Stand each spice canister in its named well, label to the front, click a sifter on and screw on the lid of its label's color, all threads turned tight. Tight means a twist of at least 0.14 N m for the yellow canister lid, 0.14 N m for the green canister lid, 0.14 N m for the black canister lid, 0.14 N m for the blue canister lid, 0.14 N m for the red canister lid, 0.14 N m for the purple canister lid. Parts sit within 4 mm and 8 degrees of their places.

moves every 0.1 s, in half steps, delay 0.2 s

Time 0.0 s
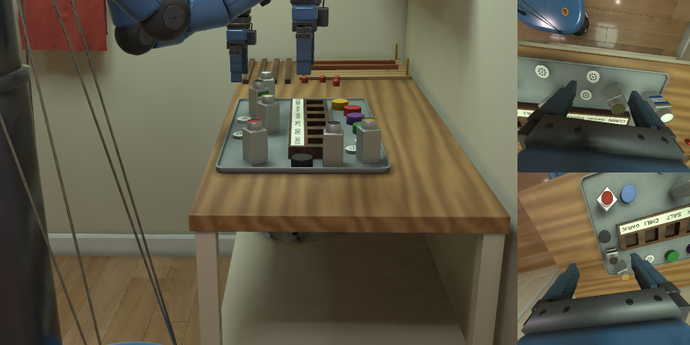C520 R519577606500600500515500599094e452543571 L484602708500600500515500599094e424564659

hold
B500502500
B500506501
B501513501
B501520502
B501526503
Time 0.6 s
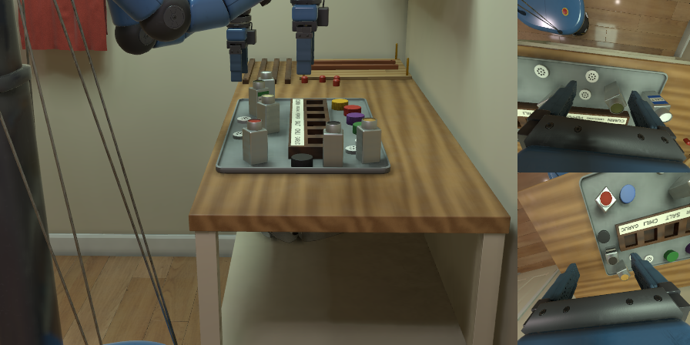C520 R519577607500600500515500599094e452543572 L484602709500600500515500599094e424564660

B501531503
B502536503
L499500502 B502541504
B502545505
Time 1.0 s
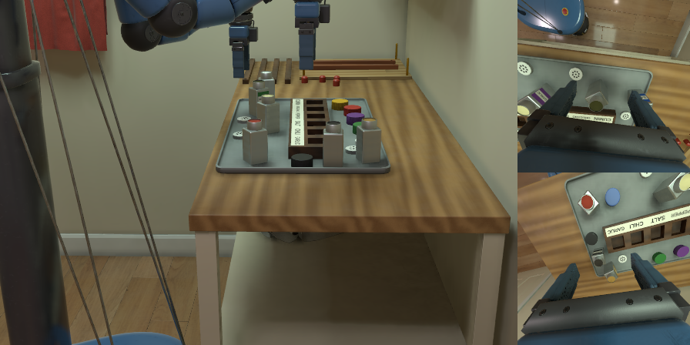C520 R522577621500600500514500599094e454543583 L485602723500600500514500599094e426564671

B502548505
B502551505
B502553505
B502555505
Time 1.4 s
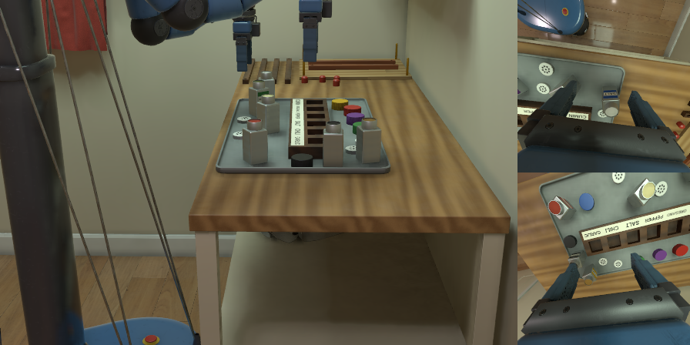C520 R526577643500600500512500599094e458543604 L487602744500600500512500599094e429564691

B502555506
B502556506
B502555505
B502553505
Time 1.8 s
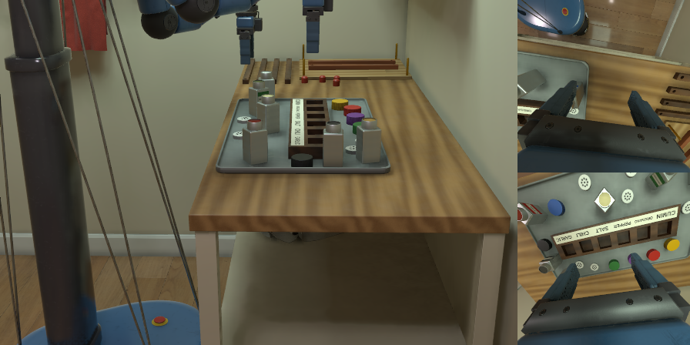C520 R529577666500600500511500599094e463543629 L489602767500600500511500599094e432564715

B502551505
B502548505
R499498498 B502544505
B502540504
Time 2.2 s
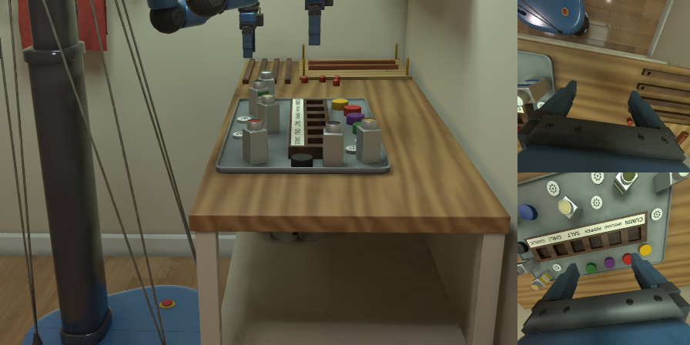C520 R532577695500600500509500600094e466543654 L491602795500600500509500600094e434564739

B502535503
B501530503
B501525503
B501519502
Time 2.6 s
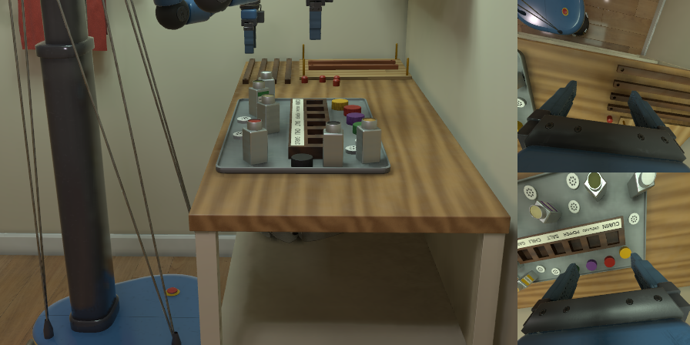C520 R534577714500600500508500600094e469543672 L492603813500600500508500600094e436564758

B501513501
B500506501
hold
hold
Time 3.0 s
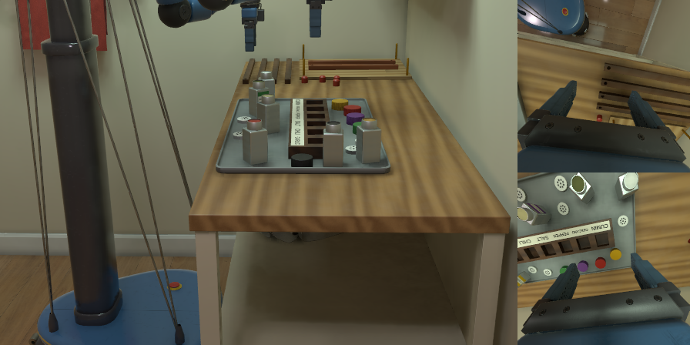C520 R535577722500600500507500600094e470543682 L492603822500600500507500600094e436564767

hold
hold
hold
R498502499500498500468
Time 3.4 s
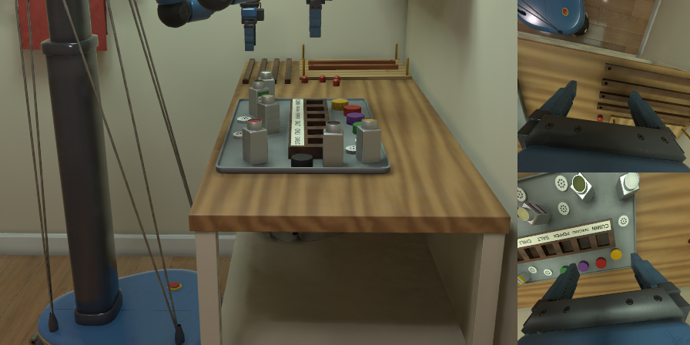C520 R535577721500600500507500600094e470543682 L492602821500600500507500600094e436564767

R485516481501492496500
R470532455504484493500
R448546428504474493500
R432554407501466496500
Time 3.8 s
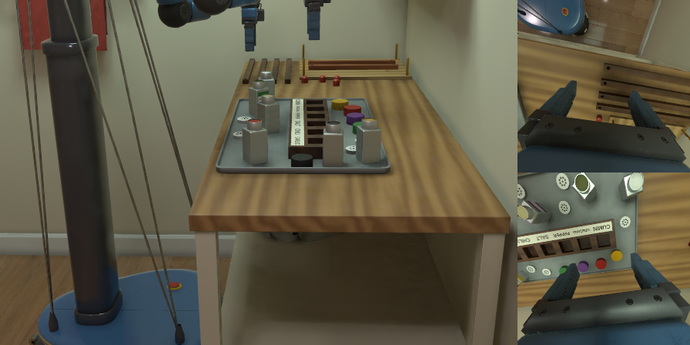C520 R533579719502600501503499600088e468545680 L492603822500600500507500600094e436564767

R424552398499460498500
R424544398496460499500
R422534397496460499500
R424526398497460497500
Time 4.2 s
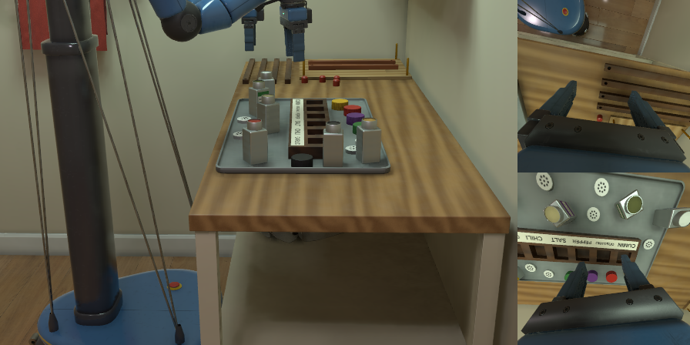C520 R518590698505600503476498597062e451558666 L492602821500600500507500600094e436564767

R439514417497468497500
R457506441497478497500
R480502471498488499500
hold
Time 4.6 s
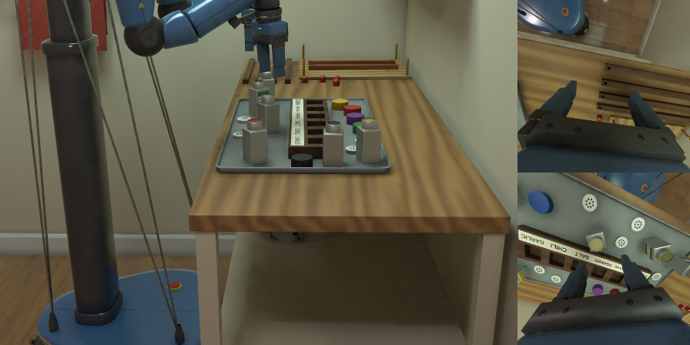C520 R504595679507600503451501587062e430565654 L492602821500600500507500600094e436564767

hold
R502500501
hold
R498504499 L498504499
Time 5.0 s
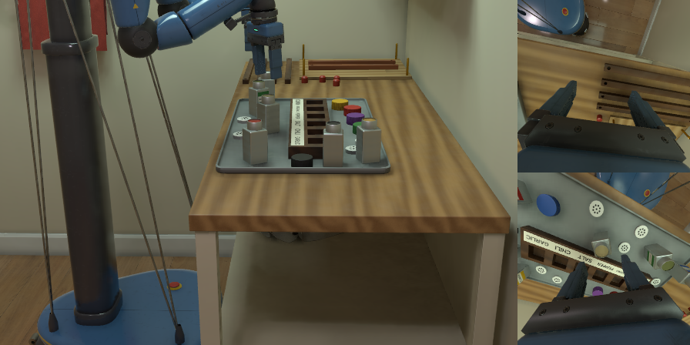C520 R502595677506600502448501586062e427565653 L492602821500600500507500600094e436564767

R498516499e500518500 L498516499e500518500
R500532500e502536501 L500532500e500536500
R502538501e502544501 L500538500e500544500
R502534501e502536501 L502534501e500536500
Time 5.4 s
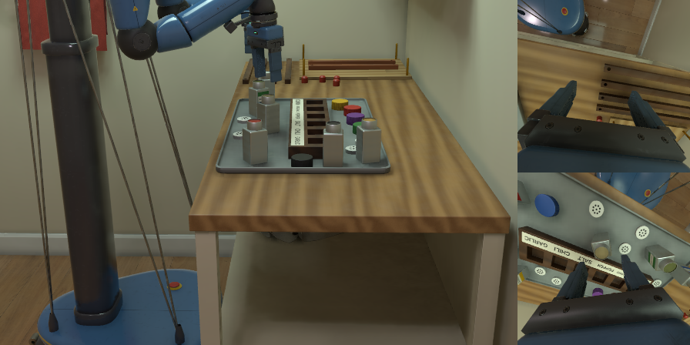C520 R502598676506600502448501586062e427566653 L491605821500600500507500600094e436566767

R500520500e500522500 L500520500e500522500
L500506500
hold
hold
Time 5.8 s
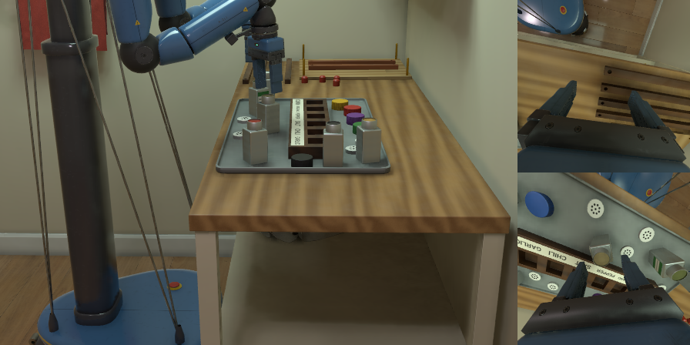C520 R502604676506600502448501586062e427574653 L492611821500600500507500600094e436573767

hold
hold
R499534496496500507500
R497566491494498513500
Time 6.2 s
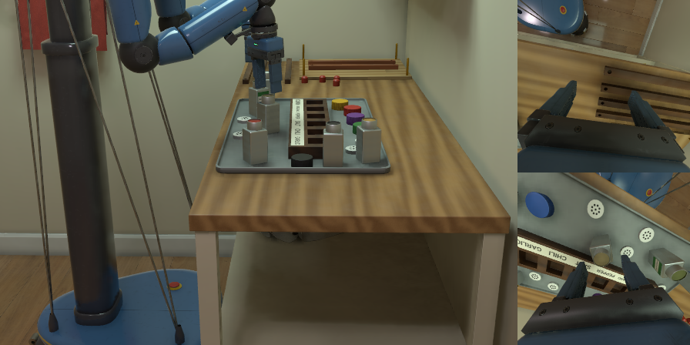C520 R502604676506600502448501586062e427574653 L492611821500600500507500600094e436573767

R496580493497498510500
R499576498499500502477
R498548499
hold
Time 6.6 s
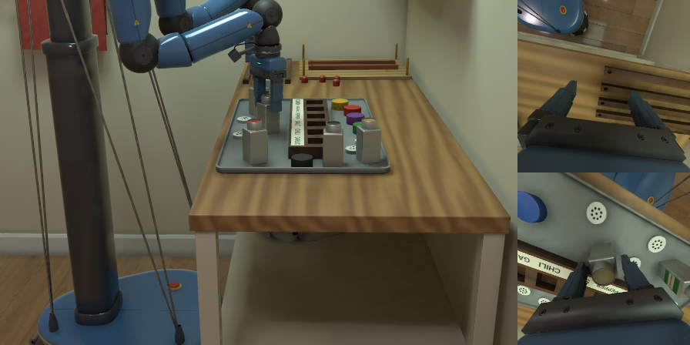C520 R501618675500600500448500585062e427574653 L492611821500600500507500600094e436573767

R500500500
hold
hold
hold
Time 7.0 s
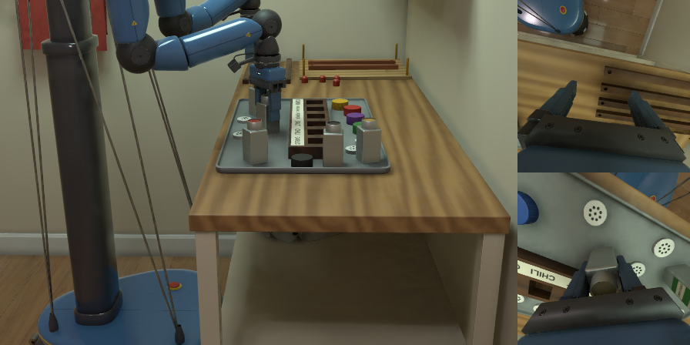C520 R501622675500600500448501585048e425574653 L492611821500600500507500600094e436573767

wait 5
R502476494500498500500 L501488477500496500468
R509452484500492500500 L502476452500492500500
R525444457500474500500 L503474420501486496500
R542446429499458502500 L506478395504482493500
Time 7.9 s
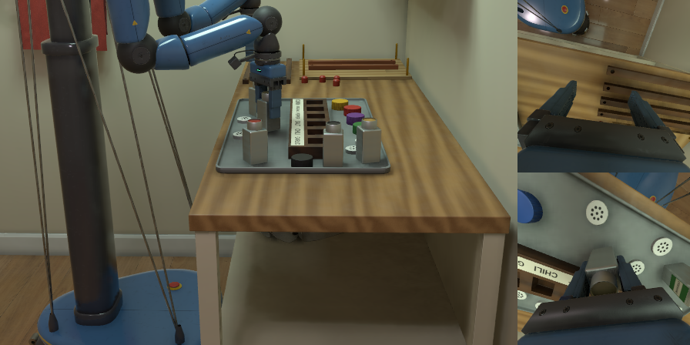C520 R502618674501600500447501585048e426574653 L492610818500600500505500600094e436573767

R554462410499446502500 L507484381502480492500
R560480399500440500500 L505488378500480494500
R563492396498436499500 L505492378497480495500
R562498398498436499500 L505494378495480496500
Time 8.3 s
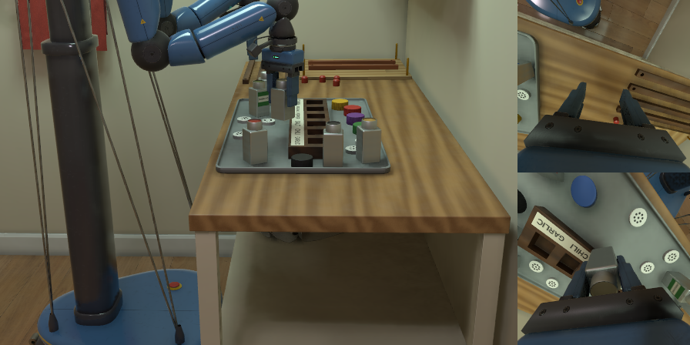C520 R510609661500600500425500566048e434573652 L493606798504600503493498600062e427574758

R560500403498440499500 L505496378494478498500
R553500414498448499500 L505496378494478500500
R534510441498464499500 L506498376494480500500
R516520474499482498500 L506500376494480498500
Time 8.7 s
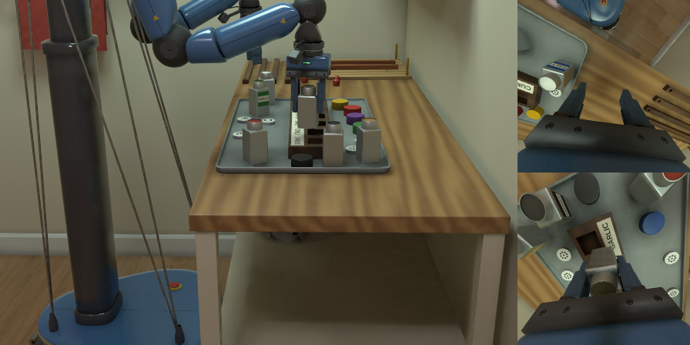C520 R525608636500600500402500520048e447570647 L494604768506600502475500597062e417574756

R506516493 L505500378492480498500
L505500378492480500500
R500498500500500500500 L505500378493480502500
L505500385495480503500
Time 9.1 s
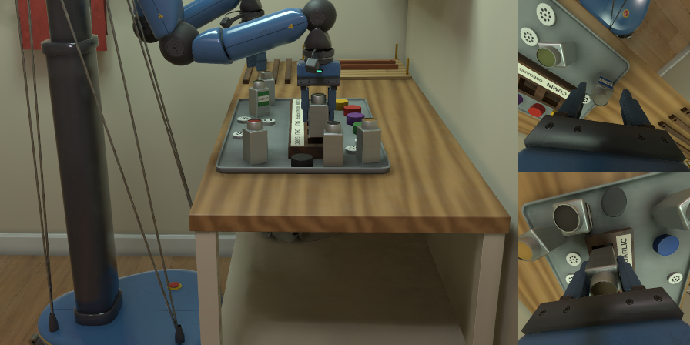C520 R529611630501600499400501507048e451568645 L496604741507600499461504592062e419574760

R500500500 L504500409496484501500
L502500438496490501500
L501500469
L500498492498498499500
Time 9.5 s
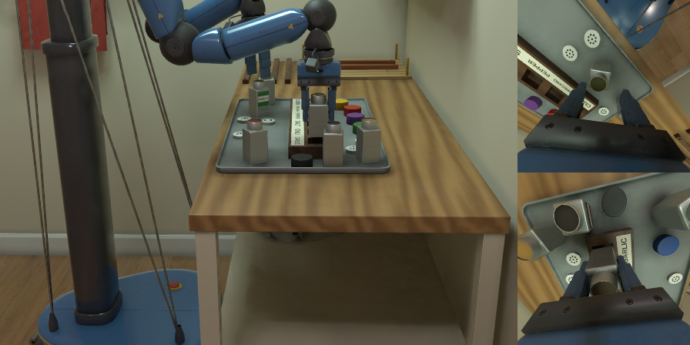C520 R529611630500600500400500507048e451568645 L497604719506600497449505586062e428574758

hold
L500500500
hold
hold
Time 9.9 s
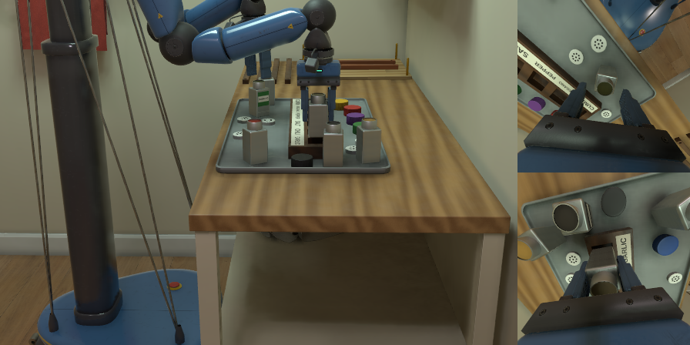C520 R529611631501600500400501507048e451568645 L497604717506600497448506585062e429574757

L501498498
L501498498
hold
hold
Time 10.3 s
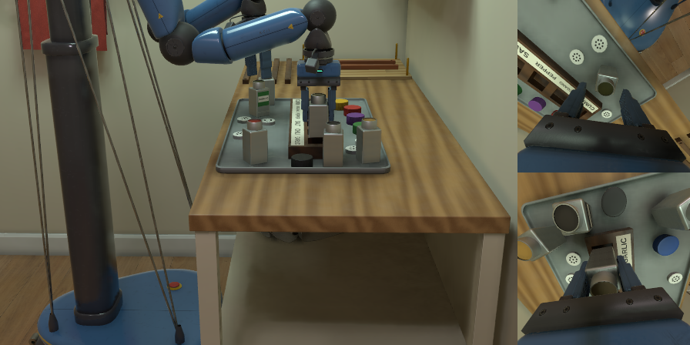C520 R529611630500600500400500507048e451568645 L497604716506600496448506585062e429574757

R502504499501500502500
R503510497 L500500500
R503518497
R501526498
R498528499
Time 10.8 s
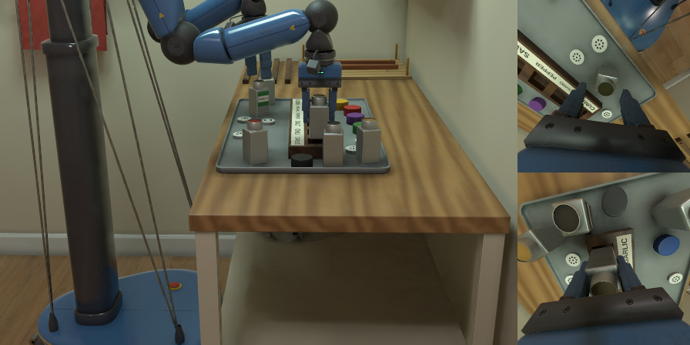C520 R529612630499600500400499507048e452568644 L497604716506600496448506585062e430574757

R500528500
R501528498
R502512499
hold
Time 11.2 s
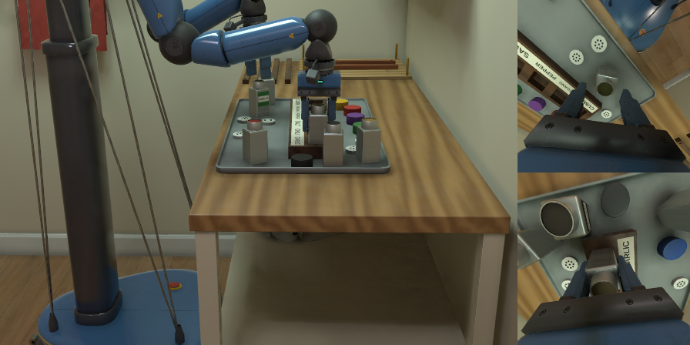C520 R529617630499600500400499507048e451568645 L497604716506600496448506585062e429574757

hold
hold
R501498498500500500510
hold
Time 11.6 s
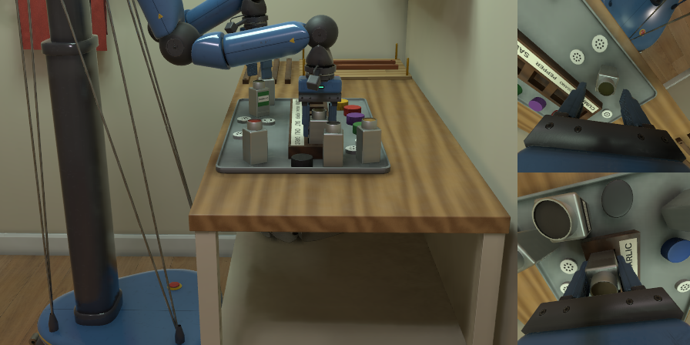C520 R529620630499600500400499507048e451568645 L497604716506600496448506585062e430574757

hold
hold
hold
hold
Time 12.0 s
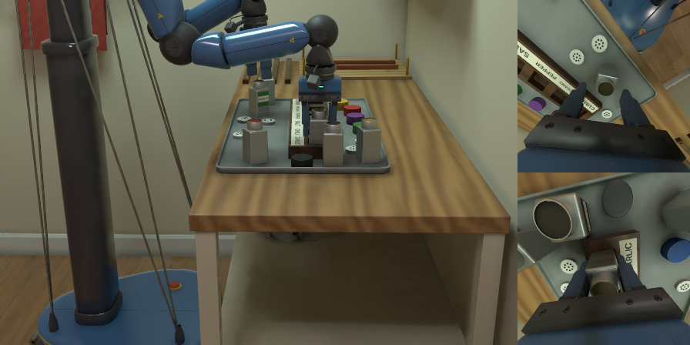C520 R529620630499600500400499507056e451568645 L497604716506600496448506585062e430574757

R499486502500500500504
R499464502499500498500
R501440498
R502424492
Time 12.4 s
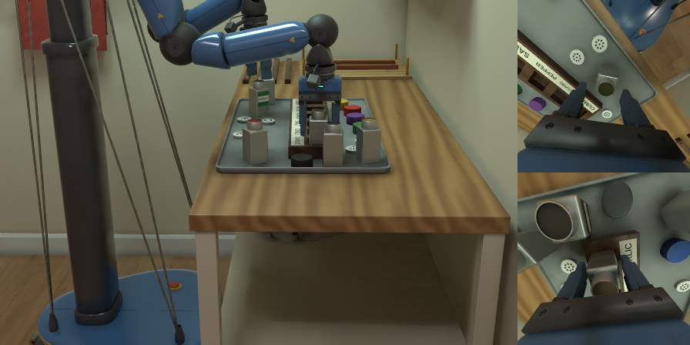C520 R529620630499600500400499507062e452568644 L497604716506600496448506585062e430574757

R509424471
R516438440500502500500
R523460423
R524486421499504502500
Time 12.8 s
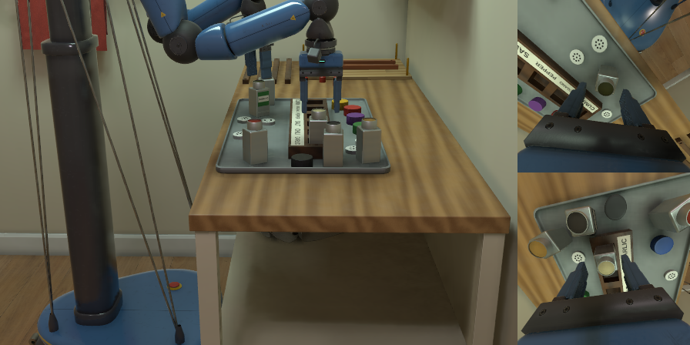C520 R530604627501600500400501507062e455567643 L497604716506600496448506585062e430574757

R517510436
R510528461
R503528484500500500500
R501512496
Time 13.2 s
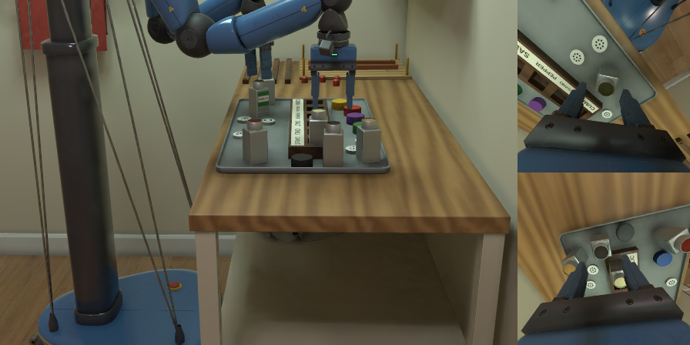C520 R535600611500600500400500510062e462562636 L497604716506600496448506585062e430574757

hold
hold
hold
R500532500
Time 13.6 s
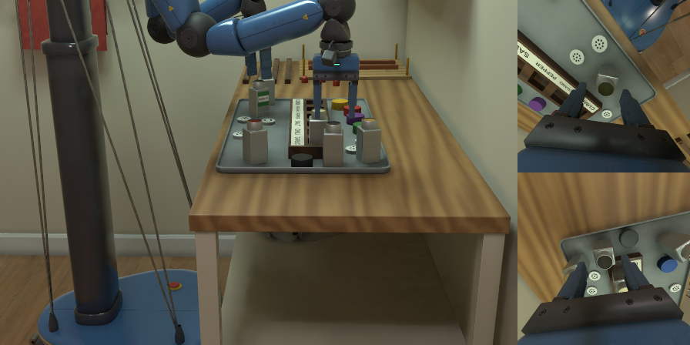C520 R535603609500600500400500510062e462562635 L497604716506600496448506585062e430574757

R499566502
R499580502
R500576500500500500477
R498548499
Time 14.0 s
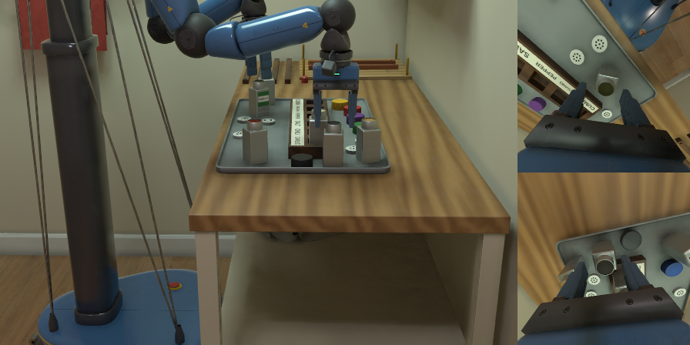C520 R535611609500600500400500510062e461563636 L497604716506600496448506585062e430574757

R498516499
R500500500
hold
hold
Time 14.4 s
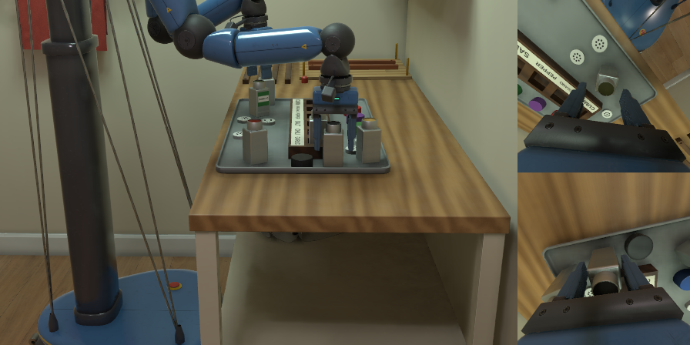C520 R535622609499600500400499510062e460563636 L497604716506600496448506585062e430574757

hold
hold
R499470502
R499438504501500498500
R500408515499500496500
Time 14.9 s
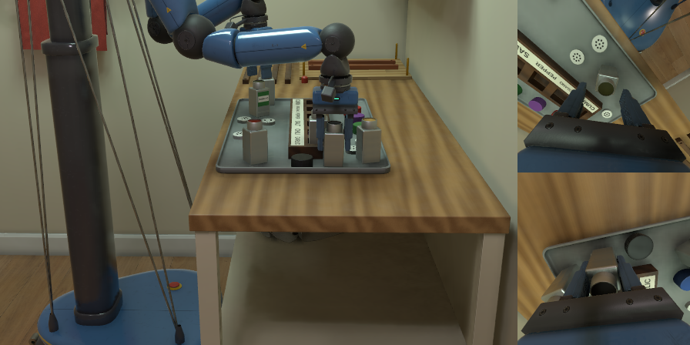C520 R535622609500600500400500510048e460563636 L497604716506600496448506585062e430574757

R500390527496500493500
R501394546497500489500
R501416567498500487500
R500452592499500489500
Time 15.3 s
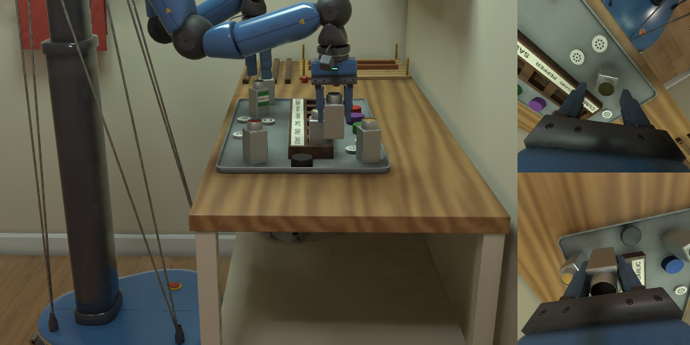C520 R536603612504600498401504510048e460564637 L497604716506600497448506585062e430574757

R500482611500498492500
R499496621504498495500
R497498627505498497500
R497502629504498499500
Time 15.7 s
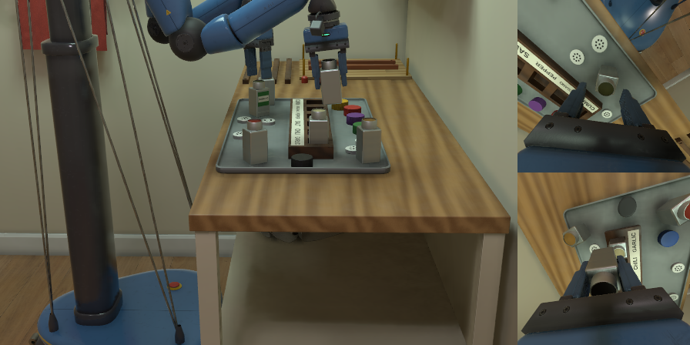C520 R536591631512599497401513509048e457566645 L497604716506600497448506585062e430574757

R495506628506498502500
R494518625504498507500
R495534620502500513500
R494556603501500517500
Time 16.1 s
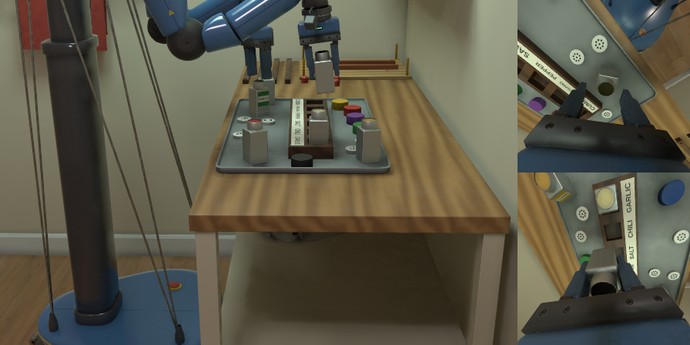C520 R535592659513599500401513508048e455567653 L497604716506600497448506585062e430574757

R494572582500498515500
R496570547500500508500
R497558516499500504500
R498532499
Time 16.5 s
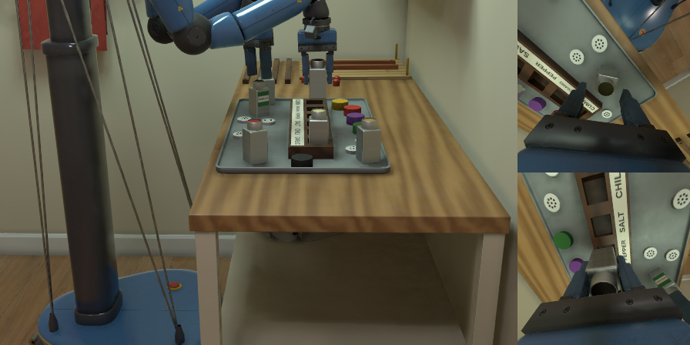C520 R533603682502600500400502507048e458565661 L497604716506600496448506585062e430574757

R499510498
hold
hold
R501504498
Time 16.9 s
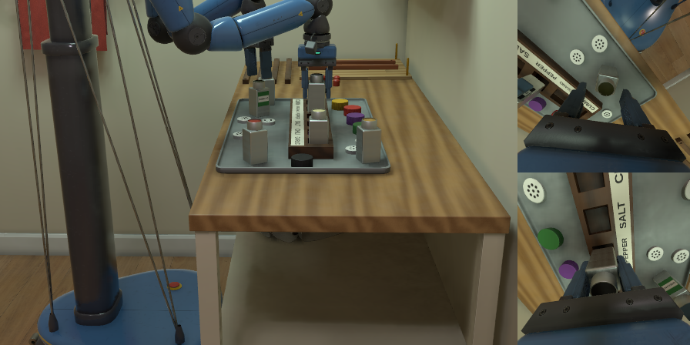C520 R533611684500600500400500507048e457565662 L497604716506600496448506585062e430574757

R501510498500498500500
R501518498
R501524498
R498528499501500498500
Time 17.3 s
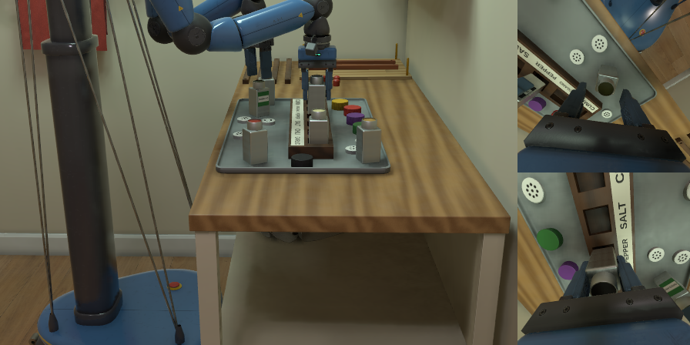C520 R533612684500600500400500507048e457565662 L497604716506600496448506585062e430574757

R500526500
R500518500
R500508500
R500502500
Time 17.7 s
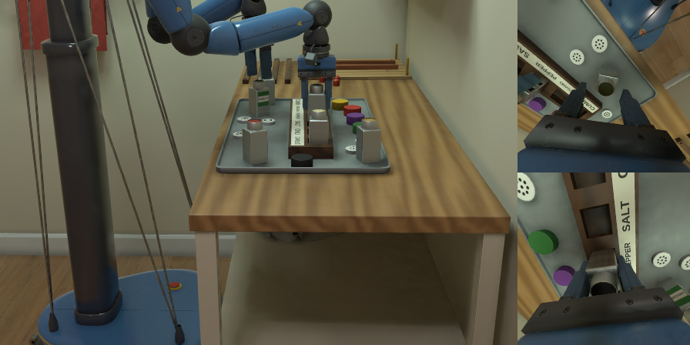C520 R533619684501600500400501507048e456566661 L497604716506600496448506585062e430574757

hold
hold
R500498500500500500510 L498532501504500507500
L497566503507500512500
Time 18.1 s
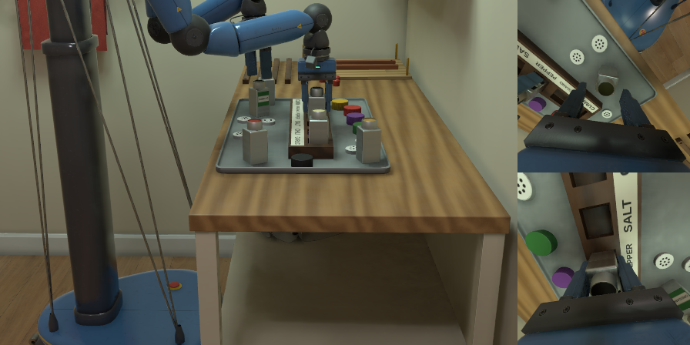C520 R533620684501600500400501507048e456566661 L497604716506600496448506585062e430574757

L499580502505500510500
L500576500501500502477
L500546500
L498514501
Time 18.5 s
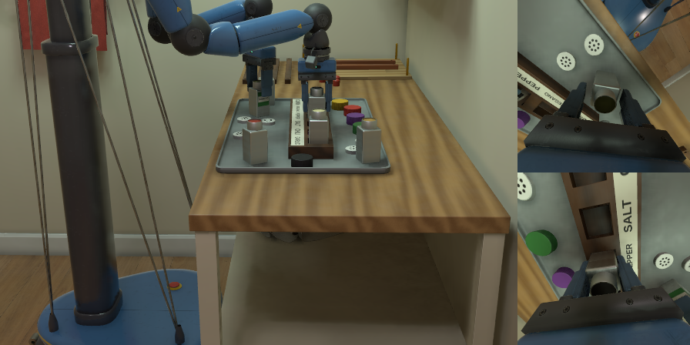C520 R533620684501600500400501507052e456566661 L497618717499600500448499585062e430574756

hold
hold
hold
hold
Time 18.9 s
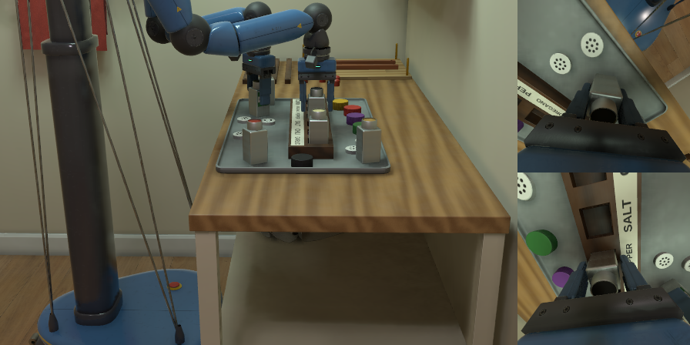C520 R533620684501600500400501507058e456566661 L497622717500600500448500585048e428574757

hold
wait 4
R500472500499500502504 L507476498500512500500
R498440499 L517454493500530500500
R493422489501506496500 L536452486500560500500
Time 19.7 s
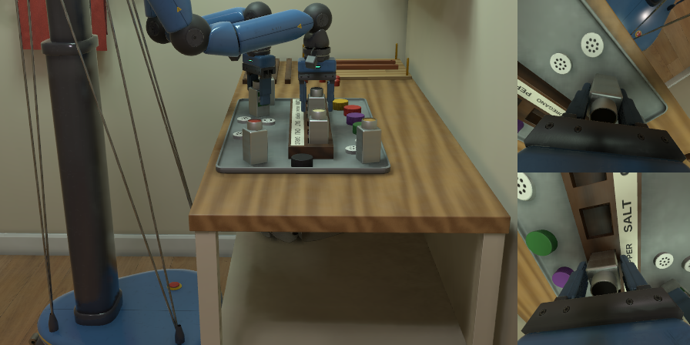C520 R533619684501600500400501507058e456566661 L497621717500600500449500586048e428574757

R483418472502514492500 L552460480502588501500
R468430440505526489500 L559470476502602501500
R449446412506540487500 L562478475500606500500
R437466396504548487500 L562484475500606500500
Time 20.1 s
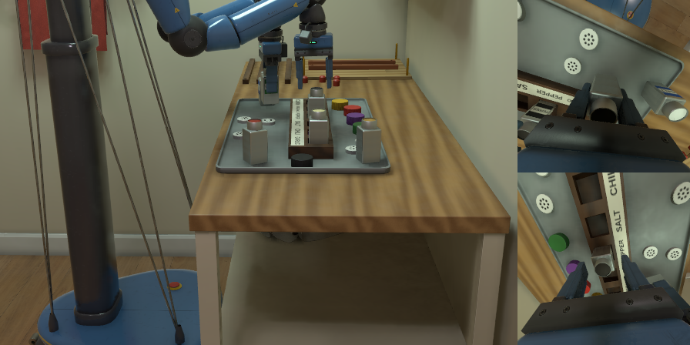C520 R531602680505600501401505514062e455566660 L506611713500600500499500600048e437574752

R433482388503550489500 L562488475500606500500
R431494388502552492500 L562490475499606498500
R431500388502554494500 L561492477499606498500
R430502385501552498500 L559496478500604500500
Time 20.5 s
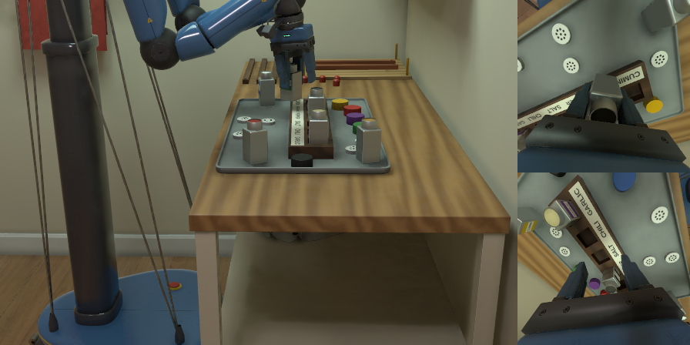C520 R517595656515599501413513548062e439572652 L520609708499600500572500570048e451570745

R430504385502552501500 L556500479500596500500
R429516389503552505500 L540510485500566500500
R433528396502548509500 L519518491501534498500
R449536426502536513500 L505514497499514498500
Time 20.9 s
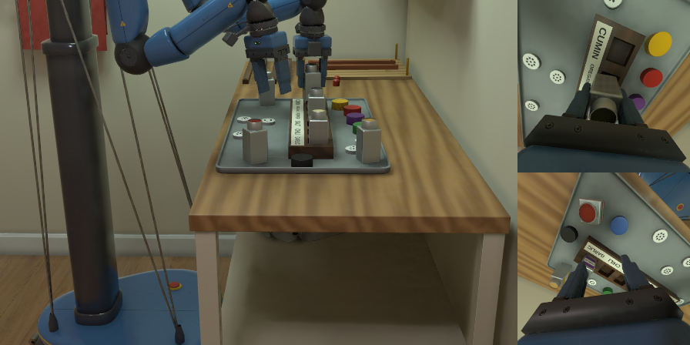C520 R504595635517599498435513575062e425574650 L531608703499600500600501509048e462565740

R467538457504522514500
R485524481502510509500
R495508494
hold
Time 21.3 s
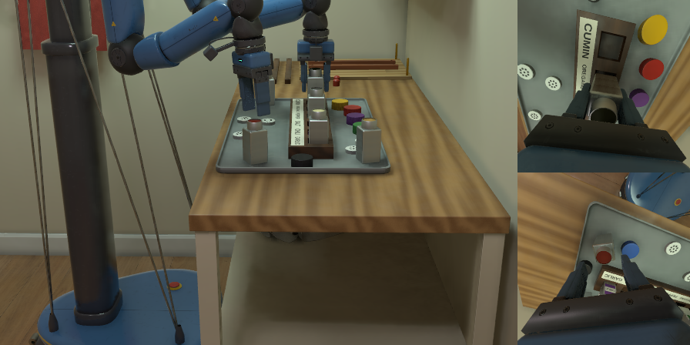C520 R493603617507600498457505590062e421574650 L534611702500600500600500493048e464564739

hold
L498502499501502502500
L499508498501504504500
L501518498
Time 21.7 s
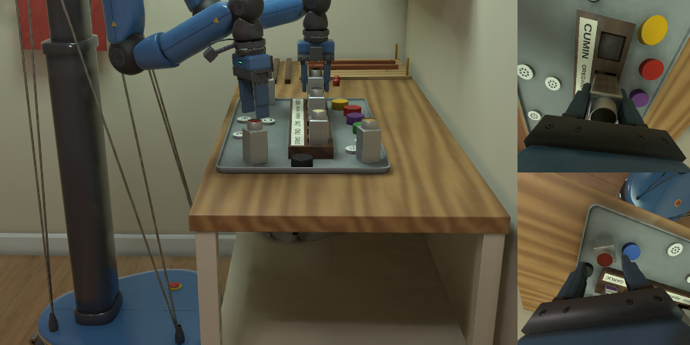C520 R493604617507600497458506590062e421574650 L534611702500600500600500494048e464564739

L500526500
L499530502
L498528501
L500518500
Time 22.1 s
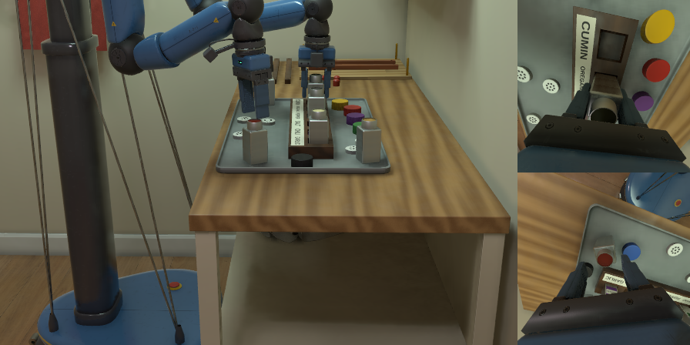C520 R493604617507600497458506590062e421574650 L534616702498600500600502492048e464564739

L500508500
hold
hold
hold
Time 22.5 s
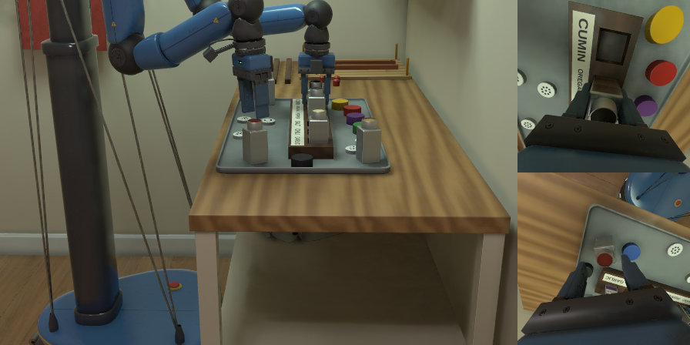C520 R493603617507600497458506590062e421574650 L534620702498600500600502492048e464564739

R498532501504498507500 L500500500500500500510
R496566501506498514500
R498580501 L501498498
R498576501501500502477
R498548501 L498498499
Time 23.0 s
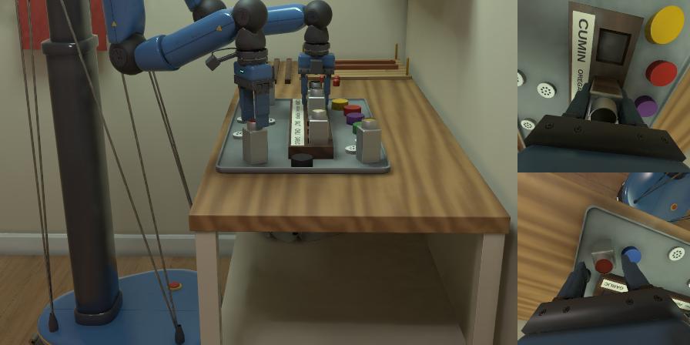C520 R492611617501600499457501590062e422574649 L534620702498600500600502492048e464564739

R500514500
R500500500
hold
hold
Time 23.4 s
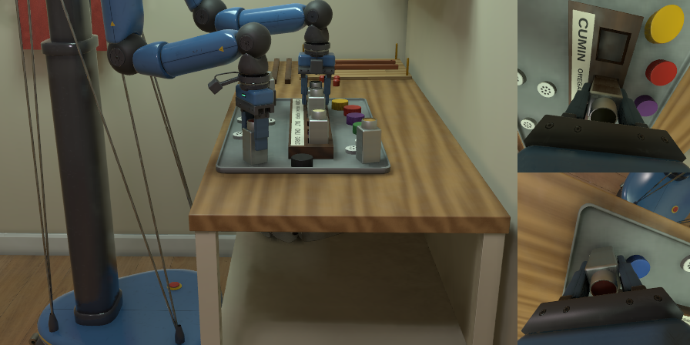C520 R492622618500600500457500590049e420574650 L534620702498600500600502492049e464564739

hold
hold
R502472501497498495500 L499470502501500498504
R509442505495494490500 L499440502499498496500
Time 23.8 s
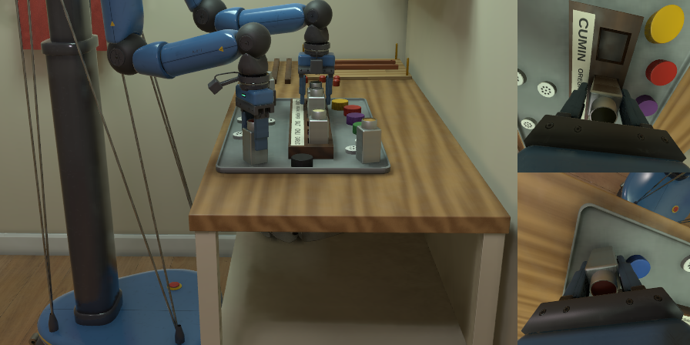C520 R492622617500600500457500590048e420574650 L534620702498600500600502492058e464564739

R524416518495482488500 L495420509499490496500
R542400534494468486500 L485416521499476498500
R565408549491452487500 L470432545495448494500
R582428562491440489500 L454458570492420491500
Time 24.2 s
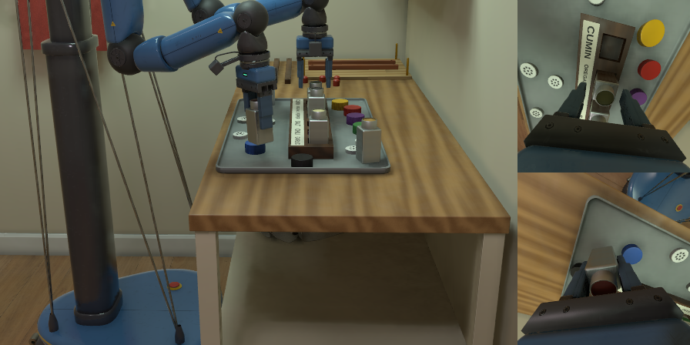C520 R496608620508600497448507585048e421574650 L533606704501600500600499498062e463565739

R591454573494432492500 L445482586490404491500
R593474578495428496500 L439496590490398493500
R586494574494430505500 L437500592489398497500
R575512564495438511500 L437502592488398498500
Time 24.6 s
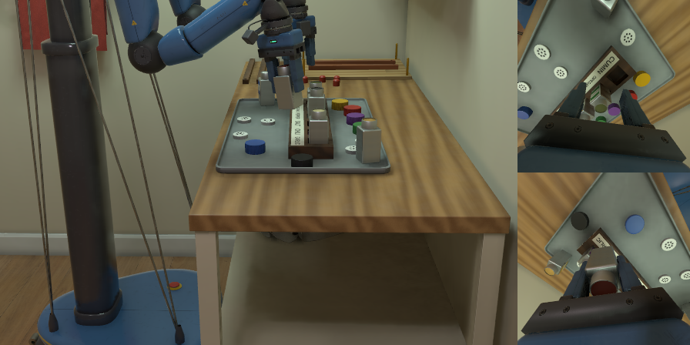C520 R515594634517599497416516552048e433573648 L523598719509600496583494556062e452570747

R555548548498454514500 L438508590491398502500
R534578531500468515500 L439514584494402507500
R514578515500484515500 L452524563497426511500
R501560502500496515500 L467530540498454512500
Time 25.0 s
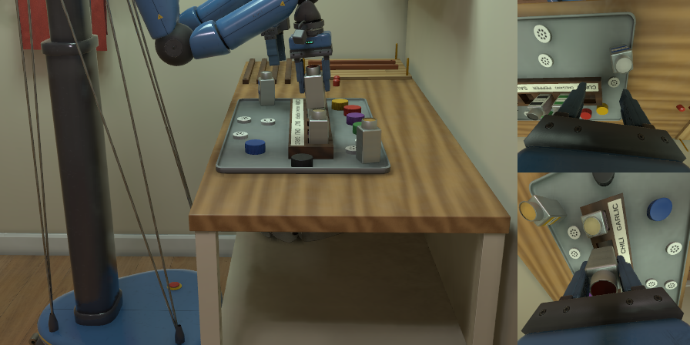C520 R529600647508600499401508512048e448569650 L509599739513599497519501598062e433574757

R496534499502500509500 L484522520502478509500
R498510499501500502500
hold
hold
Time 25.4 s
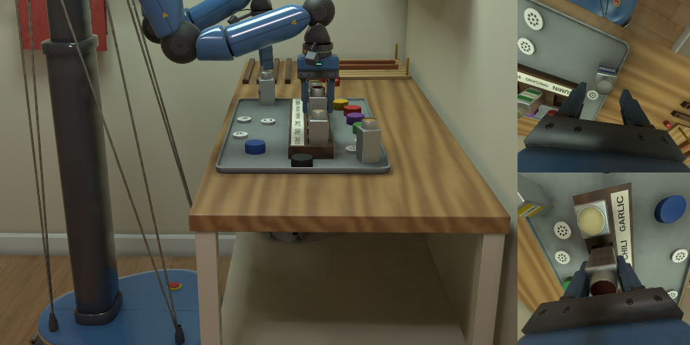C520 R530611649500600500400500507048e452568650 L503603746507600499489502599062e425574758

R501504498
R501510498
R501518498
R500526500
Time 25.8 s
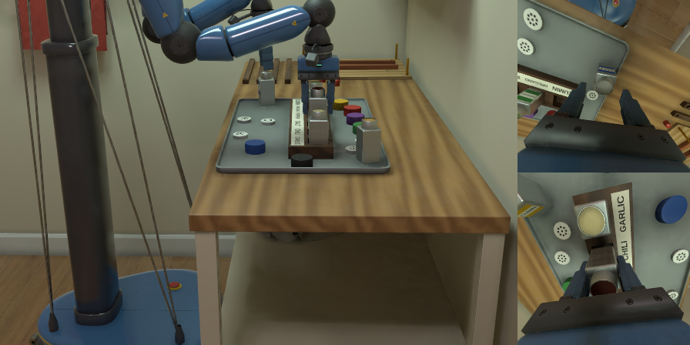C520 R530612648500600500400500507048e452568650 L503604746506600499489502599062e426574758

R500530500
R498526499
R498518499
R500508500
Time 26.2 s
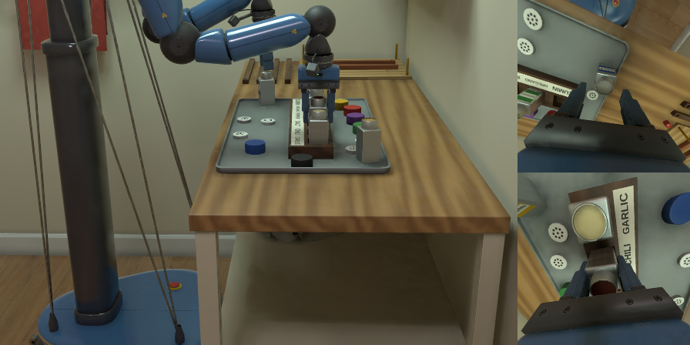C520 R530617648500600500400500507048e451569650 L503604746506600499489502599062e426574758

R500502500
hold
hold
R498500501500500500510 L498532501500500506500
L498566501502500513500
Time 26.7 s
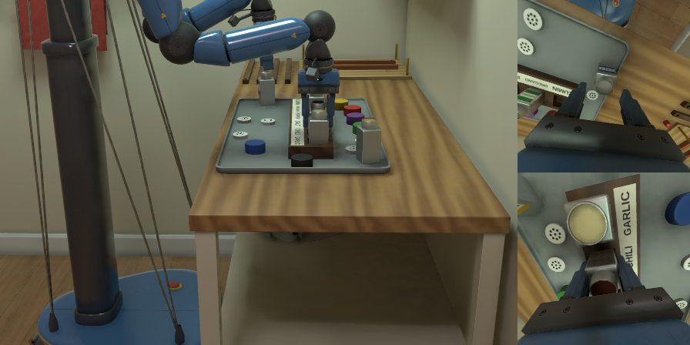C520 R530620648500600500400500507048e451569650 L503604746506600499489502599062e426574758

L498580501
L500576500501500502477
L498548499
hold
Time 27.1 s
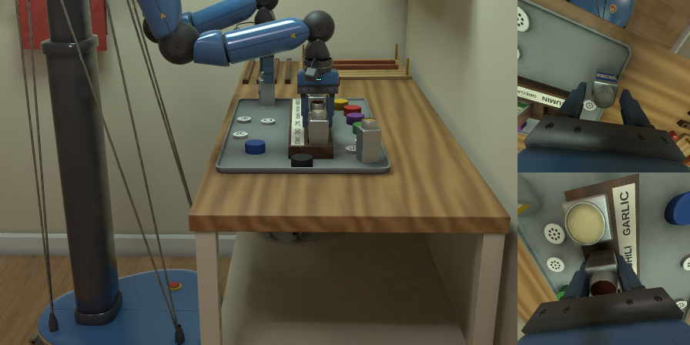C520 R530620648500600500400500507048e450569650 L503613747500600500489500599062e426574758

L500500500
hold
hold
hold
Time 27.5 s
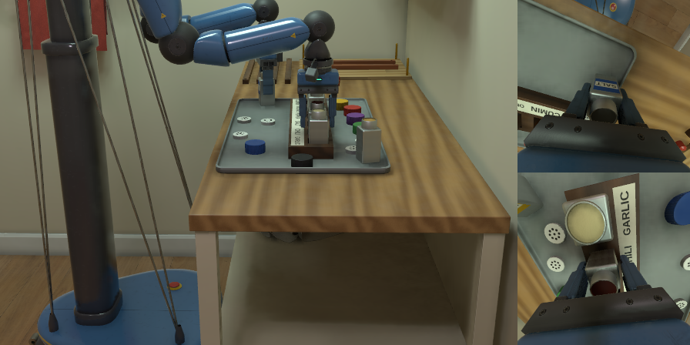C520 R530620648500600500400500507058e450569650 L503622747500600500489500599048e424574759

hold
R500470500500500500504 L501468496499500496500
R501438498 L505436489497502491500
R507416492500508500500 L515414463495502488500
R514412481499522502500 L526406433496504486500
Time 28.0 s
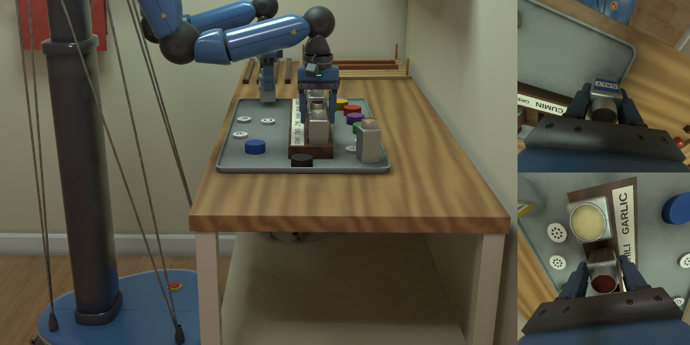C520 R530615648500600500400500507058e451569650 L503617746503600500489500599048e424574759

R532432457499548502500 L534416408496506486500
R549462433500572500500 L541434391493508488500
R563484416500590500500 L546450380492508491500
R567496409500600500500 L546462376491508495500
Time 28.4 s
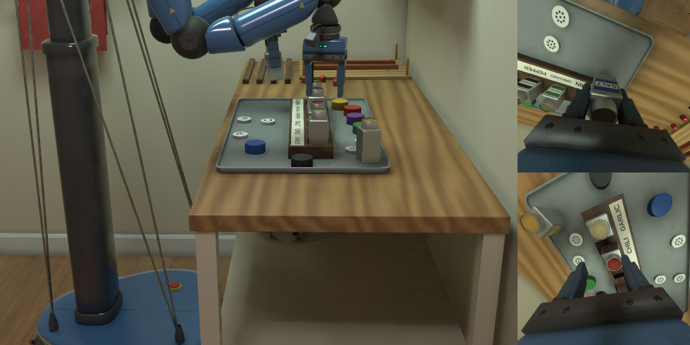C520 R534600644500600500404500527062e458566648 L508600733512599497492504600048e432574757

R567504409500600500500 L544476375496508501500
R563510415500594500500 L542488375500508506500
R546520437498572499500 L542494375503508509500
R526530462499544498500 L541500377505508512500
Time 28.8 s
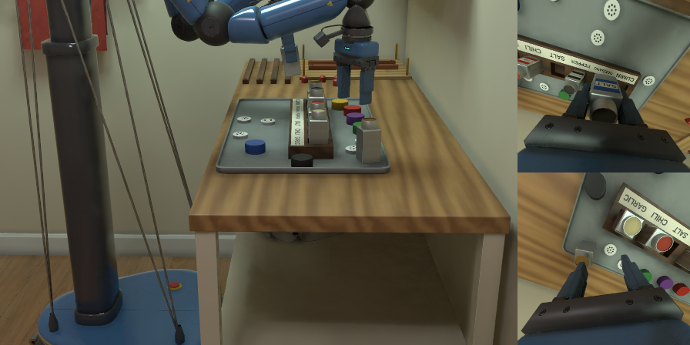C520 R550599622499600500453499588062e472557640 L519591703514599492499508600048e448571746

R511524484499520498500 L541512379507508512500
R503508497 L536528388507508512500
L524554420505506510500
L516576455506504508500
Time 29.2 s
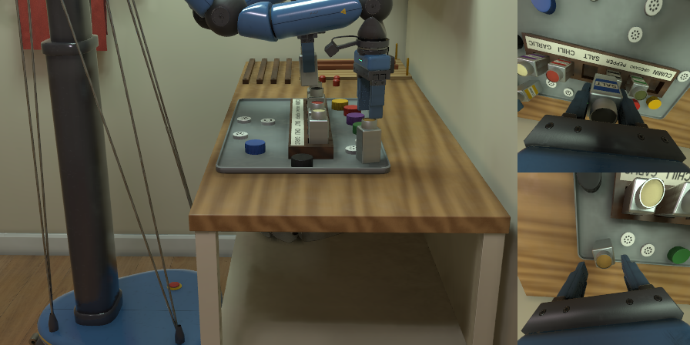C520 R555604615499600500481500598062e478551635 L528593676505600497505503600048e465560728

L508578481
L503564497
L499538504
hold
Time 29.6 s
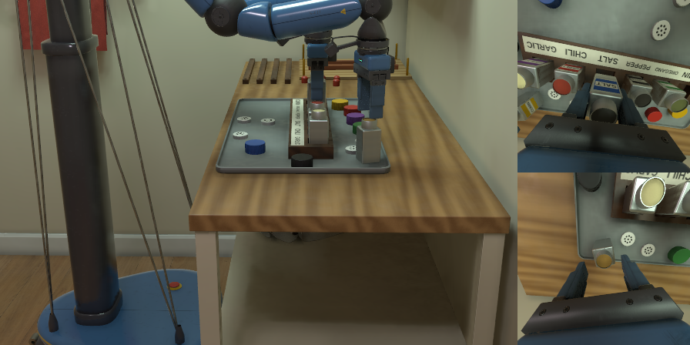C520 R555604615500600500481500598062e478551635 L531608666500600500507500600048e472552719

hold
hold
hold
hold
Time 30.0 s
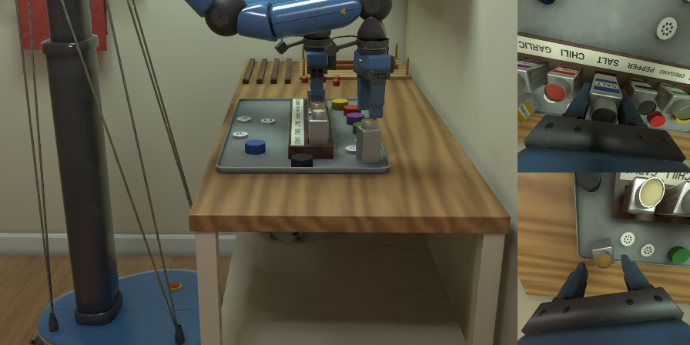C520 R555604615500600500481500598062e478551635 L531611667500600500507500600048e471553719

hold
L499500502
hold
L500500500
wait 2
L500504500
L500510500
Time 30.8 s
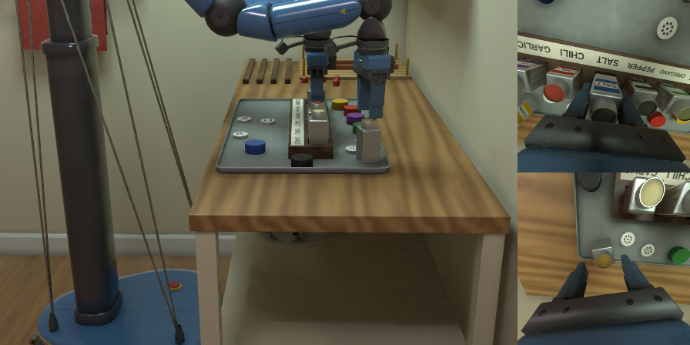C520 R555604615500600500481500598062e478551635 L531611667500600500507500600048e471553719

L500518500
L500524500
L498526499499500498500
L498526499
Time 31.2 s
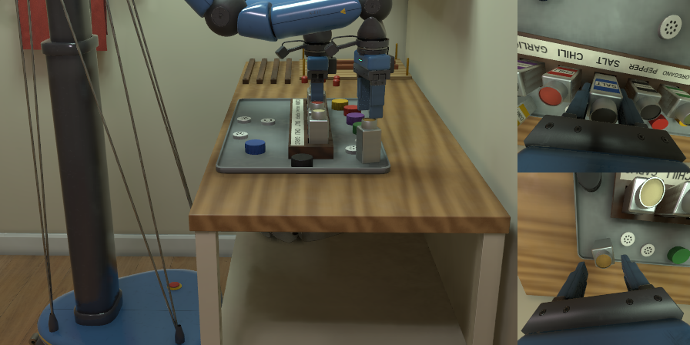C520 R555604615500600500481500598062e478551635 L531615667500600500507500600048e471552719

L500518500500500500500
L500508500
hold
hold
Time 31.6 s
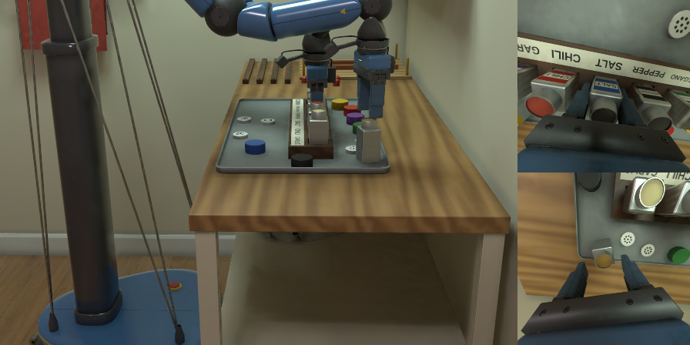C520 R555604615500600500481500598062e478551635 L531619666500600500507500600048e471553719

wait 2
R498532499 L500500500500500500510
R500566500
R500580500 L500498500
R500574500500500500477
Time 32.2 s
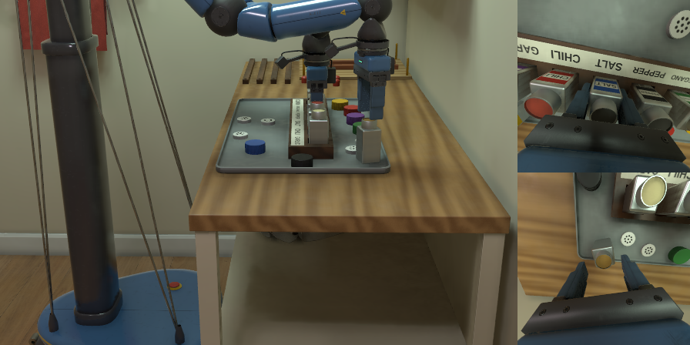C520 R555606615500600500480500598062e478551635 L531620666500600500507500600048e471552719

R498546499
R500514500
hold
hold
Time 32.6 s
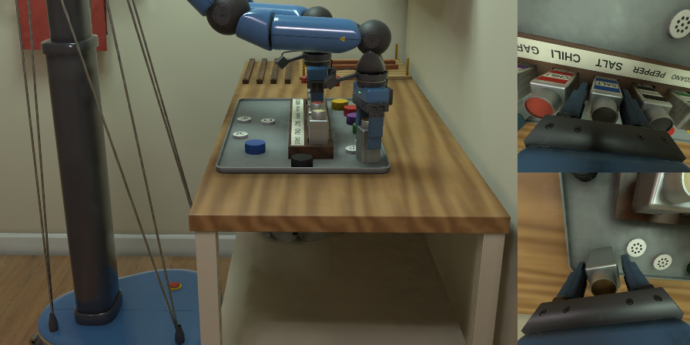C520 R555622615499600500481500598062e479550635 L531620666500600500507500600058e471552719

hold
hold
hold
R499472504 L500470500
R497444511500496500500 L499438502500500500504
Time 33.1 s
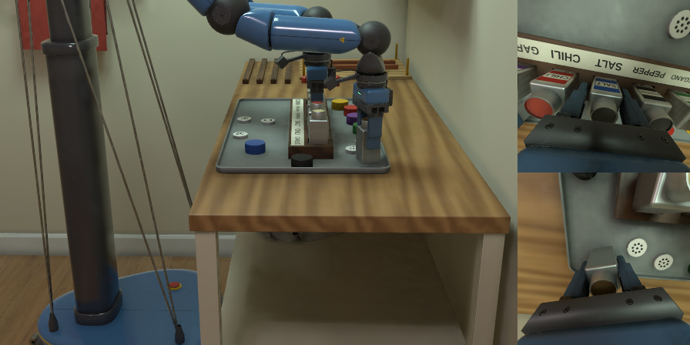C520 R555622615500600500481500598048e479550635 L531620666500600500507500600058e471552719

R492424539500486500500 L497422503
R485416571500476500500 L492422512
R483422593500468500500 L478444546
R480436607502462501500 L463472581
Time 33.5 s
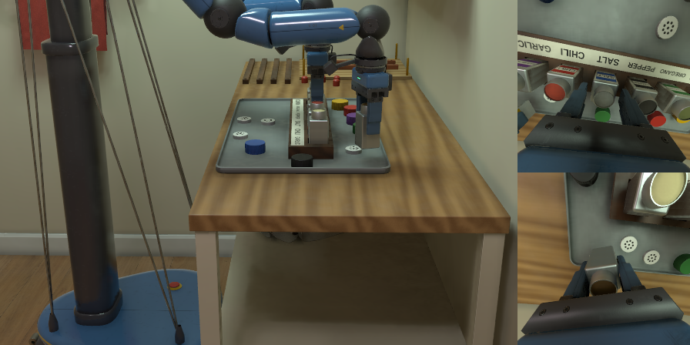C520 R555612619500600500476500597048e477553637 L531609667501600500507500600058e471553720

R478450616501460502500 L454492605
R478460621499458502500 L448498618500500500500
R478472623501456498500 L446502624497500495500
R478478623501456496500 L447502622495500490500
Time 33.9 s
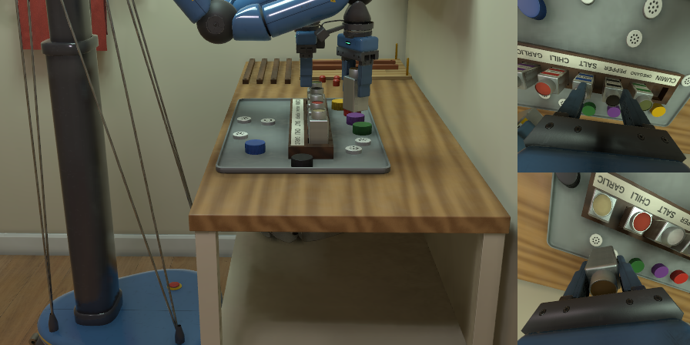C520 R550597641500600500451500587048e473557647 L524600682501600499507501600062e463562730

R476484622501456496500 L445502621495500488500
R478488623501458496500 L445502621498500491500
R478494623501458498500 L445502621502500494500
R478498623500456500500 L448502616
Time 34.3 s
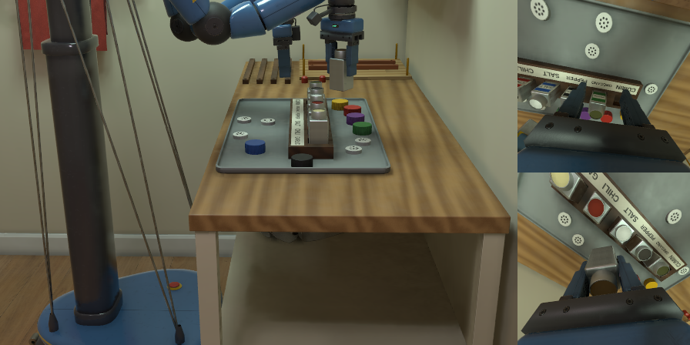C520 R545592668502600500425502566048e469559658 L513600708507600495507504600062e444572748

R478500623499456504500 L460502592502500499500
R476500620498458506500 L470502564
R478510608501462504500 L486502533
R482524595501466502500
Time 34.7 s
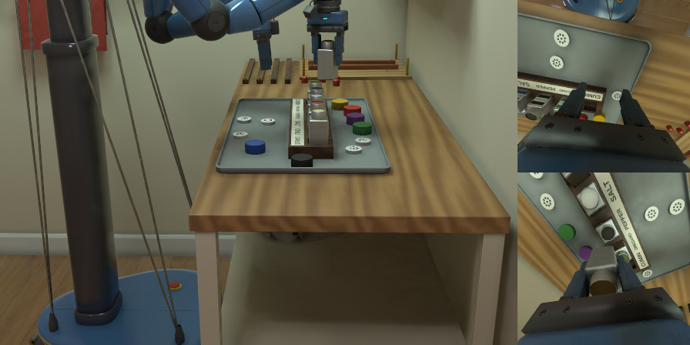C520 R540591695502600500407502537048e468558669 L502600732511599495508504600062e426574758

R486556573502472501500 L500500500
R491582552501480498500
R494580527500490500500
R498560508
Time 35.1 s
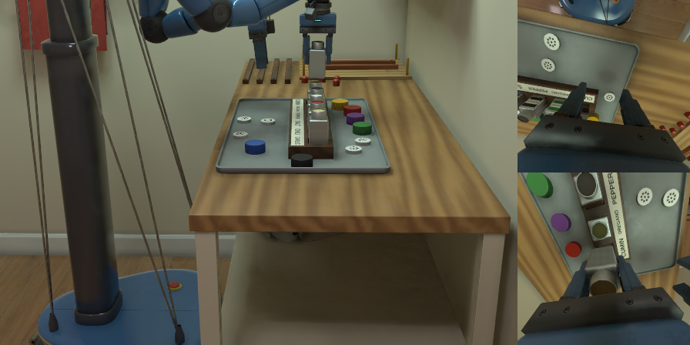C520 R536595715500600500401500514048e468555678 L500601736511599496508503600062e423574759

R501530498
hold
hold
hold
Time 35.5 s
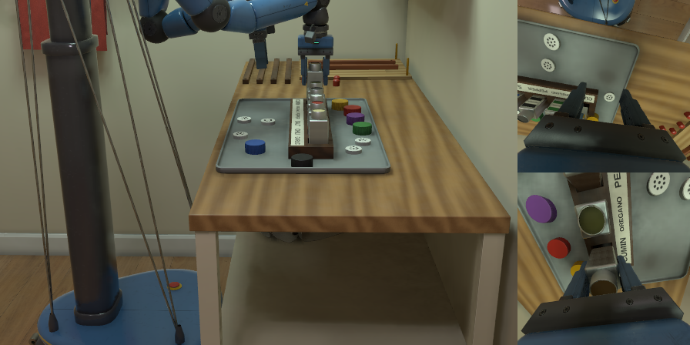C520 R535611720499600500400499507048e467555679 L500601736510599496508503600062e423574759

R500504500501500498500
R499510502
R499518502501500498500
R500526500
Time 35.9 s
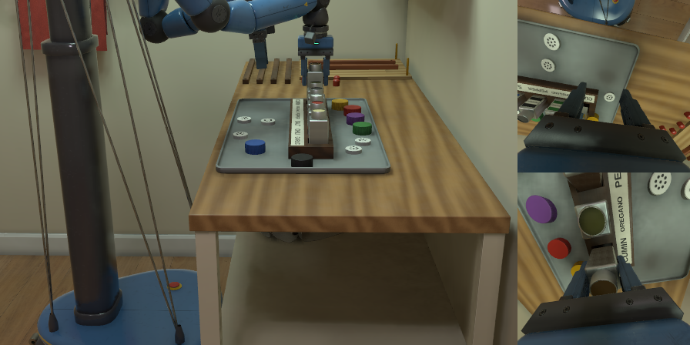C520 R535612720500600500400500507048e467555679 L500601736510599496508503600062e423574759

R500530500
R500526500
R500516500
R500508500
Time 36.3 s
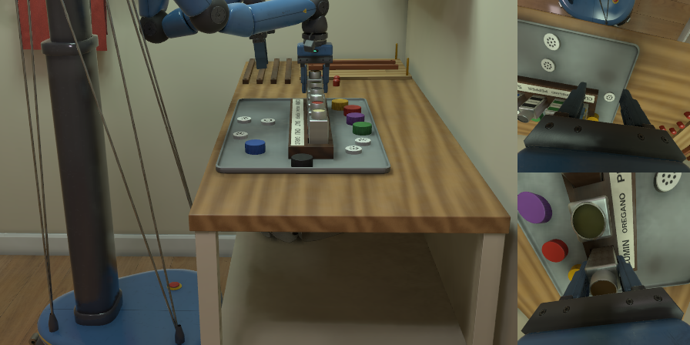C520 R535616720501600500400501507048e466556679 L500601736510599496508503600062e423574759

R500502500
hold
hold
R500500500500500500510
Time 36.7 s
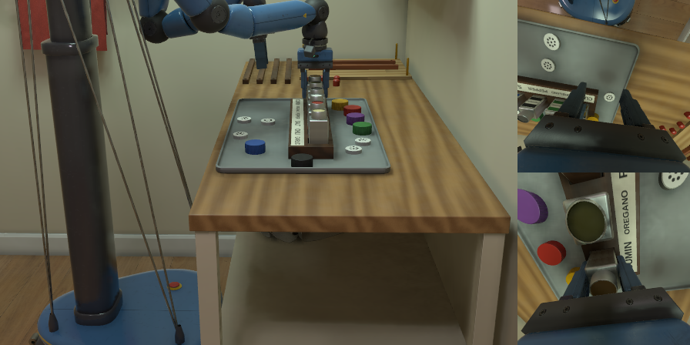C520 R535620721501600500400501507048e467556679 L500601736510599496508503600062e423574759

hold
R500498500
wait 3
R498486499500500500494
R498460499499500502500
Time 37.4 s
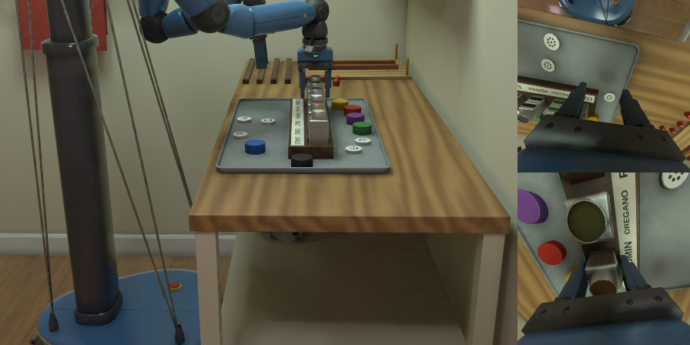C520 R535620721501600500400501507058e467556679 L500601736510599496508503600062e423574759

R499434496499502502500
R502416486499508502500
R505424464499518502500 L499506489501498502490
R511452436500532500500 L499520468504498507500
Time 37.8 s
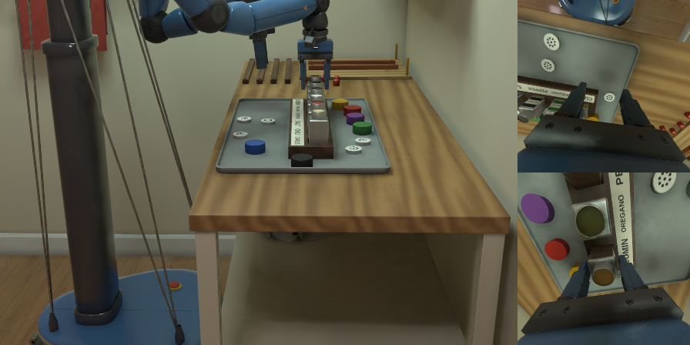C520 R535612720500600500400500508052e467556679 L500601736510599496508503600062e423574759

R513480408500546500500 L501536440505500512500
R517496386499556502500 L503548413504502514500
R521500375499560502500 L504548395503500511500
R519500374500562500500 L507540385
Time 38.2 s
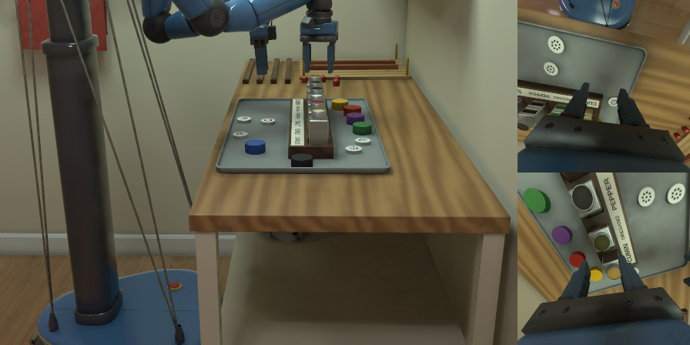C520 R537600707500600500405500531052e467558673 L500605730505600499507501600052e427574758

R518500376500562500500 L506528389
R518500378498562499500 L506516397
R518502378498562499500 L504516424
R518508376500562500500 L501524461
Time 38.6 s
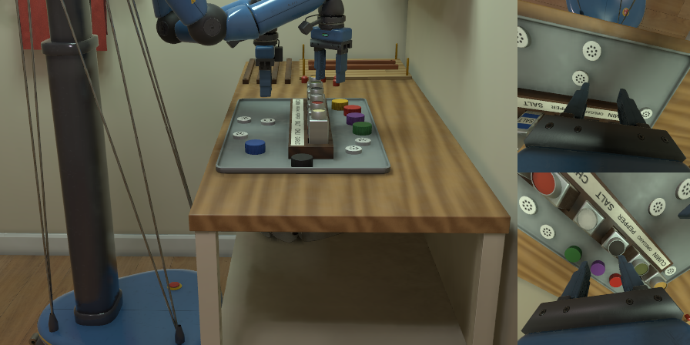C520 R542600679500600501430499571052e466560662 L501614706500600501507499600052e438573751

R520518379500562500500 L500524485
R519528382498560499500
R516540392498554501500
R513556408500546500500
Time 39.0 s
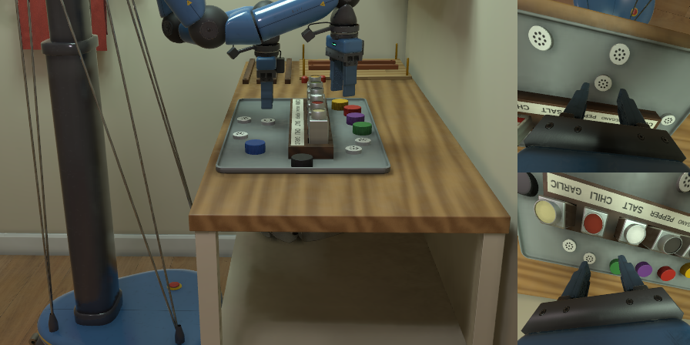C520 R546602655500600501465499594052e468560651 L502619695500600501507499600052e441572746

R511562436498532499500
R504558472498516499500
R501540496
R499518502
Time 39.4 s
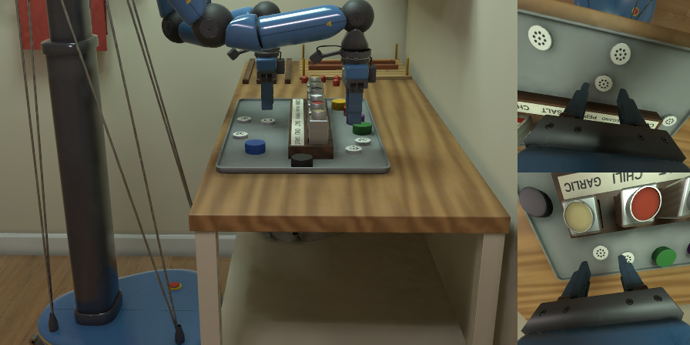C520 R549614632499600500506500600052e471558643 L502619695500600500507500600052e441572746

L499500502
hold
hold
L500518500
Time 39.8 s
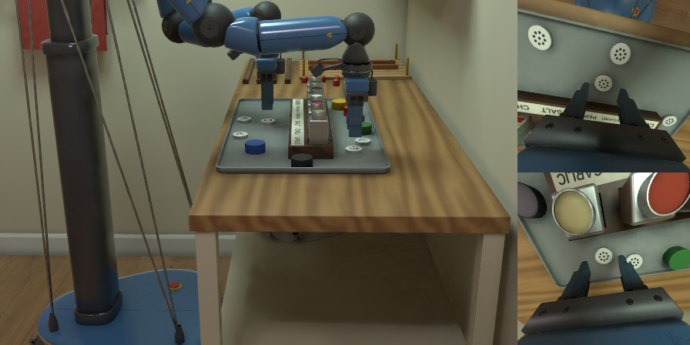C520 R550619631500600500508500600052e471558643 L502619695500600500507500600052e441572746

L500538500
L500548500
L500546500500502500474
L499530502
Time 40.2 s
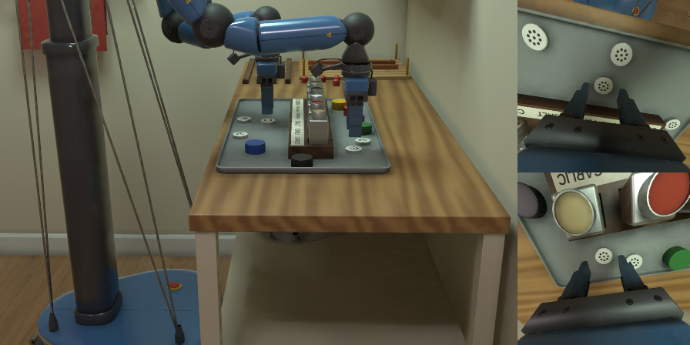C520 R550619631500600500507500600052e471558643 L502623695500600500507500600052e441572746

L500510500500500500500
hold
hold
hold
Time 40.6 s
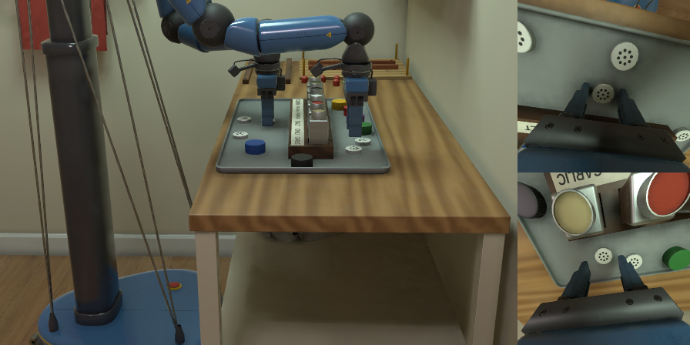C520 R550619631500600500507500600052e471558643 L502630695500600500507500600052e441572746

hold
hold
hold
hold
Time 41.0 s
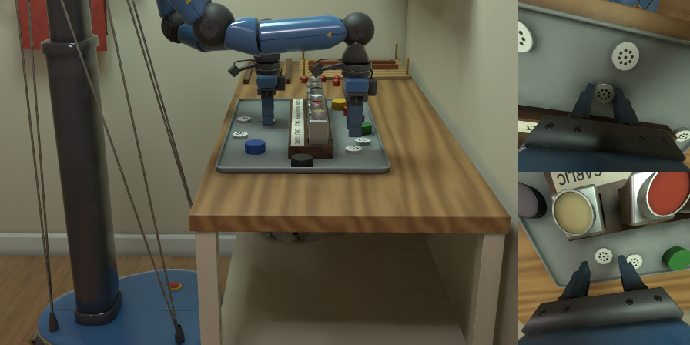C520 R550619631500600500507500600052e471558643 L502630695500600500507500600038e441572746

L500474500
L504446499
L518418495
L535400488
L558404480
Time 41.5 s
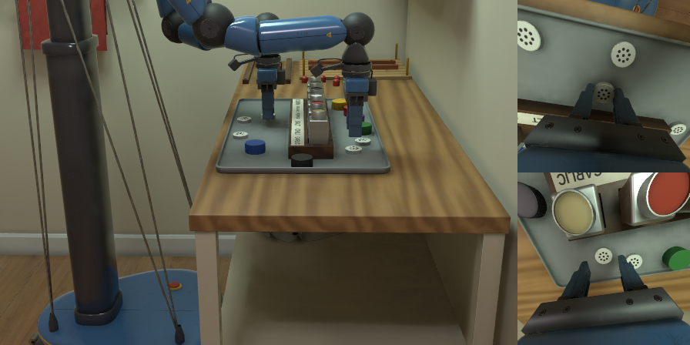C520 R550619631500600500507500600052e471558643 L502624695500600500507500600037e441572746

L579422474
L595452468
L600478465
L580494472
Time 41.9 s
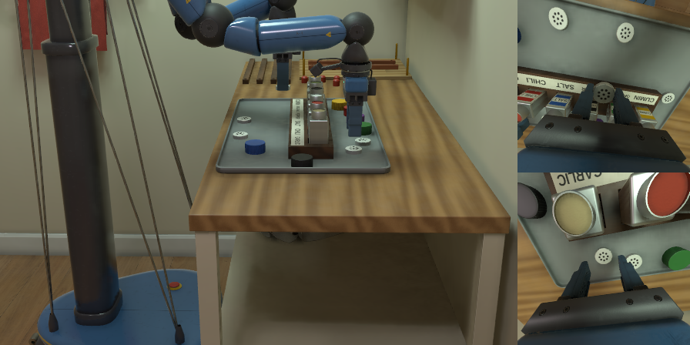C520 R549619631500600500507500600052e471558643 L514604691500600500507500600037e454568738

L551502482
L525504493
hold
hold
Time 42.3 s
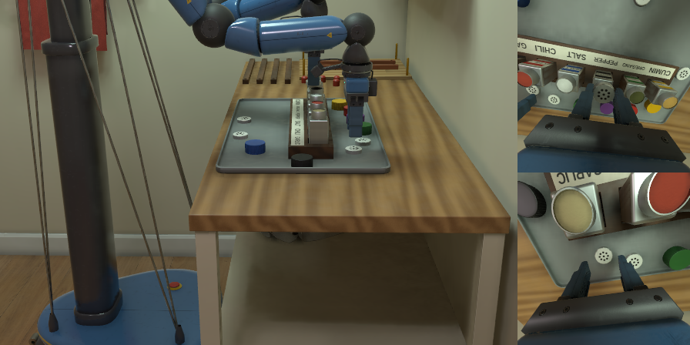C520 R550619631500600500507500600052e471558643 L531602685499600500507500600037e468559729

hold
hold
hold
hold
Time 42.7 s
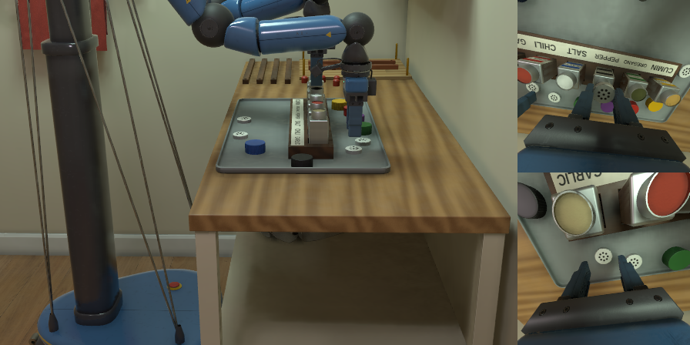C520 R549619631500600500507500600052e471558643 L533602685500600500507500600037e468559729

hold
L498502499
L498506499
L500512500
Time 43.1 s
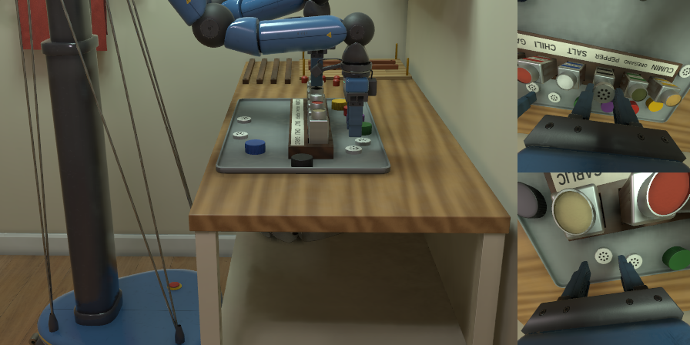C520 R550619631500600500507500600052e471558643 L533602685500600500507500600037e468559729

L500518500
L498522499
L498524501
L497528503
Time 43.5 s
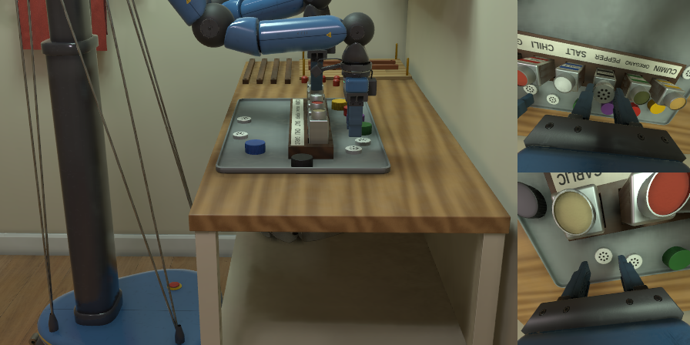C520 R550619631500600500507500600052e471558643 L533605684500600500507500600037e468559729

L495536503
L495536503
L495534503
L497520503
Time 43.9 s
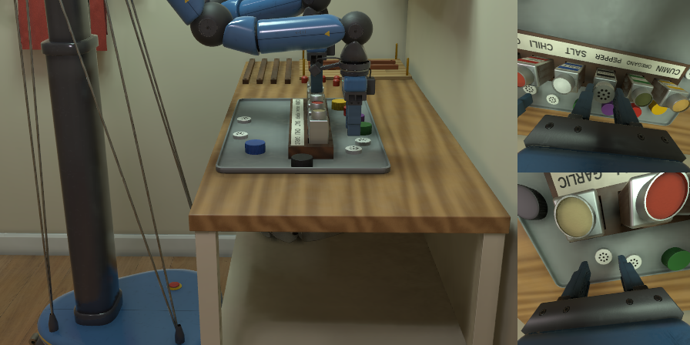C520 R549619631500600500507500600052e471558643 L533606684502600499507500600038e468559730

L497506503
L497504503
hold
hold
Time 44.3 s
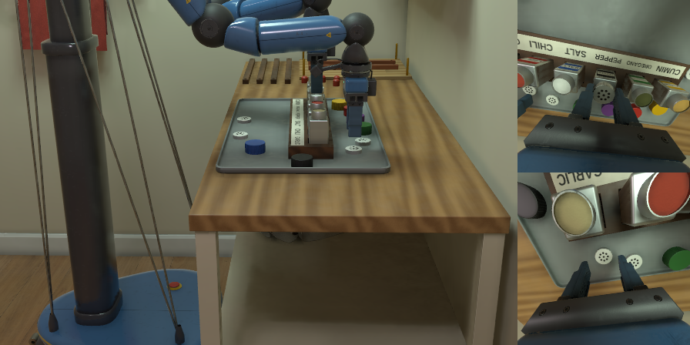C520 R549619631500600500507500600052e471558643 L533607684501600500508500600037e468560730

R500518500 L498502501
R502538499 L498500501501500502513
R502548499
R502546499500500500474 L500500500
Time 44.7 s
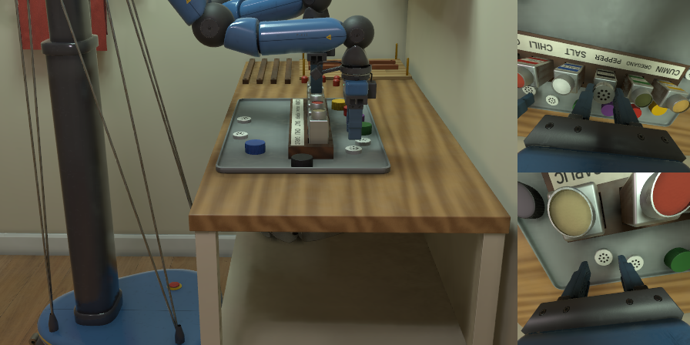C520 R549622631500600500507500600052e471558643 L533607684500600500507500600037e468560730

R500528500
R500508500
hold
hold
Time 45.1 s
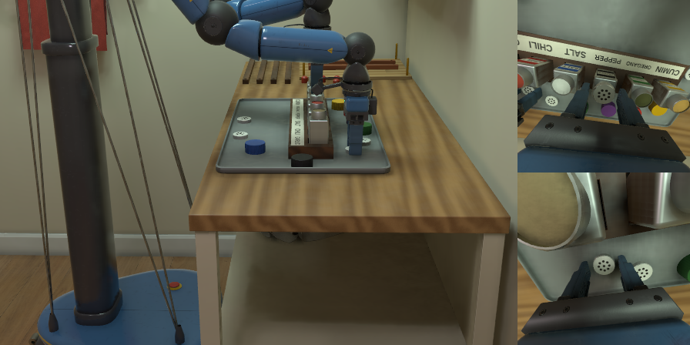C520 R550630631499600500507500600052e472557643 L533607684500600500507500600050e468559730

hold
hold
hold
R499476502 L495476503
R498448501 L486454506501500498503
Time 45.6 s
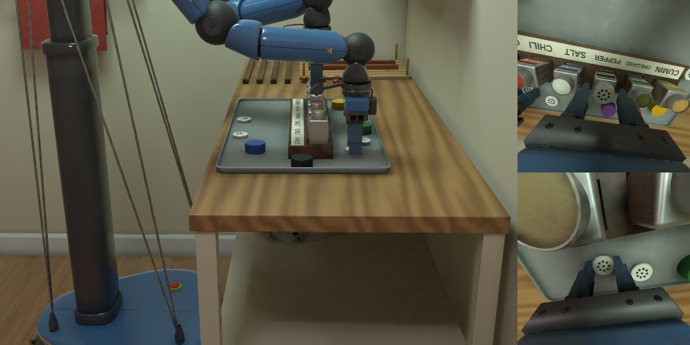C520 R550630631500600500507500600037e472557643 L533607684500600500507500600050e468559730

R489418501 L454456515497500495500
R482398499 L419470528495500494500
R468400501500500500500 L393488537494500492500
R456416501 L382506540492500491500
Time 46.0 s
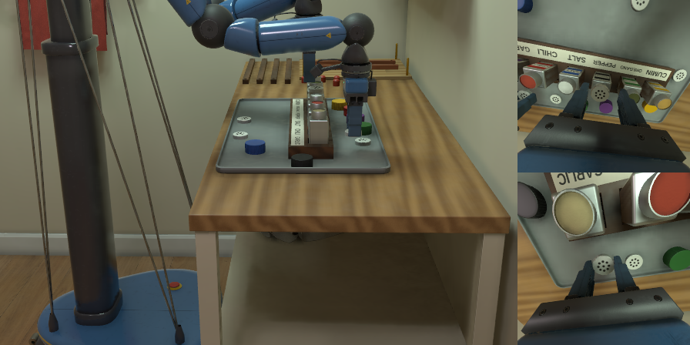C520 R549617631500600500507500600037e470558643 L526599687502600499507501600053e464562731

R437450500 L379524543497500497500
R425480498 L383540542503500505500
R434498499 L397562536507500511500
R451504498 L419578528509500511500
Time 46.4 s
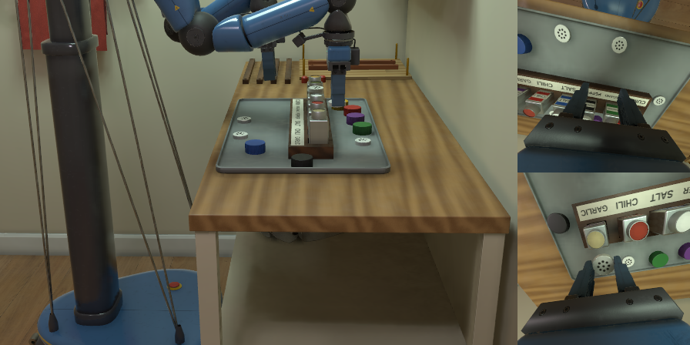C520 R538601631501600500507500600037e463563643 L500601695506600495508504600053e443572745

R475506499 L453574517506500508500
R494504500 L483558507
L499534502
hold
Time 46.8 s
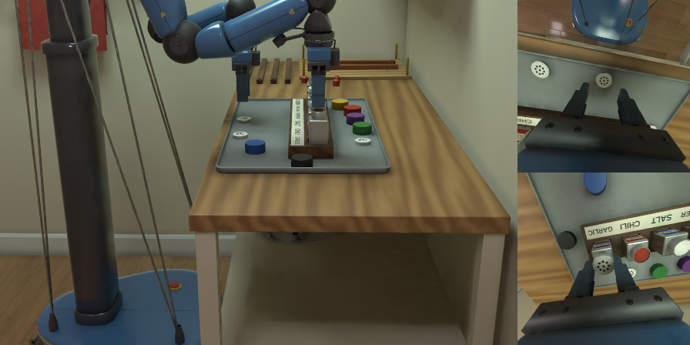C520 R529602631500600500507500600037e454567644 L486616701500600500507500600053e430574755

hold
hold
hold
hold
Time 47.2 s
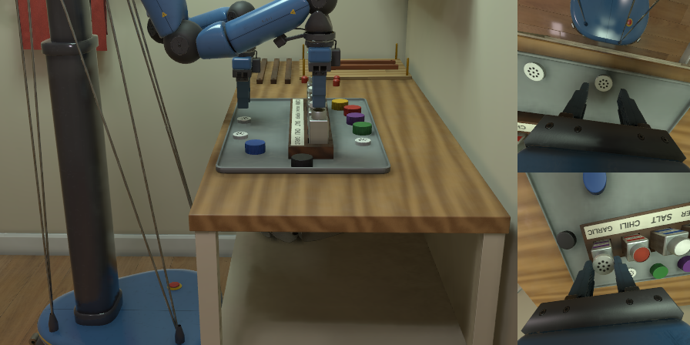C520 R529602631500600500507500600037e454567644 L486619701500600500507500600053e430574756

R501504498
R502508499
R502512499
R500516500
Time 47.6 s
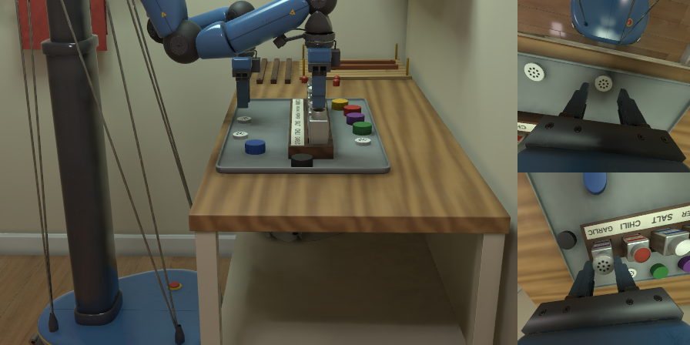C520 R529603630500600500507500600037e454567644 L486619701500600500507500600053e430574756

R498522499
R498524501
R496526501
R496536501
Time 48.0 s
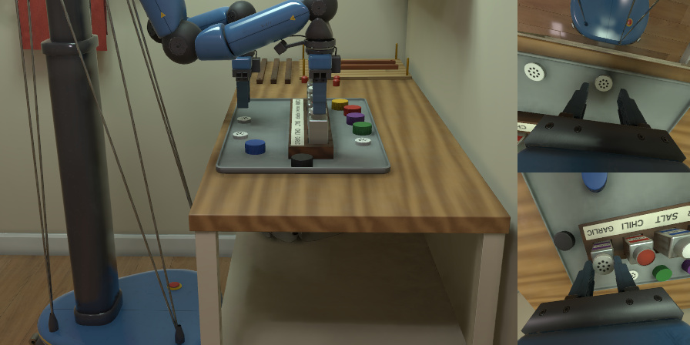C520 R529606630500600500507500600037e453567644 L486619701500600500507500600053e430574756

R496536501
R496532501
R496518501
R498506501
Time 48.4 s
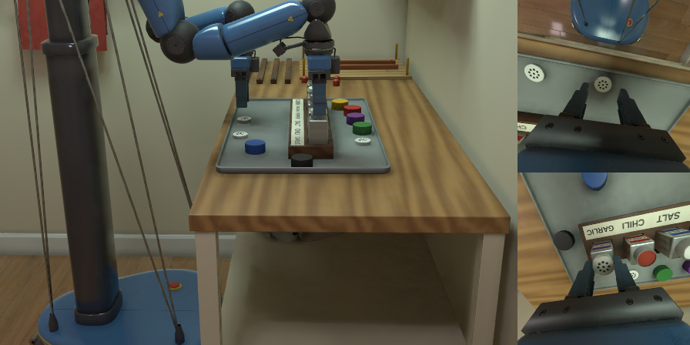C520 R529607630502600499507501600038e453567644 L485619701500600500507500600053e430574756

R498502501
hold
hold
R498502501 L500518500
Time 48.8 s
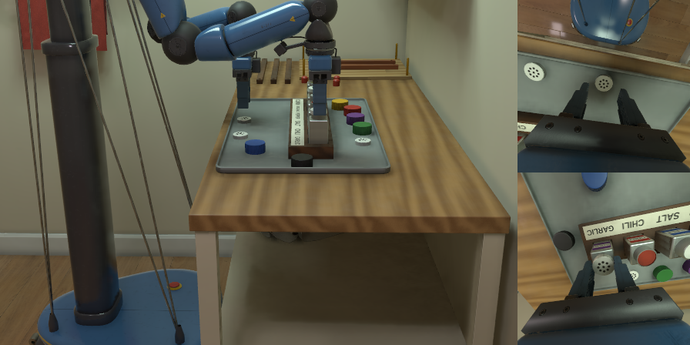C520 R529606630500600500507500600037e453568645 L486619701500600500507500600053e430574756

R498500499501500502513 L502538499
R500500500 L502548499
L500548500500500500473
L498530501
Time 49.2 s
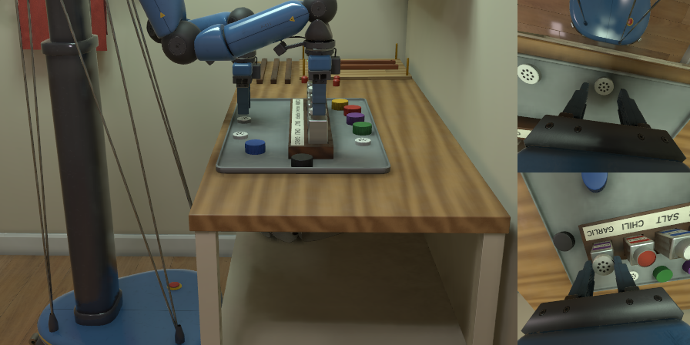C520 R529606630500600500507500600037e453568644 L486625700500600500507500600053e429574756

L498510499
hold
hold
hold
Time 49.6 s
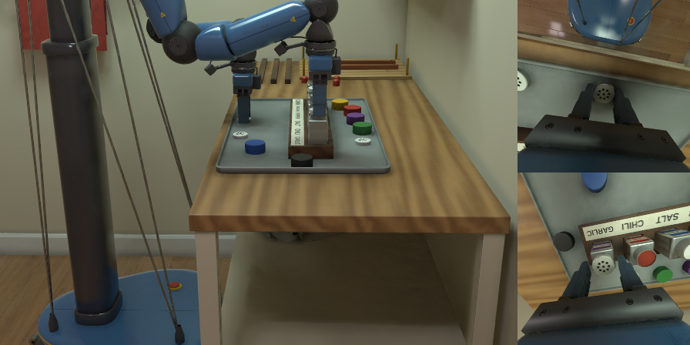C520 R529607630500600500507500600050e453567644 L486630700500600500507500600038e429574756

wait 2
R503476503499500498500 L502474501
R512454508499500496500 L506446502
R541456523 L525422501
R570472540501500502500 L546408501
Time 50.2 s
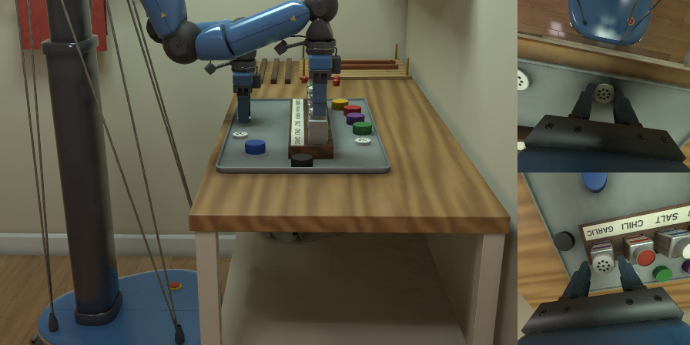C520 R529605631500600500507500600050e454567644 L486628700500600500507500600037e429574756

R591500550 L572412503499500498500
R602530556 L593428503495500494500
R588564549 L608450503497500495500
R562586537 L613468505
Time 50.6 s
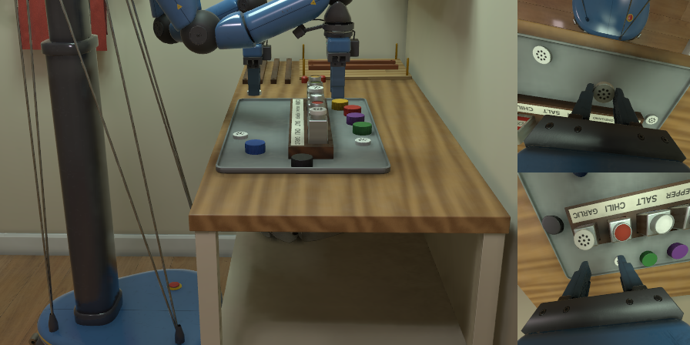C520 R543599638500600500507500600050e466561646 L496609701501600499507501600037e437573750

R532580520 L613484505504500501500
R509560505 L607494505505500504500
R501534498 L582500504503500503500
L552504501
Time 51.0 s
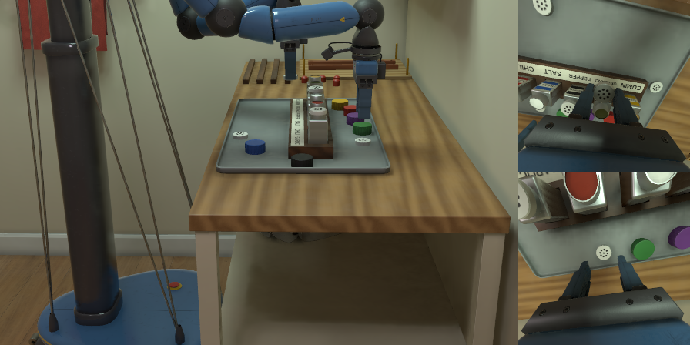C520 R557615647499600500507500600050e478553649 L521602702502600499508501600037e455568742

R498500499 L525504501
hold
hold
hold
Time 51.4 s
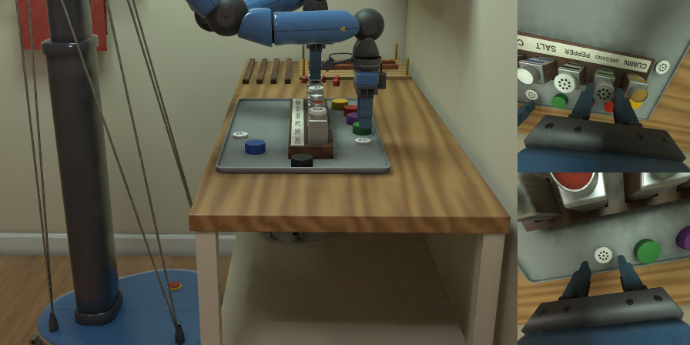C520 R558619646500600500507500600050e478553649 L534602702500600500508500600037e465563738

hold
hold
L501500498
hold
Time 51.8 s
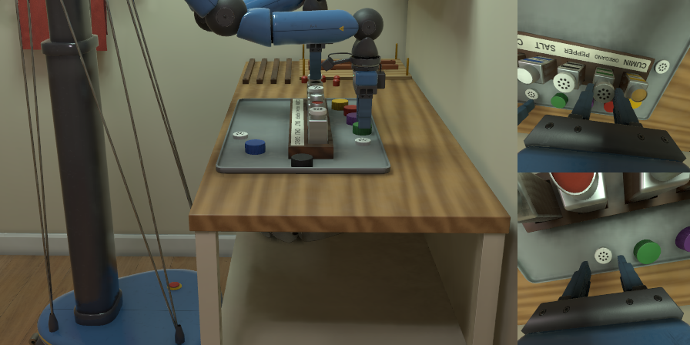C520 R557619647500600500507500600050e478553649 L534602703500600500508500600037e465563738

hold
L498498499
hold
hold
L500504500
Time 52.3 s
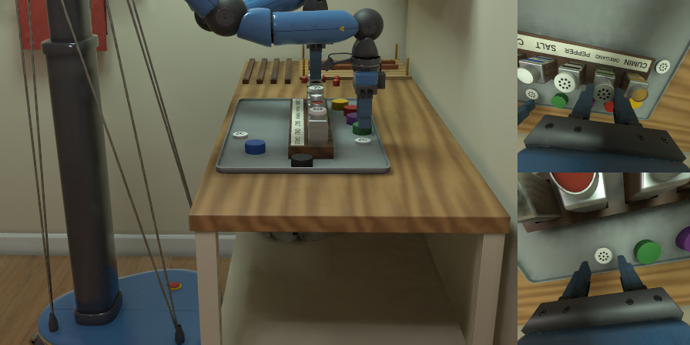C520 R557619646500600500507500600050e478553649 L534602702500600500508500600037e465563738

L502510501499500502500
L502514501
L500516500
L498522499
L498524501
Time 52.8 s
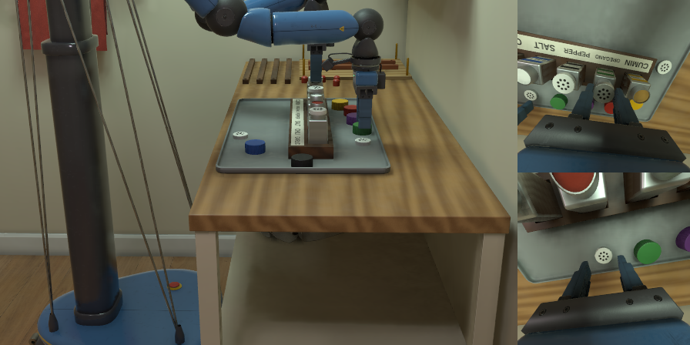C520 R557619646500600500507500600050e478553649 L534604702499600500507500600037e465563738

L498528501
L495538503
L495540503
L495534503
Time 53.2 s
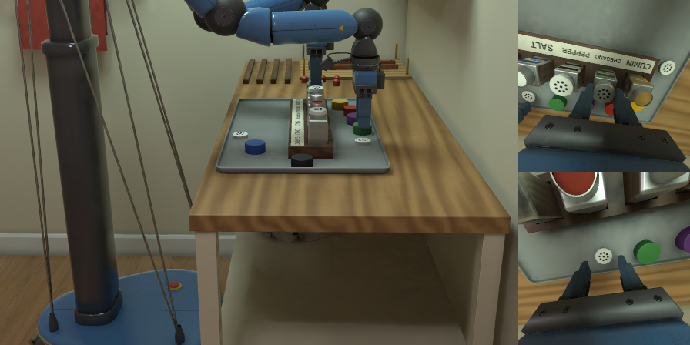C520 R557619647500600500507500600050e478553649 L534606702501600500507500600037e465563738

L498518501
L498504501
L498502501501500502500
hold
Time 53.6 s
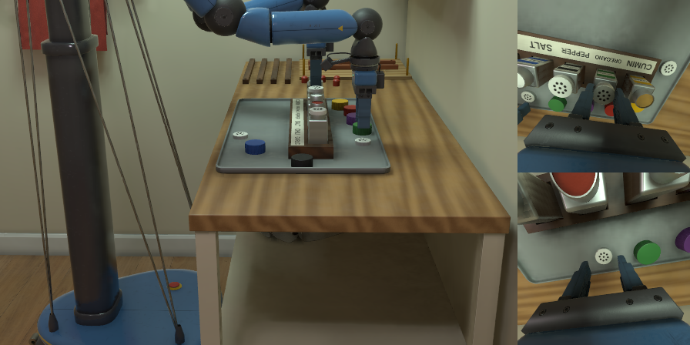C520 R557619647500600500507500600050e478553649 L534607702501600499507500600038e465564739

hold
L498498499500500500500
L500498500
hold
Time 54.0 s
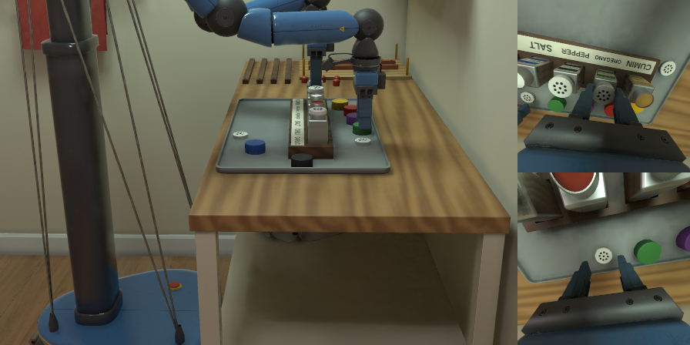C520 R557619646500600500507500600050e478553649 L534607702500600500507500600037e465564738

hold
hold
L498500499500500500510
L498500499500500500506
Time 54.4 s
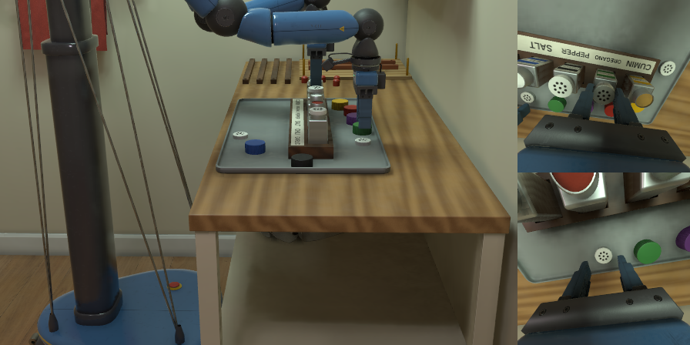C520 R558619646500600500507500600050e478553649 L534607702500600500507500600037e465564738

hold
hold
hold
hold
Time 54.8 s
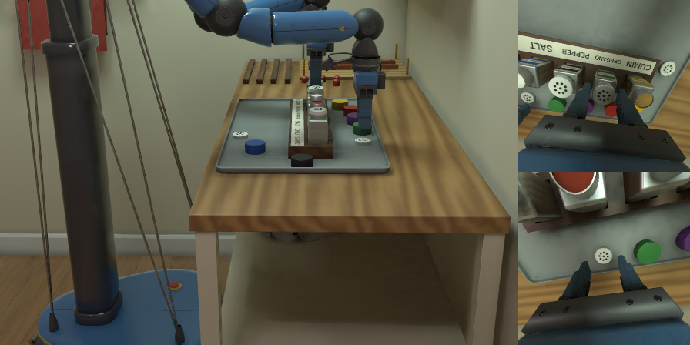C520 R557619646500600500507500600050e478553649 L534607702500600500507500600043e465564738

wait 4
L499498502
L499498504
hold
hold
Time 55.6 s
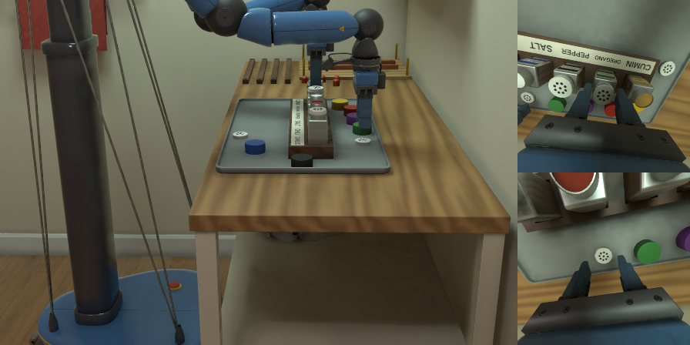C520 R557619646500600500507500600050e478553649 L534607702500600500507500600043e465564738

L500498500
L500484500
L500470500
L501472498
L501482498500500500482
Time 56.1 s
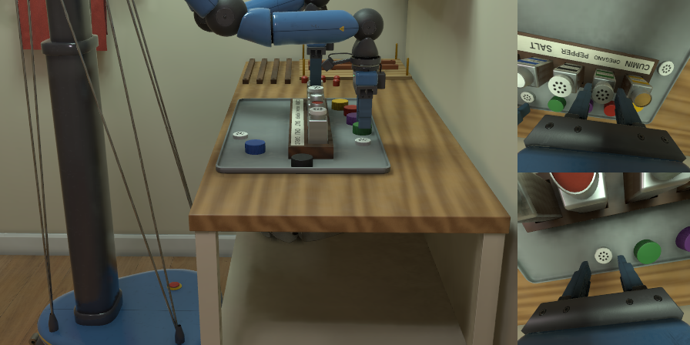C520 R557619646500600500507500600050e478553649 L534605703500600500507500600043e465564739

L500488500
L500492500
L500500500
L498506499
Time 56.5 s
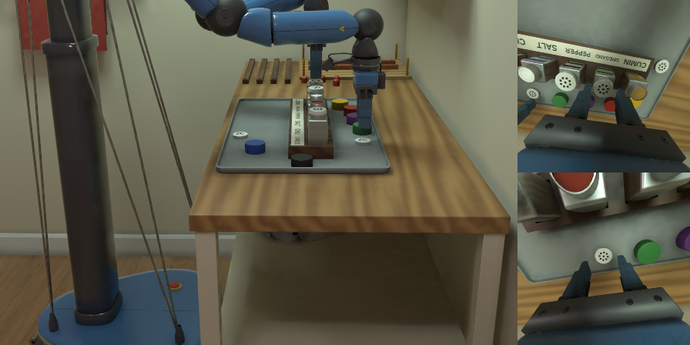C520 R557619646500600500507500600050e478553649 L534601702500600500507500600038e466563738

L498512501
L500514500
L500520500
L498528501
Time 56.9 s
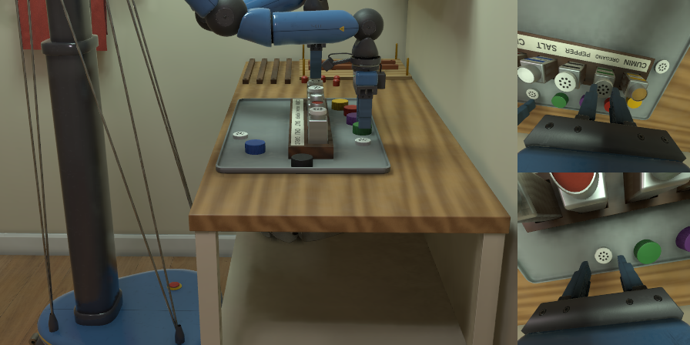C520 R557619646500600500507500600050e478553649 L534601702500600500507500600025e466563738

L498530501
L497540503
L497542503
L498536501
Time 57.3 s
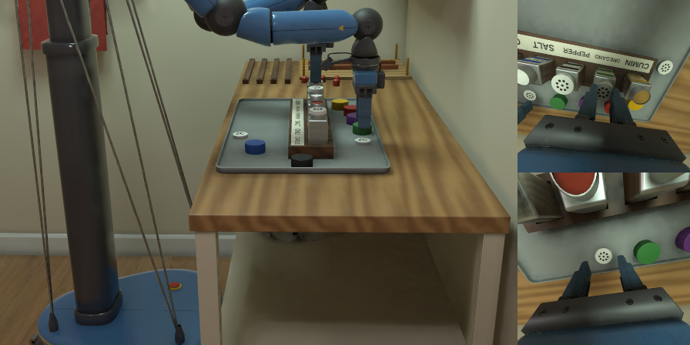C520 R557619647500600500507500600050e478553649 L534604702500600500507500600025e465563738

L498516501
R506504500 L499496502
L500490500
hold
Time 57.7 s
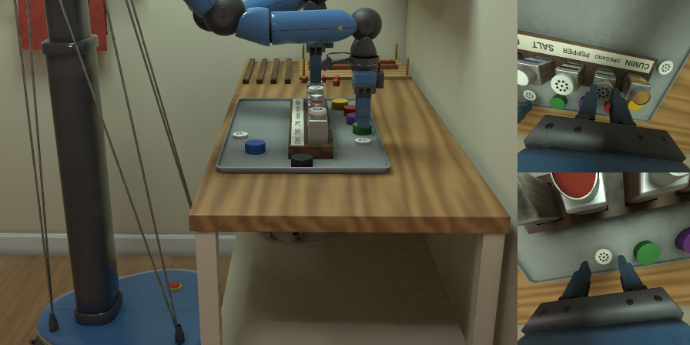C520 R557619647501600500507500600050e478553649 L534605702501600500507500600025e465564738

hold
hold
hold
hold
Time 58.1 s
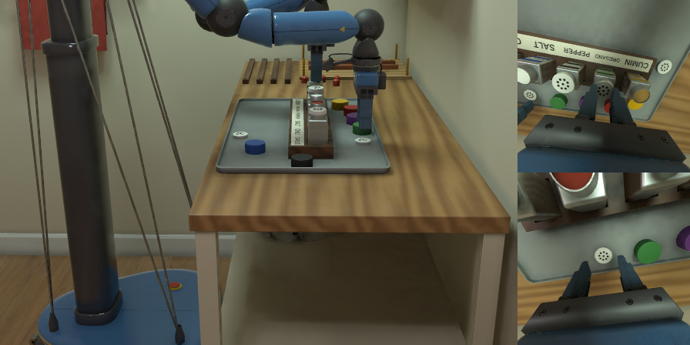C520 R558619646500600500507500600050e478553649 L534603702500600500507500600025e465563738

hold
L502502501
L502500501
L500498500
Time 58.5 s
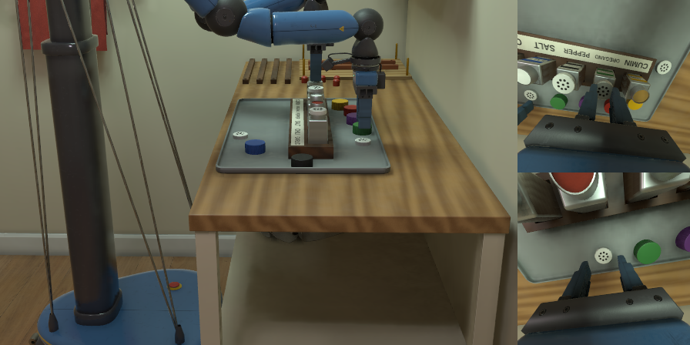C520 R557619647500600500507500600050e478553649 L534603702500600500507500600025e465563738

hold
hold
R500520500
R498540499
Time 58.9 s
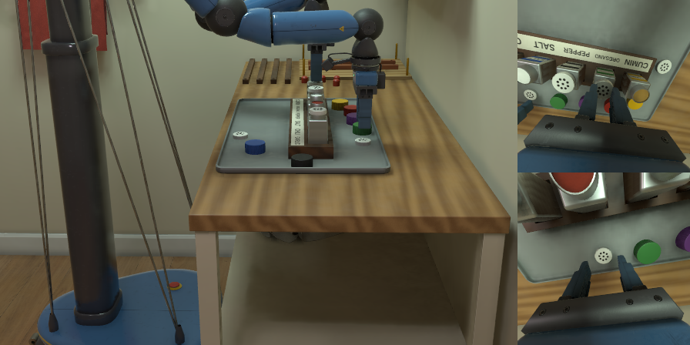C520 R557619647500600500507500600050e478553649 L534603702500600500507500600025e466563738

R498548499
R500546500500500500476
R500528500
R500508500
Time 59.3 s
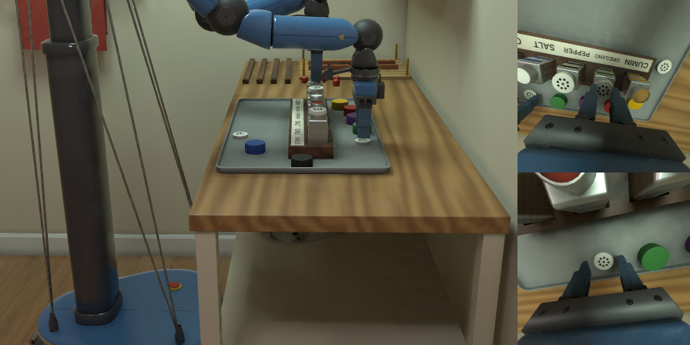C520 R557626646500600500507500600050e479552649 L534603702500600500507500600025e466563738

R500500500
R500500500
hold
hold
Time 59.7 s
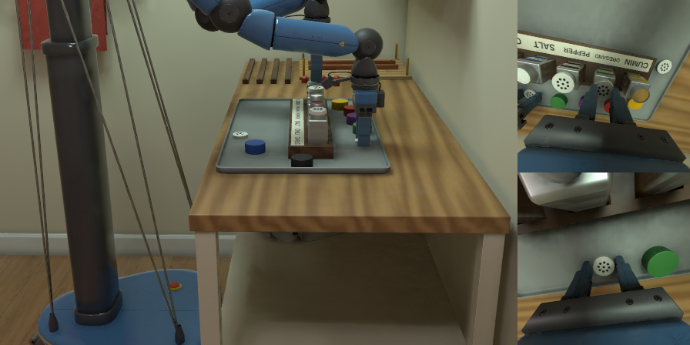C520 R557630646500600500507500600038e480551649 L534603702500600500507500600025e466563738

hold
hold
hold
R499500502
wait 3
R498474501 L495480515501510498527
R496442501 L491462537499526496500
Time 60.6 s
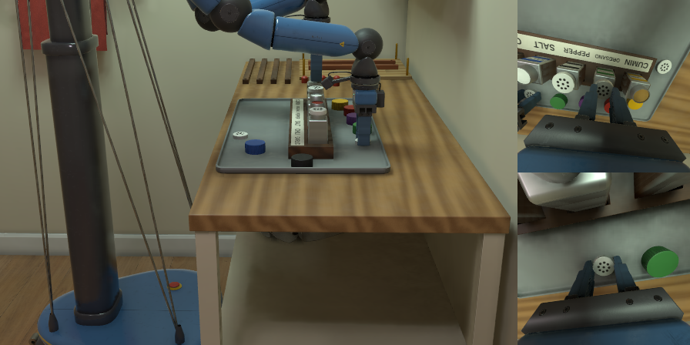C520 R557630647500600500507500600037e480551649 L534603702500600500507500600025e466563738

R487412500 L484470573498554491500
R474394503 L477492606499578489500
R457402506 L470514620502588494500
R442422506 L471532619506588502500
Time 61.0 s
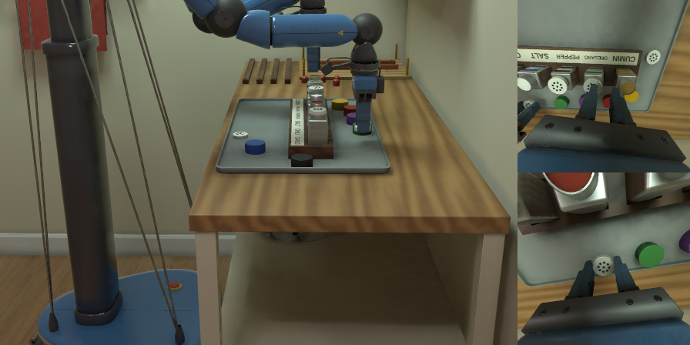C520 R556619647500600501507499600037e476554649 L533598711503600499529500596026e462566743

R421456506 L473558603507578506500
R407486505499500502500 L479580584506564508500
R417500506 L486580552505540506500
R440504505 L494564519
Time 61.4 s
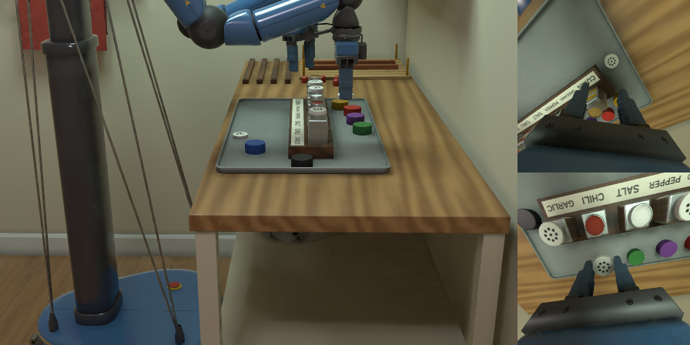C520 R544602648501600500507500600037e466562649 L526605736503600498581499559052e451571753

R466504502 L497538503502502501500
hold
hold
hold
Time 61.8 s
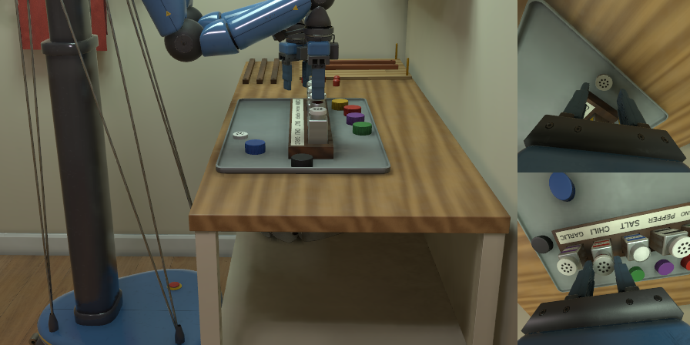C520 R530602649500600500507500600037e454567650 L524619743500600500590500544052e446572755

L500500500
hold
hold
R500500500 L498498499
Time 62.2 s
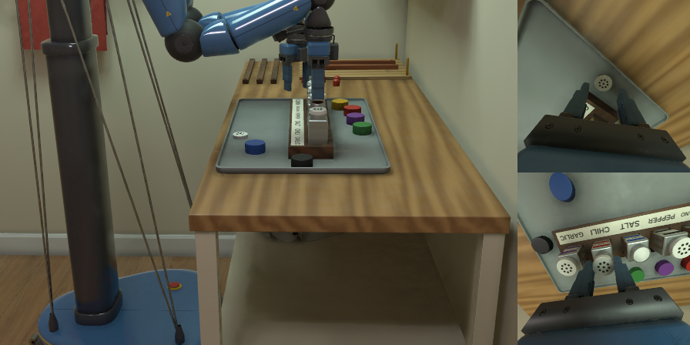C520 R530602649500600500507500600037e454567650 L525619743500600500590500544052e446572755

hold
hold
R500504500
R498508499
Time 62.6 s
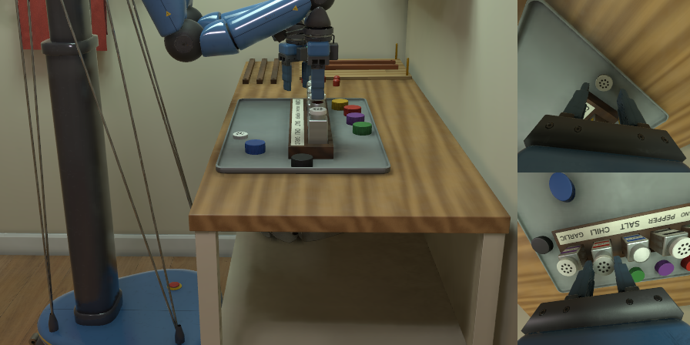C520 R530602649500600500507500600037e454567650 L524619743500600500590500544052e446572755

R498512499
R498516499
R498522499
R498526499
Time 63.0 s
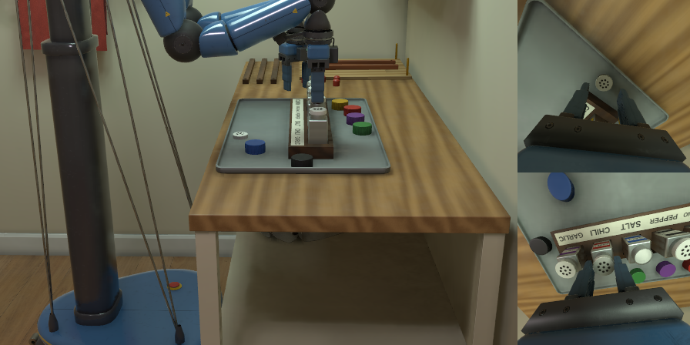C520 R530604649500600500507500600037e453568650 L524619743500600500590500544052e446572755

R498528499
R496536499
R496536501
R496534501
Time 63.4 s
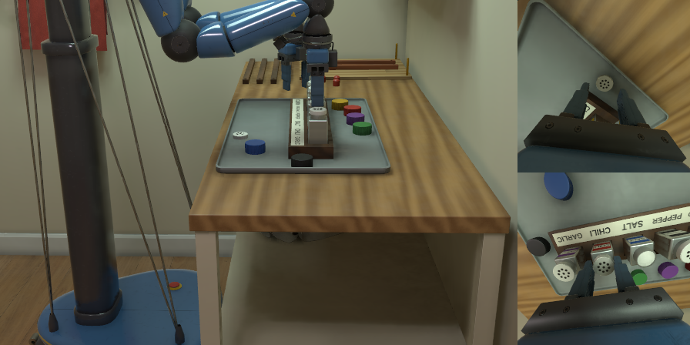C520 R530606648501600500507500600037e453568650 L524619743500600500590500544052e446572755

R498518499
R498504499
R499500502
hold
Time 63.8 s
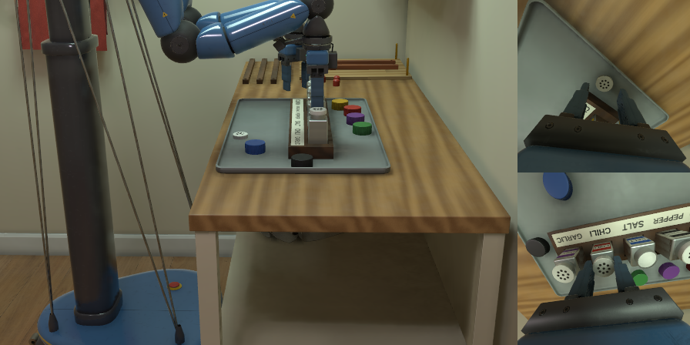C520 R530607648501600500508500600037e452568650 L524619743500600500590500544052e446572755

hold
hold
R500500500502500501513 L500520500
L500540500
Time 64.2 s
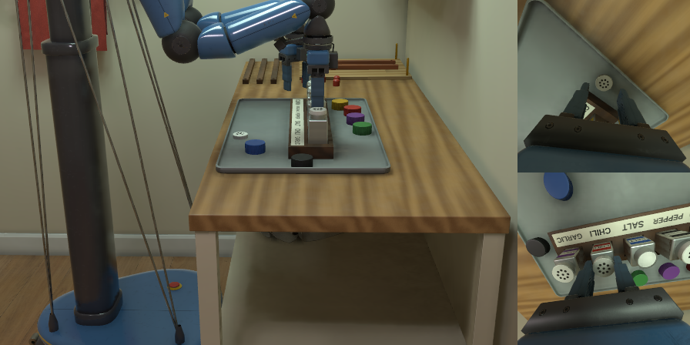C520 R530607648500600500508500600037e452568650 L524619743500600500590500544052e446572755

L500550500
L500548500500502500474
L500530500
hold
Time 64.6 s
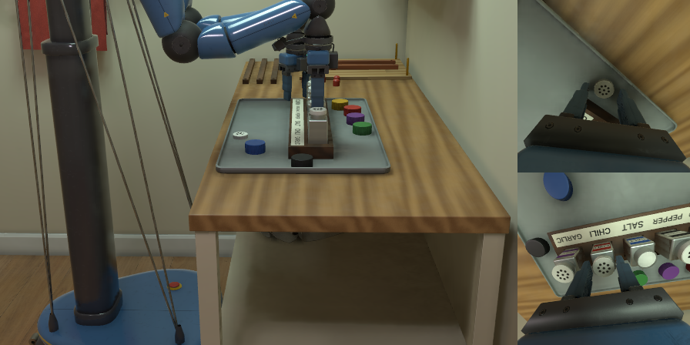C520 R530607649500600500508500600050e452568650 L524628743500600500590500544052e446572755

L500500500
hold
hold
hold
hold
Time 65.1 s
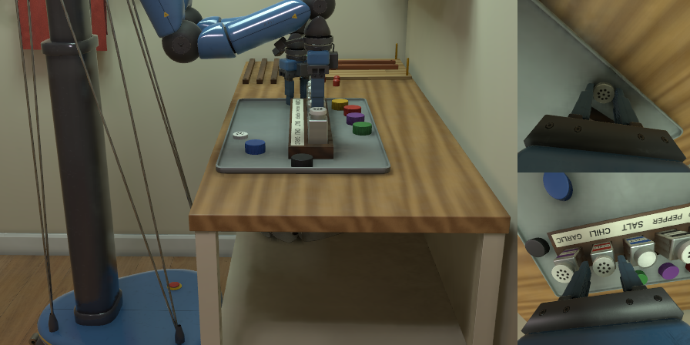C520 R530607648500600501508499600050e453568650 L524630743500600500590500543037e446572755

R498476501500500494503 L500474500
R490454505498500487500 L501444498
R457456516499500483500 L503414490
R420468528500498485500 L508396481
R395484537501498490500 L516400467499500496500
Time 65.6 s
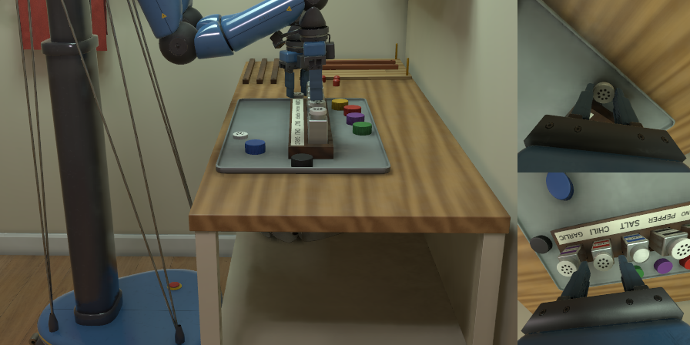C520 R528601649507600500508500600053e451569650 L525622742500600500590500543037e446572755

R383502542502500494500 L523420452498498493500
R379522543503500505500 L530454434498500499500
R381540542502500513500 L536484421501500504500
R400564535501500517500 L533500433501500504500
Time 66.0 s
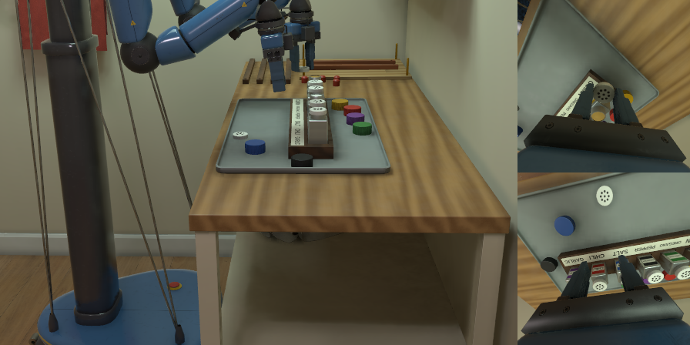C520 R505599658513599500507499600053e428574651 L529602734503600499590497544037e452570752

R421582526499500516500 L525504453
R452578515498500512500 L511502476499500502500
R479560506500500508500
R495532503
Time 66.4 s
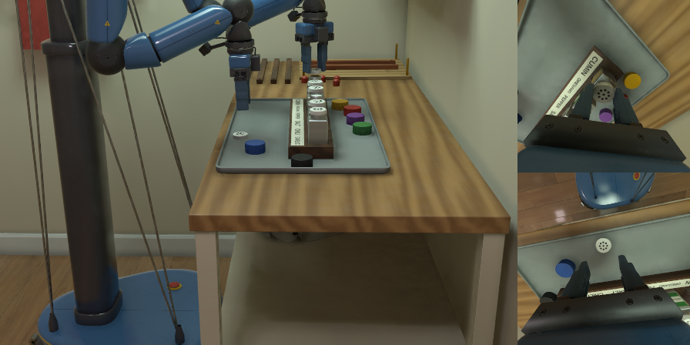C520 R486611664504600500507499600053e409574648 L535602721500600500590500544037e462566746

R499510502
hold
hold
L501504498
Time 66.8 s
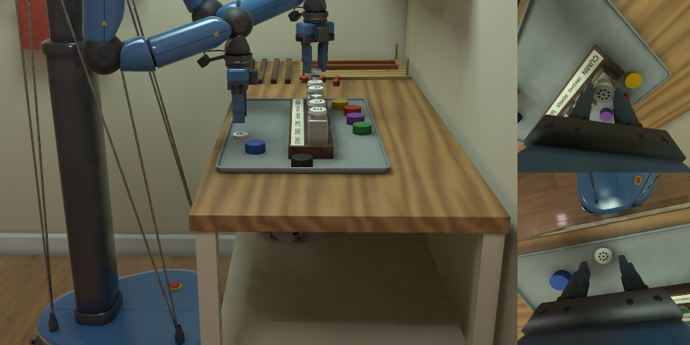C520 R484619665500600500507500600053e407573648 L535602721500600500590500544037e463566746

L502508499
L502514501
L500518500
L498522499
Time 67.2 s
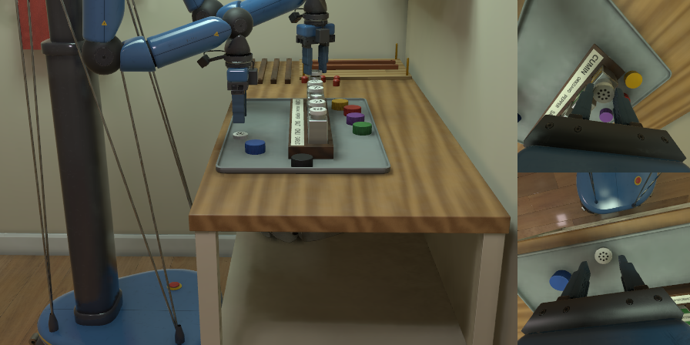C520 R484619665500600500507500600053e407573648 L535603720500600500590500544037e463566746

L498524501
L498528501
L498536501
L498538501
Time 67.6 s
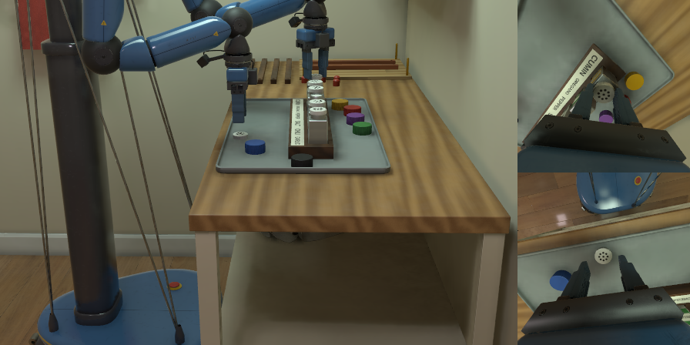C520 R483619665500600500507500600053e407573648 L535606720501600500590499544037e462566746

L498534501
L498518501
R504500499 L498504501
L498502501
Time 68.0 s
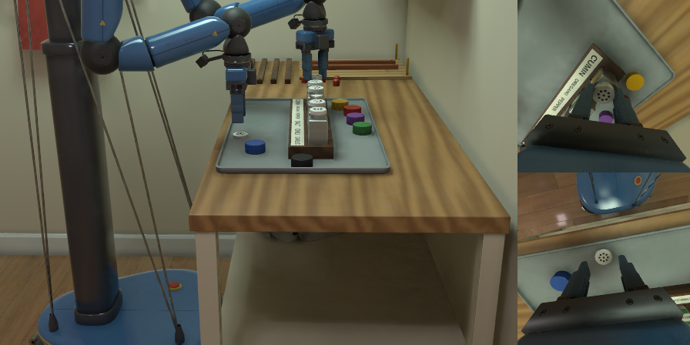C520 R483619665500600500507500600053e407573648 L535607720501600500590499544038e462566746

hold
hold
R500518500 L498500499500500500513
R502540499
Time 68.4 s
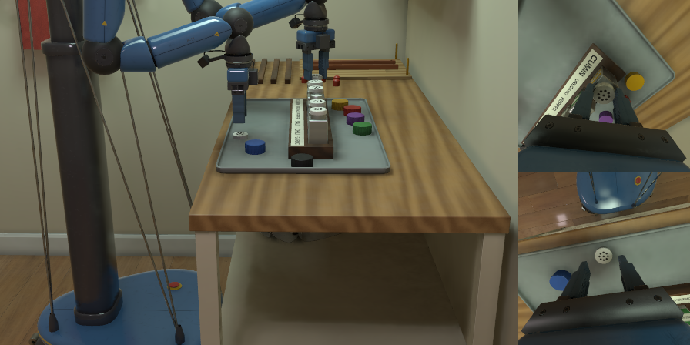C520 R484619665500600500507500600053e407573648 L536607720500600500590500544038e462567746

R502548499
R501546498500500500473
R500530500
hold
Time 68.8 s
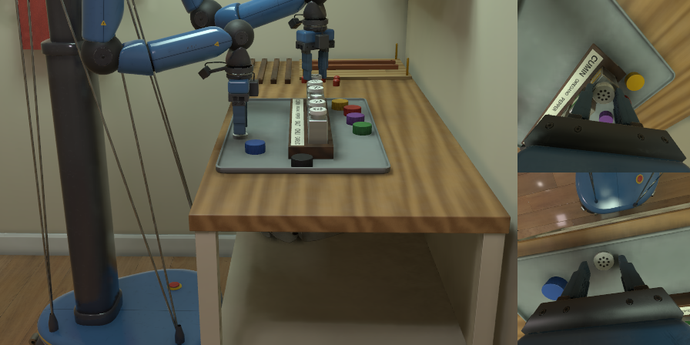C520 R484627665500600500507500600053e406573648 L535607720500600500590500544046e462567746

hold
hold
hold
hold
hold
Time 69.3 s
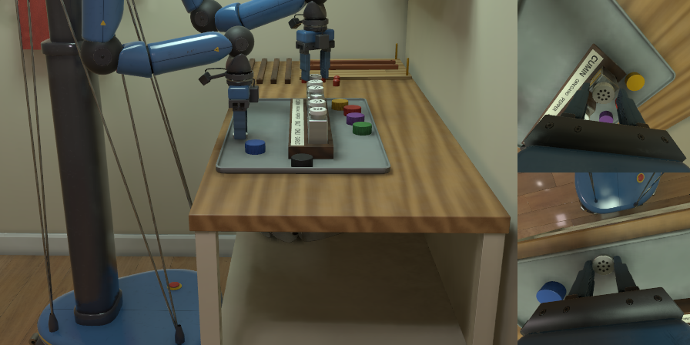C520 R484630665500600500507500600037e406573648 L535607720500600500590500544051e462566746

R500476500 L503478505500500500512
R506448500 L506460514
R525420501 L522468544
R545406503 L538486574
R574412505500500494500 L550496597
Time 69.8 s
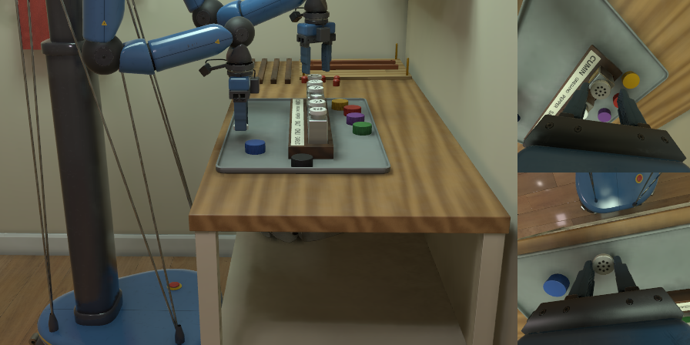C520 R485622664500600500507500600037e407573648 L537602723500600500590500544060e463566746

R594428505502500488500 L554500606
R607448505501500490500 L545500587
R614468503500500494500 L530500559
R614484503499500502500 L514498529
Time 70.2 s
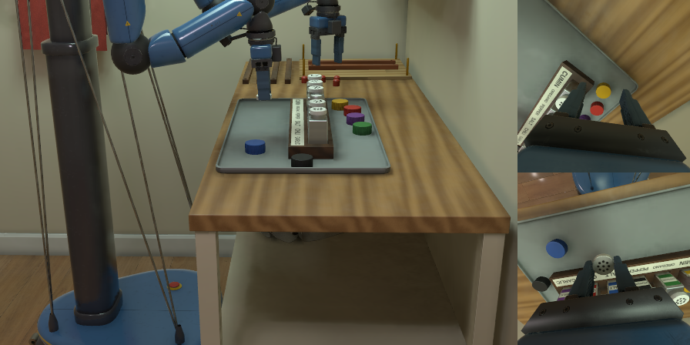C520 R502604666506600501507498600037e423574651 L547601744500600499590500544063e470563752

R608494503500500508500
R583500502500500508500
R552504501498500506500 L501500498
R523502501499500504500
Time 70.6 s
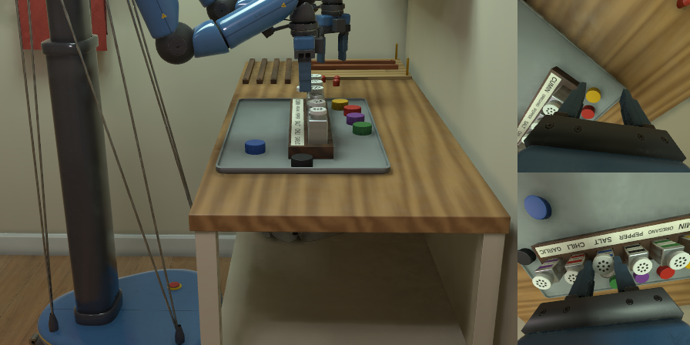C520 R524601666503600501507499600037e448570655 L550601750500600500590500544063e473562755

hold
R498500501
hold
hold
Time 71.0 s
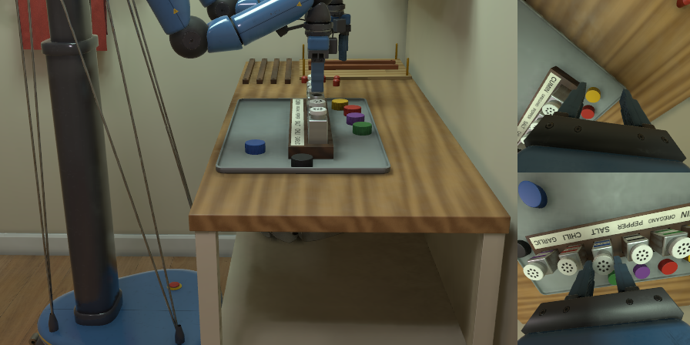C520 R531602667500600500507500600037e456566656 L550601749500600500590500544063e473562755

R502506501
R504512501
R502516501
R500518500
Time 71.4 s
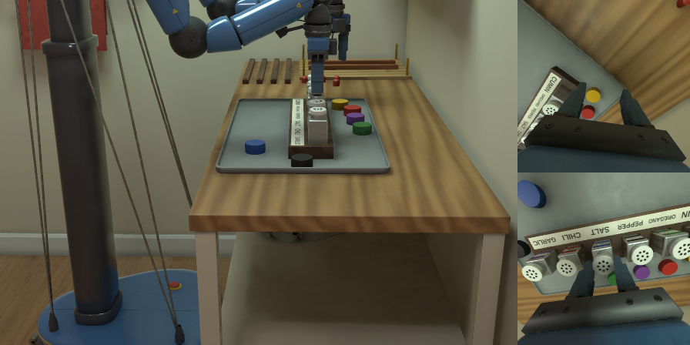C520 R532603667500600500507500600037e456566656 L550601749500600500590500544063e473562755

R498520499
R498524499
R498530499
R498538499500500500500
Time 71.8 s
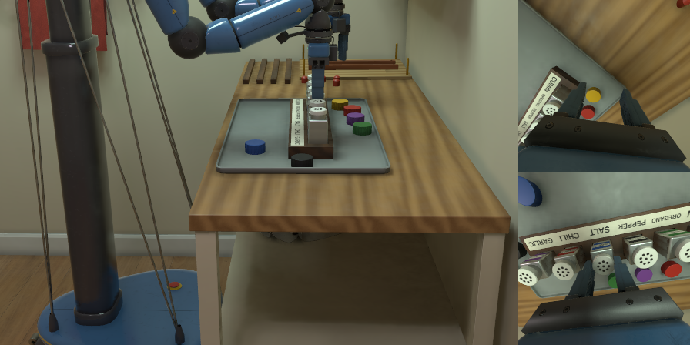C520 R532606667500600500507500600037e455567656 L550601749500600500590500544063e473562755

R498538499
R498534499
R498518499
R500504500
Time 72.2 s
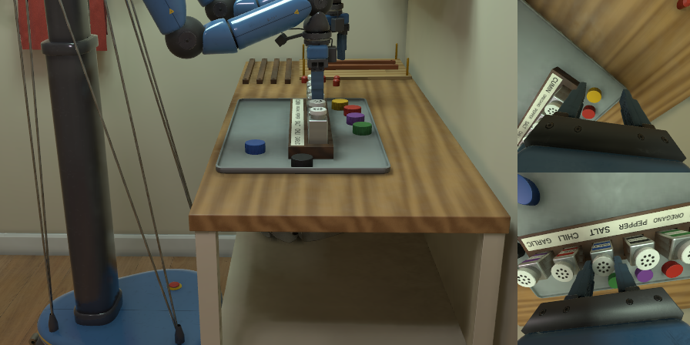C520 R532607667502600500507500600038e455567656 L549600750501600500590500544063e473562755

R500500500
hold
hold
hold
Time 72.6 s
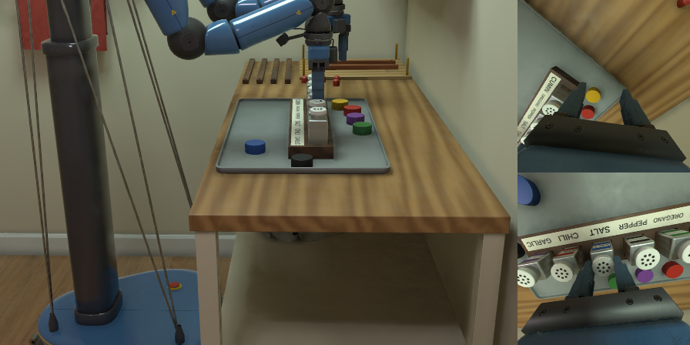C520 R532607666500600500507500600037e455567656 L550601749500600500590500544063e473562755

R498500501500500500513
R499500502
hold
hold
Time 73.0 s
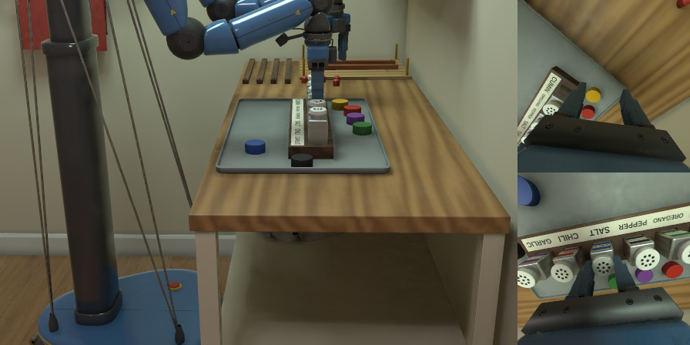C520 R532607667501600500507500600037e454567656 L550601749500600500590500544063e473562755

hold
hold
R501496498500498500511
R506478500500482500500
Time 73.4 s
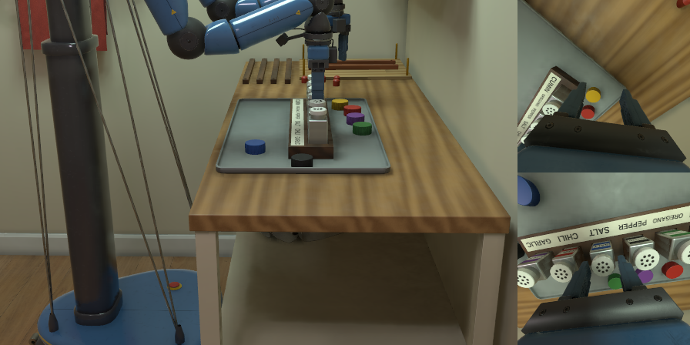C520 R532607667500600500507500600050e455567656 L550601749500600500590500544063e473562755

R514462502500460500500
R522464502500432500500
R530474503500410500500
R533488502499398502500
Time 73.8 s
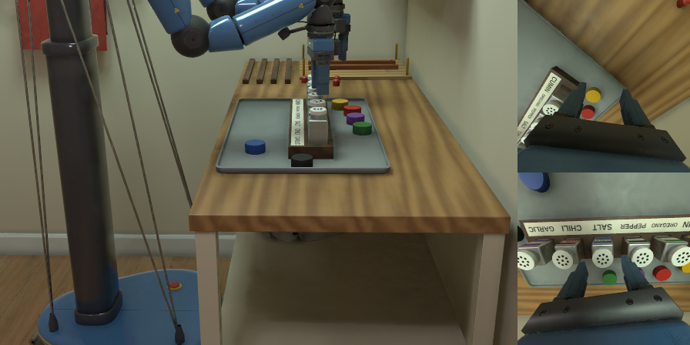C520 R534602667500600500485500599061e457566656 L550601749500600500590500544063e473562755

R535496502500396500500
R535498502500396500500
R535500502500394500500
R535502502501394498500
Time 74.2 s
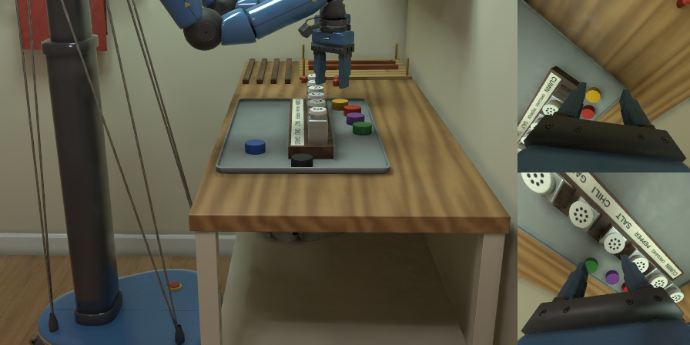C520 R542600668500600500420500560061e464562657 L550601749500600500590500544063e473562755

R532504503501396498500
R532508503500396500500
R535512502498396499500
R535516502501396498500
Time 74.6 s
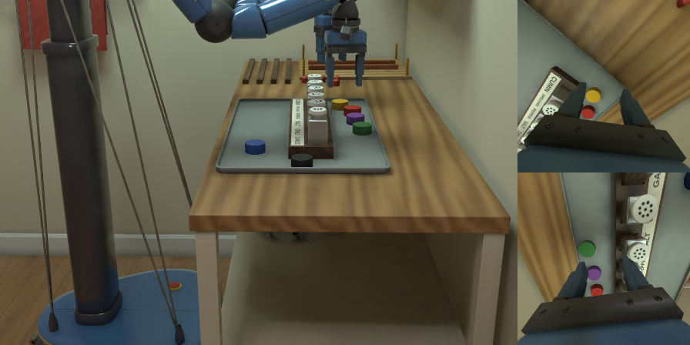C520 R549600668500600500401500485061e471558658 L550601749500600500590500544063e473562755

R534522504501396498500
R532534503501400498500
R529544502500410500500
R518550501500440500500
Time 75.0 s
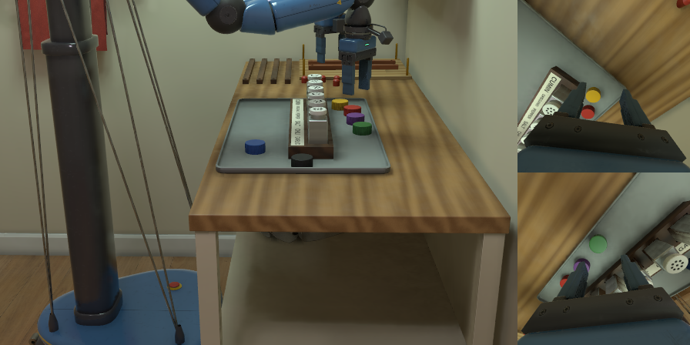C520 R557605669500600500442500419061e477553658 L550601749500600500590500544063e473562755

R508550500501474498500
R500532500501492498500
hold
hold
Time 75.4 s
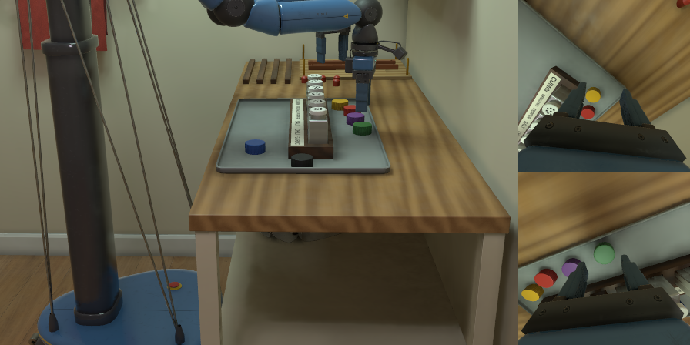C520 R560616669500600500476500403061e482549659 L550601749500600500590500544063e473562755

R500498500
hold
R500504500
R501524498
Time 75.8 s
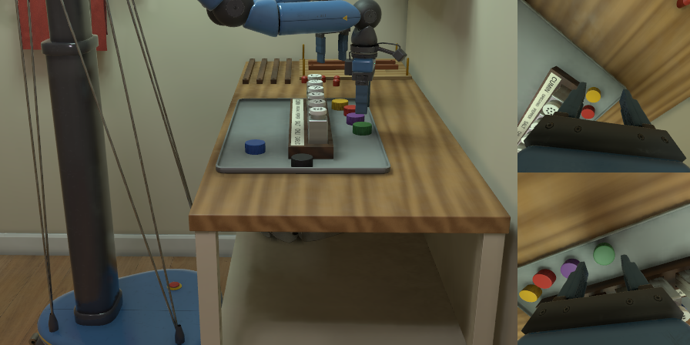C520 R560616669500600500476500403061e481549659 L550601749500600500590500544063e473562755

R501546498
R500558500
R500556500500500500477
R500534500
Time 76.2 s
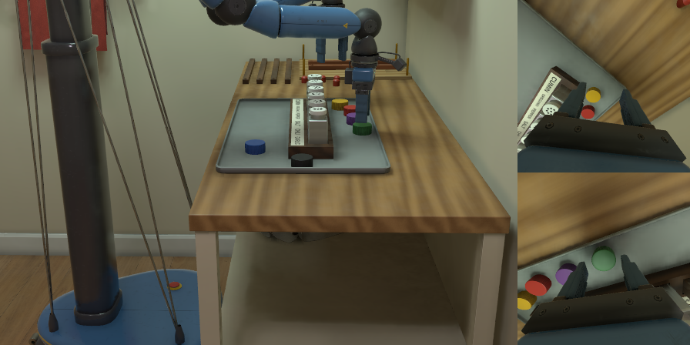C520 R560623669500600500476500403061e483548659 L550601749500600500590500544063e473562755

R500510500
hold
hold
R500500500
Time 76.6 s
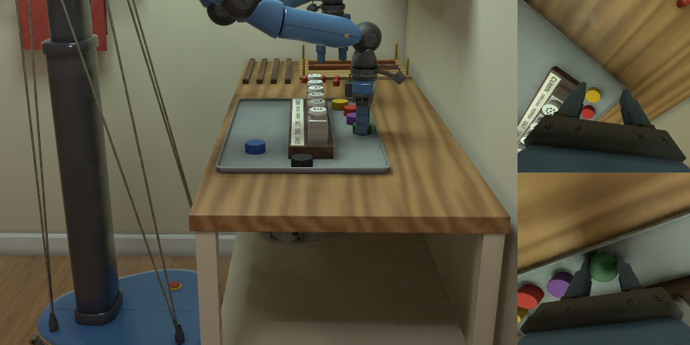C520 R561630669500600500476500403046e486545659 L550601749500600500590500544063e473562755

hold
R500500500500500500490
hold
hold
hold
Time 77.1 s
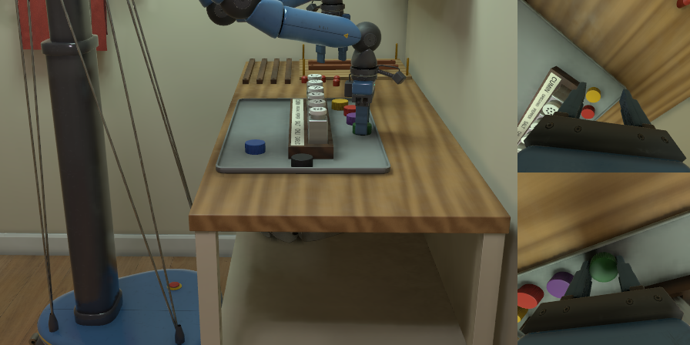C520 R561630669500600500476500403045e486545659 L550601749500600500590500544063e473562755

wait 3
R500474500
R497446503
R490418514500496500500
R480400525500490500500
R465400542500484500500
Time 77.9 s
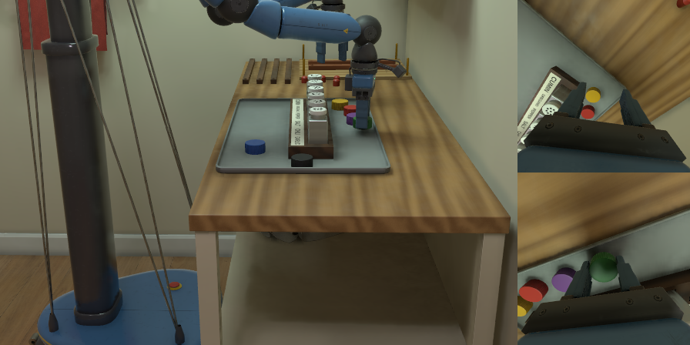C520 R561624669500600500476500403045e483548659 L550601749500600500590500544063e473562755

R453416559499478502500
R442448575499472502500
R432476586499468502500
R429494591499466502500
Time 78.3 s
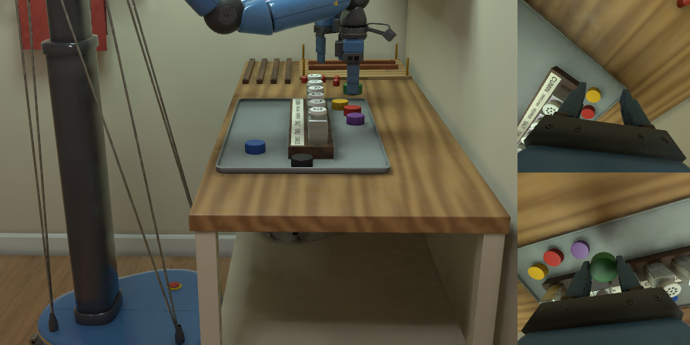C520 R554604678501600500487500401045e475554662 L550601749500600500590500544063e473562755

R432500588499466502500
R446502567500474500500
R465504542502482501500
R484504520
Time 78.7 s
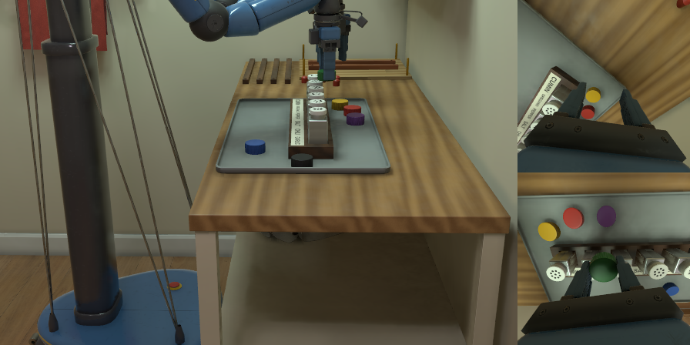C520 R539601697500600499512499401045e466559669 L550601749500600500590500544063e473562755

hold
R500500500
hold
hold
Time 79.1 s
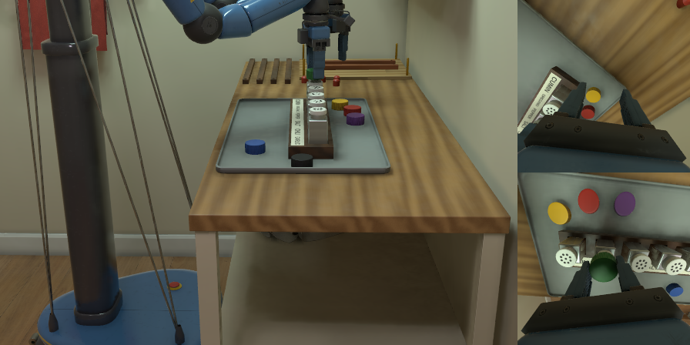C520 R534601703500600500520500402045e463561671 L550601749500600500590500544063e473562755

R500502500
R500508500
R500514500
R500518500
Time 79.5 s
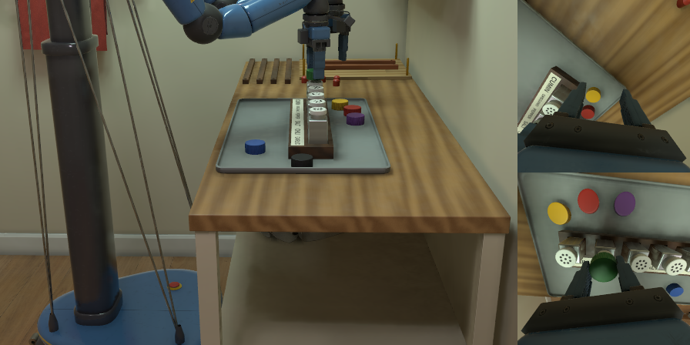C520 R534601702500600500520500402045e463561670 L550601749500600500590500544063e473562755

R500518500
R500520500
R500522500
R500524500502504501500
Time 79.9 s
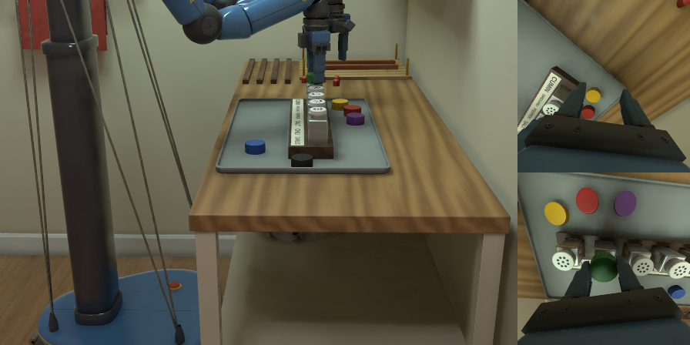C520 R534604702500600500520500402045e463561670 L550600749500600500590500544063e473562755

R500524500502532501500
R500524500504566501500
R502514499502594501500
R500502500500608500500
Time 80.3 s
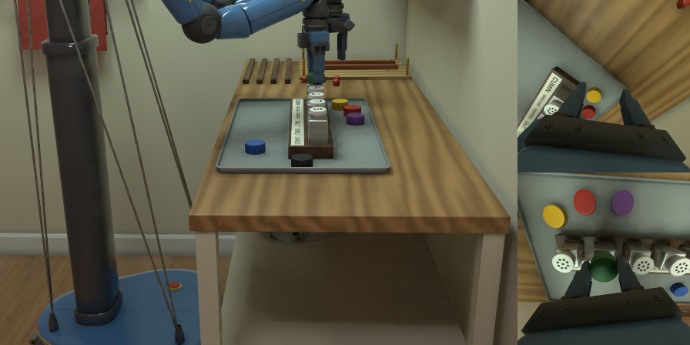C520 R534605702500600499510499401045e463561670 L550600749500600500590500544063e473562755

R498502499499616498500
R500502500499618498500
R500502500500616500500
R500502500500616500500
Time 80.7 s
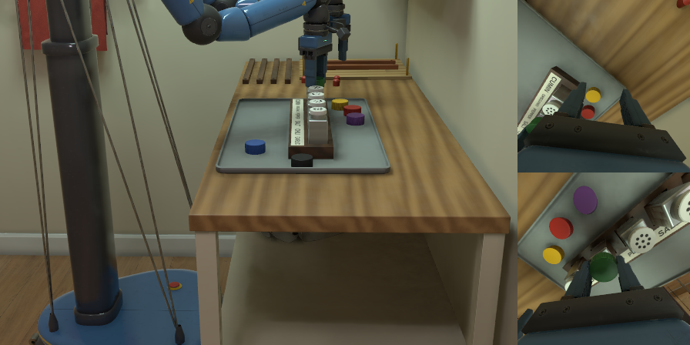C520 R534607702500600500437500423045e462561670 L550601749500600500590500544063e473562755

R500502500500616500500
R500502500500616500500
R500502500500616500500
R500502500500618500500
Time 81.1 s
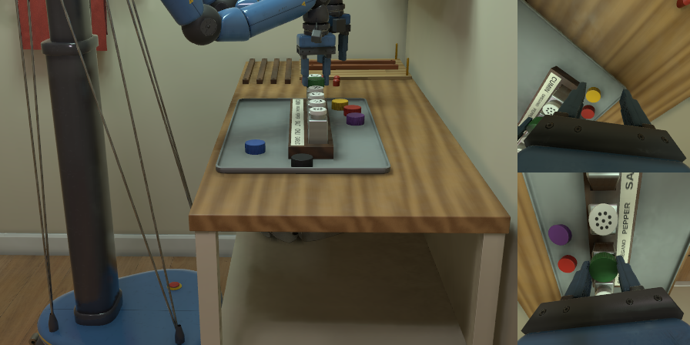C520 R534607702500600500401500490045e462561670 L550601749500600500590500544063e473562755

R500502500500618500500
R500502500500616500500
R500502500500616500500
R500502500500616500500
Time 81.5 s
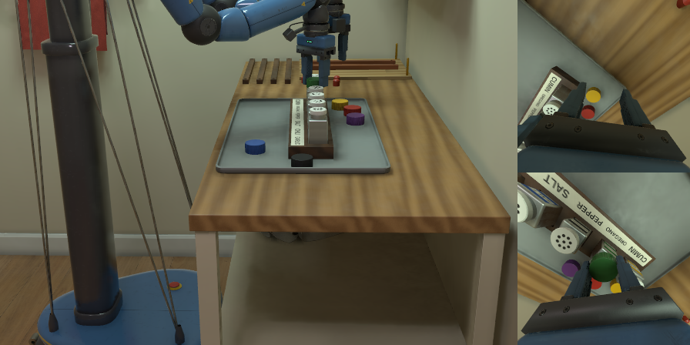C520 R534607702500600500438500578045e462561670 L550601749500600500590500544063e473562755

R500502500500616500500
R500502500500616500500
R500502500500616500500
R500502500500618500500
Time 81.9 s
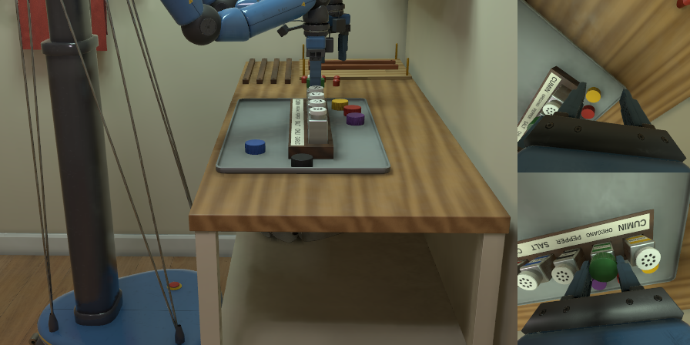C520 R534607702500600500510500599045e462561670 L550601749500600500590500544063e473562755

R500502500500618500500
R500502500500616500500
R500502500500616500500
R500502500500616500500
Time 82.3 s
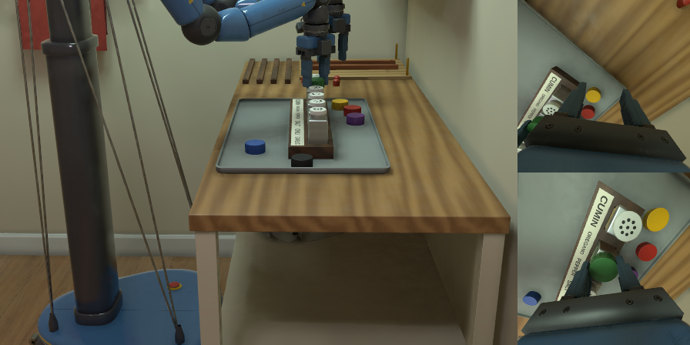C520 R534608702500600500590500545045e462561670 L550601749500600500590500544063e473562755

R500502500500616500500
R500502500500612500500
R500500500500590500500
R500498500500562500500
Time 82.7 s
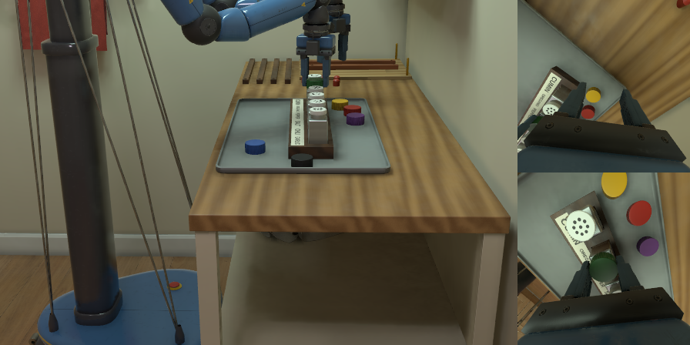C520 R534608703500600500591500459045e462561670 L550601749500600500590500544063e473562755

R500498500500532500500
hold
hold
hold
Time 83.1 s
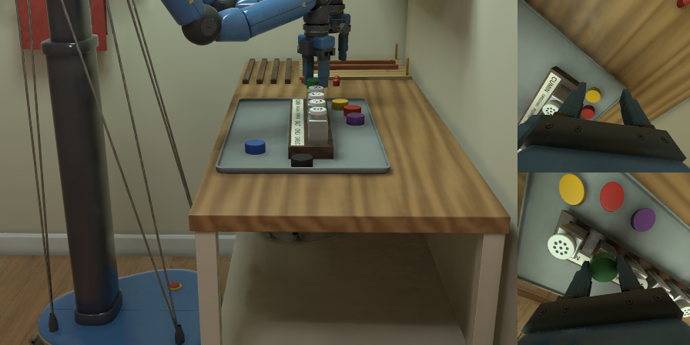C520 R534608702500600500561500421045e462561670 L550601749500600500590500544063e473562755

hold
R500498500500500500510
R500498500500500500509
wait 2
R498500499
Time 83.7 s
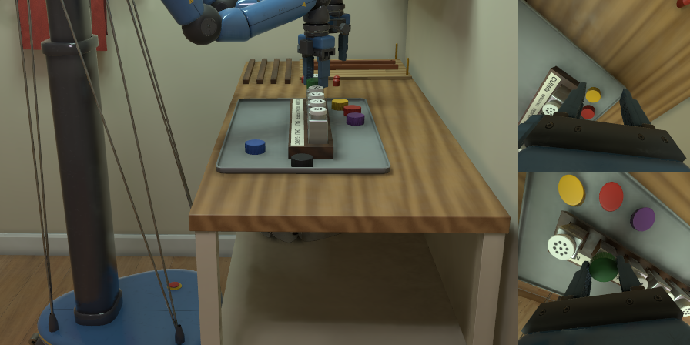C520 R534608702500600500560500420046e462561670 L550601749500600500590500544063e473562755

hold
R500500500500474500500
R500500500500428500500
R500500500500396500500
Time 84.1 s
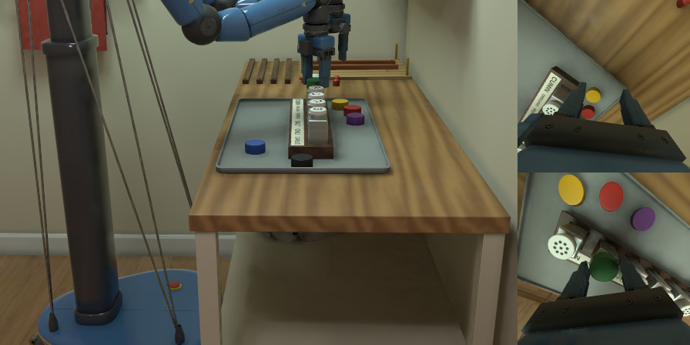C520 R534608702500600500563500422054e462561670 L550601749500600500590500544063e473562755

R498500499500386500500
R498500499500412500484
R500500500500458500500
R500500500
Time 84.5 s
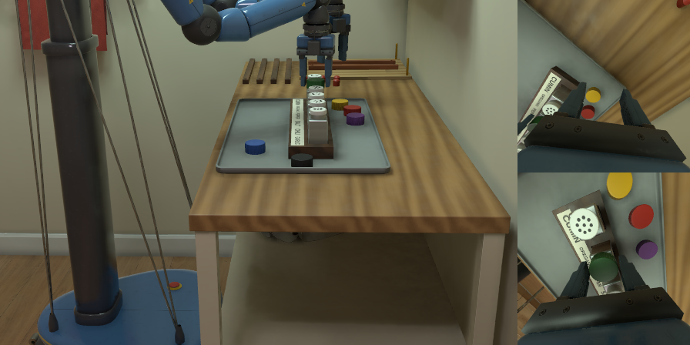C520 R534608702500600500599500485054e462561670 L550601749500600500590500544063e473562755

hold
hold
hold
R500500500500526500500
R500502500500572500490
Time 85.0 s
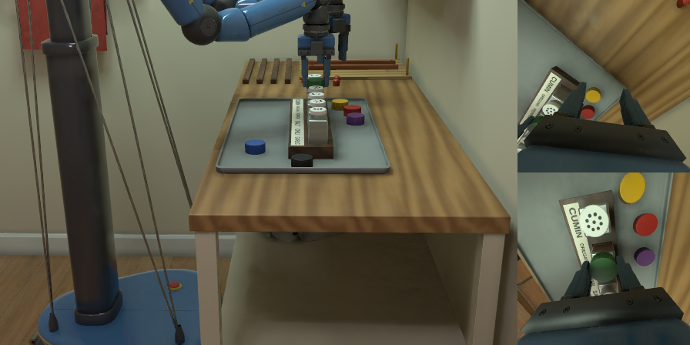C520 R534608702500600500600500495046e462561670 L550601749500600500590500544063e473562755

R500502500500600500500
R500502500500602500500
R500502500500576500500
R500502500500536500500
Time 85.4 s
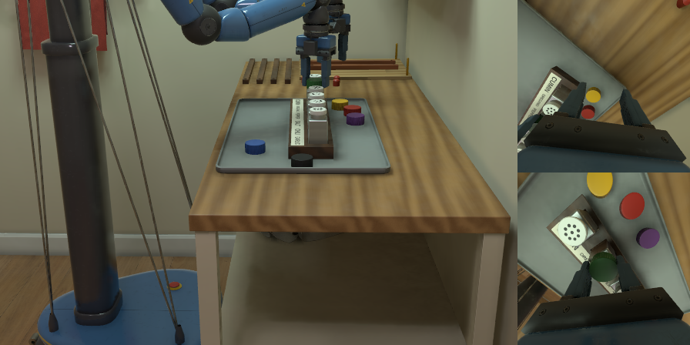C520 R534608702500600500583500444046e462561670 L550601749500600500590500544063e473562755

hold
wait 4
R498502499500506500512
hold
hold
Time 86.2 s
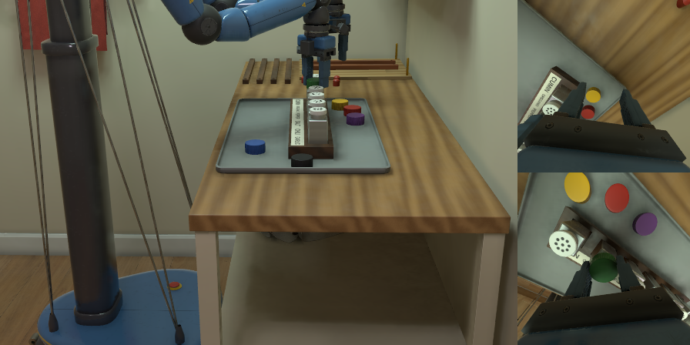C520 R534608703500600500568500427045e462561670 L550601749500600500590500544063e473562755

hold
hold
R500498500
R500484500500500500503
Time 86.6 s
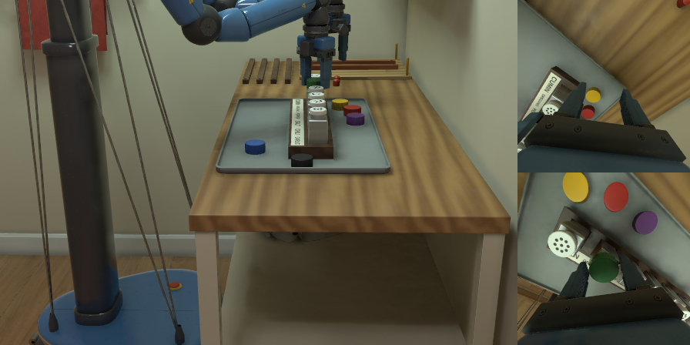C520 R534608702500600500567500425057e462561670 L550601749500600500590500544063e473562755

R500460500
R505450497500484500500
R514456494500454500500
R522468490500428500500
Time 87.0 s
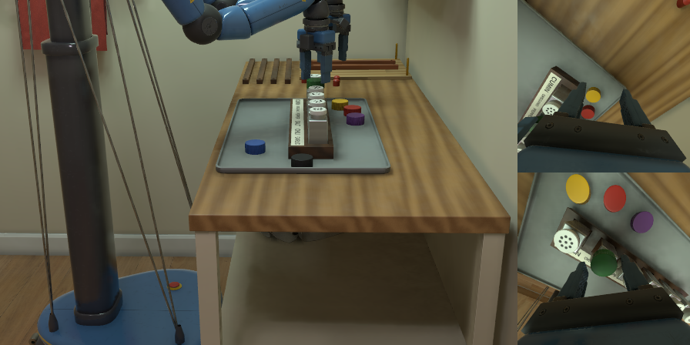C520 R534604702500600500566500425060e463561670 L550601749500600500590500544063e473562755

R527480487500412500500
R529490486500404500500
R529496486500402500500
R529498488500402500500
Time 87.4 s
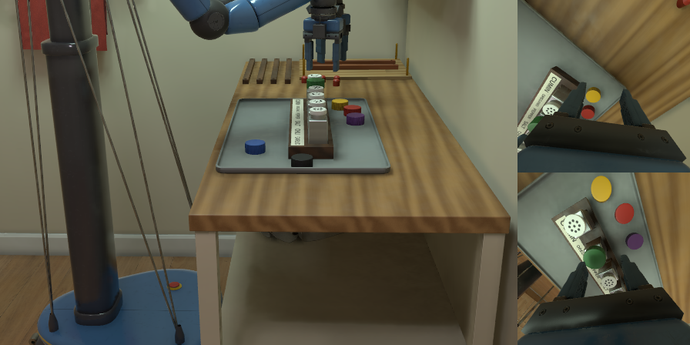C520 R539597700500600500597500475060e467558671 L550601749500600500590500544063e473562755

R531498488500404500500
R531500488500402500500
R529500486500402500500
R529502486500402500500
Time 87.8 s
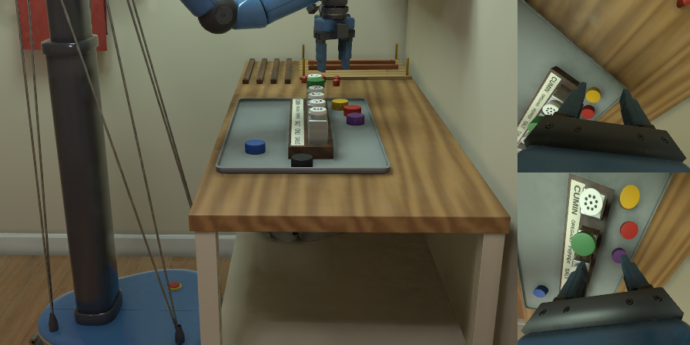C520 R546596697500600500588500547060e472555670 L550601749500600500590500544063e473562755

R529506486500402500500
R529512488500402500500
R529516488501402498500
R529524488501406498500
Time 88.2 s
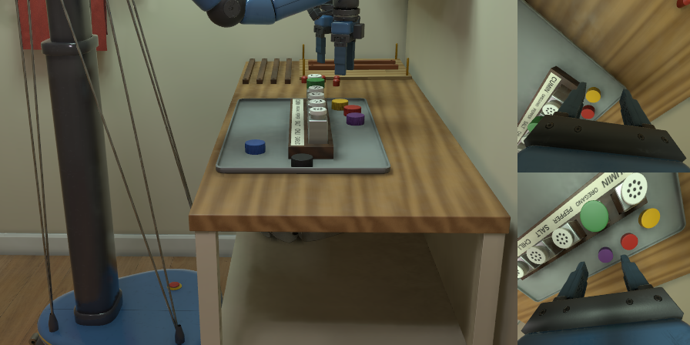C520 R552597695500600500541500591060e477551670 L550601749500600500590500544063e473562755

R527538487500412500500
R520546489500432500500
R510548495500466500500
R502536499501488498500
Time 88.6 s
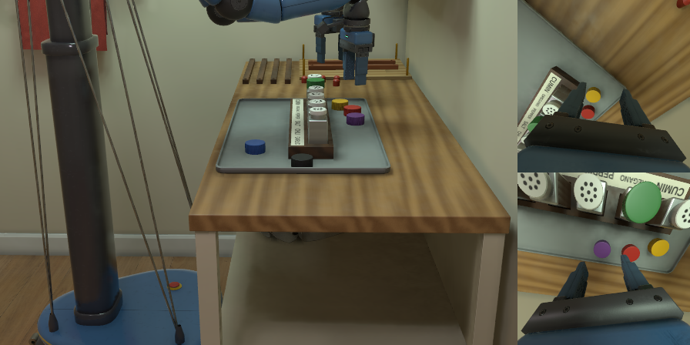C520 R559605692499600500465500594060e482547669 L550601749500600500590500544063e473562755

R498516499
hold
hold
hold
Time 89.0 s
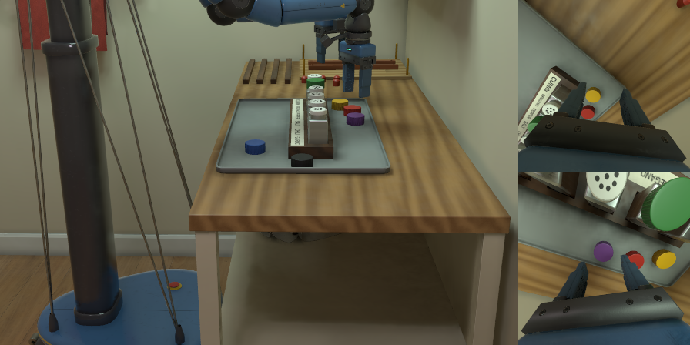C520 R559611691500600500456500590060e483546669 L550601749500600500590500544063e473562755

R500504500 L500504500
R500516500e501514502 L500514500e500516500
R500524500e501528502 L498526499e500528500
R500524500e501528502 L500524500e502530501
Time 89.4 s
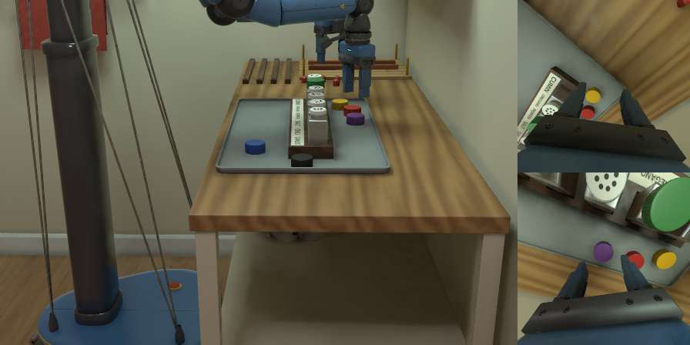C520 R559611691500600500456500590060e483546669 L550601749500600500590500544063e473562755

R502512501e501516502 L500512500e502516501
hold
hold
hold
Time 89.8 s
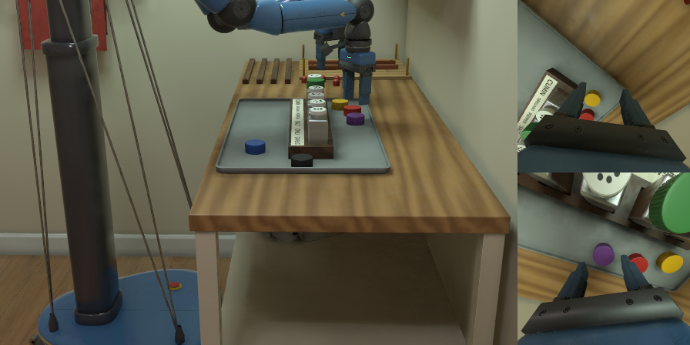C520 R560616691500600500456500590060e483551669 L550606749500600500590500544063e473567755

hold
R498524499
R498550499
R500560500
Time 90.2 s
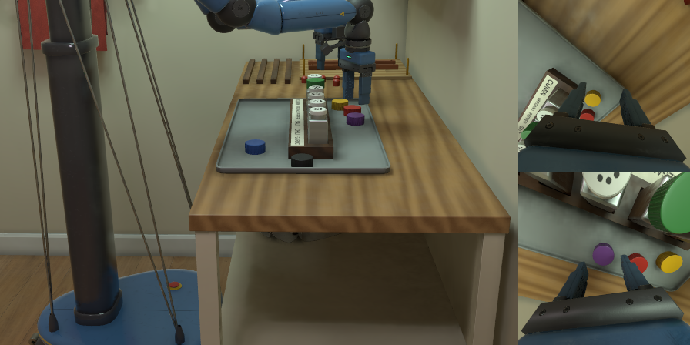C520 R560617691500600500456500590060e483551669 L550606749500600500590500544063e473567755

R500556500498500499478
R500534500
R499510502
R500500500
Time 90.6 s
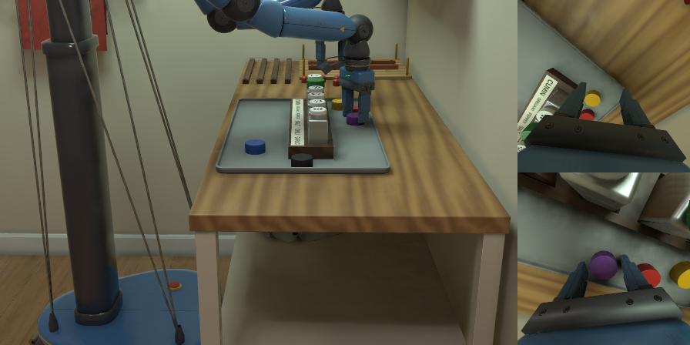C520 R559629691500600499456500590060e485548670 L550606749500600500590500544063e473567755

hold
hold
hold
hold
R500494500500500500490e502494501 L500494500
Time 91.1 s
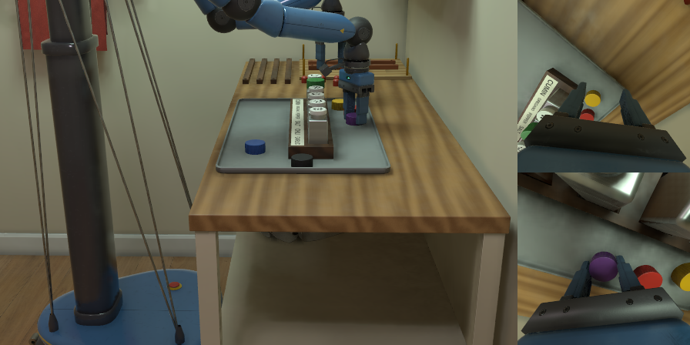C520 R559630691500600499456501590046e486547670 L550606749500600500590500544063e473567755

R500482500e502480501 L500482500e500482500
R500468500e500468500 L500468500e500468500
R498464499e500462500 L500464500e500464500
R498472501e500470500 L498472499e500470500
R498486501e500486500 L498486499
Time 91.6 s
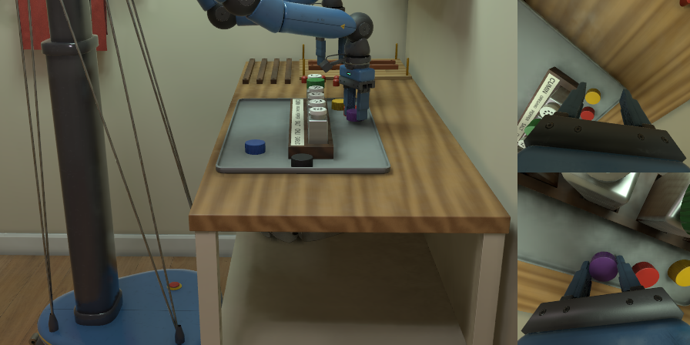C520 R560626691500600499456501590046e486543670 L550602749500600500590500544063e473563755

Re500498500
hold
hold
hold
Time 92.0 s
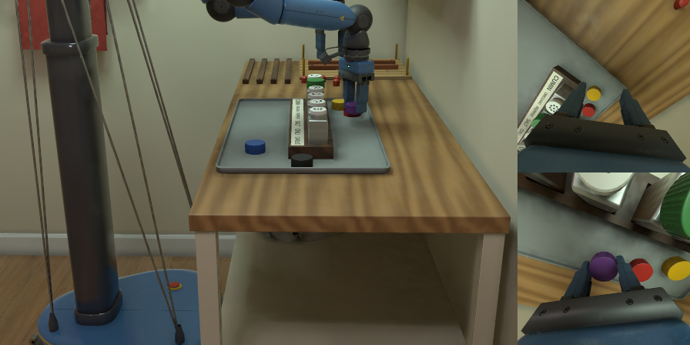C520 R559622691500600499456501590046e486539670 L550598749500600500590500544063e473559755

R499474496500496500500 L501514490500478500500
R495450488500488500500 L502530478500452500500
R481438465500466500500 L506540466500430500500
R469434443500440500500 L509542457500414500500
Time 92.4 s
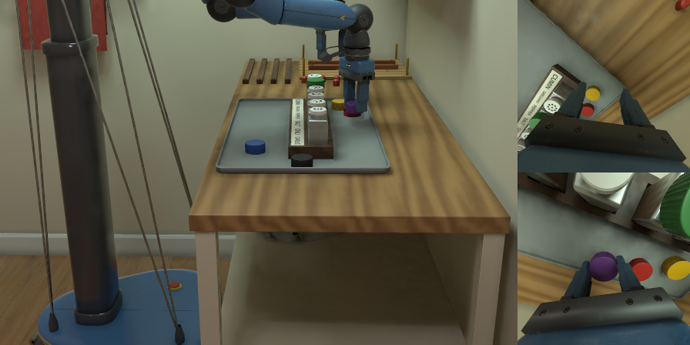C520 R560620691500600499455501589046e485541670 L550599749500600500587500550063e473559755

R461442428499422502500 L509540450500404500500
R456456416499410502500 L509534450500400500500
R454468411499404502500 L508524452500402500500
R454478411499404502500 L509514455500408500500
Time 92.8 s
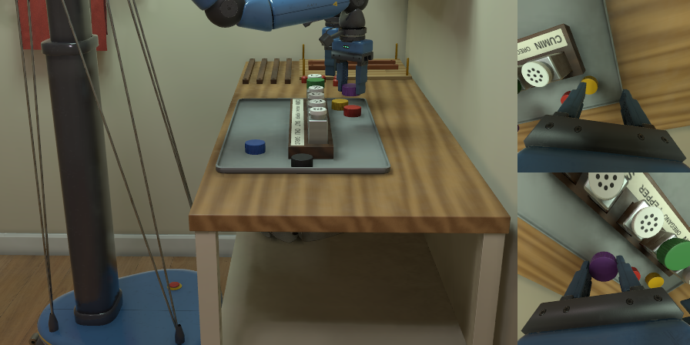C520 R554606680501600500423501564046e475551663 L552609740500600500541500591063e474558751

R453486413499404502500 L507516469501434498500
R453490413498404501500 L502526486501466498500
R453494413498404499500 L499520496498488499500
R455498413500404500500
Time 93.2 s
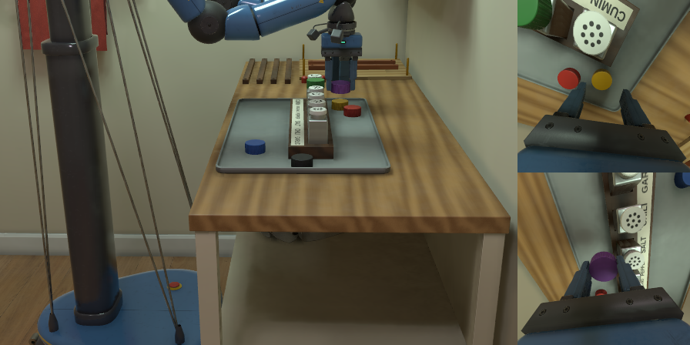C520 R544601661500600501400500497046e466559654 L554614730500600501478499598063e476556747

R455500413499404502500 L499500502500500500500
R456500416498408501500
R465504435500428500500
R477504458500452500500
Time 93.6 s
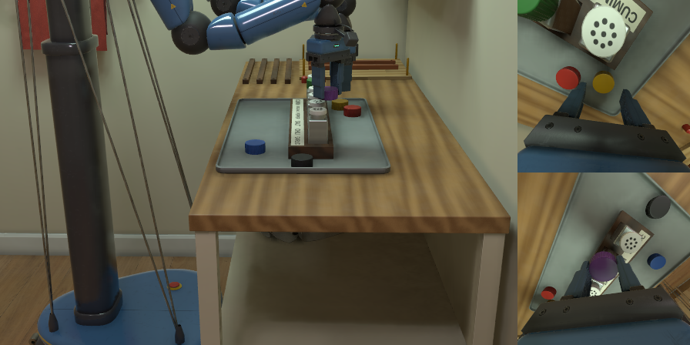C520 R534600641500600500428500431046e458563647 L554616730500600500473500596063e476556747

R490502478498474499500
hold
hold
hold
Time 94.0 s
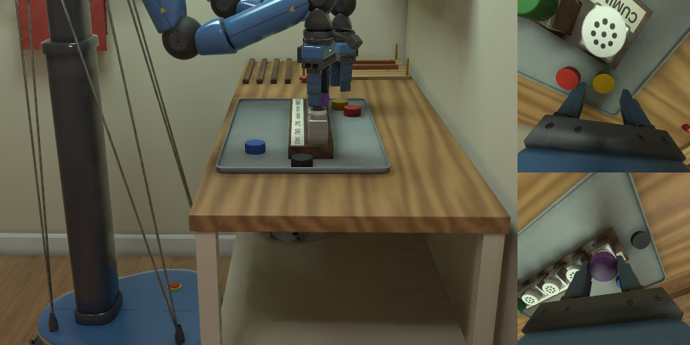C520 R529601631500600500459500409046e453565644 L554616730500600500473500596063e476556747

R498504499
R498510499
R498516499
R498518499
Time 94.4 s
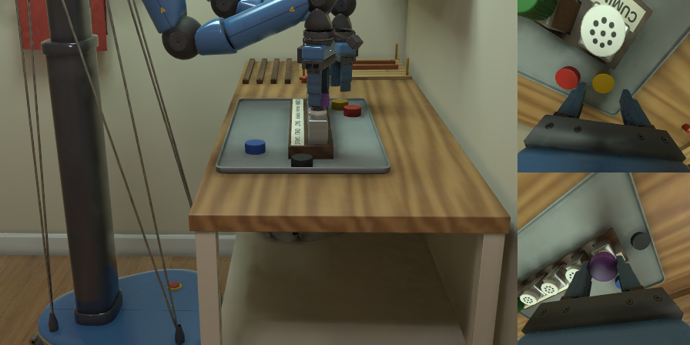C520 R529601631500600500460500408046e453565645 L554616730500600500473500596063e476556747

R500518500
R500516500
R500512500
R500508500500504500500
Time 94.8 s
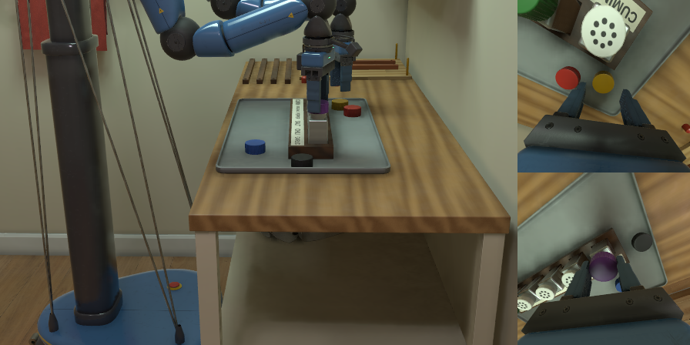C520 R529605631500600500460500408046e452565645 L554616730500600500473500596063e476556747

R500502500500532500500
R500502500500566500500
R500504500500592500500
R500504500500610500500
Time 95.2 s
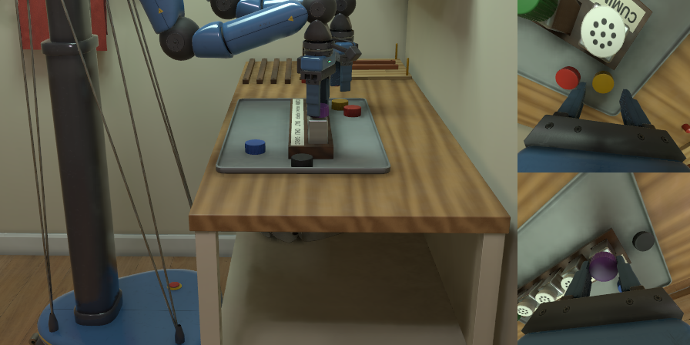C520 R529607631500600500456500410046e452565645 L554616730500600500473500596063e476556747

R499504502500616500500
R499504502500618500500
R500504500502618501500
R500504500502618501500
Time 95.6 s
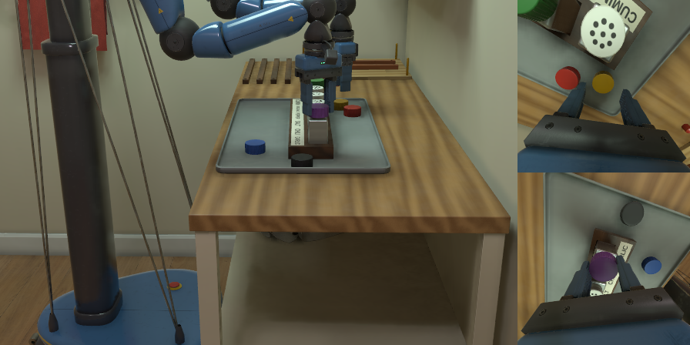C520 R529607631500600500404500472046e452565645 L554616730500600500473500596063e476556747

R502504501500618500500
R502504501500618500500
R500504500502618501500
R500504500502618501500
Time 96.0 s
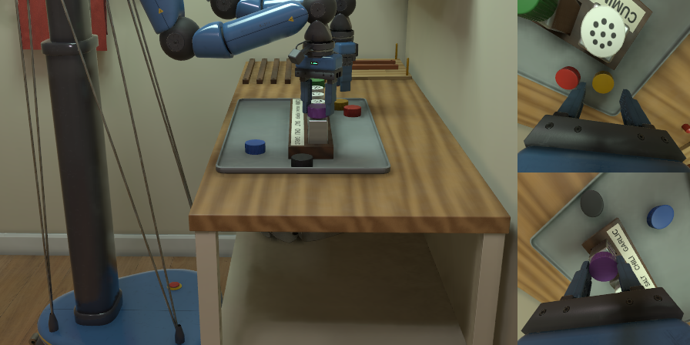C520 R529607631500600500418500557046e452565645 L554616730500600500473500596063e476556747

R500504500500618500500
R500504500500618500500
R500504500500616500500
R500504500500618500500
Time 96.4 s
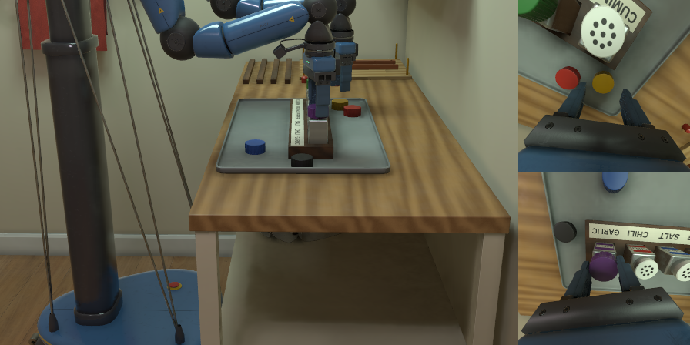C520 R529607630500600500493500600046e452565645 L554616730500600500473500596063e476556747

R500504500500618500500
R500504500501618498500
R500504500501618498500
R500504500500618500500
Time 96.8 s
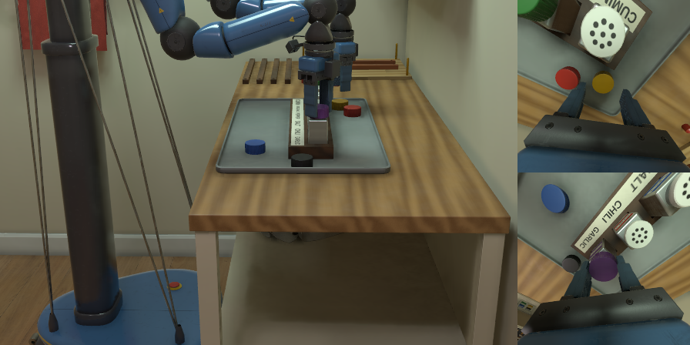C520 R529607630500600500573501568046e452565645 L554616730500600500473500596063e476556747

R500504500500618500500
R500504500500618500500
R500504500500618500500
R500504500500618500500
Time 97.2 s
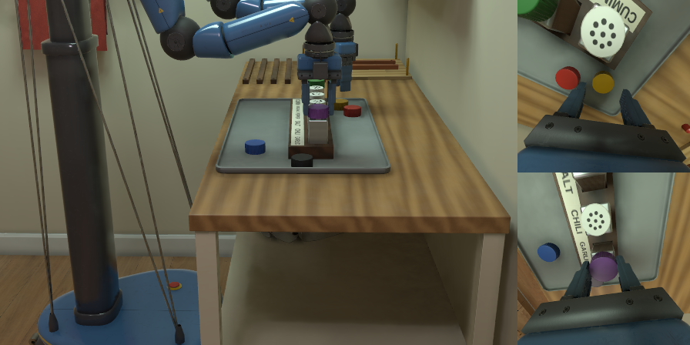C520 R529608630500600500599500486046e452565645 L554616730500600500473500596063e476556747

R499504502500618500500
R499502502500612500500
R500502500500590500500
R500500500500562500500
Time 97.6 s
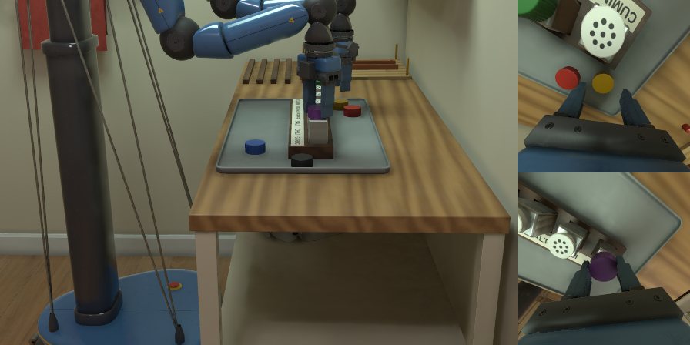C520 R529608630500600500552500414046e452565645 L554616730500600500473500596063e476556747

R500500500500534500500
hold
hold
R500500500500500500510
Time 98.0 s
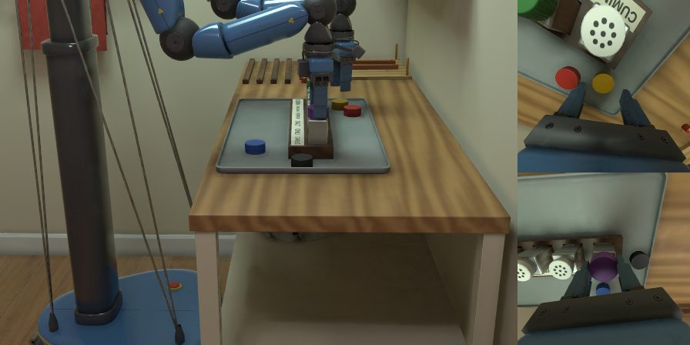C520 R529608631500600500505500400046e452566645 L554616730500600500473500596063e476557747

R500500500500500500508
hold
hold
R500498500500492500500
R500500500500452500500
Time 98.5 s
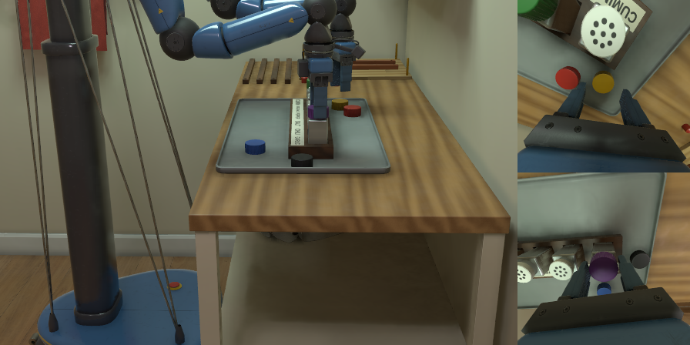C520 R529608631500600500504500400051e452566645 L554616730500600500473500596063e476556747

R500500500500408500500
R500500500500388500500
R500500500500394500485
R500500500500434500500
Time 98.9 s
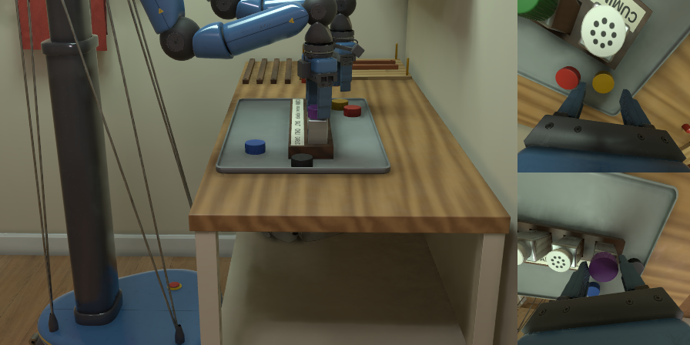C520 R529608631500600500529500404054e452565645 L554616730500600500473500596063e476556747

R500500500500476500500
hold
hold
hold
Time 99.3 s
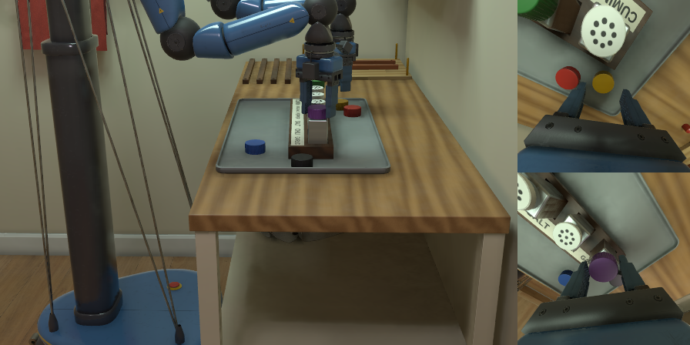C520 R529608630500600500579500439054e452565645 L554616730500600500473500596063e476556747

R500498500500510500500
R500500500500550500500
R500502500500590500490
R498502499498602499500
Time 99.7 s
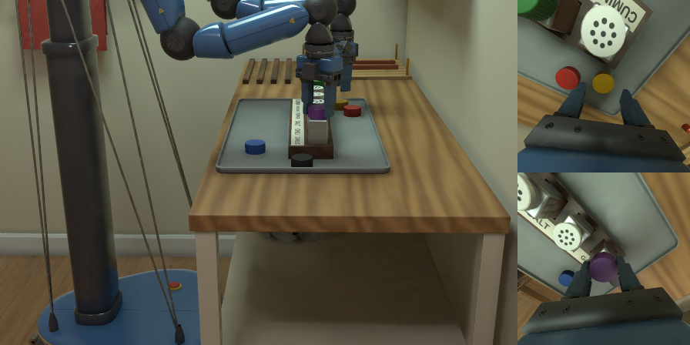C520 R529608631500600500579500439046e452565645 L554616730500600500473500596063e476556747

R498502499498592499500
R500500500500558500500
R500500500
hold
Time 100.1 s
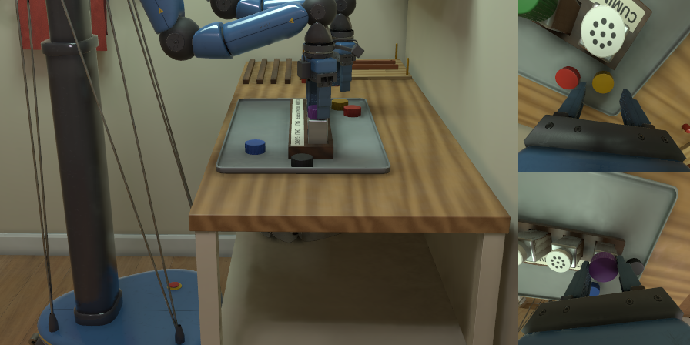C520 R529608631500600500522500402047e452565645 L554616730500600500473500596063e476556747

hold
hold
hold
R500500500500508500512
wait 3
R500500500
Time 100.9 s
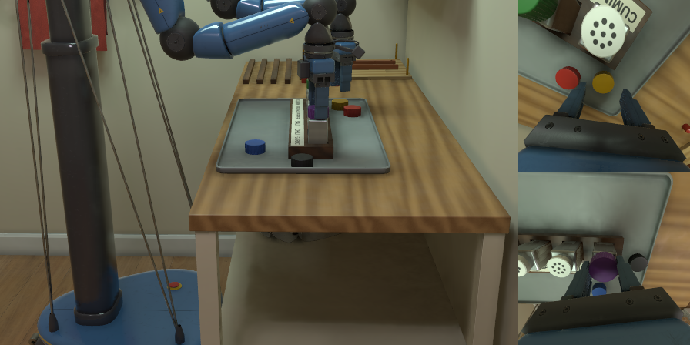C520 R529608631499600500514500401048e452565645 L554616730500600500473500596063e476556747

hold
R500486500501500498504
R500464500
R496452493499486498500
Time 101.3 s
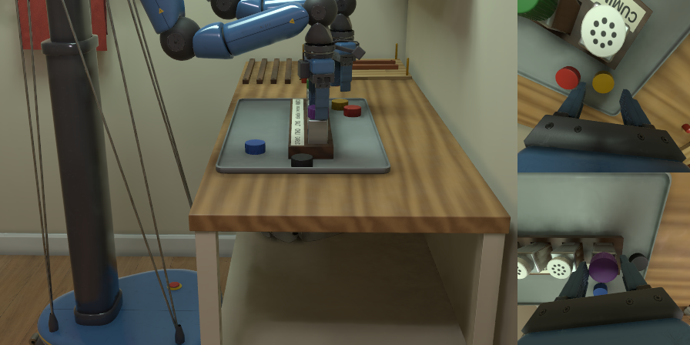C520 R529608631499600500512500401057e452565645 L554616730500600500473500596063e476556747

R491454481499462496500
R486466469497438495500
R481480459495420494500
R477490451495412496500
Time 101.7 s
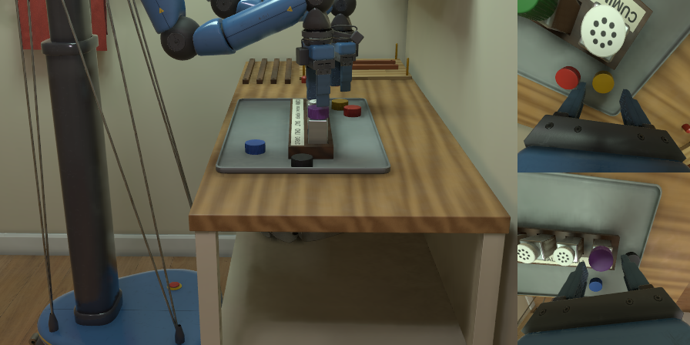C520 R528599629502600500525499403061e452565644 L554616730500600500473500596063e476556747

R477500451494408500500
R476512453496406505500
R474526455499406510500
R477544458499414510500
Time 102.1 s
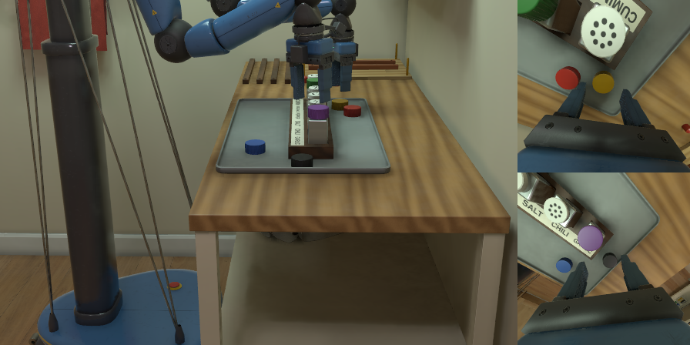C520 R523597618505600499579495438061e449566641 L554616730500600500473500596063e476556747

R480568463501424504500
R485574473500446500500
R493560488500476500500
R499538498
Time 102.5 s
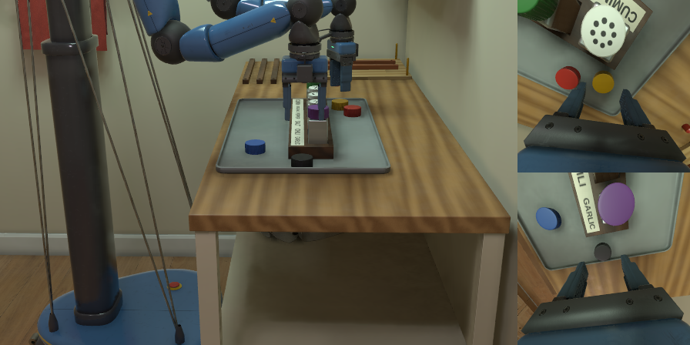C520 R519605610500600500600500492061e447567639 L554616730500600500473500596063e476556747

R499516502498500499500
hold
R499498502500500500500
R500498500
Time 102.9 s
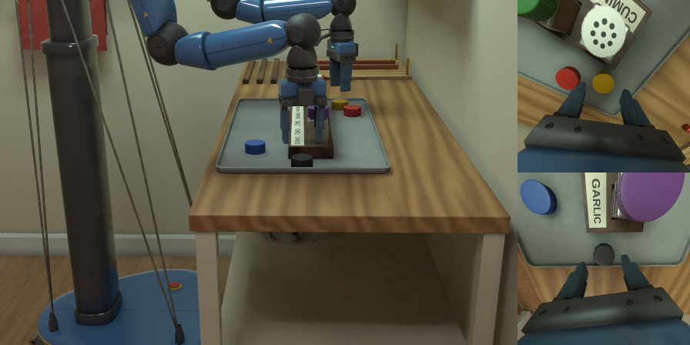C520 R518616607500600500599500510061e445567639 L554616730500600500473500596063e476556747

R501512498
R500534500
R500552500
R500560500
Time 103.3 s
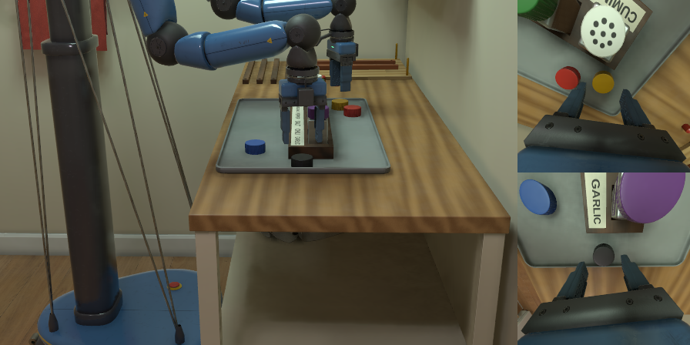C520 R518617607500600500599500510061e445567639 L554616730500600500473500596063e476556747

R500548500500500500477
R500522500
hold
hold
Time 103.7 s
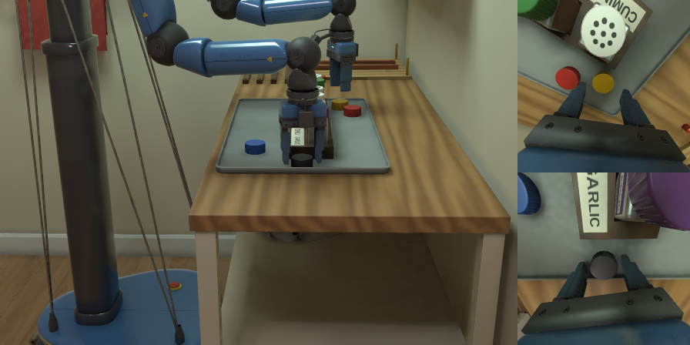C520 R518629608499600500599501510061e445567639 L554616730500600500473500596063e476557747

hold
hold
hold
R500500500500500500490
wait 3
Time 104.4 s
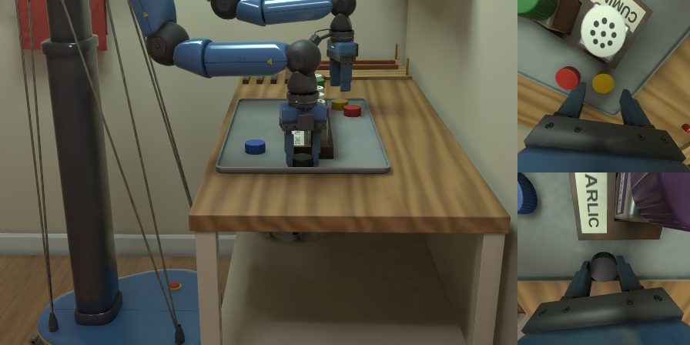C520 R518630607500600500599500510046e445567639 L554616730500600500473500596063e476556747

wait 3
R499470502500498500500
R499438504500494500500
R502408513500476500500
R505390526500454500500
R508394542499428498500
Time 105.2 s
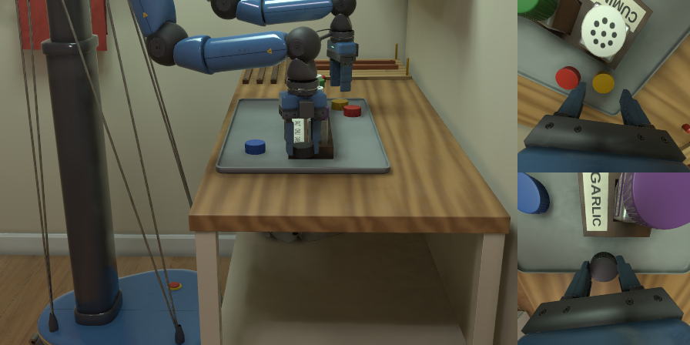C520 R518621608500600500599500515046e445567640 L554616730500600500473500596063e476556747

R513412554497408495500
R514438557494400492500
R514460558493398489500
R514480558493398494500
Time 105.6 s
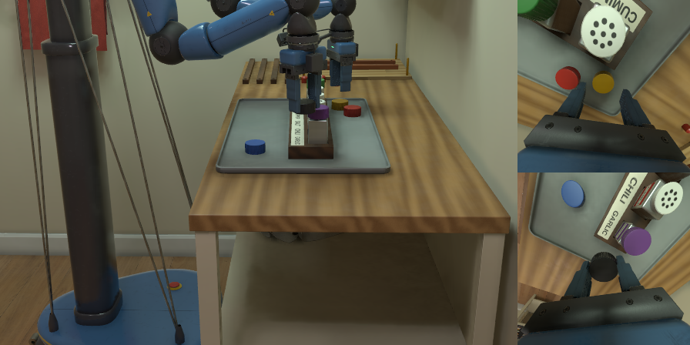C520 R520599618504600499575498567046e446567641 L554616730500600500473500596063e476556747

R512492558492398500500 L498498499
R512498558493396502500
R512500558494398500500
R512498558494398500500
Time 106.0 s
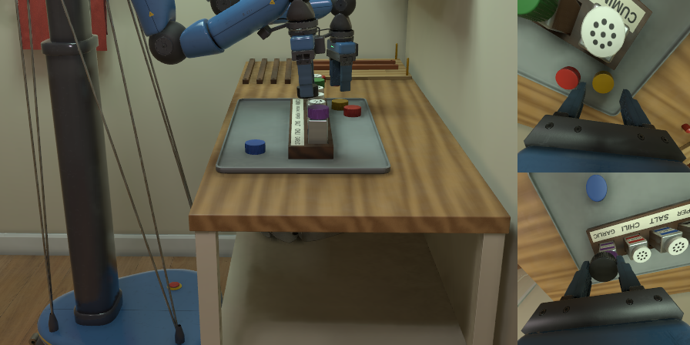C520 R523595631508600498505502600046e446568645 L554616730500600500473500596063e476557747

R511498560494398500500
R511500560494398500500
R510500557492398500500
R510500557491398502500
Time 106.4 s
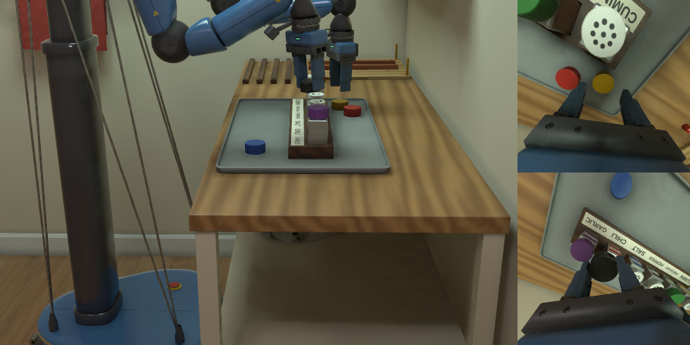C520 R525595642509600500441506580046e447567648 L554616730500600500473500596063e476557747

R512500558493398502500
R512498558495398503500
R510498557495400503500
R509500559494398500500
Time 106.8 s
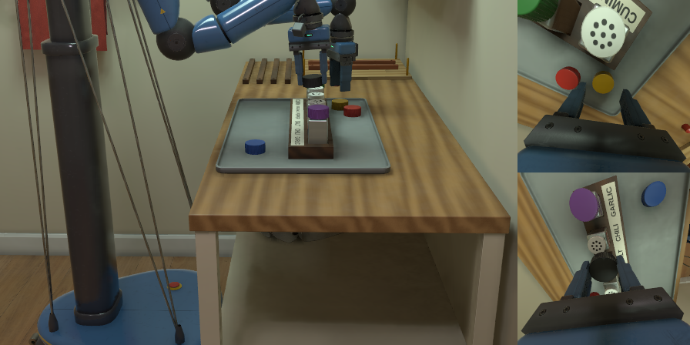C520 R528595655508600500401508514046e449567652 L554616730500600500473500596063e476557747

R509500559494398500500
R510500557495398503500
R510502557496398505500
R508508557496400505500
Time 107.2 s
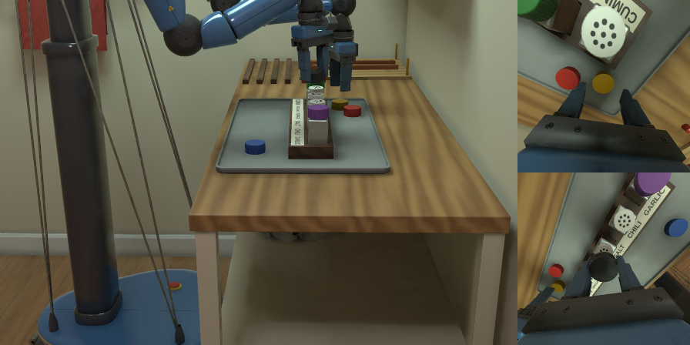C520 R530595668506600501420505440046e453565656 L554616730500600500473500596063e476557747

R507516554498404508500
R506522542498424506500
R505524526499450502500
R502516513501476498500
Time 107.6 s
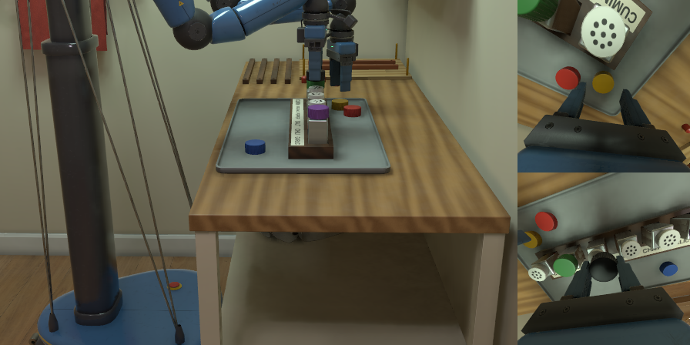C520 R532597681500600500483500401046e458562661 L554616730500600500473500596063e476557747

hold
hold
R500498500500500500500
R500500500
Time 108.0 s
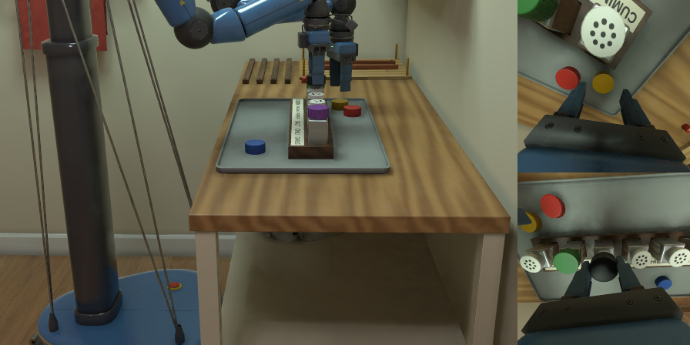C520 R533601685500600500507500400046e458562662 L554616730500600500473500596063e476557747

R500504500
R498510499 L500500500
R498514499
R500518500
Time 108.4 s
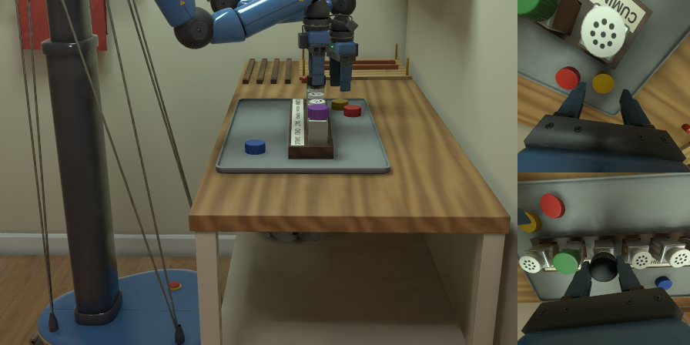C520 R533602685500600500507500400046e458562662 L554616730500600500473500596063e476557747

R500518500
R500516500
R500512500
R498508499500506500500
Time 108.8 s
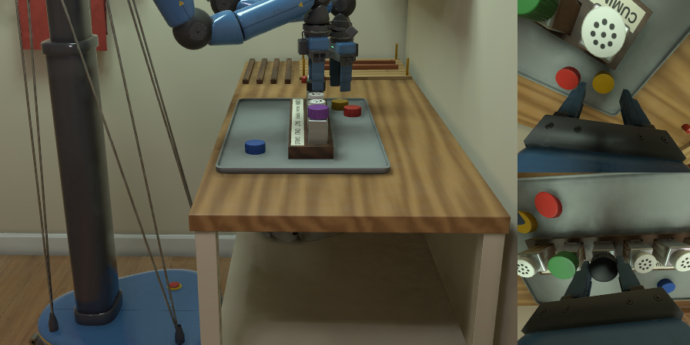C520 R533606684500600500507500400046e458562662 L554616730500600500473500596063e476557747

R498502499500532500500
R500502500500566500500
R500502500500592500500
R500502500500608500500
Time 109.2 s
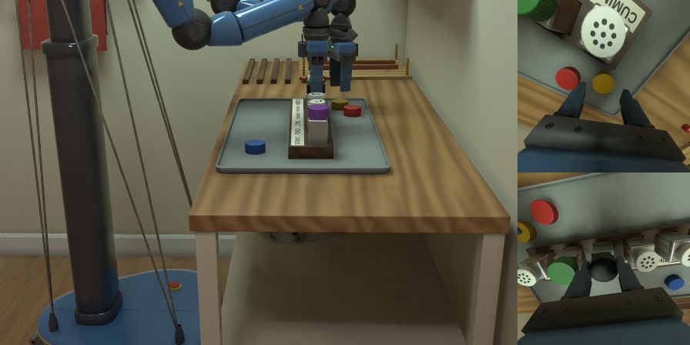C520 R533607685500600500496500400046e457563662 L554616730500600500473500596063e476557747

R500502500500616500500
R500502500499616502500
R500502500499616502500
R500502500500618500500
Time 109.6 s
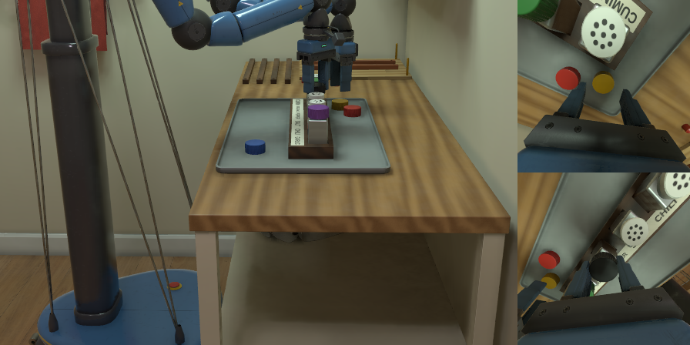C520 R533607684500600500420500440046e457563662 L554616730500600500473500596063e476557747

R500502500500618500500
R500502500500616500500
R500502500500616500500
R500502500500616500500
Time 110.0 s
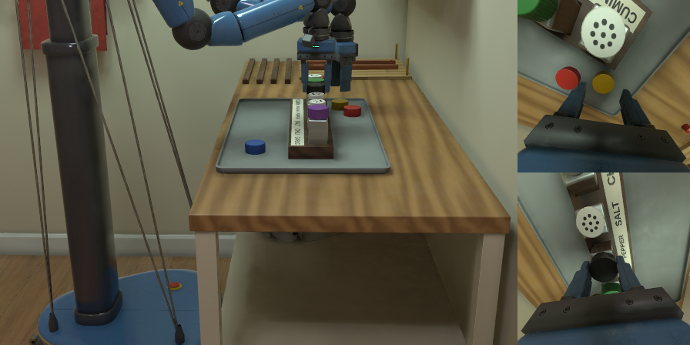C520 R533607684500600500403500525046e457563662 L554616730500600500473500596063e476557747

R500502500500616500500
R500502500502616501500
R500502500502616501500
R500502500500616500500
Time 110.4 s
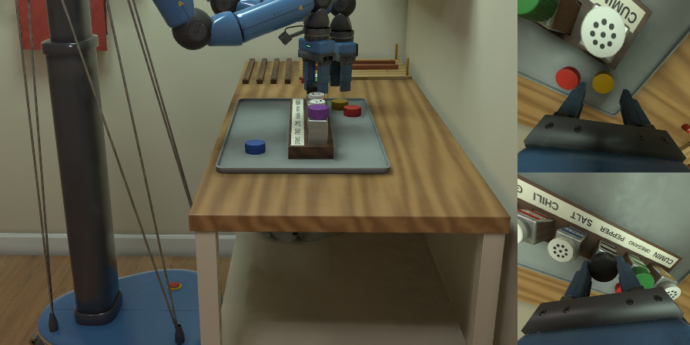C520 R533607684500600500458500591046e457563662 L554616730500600500473500596063e476557747

R500502500500618500500
R500502500500618500500
R500502500500616500500
R500502500500616500500
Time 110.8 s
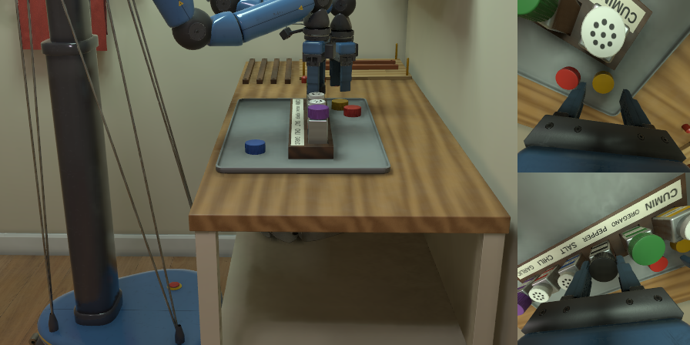C520 R533608684500600500545500589046e457563662 L554616730500600500473500596063e476557747

R500502500500616500500
R500502500500616500500
R500502500500616500500
R498502499500616500500
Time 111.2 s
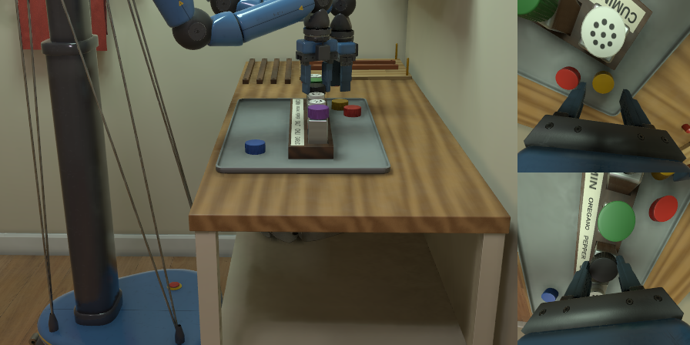C520 R533608685499600500595500533046e458562662 L554616730500600500473500596063e476557747

R498502499500616500500
R500502500500612500500
R500500500500590500500
R498498499500562500500
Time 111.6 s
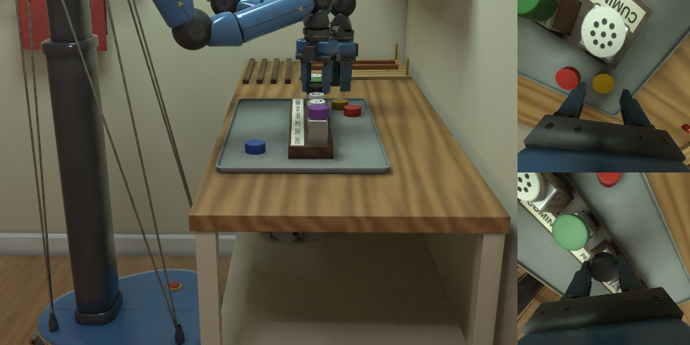C520 R533608685500600501579500439046e457563662 L554616730500600500473500596063e476557747

R498498499500532500500
R500498500499510502500
hold
hold
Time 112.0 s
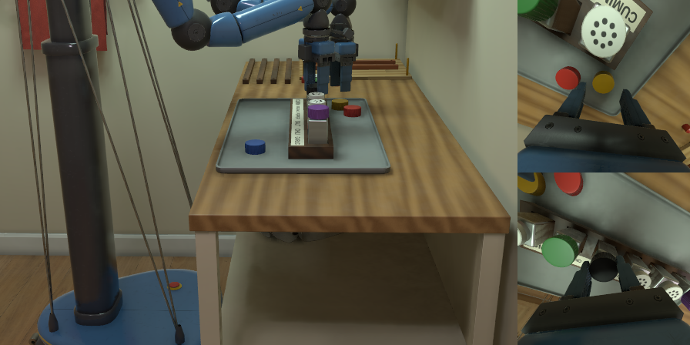C520 R533608684500600501549500413046e457563662 L554616730500600500473500596063e476557747

R498498499500500500510
R498498499500500500508
hold
hold
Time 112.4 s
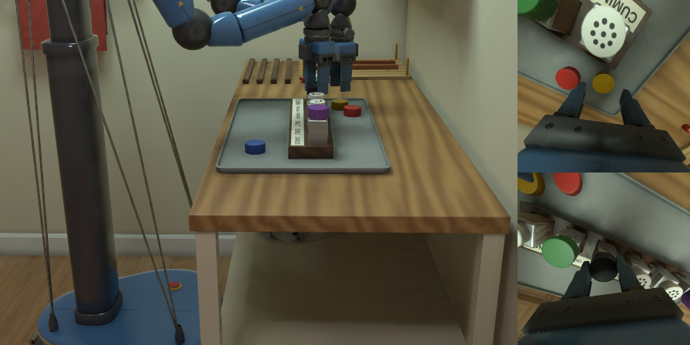C520 R533608684500600500549500413046e457563662 L554616730500600500473500596063e476557747

hold
hold
R500500500500492500500
R500500500500452500500
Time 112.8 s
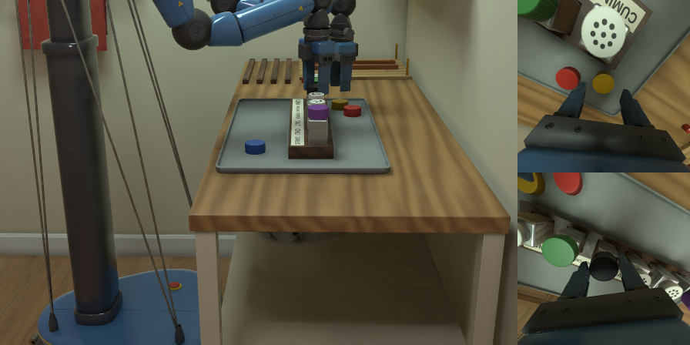C520 R533608684500600500549501413054e457563662 L554616730500600500473500596063e476557747

R500500500500408500500
R500500500500390500500
R500500500500394500485
R500498500500432500500
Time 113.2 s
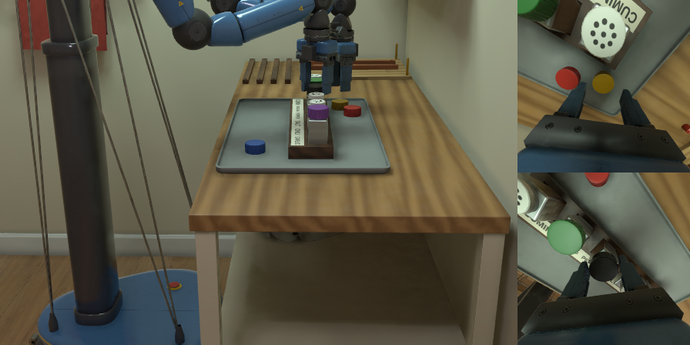C520 R533608684500600500577501436054e457563662 L554616730500600500473500596063e476557747

hold
hold
R499500502501508498500
R499502502500548500500
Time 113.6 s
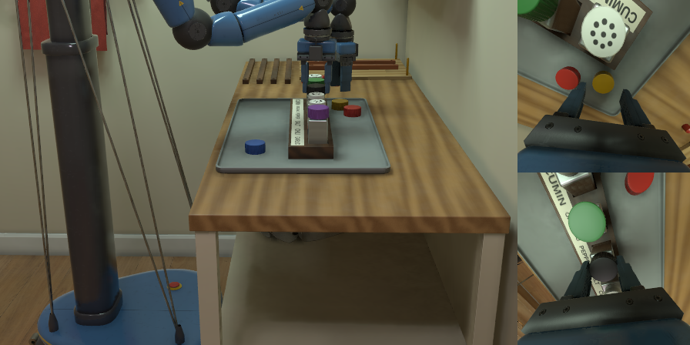C520 R533608684499600500598501482046e458562662 L554616730500600500473500596063e476557747

R500502500500592500500
R500502500500604500490
R500502500500592500500
R500502500500556500500
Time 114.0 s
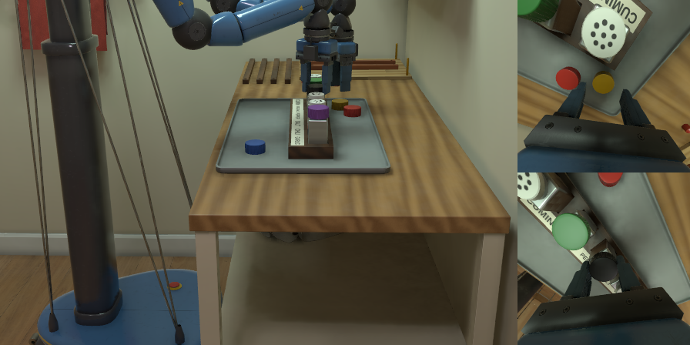C520 R533608684500600500580500441046e458562662 L554616730500600500473500596063e476557747

R500502500500520500500
hold
R500502500500508500500
hold
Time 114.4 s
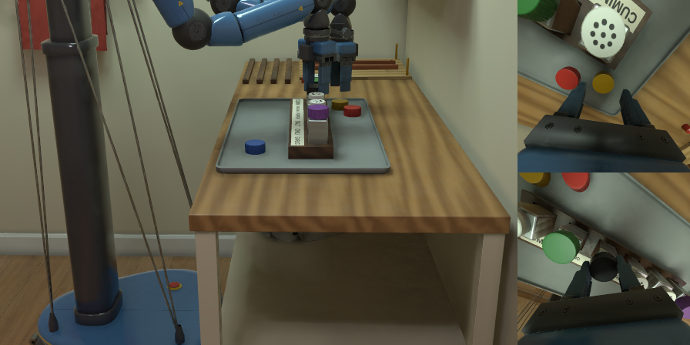C520 R533608684500600500558500419045e457563662 L554616730500600500473500596063e476557747

hold
R500502500500508500511 L500524500
L501548498
L501558498
L502556501500500500476
L500536500
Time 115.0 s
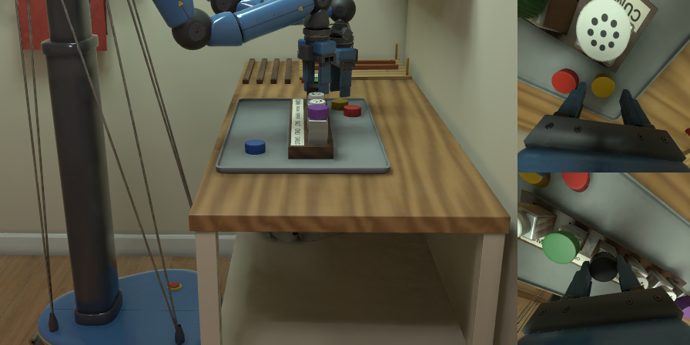C520 R533608684500600500558500419045e457563662 L554622730500600500473500596063e476556747

L500512500
R498498499
R498498499500500500500
hold
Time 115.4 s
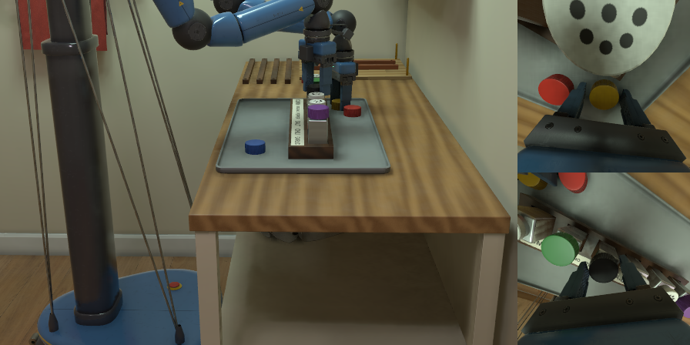C520 R533608684500600500556500417056e457563662 L554630730500600500473500596063e478555747

hold
hold
hold
L498500499500500500490
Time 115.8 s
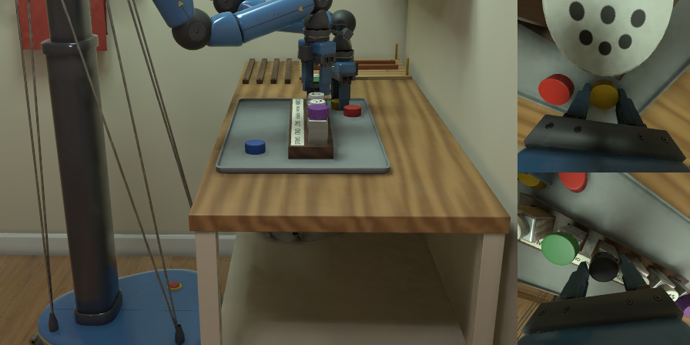C520 R533608684500600500556500417056e457563662 L554630730500600500473500596046e478555747

hold
hold
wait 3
R500474500500500500504
R497450497500494500500 L500494500
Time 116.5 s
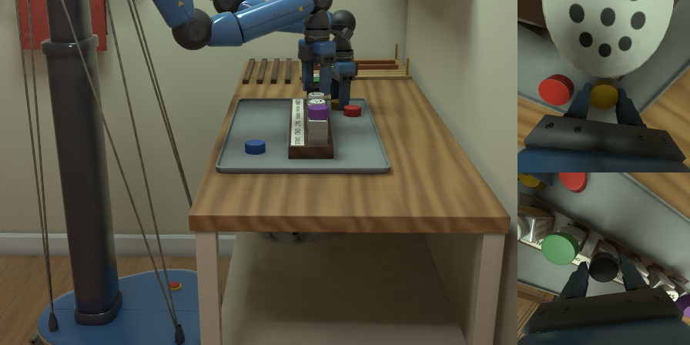C520 R533608684500600500556500417056e457563662 L554630730500600500473500596046e478555747

R488450486501468498500 L500472500500498500500
R477462472501440498500 L498444499500492500500
R469474464500420494500 L490412497500470500500
R465484458499406489500 L484394491500446500500
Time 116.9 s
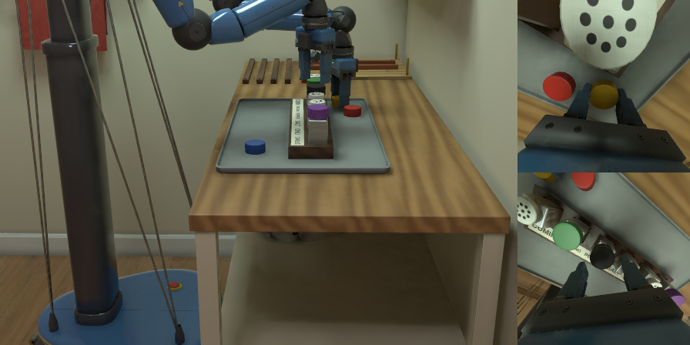C520 R531599682501600500569500428060e457563662 L554625730500600500471500596046e477556747

R462494453497400491500 L476404489500424500500
R464498454494400492500 L471428487500408500500
R465500456492400493500 L471456485499402502500
R465500456491400495500 L473478486499400502500
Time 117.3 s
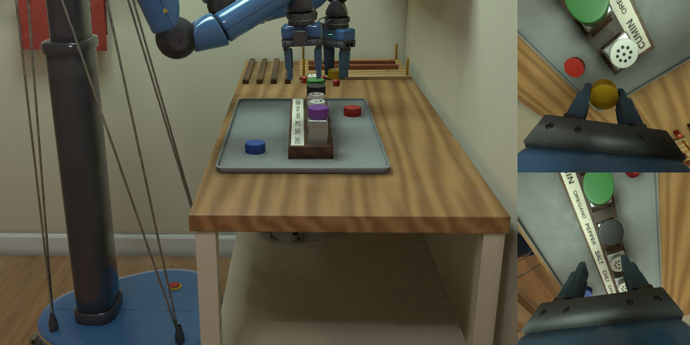C520 R523596673507600502599493490060e448567657 L550605728501600500432501573046e474558747

R463500456489400497500 L472492488500400500500
R463502456489400497500 L472498488500400500500
R461502455489400497500 L471500485500400500500
R462504453488400498500 L471500485500400500500
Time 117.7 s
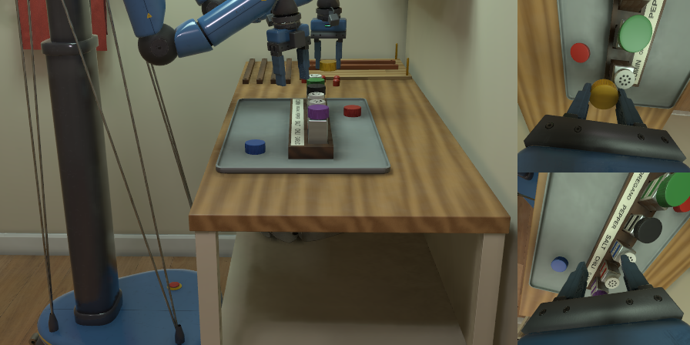C520 R517596664510599501583491555060e438570653 L545600725500600500401500515046e470560746

R462508453487400500500 L471500487499402502500
R461510455487400502500 L474500488499406502500
R461514455488400505500 L480502490500428500500
R461518455488402505500 L487504494500454500500
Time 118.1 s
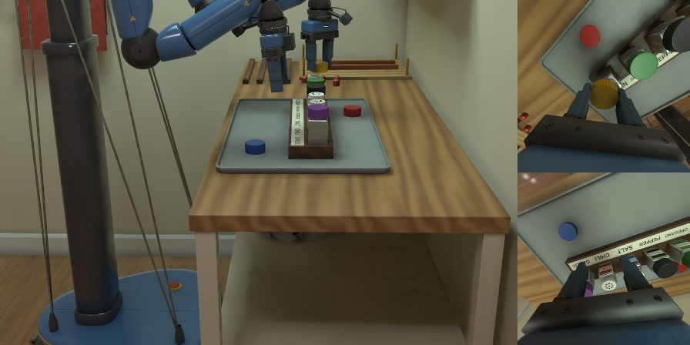C520 R507598652511599501512498599060e429571651 L538600722500600500424500435046e465562746

R461524455491400508500 L495504496500476500500
R461528455493400510500 L498500499500492500500
R463542457495406509500 L500500500
R467554465497418510500
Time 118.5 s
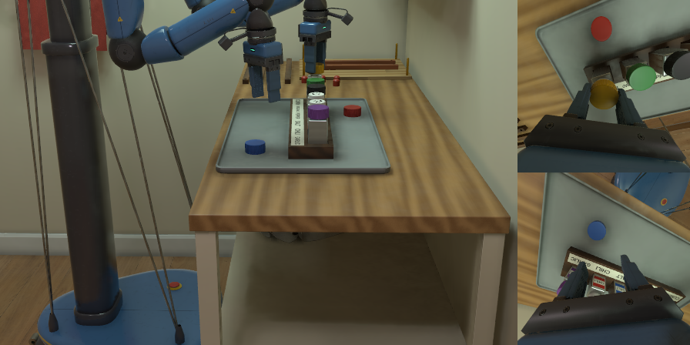C520 R500601644506600500449503586060e422572650 L535601720500600500446500416046e463563746

R479556479498448506500
R492548491499478502500
R496528499
hold
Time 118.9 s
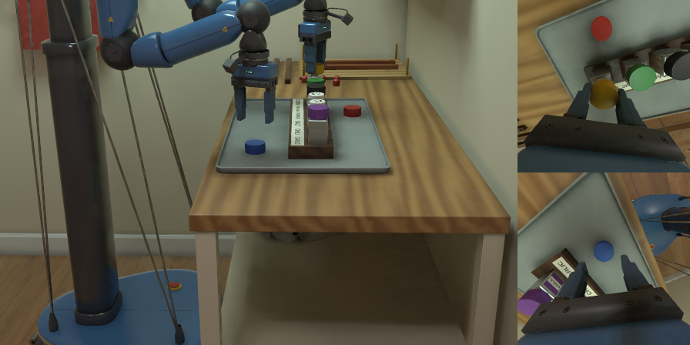C520 R493612636500600500410500543060e417572651 L535601720500600500447500415046e463563746

R500500500
hold
hold
L498504501
L498508501
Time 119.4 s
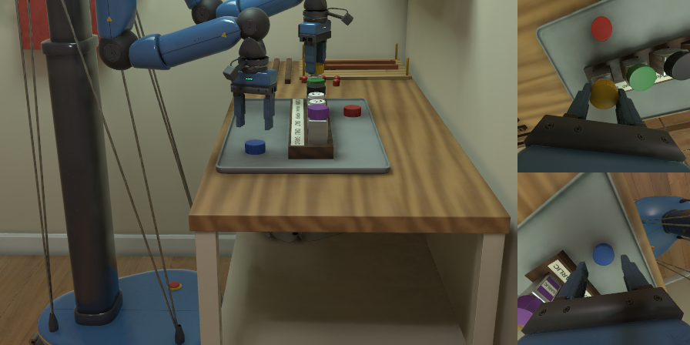C520 R492616636500600500409500541060e416572651 L535601720500600500447500415046e463563746

L498514501
L498518501
L498518501
L500516500
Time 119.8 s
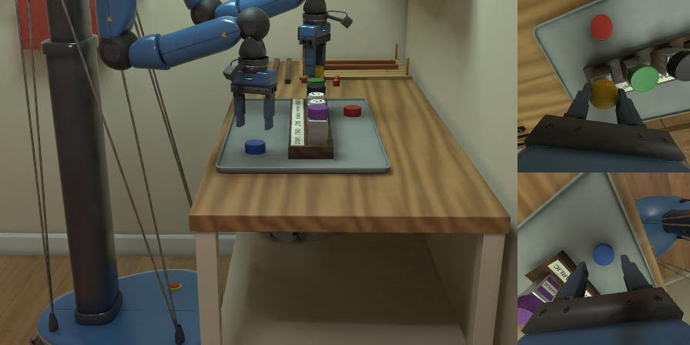C520 R492616636500600500409500541060e416572651 L535604721500600500447500415046e462564746

L500512500
L500508500500504500500
L500502500500532500500
L500502500500566500500
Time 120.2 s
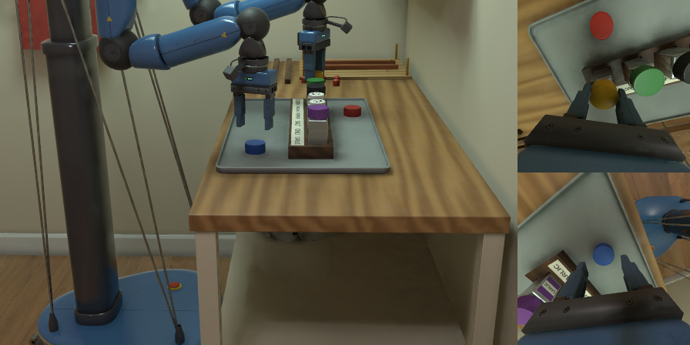C520 R492616636500600500409500541060e416572651 L535607721500600500447500415046e461564746

L500502500500592500500
L500502500500608500500
L500502500500616500500
L500502500500618500500
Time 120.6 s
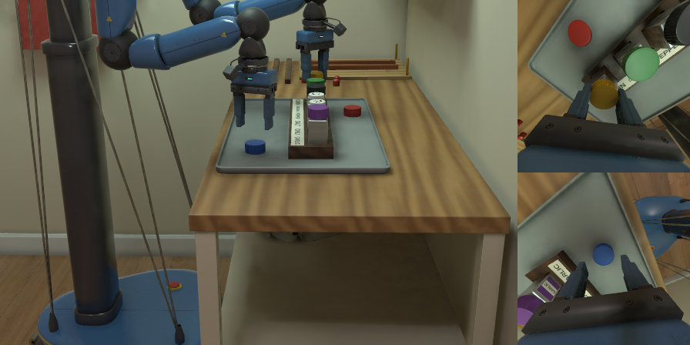C520 R492616636500600500409500541060e416572651 L535607721500600500410500456046e461564746

L500502500500618500500
L500502500500616500500
L500502500500616500500
L500502500500618500500
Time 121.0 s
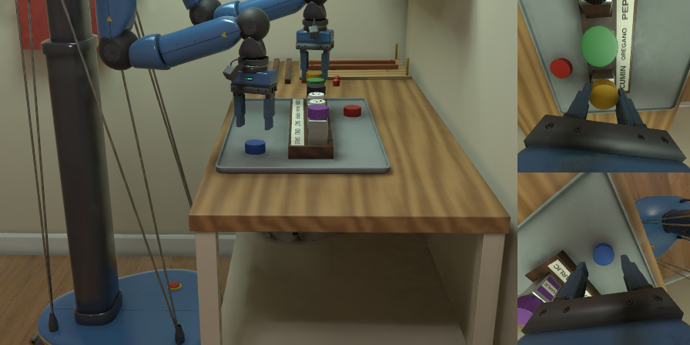C520 R492616636500600500409500541060e416572651 L535607721500600500409500542046e461564746

L500502500500618500500
L500502500500616500500
L500502500500616500500
L500502500500618500500
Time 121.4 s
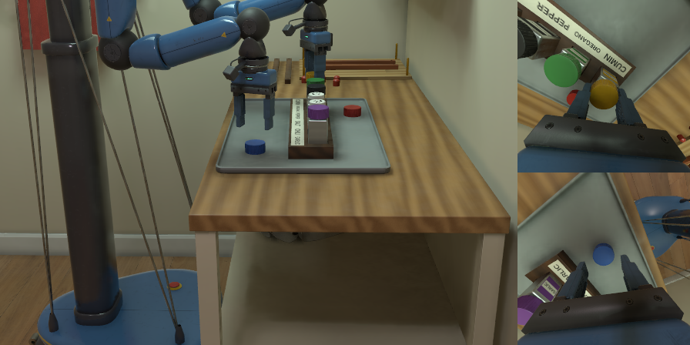C520 R492616636500600500409500541060e416572651 L535607721500600500475500597046e461564746

L500502500500616500500
L500502500500616500500
L500502500500618500500
L500502500500618500500
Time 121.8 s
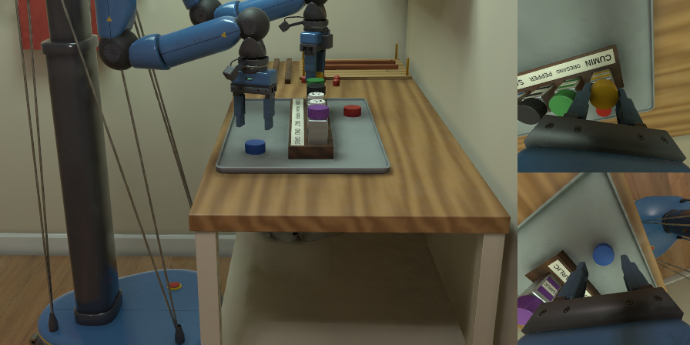C520 R492616636500600500409500541060e416572651 L535607720500600500550500587046e461564746

L500502500500618500500
L500502500500616500500
L500502500500616500500
L498502499500616500500
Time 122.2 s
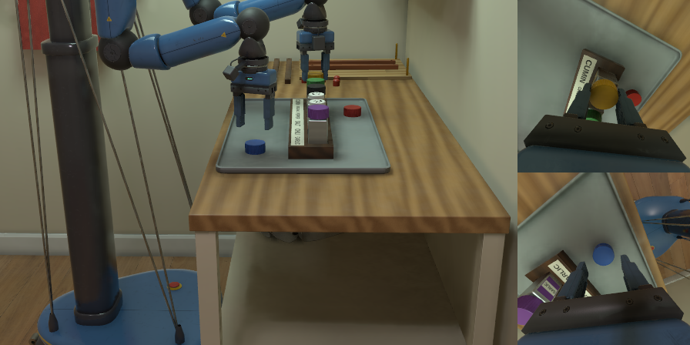C520 R492616636500600500409500541060e416572651 L535608720500600500600500504046e461564746

L498502499500618500500
L500502500500618500500
L500502500500616500500
L499502502500612500500
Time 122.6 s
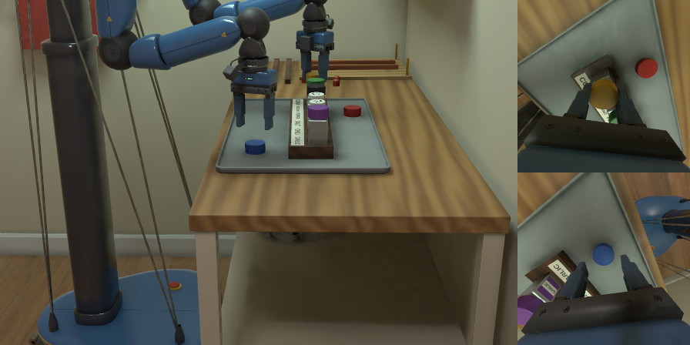C520 R492616636500600500409500541060e416572651 L535608720500600500566500425046e461564746

L499500502500590500500
L500498500500560500500
L500498500500532500500
hold
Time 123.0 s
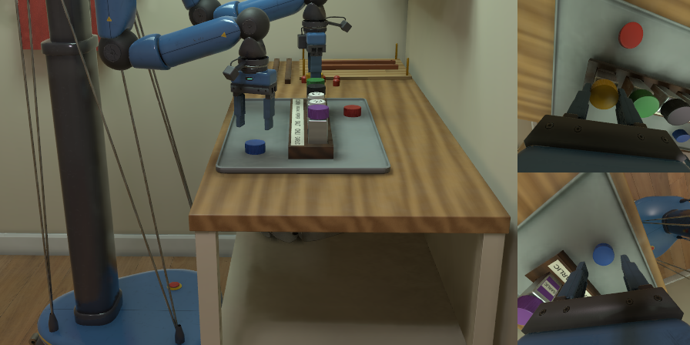C520 R492616636500600500409500541060e416572651 L535608721500600500498500400046e461564746

hold
L498498499500500500510
L498498499500500500509
hold
hold
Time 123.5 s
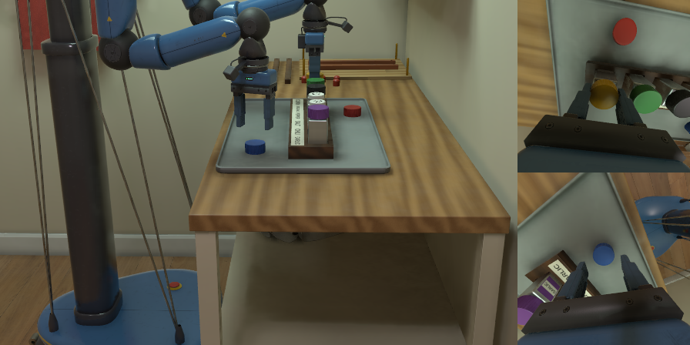C520 R492616636500600500409500541060e416572651 L535608720500600500489500401046e461564746

hold
hold
L500500500500492500500
L502500501500452500500
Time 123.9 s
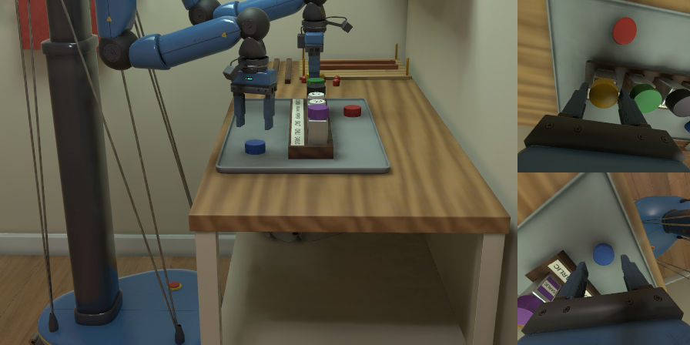C520 R492616636500600500409500541060e416572651 L535608720500600500489500401055e461564746

L501500502500408500500
L499500502500388500500
L500500500500392500484
L500500500500434500500
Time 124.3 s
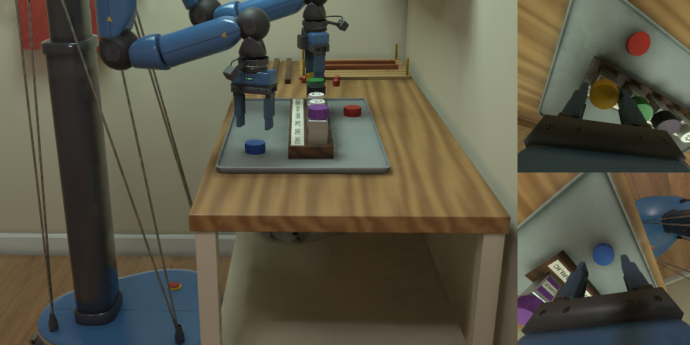C520 R492616636500600500409500541060e416572651 L535608721501600500525500403055e461564746

L500500500499478502500
hold
L500498500500500500500
hold
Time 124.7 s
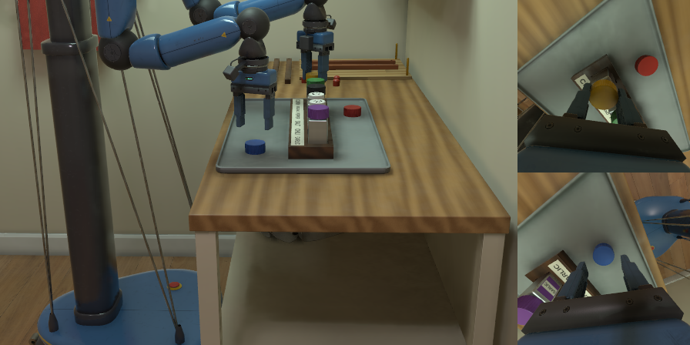C520 R492616636500600500409500541060e416572651 L535608721500600500569500428046e461564746

L498500499500508500500
L498500499500550500490
L500502500500592500500
L500502500500602500500
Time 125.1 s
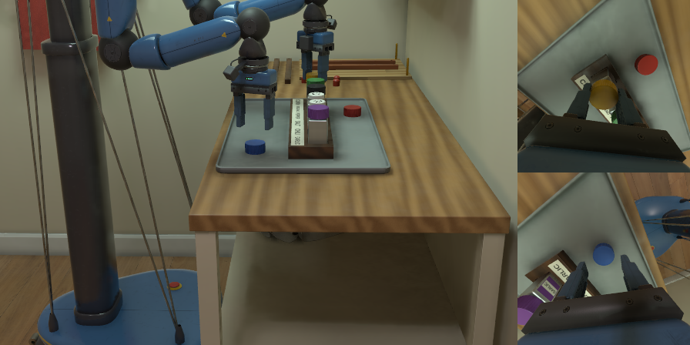C520 R492616636500600500409500541060e416572651 L535608721500600500568500427046e461564746

L498502499500592500500
L498500499500558500500
L498500501
hold
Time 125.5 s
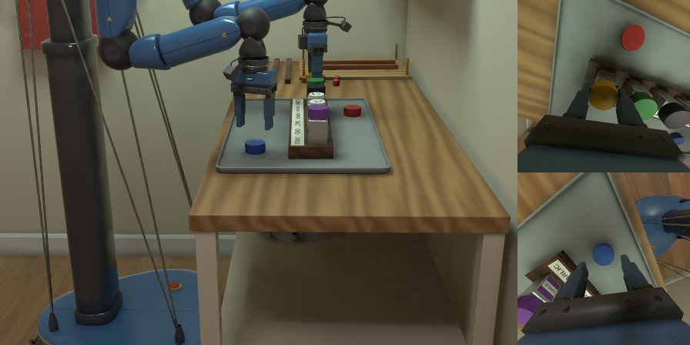C520 R493616636500600500409500541060e416572651 L535608720500600500503500400047e461564746

hold
R500524500 L499500502500504500511
R500548500
R500560500
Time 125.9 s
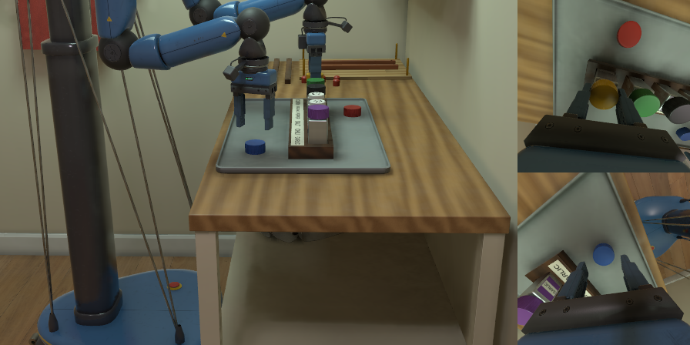C520 R493617636500600500409500541060e416572651 L535608720500600500499500400046e461564746

R500558500500500500478
R499536502 L500500500
L500500500500502500500
R500500500
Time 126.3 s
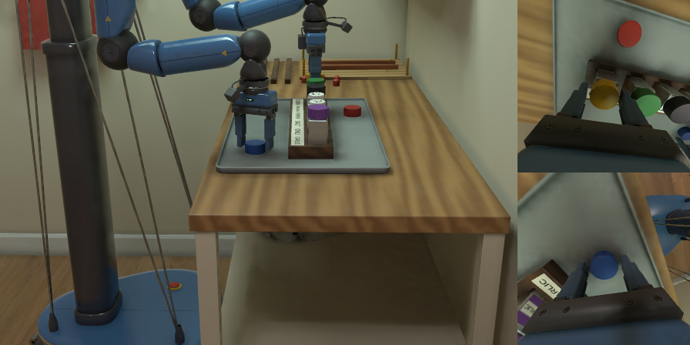C520 R493629636499600500409499541060e415572652 L535608721500600500498500400057e461564746

hold
hold
hold
R500500500500500500490
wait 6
R502472501500498500500 L500472500500500500504
R505442504500492500500 L501448498500494500500
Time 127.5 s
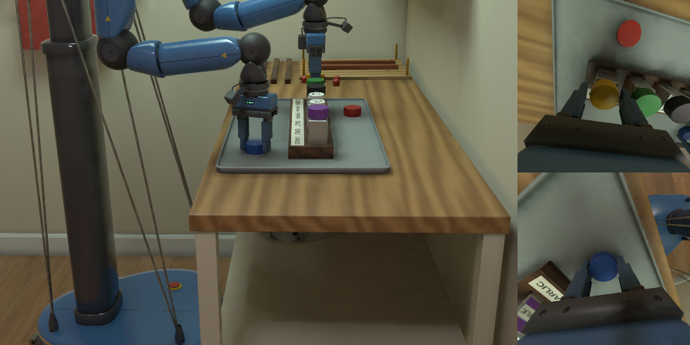C520 R493630636500600500409500541046e415572652 L535608721500600500497500400057e461564746

R520418516500470500500 L509448497500468500500
R539406530500446500500 L517462493500438500500
R556412544499424498500 L526476491500416500500
R568430552500408494500 L530488490499406502500
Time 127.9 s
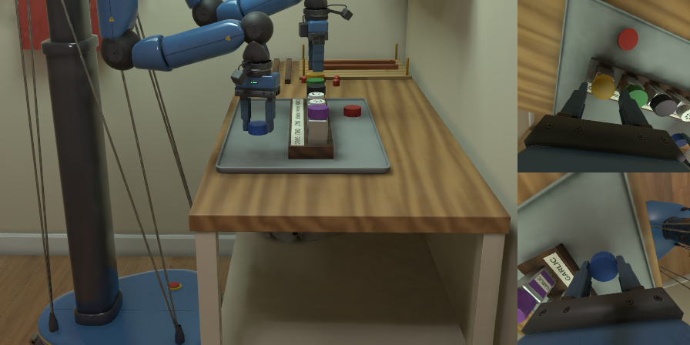C520 R495618637500600500405500531046e417572651 L536600720500600500507500400057e463563746

R573452555498402493500 L532494491500402500500
R571468555498402493500 L530498490500400500500
R569482554498402499500 L528500490500400500500
R567492554497402503500 L528500490500400500500
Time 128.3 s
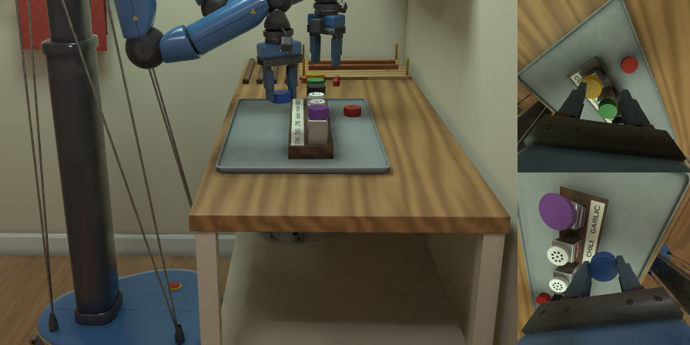C520 R511602650504600499410504458046e431571650 L543596718500600500576500435061e470560743

R567498556498402506500 L528504490500400500500
R564500552500408506500 L528506490500400500500
R549502540499428504500 L531510488500400500500
R530504524500454500500 L528516490500402500500
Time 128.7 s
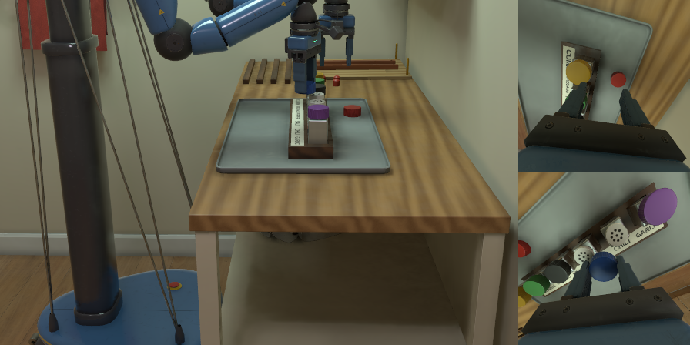C520 R524600660502600500455501411046e448567653 L549597716500600500600500496061e475556741

R514502510501478498500 L528520490501400498500
L528528490501400498500
L526544489500406500500
L524558490500418500500
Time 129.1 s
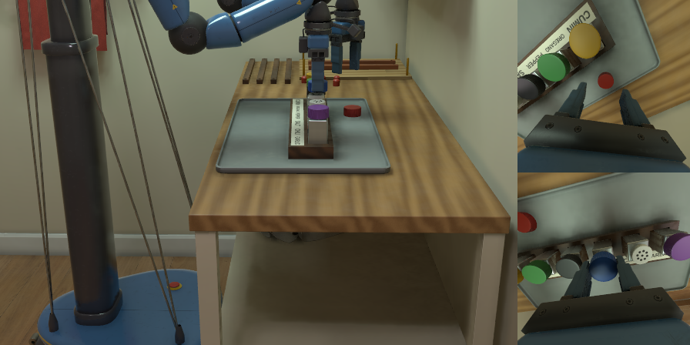C520 R532601667500600500492500400046e455564656 L556601713500600500568500573061e481552739

L514560496499450498500
L504552499499480498500
L500530500
hold
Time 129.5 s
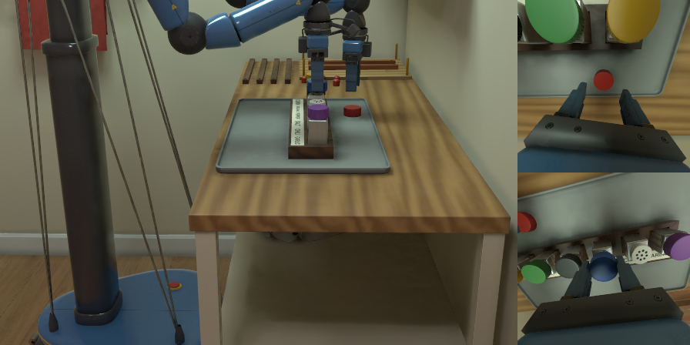C520 R532601666500600500492500400046e455564656 L560614712500600500525500597061e485548738

hold
hold
R499504502 L500500500
R498510501
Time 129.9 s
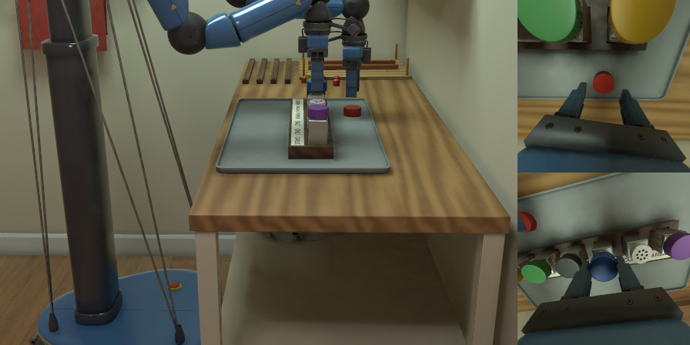C520 R531601667500600500492500400046e455564656 L560616712500600500524500597061e485548738

R498516501500498500500
R499518502
R500516500
R498514499
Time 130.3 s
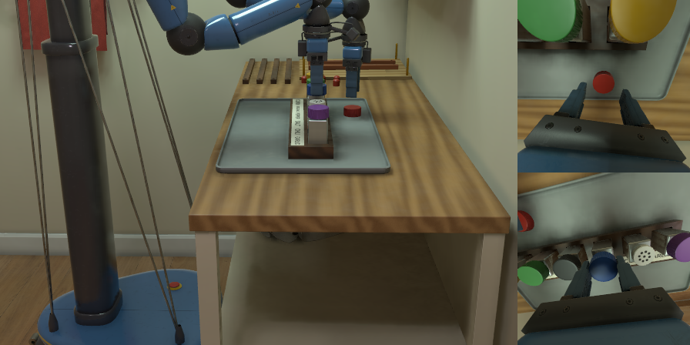C520 R531604667500600500492500400046e454564656 L560616712500600500524500597061e485548738

R500512500
R500508500500506500500
R500504500500534500500
R500502500500566500500
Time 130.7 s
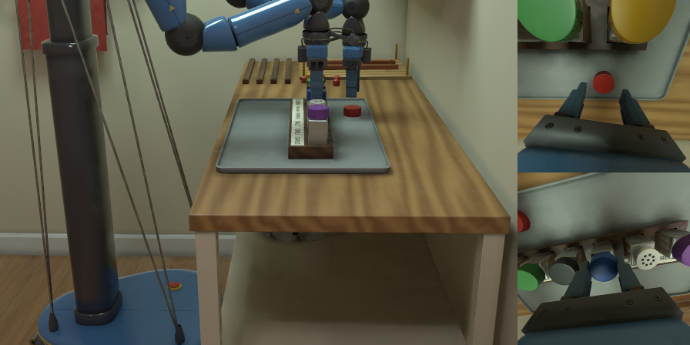C520 R531607667500600500492500400046e454565656 L560616712500600500524500597061e485548738

R500502500500592500500
R500502500500610500500
R500502500500616500500
R500502500500618500500
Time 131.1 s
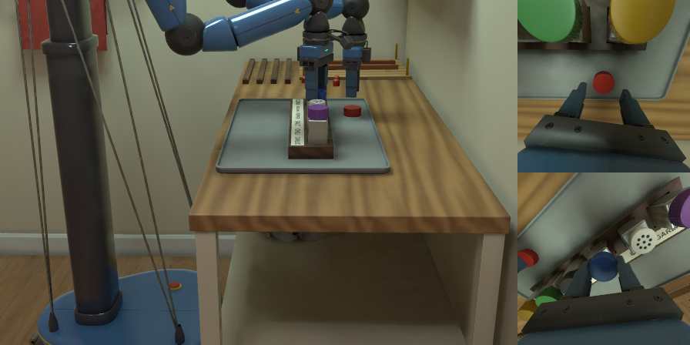C520 R531607667500600500441500419046e454565656 L560616712500600500524500597061e485548738

R500502500500618500500
R500502500500618500500
R500502500500618500500
R500502500500618500500
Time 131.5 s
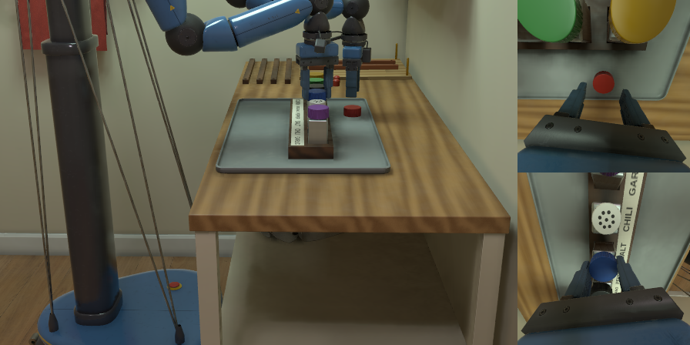C520 R531607667500600500400500495046e454565656 L560616712500600500524500597061e485548738

R500502500500618500500
R500502500500618500500
R500502500500618500500
R500502500500618500500
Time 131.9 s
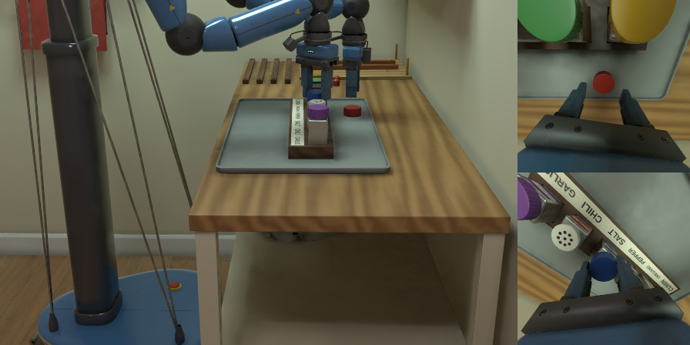C520 R531607667500600500425500566046e454565656 L560616712500600500524500597061e485548738

R500502500500618500500
R500502500500618500500
R500502500500618500500
R500502500500616500500
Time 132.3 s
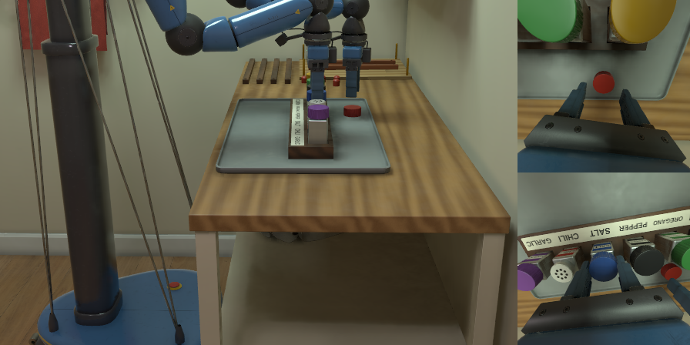C520 R531607667500600500516500599046e454565656 L560616712500600500524500597061e485548738

R500502500500616500500
R498502499500616500500
R498502499500618500500
R500502500500616500500
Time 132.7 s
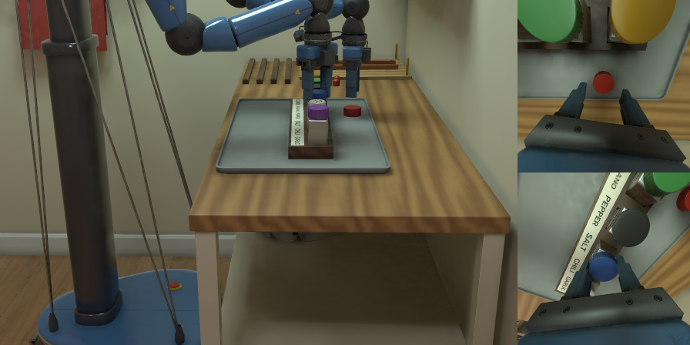C520 R531608667500600500587500550046e454565656 L560616712500600500524500597061e485548738

R500502500500616500500
R500502500500618500500
R499502502500616500500
R499502502500612500500
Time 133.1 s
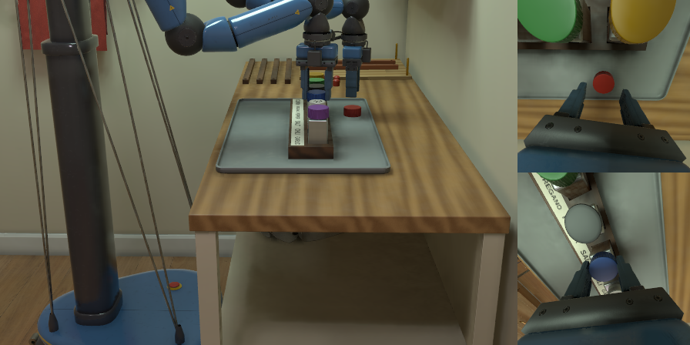C520 R531608667500600500593500464046e454565656 L560616712500600500524500597061e485548738

R499500502500590500500
R500498500502562501500
R500498500502532501500
hold
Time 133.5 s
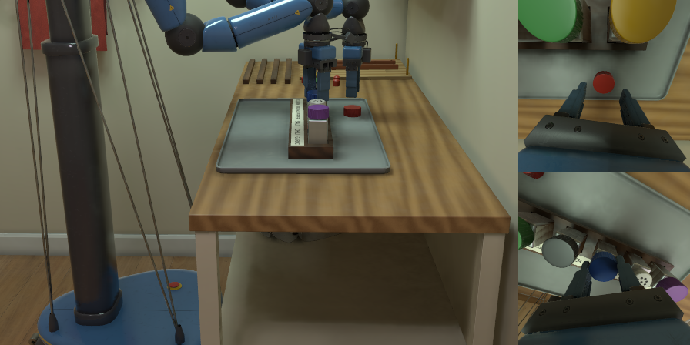C520 R531608667500600500544500410046e454565656 L560616712500600500524500597061e485548738

hold
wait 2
R499498502500500500510
R499498502500500500508
hold
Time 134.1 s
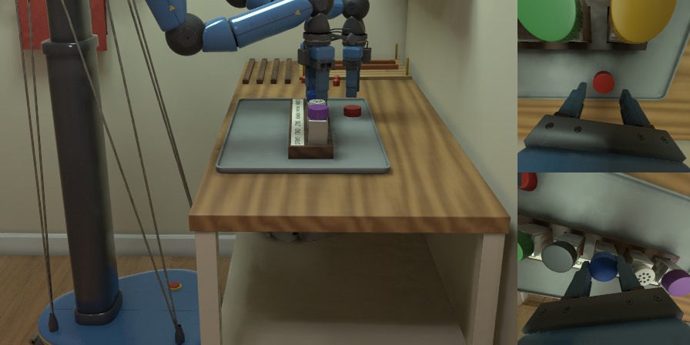C520 R531608667500600500536500407046e454565656 L560616712500600500524500597061e485548738

hold
hold
hold
R500500500500474500500
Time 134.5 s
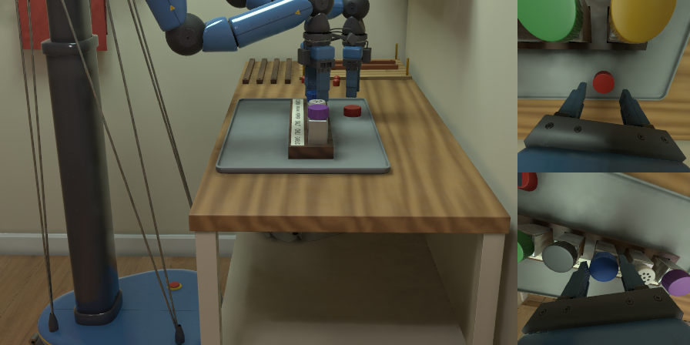C520 R531608667500600500536500407054e454565656 L560616712500600500524500597061e485548738

R500502500500428500500
R500502500500396500500
R500500500500386500500
R500500500500410500485
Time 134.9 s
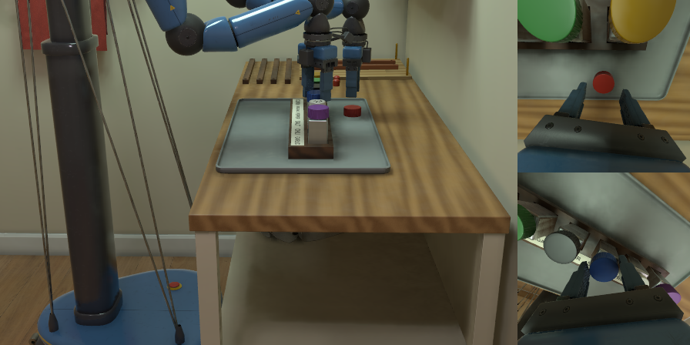C520 R531608667500600500567500425054e454565656 L560616712500600500524500597061e485548738

R500498500500458500500
hold
hold
hold
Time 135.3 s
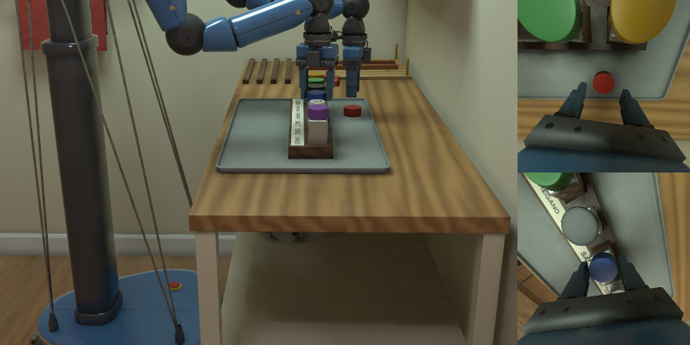C520 R531608667500600500595500468054e454565656 L560616712500600500524500597061e485548738

hold
R500502500500526500500
R500502500500572500500
R498502499500600500490
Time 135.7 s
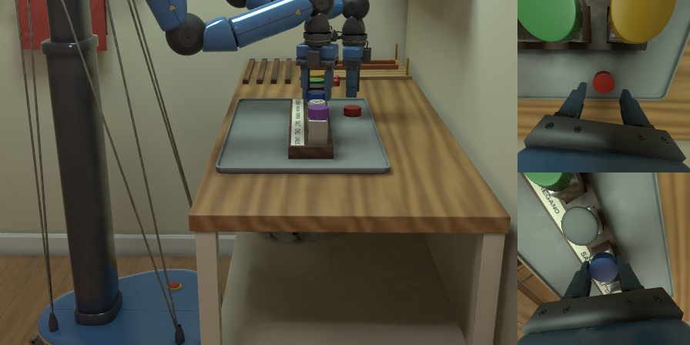C520 R531608667500600500595500468046e454565656 L560616712500600500524500597061e485548738

R498502501502602501500
R498502501502576501500
R498502501500538500500
hold
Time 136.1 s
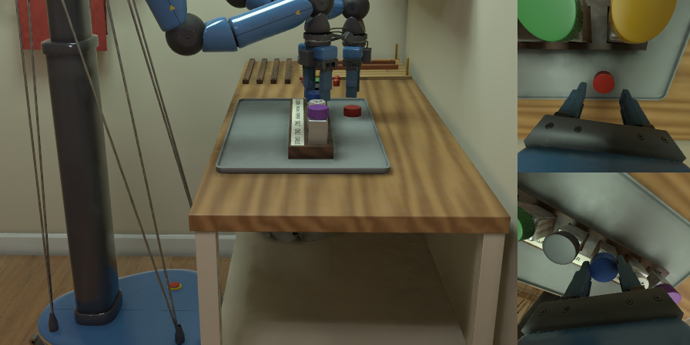C520 R532608667500600500552500414046e454565656 L560616712500600500524500597061e485548738

hold
hold
R500500500500500500500
hold
hold
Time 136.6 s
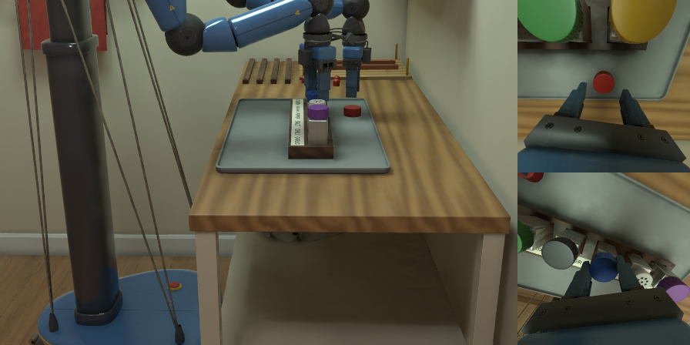C520 R532608667500600500546500411045e454565656 L560616712500600500524500597061e485548738

hold
R499500502500502500512 L500524500
L500548500
L500560500
L500556500500500500478
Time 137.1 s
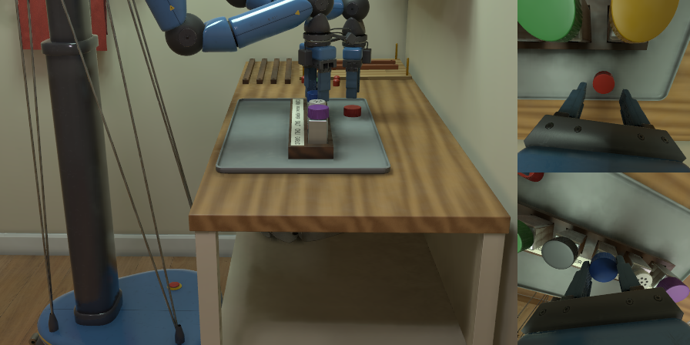C520 R532608667500600500547500411045e454565656 L560618712500600500524500597061e486547738

L500534500
L500512500
hold
hold
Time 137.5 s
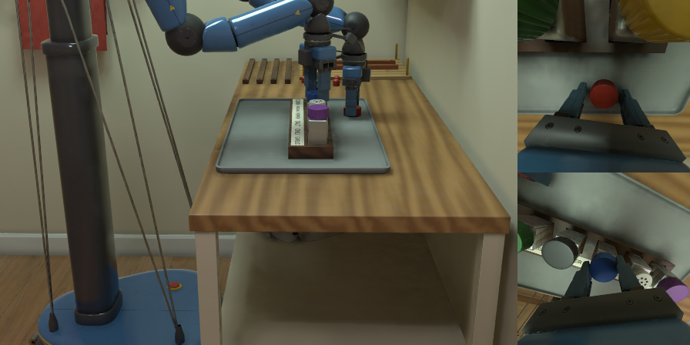C520 R532608667500600500547500412045e454565656 L560629712500600500525500597060e490543736

hold
hold
L500500500500500500490
hold
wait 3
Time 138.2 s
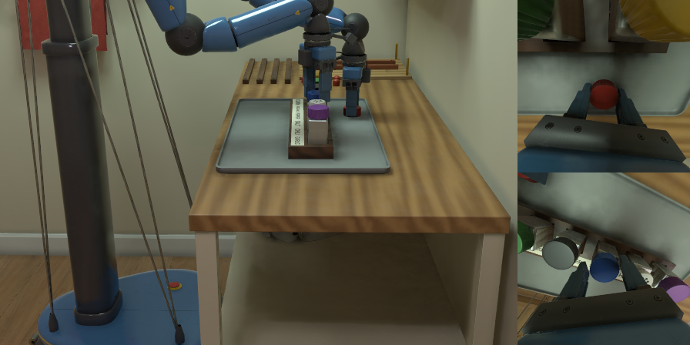C520 R531608667500600500546500411057e454565656 L560630712500600500524500597046e490543736

hold
hold
R498474499500506500505 L499472498500496500500
R497452495 L495442490500490500500
R498446470501502496500 L484418470500468500500
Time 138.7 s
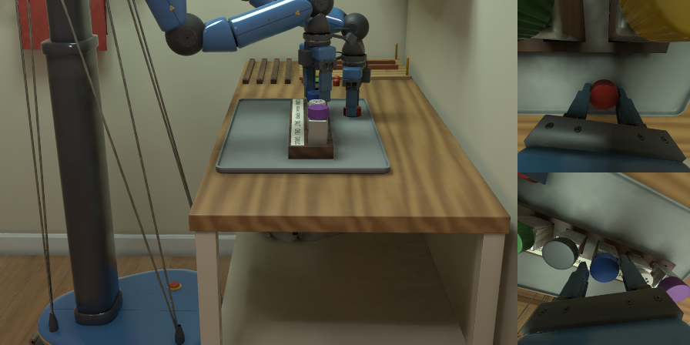C520 R531607667500600500545500411057e454565656 L560629712500600500524500597046e490543736

R498454439500500492500 L472404446500444500500
R493466406499502489500 L462410424500422500500
R491476383498502491500 L454426409501406502500
R492486374497500495500 L453444407499402502500
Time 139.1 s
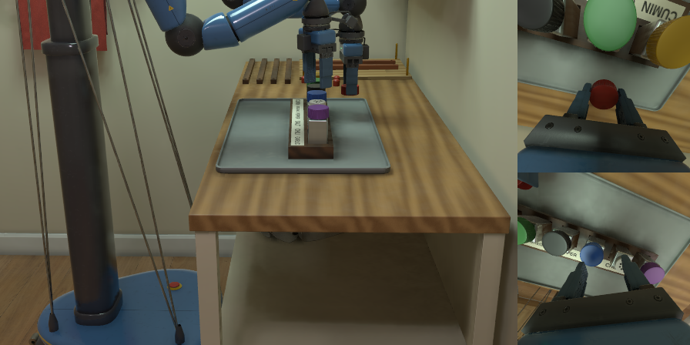C520 R531597658505600500543498410062e454565653 L557610703501600500493500600046e483549735

R493494377 L457458408500402500500
R491500378498500501500 L456470410499400502500
R491502376497500503500 L454474409499398502500
R489508378500500508500 L455482407500398500500
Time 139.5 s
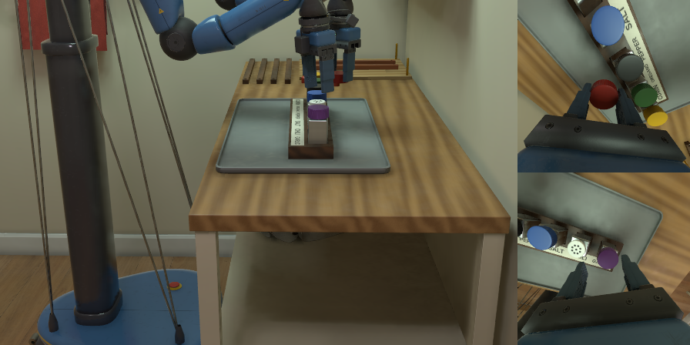C520 R529594630508600500543496410062e452566646 L547599682500600501427500568046e479548726

R487518383500500513500 L453490407500398500500
R489528411501500511500 L455498405498398499500
R493532446 L456508410498402499500
R499520477 L466520433500426500500
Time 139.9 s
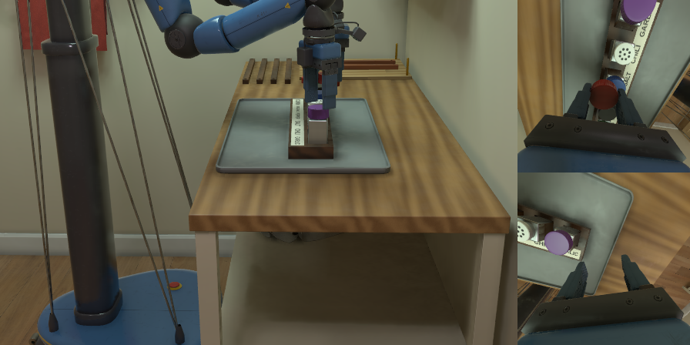C520 R527597604501600500543499410062e456563636 L536596662500600501400500497046e477544716

R500506494 L479530460500452500500
L491522483498476499500
hold
hold
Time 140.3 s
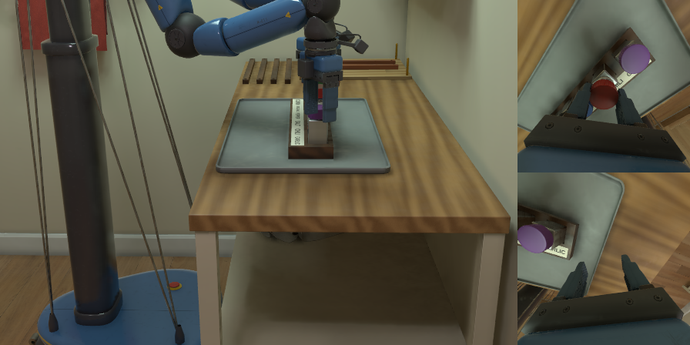C520 R526601599500600500543500410062e457562633 L530601649499600501413500450046e476538707

hold
L498504499
L498510499
L500516500
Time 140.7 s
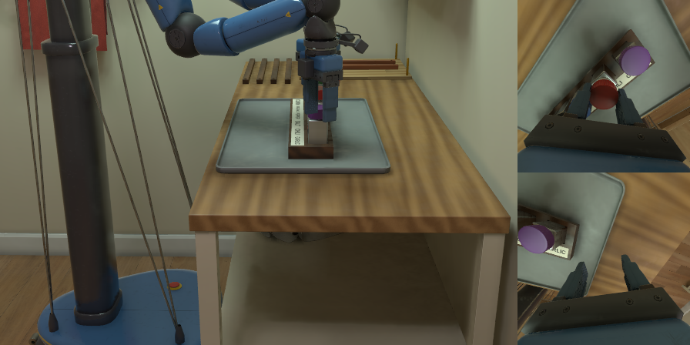C520 R527601599500600500543500410062e457562633 L530601649500600500414500449046e475538707

L500516500
L499516502
L500516500
L500512500
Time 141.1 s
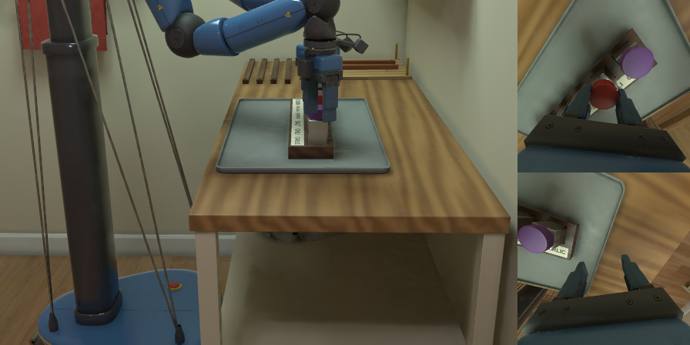C520 R527601599500600500543500410062e457562633 L530605648500600500414500449046e476538706

L500506500501504498500
L500504500501532498500
L500502500500566500500
L499502502500592500500
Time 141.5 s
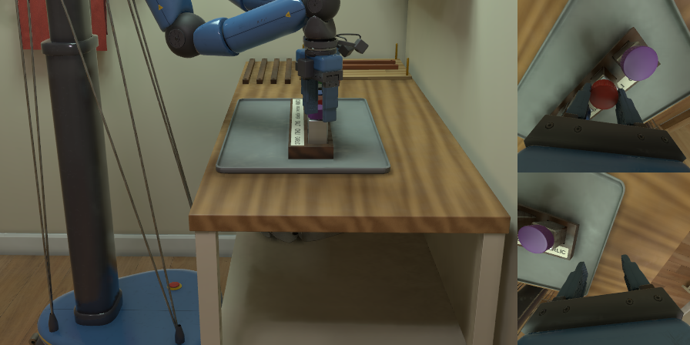C520 R526601599500600500543500410062e457562633 L530607649500600500412500453046e476537706

L499504502500610500500
L499504502500616500500
L498504501500616500500
L498504501500616500500
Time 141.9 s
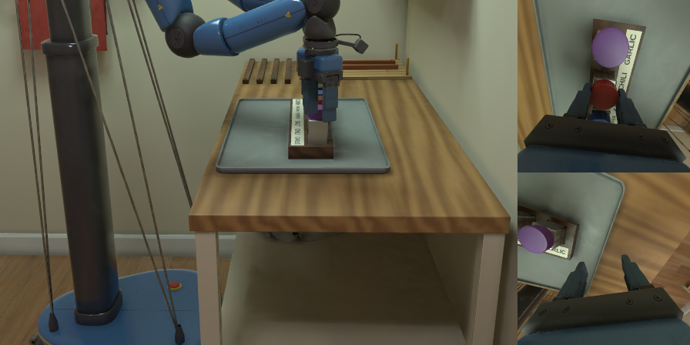C520 R527601599500600500543500410062e457562633 L530607648500600500403500525046e476538706

L499504502502616501500
L499504502502616501500
L499504502500618500500
L499502502500618500500
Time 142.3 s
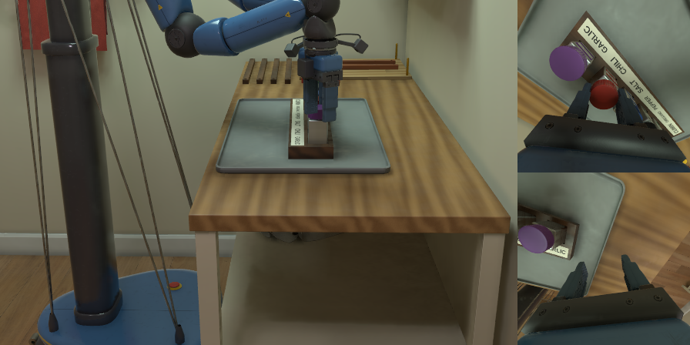C520 R526601599500600500543500410062e457562633 L530607649500600500448500585046e476537706

L499502502500616500500
L499504502502616501500
L499504502502616501500
L499504502500616500500
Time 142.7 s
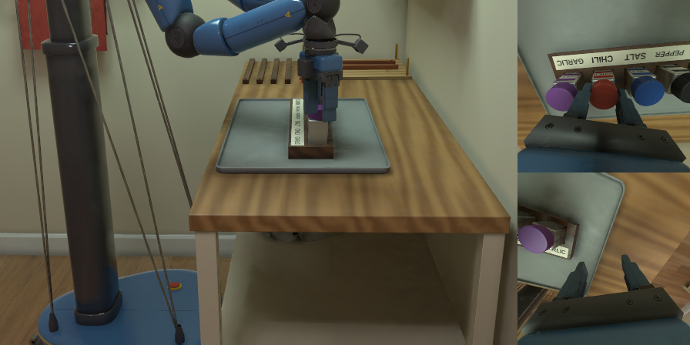C520 R526601599500600500543500410062e457562633 L530607649500600500544500590046e476538707

L499504502500616500500
L499504502500618500500
L499504502500616500500
L500504500500616500500
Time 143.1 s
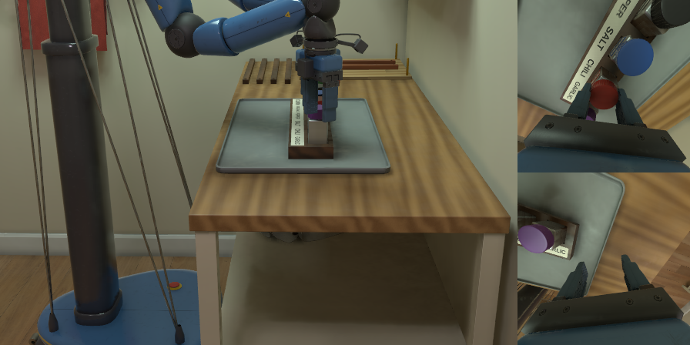C520 R526601599500600500543500410062e457562633 L530607649500600500594500533046e476537706

L500504500500616500500
L500504500500618500500
L500502500500618500500
L500502500500616500500
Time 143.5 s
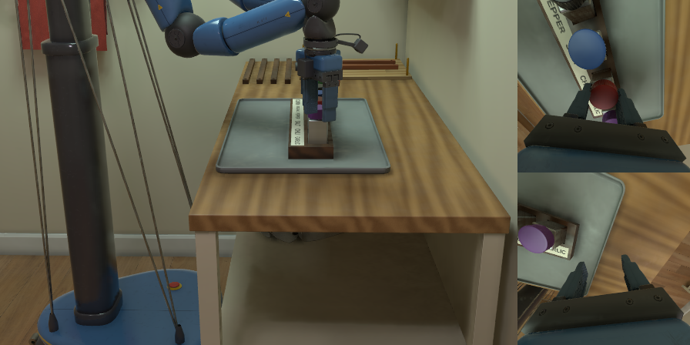C520 R526601599500600500543500410062e457562633 L530608649500600500579500438046e476537706

L500502500500616500500
L500502500500616500500
L500502500500612500500
L500502500500590500500
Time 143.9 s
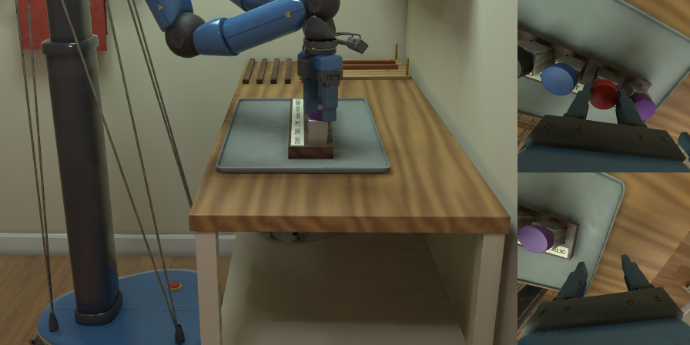C520 R526601599500600500543500410062e457562633 L530608648500600500502500400046e476537706

L500500500500562500500
L500498500500532500500
hold
hold
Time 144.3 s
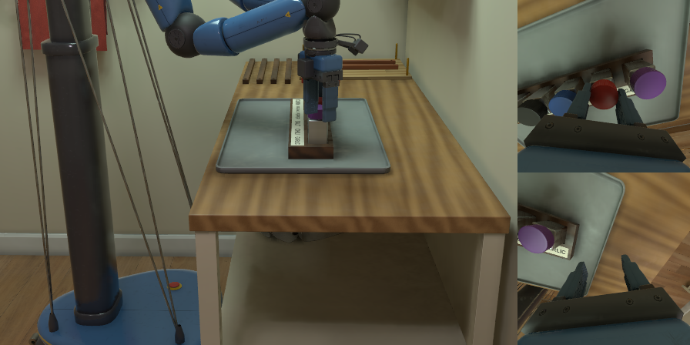C520 R526601599500600500543500410062e457562633 L530608649500600500445500416046e476537706

L498498499500500500510
L498498499500500500508
hold
hold
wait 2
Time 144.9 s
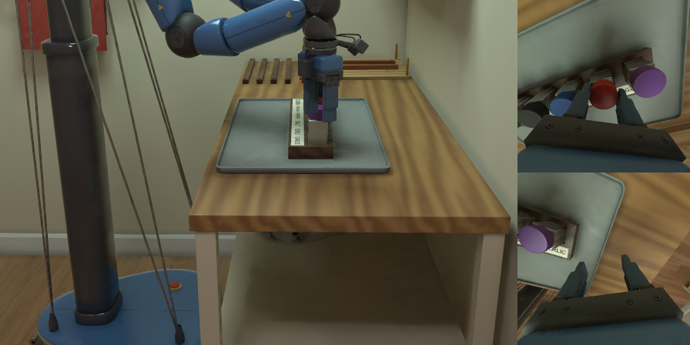C520 R527601599500600500543500410062e457562633 L530608648500600500444500417053e476537706

L499500502500492500500
L501502502500452500500
L502502501500408500500
L500500500500388500500
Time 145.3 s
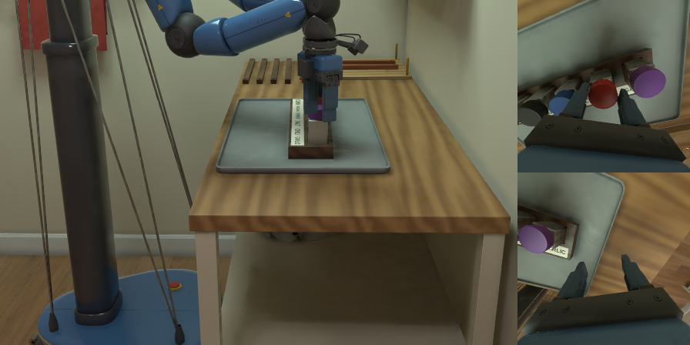C520 R526601599500600500543500410062e457562633 L530608649500600500450500413054e476537706

L498498499500392500485
L498498499500434500500
L500500500500478500500
hold
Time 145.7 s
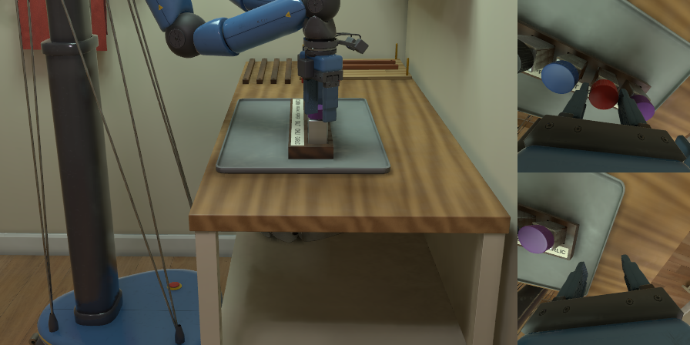C520 R527601599500600500543500410062e457562633 L530608649500600500524500403054e476537706

hold
hold
L500498500500508500500
L500500500500548500500
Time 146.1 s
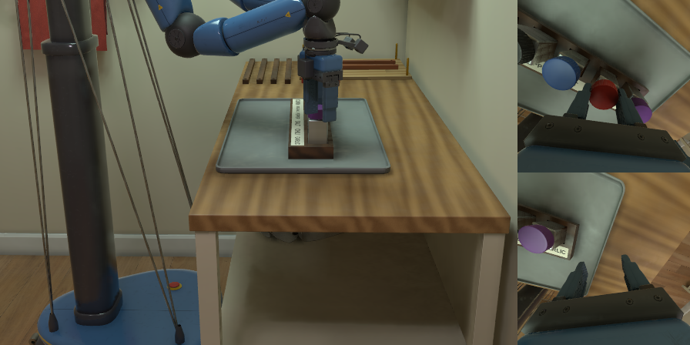C520 R527601599500600500543500410062e457562633 L530608649500600500528500404046e476537706

L500502500500590500490
L500502500500602500500
L500502500500592500500
L500500500500558500500
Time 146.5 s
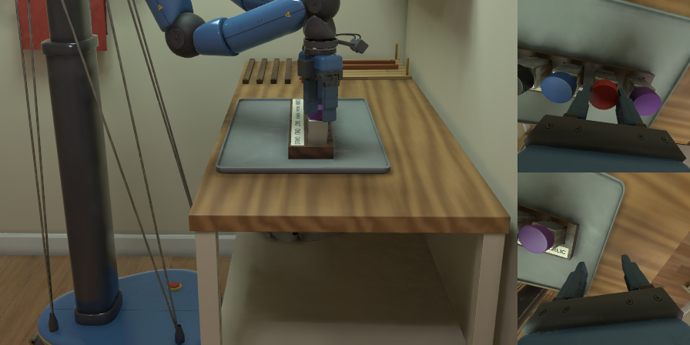C520 R526601599500600500543500410062e457562633 L530608649500600500484500401046e476536706

L498500501500526500500
hold
hold
hold
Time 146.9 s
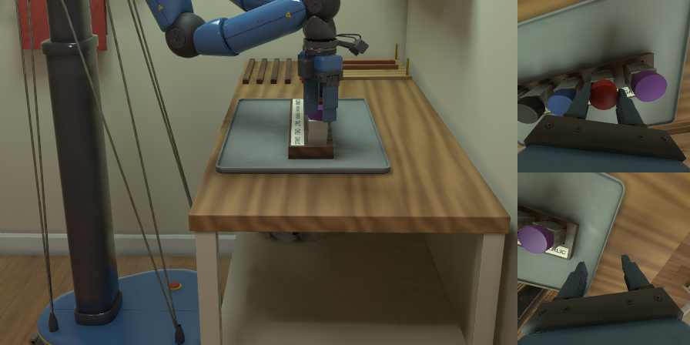C520 R527601599500600500543500410062e457562633 L530608649500600500452500412046e476537706

hold
L500500500500504500511
hold
hold
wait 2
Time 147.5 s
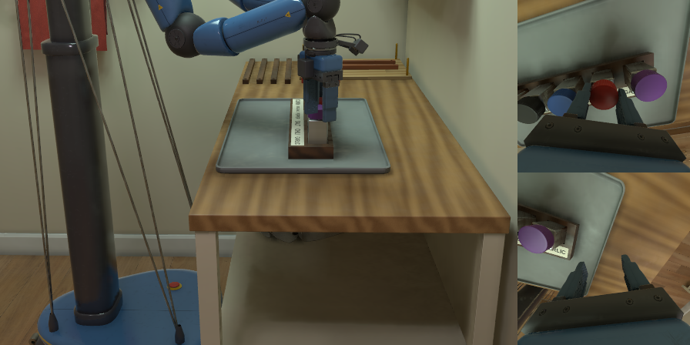C520 R526601599500600500543500410062e457562633 L530608649500600500452500412053e476537706

hold
L498484499500500500505
L498458501
L488444511
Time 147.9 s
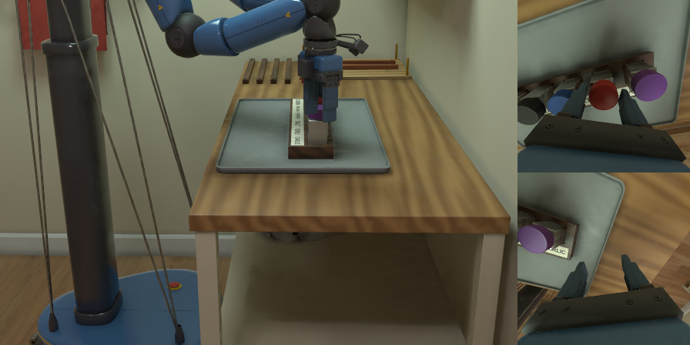C520 R527601599500600500543500410062e457562633 L530608649500600500451500413062e476537706

L468444530500502500500
L446450547
L427464564
L420478572500502500500
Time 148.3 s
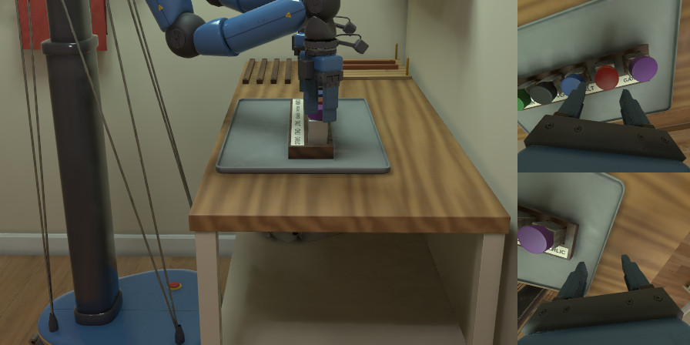C520 R527601599500600500543500410062e457562633 L527598651500600500451500413062e472543710

L431490563499502498500
L451498544497502497500
R500500500 L477502520
L494502505500500500500
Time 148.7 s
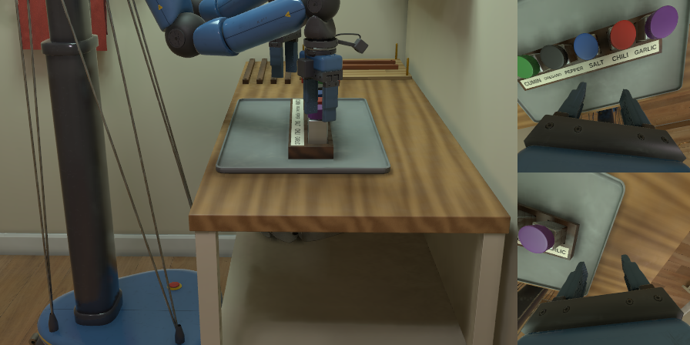C520 R526601599500600500543500410062e457562633 L510592666502600498449499414062e459558722

hold
hold
hold
hold
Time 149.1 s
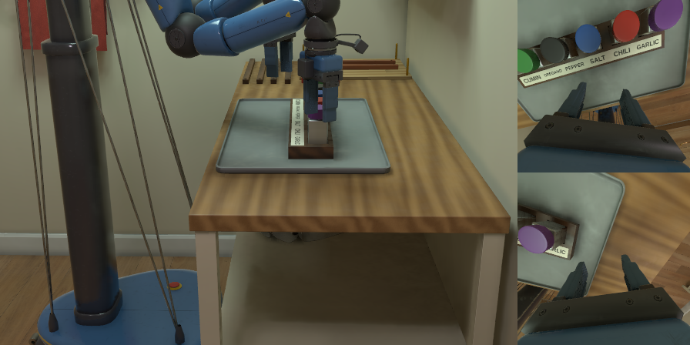C520 R527601599500600500543500410062e457562633 L509592667503600497449499414062e457560725

hold
hold
hold
hold
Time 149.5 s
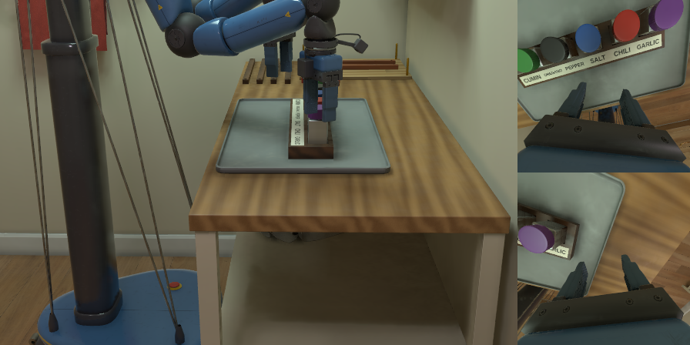C520 R526601599500600500543500410062e457562633 L509592667503600497449499414062e457560725

hold
hold
hold
hold
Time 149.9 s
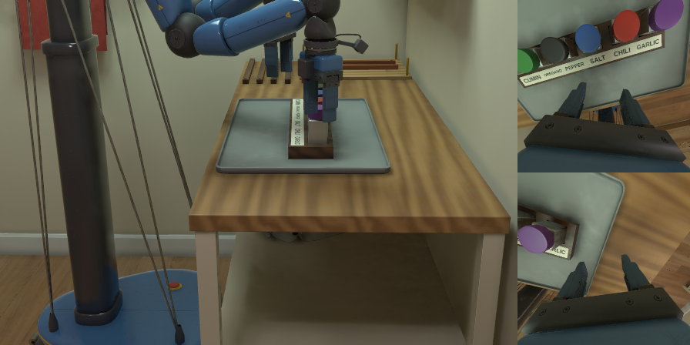C520 R527601599500600500543500410062e457562633 L509592667503600497449499414062e457560725

hold
hold
hold
hold
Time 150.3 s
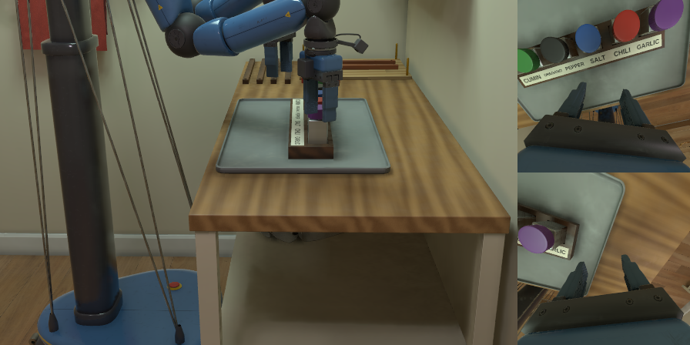C520 R526601599500600500543500410062e457562633 L509592667503600497449499414062e457560725

done
